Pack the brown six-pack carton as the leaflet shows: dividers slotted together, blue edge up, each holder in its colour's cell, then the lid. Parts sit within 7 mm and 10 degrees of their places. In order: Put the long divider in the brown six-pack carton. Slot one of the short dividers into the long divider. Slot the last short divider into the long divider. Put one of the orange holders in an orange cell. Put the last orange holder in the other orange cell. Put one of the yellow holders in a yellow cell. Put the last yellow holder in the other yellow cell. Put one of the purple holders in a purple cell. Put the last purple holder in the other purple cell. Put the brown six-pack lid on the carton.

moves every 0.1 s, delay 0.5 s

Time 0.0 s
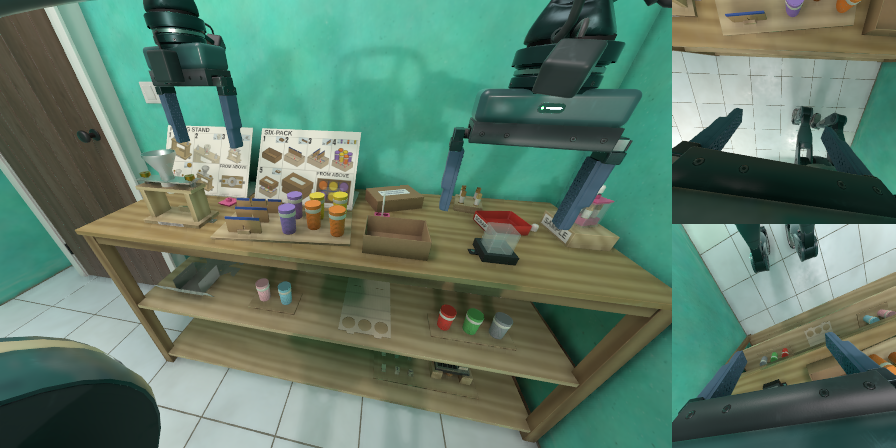C531 R547533311500600500407500537110e592491252 L446520351501600500592499462110e406491293 E522530

hold
R501501501500501500500
R503503503500504500500
R506508506500510500500
R511515509500516501500e508509504
R515521513501522501500e511514506
R519527516501528501500e513517507
R522532517500532501500e513518507
R525537517500536501500e514520506
R527541516500538501500e515522506
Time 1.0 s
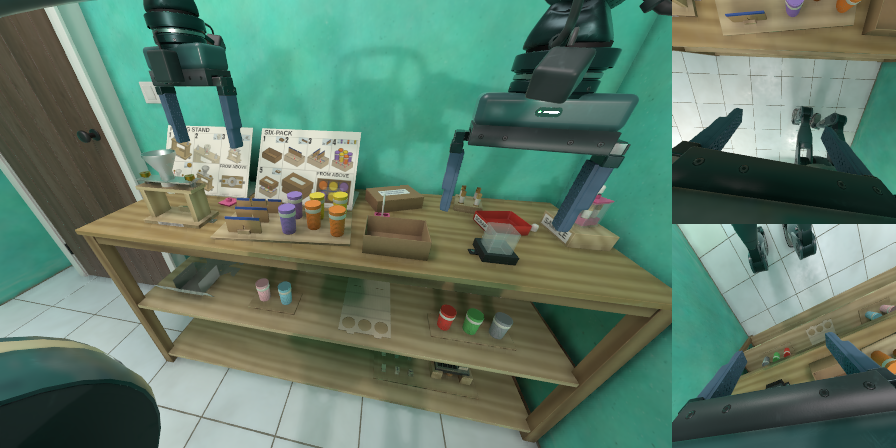C531 R548534312500600500410500543110e593491252 L446520351501600500592499462110e406491293 E522530

R527544514500540501500e516524505
R528547512499540500500e515525505
R527547509499539499500e514525504
R525545506500537499500e513523502
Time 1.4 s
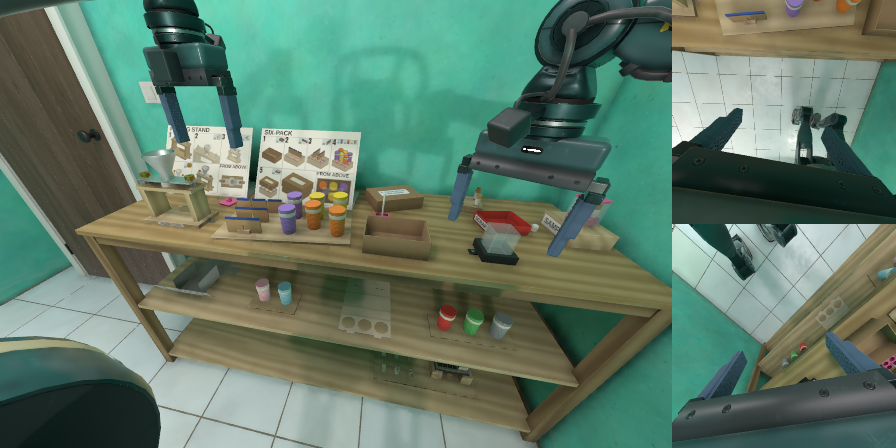C531 R555545318498600501433498574110e598498255 L446520351501600500592499462110e406491293 E522530

R524542503500534499500e512521500
R521538501499530499500e510519500
R517532500499524499500e508516500
R513525499500519499500e506513500
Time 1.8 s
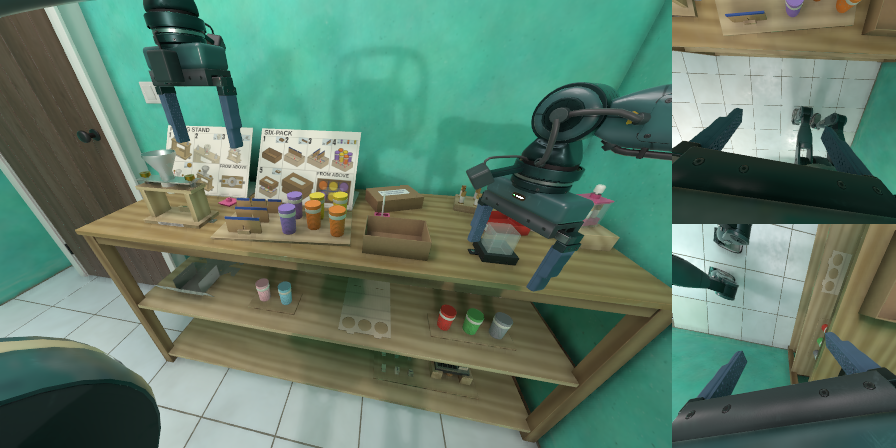C531 R567564324498600501483499599110e604508258 L446520351501600500592499462110e406491293 E522530

R509517499500513499500
R504509500500507500500
R501503500
hold
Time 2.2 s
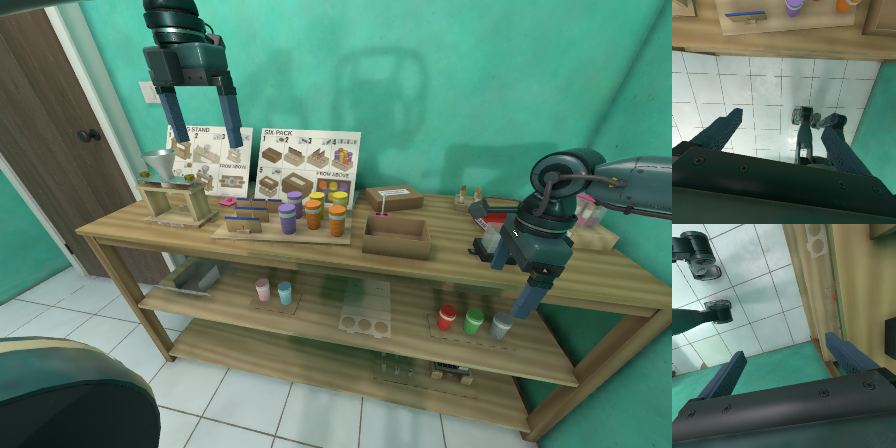C531 R577581326499600500532500595110e609517258 L446520351501600500592499462110e406491293 E522530

hold
hold
hold
R500497500e500497500 L500497500e500497500
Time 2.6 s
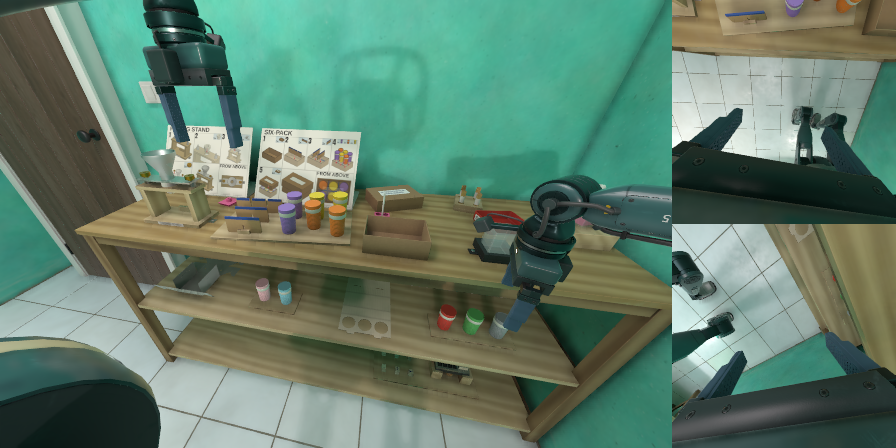C531 R581589326500600500551500586110e610521258 L446519351501600500592499462110e406491293 E522530

R500490500e500490500 L500490500e500490500
R500481500e500482500 L500481500e500482500
R500475500e500477499 L500475500e501477500
R500473500e500476499 L500474500e502476500
R500475500e500477499 L500476500e501477500
R500478500e500479500 L500478500e500478500
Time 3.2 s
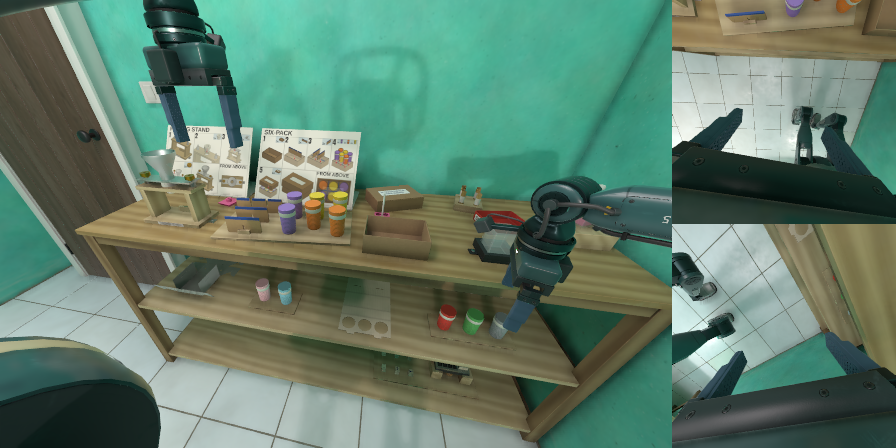C531 R581589326500600500551500586110e611521258 L446519351501600500592499462110e406491293 E522530

R500482500e500480501 L500481500e498479500
R500489500e500484501 L500488500e497484500
hold
hold
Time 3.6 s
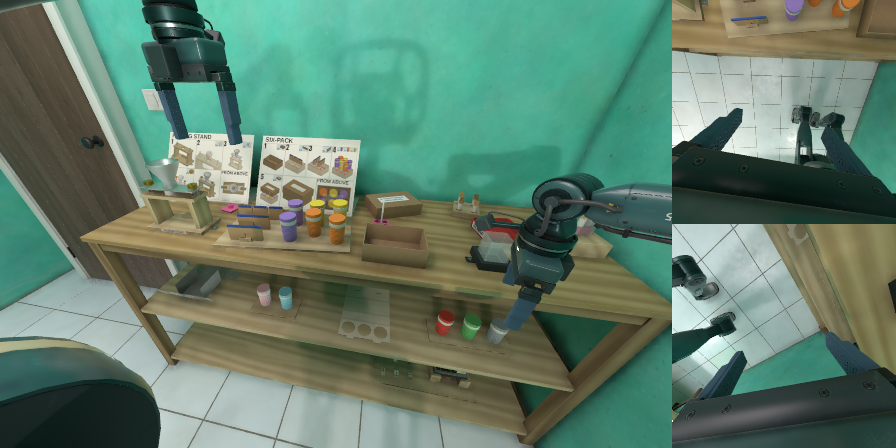C531 R581588326500600500551500586110e611520258 L446518351501600500592499462110e407490293 E522530

hold
hold
hold
hold
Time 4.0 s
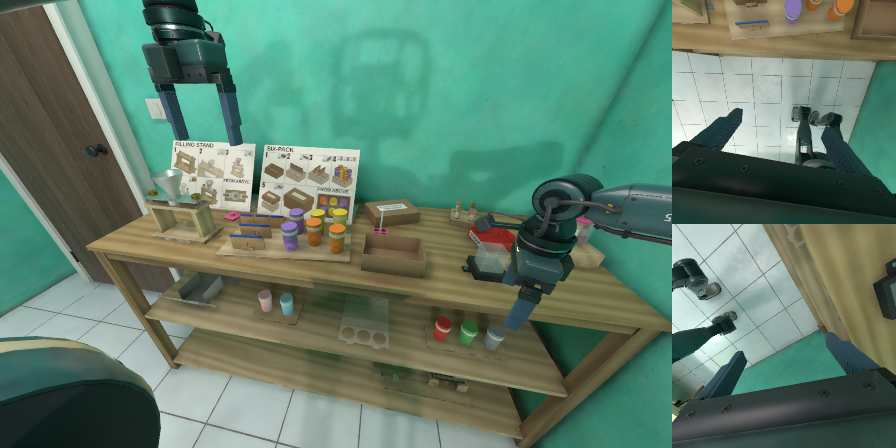C531 R581589326500600500551500586110e611521258 L446519351501600500592499462110e406491293 E522530

B502502501
B504506503
B506509506
B507512508
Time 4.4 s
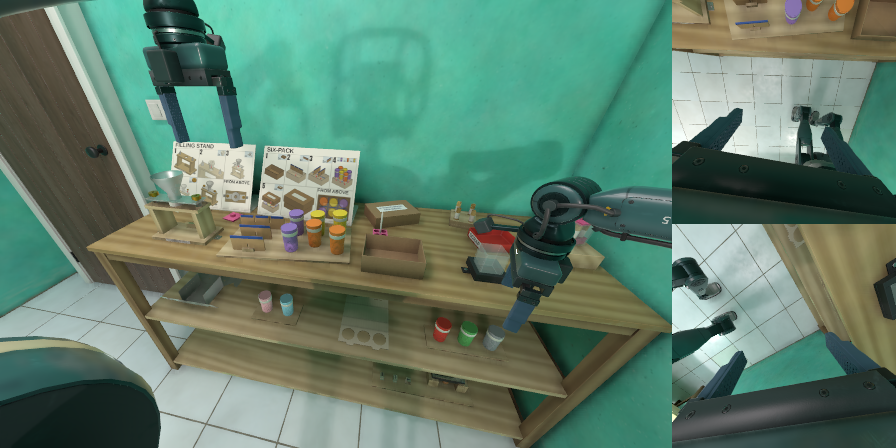C531 R581589326500600500551500586110e611521258 L446520351501600500592499462110e406491293 E522530

B509515509
B512519510
B514521512
B515524514
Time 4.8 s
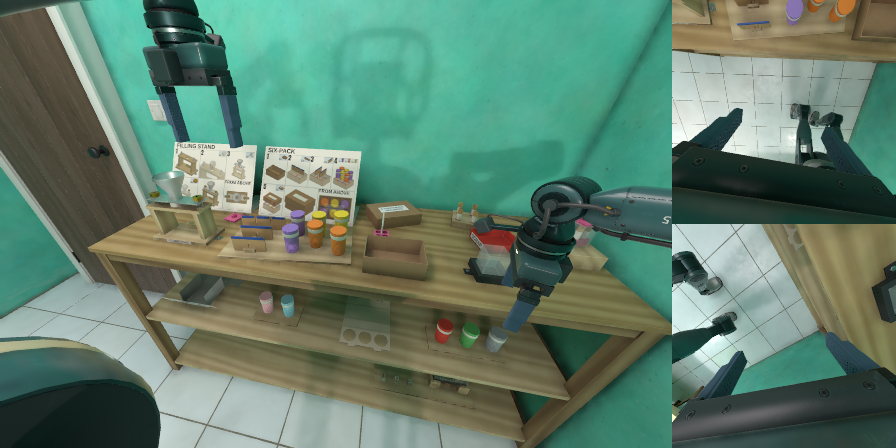C531 R581589326499600500551500586110e611521258 L446519351501600500592500462110e406491293 E522530

B516526516
B518529517
B520531518
B521533519
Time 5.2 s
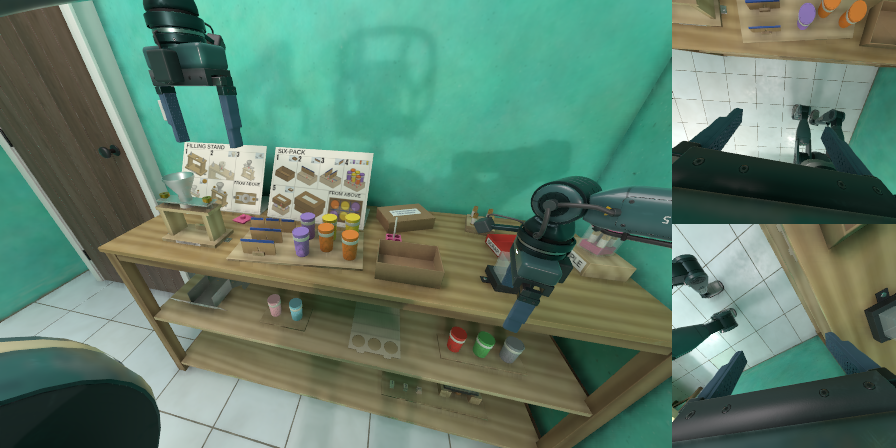C531 R581589326500600500551500586110e611521257 L446519351501600500592500462110e407491292 E522530

B522535520
B522536521
B524538523
B524539523
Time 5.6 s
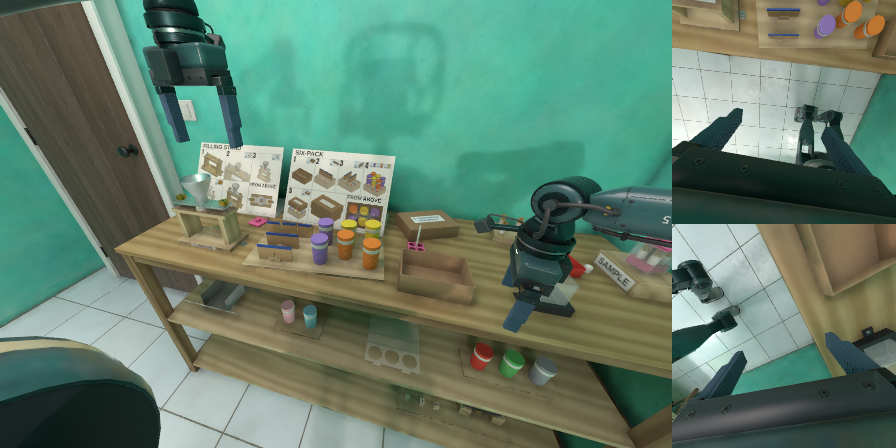C531 R581589326500600500551500586110e612521256 L446519351501600500592499462110e408491292 E522530

B525540524
B525541524
B526542524
B526542524
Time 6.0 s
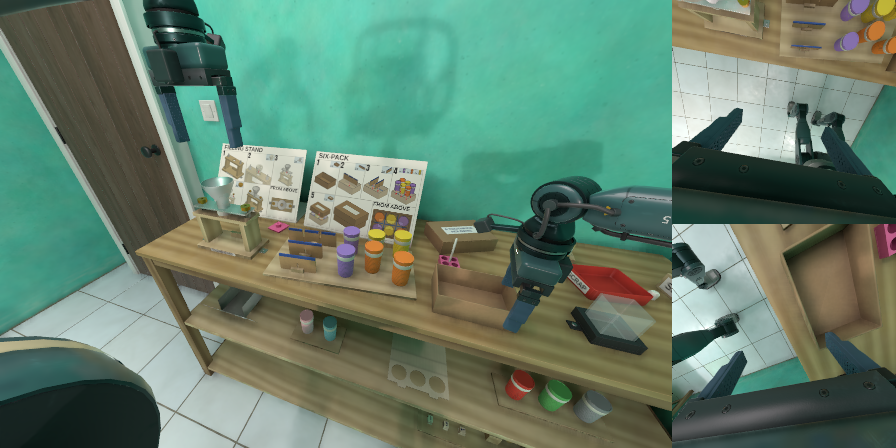C531 R581589326500600500551500586110e612521255 L446520351501600500592499462110e408491292 E522530

B526541524
B525541524
B525540524
B525540523
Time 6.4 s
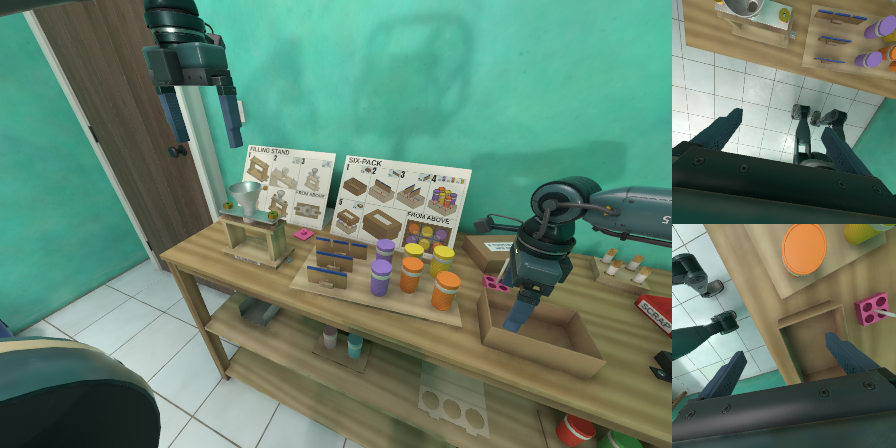C531 R581589326500600500551500586110e612521255 L446519351501600500592499462110e408491291 E522530

B524538523
B523537522
B522536521
B522535520
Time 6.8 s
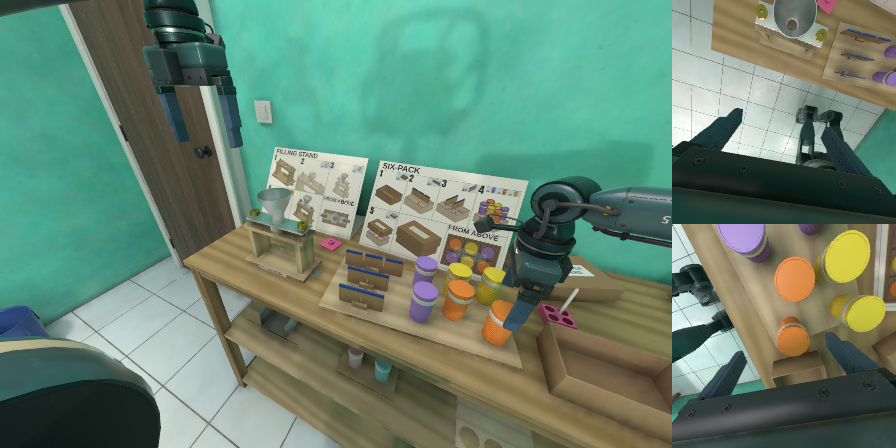C531 R581589326500600500551500586110e612521255 L446519351501600500592499462110e408491291 E522530

B520532519
B519530517
B517527516
B516525515
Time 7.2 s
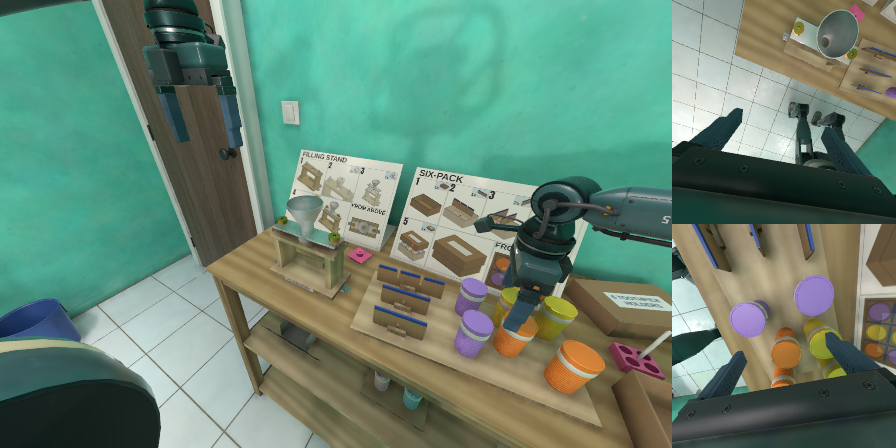C531 R581589326500600500551500586110e612521255 L446519351501600500592499462110e408491292 E522530

B514522513
B513520511
B511516510
B509513508
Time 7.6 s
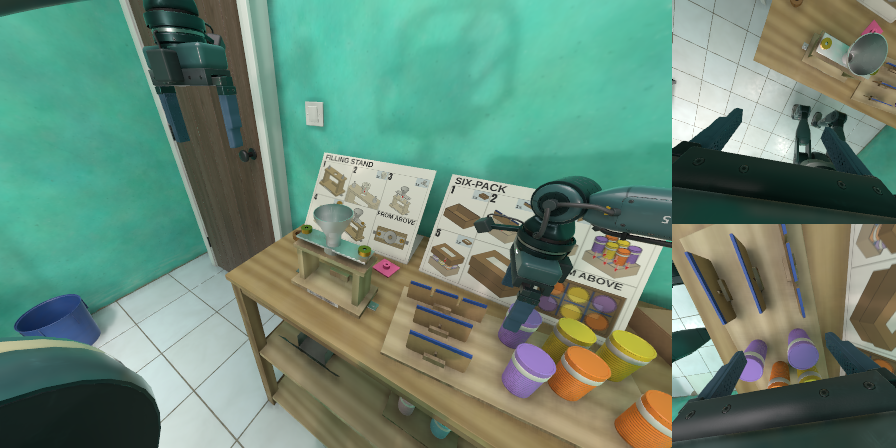C531 R581589326500600500551500586110e612521256 L446519351501600500592499462110e407491292 E522530

B506510506
B504508504
hold
B501501501
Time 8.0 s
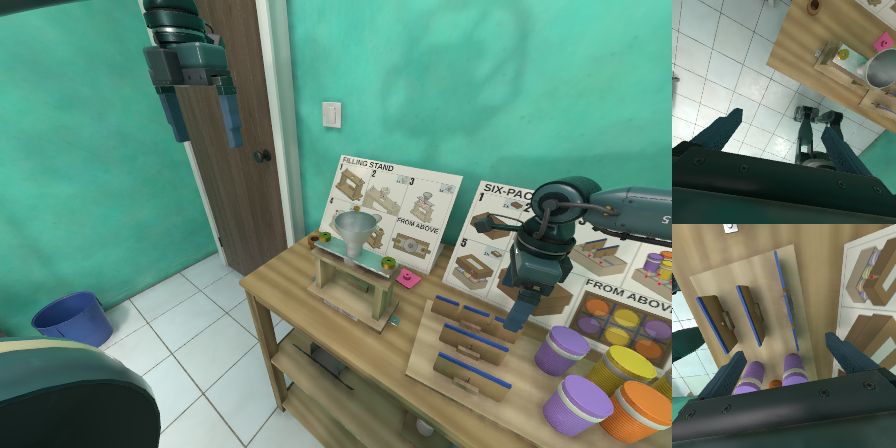C531 R581589326500600500551500586110e611521257 L446520351501600500592499462110e407491292 E522530

hold
hold
hold
R501500503500500500460
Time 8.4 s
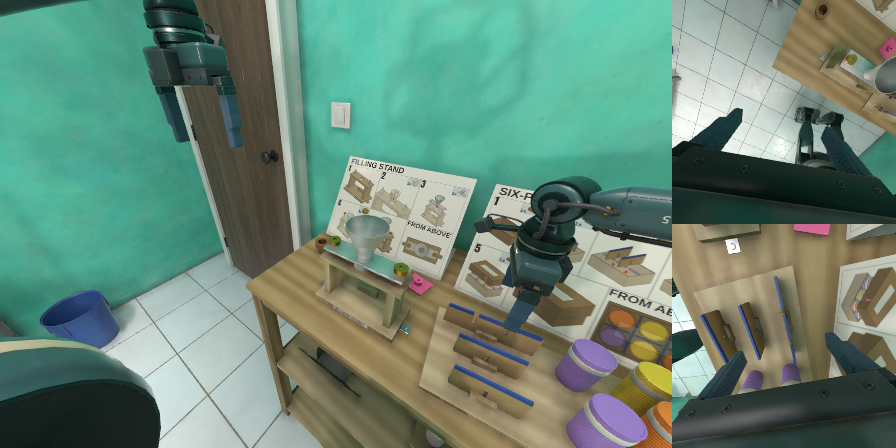C531 R581589326500600500551500586110e611521258 L446520351501600500592499462110e406491293 E522530

R502500505500501500460
R501500504500501500460
R501499502500500500460
R500500500500500500460
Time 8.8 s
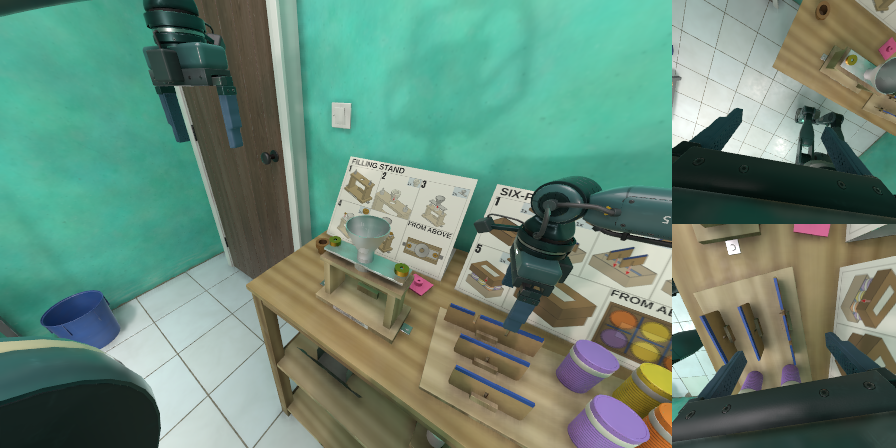C531 R581589326500600500551500586110e611521258 L446520351501600500592499462110e406491293 E522530

R500500500500500500460
R500500500500500499462
R500500500
hold
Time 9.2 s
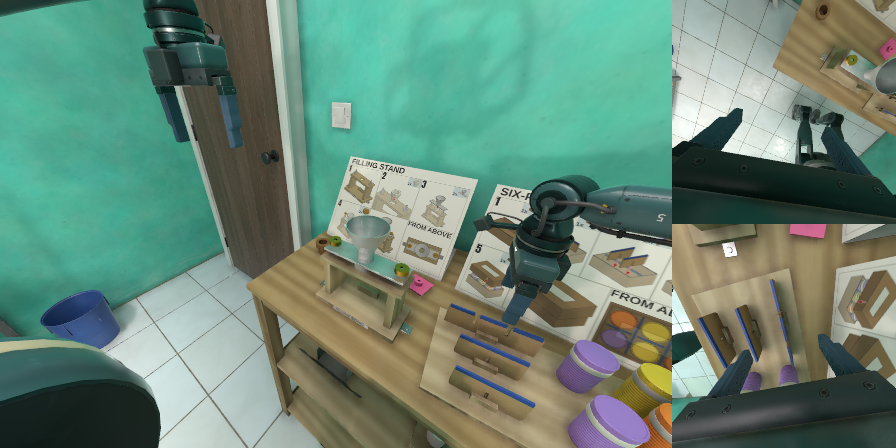C531 R581589327500600500552500585087e610521259 L446520351501600500592499462110e406491293 E522530

hold
hold
E498500
E483503
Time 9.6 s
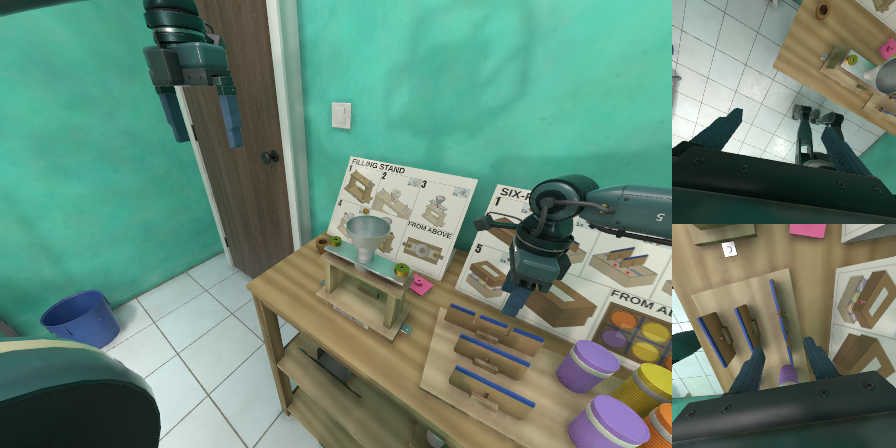C531 R581589328500600500552500586051e610521259 L446520351501600500592499462110e406491293 E522530

E456507
E421513
E389518
E368522
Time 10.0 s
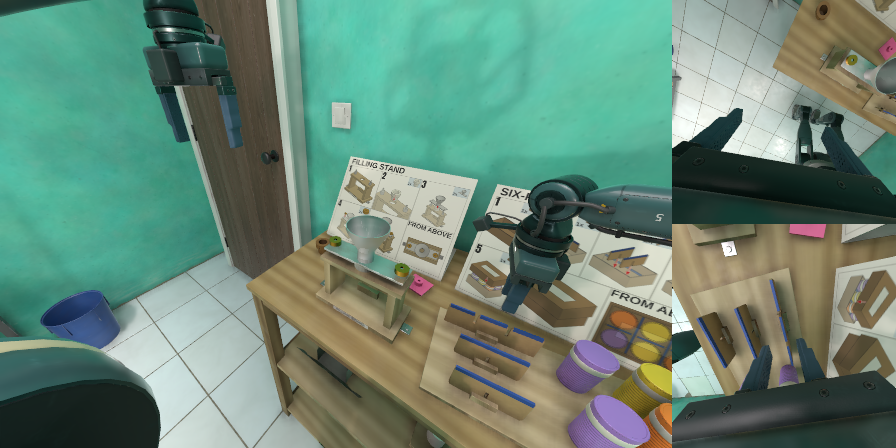C531 R581589327500600500552500586035e610521259 L446520351501600500592499462110e406491293 E522530

E360523
E366522
E387518
E420513
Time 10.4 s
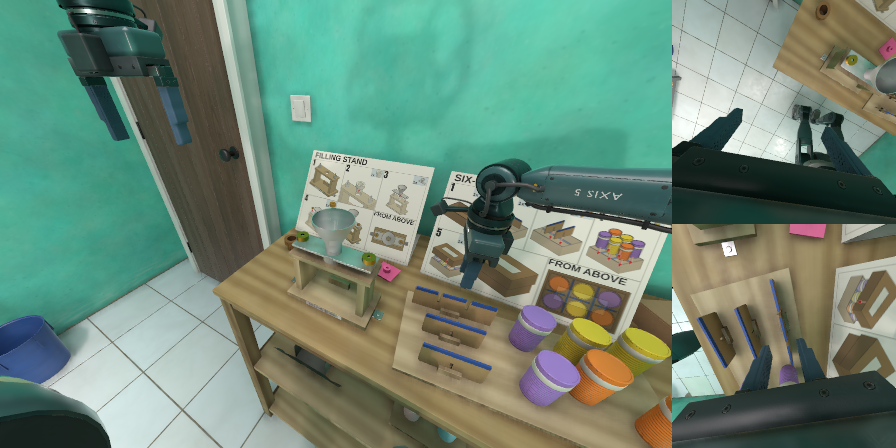C532 R566589338500600500539500592035e604521275 L429519343501600500597499475110e398490279 E514532

hold
hold
hold
hold
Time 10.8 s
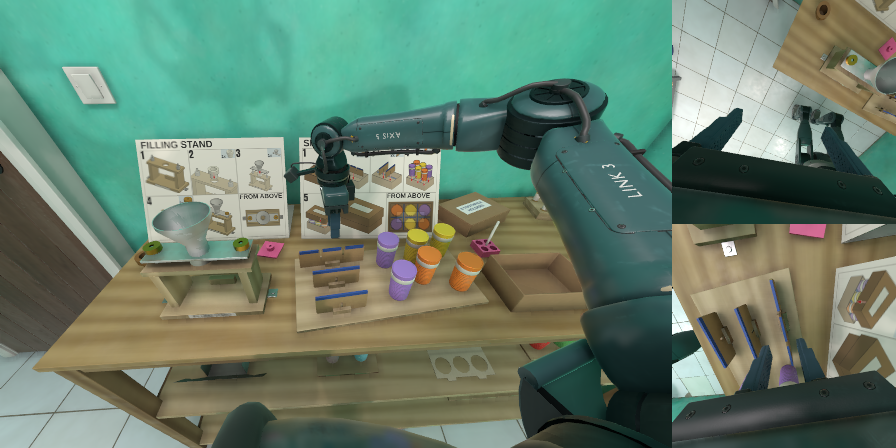C538 R488586358500600500477500597035e556518329 L374517280500600501593499537110e387488211 E478538

hold
hold
hold
R499510500
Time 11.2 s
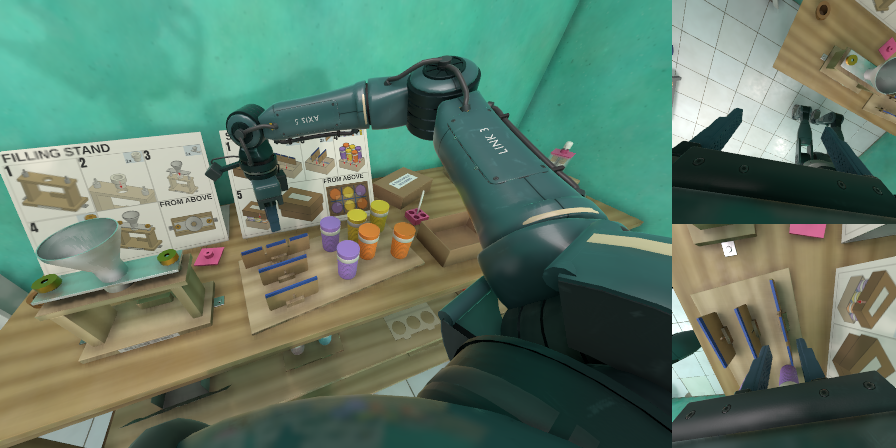C540 R461586353500600500458500591035e534518339 L366516254500600501583499556110e393487188 E466540

R498521499500499501500
R498527499
R499525499
R499515499
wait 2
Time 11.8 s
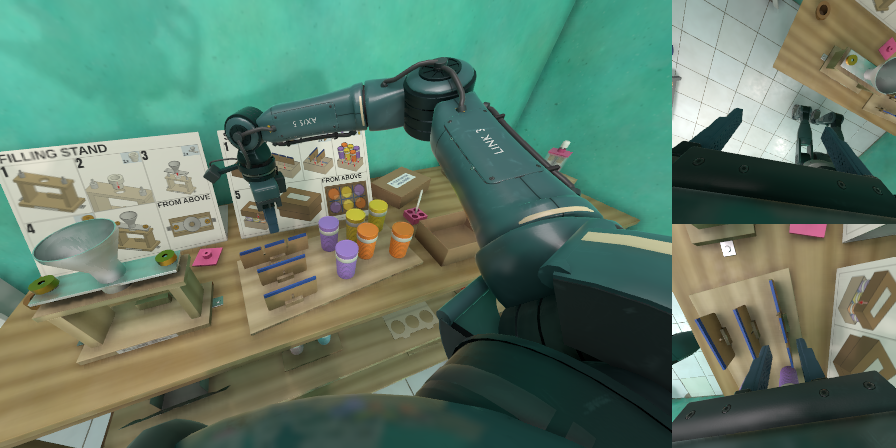C540 R461588353500600500457500590035e533518339 L366516253500600501583499556110e393487188 E466540

R500500500
R500502500500500500492
R500511500
R500520500499500500491
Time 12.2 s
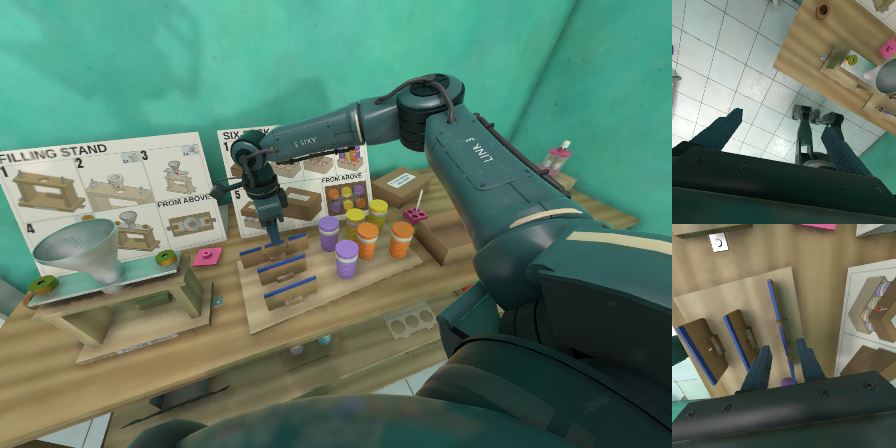C540 R460596352500600500456500590035e532523340 L366516253500600501583499556110e393487188 E466540

R500523500
R500522500
R500518500
R500514500
R500508500
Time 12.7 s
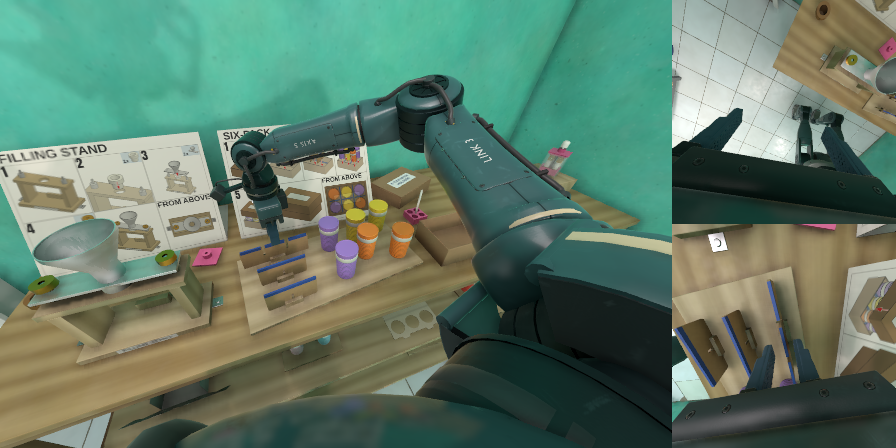C540 R460598352500600500456500590027e532523340 L366516253500600501583499556110e393487188 E466540

hold
hold
R500499500500500500478
hold
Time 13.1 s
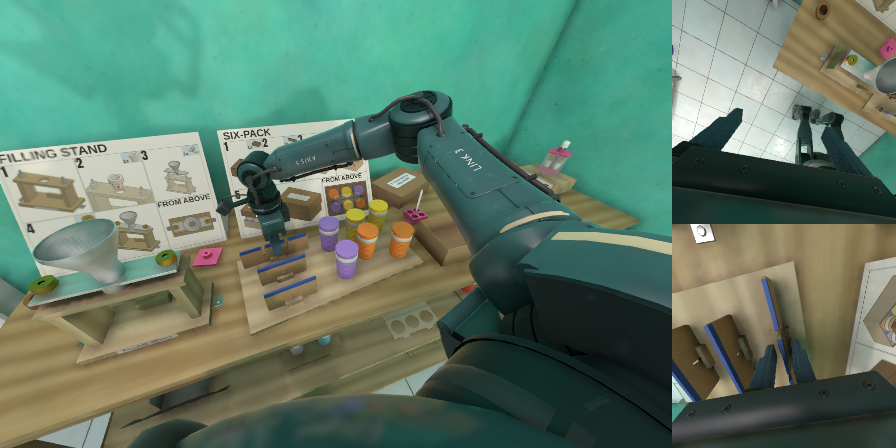C540 R460607352500600499456501590022e531528341 L366516253500600501583499556110e393487188 E466540

R500500500
hold
hold
hold
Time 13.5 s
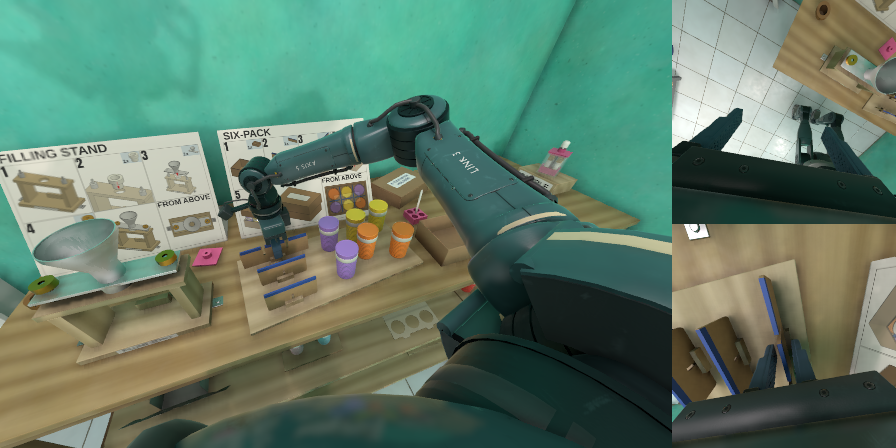C540 R460609352499600499456500590022e531529341 L366516253500600501583499556110e393487188 E466540

hold
hold
R500489500
R500476500e502485498
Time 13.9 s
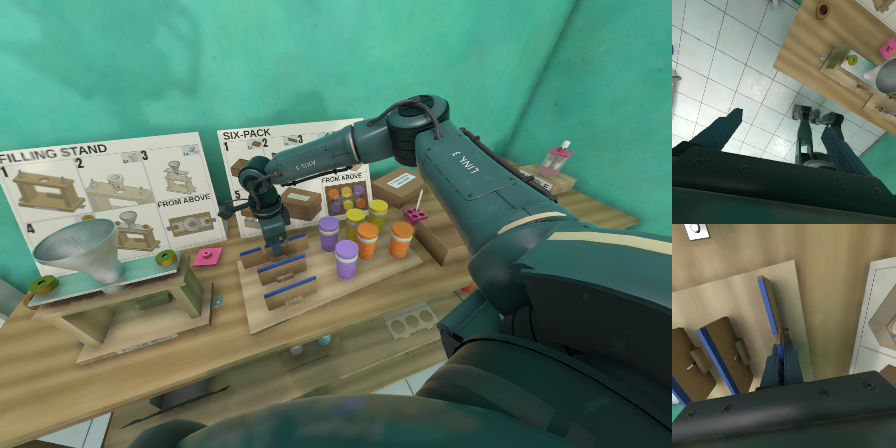C540 R460609352499600499456500590003e531529341 L366516253500600501583499556110e393487188 E466540

R500461500
R500453500
R499448500
R499450500
R500468499
R500488499
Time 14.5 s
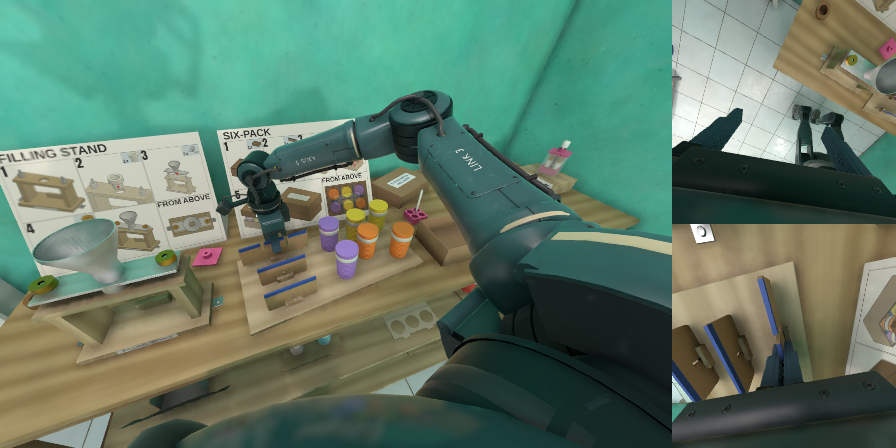C540 R460604352499600499457500590003e531527341 L366516253500600501583499556110e393487188 E466540

hold
hold
hold
hold
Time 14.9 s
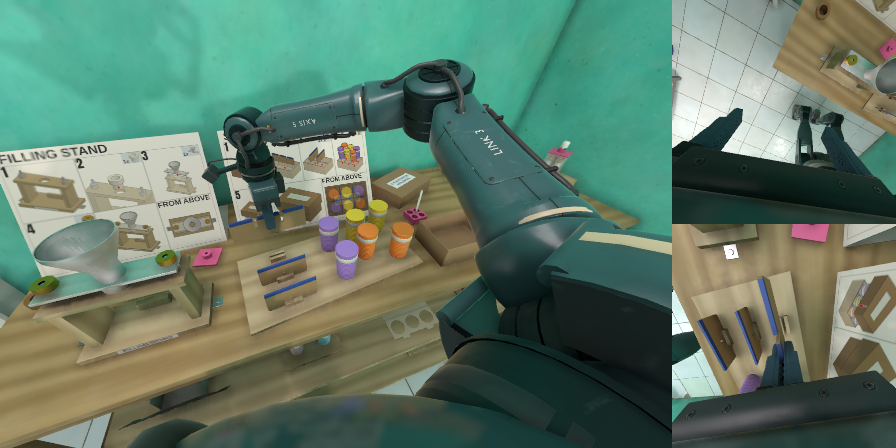C540 R460584352499600500456500590003e534518339 L366516253500600501583499556110e393487188 E466540

B500500497
B500500486
B500500471
B501501456
B501502445
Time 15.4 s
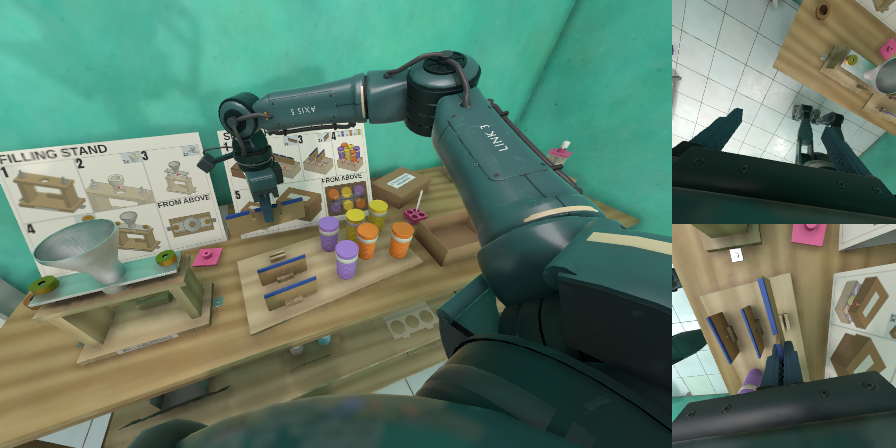C540 R460581352500600499456500590003e534516339 L366516253500600501583499556110e393487188 E466540

B501502435
B501501428
B501501424
B501502425
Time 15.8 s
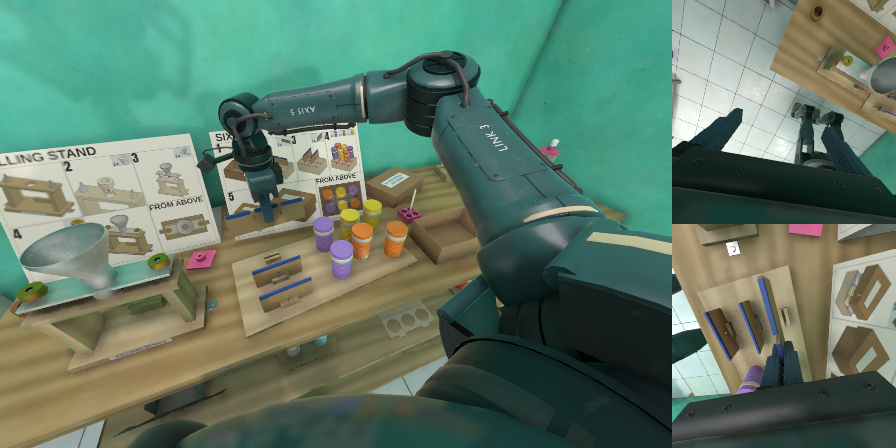C540 R460581352500600500456500590003e534517339 L366516253500600501583499556110e393487188 E466540

B501502429
B501502436
B501501446
B501501458
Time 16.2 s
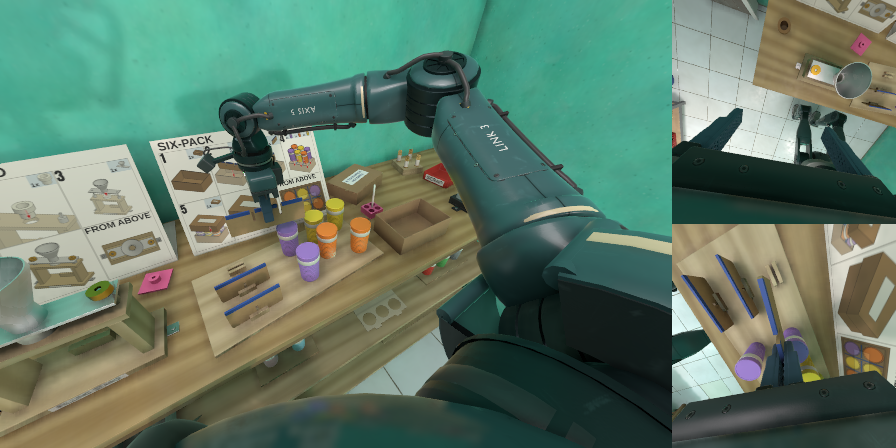C540 R460581352500600499456500590003e534517339 L366516253500600501583499556110e393487188 E466540

B501500472
B500500488
hold
hold
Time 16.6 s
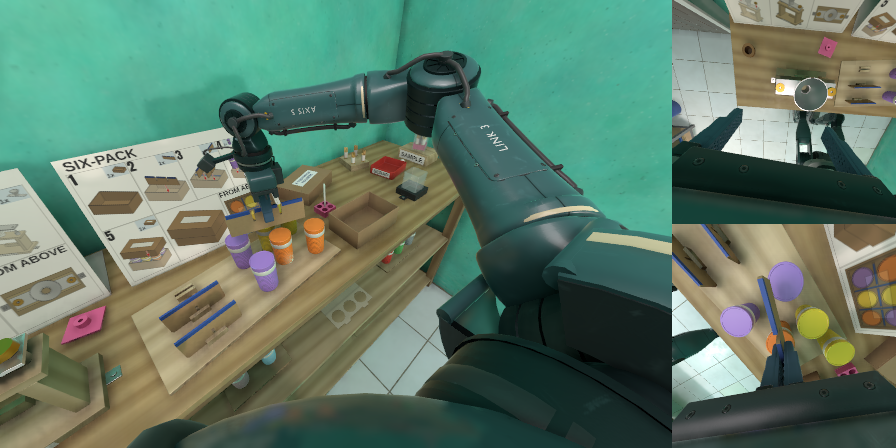C540 R460581352499600499456500590003e534517339 L366516253500600501583500556110e393487188 E466540

hold
R500500501
hold
hold
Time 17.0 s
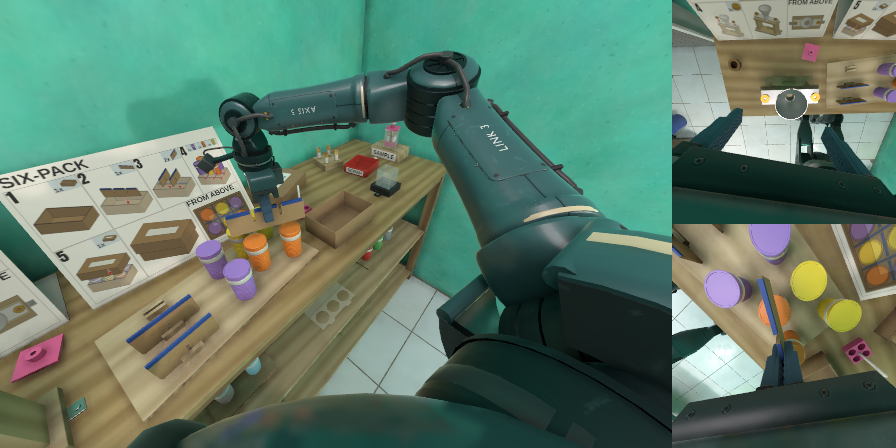C540 R460581352499600499456500590003e534517339 L366516253500600500583500556110e393487188 E466540

R515500514500496500500
R531500528500491500500
R540500536500489500500
R539500535500489500500
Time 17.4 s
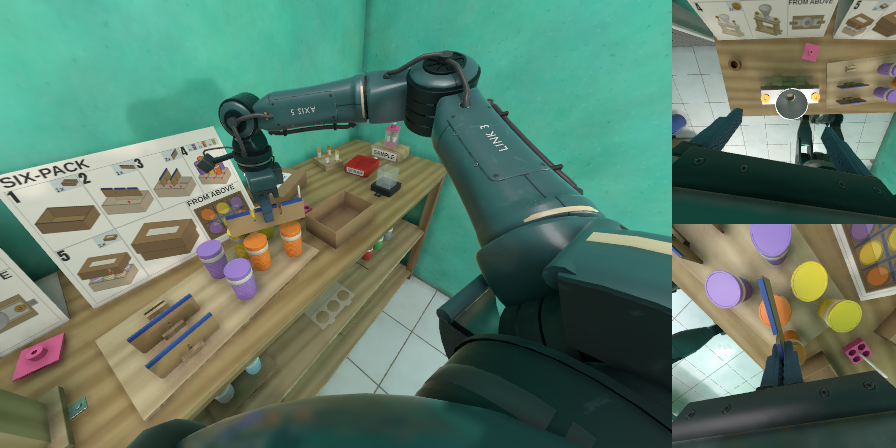C540 R460581352500600499456500590003e534517339 L366516253500600501583499556110e393487188 E466540

R538500534500489499500
R537500534500489499500
R538500535500489499500e519503499
R538500535500490500500
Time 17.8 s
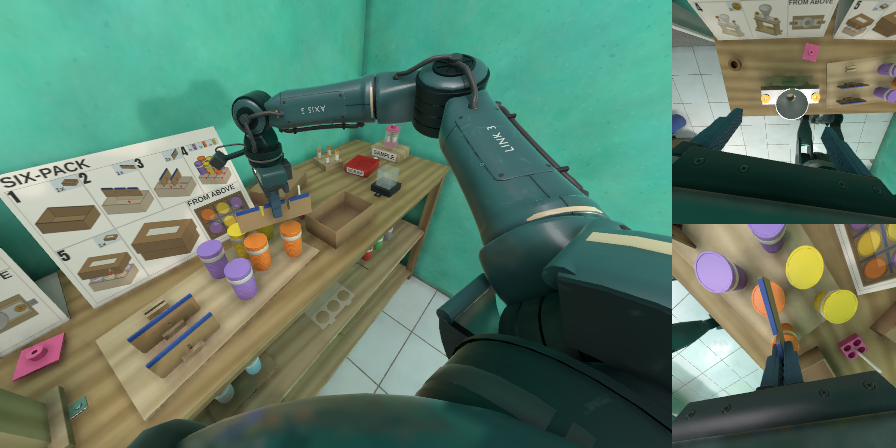C540 R466581358499600500451500587003e539518340 L366516253500600501583499556110e393487188 E466540

R536501533500490500500
R534505530501490500500
R524516521501493499500
R512526511500496499500
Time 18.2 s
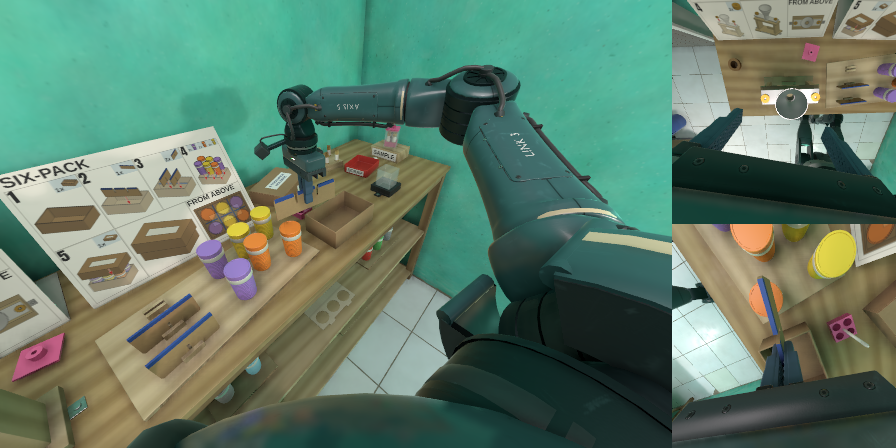C540 R482581372500600499438500578003e550521340 L366516253500600501583499556110e393487188 E466540

R503520504
R500508501
hold
hold
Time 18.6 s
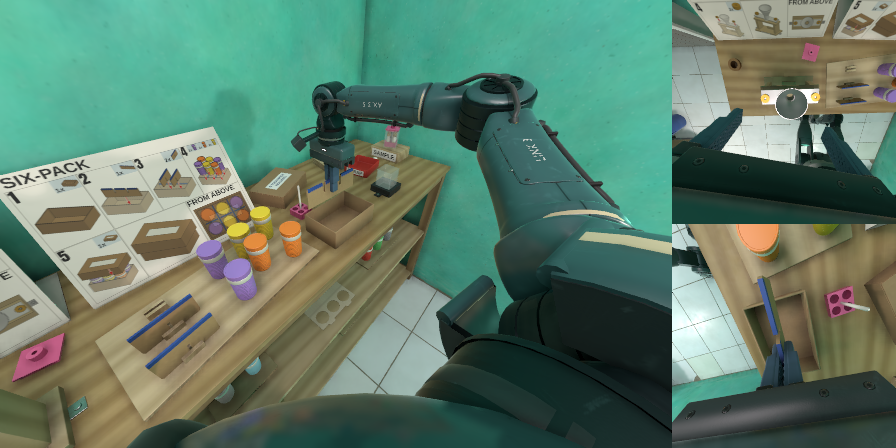C540 R497582386500600500427500568003e556523340 L366516253500600501583499556110e393488188 E466540

R502509501500501501500
R504517501500501502500
R504519501
R501514500
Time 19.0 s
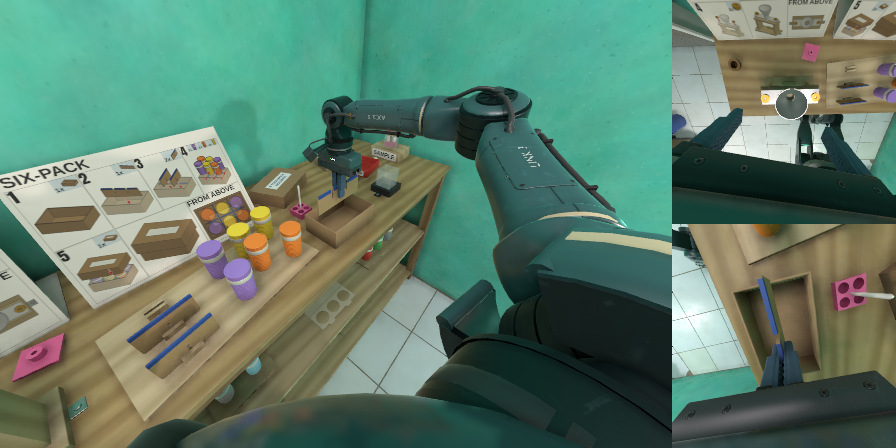C540 R500589389501600500424501565003e557527341 L366516253500600501583499556110e393488188 E466540

R500514500
R500515500
R500519500
R500520500
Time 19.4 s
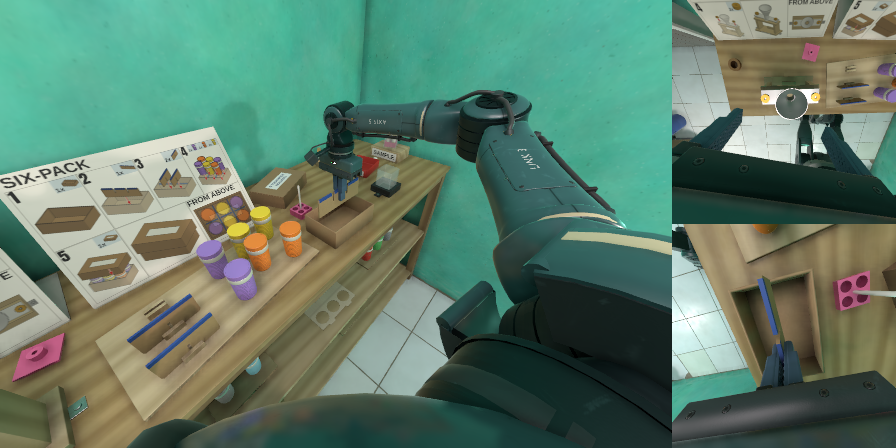C540 R501593390499600500425500566003e558528341 L366516253500600501583499556110e393488188 E466540

R500520500
R500519500e496503501
R500516500e496502501
R500511501e499504500
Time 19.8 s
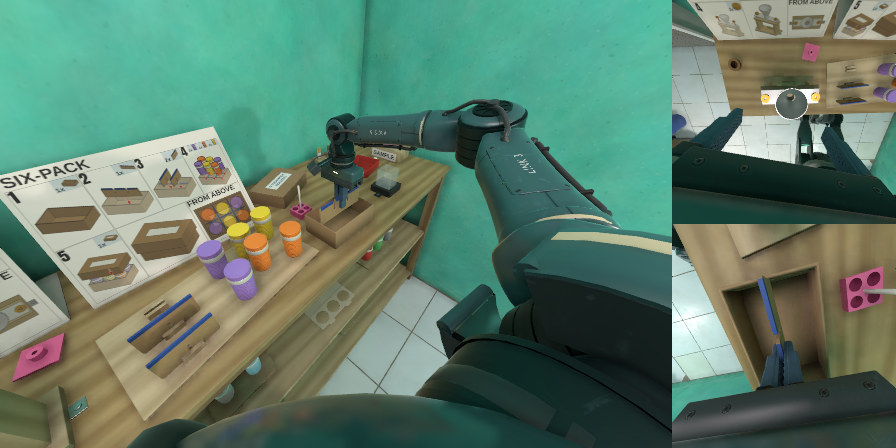C540 R501599390499600500425499566003e558531341 L366516253500600501583499556110e393488188 E466540

R500506500
hold
hold
R500501500500500500517
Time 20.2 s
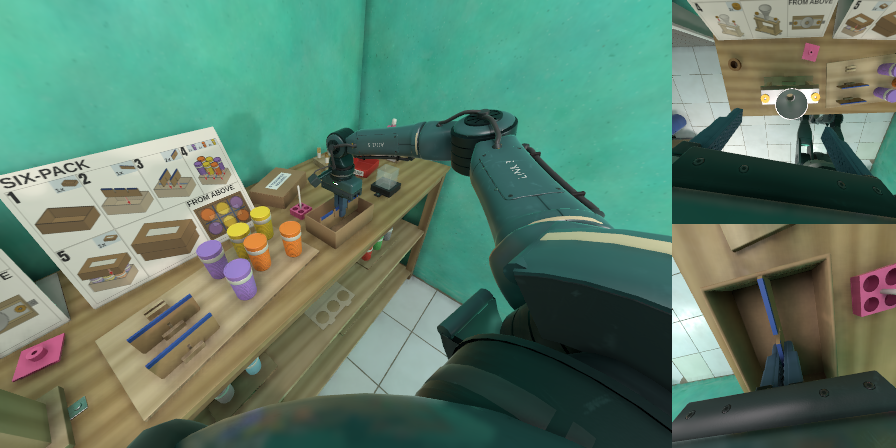C540 R501607390499600500425499566003e556534342 L366516253500600501583499556110e393487188 E466540

hold
hold
hold
hold
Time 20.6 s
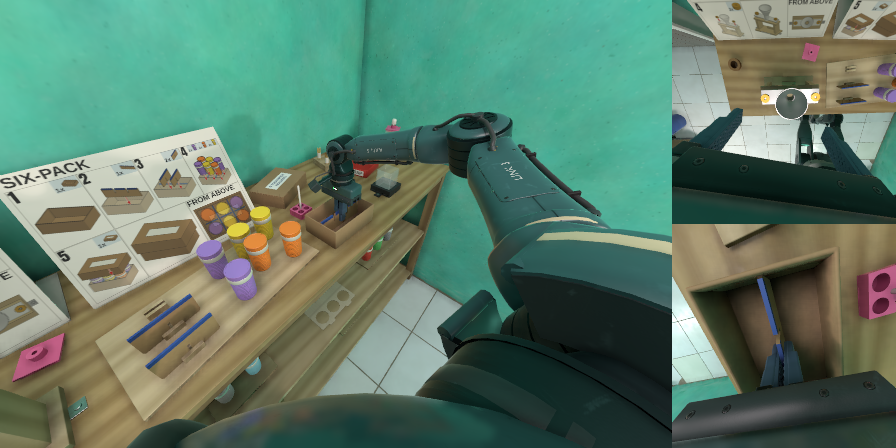C540 R501611390499600500425499566003e556535342 L366516253500600501583499556110e393488188 E466540

hold
hold
hold
R500488500
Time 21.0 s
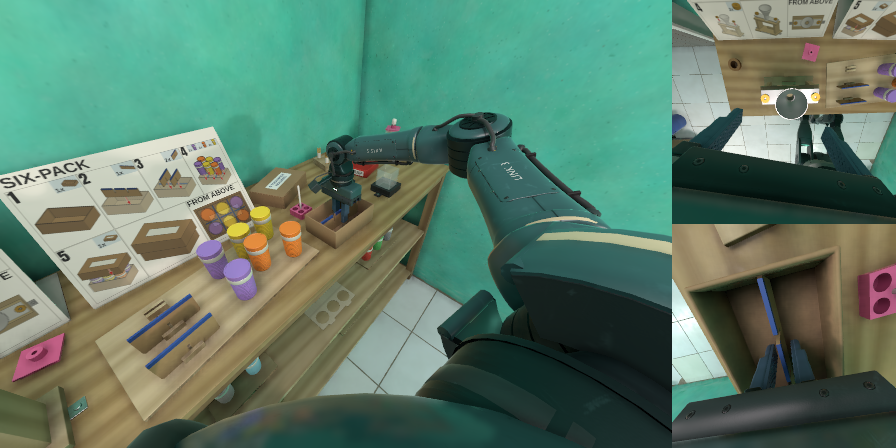C540 R501611390499600500425499566020e556535342 L366516253500600501583499556110e393488188 E466540

R500475500
R499459500
R498453498
R491458491
R482469482499499500503
R471484472e491487499
R464495465500499500500
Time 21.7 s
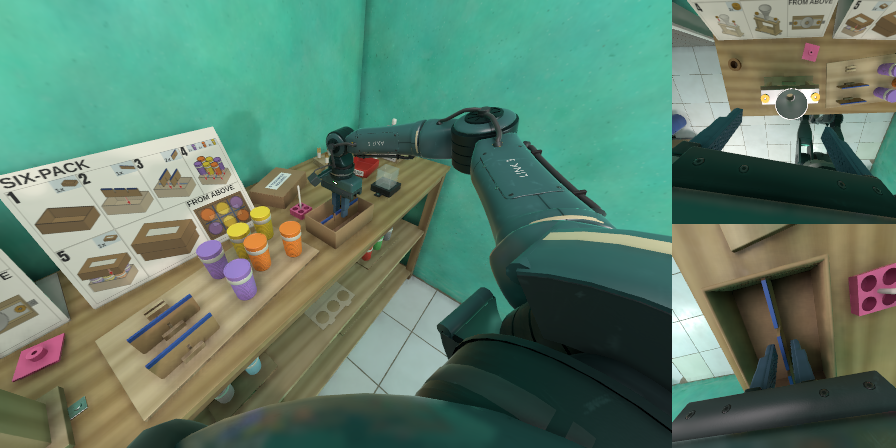C540 R501604390499600500425499566020e557533341 L366516253500600501583499556110e393488188 E466540

R461500462500498500500
R460500461500498500500
R460500461500498500500
R460500460500498500504
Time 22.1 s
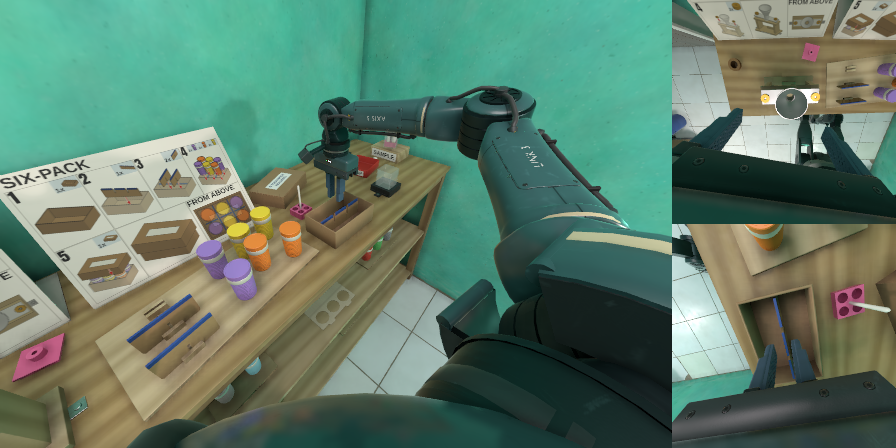C540 R496588385499600500424499565023e557527340 L366516253500600501583499556110e393488188 E466540

R460500461500498500500e470493499
R460500460500498500500e467492497
R461500461500498500500e466494496
R461500461500498500503e465497495
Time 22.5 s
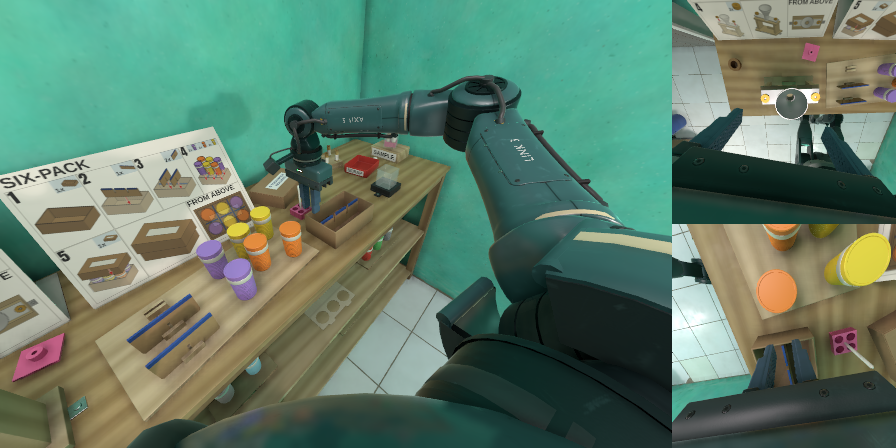C540 R480588369499600500423499564023e551523341 L366516253500600501583499556110e393487188 E466540

R460500461e463497493
R460500461500498500500e461497490
R460499461
R460499460500498501503
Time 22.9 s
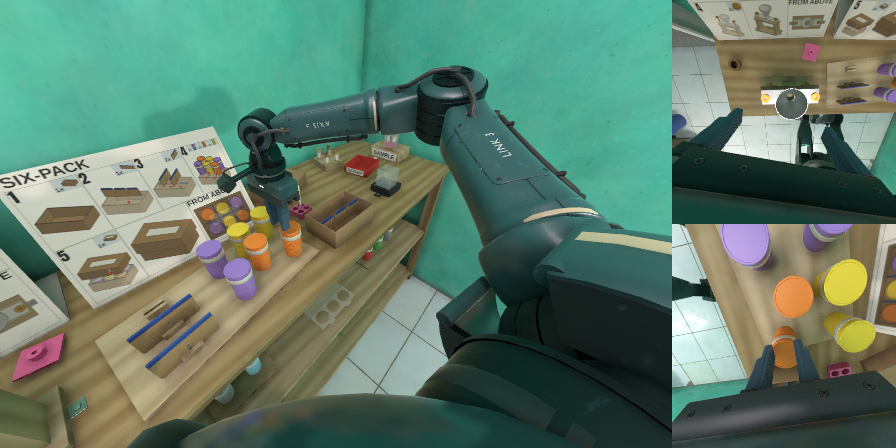C540 R463587352500600500421500561027e539520340 L366516253500600501583500556110e393487188 E466540

R460500460500498501500
R460500461500498500500
R461500462500498500500
R463503464
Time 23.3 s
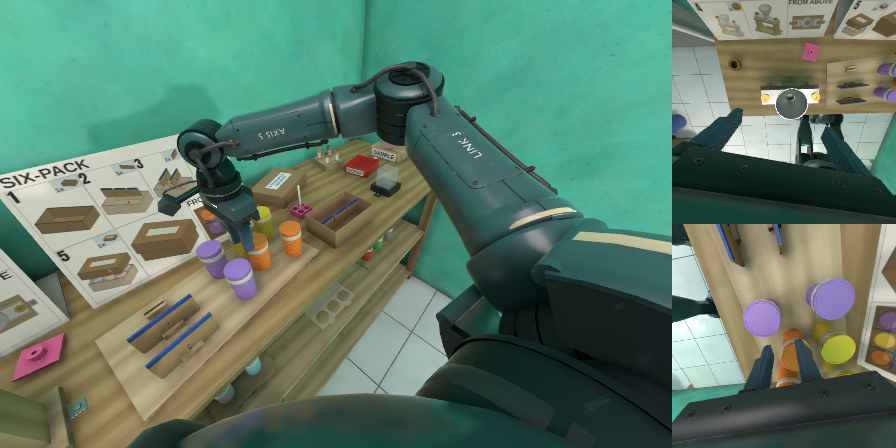C540 R449588337500600500420500560030e523519337 L366516253500600501583500556110e393487188 E466540

R473515474
R485526485500499500500
R495521495
R499508499
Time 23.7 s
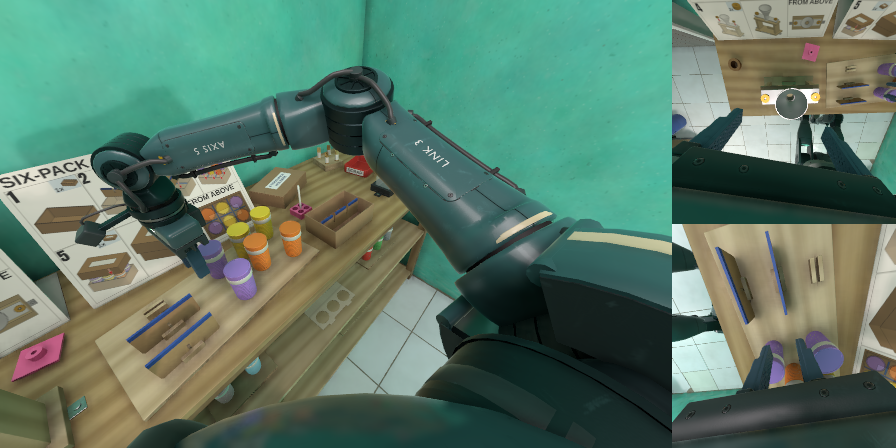C540 R430587319500600500418500557033e506520330 L366516253500600501583500556110e393487188 E466540

hold
hold
R500511500500500501495
R500522499500501501489e497508500
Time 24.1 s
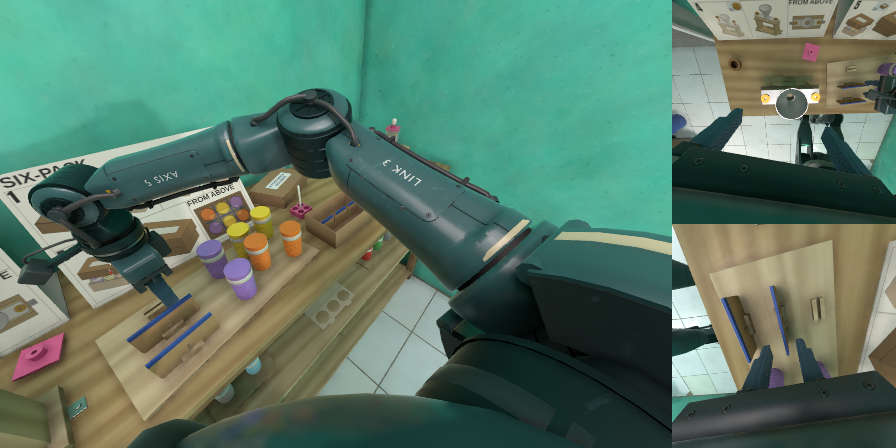C540 R421593309500600500417500556033e493524323 L366516253500600501583499556110e393487188 E466540

R500528499
R500525500500500500500
R500522500
R500516500
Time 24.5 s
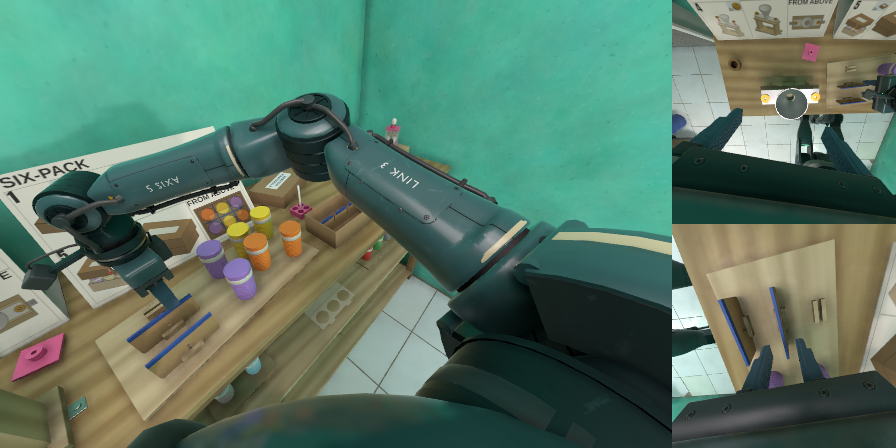C540 R420595309500600500417500556033e493525323 L366516253500600501583499556110e393487188 E466540

R500509500
hold
hold
R500500500500500500478
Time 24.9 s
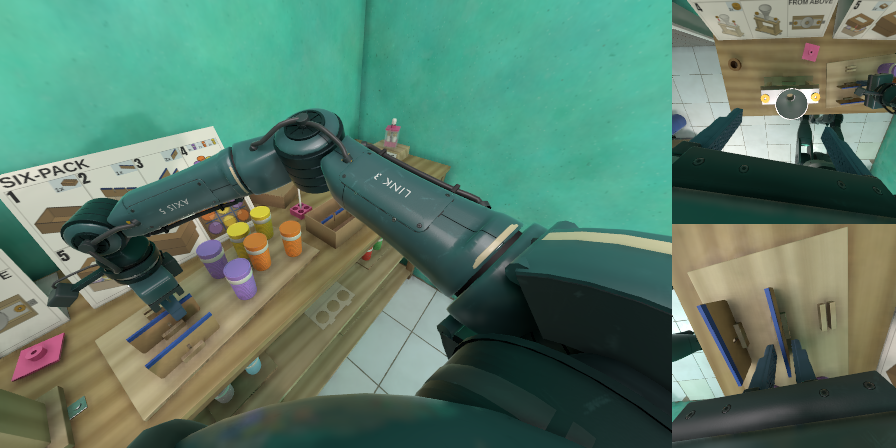C540 R420606309500600500418500557022e492530323 L366516253500600501583499556110e393487188 E466540

hold
hold
hold
hold
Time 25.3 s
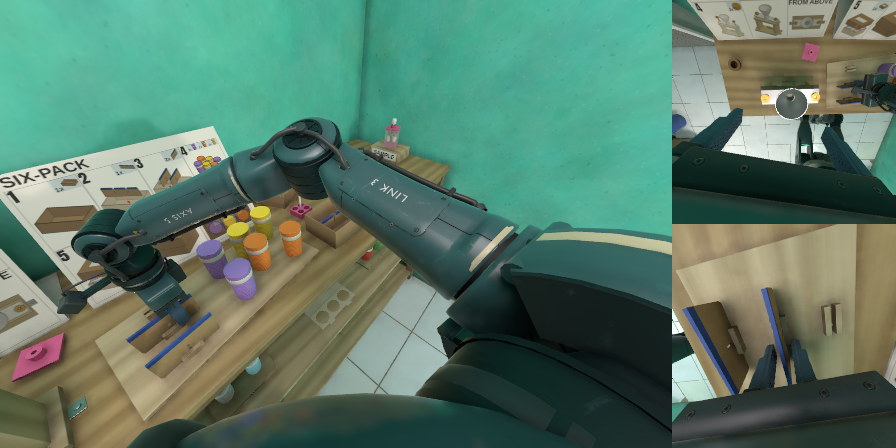C540 R420609309500600500417500556022e491532323 L366516253500600501583499556110e393487188 E466540

hold
R500488500
R500475500
R500460500
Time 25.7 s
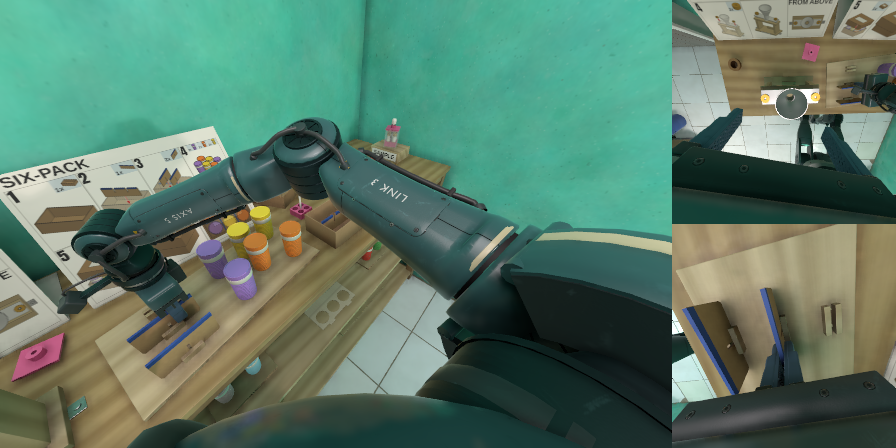C540 R420609309499600500417500556003e491532323 L366516253500600501583499556110e393487188 E466540

R500450500
R500444500
R501445501
R505450504499502500500
R511459510499506500500
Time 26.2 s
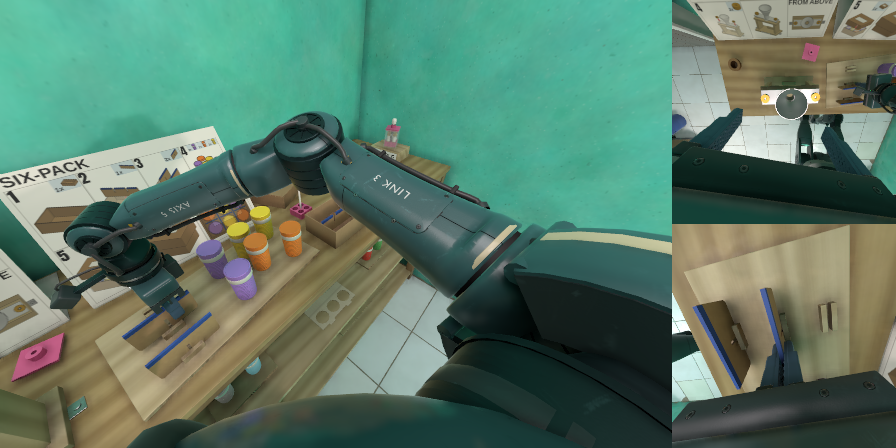C540 R420604309499600500418499557003e492530323 L366516253500600501583499556110e393487188 E466540

R523476521500513500500e525482511
R533491531500518499500e534487517
R540498537500521499500
R541500538500522500500
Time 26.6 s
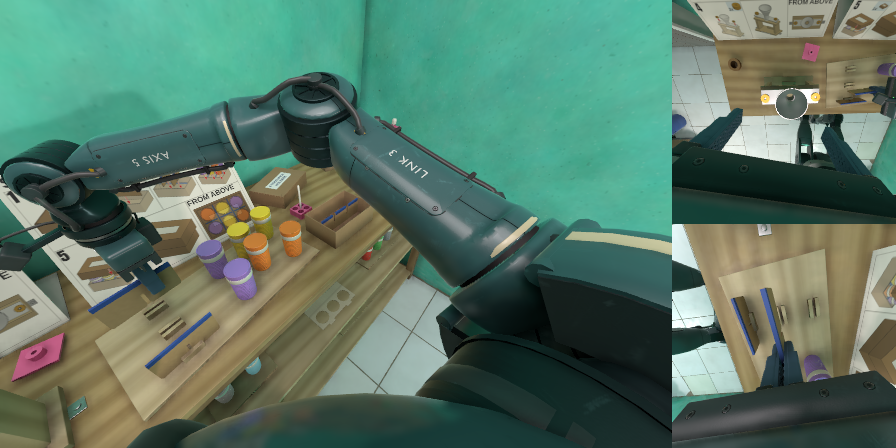C540 R420585309499600500417499556003e494519322 L366516253500600501583499556110e393487188 E466540

R541500538500523500500
R541501538500523499500
R542501539500522499500
R541500538500522500500e539498509
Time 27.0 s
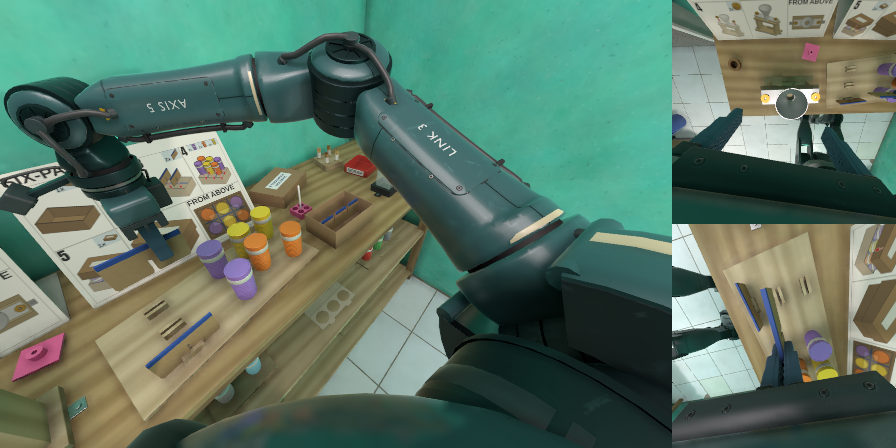C540 R427571315499600500425499566003e504512326 L366516253500600501583499556110e393488188 E466540

R541500538500522500500e538498506
R541500537500522499500
R542500538500522499500
R542500538500522500500
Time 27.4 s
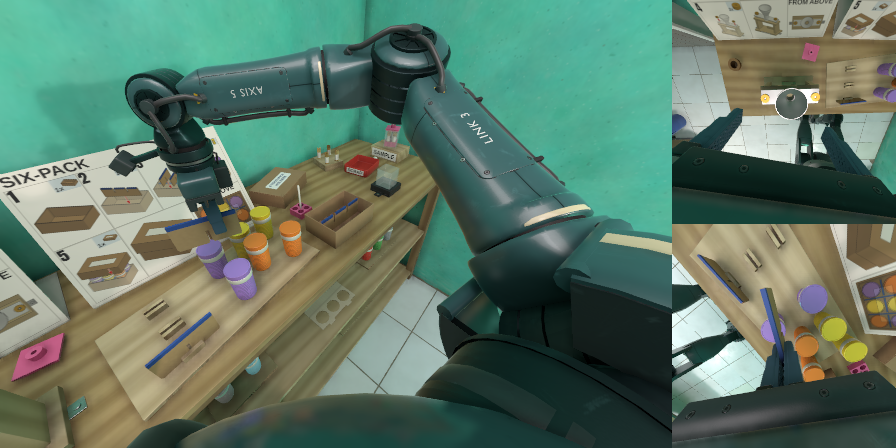C540 R446571333499600500454500589003e522510334 L366516253500600501583499556110e393487188 E466540

R542500538500522500500
R541500538500522499500
R541500538500522499500e523502498
R541500538500522500500
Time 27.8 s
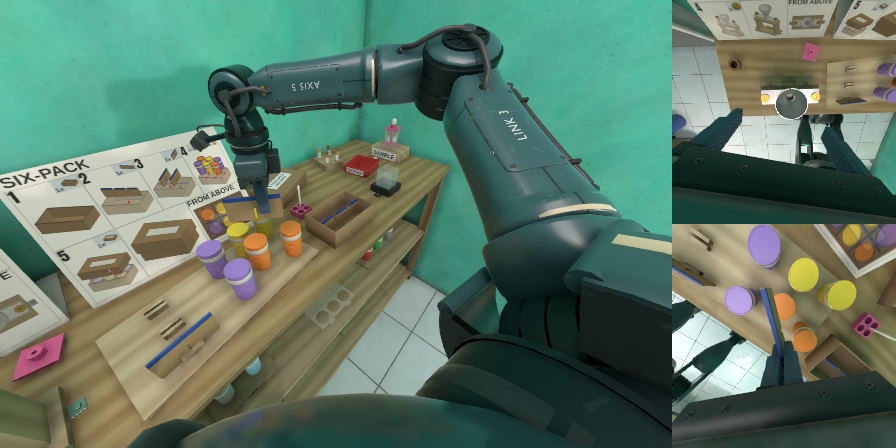C540 R463571349500600500485500599003e538511337 L366516253500600501583499556110e393487188 E466540

R541500538501522500500
R541501537501522499500
R540502536500522499500
R537505534500521499500
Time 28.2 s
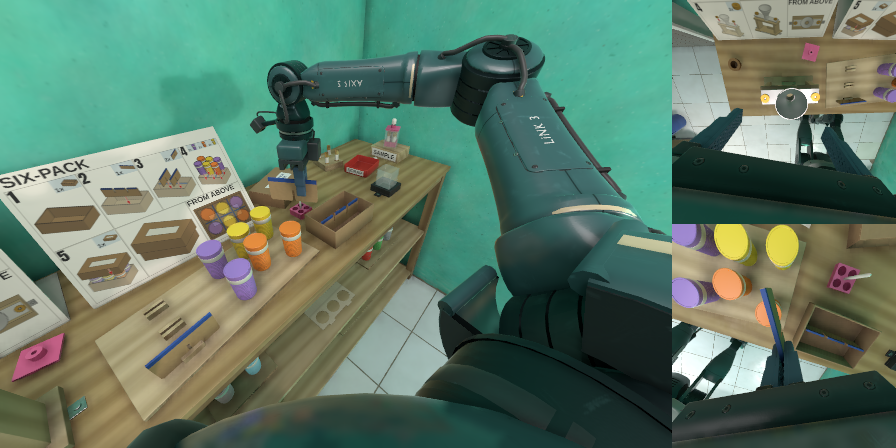C540 R481571365500600499517501599003e551513338 L366516253500600501583499556110e393487188 E466540

R527516525500515500500
R515529514501508500500
R505539505e502512503
R501541501e500513504
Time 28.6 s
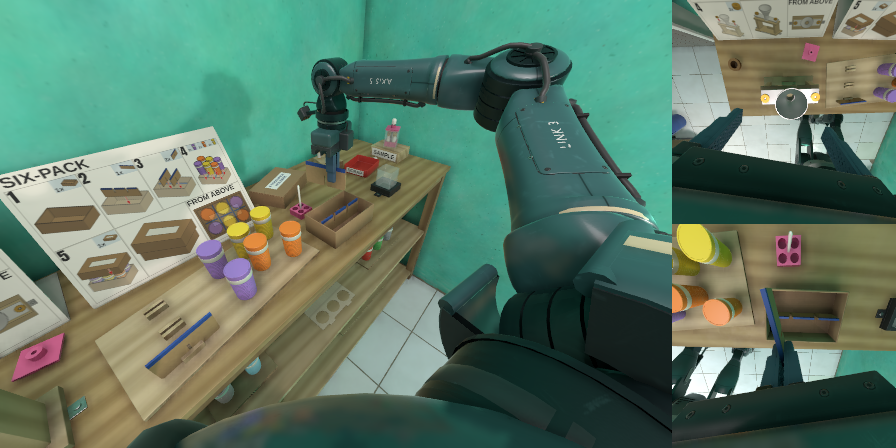C540 R498571381500600500547500588003e559515337 L366516253500600501583499556110e393487188 E466540

R500527500e500508502
hold
hold
hold
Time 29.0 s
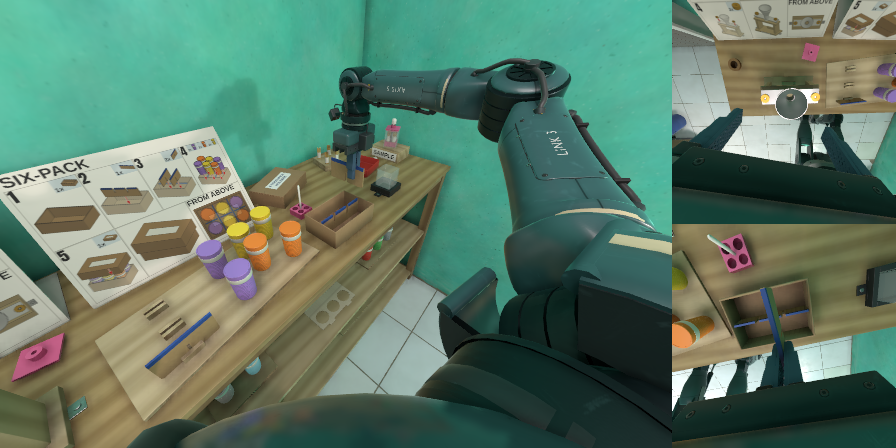C540 R509576391500600499565501576003e562520338 L366516253500600501583499556110e393487188 E466540

R499509499
R498517498
R499519499
R499515500
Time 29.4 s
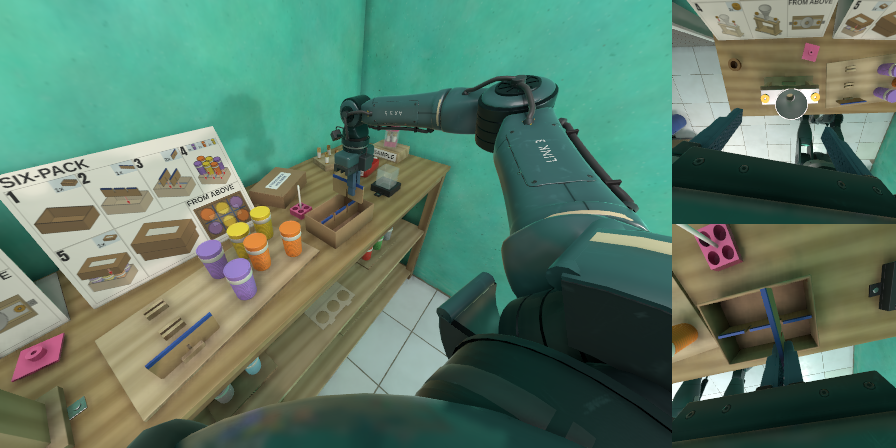C540 R510589392500600500566500575003e562523339 L366516253500600501583499556110e393487188 E466540

R500514500
R500516500
R500518500
R500520500500499500500
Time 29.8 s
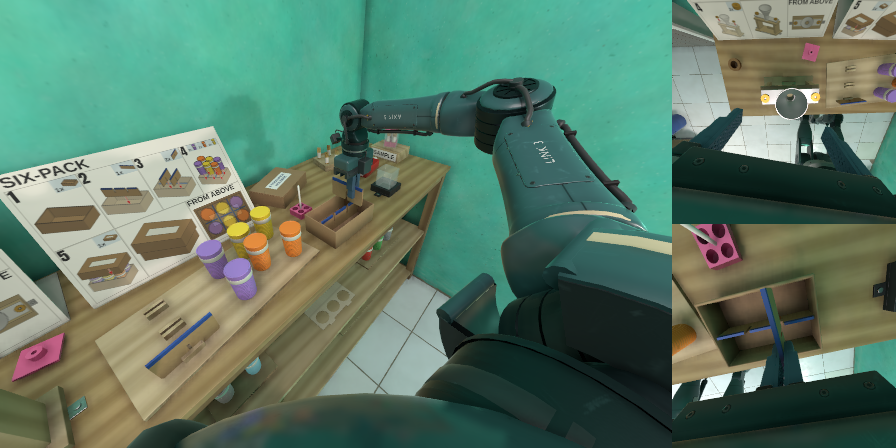C540 R510592392500600500566500575003e562524339 L366516253500600501583499556110e393487188 E466540

R500520500
R500519500
R500515500
R500512500e502510500
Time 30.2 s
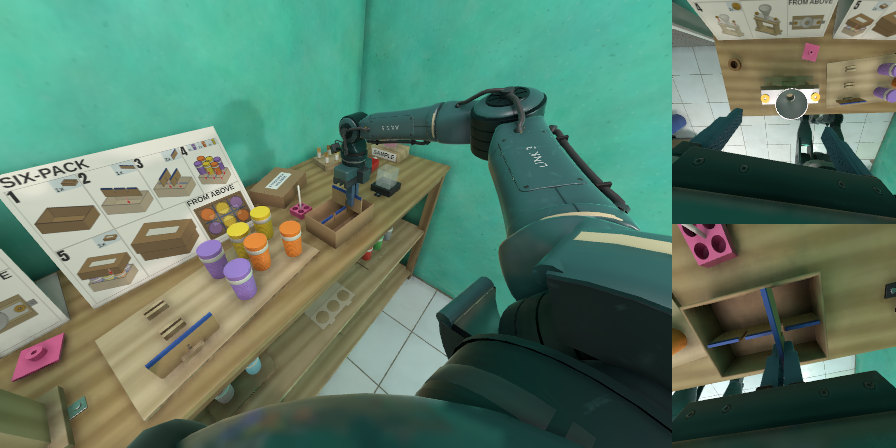C540 R510598392500600500566500575003e561527340 L366516253500600501583499556110e393487188 E466540

hold
hold
hold
hold
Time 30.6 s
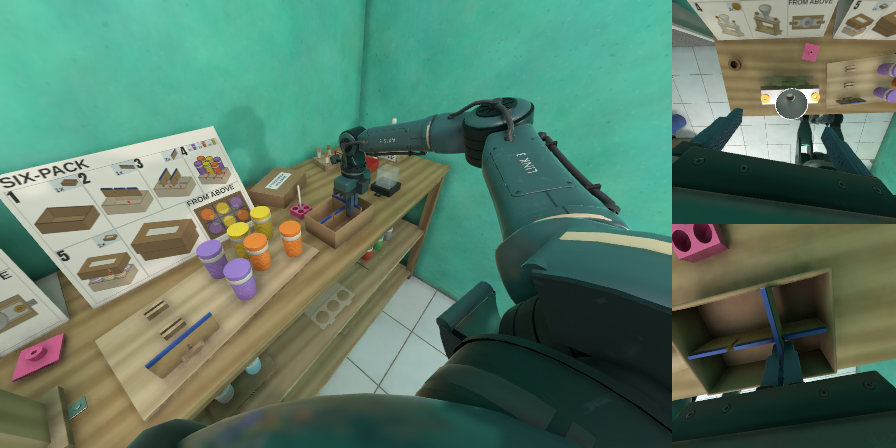C540 R509607392500600500565500576003e560530340 L366516253500600501583499556110e393487188 E466540

R500500500500500500517
hold
hold
hold
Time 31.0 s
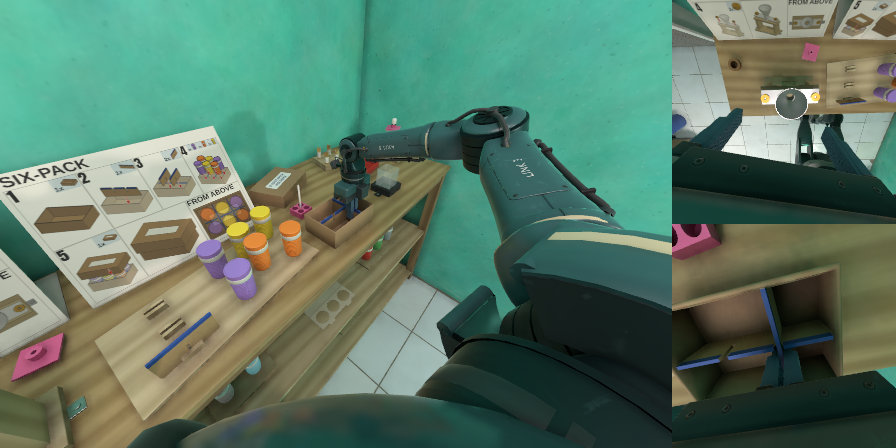C540 R510610392500600500565500576003e560533341 L366516253500600501583499556110e393487188 E466540

hold
hold
R500489500
R500475500
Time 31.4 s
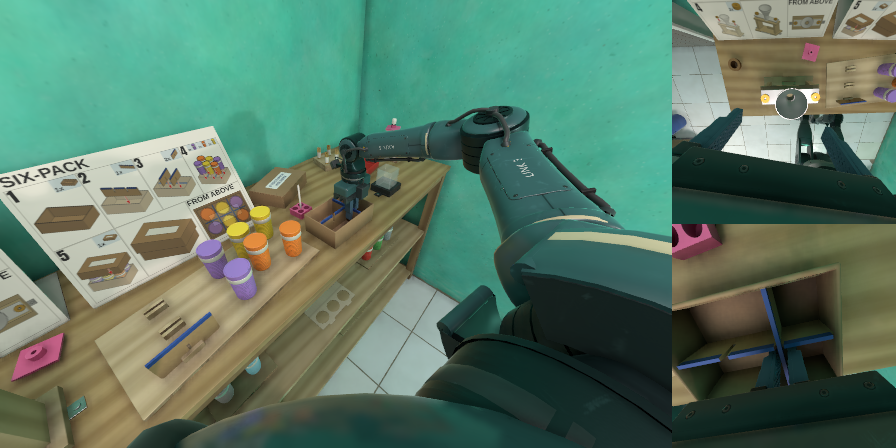C540 R509610392500600500565500576016e560533341 L366516253500600501583499556110e393487188 E466540

R499458500
R498451497
R490458488500494500500
R481473477499488500503
R472487466499482499500
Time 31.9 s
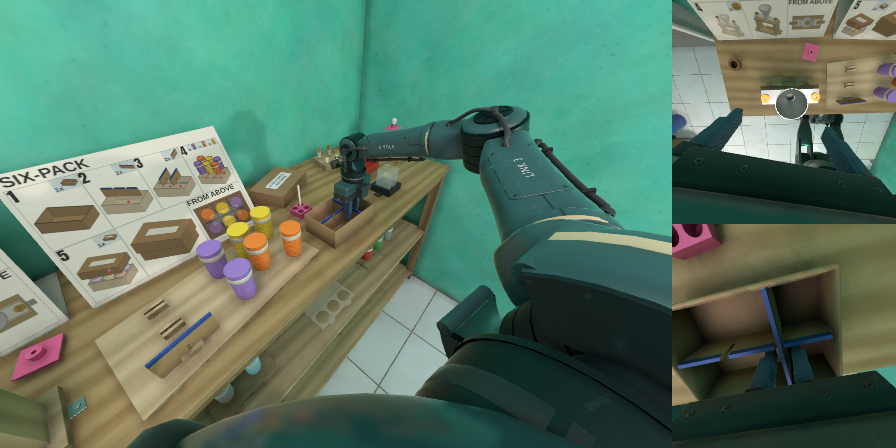C540 R510610392500600500565500576020e561532340 L366516253500600501583499556110e393487188 E466540

R466496460500478500500e493491500
R463500456500476500500
R463500455499476500500
R463500455499477500500
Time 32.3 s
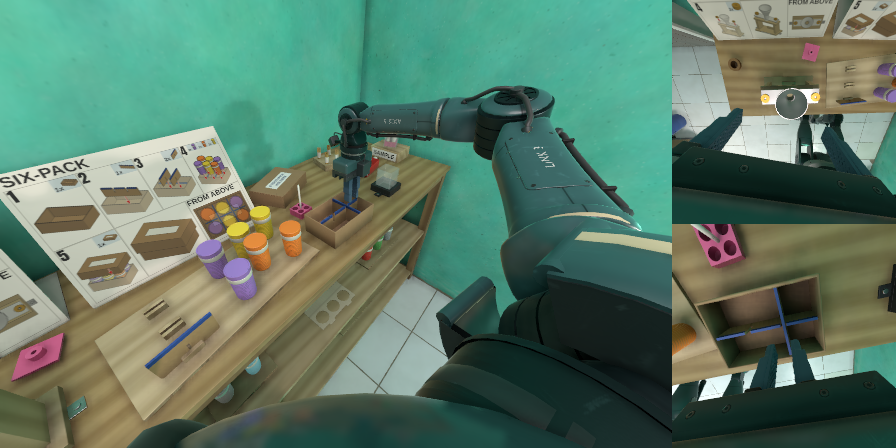C540 R509593391500600500565500576020e563525339 L366516253500600501583499556110e393487188 E466540

R463500456500477500504
R464501456500477500500e476493502
R464500455499476500505e472492501
R463500455499476500500
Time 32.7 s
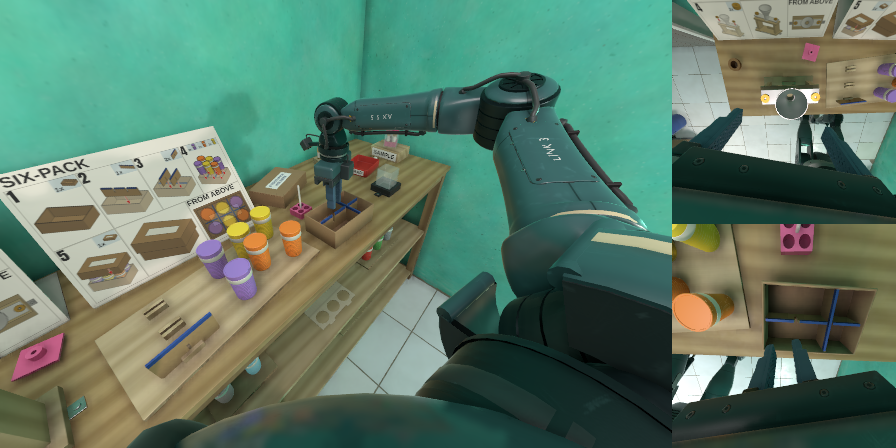C540 R495588374500600500537500593023e561522339 L366516253500600501583499556110e393487188 E466540

R463500456499477500500
R463500456499477501500
R463500456500477501503
R464500456500477500500
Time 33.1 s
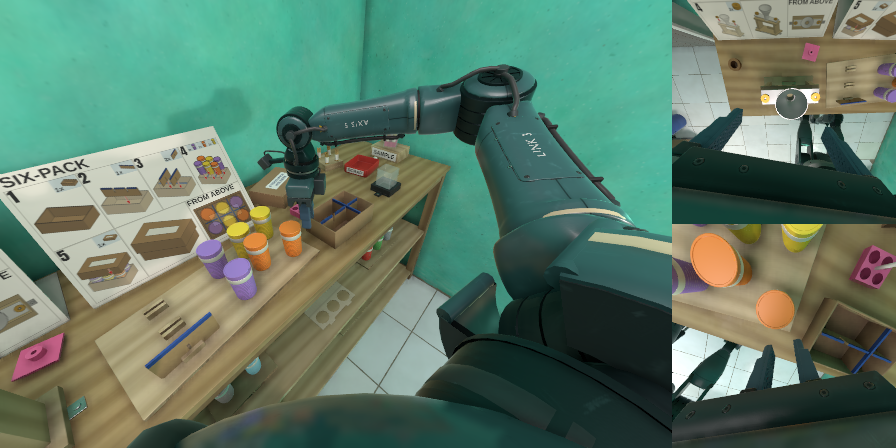C540 R480588355500600501504499600027e552520340 L366516253500600501583499556110e393487188 E466540

R463500455500476500500e457498491
R463500456500476500500e457498488
R464500456500477500503e457499485
R464501455499477500500e457503483
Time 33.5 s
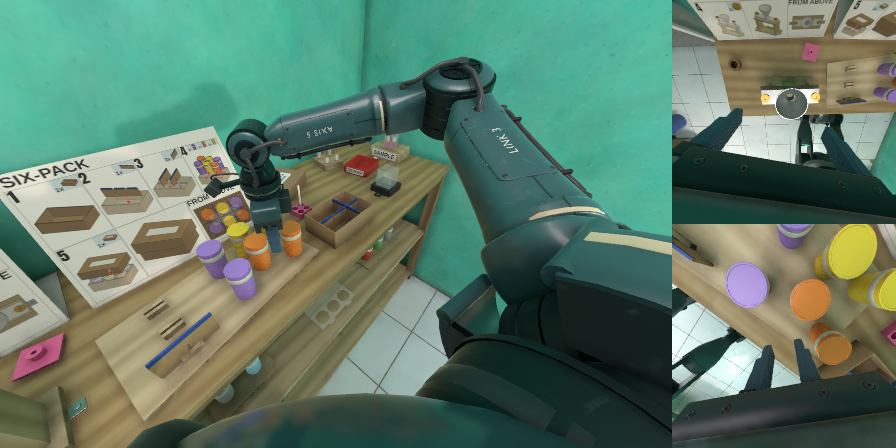C540 R464588336500600500470500595029e538518340 L366516253500600501583499556110e393487188 E466540

R466503459499478501500e460505482
R475515470500484501500
R486526483500491501500
R495521494
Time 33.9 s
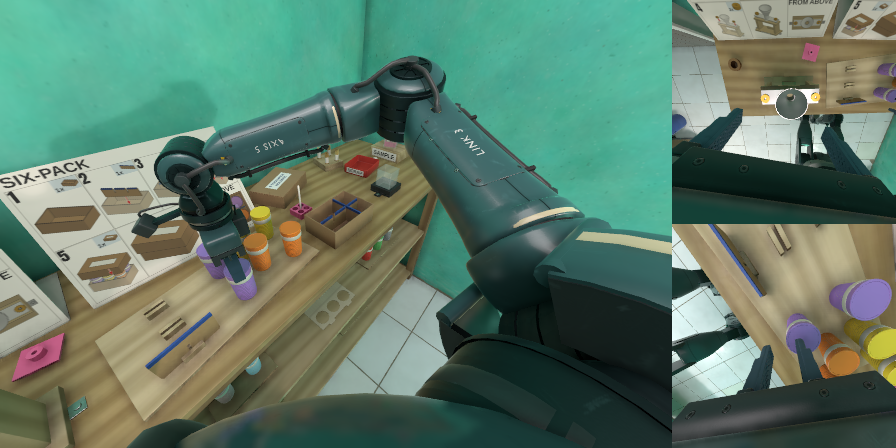C540 R449588317501600501440500580032e520518336 L366516253500600501583500556110e393487188 E466540

R498508499
hold
hold
R502510500500500500493
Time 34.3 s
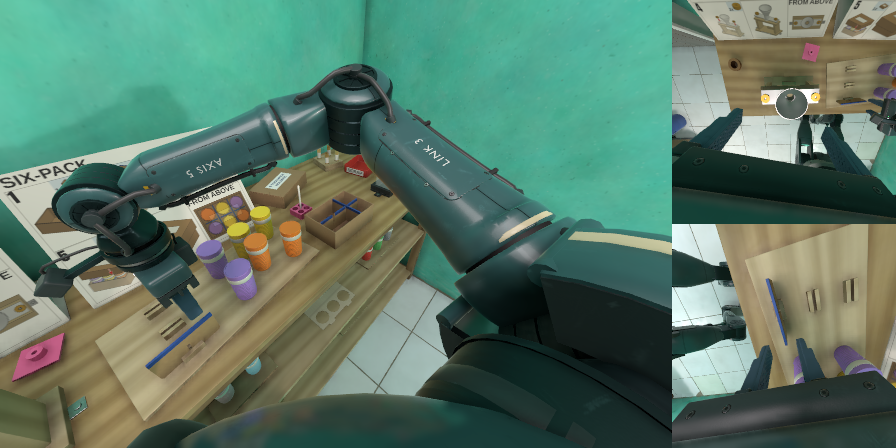C540 R436590301500600500419500558035e504520329 L366516253500600501583499556110e393487188 E466540

R503521500500501500487
R502526500
R501524499
R500520500
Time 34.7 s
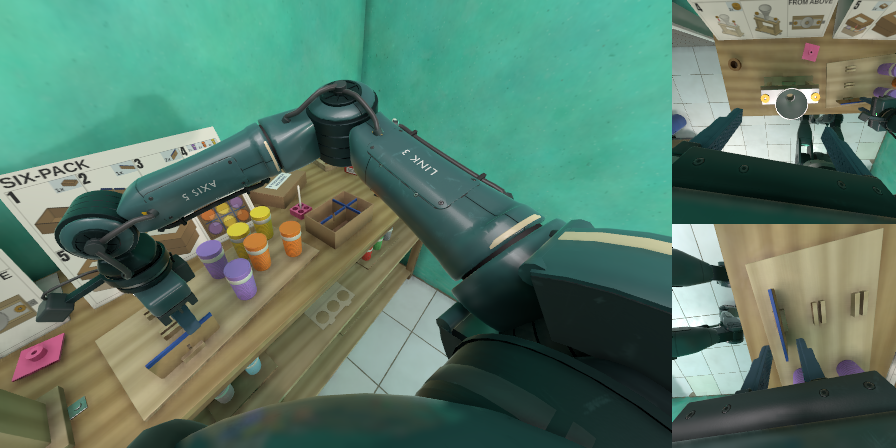C540 R434596299500600500417500556035e501523328 L366516253500600501583499556110e393487188 E466540

R500515500
R500508500
hold
hold
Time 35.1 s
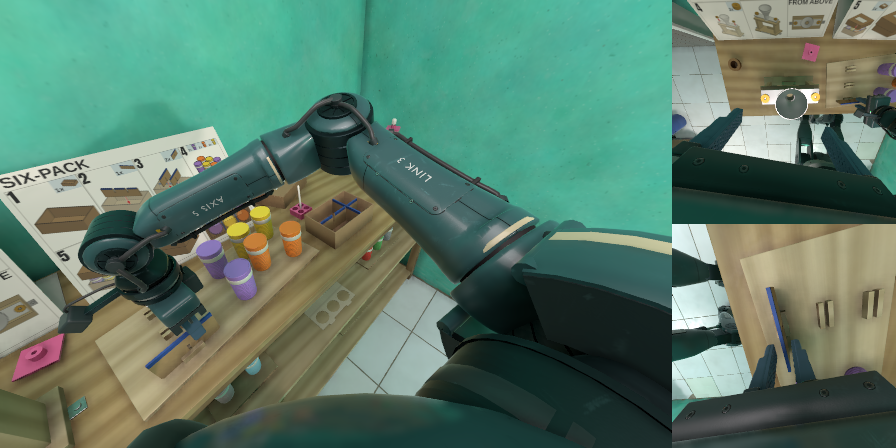C540 R435604299500600500418500557022e501526329 L366516253500600501583499556110e393487188 E466540

R500500500500500500478
hold
hold
hold
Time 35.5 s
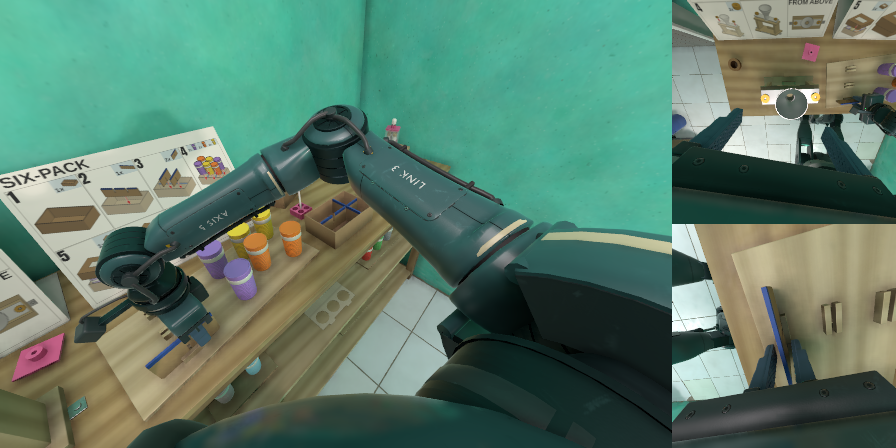C540 R435609299500600500418500557022e500530329 L366516253500600501583499556110e393487188 E466540

hold
hold
hold
hold
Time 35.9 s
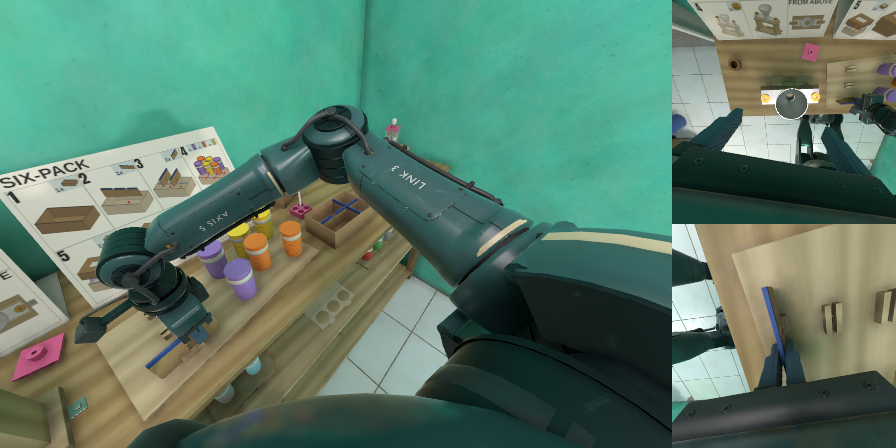C540 R435609299500600500418500557004e500530329 L366516253500600501583499556110e393487188 E466540

R500489500
R500476500
R500462500
R500453500
R501450503
R505454507500502499500
R515470518500510499500e521480505
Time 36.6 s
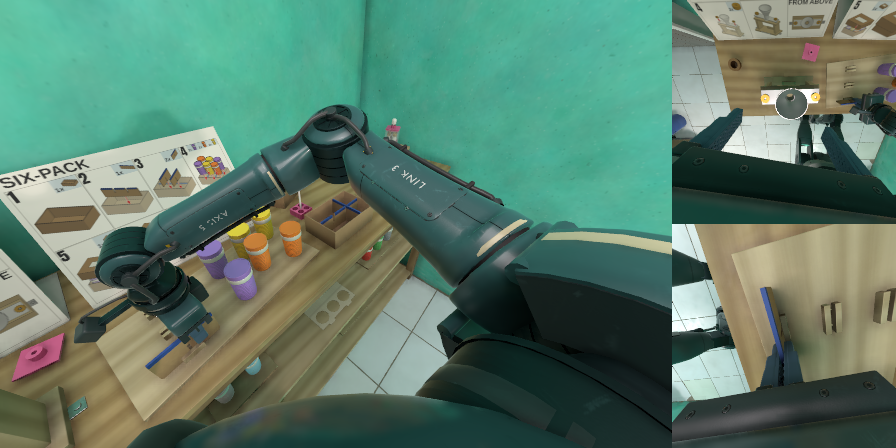C540 R435609299500600500418500557003e500529329 L366516253500600501583499556110e393487188 E466540

R524485530500520500500e531487512
R531495539500525500500e538494516
R533499542500525500500e540498515
R534500542500525500500e540497512
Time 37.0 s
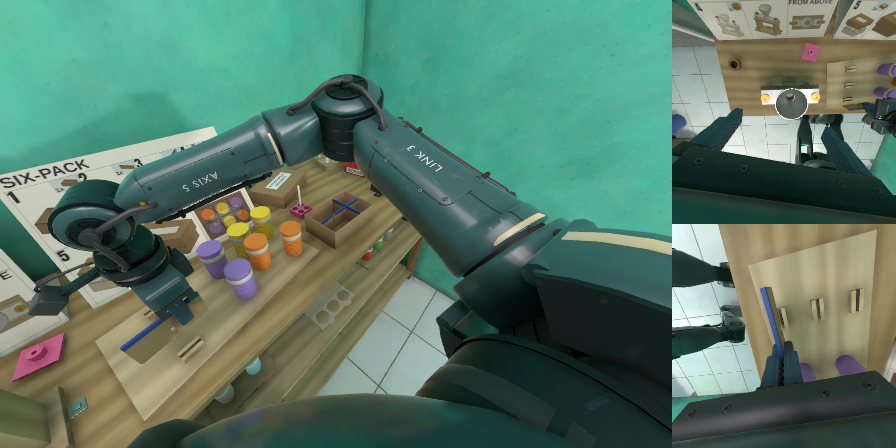C540 R435590299500600500418500557003e503520329 L366516253500600501583499556110e393487188 E466540

R534500542500525499500e539499510
R534500542500525499500
R534500542501525500500
R534500542501525500500
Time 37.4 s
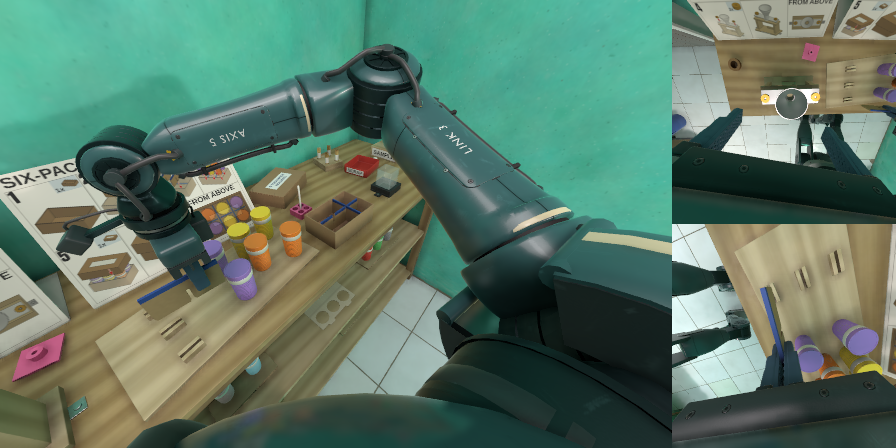C540 R444581310500600500433500574003e515515333 L366516253500600501583499556110e393488188 E466540

R534500542500525500500
R534500542500525499500
R534499542501525499500
R533500542501524500500e525501498
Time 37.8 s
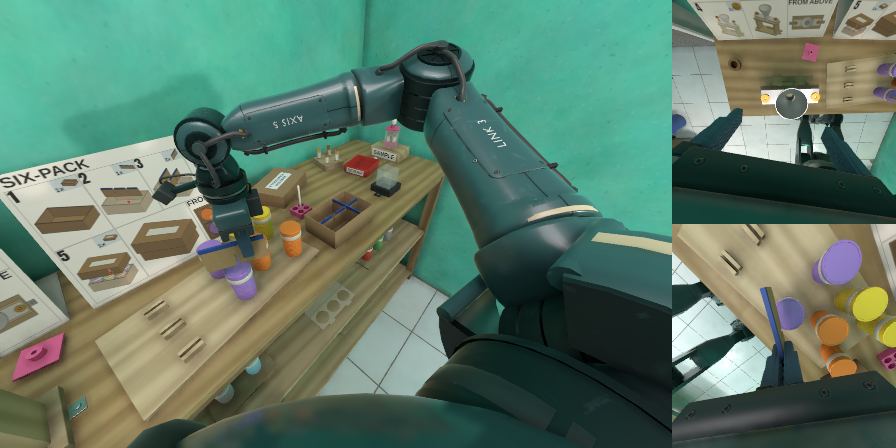C540 R458581328500600499464501593003e532514338 L366516253500600501583499556110e393487188 E466540

R533500542500524500500
R534500543500525500500
R534500542501525499500
R534500541501525499500
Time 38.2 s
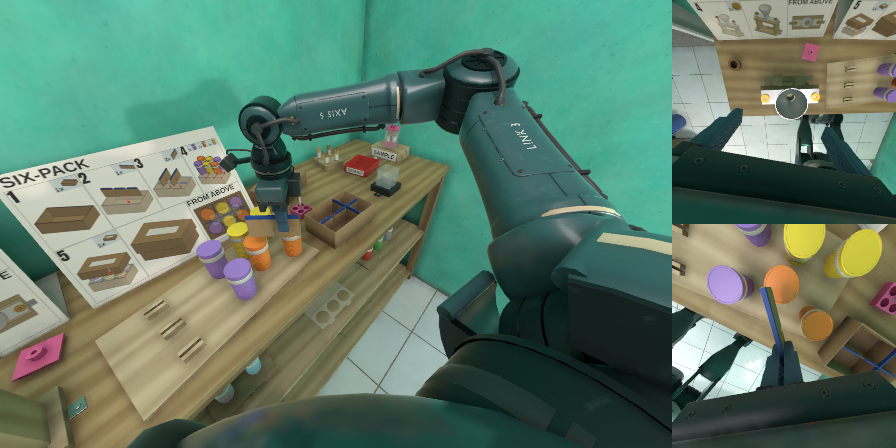C540 R472581346500600500500500600003e547516339 L366516253500600501583499556110e393487188 E466540

R531503538501523500500
R523515528500517500500
R512525516500509500500
R504520506
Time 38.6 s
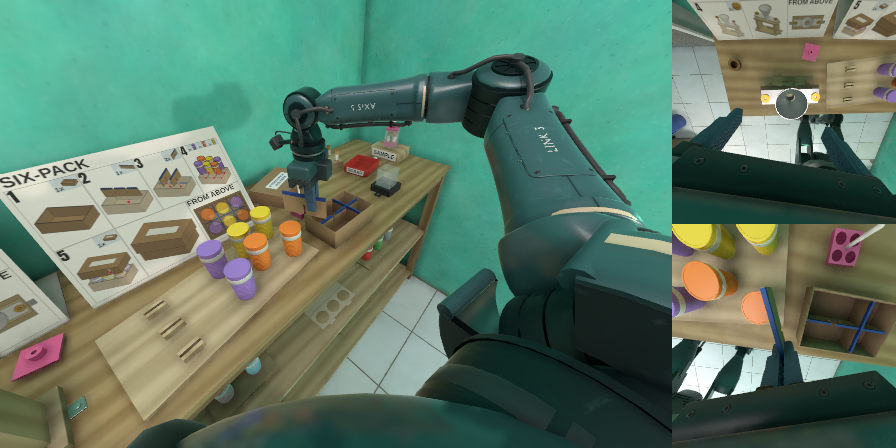C540 R486581364500600500536500593003e557518338 L366516253500600501583499556110e393487188 E466540

hold
R500500500
hold
R500502500
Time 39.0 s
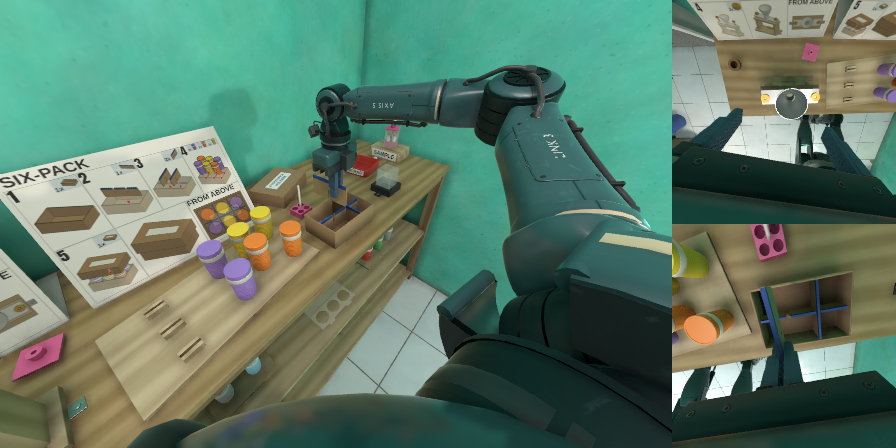C540 R499583379500600500563500577003e561521338 L366516253500600501583499556110e393487188 E466540

R500510499e500500500
R500518498
R500518498501500500500
R500515499
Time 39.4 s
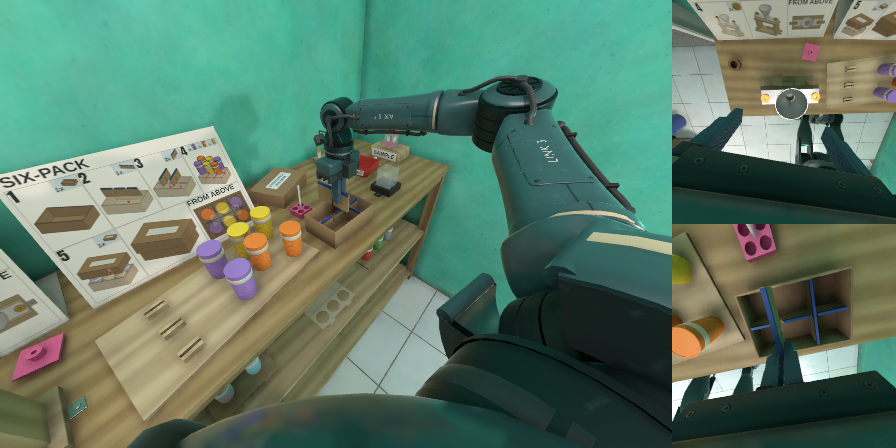C540 R500588381500600500565500576003e561523339 L366516253500600501583499556110e393487188 E466540

R500514500
R500516500
R500519500
R500521500
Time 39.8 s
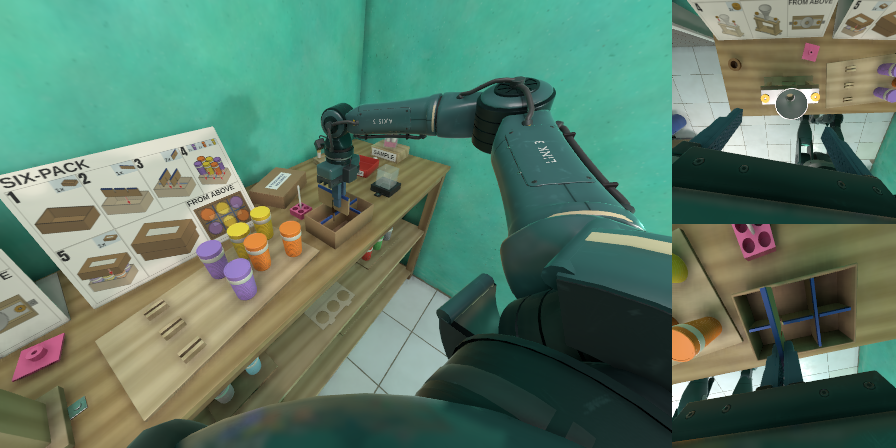C540 R500592380500600500565500576003e561524339 L366516253500600501583499556110e393487188 E466540

R500521501
R500519501
R500516500
R500512500
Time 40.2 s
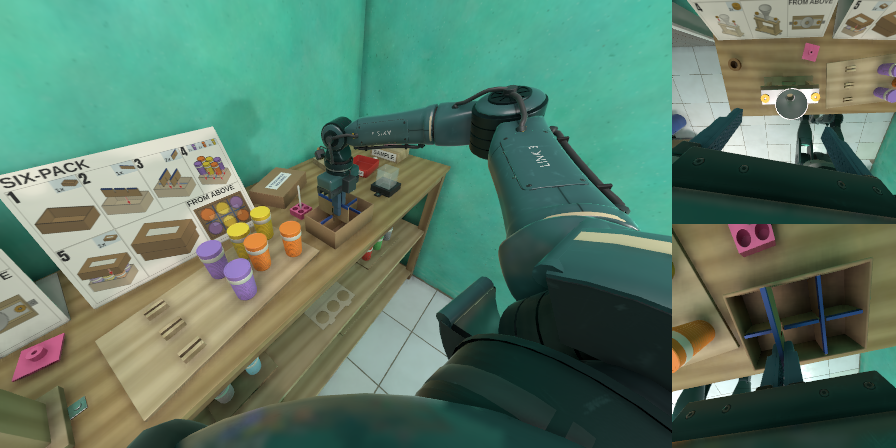C540 R500599380500600501566499576003e561526340 L366516253500600501583499556110e393487188 E466540

R500506500
hold
hold
R500500500500500500517
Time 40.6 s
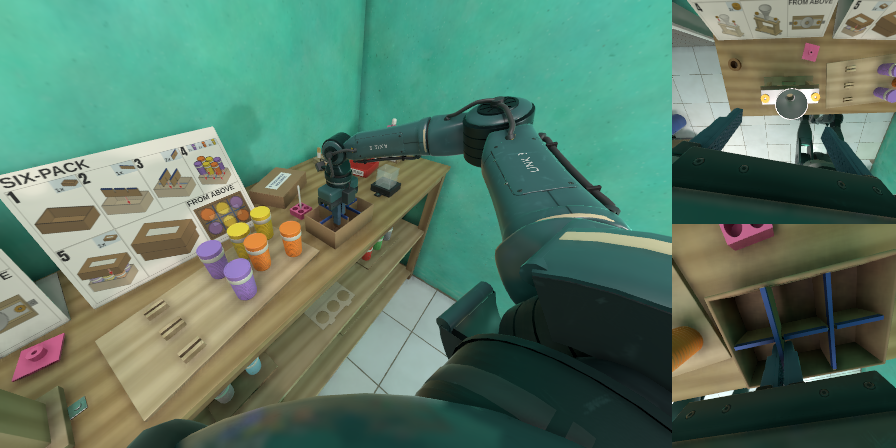C540 R500607380500600501566499576003e560530340 L366516253500600501583499556110e393487188 E466540

hold
hold
hold
hold
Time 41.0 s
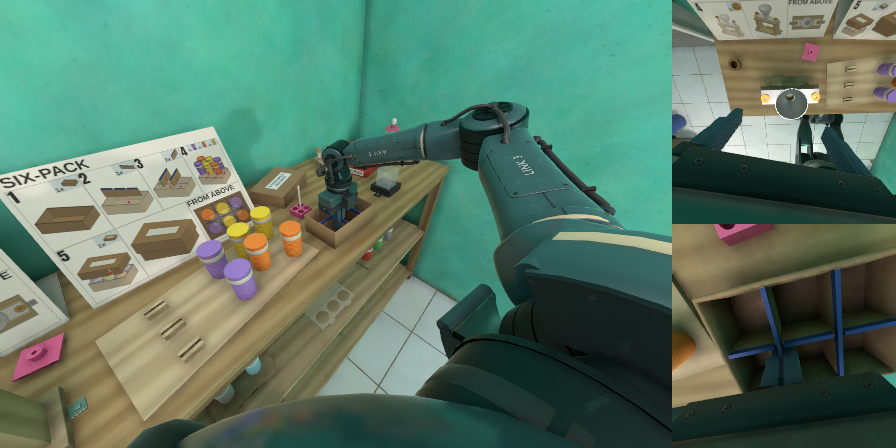C540 R500610380500600501566499576003e559531341 L366516253500600501583499556110e393487188 E466540

hold
R500489500
R500477500
R500463500e505483496
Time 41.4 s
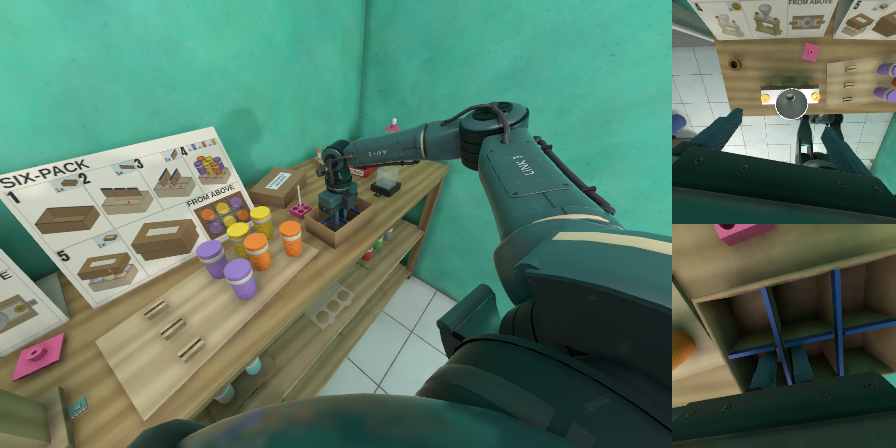C540 R500610380500600501566499576020e559531341 L366516253500600501583499556110e393487188 E466540

R499457499500501500504
R492458495
R484467489499502500514
R472481481499503500500
R463492475500504500511
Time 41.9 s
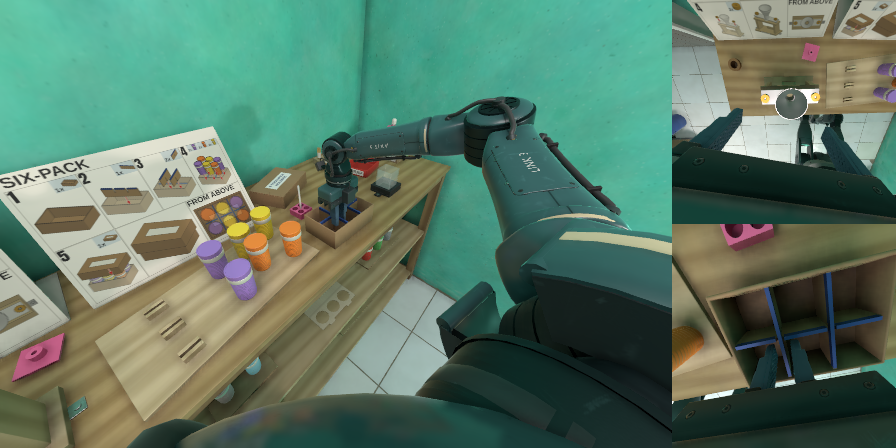C540 R500606380500600501565499576020e560530340 L366516253500600501583499556110e393487188 E466540

R457499471500504500500
R456500470500505500511e469493502
R457500471500505500500e467492500
R457500471500505500511e466493499
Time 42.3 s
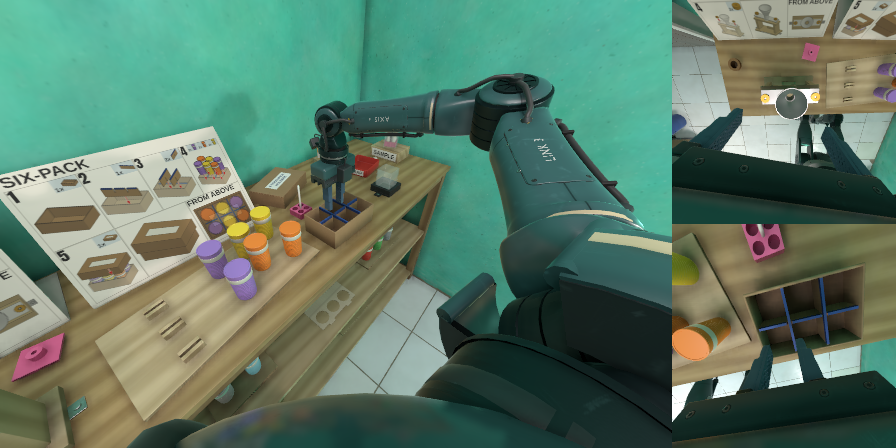C540 R495588377500600501567500574034e560523339 L366516253500600501583499556110e393487188 E466540

R456500470499505501500e465496498
R456500470499505501511e464496496
R457500470500505500500
R460499472500504500500
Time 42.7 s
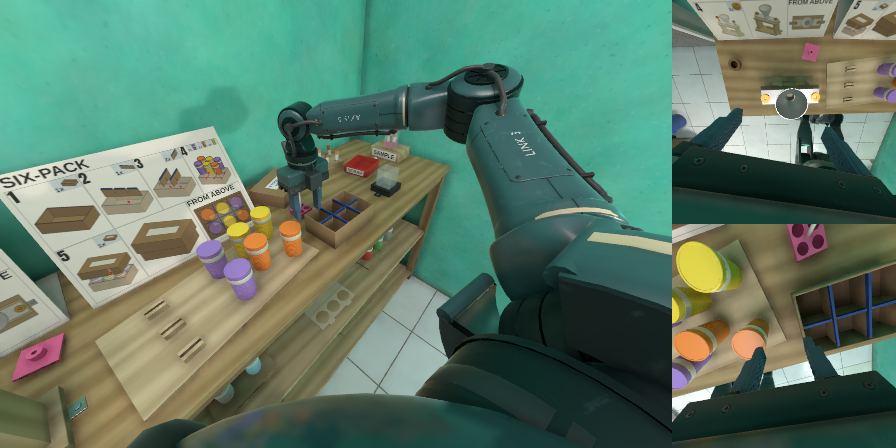C540 R478588365500600501572499569054e549520340 L366516253500600501583500556110e393487188 E466540

R474500483
R490500494500501501500
R500500500
hold
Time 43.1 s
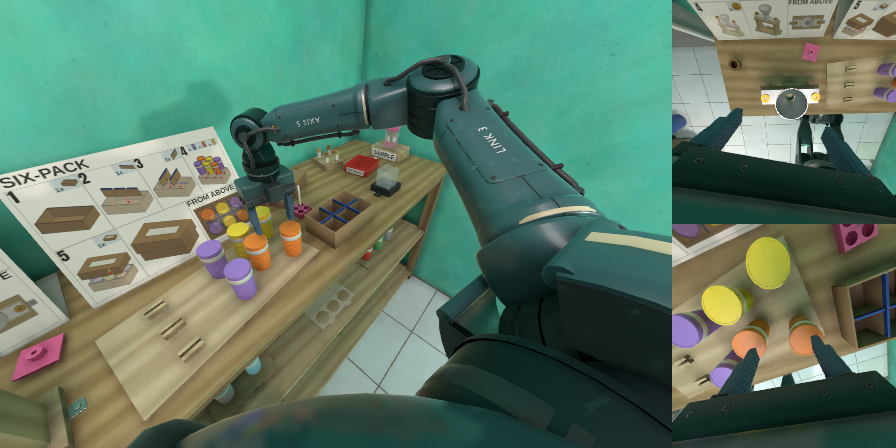C540 R460588353500600500577500564074e534517339 L366516253500600501583500556110e393487188 E466540

R501502500500500500495
R501509500
R501517499500500500496
R501519499
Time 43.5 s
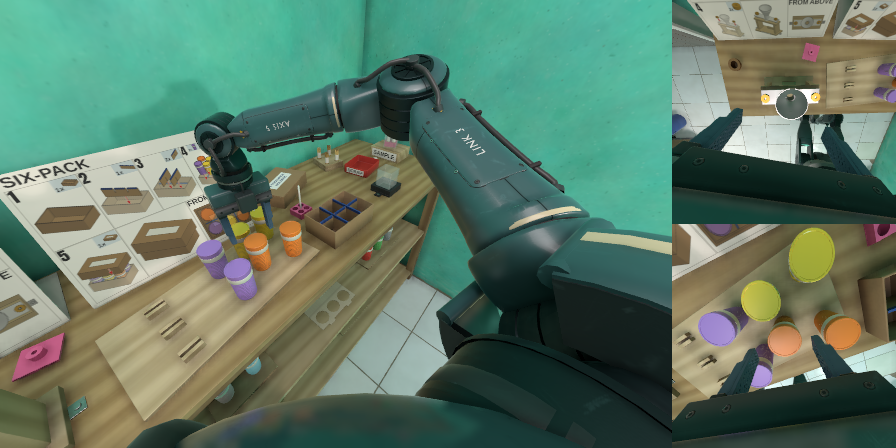C540 R451587346500600500579500562074e524517337 L366516253500600501583499556110e393487188 E466540

R500518500
R500517500
R500516500
R500510500
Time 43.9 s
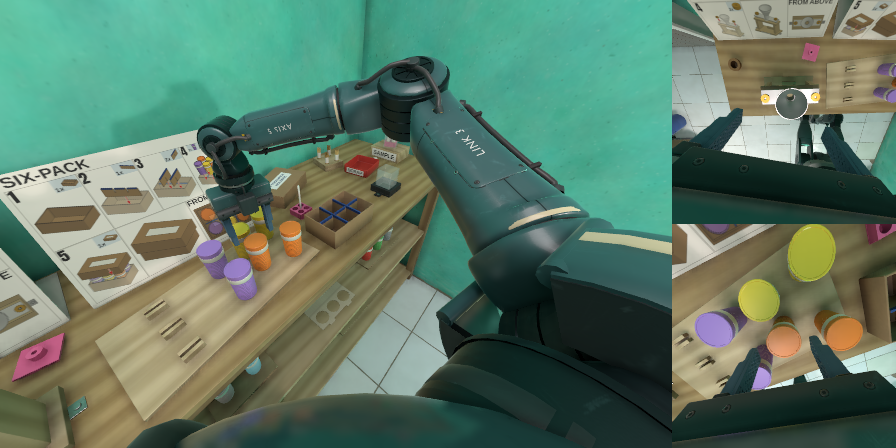C540 R451590346500600500579500561066e524518337 L366516253500600501583499556110e393487188 E466540

R500504500500500500497
hold
R500499500500500500495
hold
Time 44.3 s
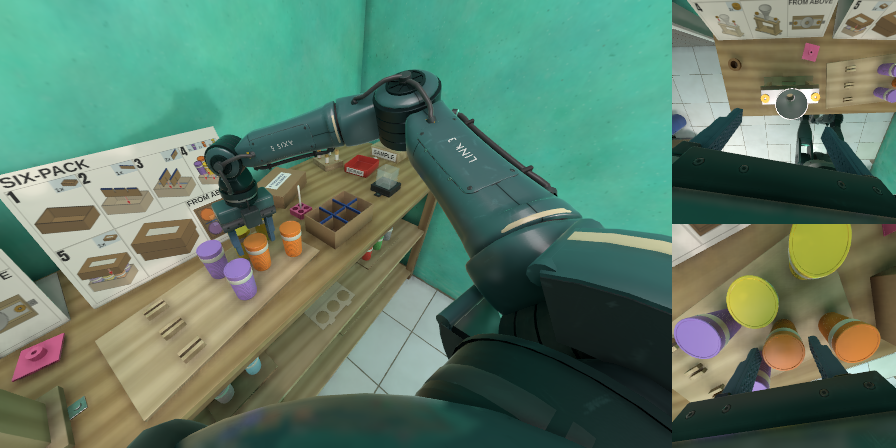C540 R451597346500600500579500561066e524521338 L366516253500600501583499556110e393487188 E466540

R500500500500500500495
hold
R500500500500500500495
hold
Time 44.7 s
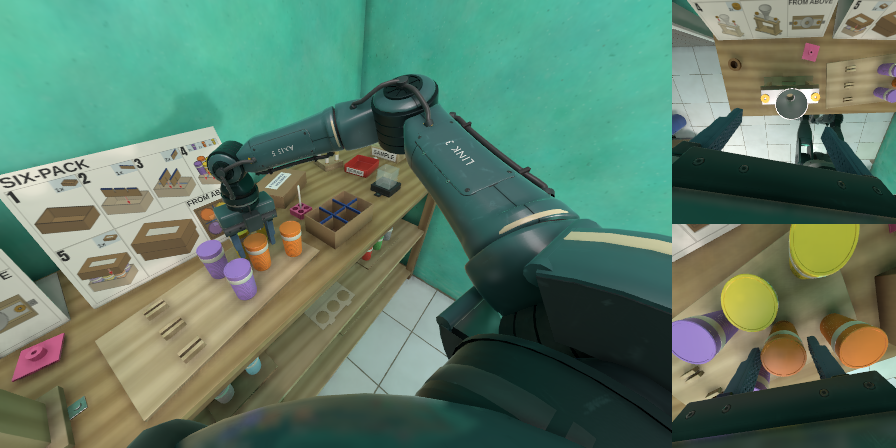C540 R451599346500600500579500561059e523523338 L366516253500600501583499556110e393487188 E466540

R500500500500500500495
hold
R500500500500500500495
hold
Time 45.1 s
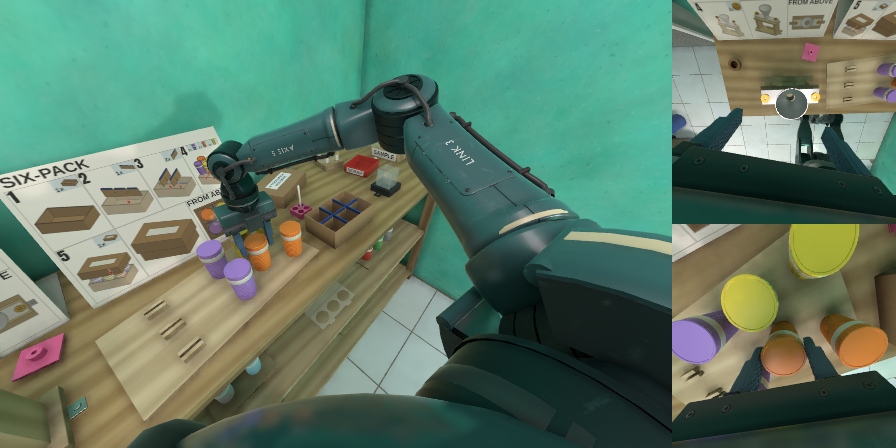C540 R451599346500600500579500561052e523523338 L366516253500600501583499556110e393487188 E466540

R500500500500500500504
R500498500
R500488500
R500475500
R500460500
R501450500
R504450504500502499500
R509457510500504500500
R521474522500510500500e517488499
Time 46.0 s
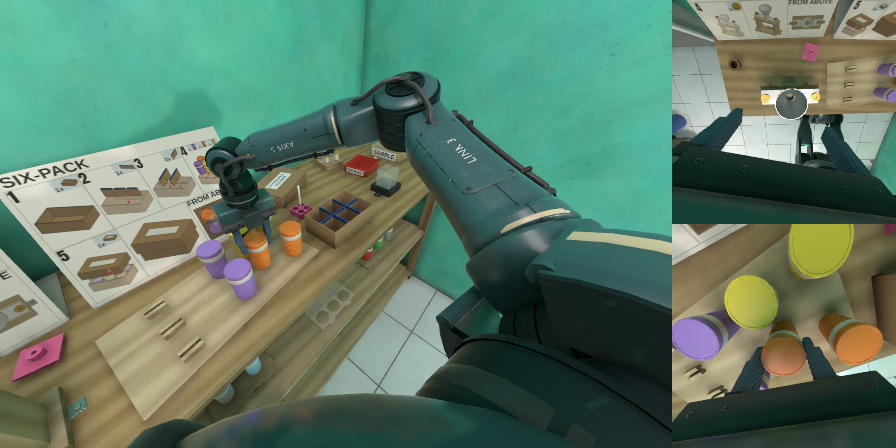C540 R451596346500600500579500561051e524522338 L366516253500600501583499556110e393487188 E466540

R531489533500516500500e524494502
R538498541500519500500
R539500542500519499500
R540500541500520499500
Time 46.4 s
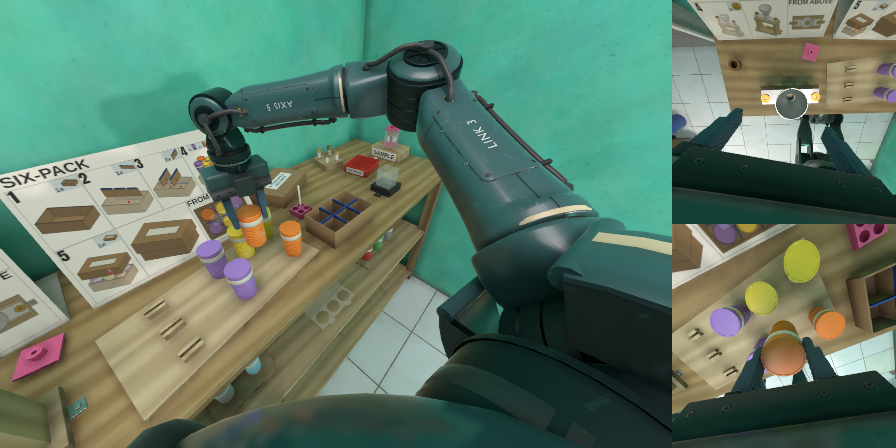C540 R453576347500600500580500560051e526514336 L366516253500600501583499556110e393487188 E466540

R539500541500520500500
R539500542500519500500
R536500539500518499500
R523500524501511499500
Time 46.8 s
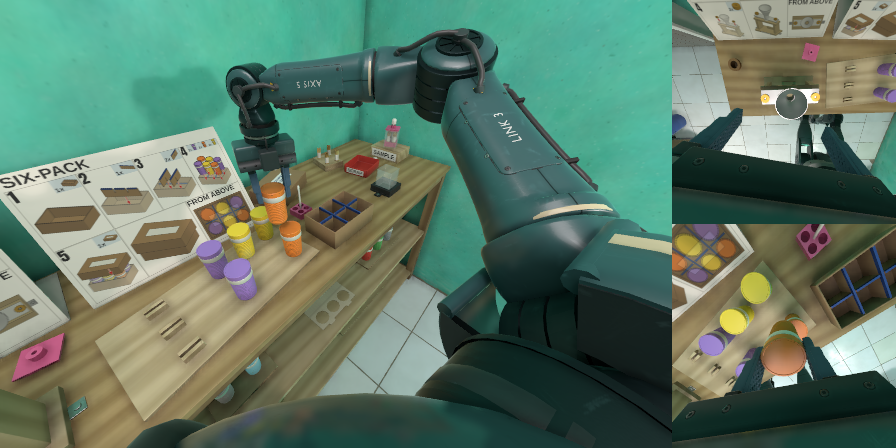C540 R465572361500600500591500541051e535511337 L366516253500600501583499556110e393487188 E466540

R509500508501504500500
hold
R499500500
hold
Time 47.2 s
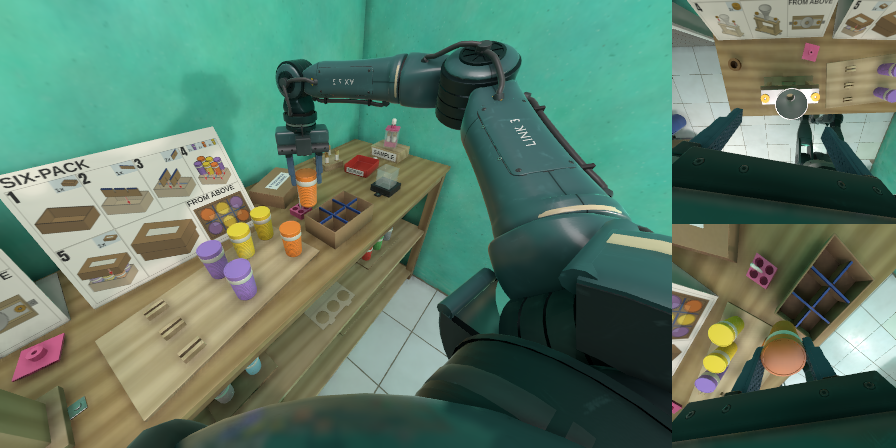C540 R482572379500600499599500514051e544514338 L366516253500600501583499556110e393487188 E466540

R499502500
R499510500
R499521500
R499527500e499507502
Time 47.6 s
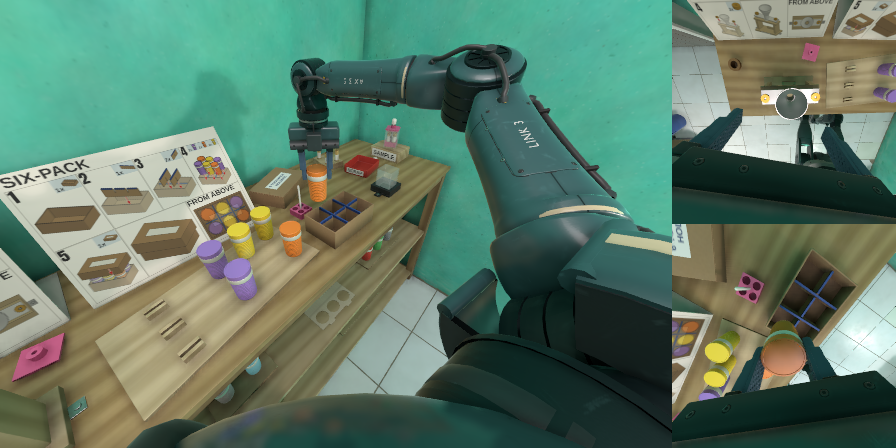C540 R486572383500600500600500507051e547515339 L366516253500600501583499556110e393487188 E466540

R499526500
R499520500
R500516500
R500515500
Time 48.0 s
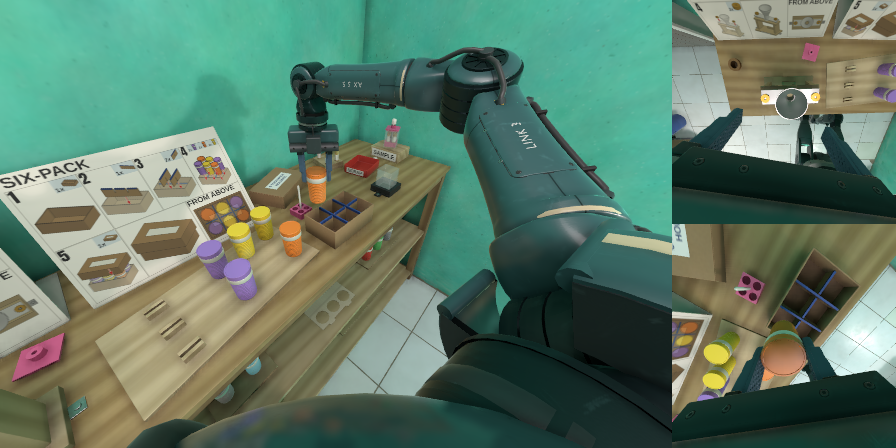C540 R485575383500600500600500507051e547516339 L366516253500600501583499556110e393487188 E466540

R500517500
R500519500
R500520500
R500521500
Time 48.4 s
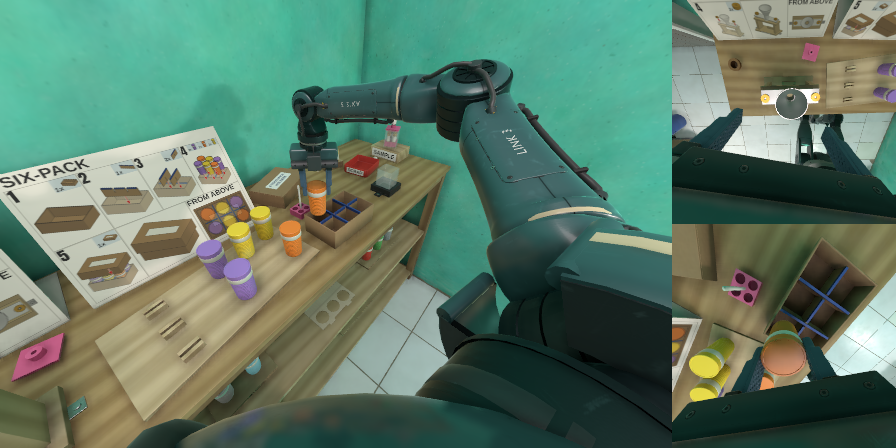C540 R485584383500600500600500507051e546519340 L366516253500600501583499556110e393487188 E466540

R500521500
R500518500
R500513500
R500506500
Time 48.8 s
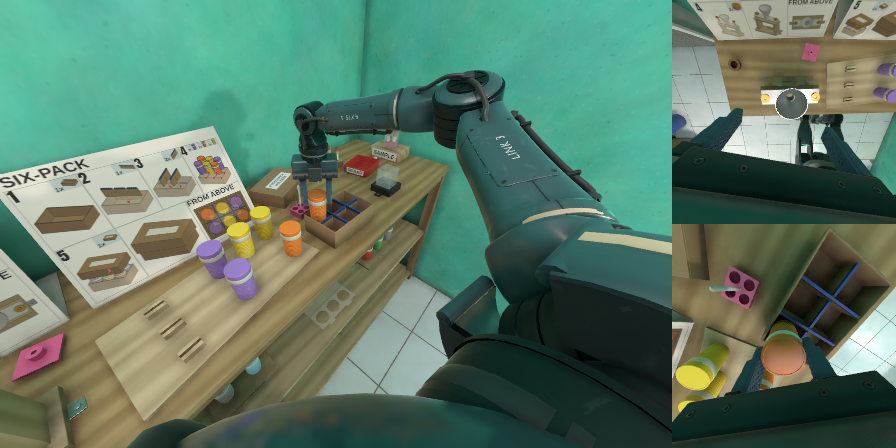C540 R485592383500600500600500507051e546522341 L366516253500600501583499556110e393487188 E466540

hold
hold
R500502500500500500510
R500502500500500500509
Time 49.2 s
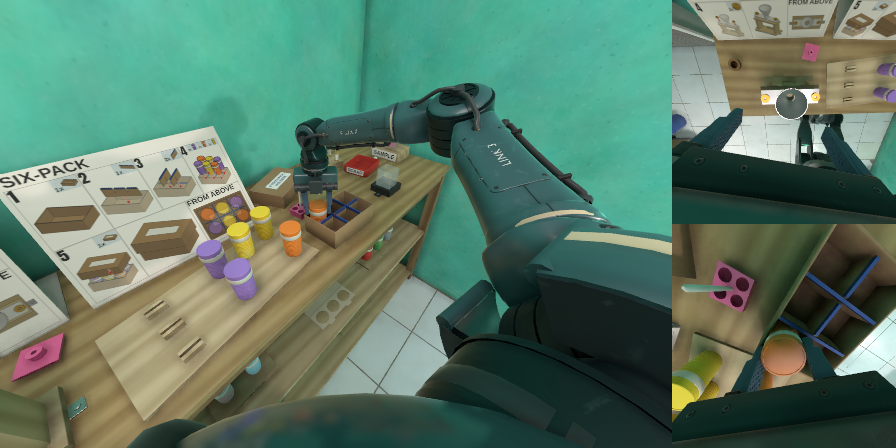C540 R485600383500600500600500507051e545526342 L366516253500600501583499556110e393487188 E466540

hold
hold
hold
hold
R500488500
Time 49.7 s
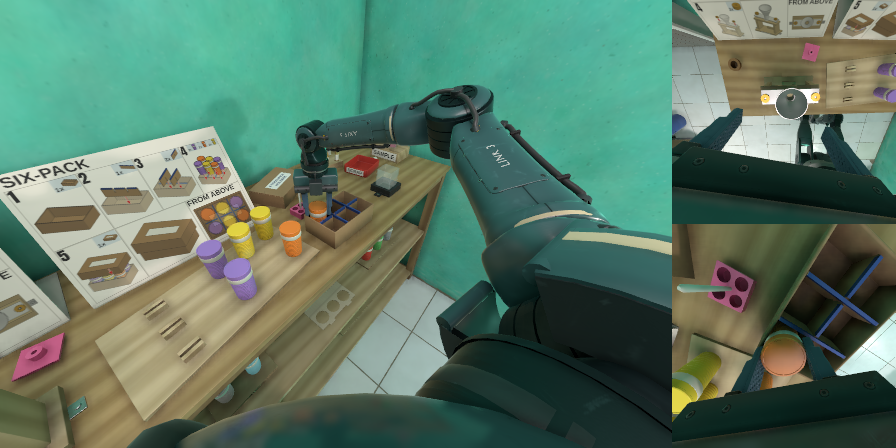C540 R485600383500600500600500507053e545526342 L366516253500600501583499556110e393487188 E466540

R499475498500500500503
R494467492
R489469482500499500508
R480480469499497500500
R473492458499496500505e491485496
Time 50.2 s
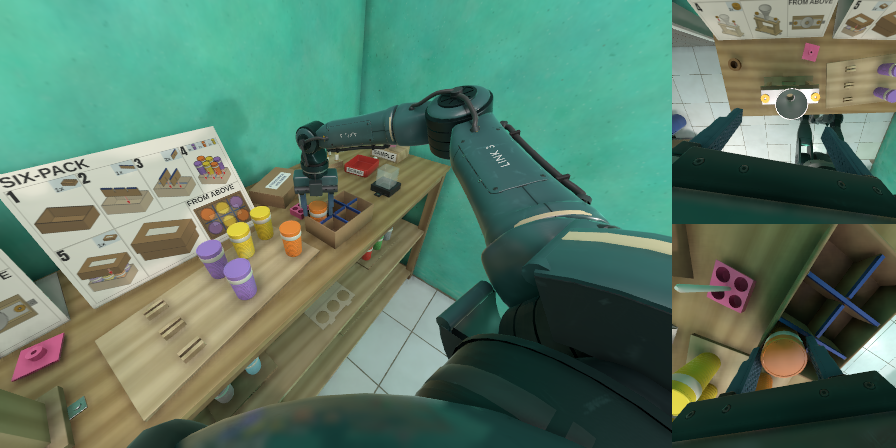C540 R485601383500600500600500507060e545526342 L366516253500600501583499556110e393487188 E466540

R469499451500496499500e486486496
R471500453500496500500
R481501470
R493501489
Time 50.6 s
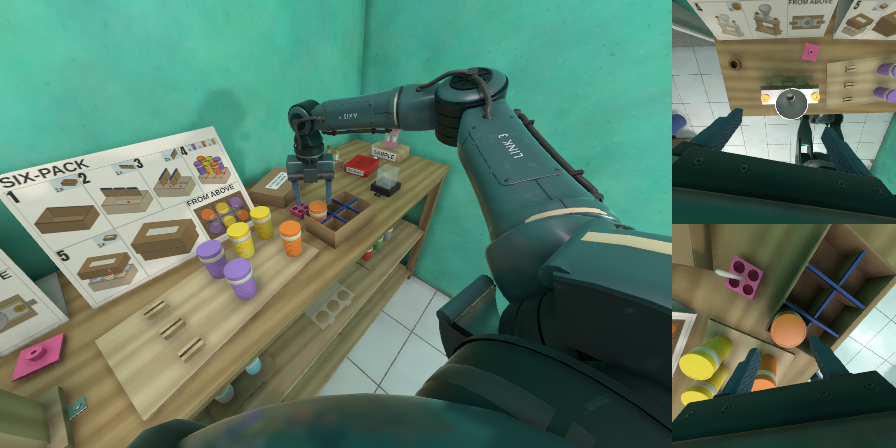C540 R482588378500600500600500508068e546521340 L366516253500600501583499556110e393487188 E466540

hold
hold
R500509501500500500495
R500517501
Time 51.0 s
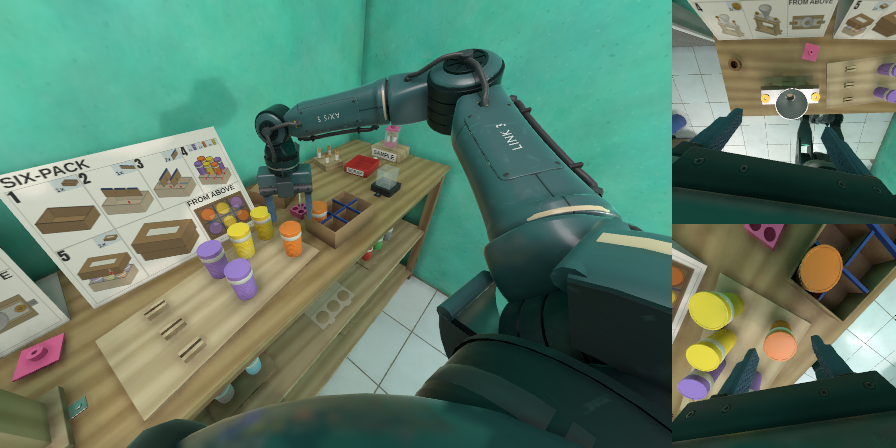C540 R470587359500600500599500514073e541516339 L366516253500600501583499556110e393487188 E466540

R501520501500500499496
R500518501500500500495
R500517500
R500515500
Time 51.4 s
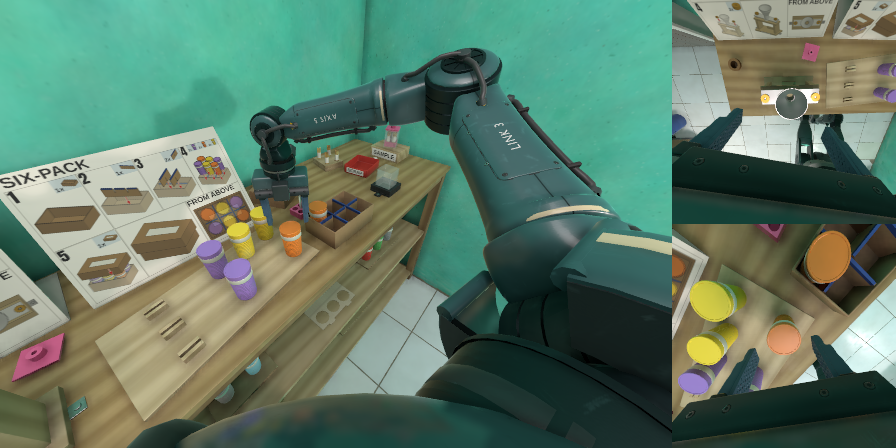C540 R469588358500600500599500514073e540516339 L366516253500600501583499556110e393487188 E466540

R500510500
hold
hold
R500499500500500500495
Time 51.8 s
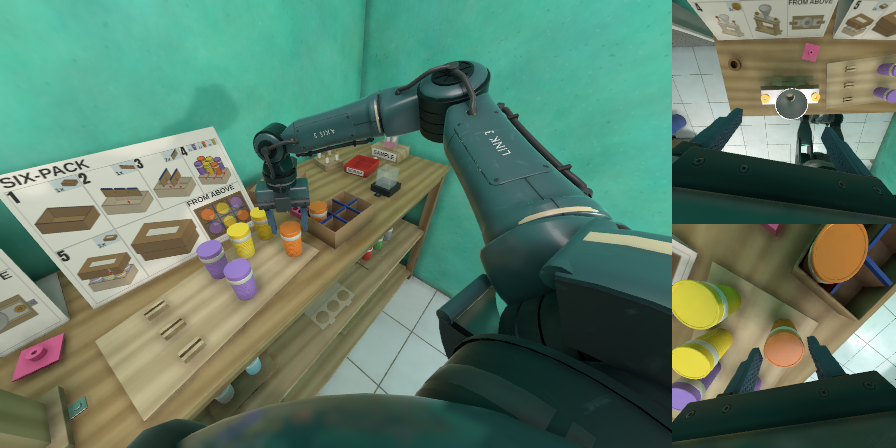C540 R469596358500600499599500514063e539519340 L366516253500600501583499556110e393487188 E466540

hold
R500500500500500500495
R500500500500500500495
R500500500500500500495
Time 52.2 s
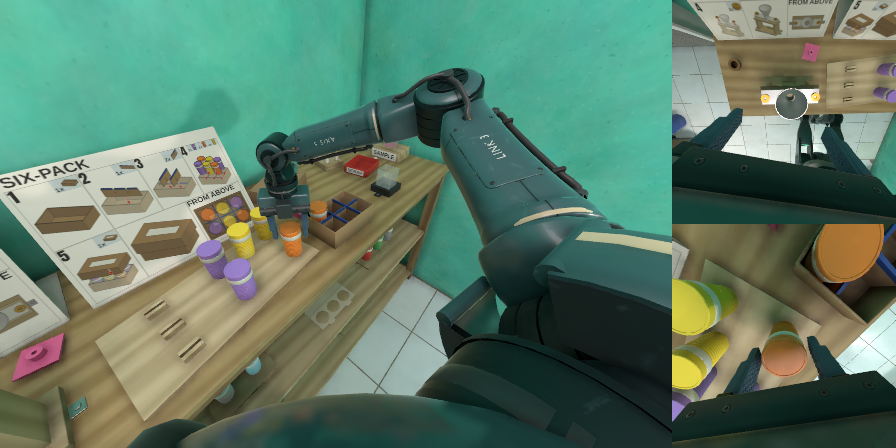C540 R469599358500600500599500514063e539521340 L366516253500600501583499556110e393487188 E466540

R500500500500500500495
R500500500500500500495
hold
R500500500500500500495
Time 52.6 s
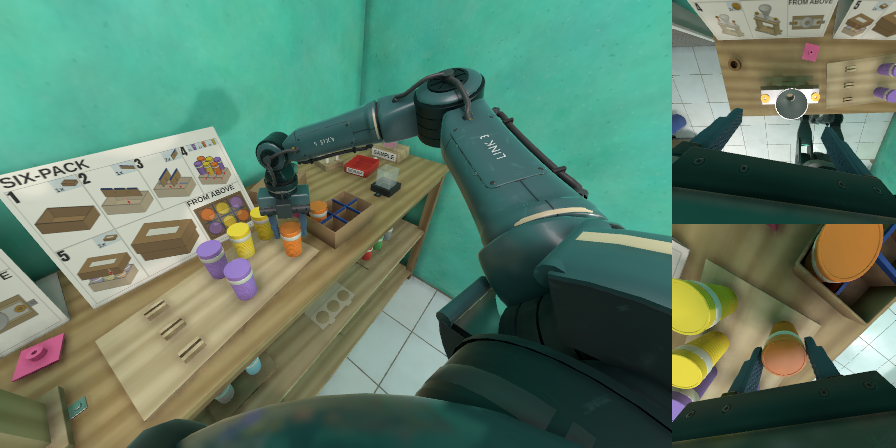C540 R469599358500600500599500514053e539521340 L366516253500600501583499556110e393487188 E466540

hold
R500500500500500500504
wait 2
R500489500
R500475500
R500460500
R501452500
R503451503
R509457507e508482493
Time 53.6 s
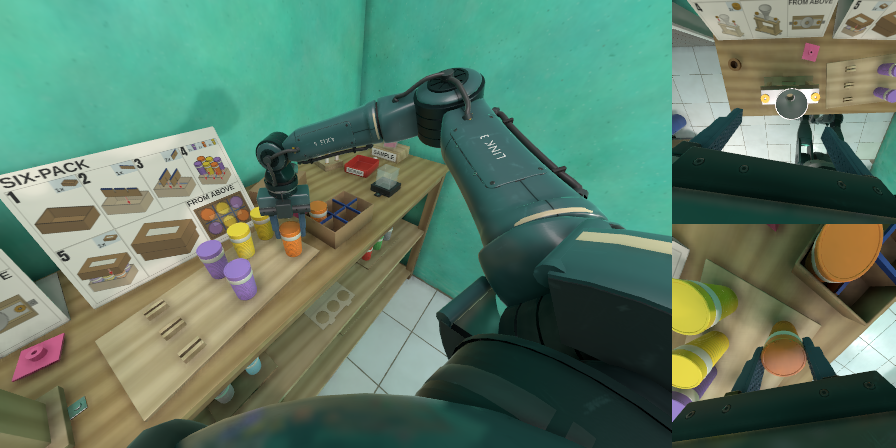C540 R469599358500600500599500514051e539521340 L366516253500600501583499556110e393487188 E466540

R521473517500501500500
R533488527500502500500
R542497533
R543499535500502500500
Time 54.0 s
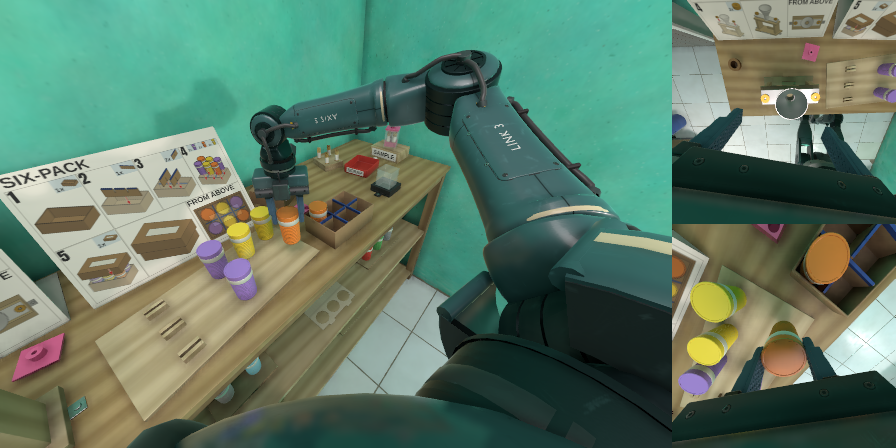C540 R470587358500600500599500514051e541515339 L366516253500600501583499556110e393487188 E466540

R543500534
R543501534500502499500
R543500534500502499500e517505498
R542500534501502500500e515504498
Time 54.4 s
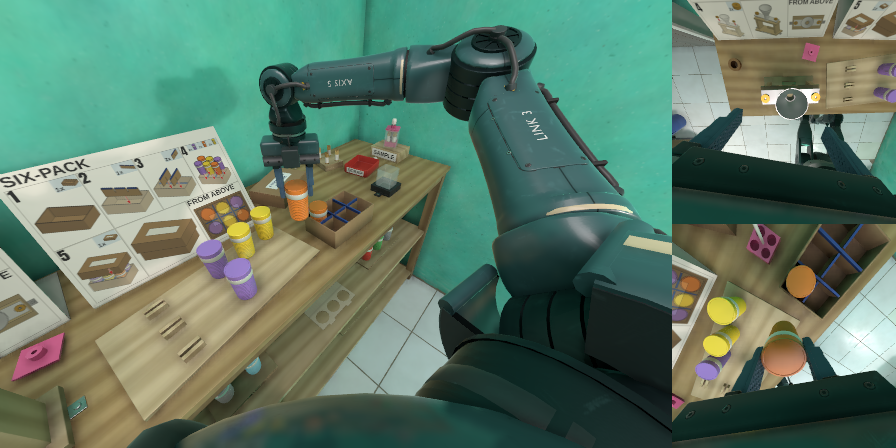C540 R478572365500600500599500513051e548511337 L366516253500600501583499556110e393487188 E466540

R543500535501502500500e511505499
R540500532
R526500521500501499500
hold
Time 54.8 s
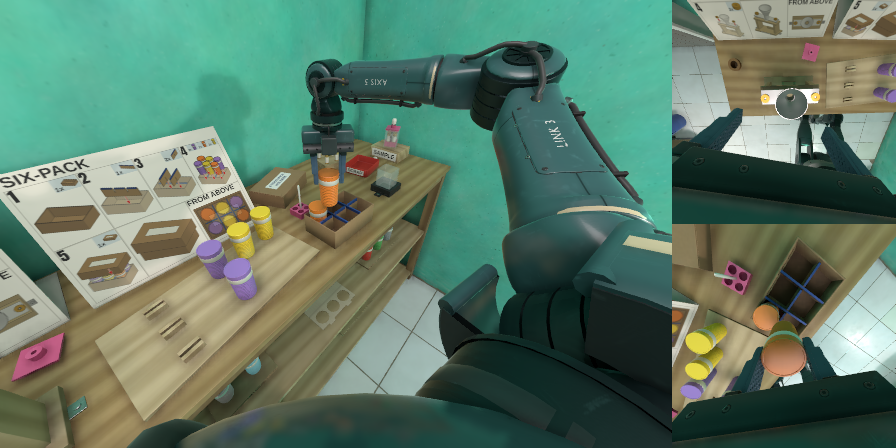C540 R496572379500600500599500510051e558515337 L366516253500600501583499556110e393487188 E466540

R500499500
hold
R500500500
hold
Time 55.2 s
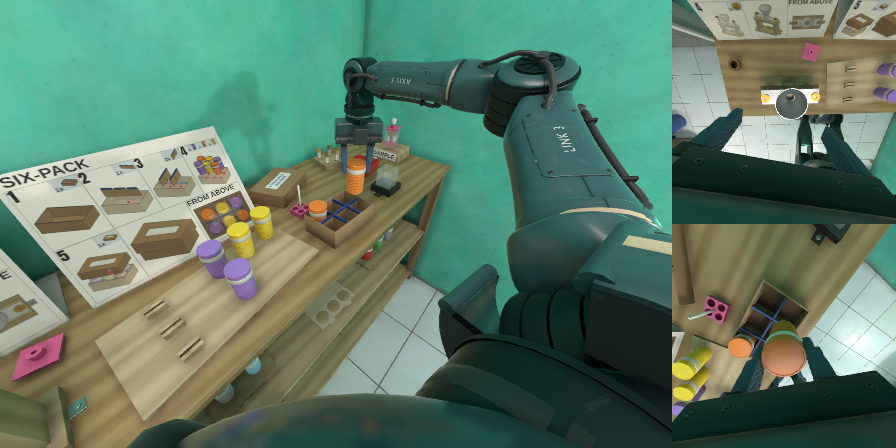C540 R511572392500600500600500508051e563517337 L366516253500600501583499556110e393487188 E466540

R500506500
R500515500
R500523500500501501500
R500525500
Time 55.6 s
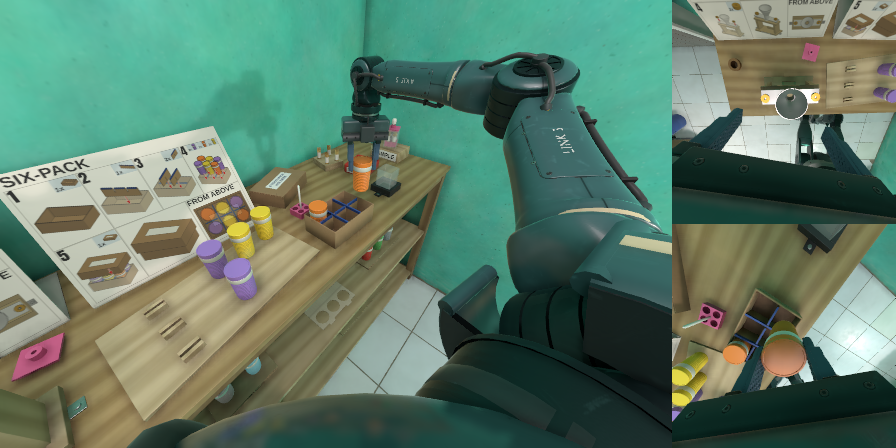C540 R516571396501600500600499507051e563517337 L366516253500600501583499556110e393487188 E466540

R501522500
R501517500
R500515500
R500515500
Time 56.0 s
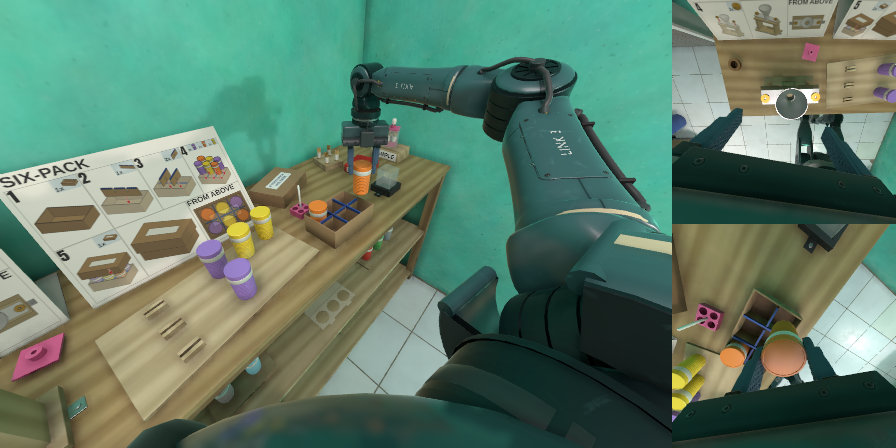C540 R516576396500600500600500507051e563518337 L366516253500600501583499556110e393487188 E466540

R500517500
R500519500
R500521500
R500521500
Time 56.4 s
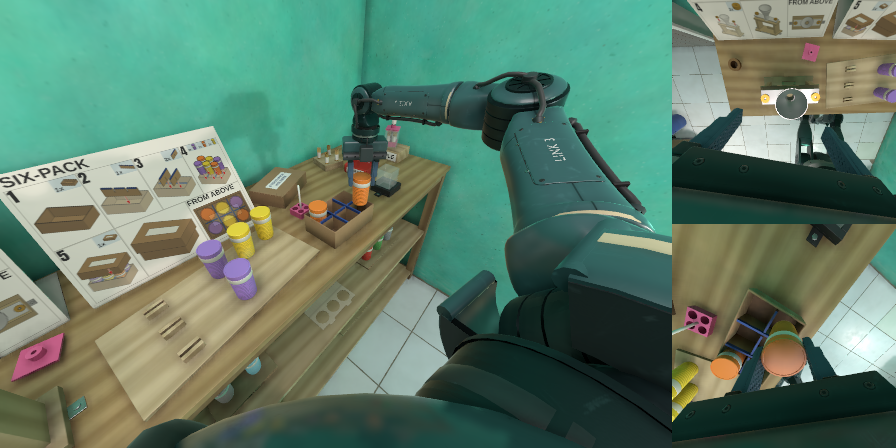C540 R516584396500600500600500506051e564522338 L366516253500600501583499556110e393487188 E466540

R500518500
R500514500
R500509500
R499504500
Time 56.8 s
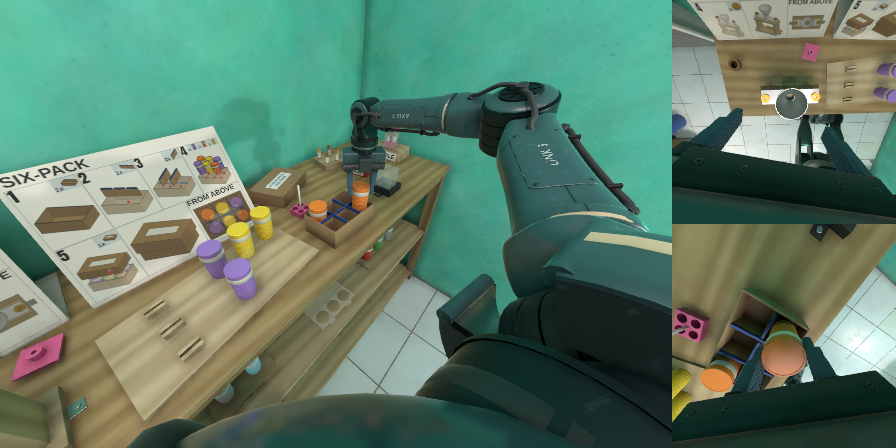C540 R516592396500600500600500506051e564525338 L366516253500600501583499556110e393487188 E466540

hold
hold
hold
R500500500499500500510
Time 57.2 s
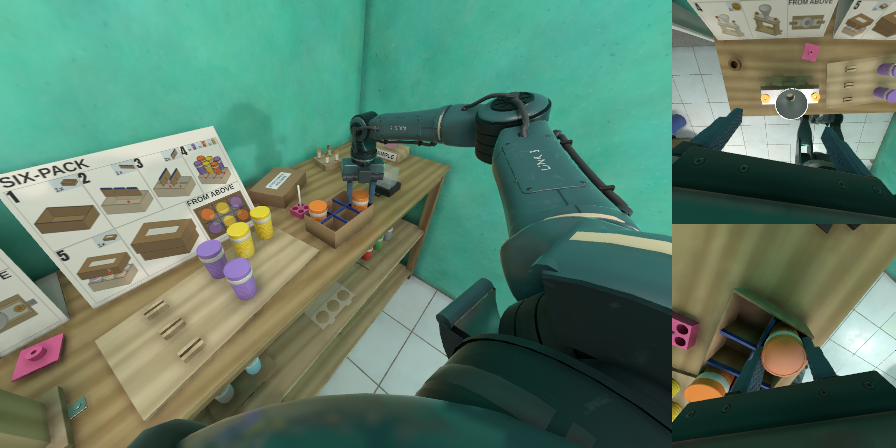C540 R516599396500600500600500506051e564528339 L366516253500600501583499556110e393487188 E466540

R500500500499500500509
hold
R501500500
hold
hold
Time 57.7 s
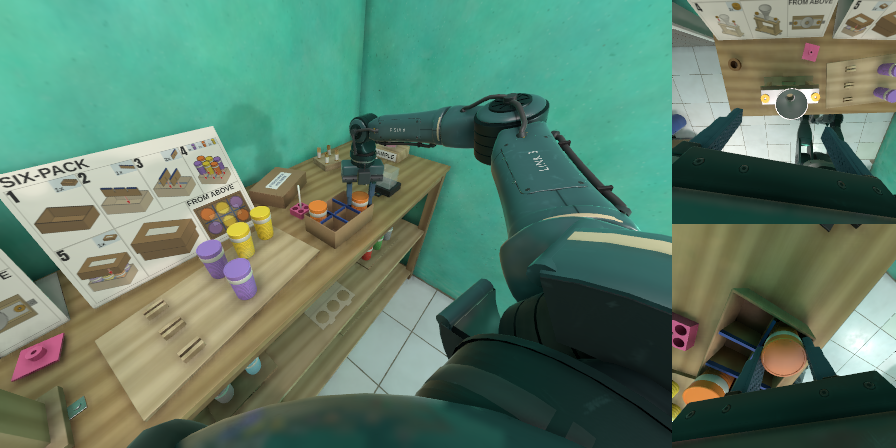C540 R516600396500600500600500506051e563528339 L366516253500600501583499556110e393487188 E466540

hold
R500488500
R500475500
R499460500e501482496
R498454499
R488459494
R477471488500500500503
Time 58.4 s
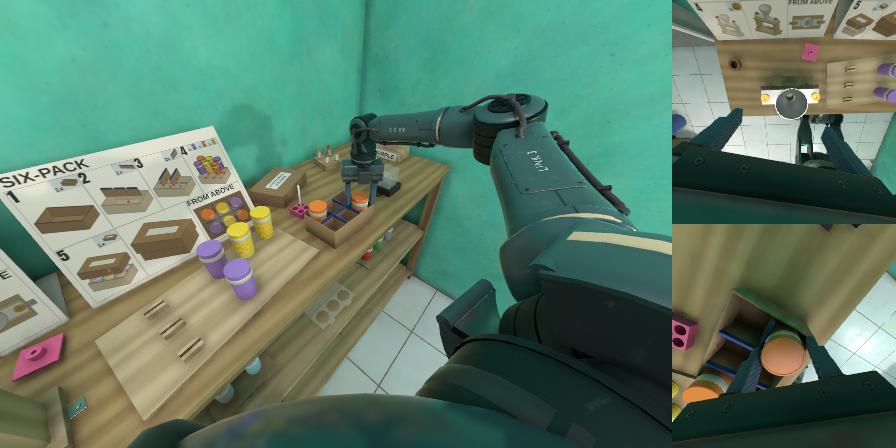C540 R516600396500600499600501506060e563528339 L366516253500600501583499556110e393487188 E466540

R463485482500499500500
R454495478500498500500
R450500475
R450500475500499500504e471492502
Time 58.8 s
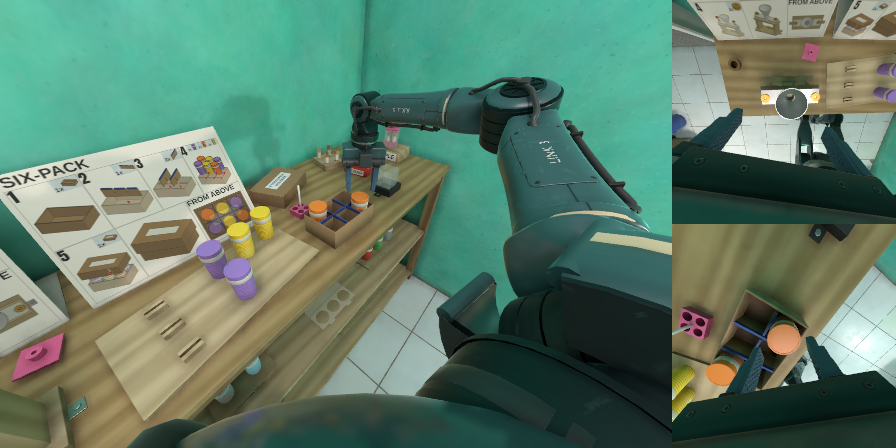C540 R515585396499600500600501506060e564522338 L366516253500600501583499556110e393487188 E466540

R451500475500499500500
R451500475500498500500
R451501476
R450500476500499500503
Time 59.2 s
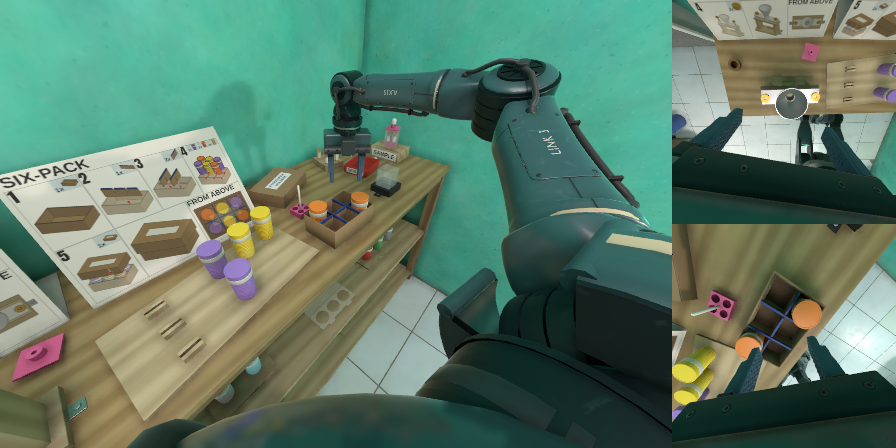C540 R502577389499600500600501508063e558518338 L366516253500600501583499556110e393487188 E466540

R449500475501498500500
R451500475
R450500475
R451500476500499500504
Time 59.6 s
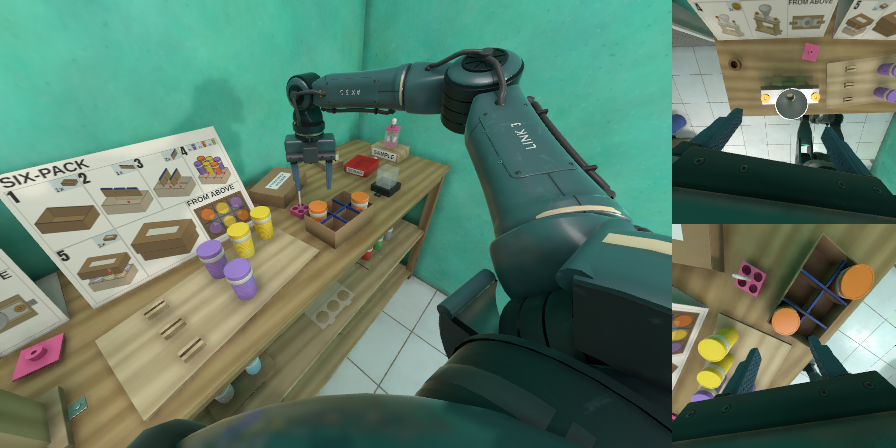C540 R481577378500600500600500510067e545516339 L366516253500600501583499556110e393487188 E466540

R453503477500498500500
R459508480e463506486
R473521486500499501500e475510492
R488530494
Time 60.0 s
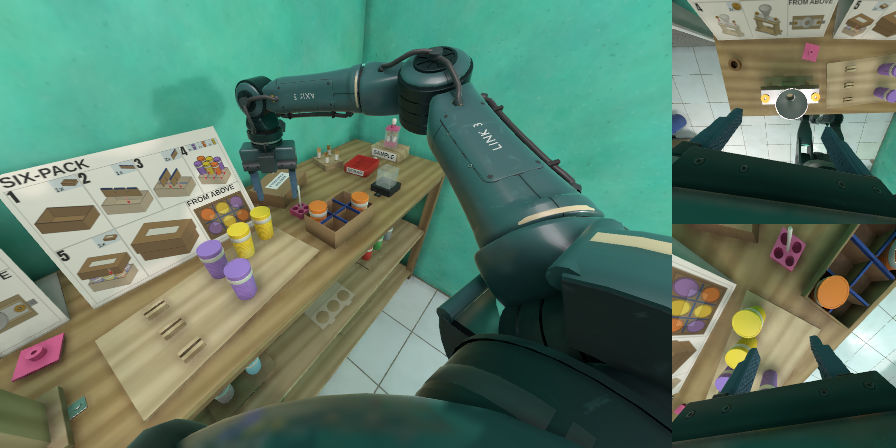C540 R460577367500600500599500512070e529515337 L366516253500600501583500556110e393487188 E466540

R497524499
hold
hold
hold
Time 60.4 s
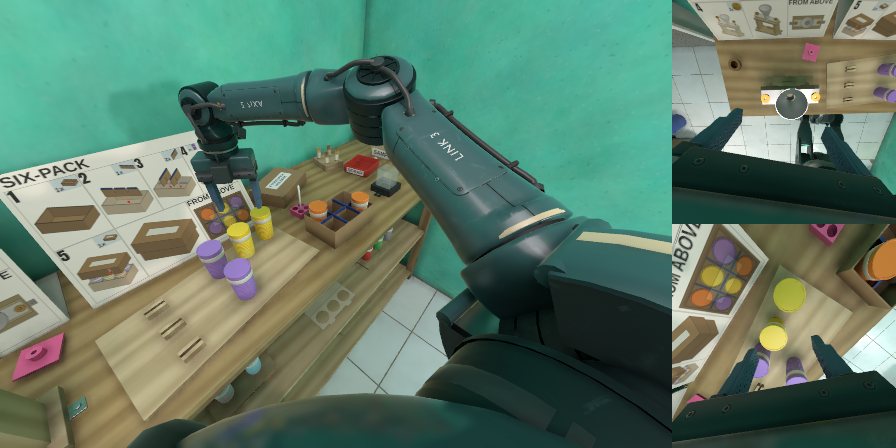C540 R441579358501600500599499514074e511518332 L366516253500600501583500556110e393487188 E466540

R501509501500500500495
R501517501
R501521500500500500495
R501518500500500500495
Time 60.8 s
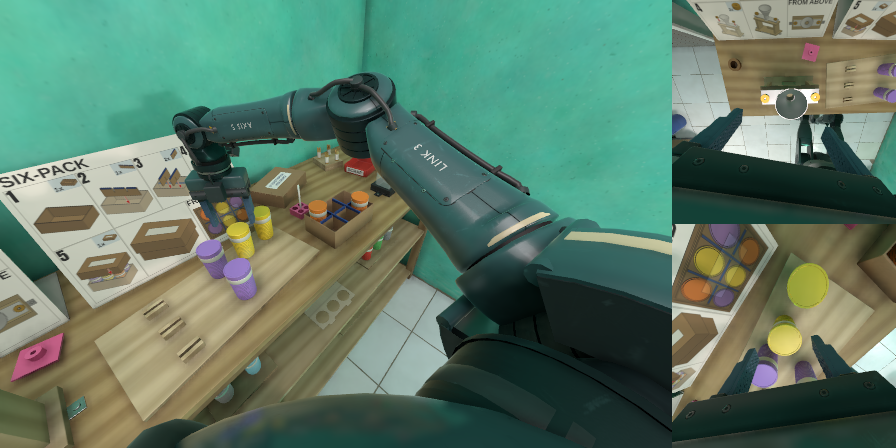C540 R437587356500600500599500514074e508522332 L366516253500600501583499556110e393487188 E466540

R500517500
R500515500
R500510500
hold
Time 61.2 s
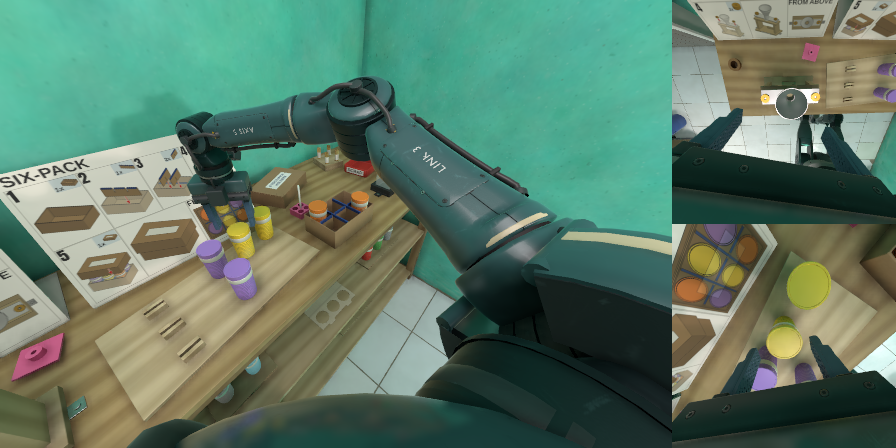C540 R438590356500600500599500514069e508523333 L366516253500600501583499556110e393487188 E466540

hold
R500500500500500500495
hold
hold
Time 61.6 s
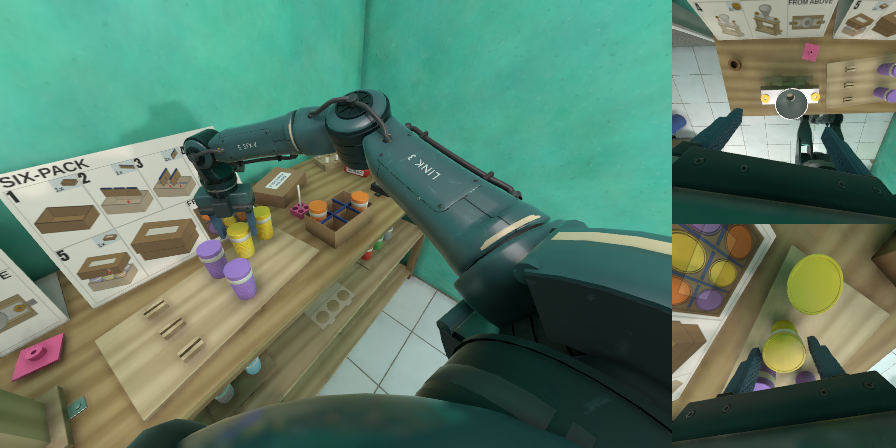C540 R438598356500600500599500514064e508527333 L366516253500600501583499556110e393487188 E466540

R500500500500500500495
hold
R500500500500500500495
hold
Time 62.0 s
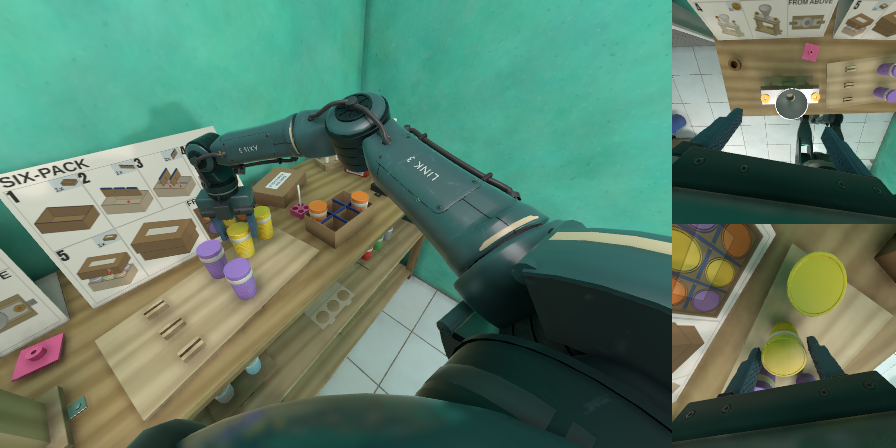C540 R438599356500600500599500514059e508527333 L366516253500600501583499556110e393487188 E466540

R500500500500500500495
hold
R500500500500500500495
hold
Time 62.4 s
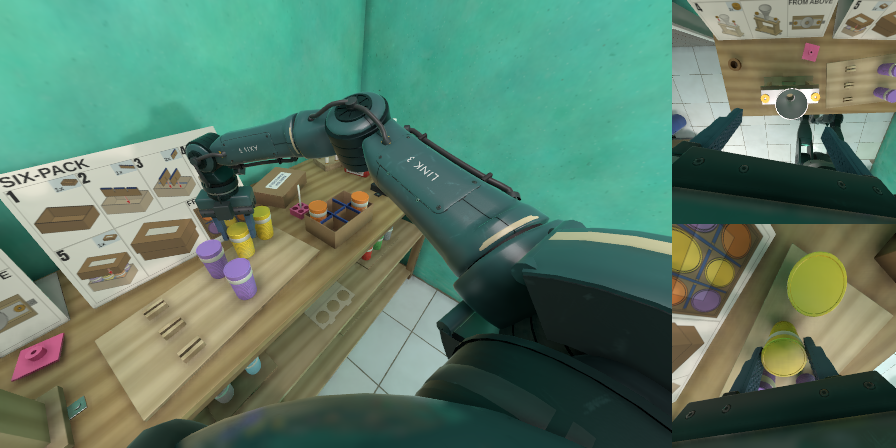C540 R438599356500600500599500514052e508527333 L366516253500600501583499556110e393487188 E466540

R500500500500500500504
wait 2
R500488500
R500476500
R499461500
R500453499
R500447500
R501448500
R504451502500498500500
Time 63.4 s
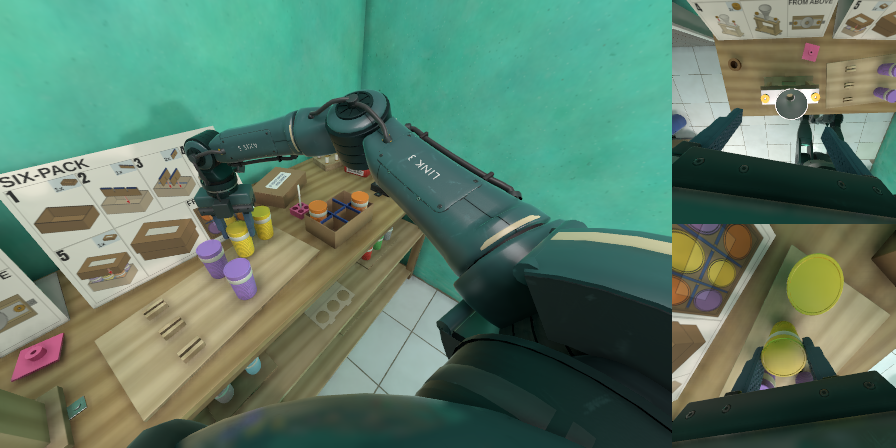C540 R438598356500600500599500514051e508526333 L366516253500600501583499556110e393487188 E466540

R510458506500493500500
R523474516500483500500
R535489524500473499500
R543498529499467499500
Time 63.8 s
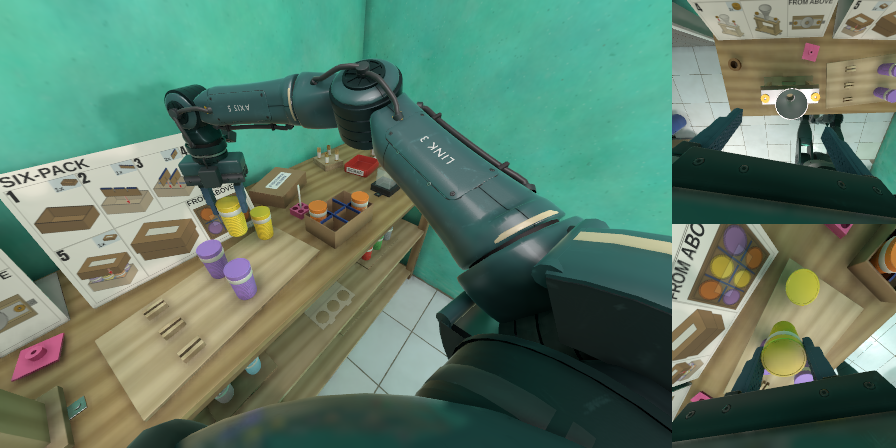C540 R438576356500600500599500514051e509518331 L366516253500600501583499556110e393487188 E466540

R545500529499466500500e536500513
R545501529500466500500
R545500529500466500500
R545500529500466499500
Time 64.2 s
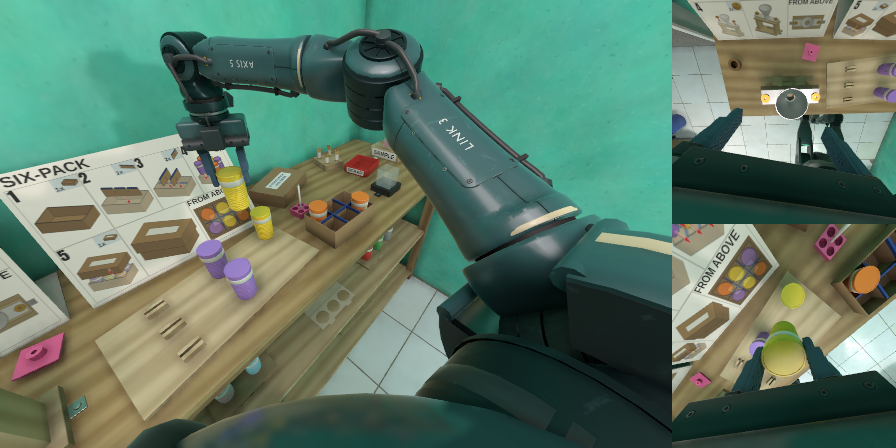C540 R442562359500600501597500526051e512511331 L366516253500600501583499556110e393487188 E466540

R545500530500466499500
R545500529500467500500
R544500529499467500500
R542503527499467499500
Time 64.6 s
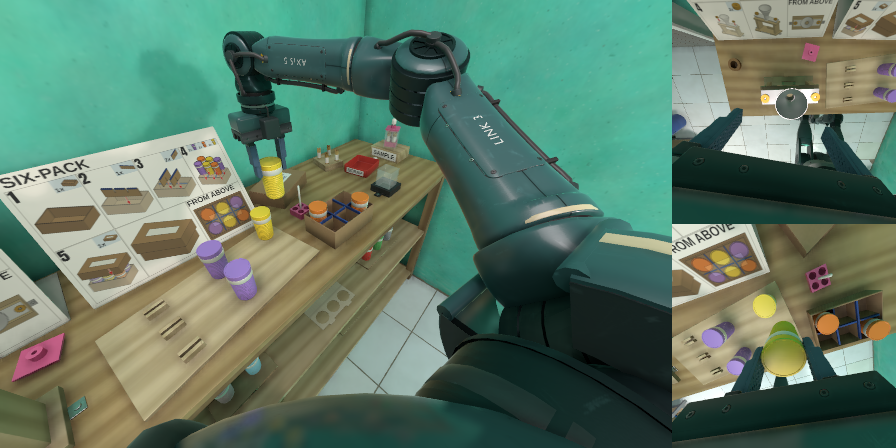C540 R461562371500600500574500568051e527512336 L366516253500600501583499556110e393487188 E466540

R537509524500470499500
R524521516500481500500
R511530508
R503523502
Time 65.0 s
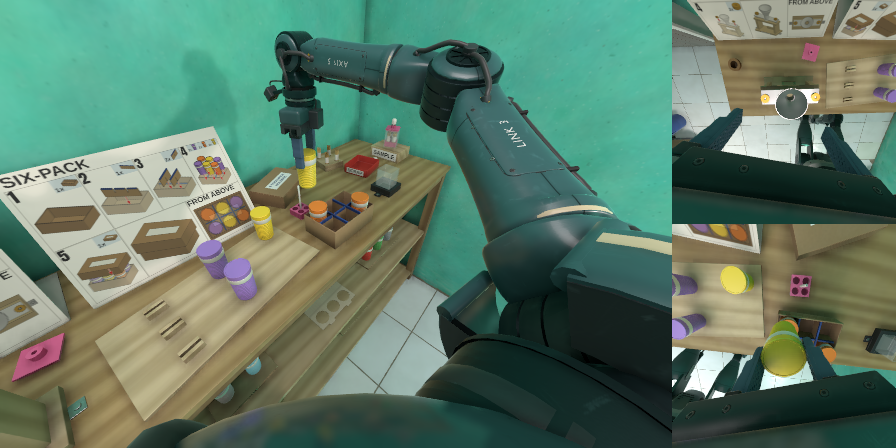C540 R482562385500600500528500596051e540515339 L366516253500600501583499556110e393487188 E466540

hold
hold
hold
R500510500500499500500
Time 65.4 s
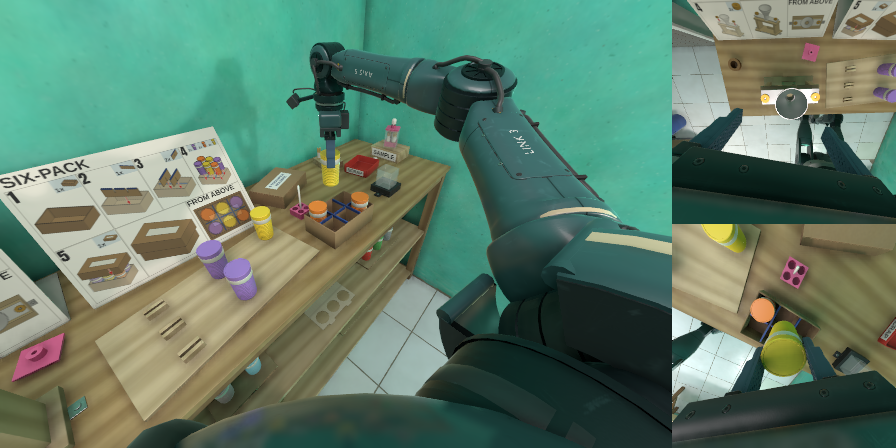C540 R495568394500600500494500600051e546519340 L366516253500600501583499556110e393487188 E466540

R500521500e502505501
R500527500
R500525500
R501521500501500500500
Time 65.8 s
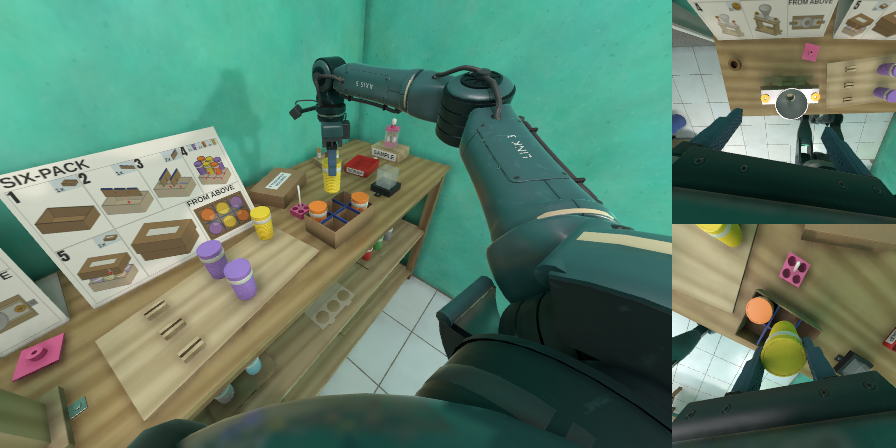C540 R495572394500600500494500600051e548522341 L366516253500600501583499556110e393487188 E466540

R500517500
R500515500
R500516500
R500519501
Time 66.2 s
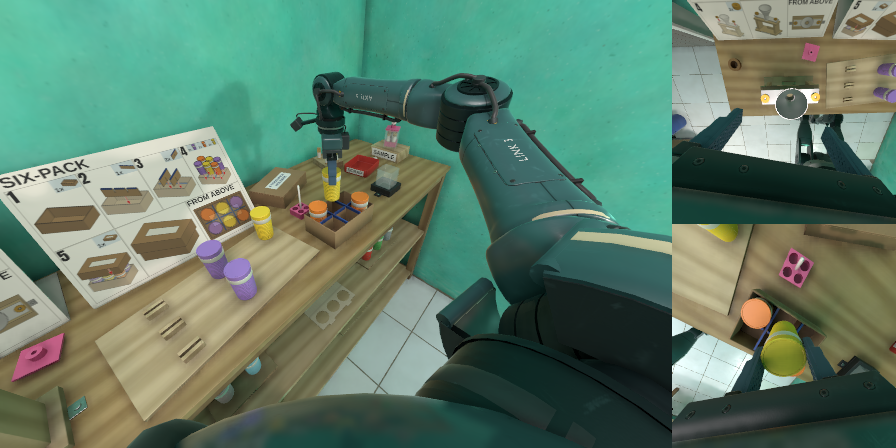C540 R495580394500600500493500600051e548523341 L366516253500600501583499556110e393487188 E466540

R500521500
R500521500
R500521500
R500517500
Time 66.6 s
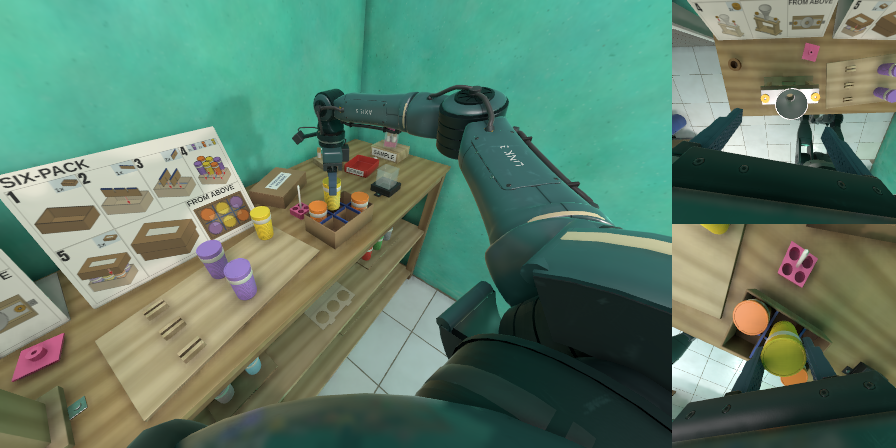C540 R495587394500600501493499600051e549527342 L366516253500600501583499556110e393487188 E466540

R500512500
R500506500
hold
hold
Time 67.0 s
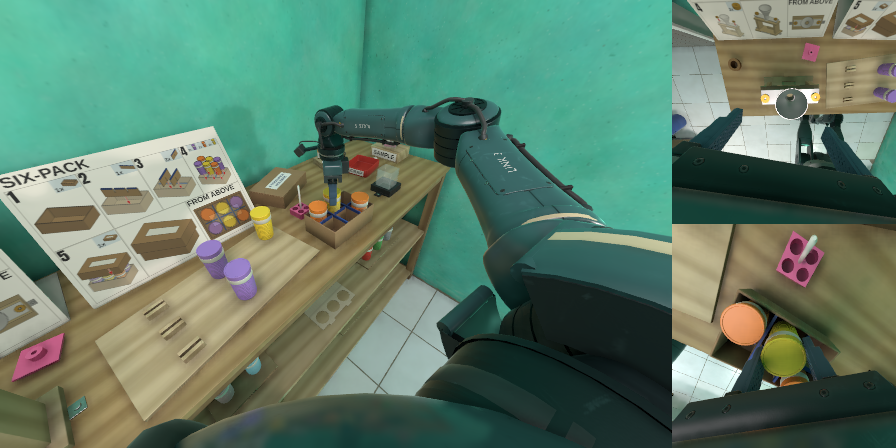C540 R495596394500600501493499600051e549530342 L366516253500600501583499556110e393487188 E466540

R500501500500500500510
R500501500500500500509
hold
R500500500
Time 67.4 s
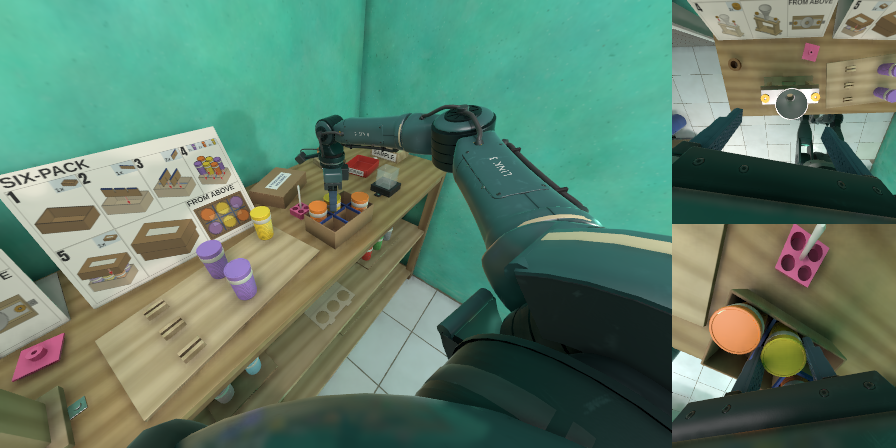C540 R495600394500600501493499600051e549533343 L366516253500600501583499556110e393487188 E466540

hold
hold
R500488500
R500475500
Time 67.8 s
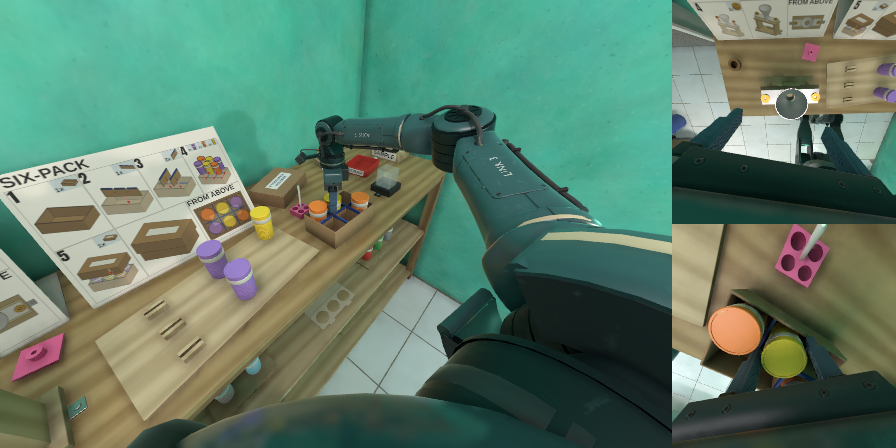C540 R495601394500600501493499600060e549533342 L366516253500600501583499556110e393487188 E466540

R499459500
R498452499
R489457496
R477469491499499500505e482484498
R463484485499498500500e473489499
R453495481500498500506
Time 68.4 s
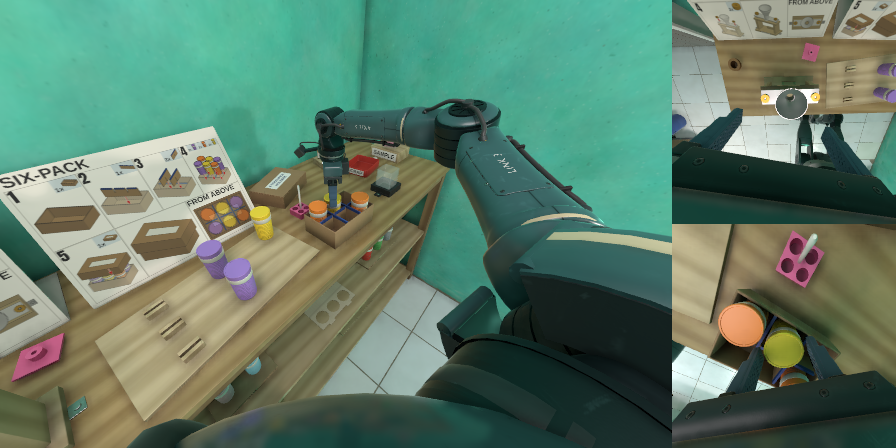C540 R495596394500600501493499600060e549531342 L366516253500600501583499556110e393487188 E466540

R448500479500498500500
R447500479500498500503
R448500478500498500500
R448501478500498500504
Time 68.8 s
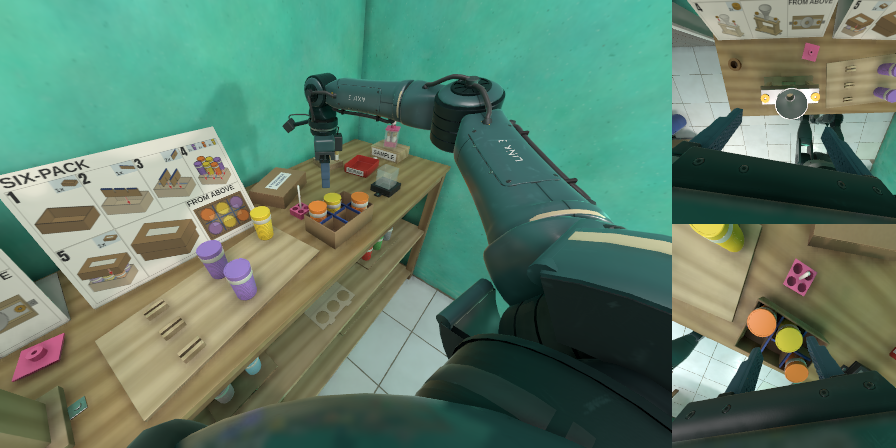C540 R489578392500600500492500600065e546524341 L366516253500600501583500556110e393488188 E466540

R451503480500498500500
R456508482500498500500
R472520488
R487530495
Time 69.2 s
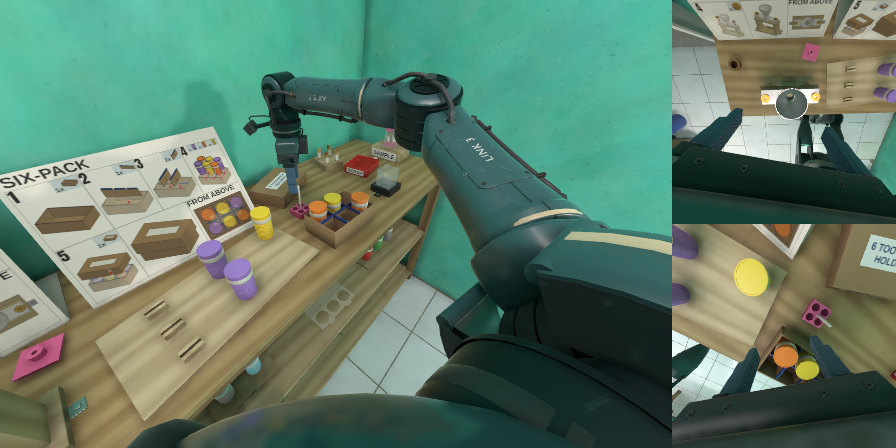C540 R467578383500600500489500599070e531523340 L366516253500600501583500556110e393487188 E466540

R497524499
hold
R500500500
hold
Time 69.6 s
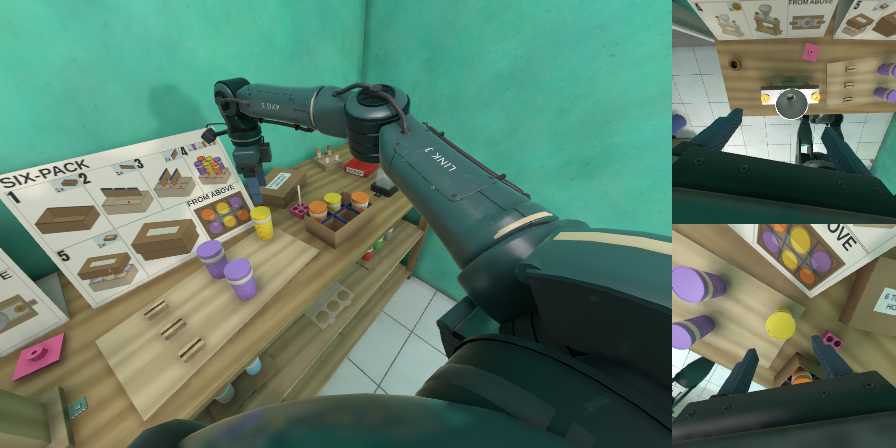C540 R448580375500600500486500599074e513525335 L366516253500600501583499556110e393487188 E466540

hold
hold
R501509501500500500495
R502518501
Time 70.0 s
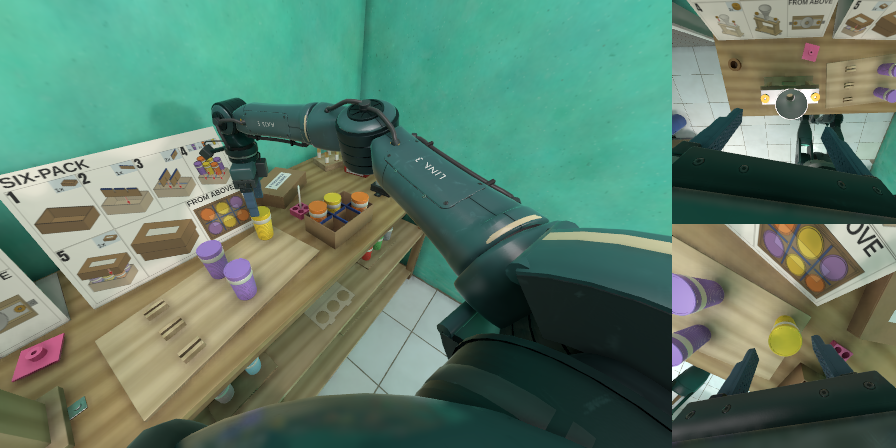C540 R446587374500600500486500599074e511529335 L366516253500600501583499556110e393487188 E466540

R502522501500500500495
R501519501500500500495
R501517500
R500516500
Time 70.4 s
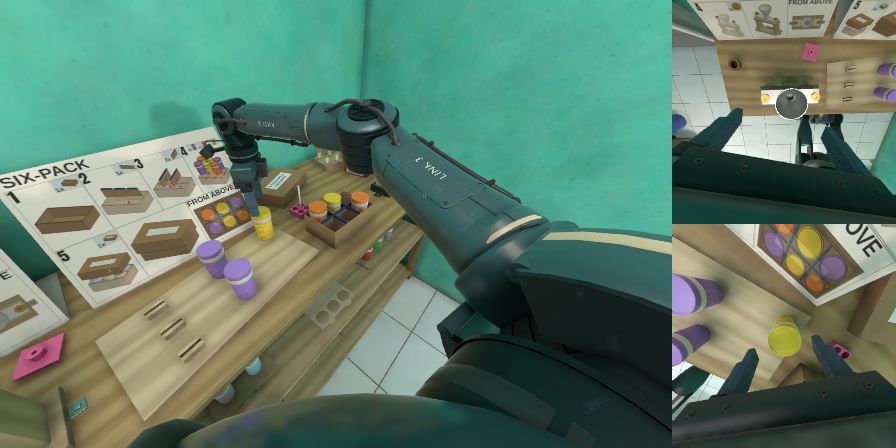C540 R446588374500600500486500599074e511529335 L366516253500600501583499556110e393487188 E466540

R500510500
hold
hold
R500499500500500500495
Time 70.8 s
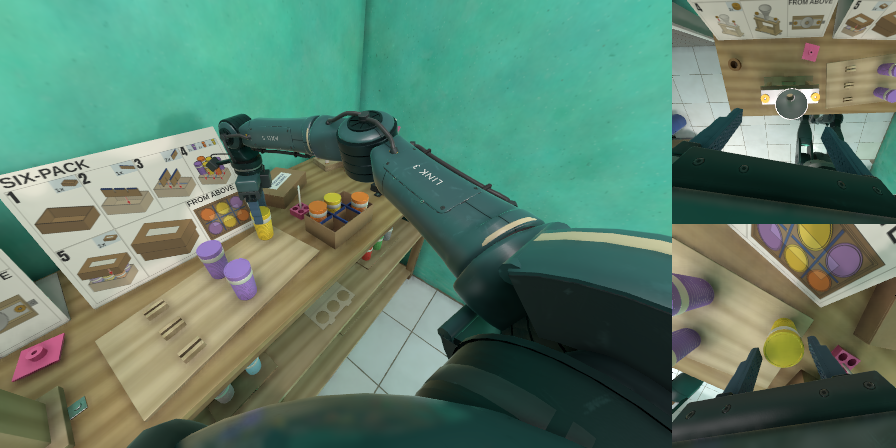C540 R447596374500600500486500599064e511533336 L366516253500600501583499556110e393487188 E466540

hold
R500500500500500500495
hold
R500500500500500500495
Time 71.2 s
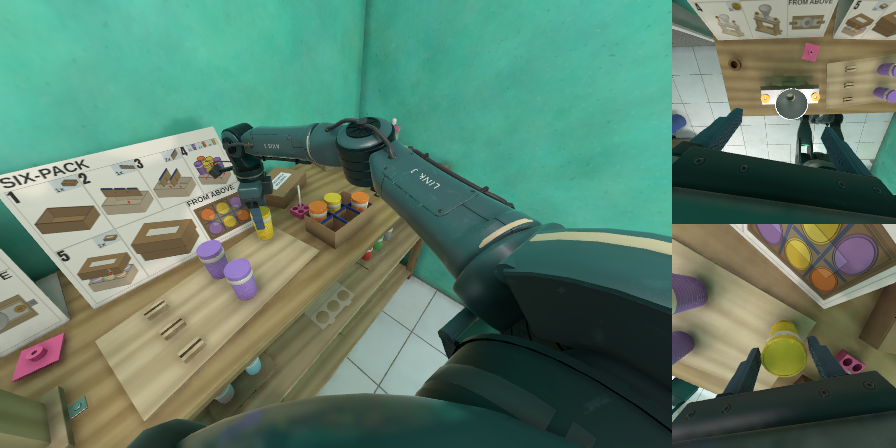C540 R447600374500600500486500599064e511535336 L366516253500600501583499556110e393487188 E466540

hold
R500500500500500500495
hold
R500500500500500500495
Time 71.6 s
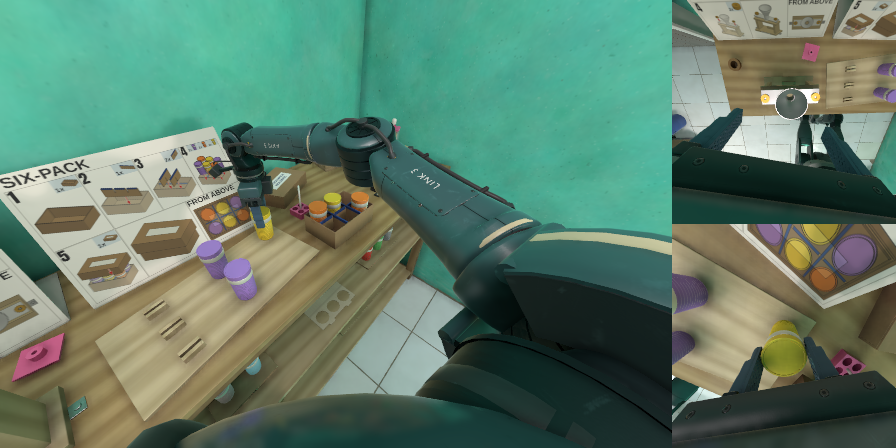C540 R447599374500600500486500599055e511535336 L366516253500600501583499556110e393487188 E466540

R500500500500500500504
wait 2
R500489500
R500475500
R500460500
R500451500
R500446500
R501446500
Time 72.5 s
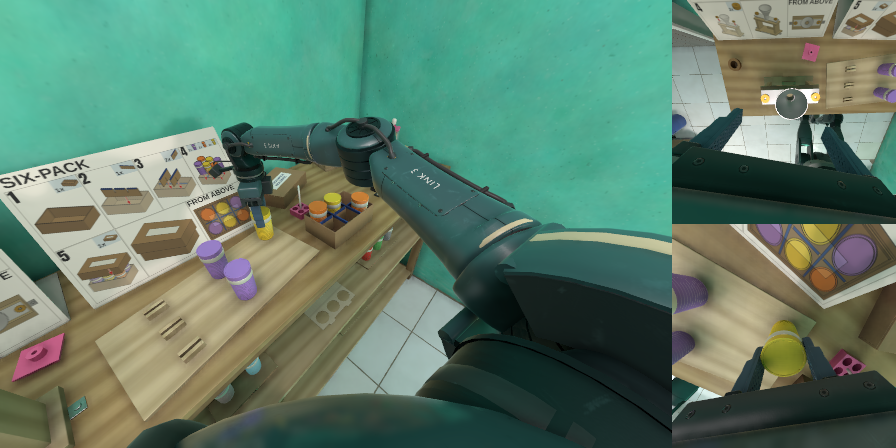C540 R447599374500600500486500599051e511535336 L366516253500600501583499556110e393487188 E466540

R506452500
R514460502e510478497
R531476505500501500500e532481507
R545491508500502500500e549487513
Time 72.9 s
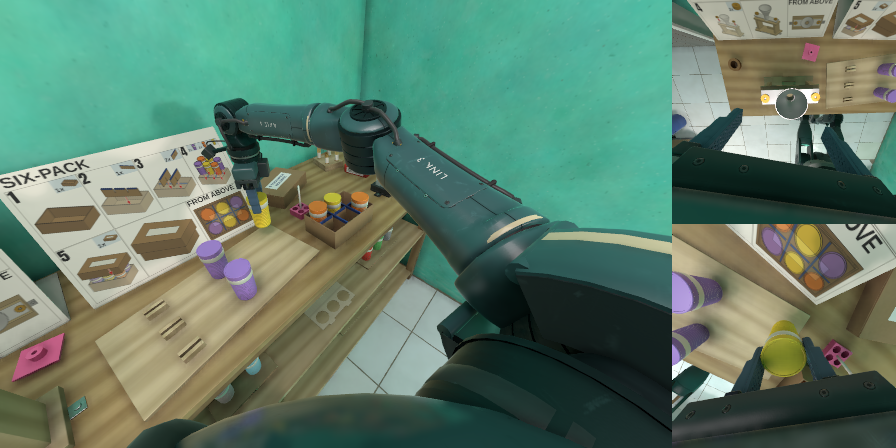C540 R447585374500600500486500599051e511528335 L366516253500600501583499556110e393487188 E466540

R553499510499502500500
R556500509499502500500
R555500509500502500500
R555500509500502500500
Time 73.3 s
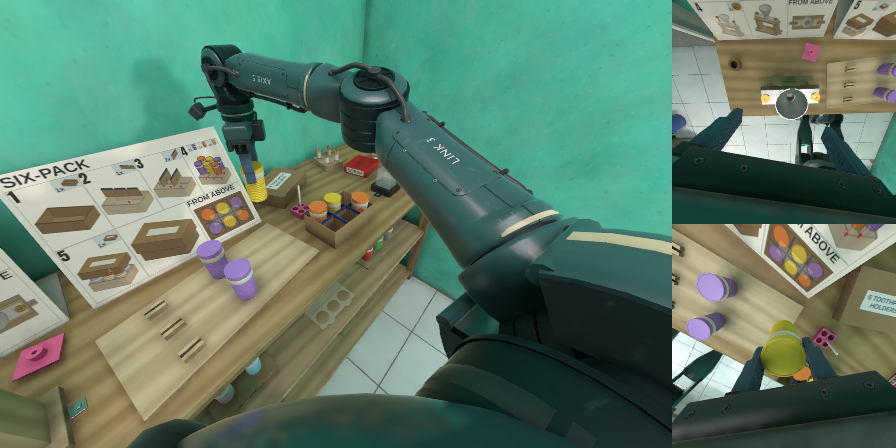C540 R450564375500600500486500599051e512519333 L366516253500600501583499556110e393487188 E466540

R554500509
R554501509499502500500
R551503508
R545508507500502499500
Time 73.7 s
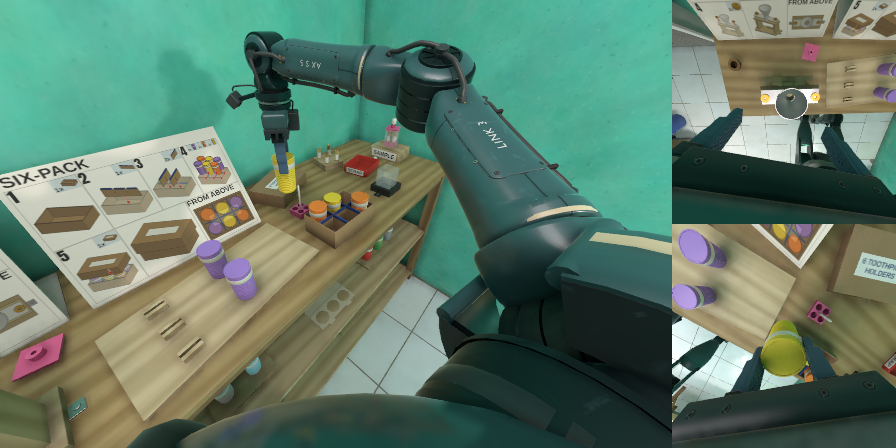C540 R470562378500600500489500599051e534515338 L366516253500600501583499556110e393487188 E466540

R529520505
R514530503e513509499
R504524501
hold
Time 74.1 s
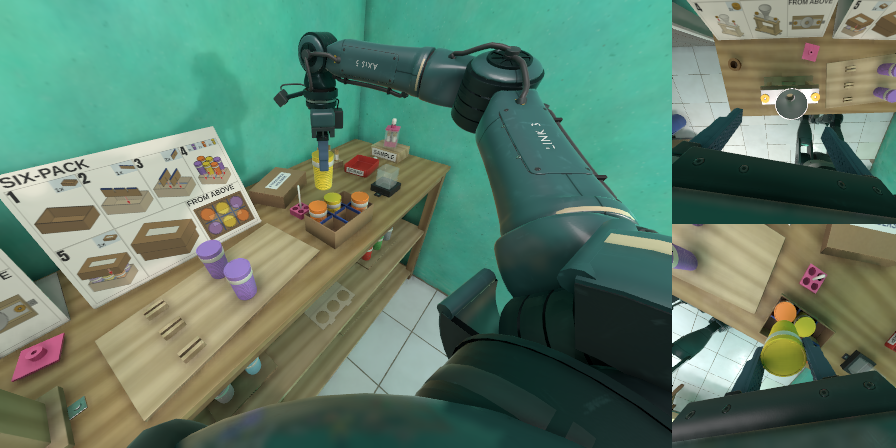C540 R490562382499600500491500600051e554516338 L366516253500600501583499556110e393487188 E466540

hold
R500499500
R500502500
R500511500
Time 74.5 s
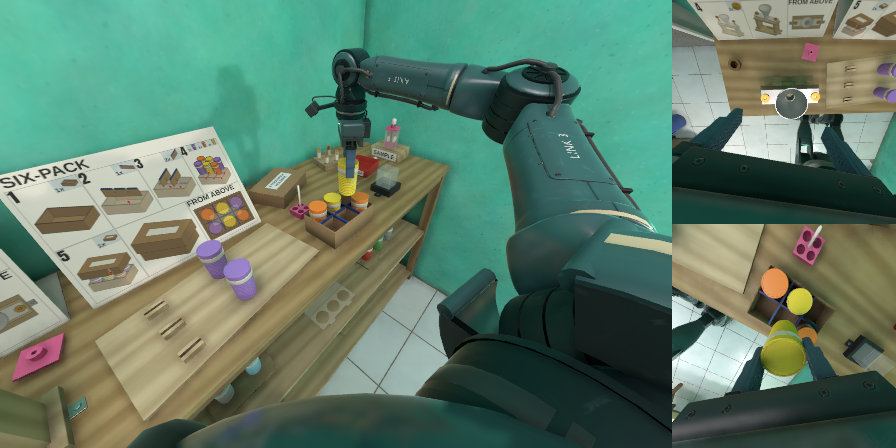C540 R506570385500600500493500600051e565520337 L366516253500600501583499556110e393487188 E466540

R500520500
R500525500
R500525500
R500520500
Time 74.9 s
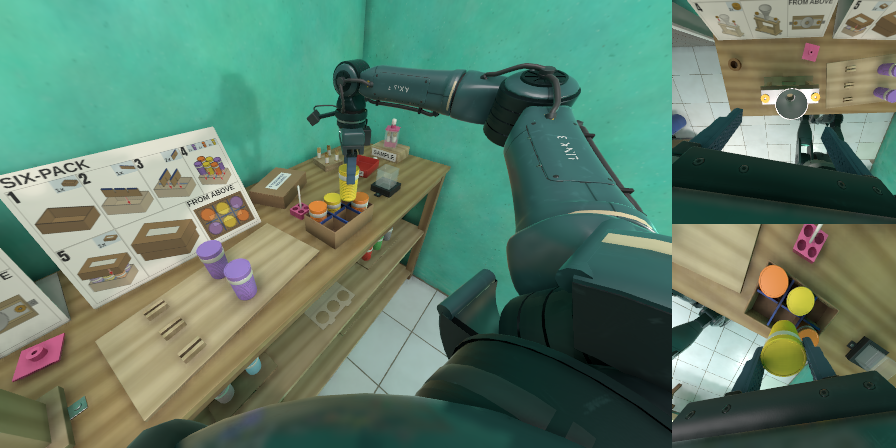C540 R507572385500600500493500600051e565521337 L366516253500600501583499556110e393488188 E466540

R501516500
R500514500
R500516500
R500519500
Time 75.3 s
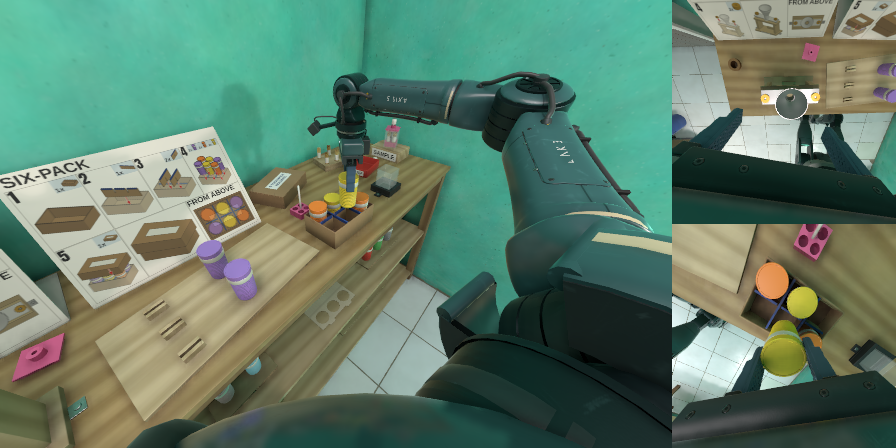C540 R506579384500600500493500600051e565523338 L366516253500600501583499556110e393487188 E466540

R500521500
R500521500
R500520500
R500517500
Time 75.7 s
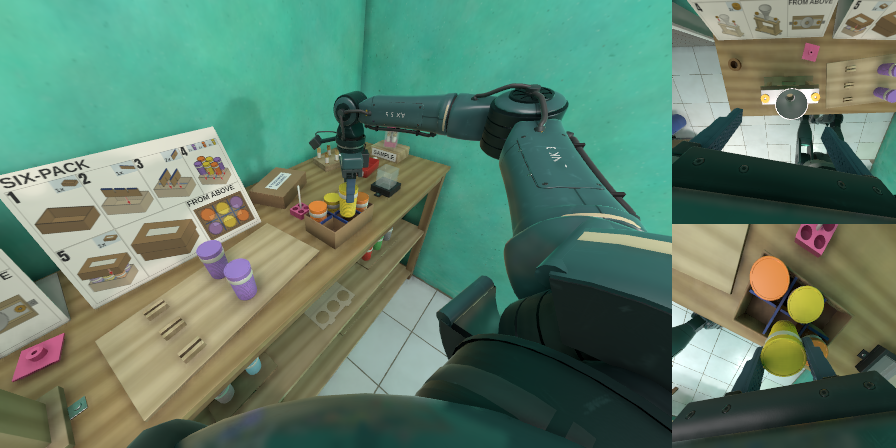C540 R507587385500600500493500600051e566526338 L366516253500600501583499556110e393488188 E466540

R500512500
R500506500
hold
hold
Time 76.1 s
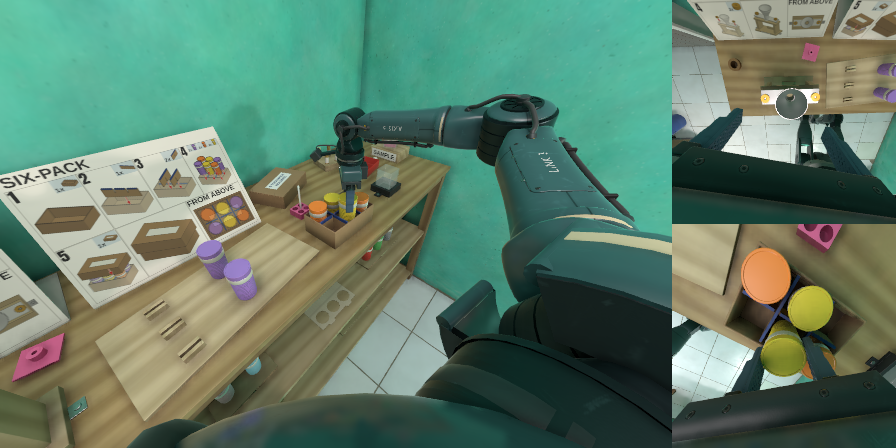C540 R507595385500600500493500600051e565529339 L366516253500600501583499556110e393487188 E466540

R500501500500500500510
R500501500500500500509
hold
hold
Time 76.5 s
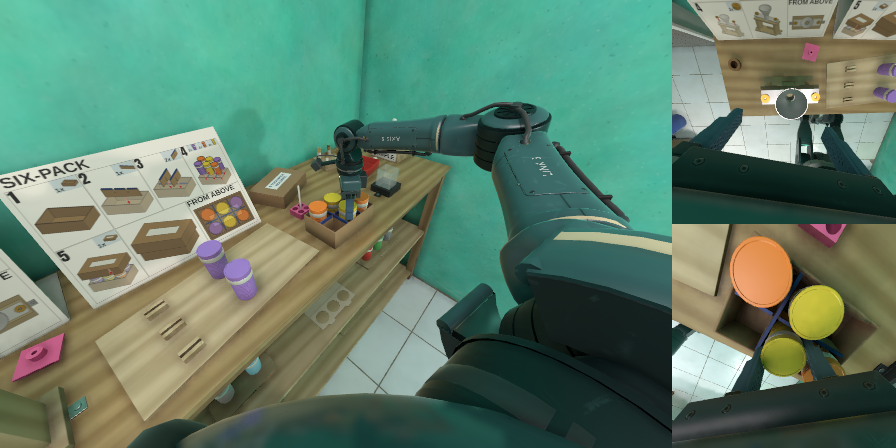C540 R507601385500600500493500600051e565531339 L366516253500600501583499556110e393487188 E466540

hold
hold
R500489500e500493499
R499477499e501488498
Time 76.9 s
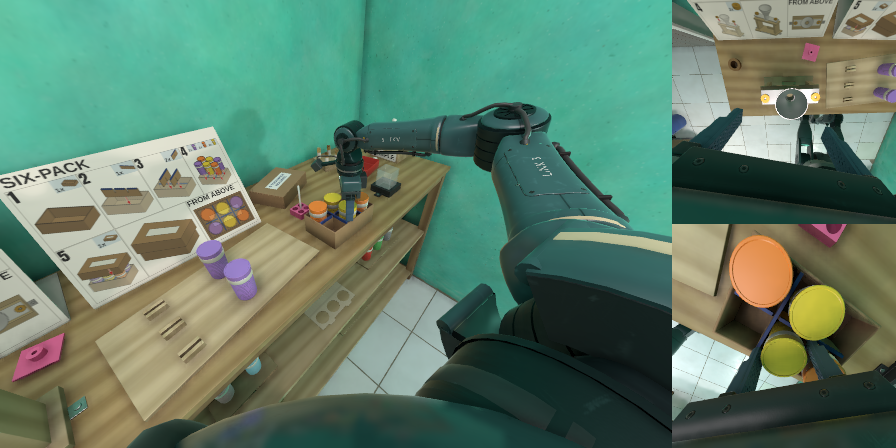C540 R507601385500600500493500600060e565531339 L366516253500600501583499556110e393487188 E466540

R494468497
R488468494500500500503
R475479487
R462491479500499500500
R455499475
R453500474500499500503
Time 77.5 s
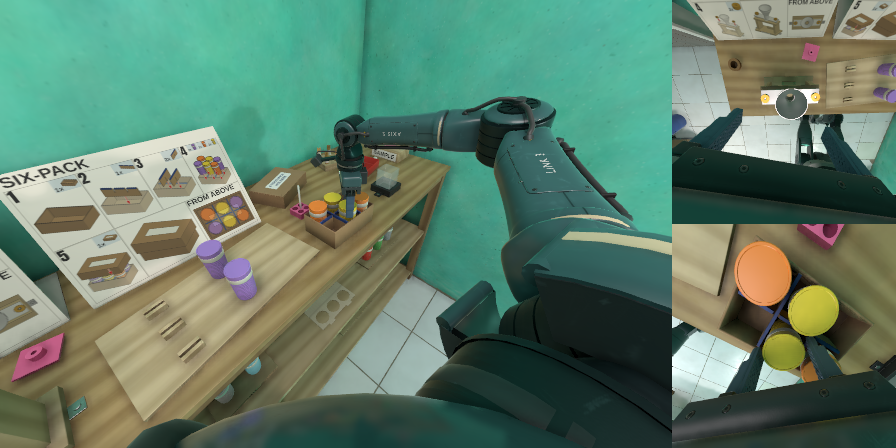C540 R506596384500600500493500600060e565529339 L366516253500600501583499556110e393487188 E466540

R453500475e467494503
R454500475500498501500e465494502
R454499475e465494500
R454500475500499500503
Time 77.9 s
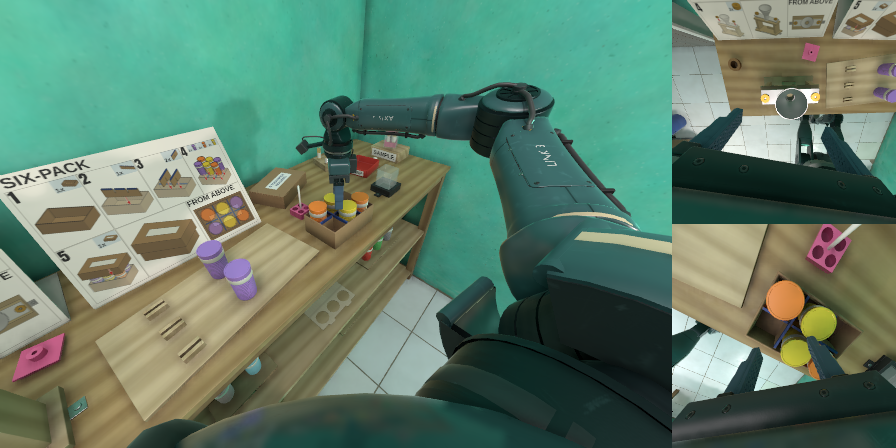C540 R497587379500600500493500600063e561525340 L366516253500600501583499556110e393488188 E466540

R454500475500499500500
R454500475
R454499475500499501500
R454500474500498500503
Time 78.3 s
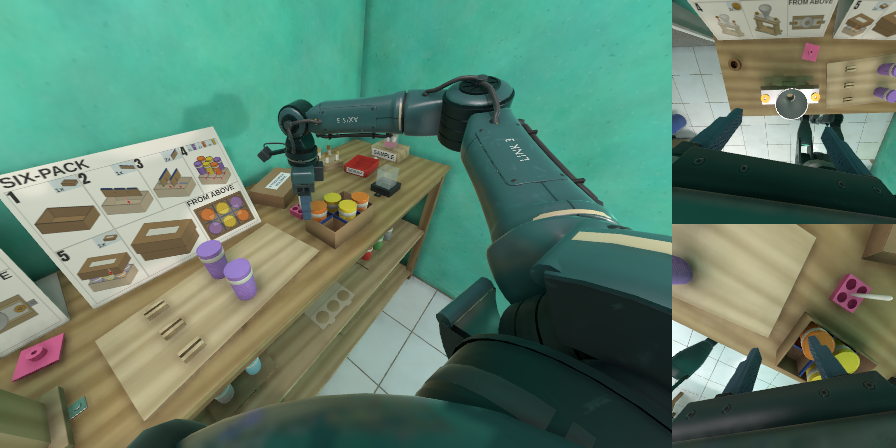C540 R477587368500600500491500600066e547523341 L366516253500600501583500556110e393487188 E466540

R454500475
R454500475500499501500
R454500475500499501500
R458500477
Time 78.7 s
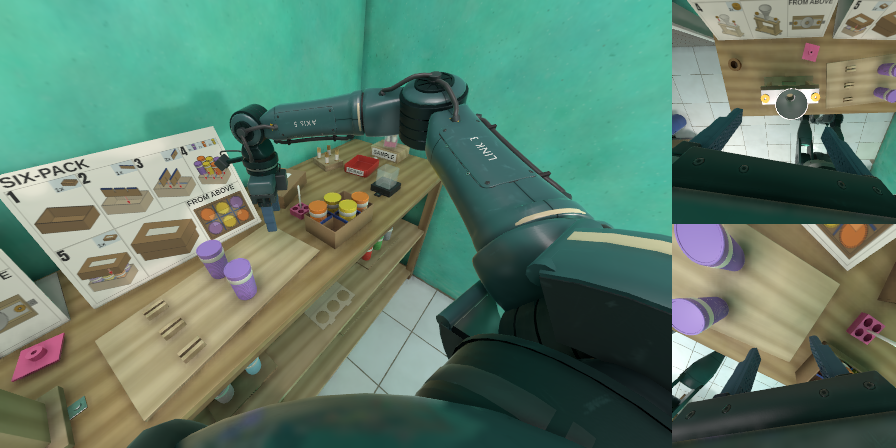C540 R458587358500600500489500599069e531522340 L366516253500600501583500556110e393487188 E466540

R473499485500499500500
R490500494500499500503
hold
hold
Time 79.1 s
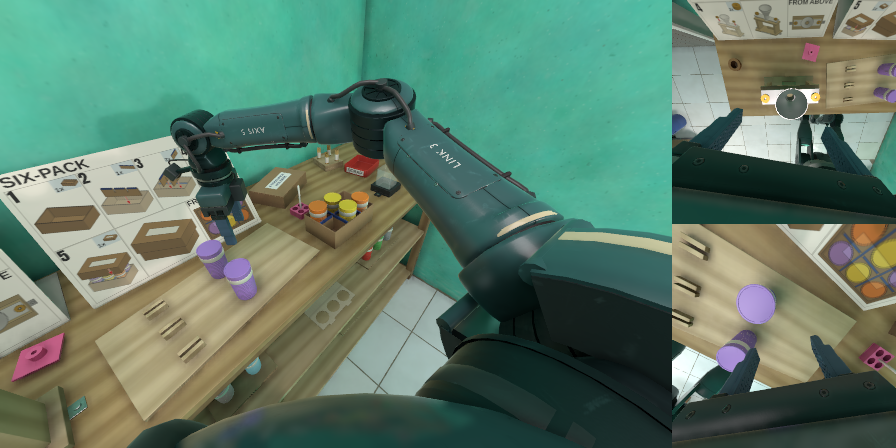C540 R439587347500600500487500599072e513524335 L366516253500600501583500556110e393487188 E466540

hold
hold
hold
R500509501501500500494
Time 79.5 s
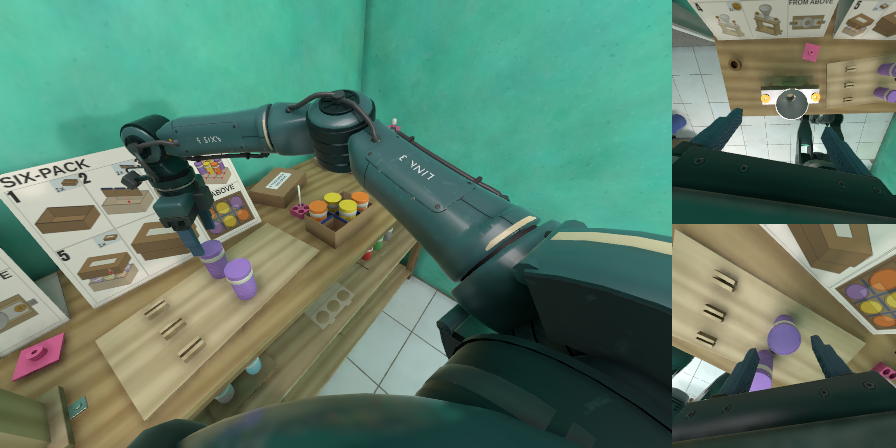C540 R427587340500600499486501599075e501525329 L366516253500600501583499556110e393487188 E466540

R500518500
R500521500500500500497
R500518500500500501495
R500517500
R500516500500500500500
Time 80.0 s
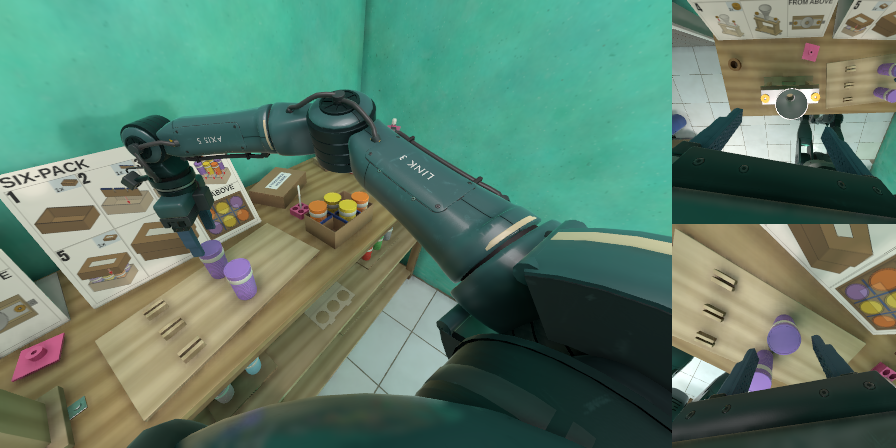C540 R427587340500600500486500599075e501525329 L366516253500600501583499556110e393487188 E466540

R500511500
hold
hold
R500500500500500500495
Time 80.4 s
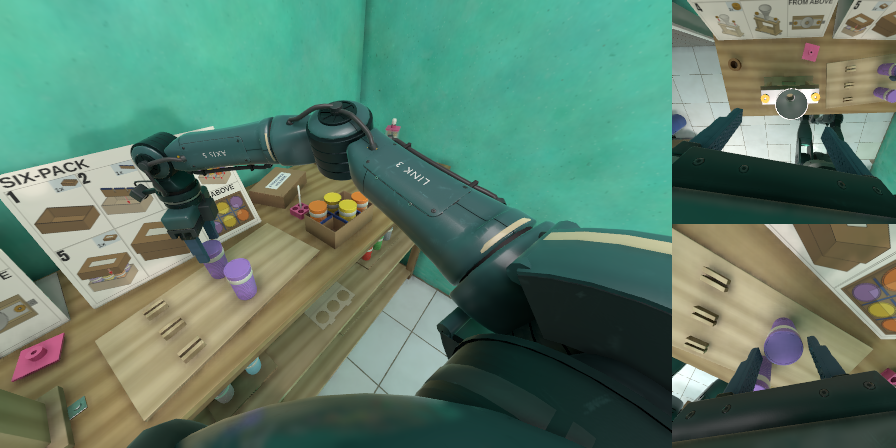C540 R427594340500600500486500599064e501529330 L366516253500600501583499556110e393487188 E466540

hold
R500500500500500500495
hold
R500500500500500500495
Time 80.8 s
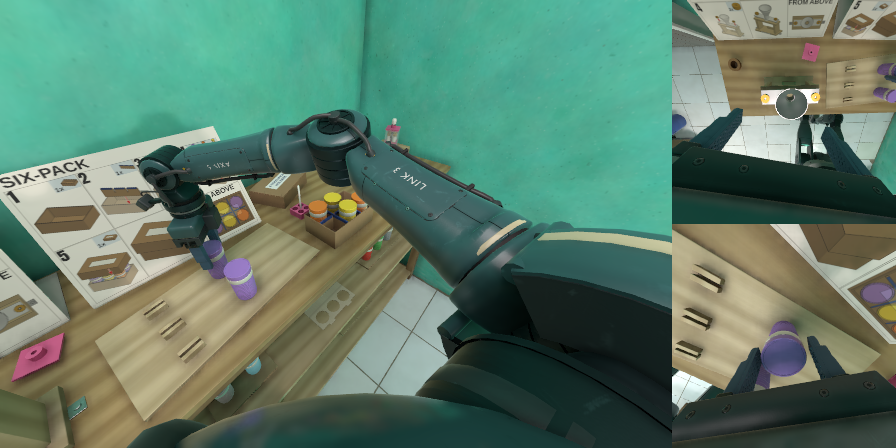C540 R427599340500600500486500599064e501531330 L366516253500600501583499556110e393487188 E466540

hold
R500500500500500500495
hold
R500500500500500500495
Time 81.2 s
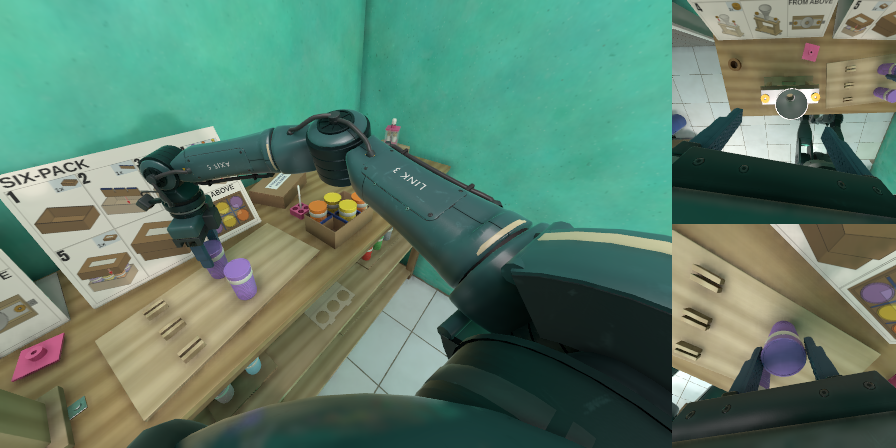C540 R427599340500600500486500599055e501531330 L366516253500600501583499556110e393487188 E466540

R500500500500500500504
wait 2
R500488500e501491499
R500474500e501483498
R499457500
R500448500
R500443500
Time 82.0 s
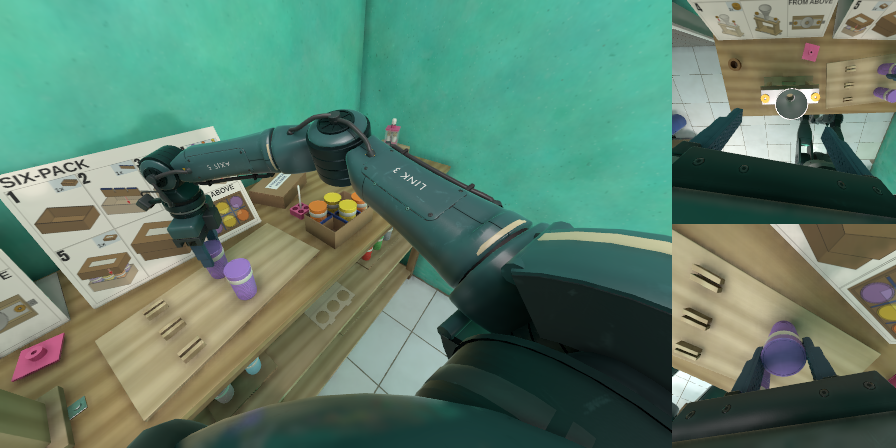C540 R427599340500600500486500599051e501531330 L366516253500600501583499556110e393487188 E466540

R501444500
R508453506
R516464513500501500500
R529481524
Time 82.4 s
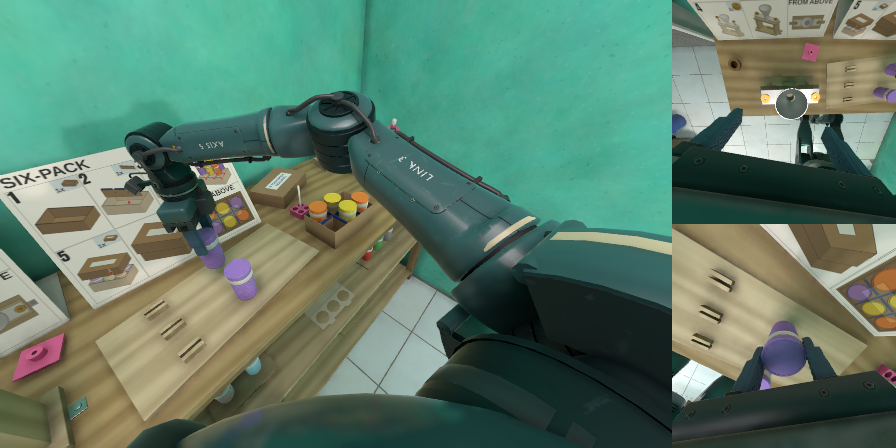C540 R427587340499600500486500599051e501526329 L366516253500600501583499556110e393488188 E466540

R539493532499501500500
R545499537
R545500537500501499500
R544500536500502499500
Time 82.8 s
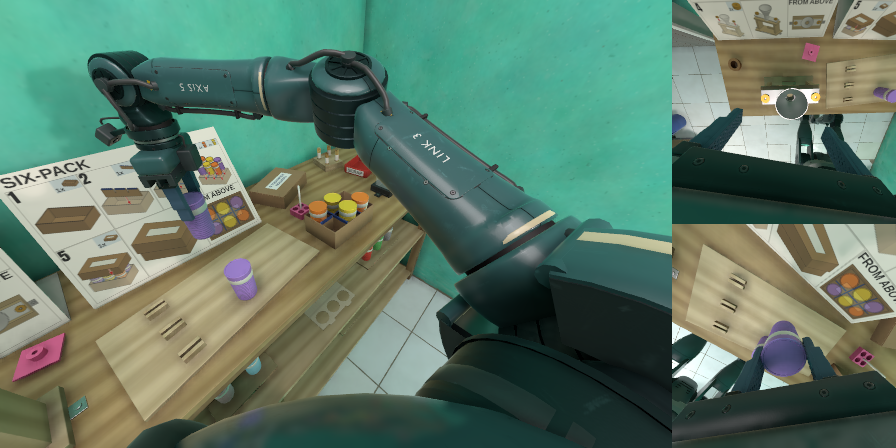C540 R429565342500600501486499599051e502516327 L366517253500600501583499556110e393488188 E466540

R544500536
R545501537500501500500e532500507
R545501536500501500500
R544500536
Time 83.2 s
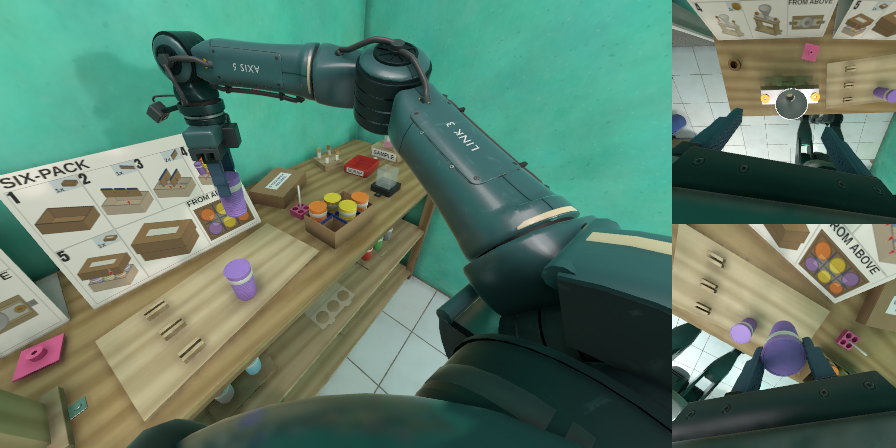C540 R445562355499600500487500599051e515514333 L366516253500600501583499556110e393488187 E466540

R544499536500502499500
R544500536
R544500536
R545500536500501500500
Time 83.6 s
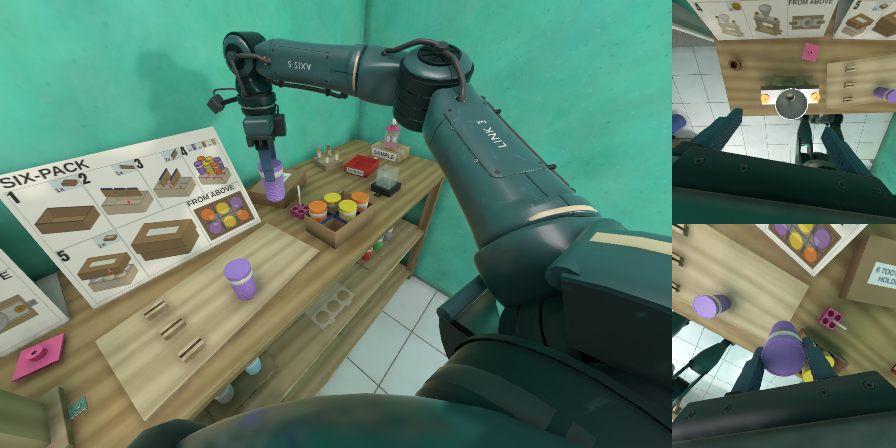C540 R464562371500600500489500599051e530514337 L366516253500600501583499556110e393487188 E466540

R544501536500502500500
R542503534
R537507530
R525520520
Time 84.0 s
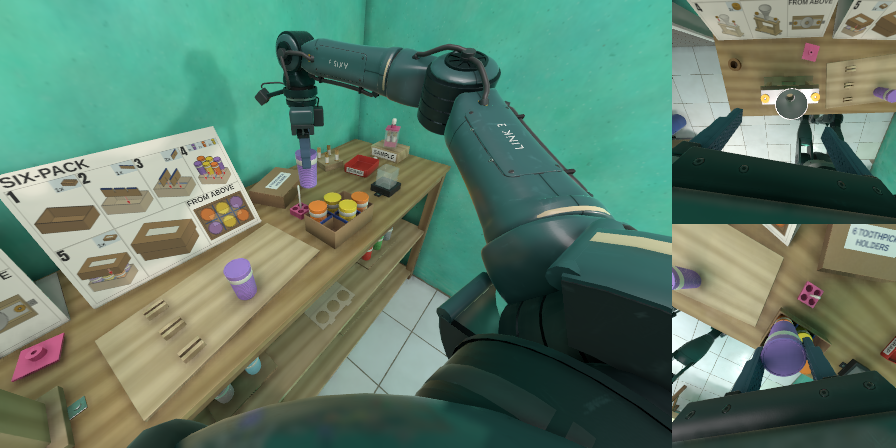C540 R482562386500600500491500600051e539516339 L366516253500600501583499556110e393487188 E466540

R512531510
R503524503
R501509501500501500500
hold
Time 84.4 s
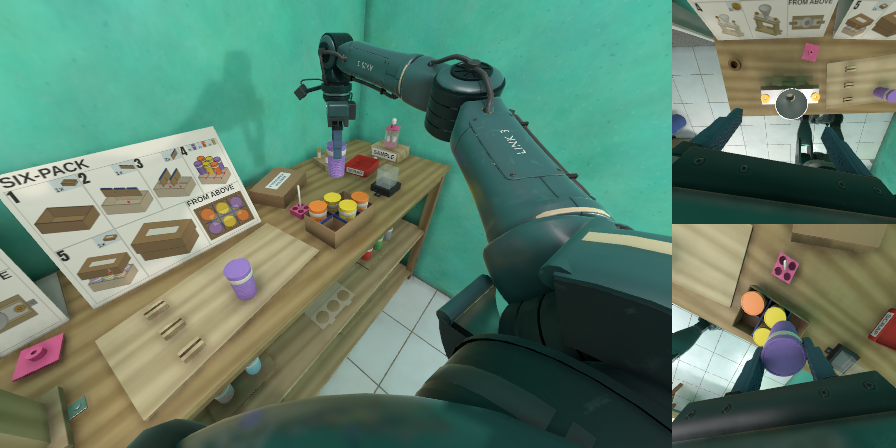C540 R500563401500600499493501600051e543519340 L366516253500600501583499556110e393487188 E466540

hold
hold
hold
R499510500
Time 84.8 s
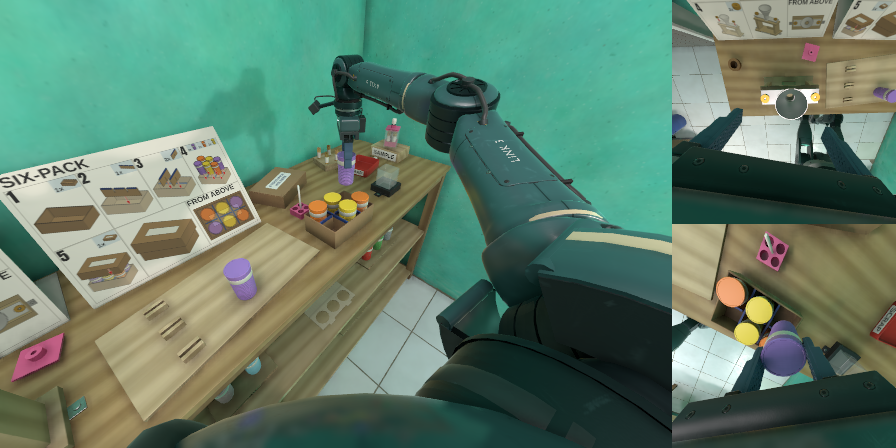C540 R505572405500600500493500600051e544524341 L366516253500600501583499556110e393487188 E466540

R499521501
R500527501501499500500
R500525501
R500520501
R499516500
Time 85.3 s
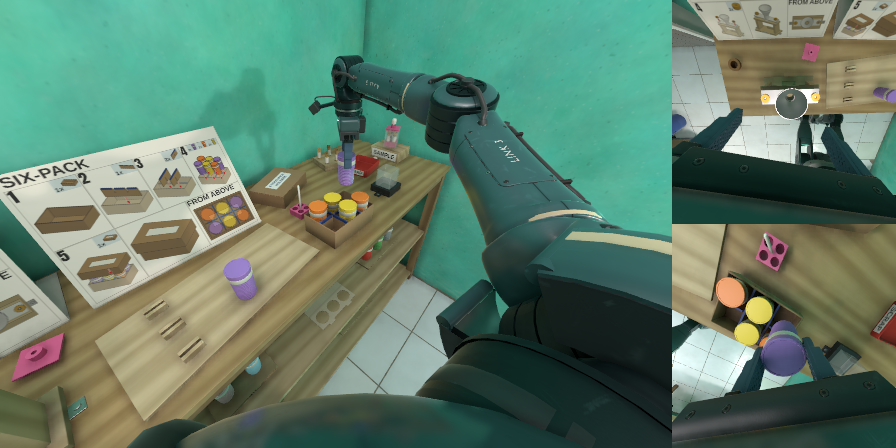C540 R505572405500600500494500600051e544524341 L366516253500600501583499556110e393487188 E466540

R500514500
R500516500
R500519500
R500521500e500507501
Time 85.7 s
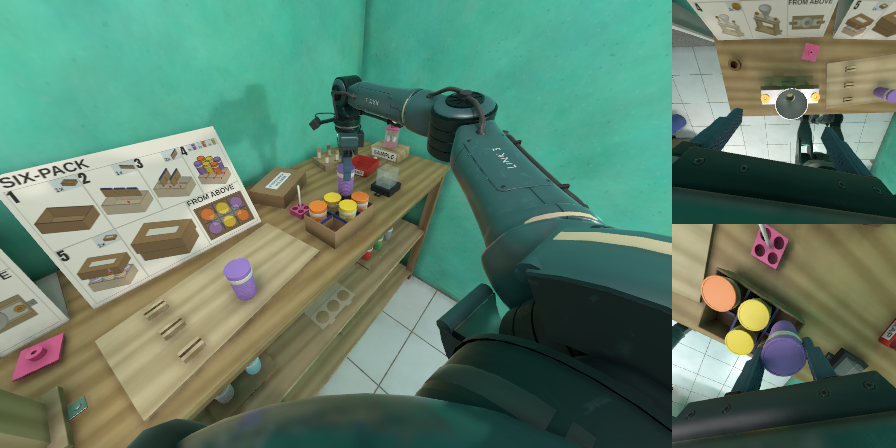C540 R505583405500600500493500600051e546528342 L366516253500600501583499556110e393487188 E466540

R501521500e499507502
R500520500e499507501
R500517500
R500513500
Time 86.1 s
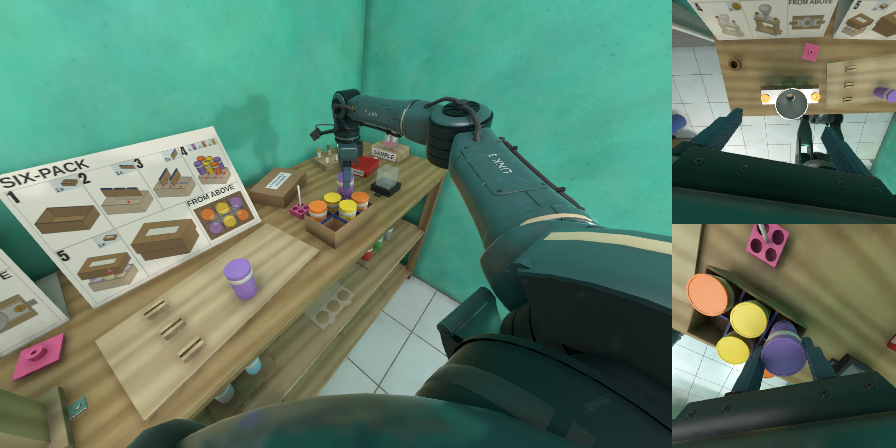C540 R505589405500600500493500600051e546531342 L366516253500600501583499556110e393487188 E466540

R500506500
hold
R500501500
hold
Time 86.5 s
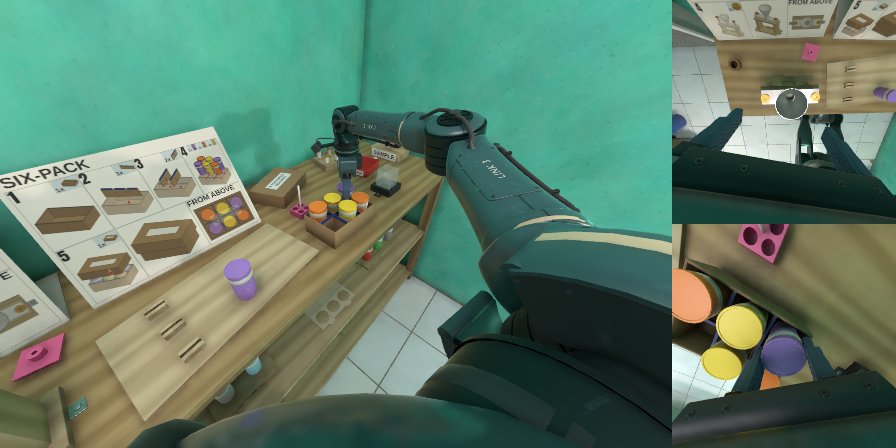C540 R505597405500600500493500600051e546534343 L366516253500600501583499556110e393487188 E466540

R500501500500500500510
R500501500500500500509
hold
hold
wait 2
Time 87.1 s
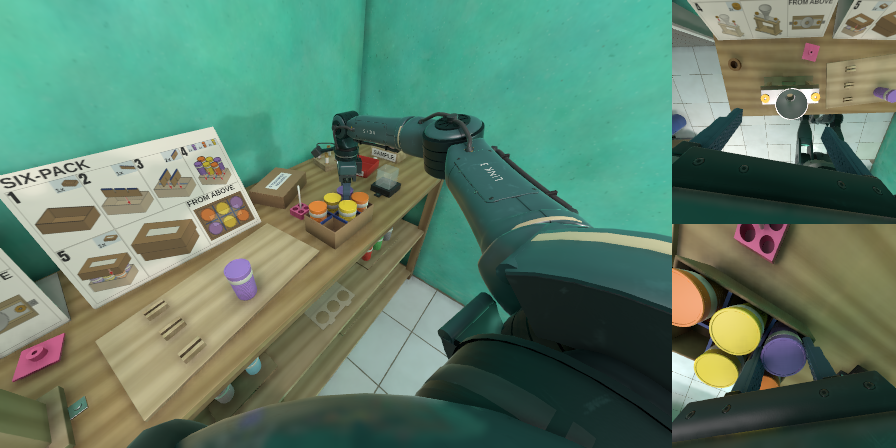C540 R505601406500600501493499600051e546536343 L366516253500600501583499556110e393488188 E466540

R500488500
R500475500
R500460500
R499453499
R493457492
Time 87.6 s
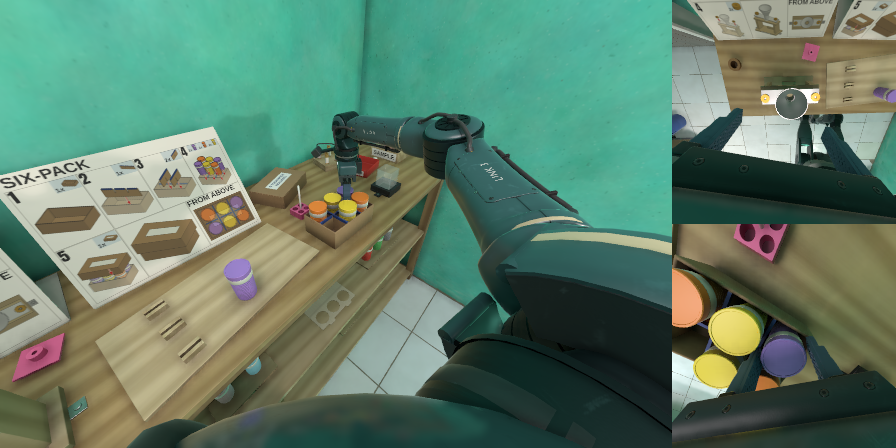C540 R505601405500600501493499600060e546536343 L366516253500600501583499556110e393488188 E466540

R486468482499500500503
R478483469499499500500
R471494460
R468499456500499500500e508490497
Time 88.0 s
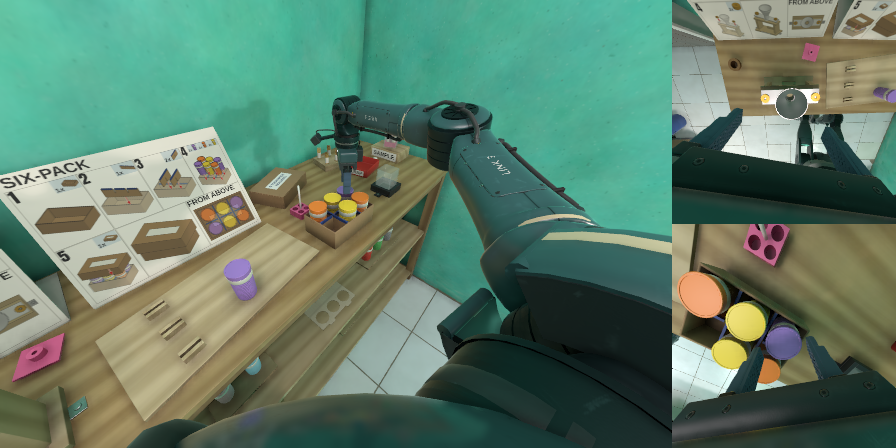C540 R505589406500600501493499600060e547532342 L366516253500600501583499556110e393488188 E466540

R467500456500499500503
R467500455
R467500455499499500500
R467500455499498500500
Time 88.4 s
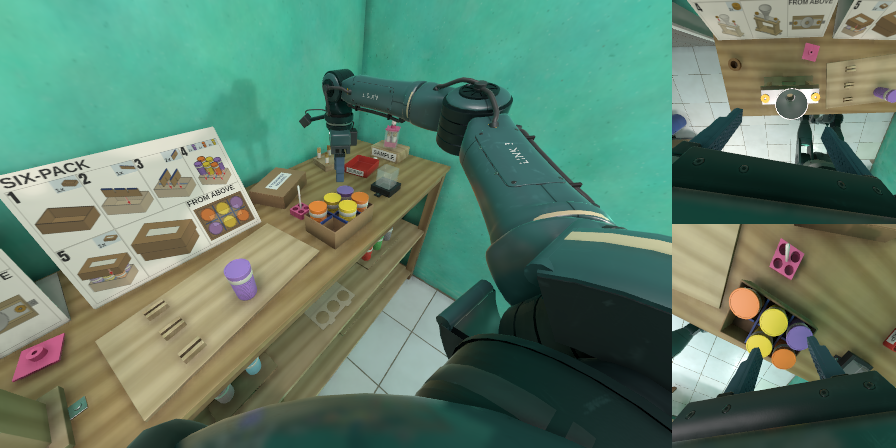C540 R498578396500600500492500600063e549525341 L366516253500600501583499556110e393488188 E466540

R467500455500498501503
R467500455e483493499
R468500456499499500500e479491498
R467500455499499500500
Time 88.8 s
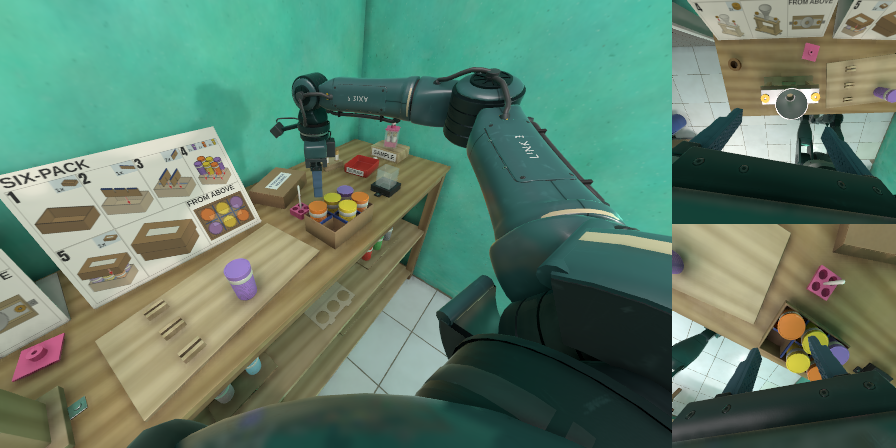C540 R485577377500600501491499600066e551522340 L366516253500600501583499556110e393487188 E466540

R467500456500499500503
R467500456500499500500
R468500456
R470502458499498501500
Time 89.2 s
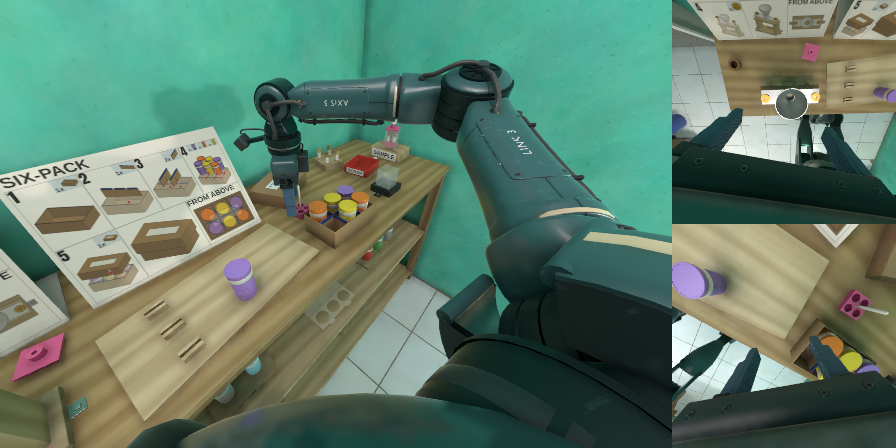C540 R471577358500600501489499599069e546519340 L366516253500600501583500556110e393487188 E466540

R473508463e472496492
R482520476500499500500e477503495
R491530489500500500503
R498524497
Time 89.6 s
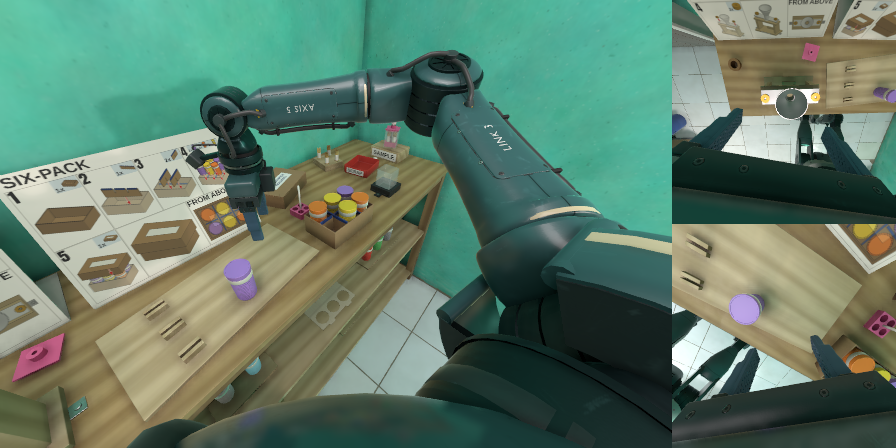C540 R457577339500600500487500599072e534517339 L366516253500600501583499556110e393488188 E466540

hold
hold
R500500500
hold
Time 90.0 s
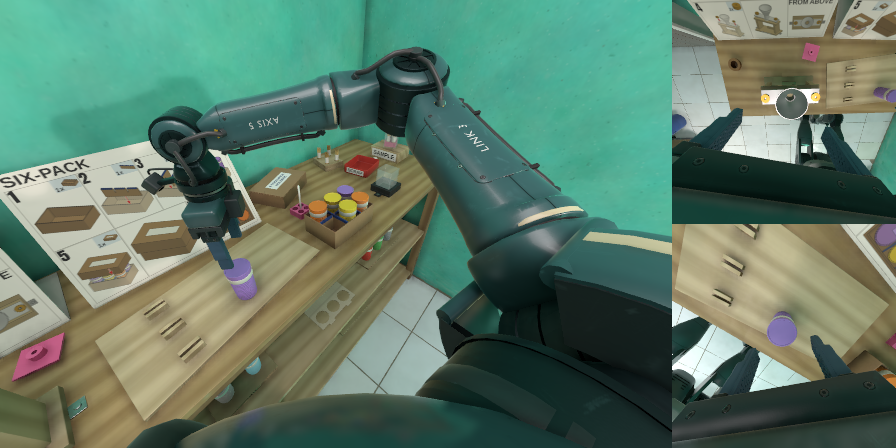C540 R448583326500600500486500599072e523516336 L366516253500600501583499556110e393487188 E466540

hold
R500509500501500500494
R500518500
R500522500
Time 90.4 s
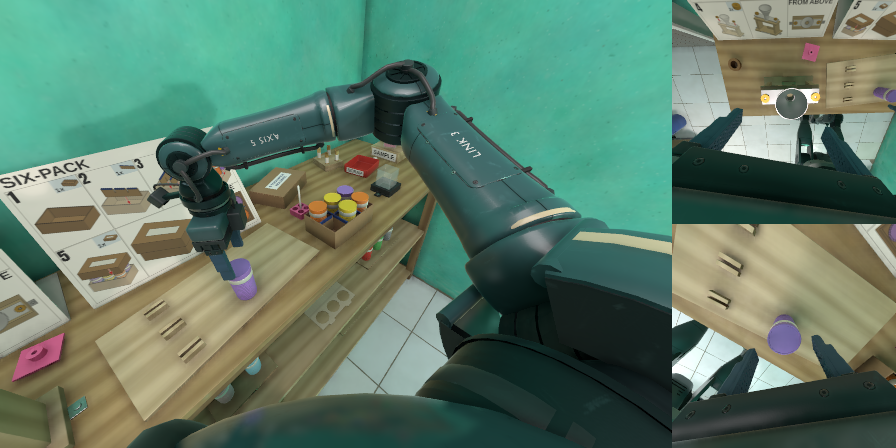C540 R448587326500600499486500599075e521519337 L366516253500600501583499556110e393487188 E466540

R500519500500500500495
R500517499
R500516500
R500511500
hold
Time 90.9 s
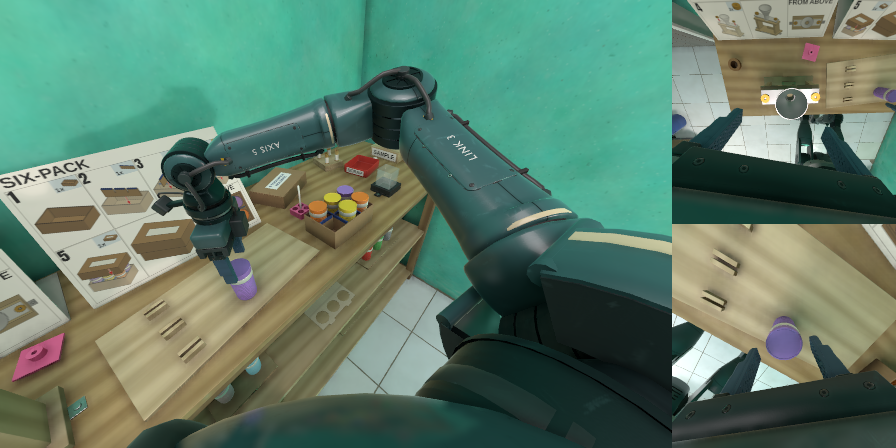C540 R448592326500600500486500599069e521520337 L366516253500600501583499556110e393487188 E466540

hold
R500499500500500500495
hold
R500500500500500500495
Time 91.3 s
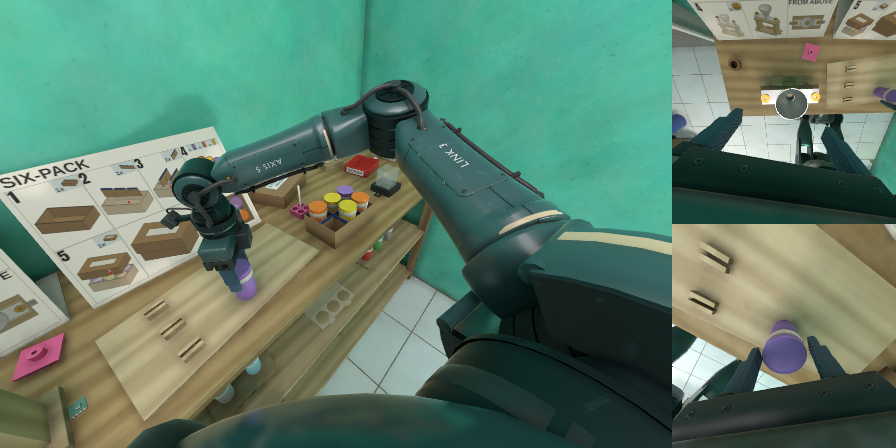C540 R448599326500600500486500599064e520524338 L366516253500600501583499556110e393487188 E466540

R500500500500500500495
hold
R500500500500500500495
hold
R500500500500500500495
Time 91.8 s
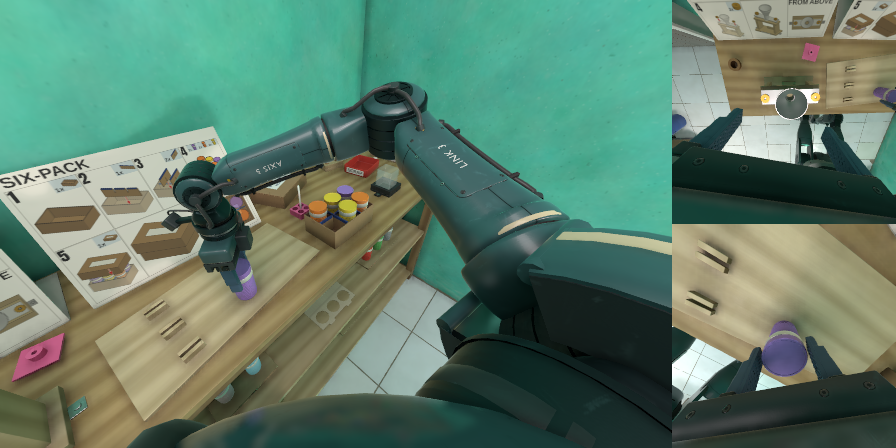C540 R448599326500600500486500599059e520525338 L366516253500600501583499556110e393487188 E466540

hold
R500500500500500500495
hold
R500500500500500500504
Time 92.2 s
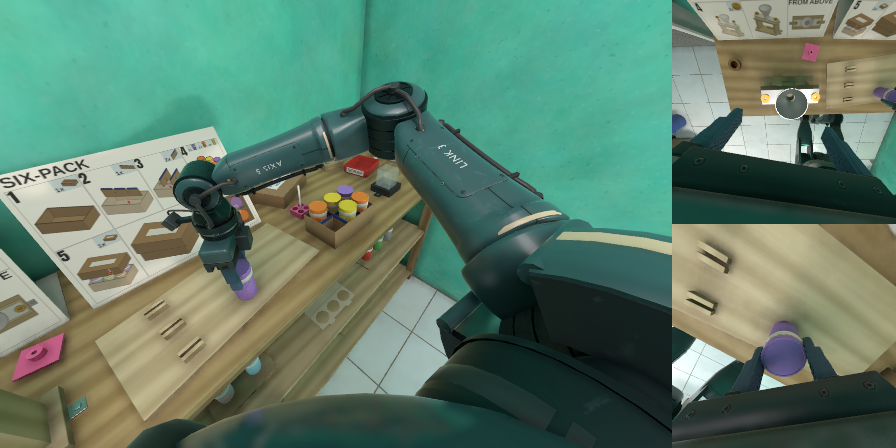C540 R448599326500600500486500599051e520525338 L366516253500600501583499556110e393487188 E466540

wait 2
R500489500
R500476500
R500462500
R500454500
R502451503
R507456507e511479496
R518471518e521486500
R529486528500501500500
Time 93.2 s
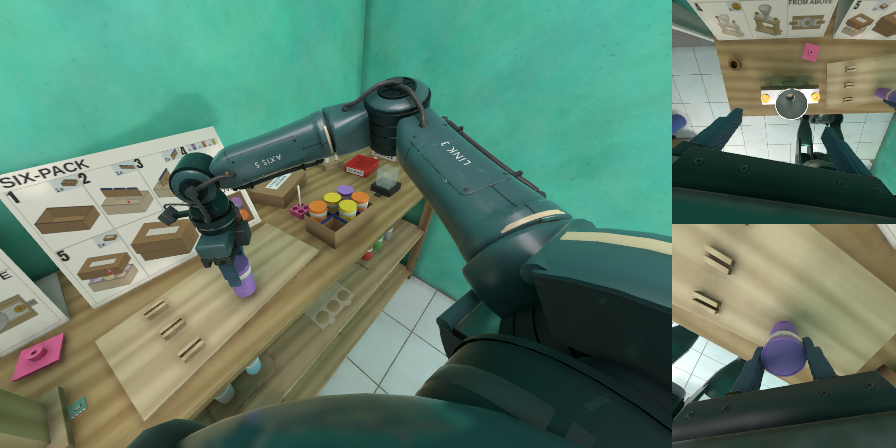C540 R448596326500600500486500599051e520522337 L366516253500600501583499556110e393487188 E466540

R537497535500502499500
R538499537500502499500
R538500536500502500500
R539500537500502500500
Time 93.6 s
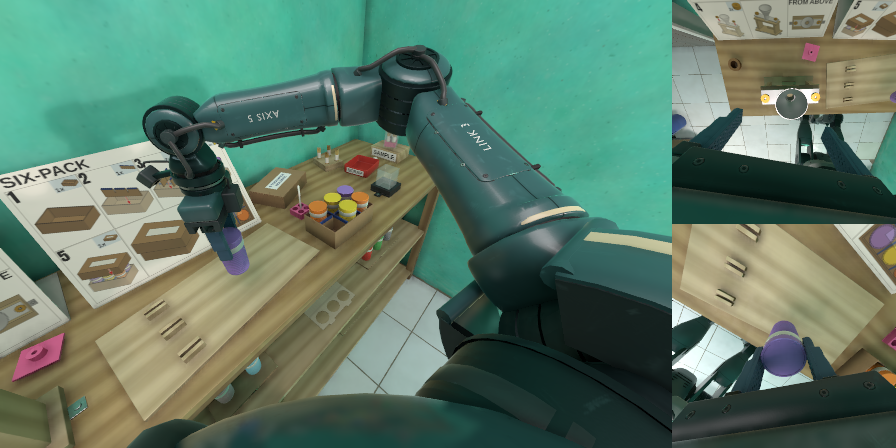C540 R449576327500600500486500599051e524514336 L366516253500600501583499556110e393487188 E466540

R539500538
R539500538500502499500e530504499
R539501537e527504498
R538500537500502500500e526505497
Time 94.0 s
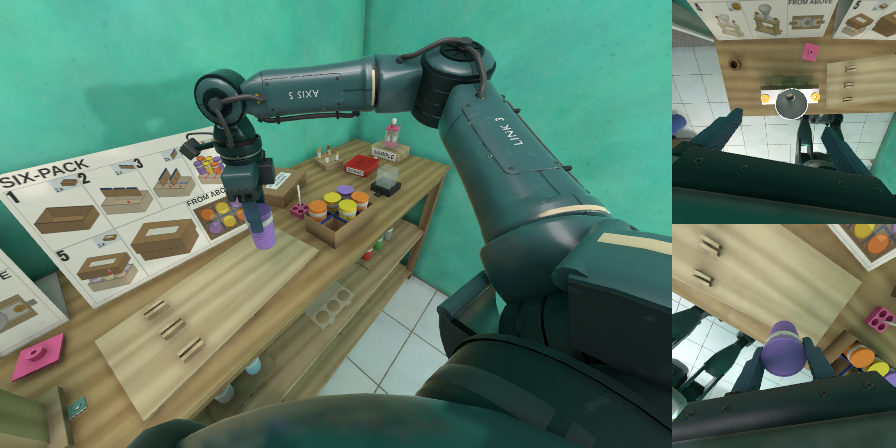C540 R463572341500600500488500599051e538514338 L366516253500600501583499556110e393487188 E466540

R539500537
R537499535500502500500
R523500522
R508500508
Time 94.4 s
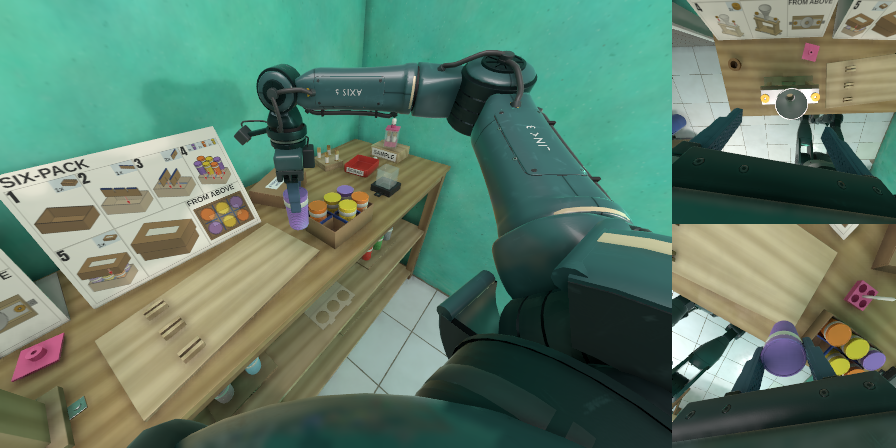C540 R477572354500600500490500599051e552517339 L366516253500600501583499556110e393487188 E466540

hold
hold
hold
hold
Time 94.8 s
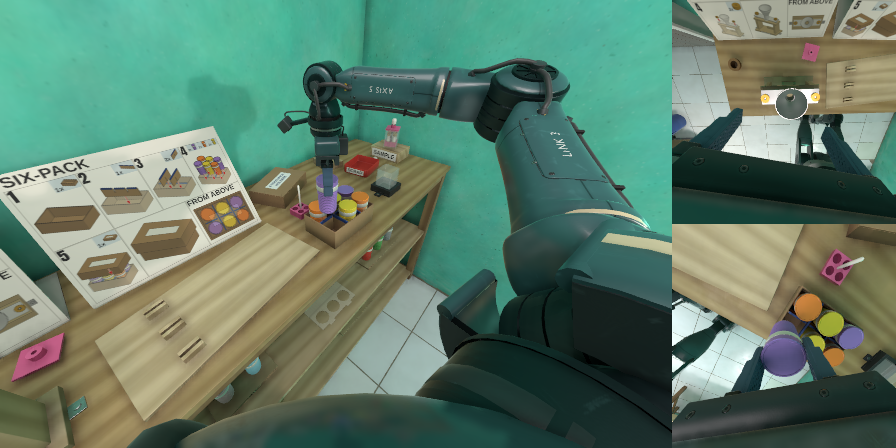C540 R495572372500600500493500600051e562520338 L366516253500600501583499556110e393487188 E466540

R499510499
R500521499
R501527499
R500525499
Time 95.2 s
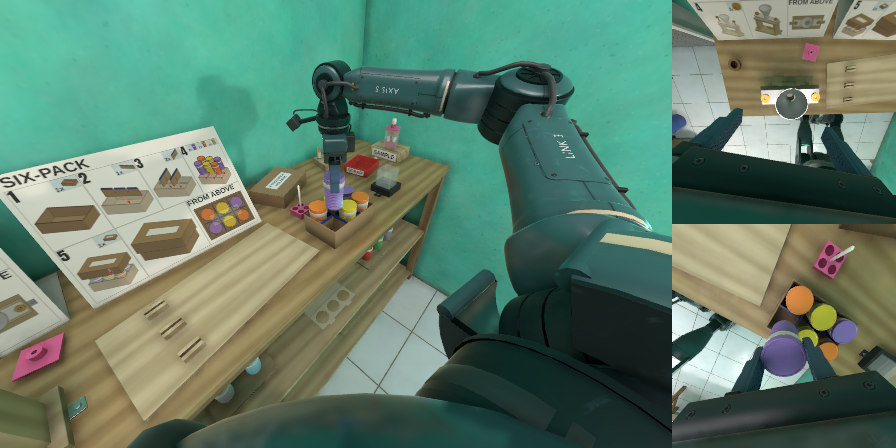C540 R497572374500600500493500600051e563520338 L366516253500600501583499556110e393487188 E466540

R500520499
R500516500
R500515500
R500516500
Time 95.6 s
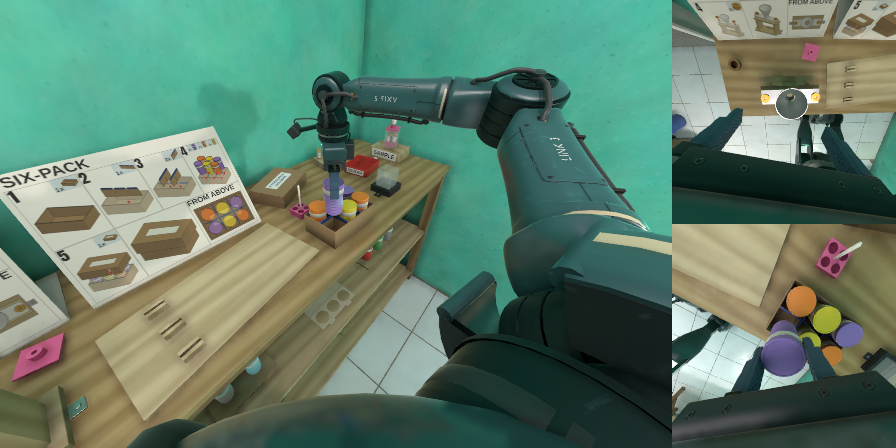C540 R497577374500600500493500600051e563522338 L366516253500600501583499556110e393487188 E466540

R500518500
R500521499
R500522500e498503501
R500521500e496504502
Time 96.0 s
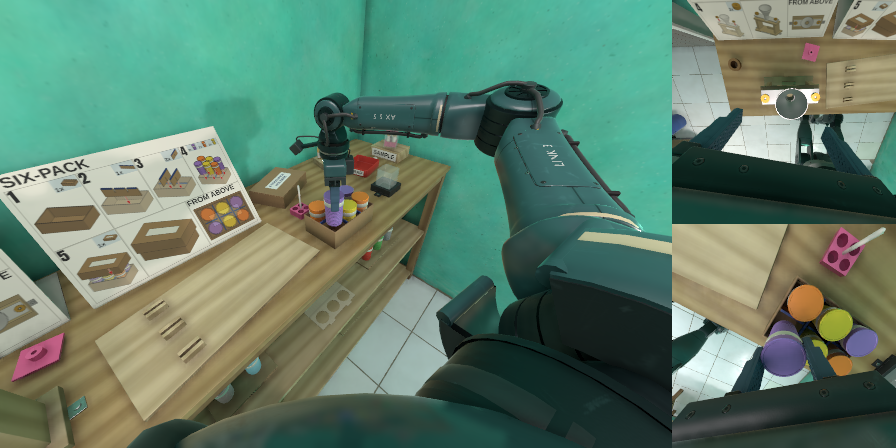C540 R497586373500600500493500600051e564525339 L366516253500600501583499556110e393487188 E466540

R500515500
R500512499
R500507500
hold
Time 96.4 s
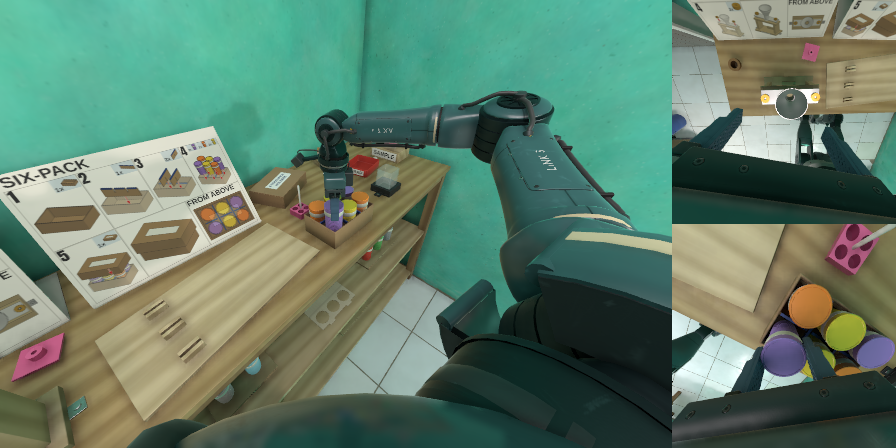C540 R497594373500600500493500600051e563528339 L366516253500600501583499556110e393487188 E466540

hold
hold
R500501500500500500510
R500501500500500500509
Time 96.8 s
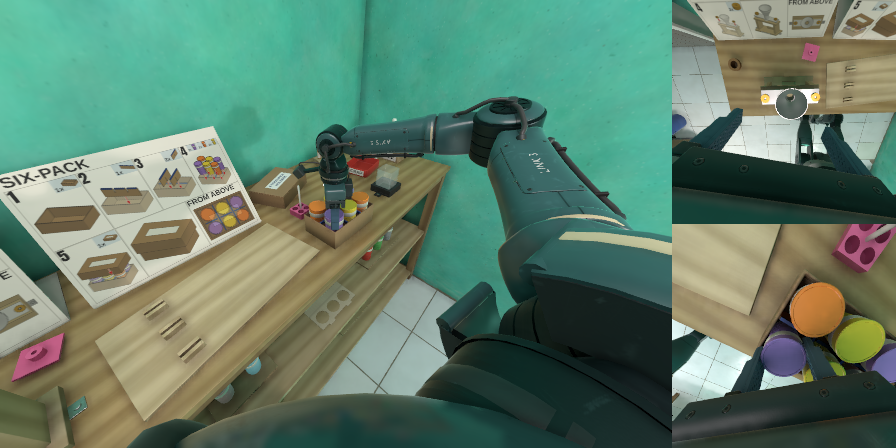C540 R497600373500600500493500600051e563530340 L366516253500600501583499556110e393487188 E466540

hold
hold
hold
hold
hold
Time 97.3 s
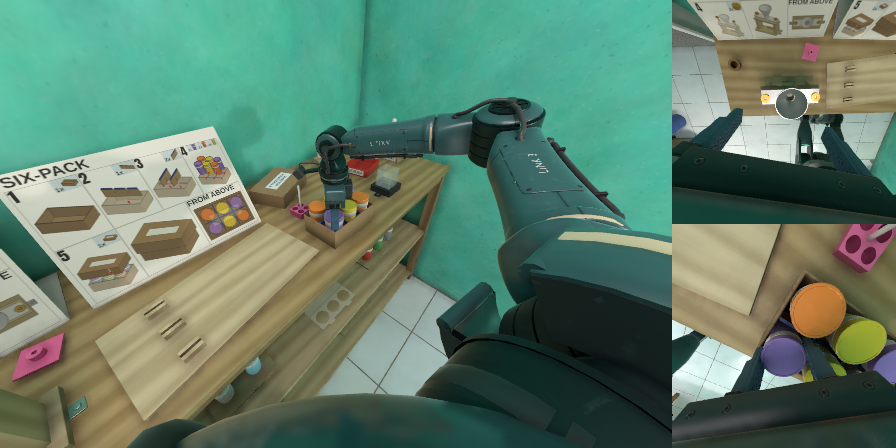C540 R497600373500600500493500600051e563530340 L366516253500600501583499556110e393487188 E466540

L500500499
L499499496501501500500
L498499494
L497498491502501500500e502501491
L496498489503502500500e503501488
L496498486503503500500e502502485
L495499484504503499500e502504483
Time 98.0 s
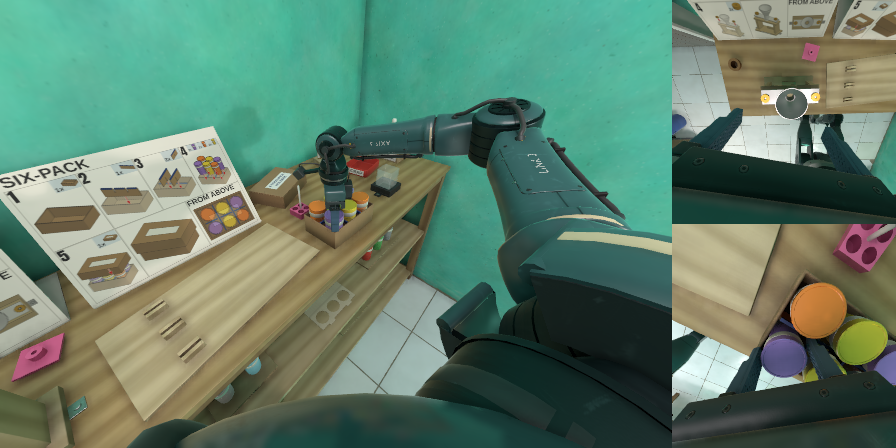C540 R497601373500600500493500600060e563530340 L366516253500600501583499556110e393487188 E466540

L495499483504503499500e502505481
L495500481505504500500e502507480
L495501480506505500500e503508478
L495502480506506499500e503511477
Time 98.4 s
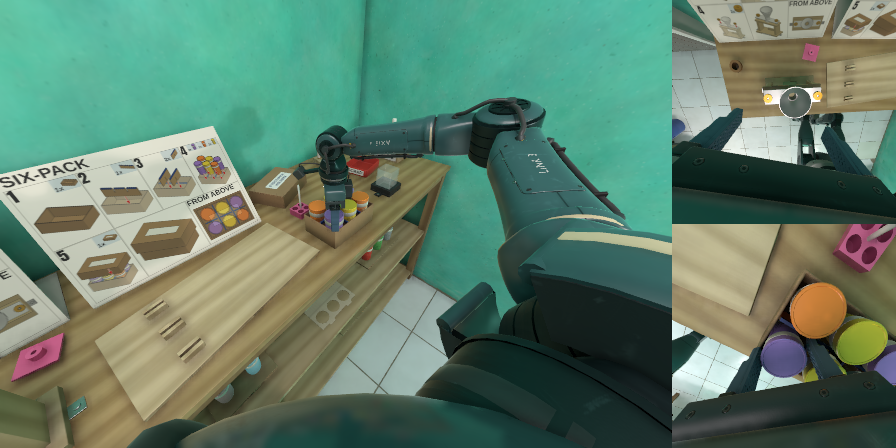C540 R497600373500600500493500600060e562530340 L365515249500600504584497554110e394488184 E466540

L496503480507507499500e502512477
L497506480507507499500e502515476
L498508480508508499500e502518475
L499509482509510499500e501520476
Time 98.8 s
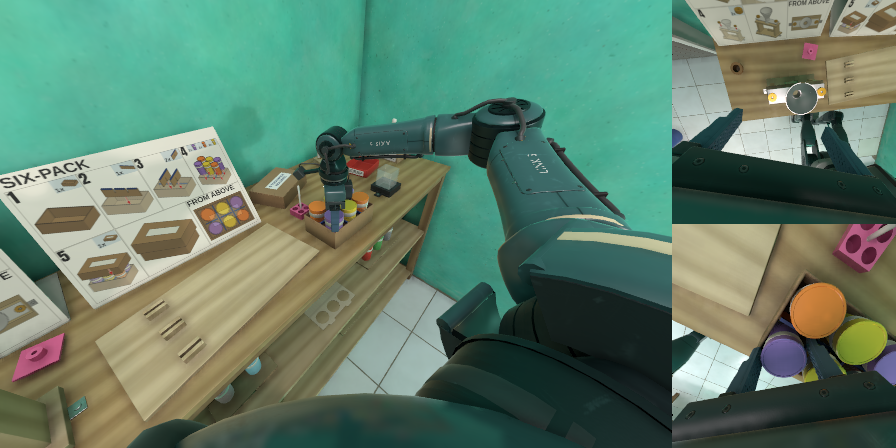C540 R497601373500600500493500600060e563530340 L363515241501599511587494549110e394490176 E466540

L500511485510512499500e500523478
L501514488510514499500e499525480
L503516492511516499500e497528482
L504517496511517500500e496529485
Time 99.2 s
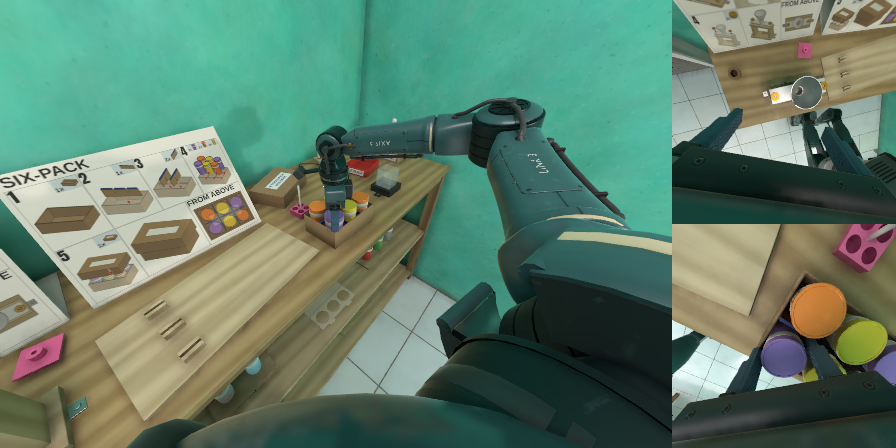C540 R497601373500600500493500600060e563530340 L361517233504598521591488539110e395496166 E466540

L506518500512520501500e494531489
L508519505513522502500e492531493
L511519511513525502500e490532497
L514518516513527503500e488532502
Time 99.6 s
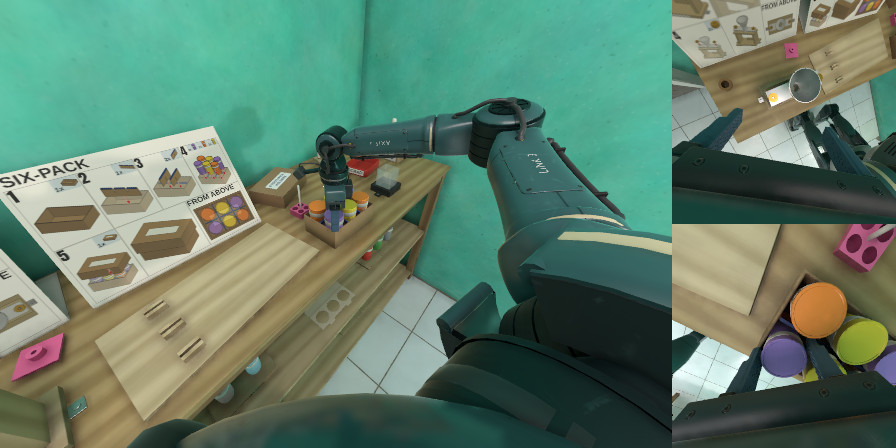C540 R497600373500600500493500600060e563530340 L361522227510593534597482519110e395505156 E466540

L517517521514529505500e487529507
L520515525515531506500e486529510
L523511528516532507500e483526516
L526507531516533509500e483522520
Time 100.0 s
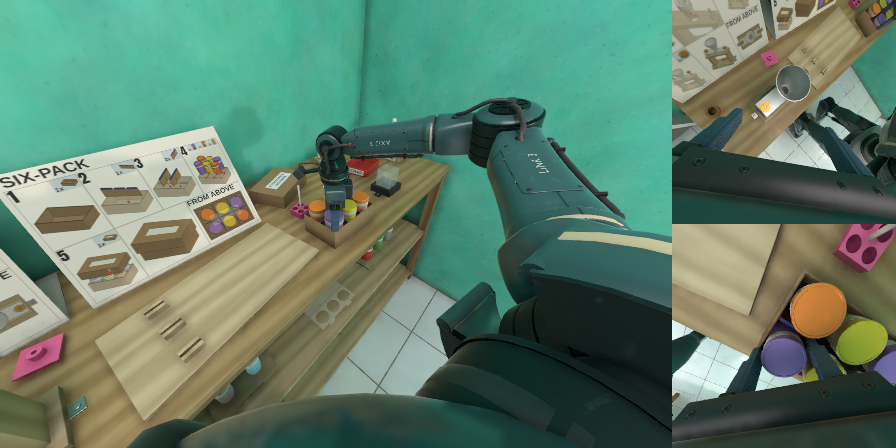C540 R497600373500600500493500600060e563530340 L364530227521586547598484487110e393519151 E466540

L530505531516534511500e484517523
Re500500499 L533502531516535512500e484512526
Re500500499 L535499530516535512500e484506528
Re499500500 L538496529515534513500e485500530
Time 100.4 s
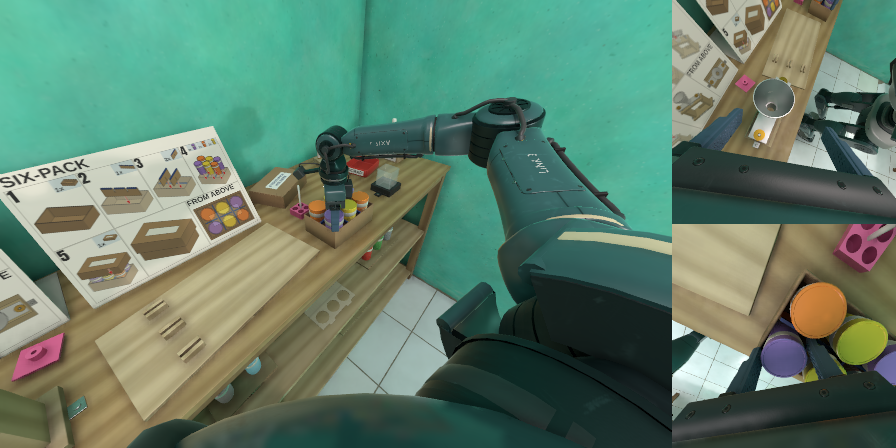C540 R497600373500600500493500600060e563530340 L371536237536578551583498445110e387531154 E466540

L539495526514534514500e488496531
Re499498500 L540495523514534515500e489491531
L539495519513534515500e491487530
L539495515512533516500e493483529
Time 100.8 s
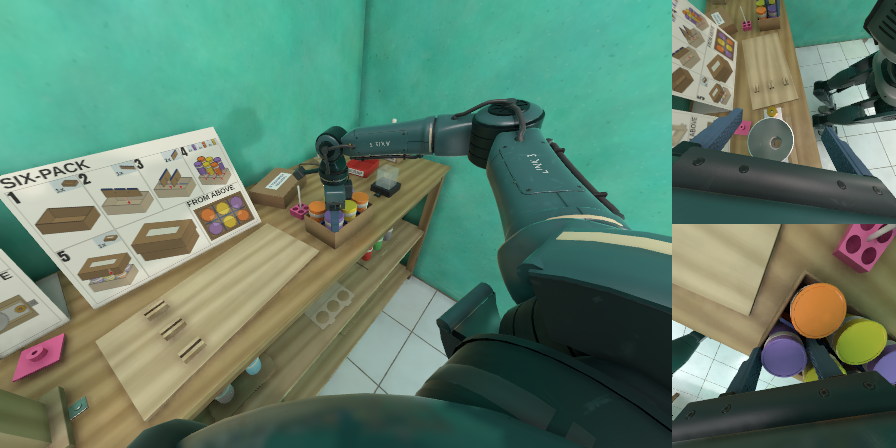C540 R497601373500600500493500600060e563531340 L384538249549573547545526414110e380539163 E466540

L537496512511532516500e496477526
L535498509510531516500e499473523
L532499506508530516500e501472521
L528501503507528516500e504470519
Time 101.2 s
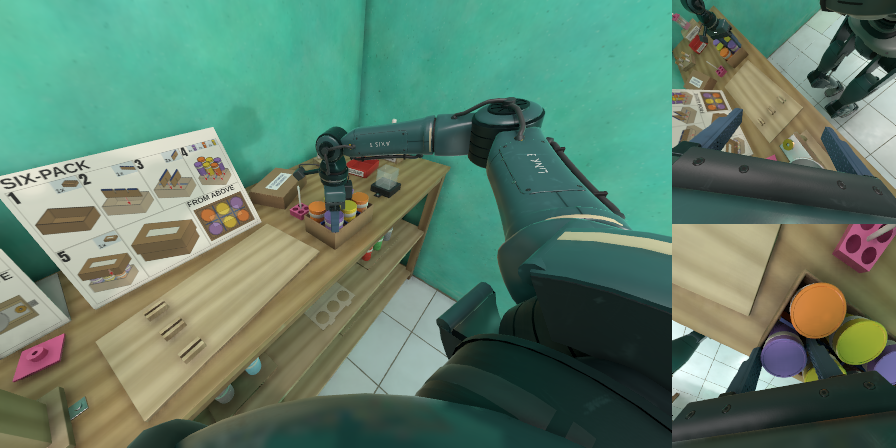C540 R497601373500600500493500600060e562530340 L398537259554575538499546411110e375538176 E466540

L525502501505526515500e505471516
L521503499504525515500e507471514
L518504498503523514500e509471511
L515504497502521514500e511471508
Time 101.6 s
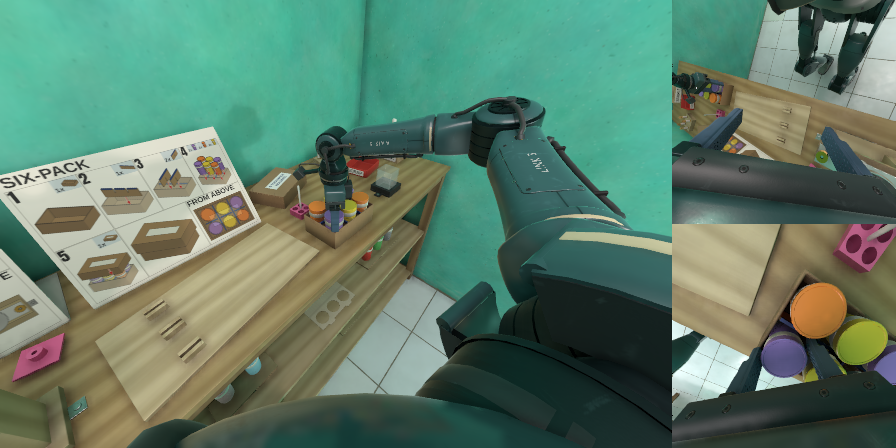C540 R497601373500600500493500600060e562530340 L414535264551583525449552432110e373528188 E466540

L512504496501520513500e512472506
L509504495500518512500e513473504
L506505495500516511500e513476502
L504504495500514511500e512478501
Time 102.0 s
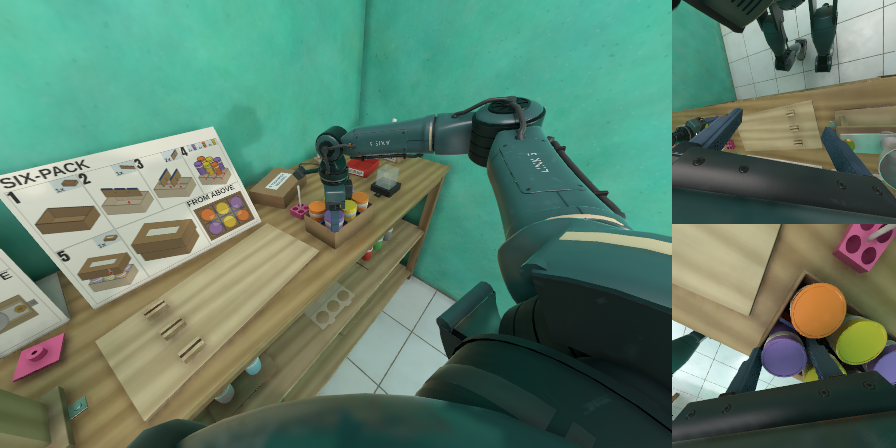C540 R497601373500600500493500600060e562529340 L426536265536592513414538467110e375516195 E466540

L502503495499512510500e512480501
L501503496498510509500e512482500
L500503496498508507500e511485499
L500502496499507506500e510487498
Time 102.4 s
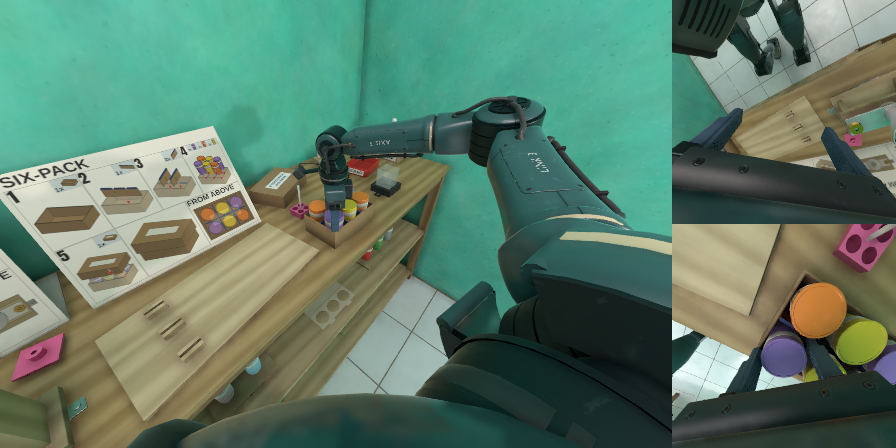C540 R497600373500600500493500600060e562529340 L430538263523597507403523490110e380504198 E466540

L499501496499506505500e508489498
L499501497499505504500e507492499
L499501499499503503500
L500501499500502502500
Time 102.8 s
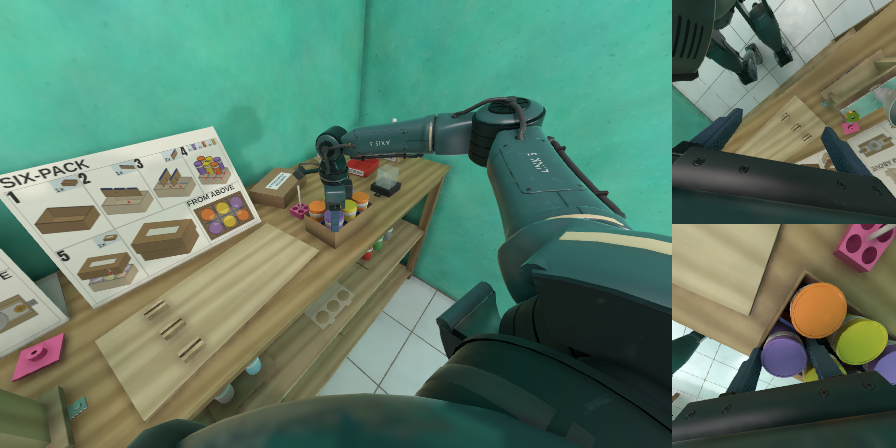C540 R497601373500600500493500600060e562529340 L432540261508600502401508509110e385495198 E466540

hold
hold
hold
R500489500 L494502515503493499495e496505507
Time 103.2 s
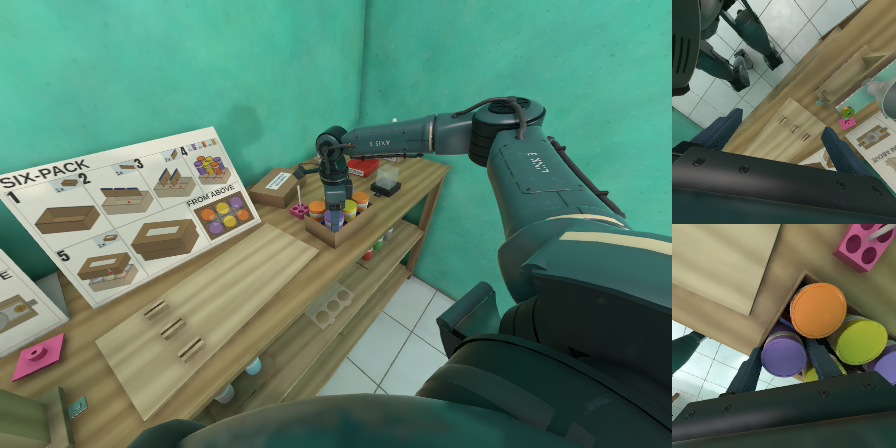C540 R497601373500600500493500600060e562530340 L431540260502600500401501517110e389491198 E466540

R500477500 L489505530507487498489e493508512
R499464501 L486507536509484497500e495506512
R499456500 L486506536509483498495e498502510
R500450500 L486506536509483498500e500501510
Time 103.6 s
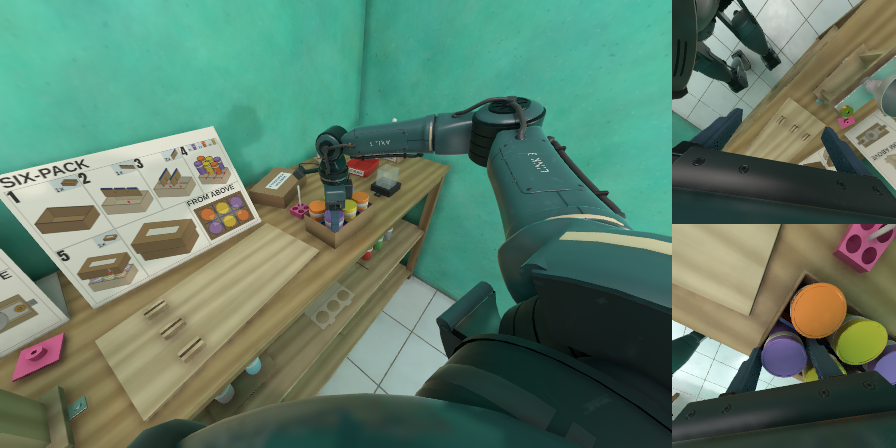C540 R497600373500600500493500600060e562530340 L431540260500600500402500519110e389490198 E466540

R499450501 L486506537509484498495e500500511
R494459504501497501500 L486506536509484498500e500500511
R487470506503494503497 L486506536510483498494e501500512
R480485511505490505500 L485506536510483498500e502500513
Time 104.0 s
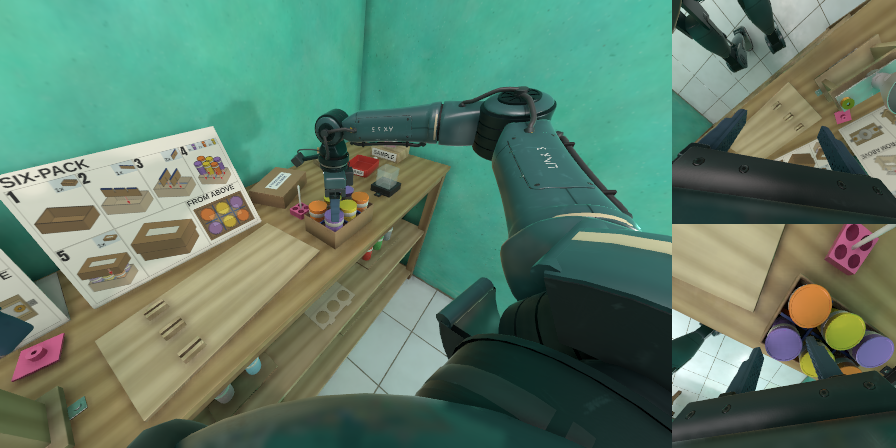C540 R497590373500600500493500600060e563527339 L427542271502600509400502501095e387493201 E466540

R474495514506487506497 L485505536509484498495e502500514
R472500516507486507500 L486505536509484496500e501502514
R470500516507486508500 L486506536510485494494e500504514
R470500515508486508500 L486506536510485493500
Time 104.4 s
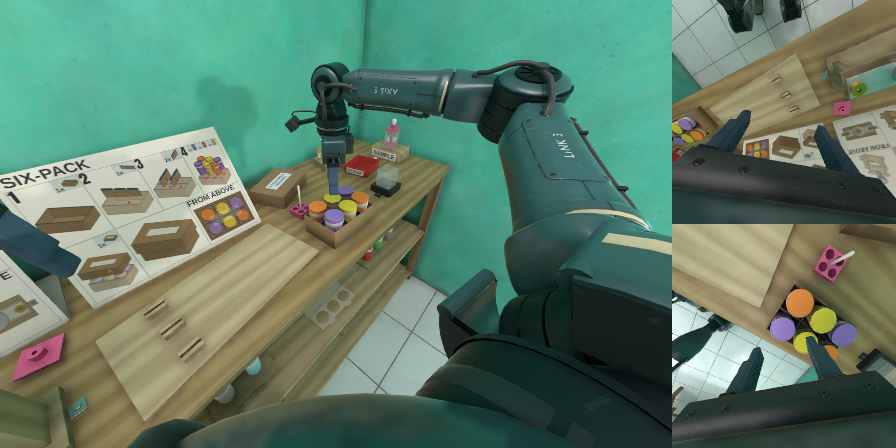C540 R495571374499600501491499600060e563520338 L421545287501598522403507477085e387493206 E466540

R471500515508486507496 L486505536509485493495
R471499515508486507500 L487505536509485493500
R471500515509486506497 L487505536510486493495e501505515
R471499515510486506500 L486505535510486493500e503503515
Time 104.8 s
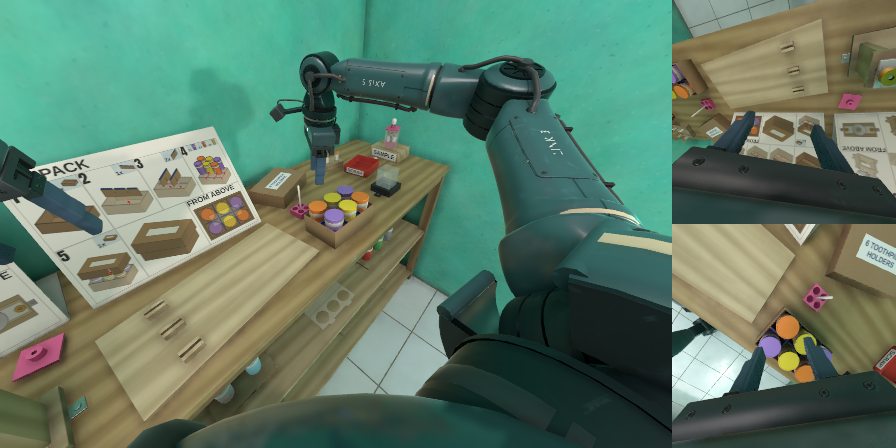C540 R486568379490599508476490596054e557519339 L416547300499594533410514459078e388493212 E466540

R471499516511487505500 L486505535509485493494
R471499516511487505500 L486505535509485493500
R471499515510487505496 L485505536510486493495
R471499515510487506500 L486505536510487491500e503509519
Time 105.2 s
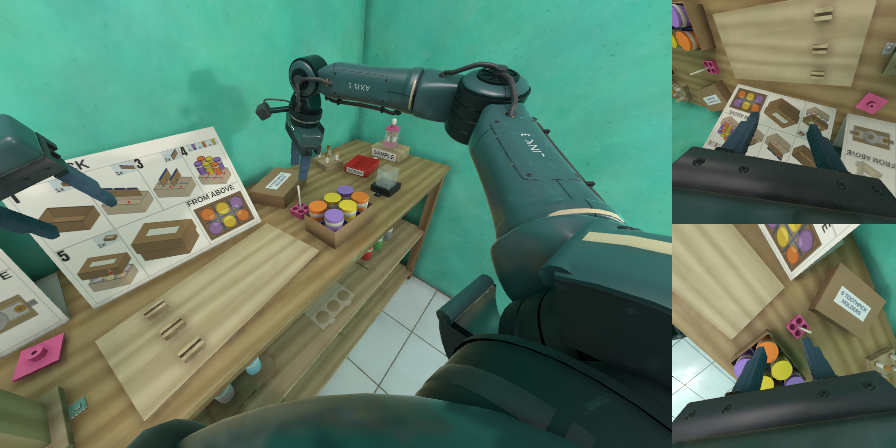C540 R472568386476596516456475586047e551521340 L410549317501589546425531441063e387496219 E466540

R471499514511487506497 L487504535509488489495e503510519
R471499515512488505500 L487504535509488489500
R472499515512489504500 L486505535510488489494
R471498515513489503500 L486505535510488489500
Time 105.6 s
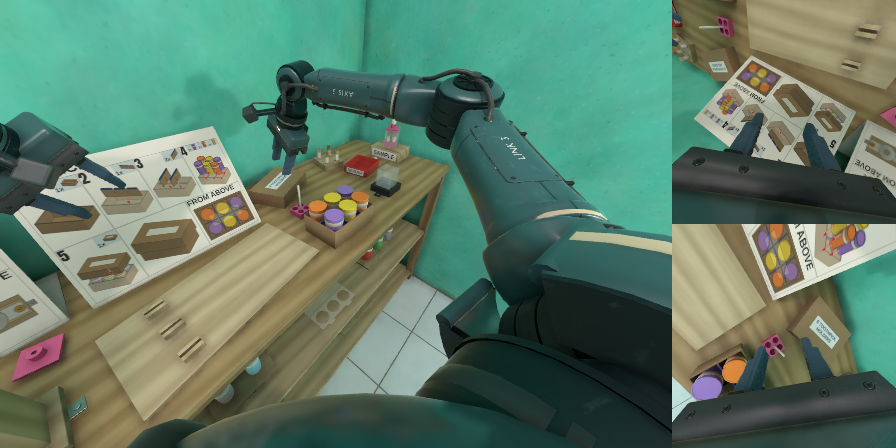C540 R460568393465590525443459571043e545523341 L404552332499582557443547432052e389498226 E466540

R471498515514489503496 L486504535510489489495
R472498515514489503500 L487503535510489489500e506517522
R472499515513489504497 L486504536510488488494e509517523
R471498515513489504500 L487504536510488488500
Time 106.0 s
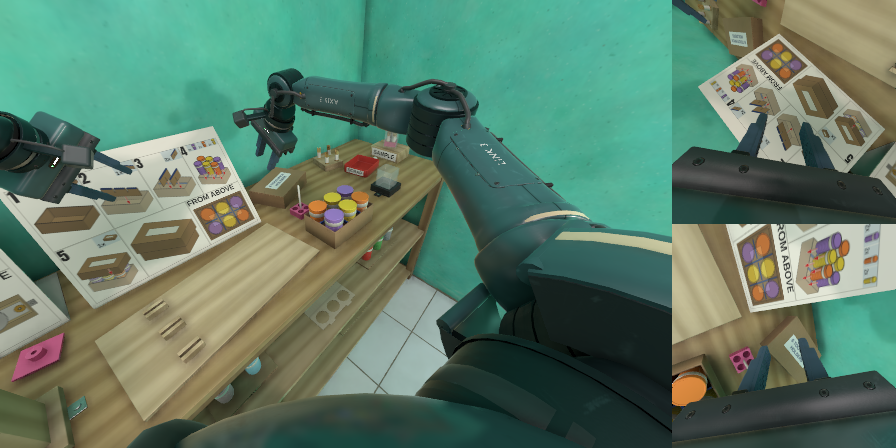C540 R449567398455584530436446555040e538526341 L399553345499575566461561431046e389503235 E466540

R473499514513490503500 L487504533509489489500
R483499508509494502500 L492502520506493493500
R494499503 L497501508
hold
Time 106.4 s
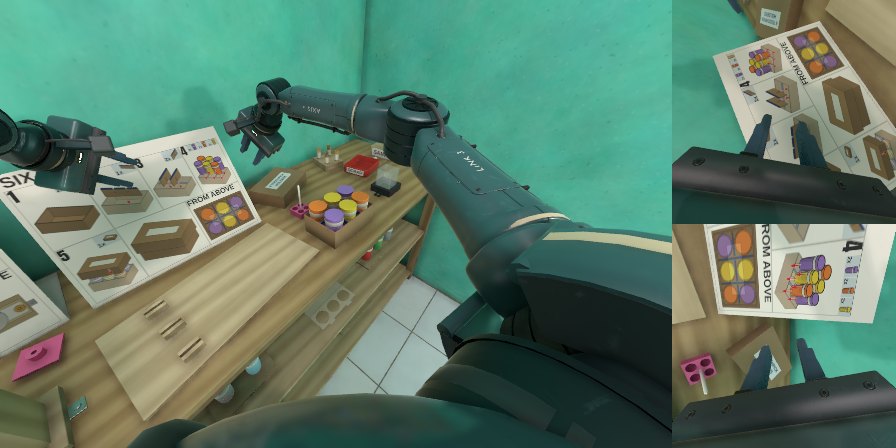C540 R436566405445574538431434530033e529529341 L392555362499564577487576436031e391511244 E466540

hold
L500500500
B500499501
B500497502
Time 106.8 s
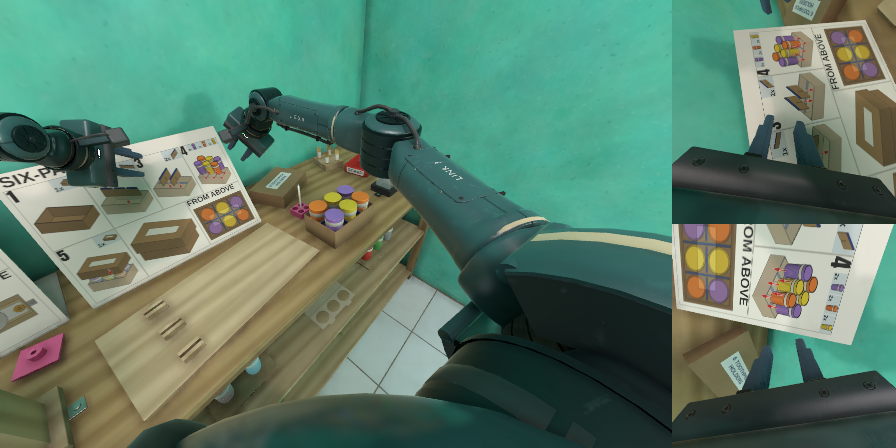C540 R427566410437566541432428512033e519533339 L388557372497556582505582444029e395519252 E466540

B500494503
B500492504
B500490505
B500487506
B499485507
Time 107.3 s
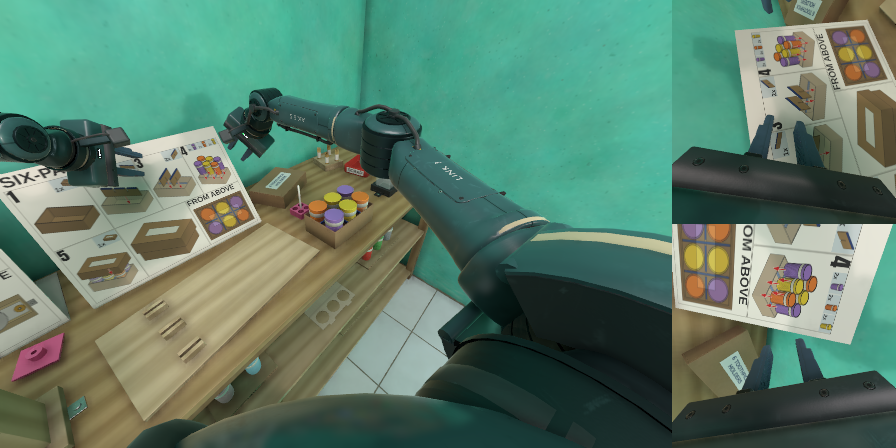C540 R427566410437566542432428512033e519534339 L388557373497556583505583444029e395519252 E466540

B499483508
B500481509
B500478510
B500476511
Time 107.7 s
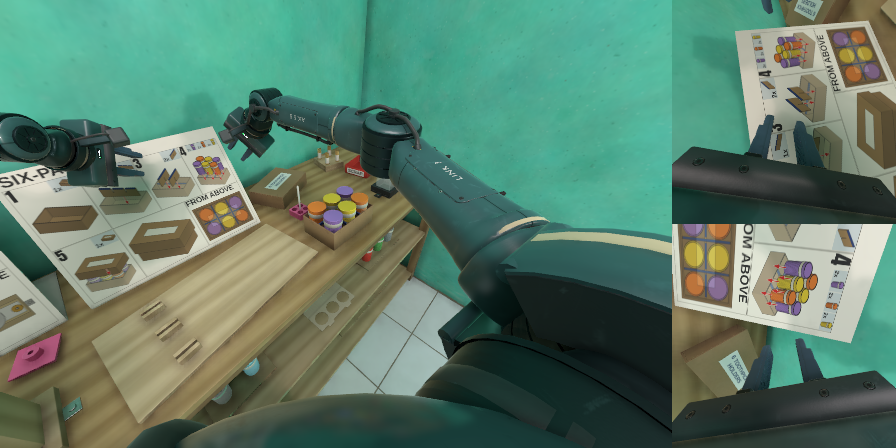C540 R427566410437566542432428512033e519534339 L388557373497556583505583444029e395519252 E466540

B499475512
B500473514
B500471514
B500469515
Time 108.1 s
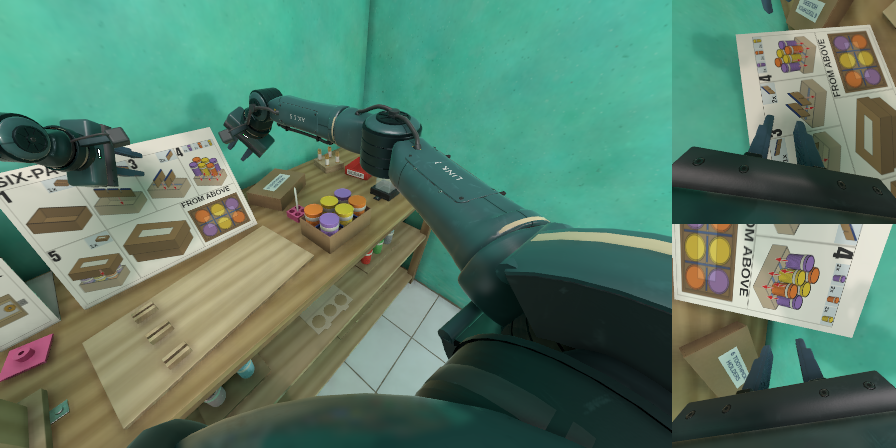C540 R427566410437566542432428512033e519534339 L388557373497556583505583444029e395519253 E466540

B499468515
B499466517
B500465517
B500464517
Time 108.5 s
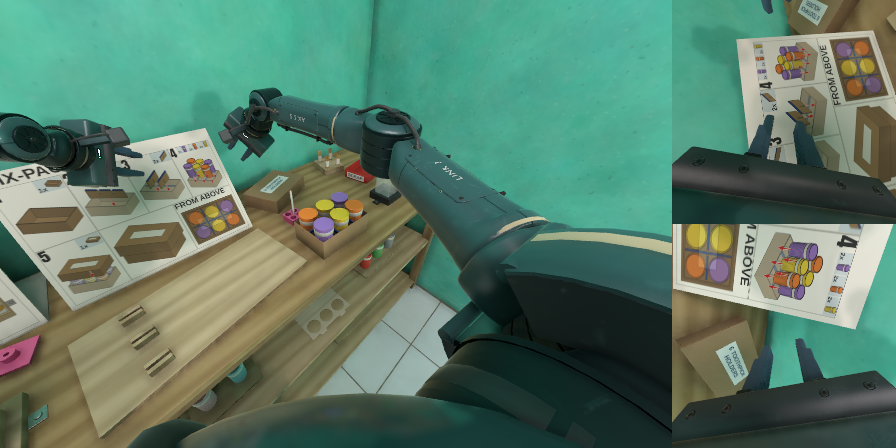C540 R427566410437566542432428512033e519534339 L388557373497556583505583444029e395519253 E466540

B500463518
B499462519
B499461519
B500460519
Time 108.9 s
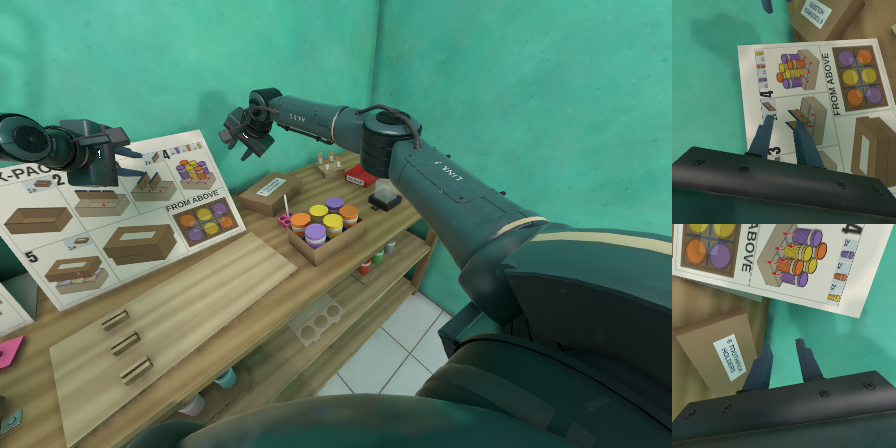C540 R427566410437566542432428512033e519534339 L388557373497556583505583444029e395519253 E466540

B500459520
B500459520
B499458520
B500458520
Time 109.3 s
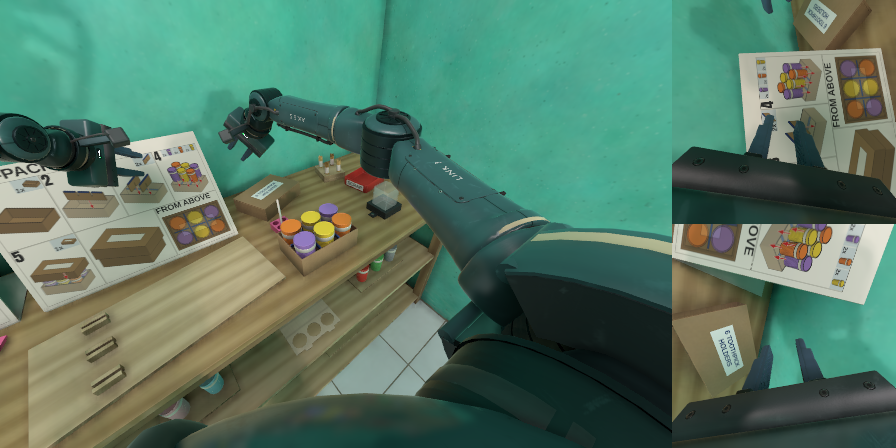C540 R427566410437566542432428512033e519534339 L388557373497556583505583444029e394519252 E466540

B500458521
B500458521
B499458520
B499458520
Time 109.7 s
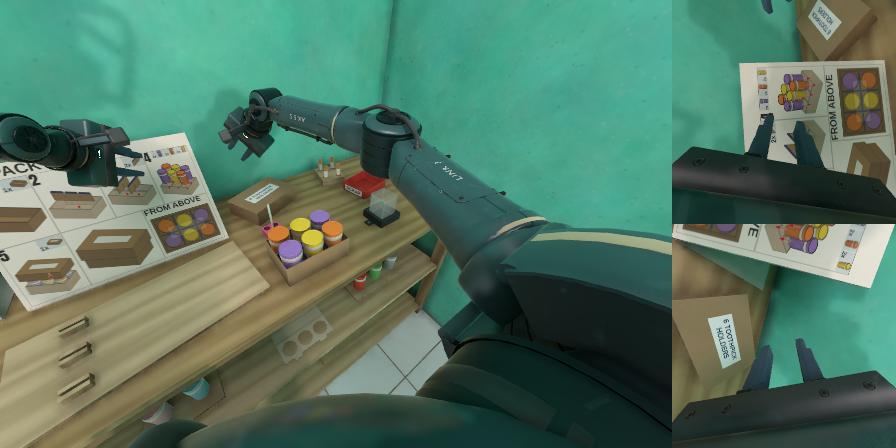C540 R427566410437566542432428512033e519534339 L388557373497556583505583444029e395519252 E466540

B500459520
B500460520
B500460519
B500461518
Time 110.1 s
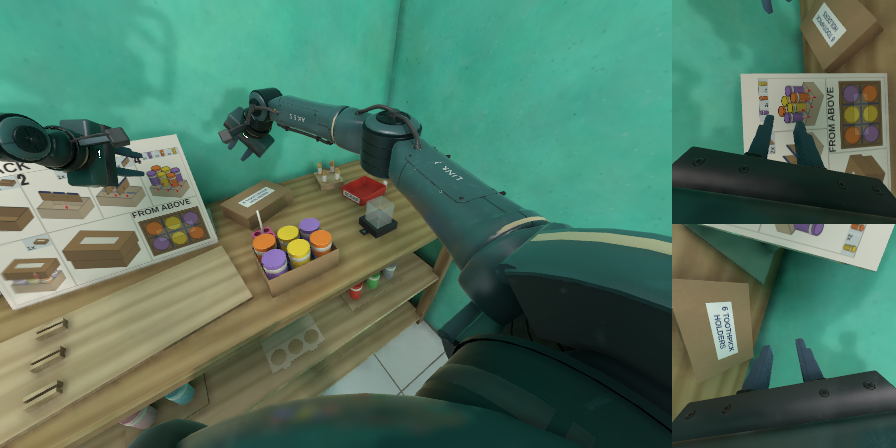C540 R427566410437566542432428512033e520534340 L388557373497556583505583444029e396519253 E466540

B500462518
B499463518
B499464518
B500466517
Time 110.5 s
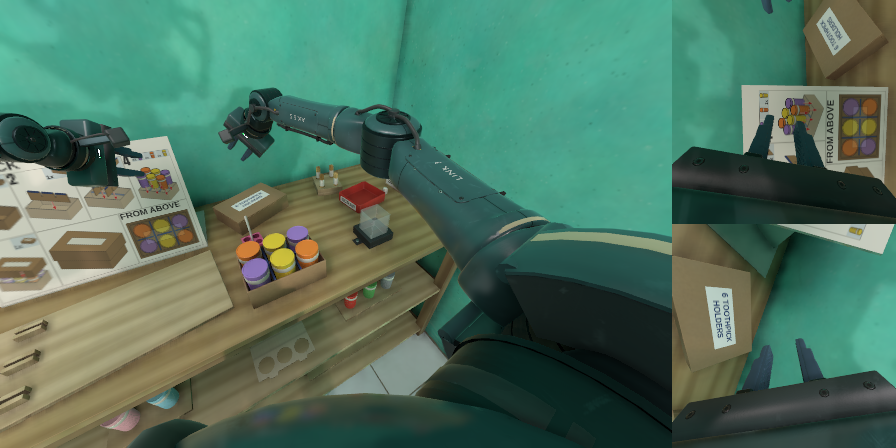C540 R427566410437566542432428512033e519534339 L388557373497556583505583444029e395519252 E466540

B500467516
B500469515
B499470514
B499472513
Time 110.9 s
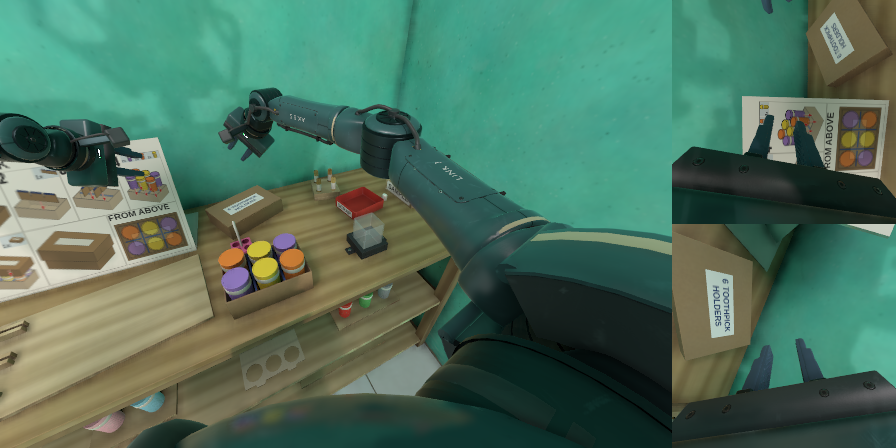C540 R427566410437566542432428512033e519534339 L388557373497556583505583444029e395519252 E466540

B499474513
B500476512
B500477511
B500479510
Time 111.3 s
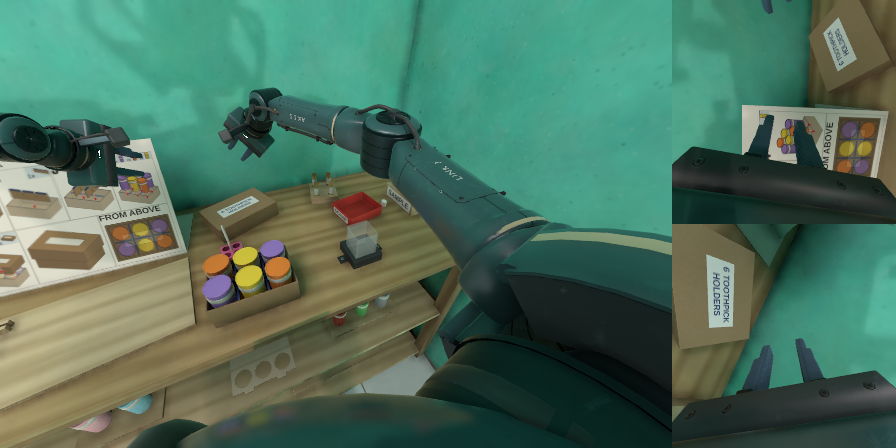C540 R427566410437566542432428512033e519534339 L388557373497556583505583444029e395519252 E466540

B500482509
B500484508
B500487506
B499489505
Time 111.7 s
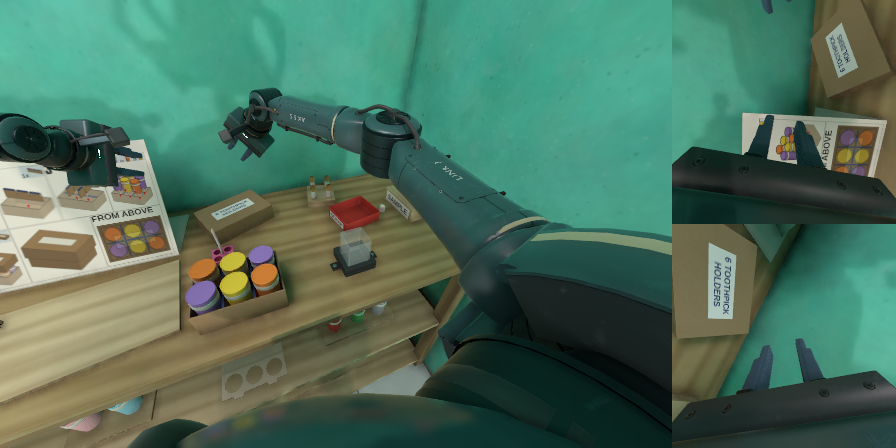C540 R427566410437566542432428512033e519534339 L388557373497556583505583444029e395519252 E466540

B499491504
B500493504
B500495502
hold
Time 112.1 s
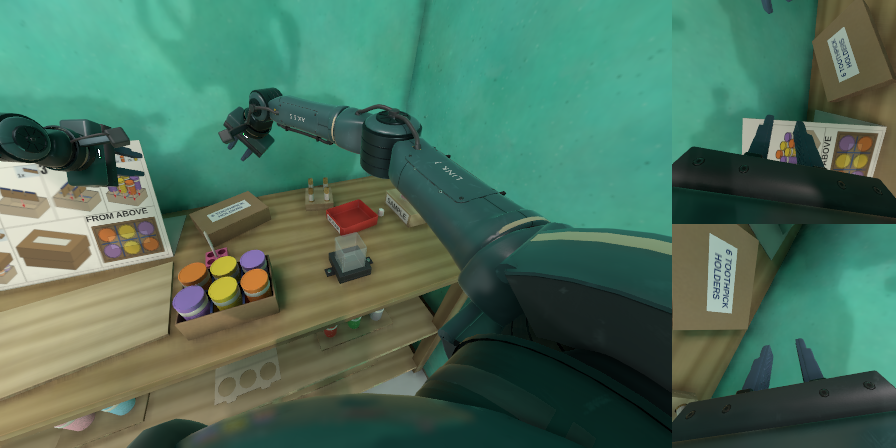C540 R427566410437566542432428512033e519534339 L388557373497556583505583444029e395519252 E466540

hold
hold
hold
hold
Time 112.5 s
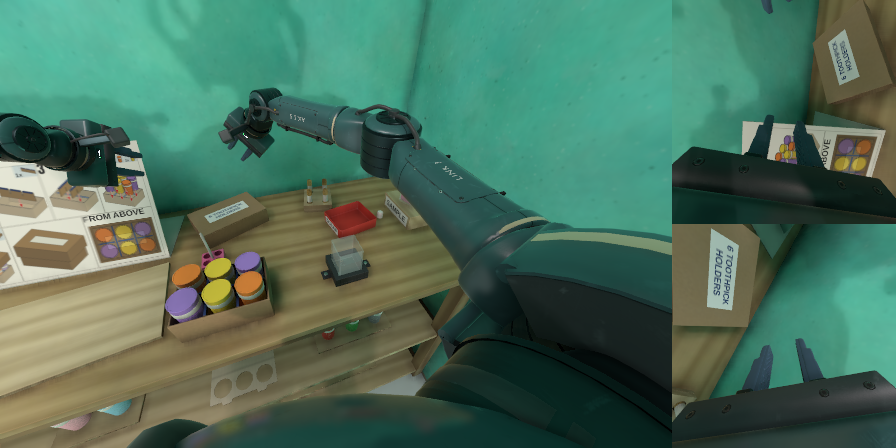C540 R427566410437566542432428512033e519534339 L388557373497556583505583444029e394519253 E466540

hold
E505499
E526493
E557486
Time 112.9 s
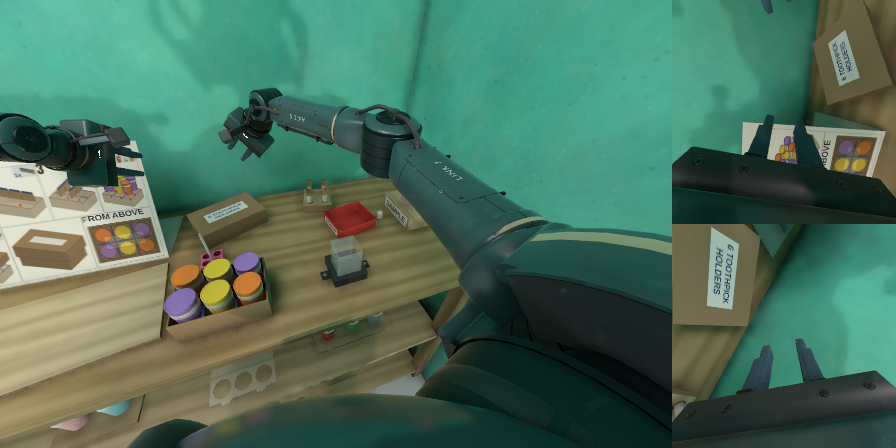C540 R427566410437566542432428512033e519534339 L388557373497556583505583444029e395519253 E466540

E584479
E594476
E580480
E551487
hold
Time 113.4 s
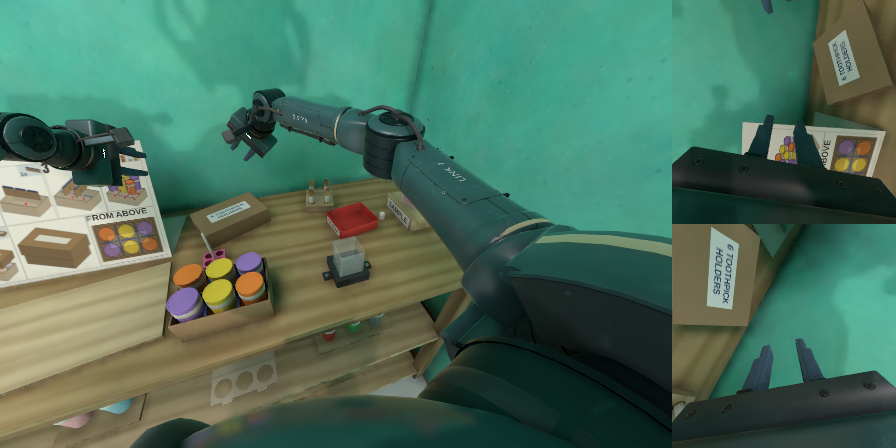C540 R431566411438566543432428513033e522534338 L391557375499556583504583444029e395519255 E467539

hold
hold
hold
hold
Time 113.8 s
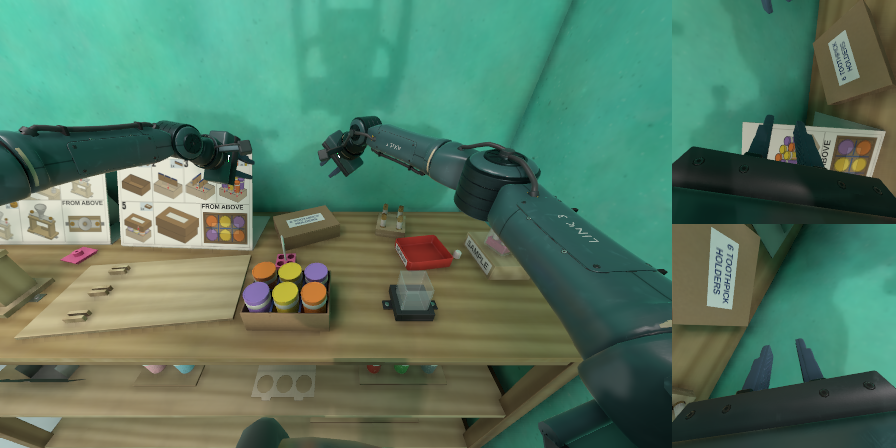C534 R499568423457566562441428536033e559536323 L448559402527556578484583446029e411521288 E487534

hold
R512501498 L515502499500501500500
R523502497 L528506498
R524508497 L525518498500501501500
R514515498 L511529499
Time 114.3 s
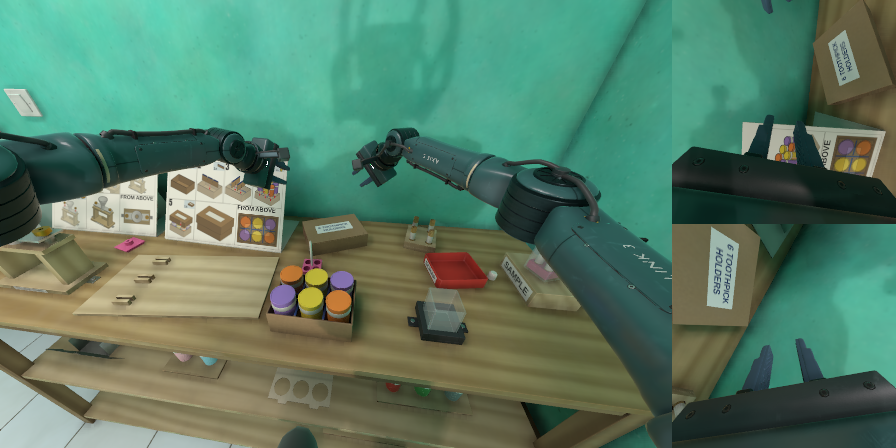C533 R515568422463566565444428541033e567536317 L464559406534556575479583448029e416521296 E492533

R504522499 L500537500e503511504
R501525500 L500538500e503512503
R501526500 L501538500e504515504
R501524500 L500535500e502518504
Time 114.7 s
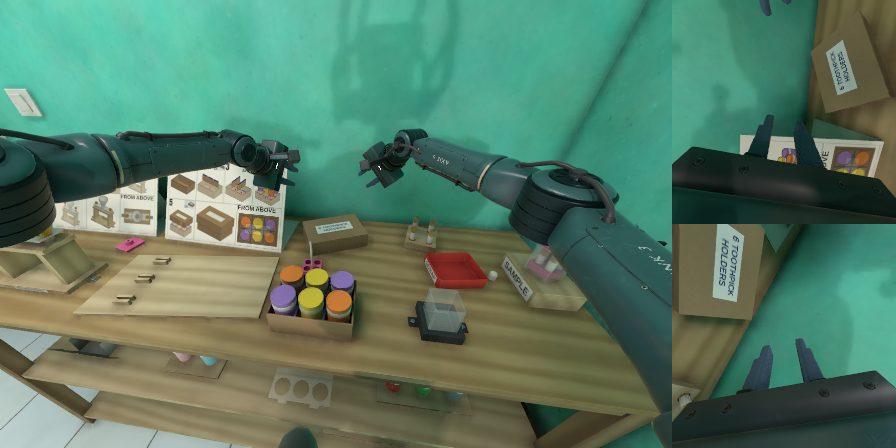C533 R521569421463566566444428541033e571536316 L471561405535556575479583448029e419521297 E492533

R500515500 L499522500
hold
R500500500
hold
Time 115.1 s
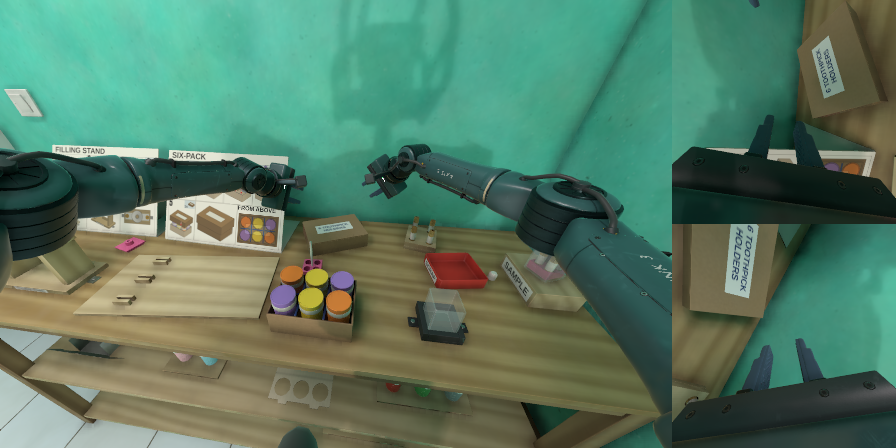C533 R523577420462566565444428541033e575540316 L472574405535556575478583448029e422526298 E492533

R499502500 L500503500
R497512500 L500513500
R494525500 L499524500500501500500
R493533501 L499531501
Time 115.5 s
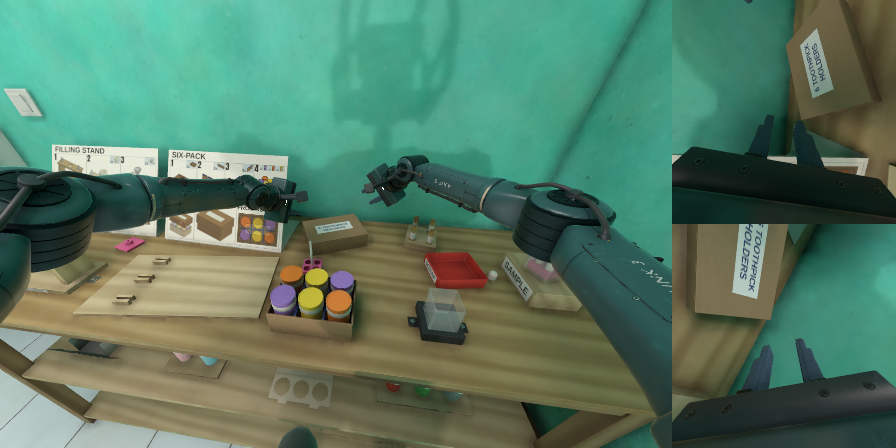C533 R524583421463566565444428541033e575543316 L472584405535556575478583448029e422530300 E492533

R493530501500501500500 L499529501
R496518500 L500518500501500500500
hold
hold
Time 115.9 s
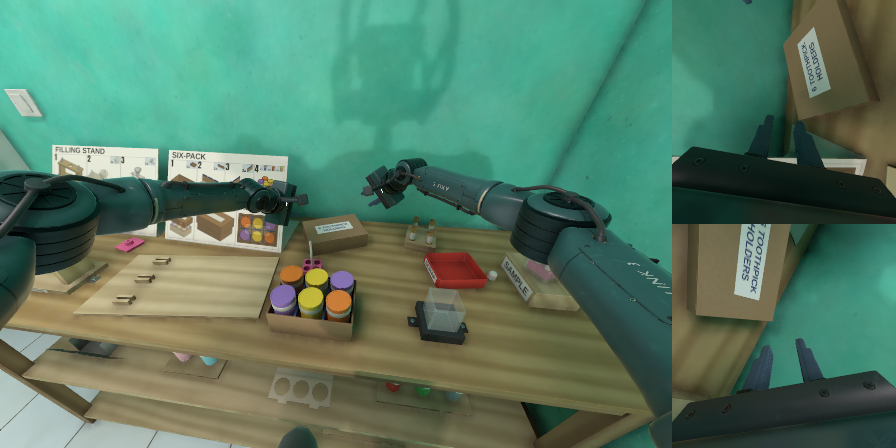C533 R523585421463566565445428541033e574544316 L472586405534556575478583448029e422531300 E492533

hold
R499511500 L501511500
R499522499e496506500 L502521500e502520501
R498527499499499500500e493514499 L503526501e504524500
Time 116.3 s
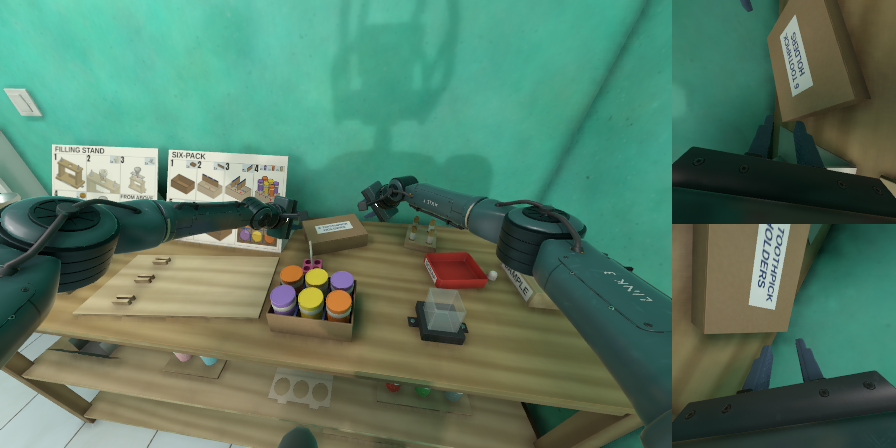C533 R521597421463566566445428542033e571550316 L472597406535556575478583448029e423539301 E492533

R498521500 L502522501e504520500
R496514498 L505513501e507512501
R494506498 L506506502e507508501
R493500498 L507500503e508502501
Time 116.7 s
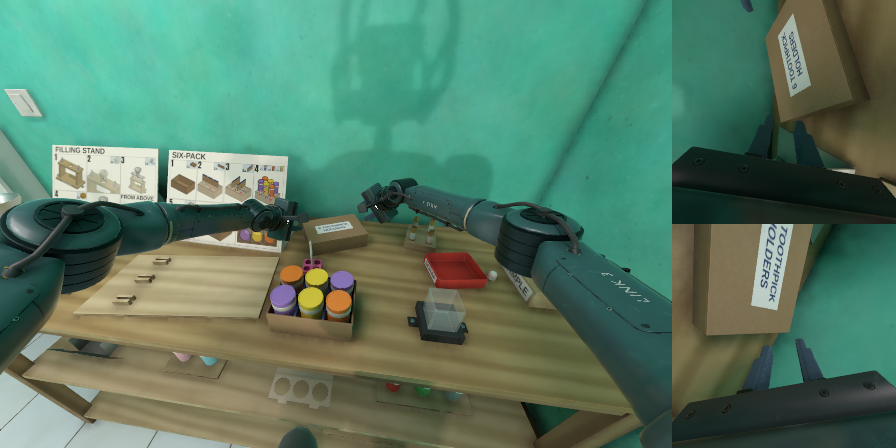C533 R521598421463566566445428541033e570551316 L472598406535556575478583449029e423540301 E492533

R493500498 L507499502
R492500498
L507499500
R493500498500499501500
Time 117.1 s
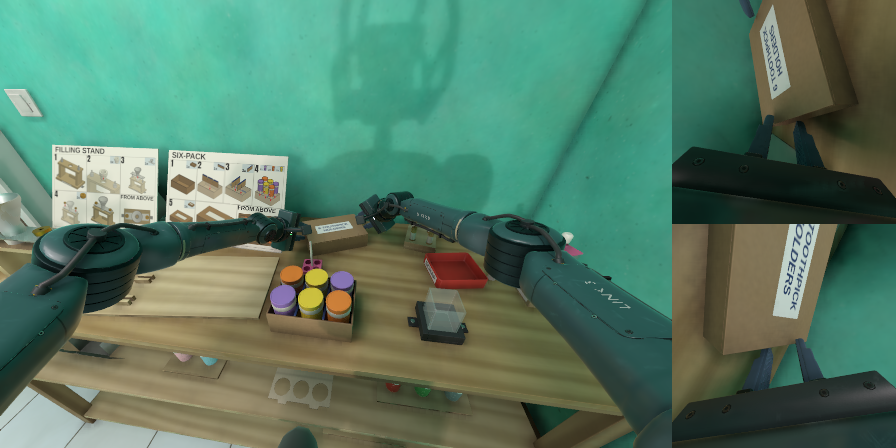C533 R519607420463566565445428542033e567556316 L473607406535556575478583449029e425548301 E492533

hold
R494498498 L506497500
R494490498 L506489500
R494479498 L506479500
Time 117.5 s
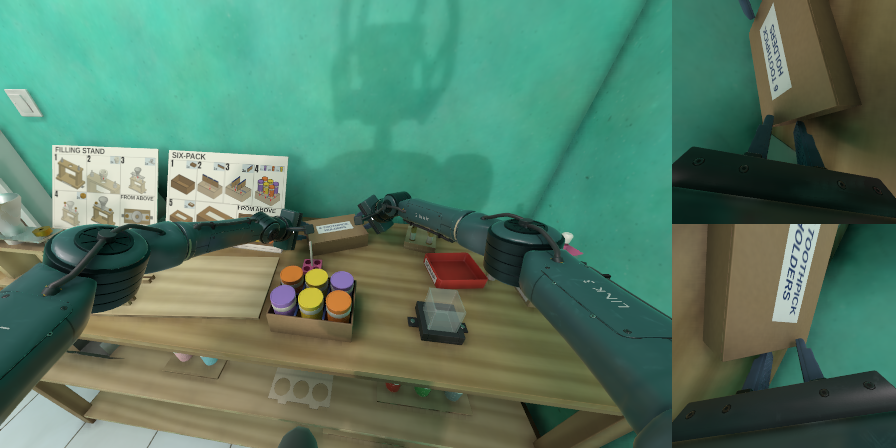C533 R519608420464566565444428542033e567555316 L474608407534556575478583448030e427548302 E492533

R493466498 L505466499
R493457499 L505456499
R493452498 L505451499e493472498
R494450498 L506451500e496473497
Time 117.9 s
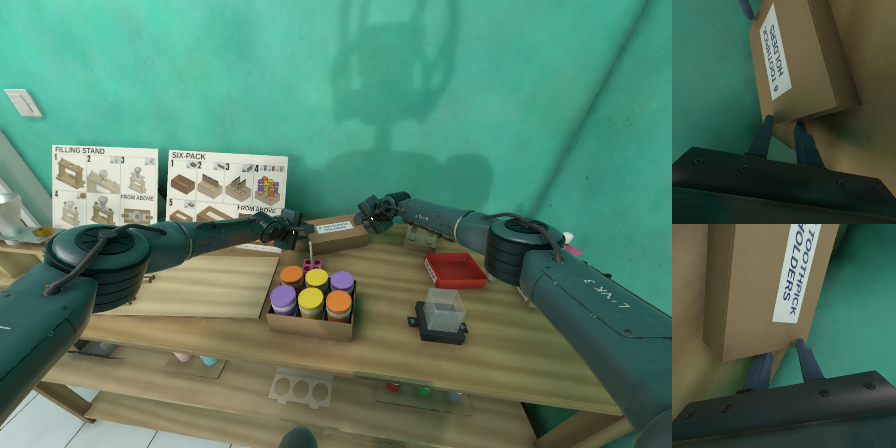C533 R518607420464566566444429542033e567555316 L474607407534557575477582448030e428548302 E492533

R494451498 L506451500
R493451497 L505452499
R493458491500500502500 L504458493
R493466482500502502500 L504466486500503498500
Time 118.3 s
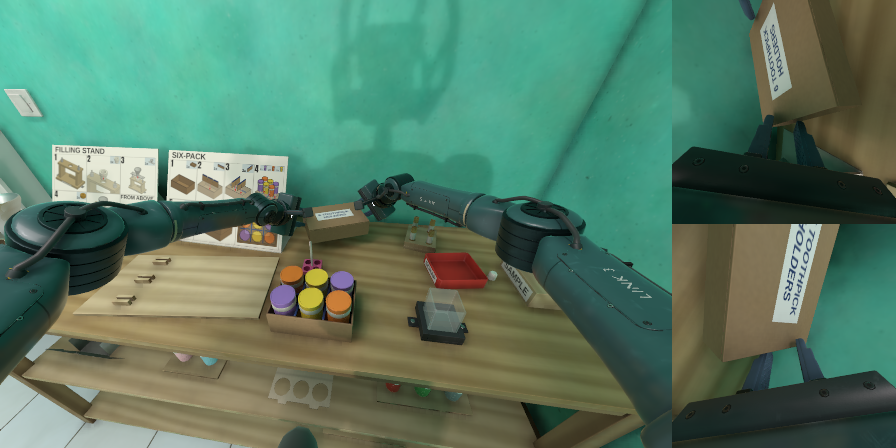C533 R518593420464566566444428542033e570548317 L474593407534556575477583448030e425540301 E492533

R492479467499504501500 L502479475500506498500e478479488
R491490454499506501500 L500491465499508499500
R490497447500507502500 L499498459499509499500
R490498445500507502500 L499499458500509498500
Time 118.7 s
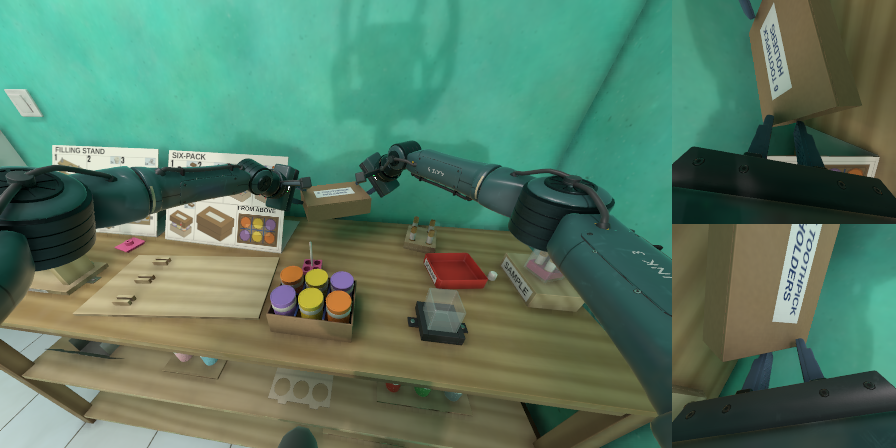C533 R518576420464566566444429542033e572539316 L474575407534557575477582448030e422530300 E492533

R490499444500507502500 L499500458500509498500e469490479
R490499445500507502500 L500499458500509498500e471492479
R490499445499507502500 L500499457500509499500e472495479
R489499444499507502500 L501499457500510498500e473498478
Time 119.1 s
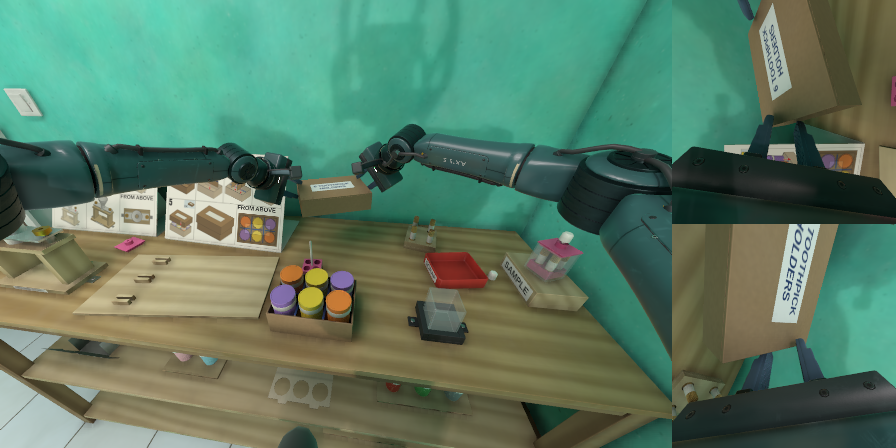C533 R517566405470567568447429546033e582529312 L472566396539557572473582449030e414521294 E492533

R489499444500507502500e504489494 L501499457500510498500
R489499445500506502500 L502500457500510498500
R489499445499506502500 L502500456499510498500
R488499446500507502500 L502500457499509498500
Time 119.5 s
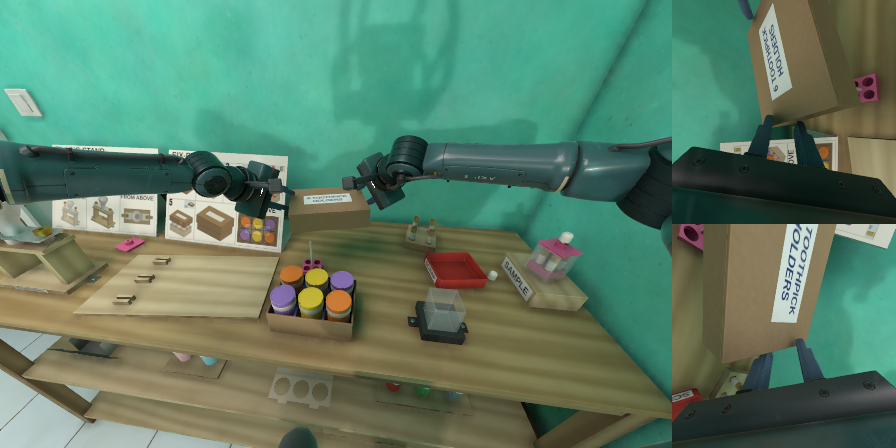C533 R516566383478566572453428551033e592524306 L470566379547557568468582453030e400516286 E492533

R489500448500507502500 L503501459500509498500
R489503452500506502500e481489506 L504504462500509498500
R491513466500504502500 L505514471499507498500
R492524480 L506524482499505498500
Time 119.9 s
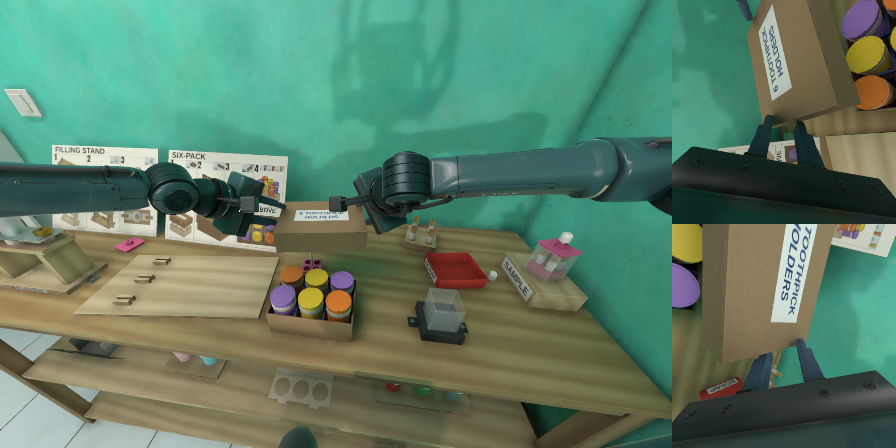C533 R514566361486566574459428556034e594520303 L467566362555557562463582457030e389515276 E492533

R494532492 L507533491
R495533498 L507534495e500517508
R494522499 L507522496
R494508499 L507509497
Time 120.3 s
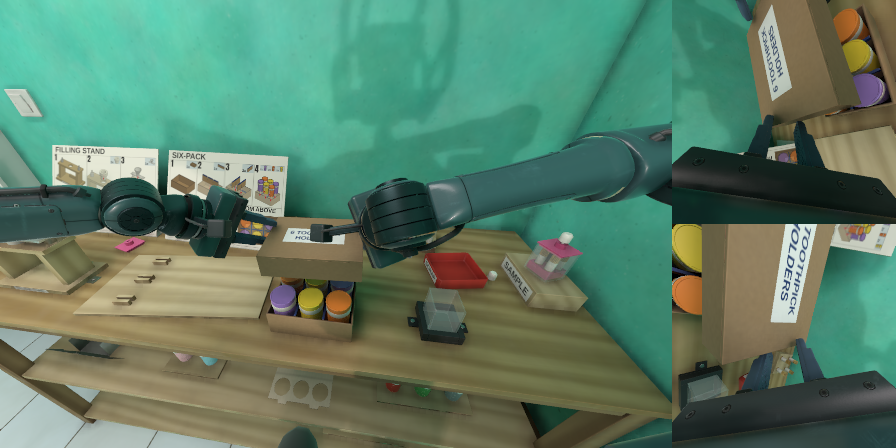C533 R512567341495566575465429561034e589516305 L465567346560557556458582461030e380519266 E492533

hold
hold
hold
R492504499501500502500 L505505498501503497500e498510501
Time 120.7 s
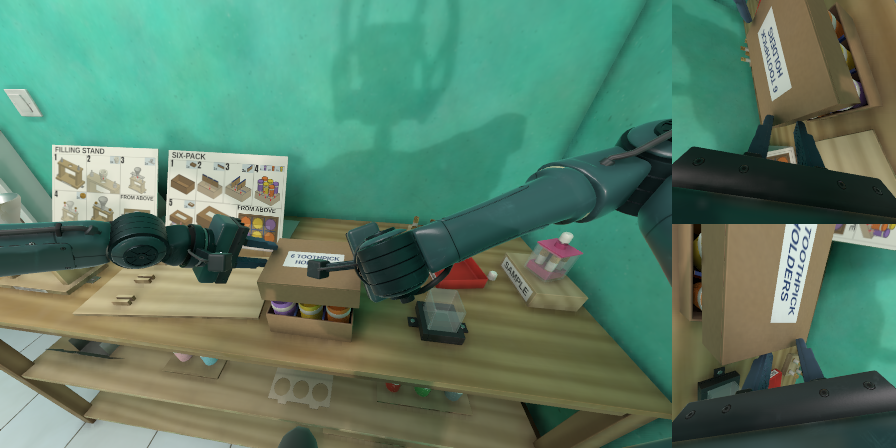C533 R511580337496567574466429562034e585521309 L465580344562557554457582462030e378524266 E492533

R489509497502502502500 L503511498502504497500e496518500
R488512496503501501500 L501515497502503496500e494521498
R489510496504499500500 L502514495502502495500e496516498
R491510497503499500500 L504513494502502495500e497512499
R491510498502499501500 L505513495502501496500e498513500
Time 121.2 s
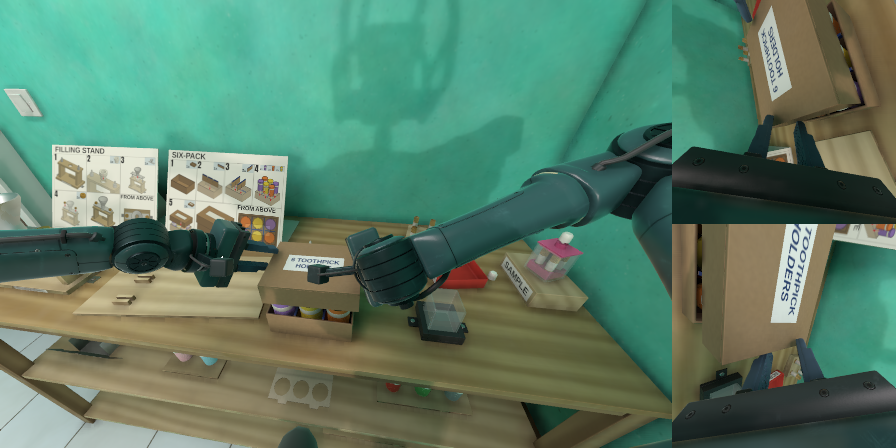C533 R511581337496567574466429562034e584522309 L465581343562557554457582462030e378526267 E492533

R492509500502499502500 L506511497e499515501
R494508500 L507509497e499513501
R495504501 L508505498e501507503
R496502502 L509502499e503504505
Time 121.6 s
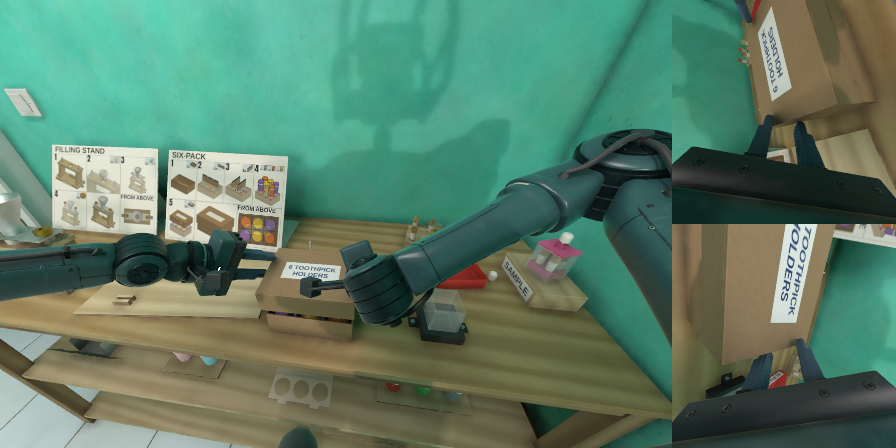C533 R509586336499564577465428560034e578524312 L463586343564554554459584465030e376532265 E492533

R497501503500499502500 L510501500e503505505
R497499503 L511499501
R497499503 L510499501499502498500
R497500503499498503500 L510500500
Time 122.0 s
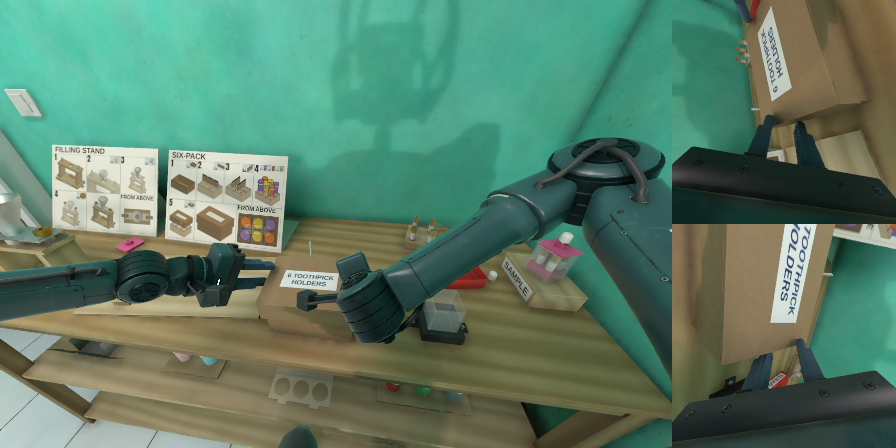C533 R509590335501563578464428559034e575527314 L463591343565552555460585467030e374537265 E492533

R497501503498498503500 L510500500498501498500
R496501503497499503500 L509501499496501498500
R496502503497499503500 L509501500496501498500
R496501503497499503500 L509502500497502499500
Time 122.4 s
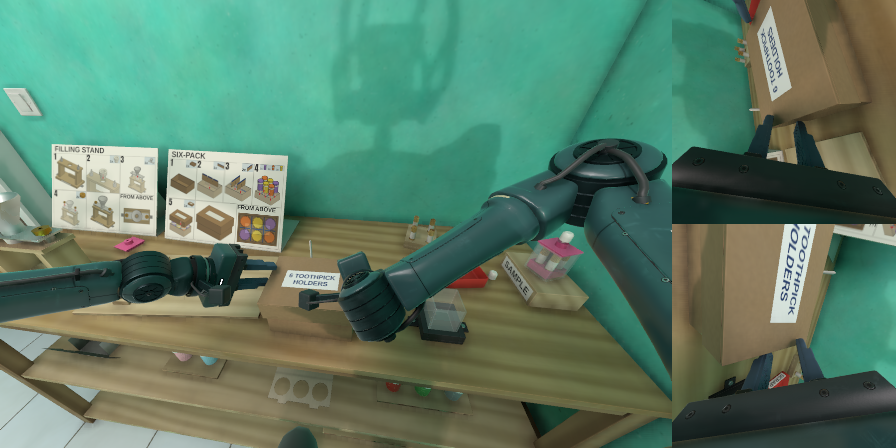C533 R509590336501563578464428559034e575527314 L463592343565552555460585467030e375538265 E492533

R498501501 L508501499
R499499500 L507499498499501498500
R501499499e504496498 L506499498
R502499499e505497498 L505499499
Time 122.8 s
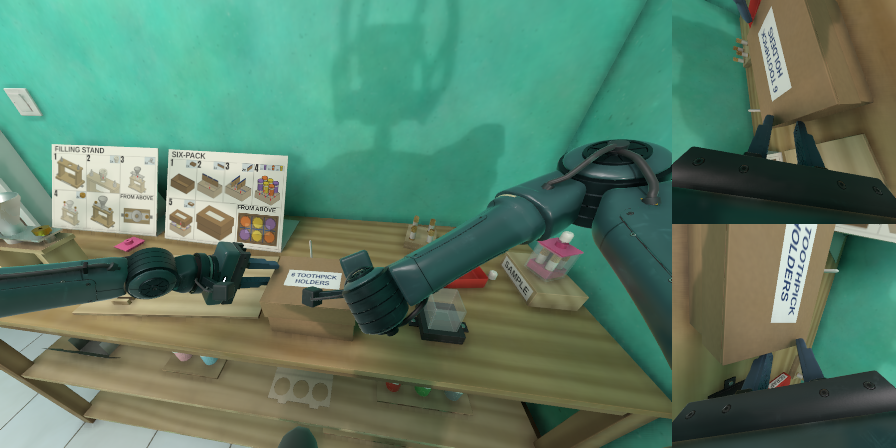C533 R510591337500565576464429561034e578527313 L464592344565553554460585465030e376537267 E492533

R503499500
R504500500 L503500499
R504500499
R504499499 L501500499
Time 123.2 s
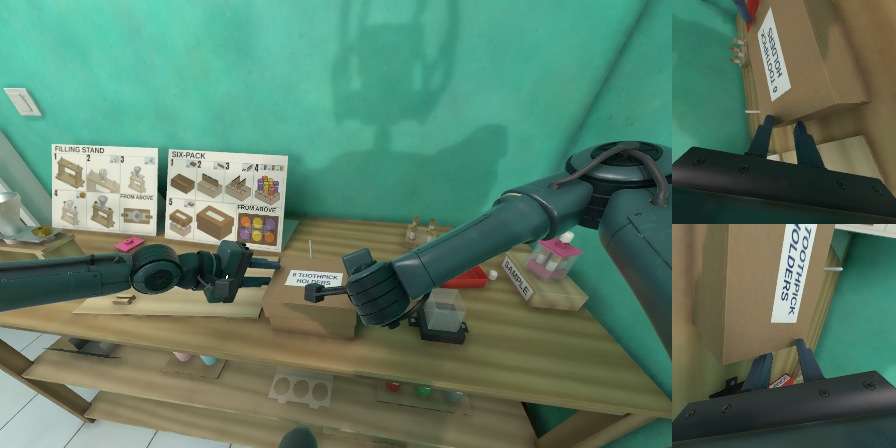C533 R511592337500568574465431563033e580527312 L465593345565555551459583462030e377536269 E492533

R504499500 L498500500
R503500500 L495500500
hold
L498500500
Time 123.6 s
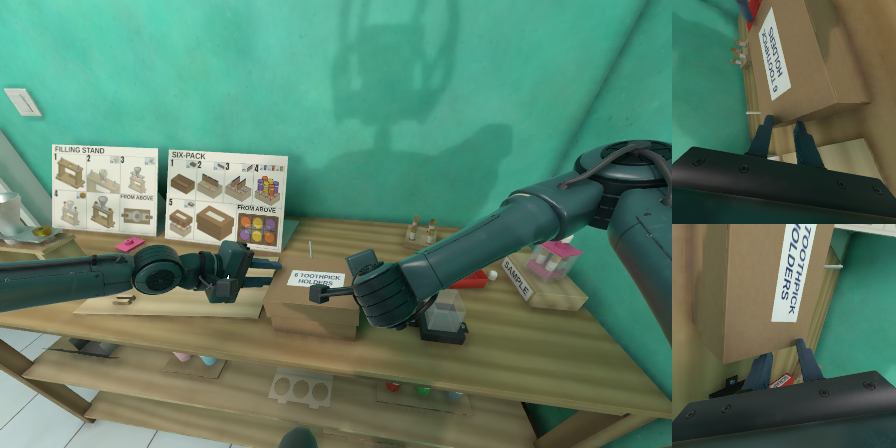C533 R512592337498568574466430563033e582527312 L466593345566555551460583462029e377537269 E492533

R501500500
hold
R501499499 L499499501
R504495498 L496495501
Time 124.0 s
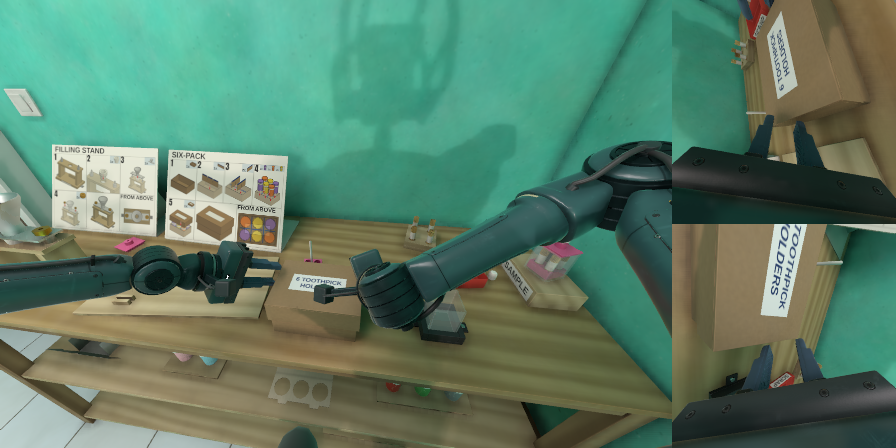C533 R514592337498567574466430563033e583527311 L465593345567555551460584462029e377537268 E492533

R507490497 L492490502
R507481497 L492481501
R505473498 L494473501
R503466499 L497466501e497487493
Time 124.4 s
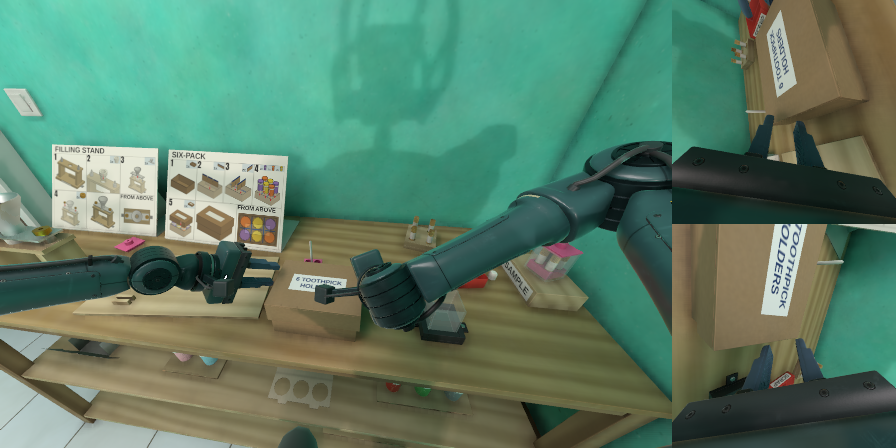C533 R514592337498567574466430563033e584527311 L464593345567555551460584462029e376538268 E492533

R502463499 L498463501
R502462500 L499462501
R502464500e508480487 L499464500
R501477500 L499477500
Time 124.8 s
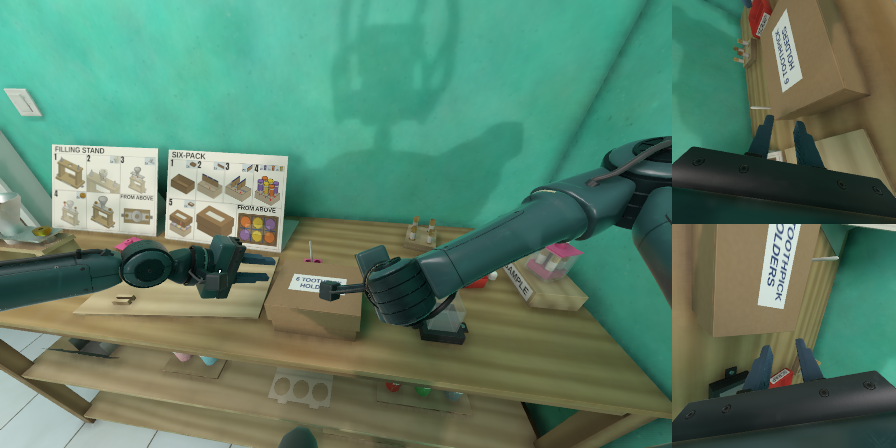C533 R516589336498567574466430563033e587524309 L462590345567555551460584462029e375538265 E492533

hold
L500500501
hold
R500500500500500500540 L501500500500500500540
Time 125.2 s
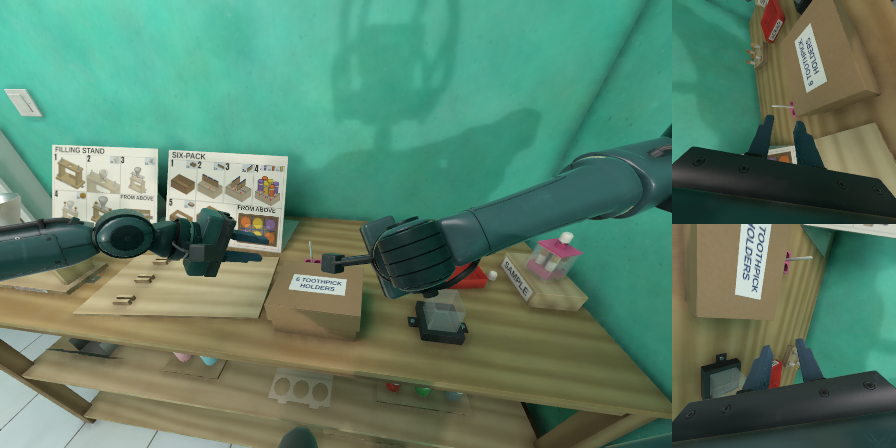C533 R517573335498567574466430563033e591517304 L461574345567555551460584462029e374533263 E492533

R500500500500500500540 L500500500500500500540
R500500500500500500540 L500500500500500500540
R500500500500500500534 L500500500500500500539
hold
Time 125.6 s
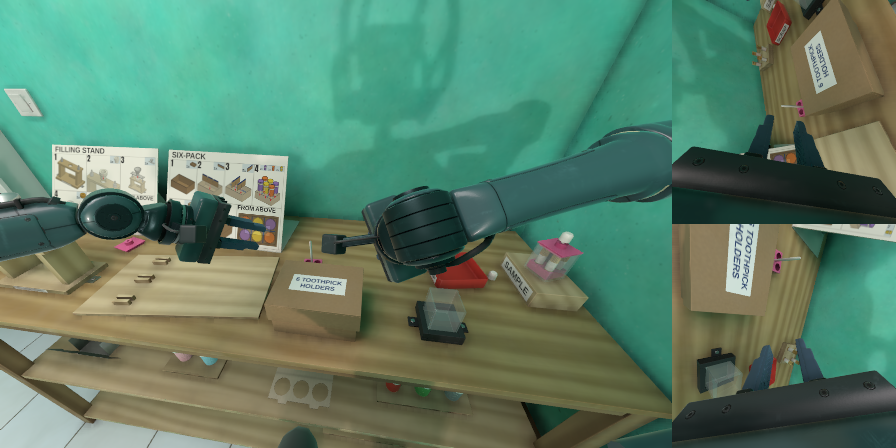C533 R518567335498567574466430563033e592513302 L460568345567555551460584462029e374531262 E492533

hold
hold
hold
hold
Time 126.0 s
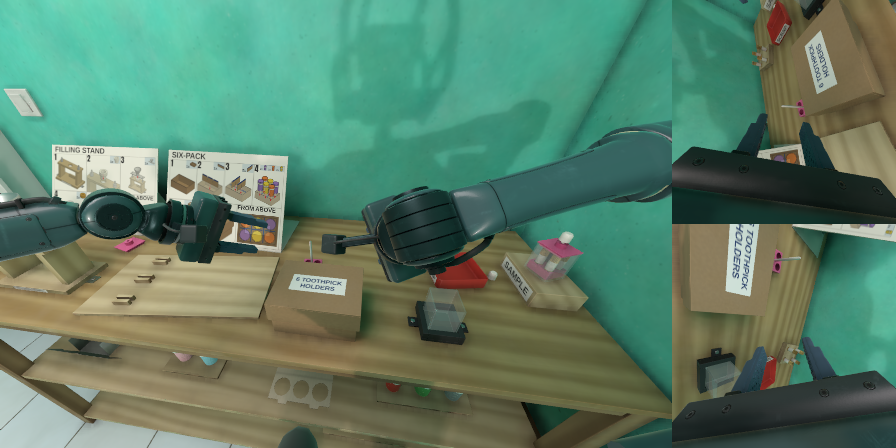C533 R518567335498567574466430563055e592513302 L461568345567555551460584462051e374531262 E492533

hold
hold
hold
hold
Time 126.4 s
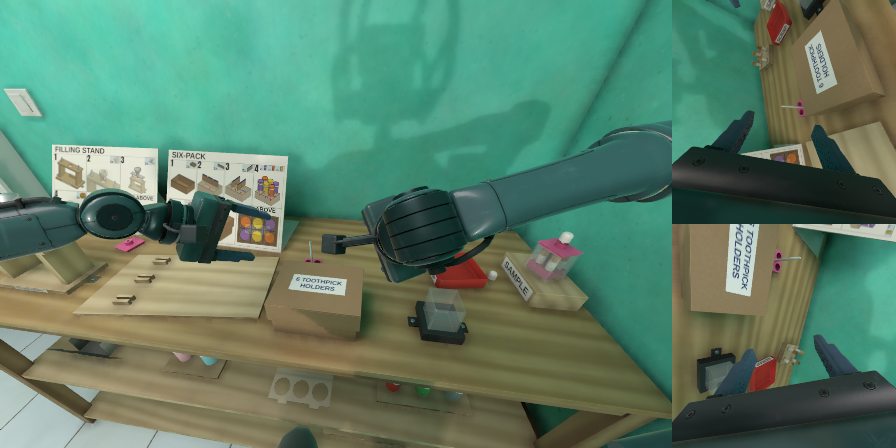C533 R518567335498567574466430563080e592513302 L461568345567555551460584462081e374531262 E492533

hold
hold
hold
hold
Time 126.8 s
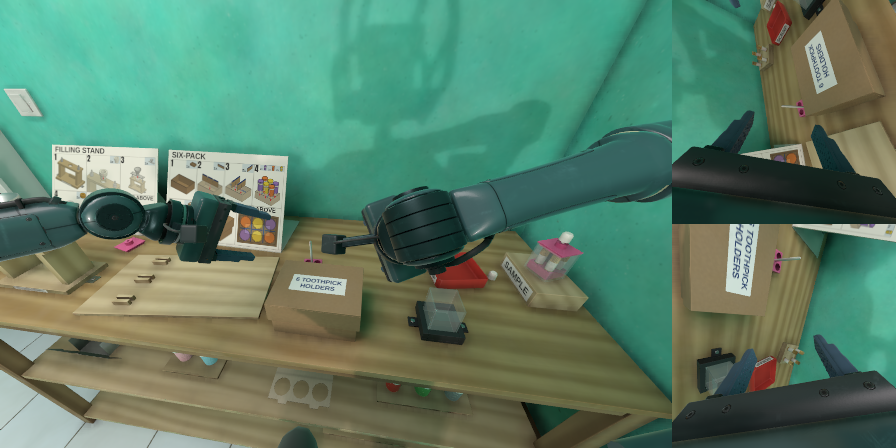C533 R518567335498567574466430563080e592513302 L461568345567555551460584462081e374531262 E492533

hold
hold
hold
hold
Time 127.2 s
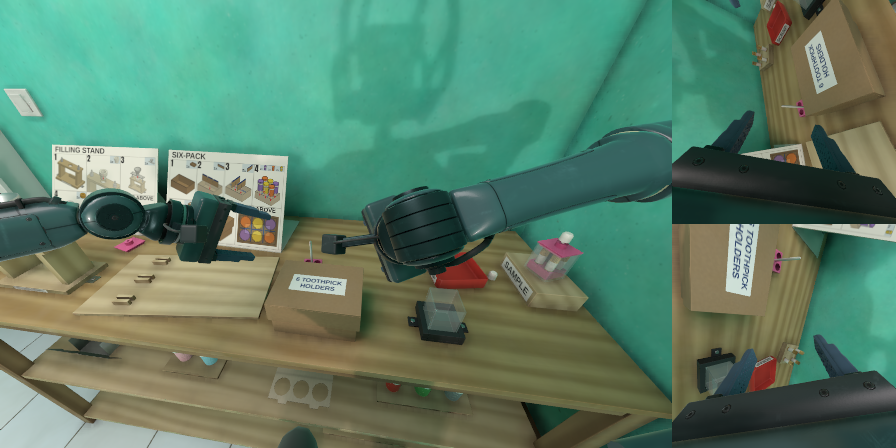C533 R518567335498567574466430563080e592513302 L461568345567555551460584462081e374531262 E492533

done
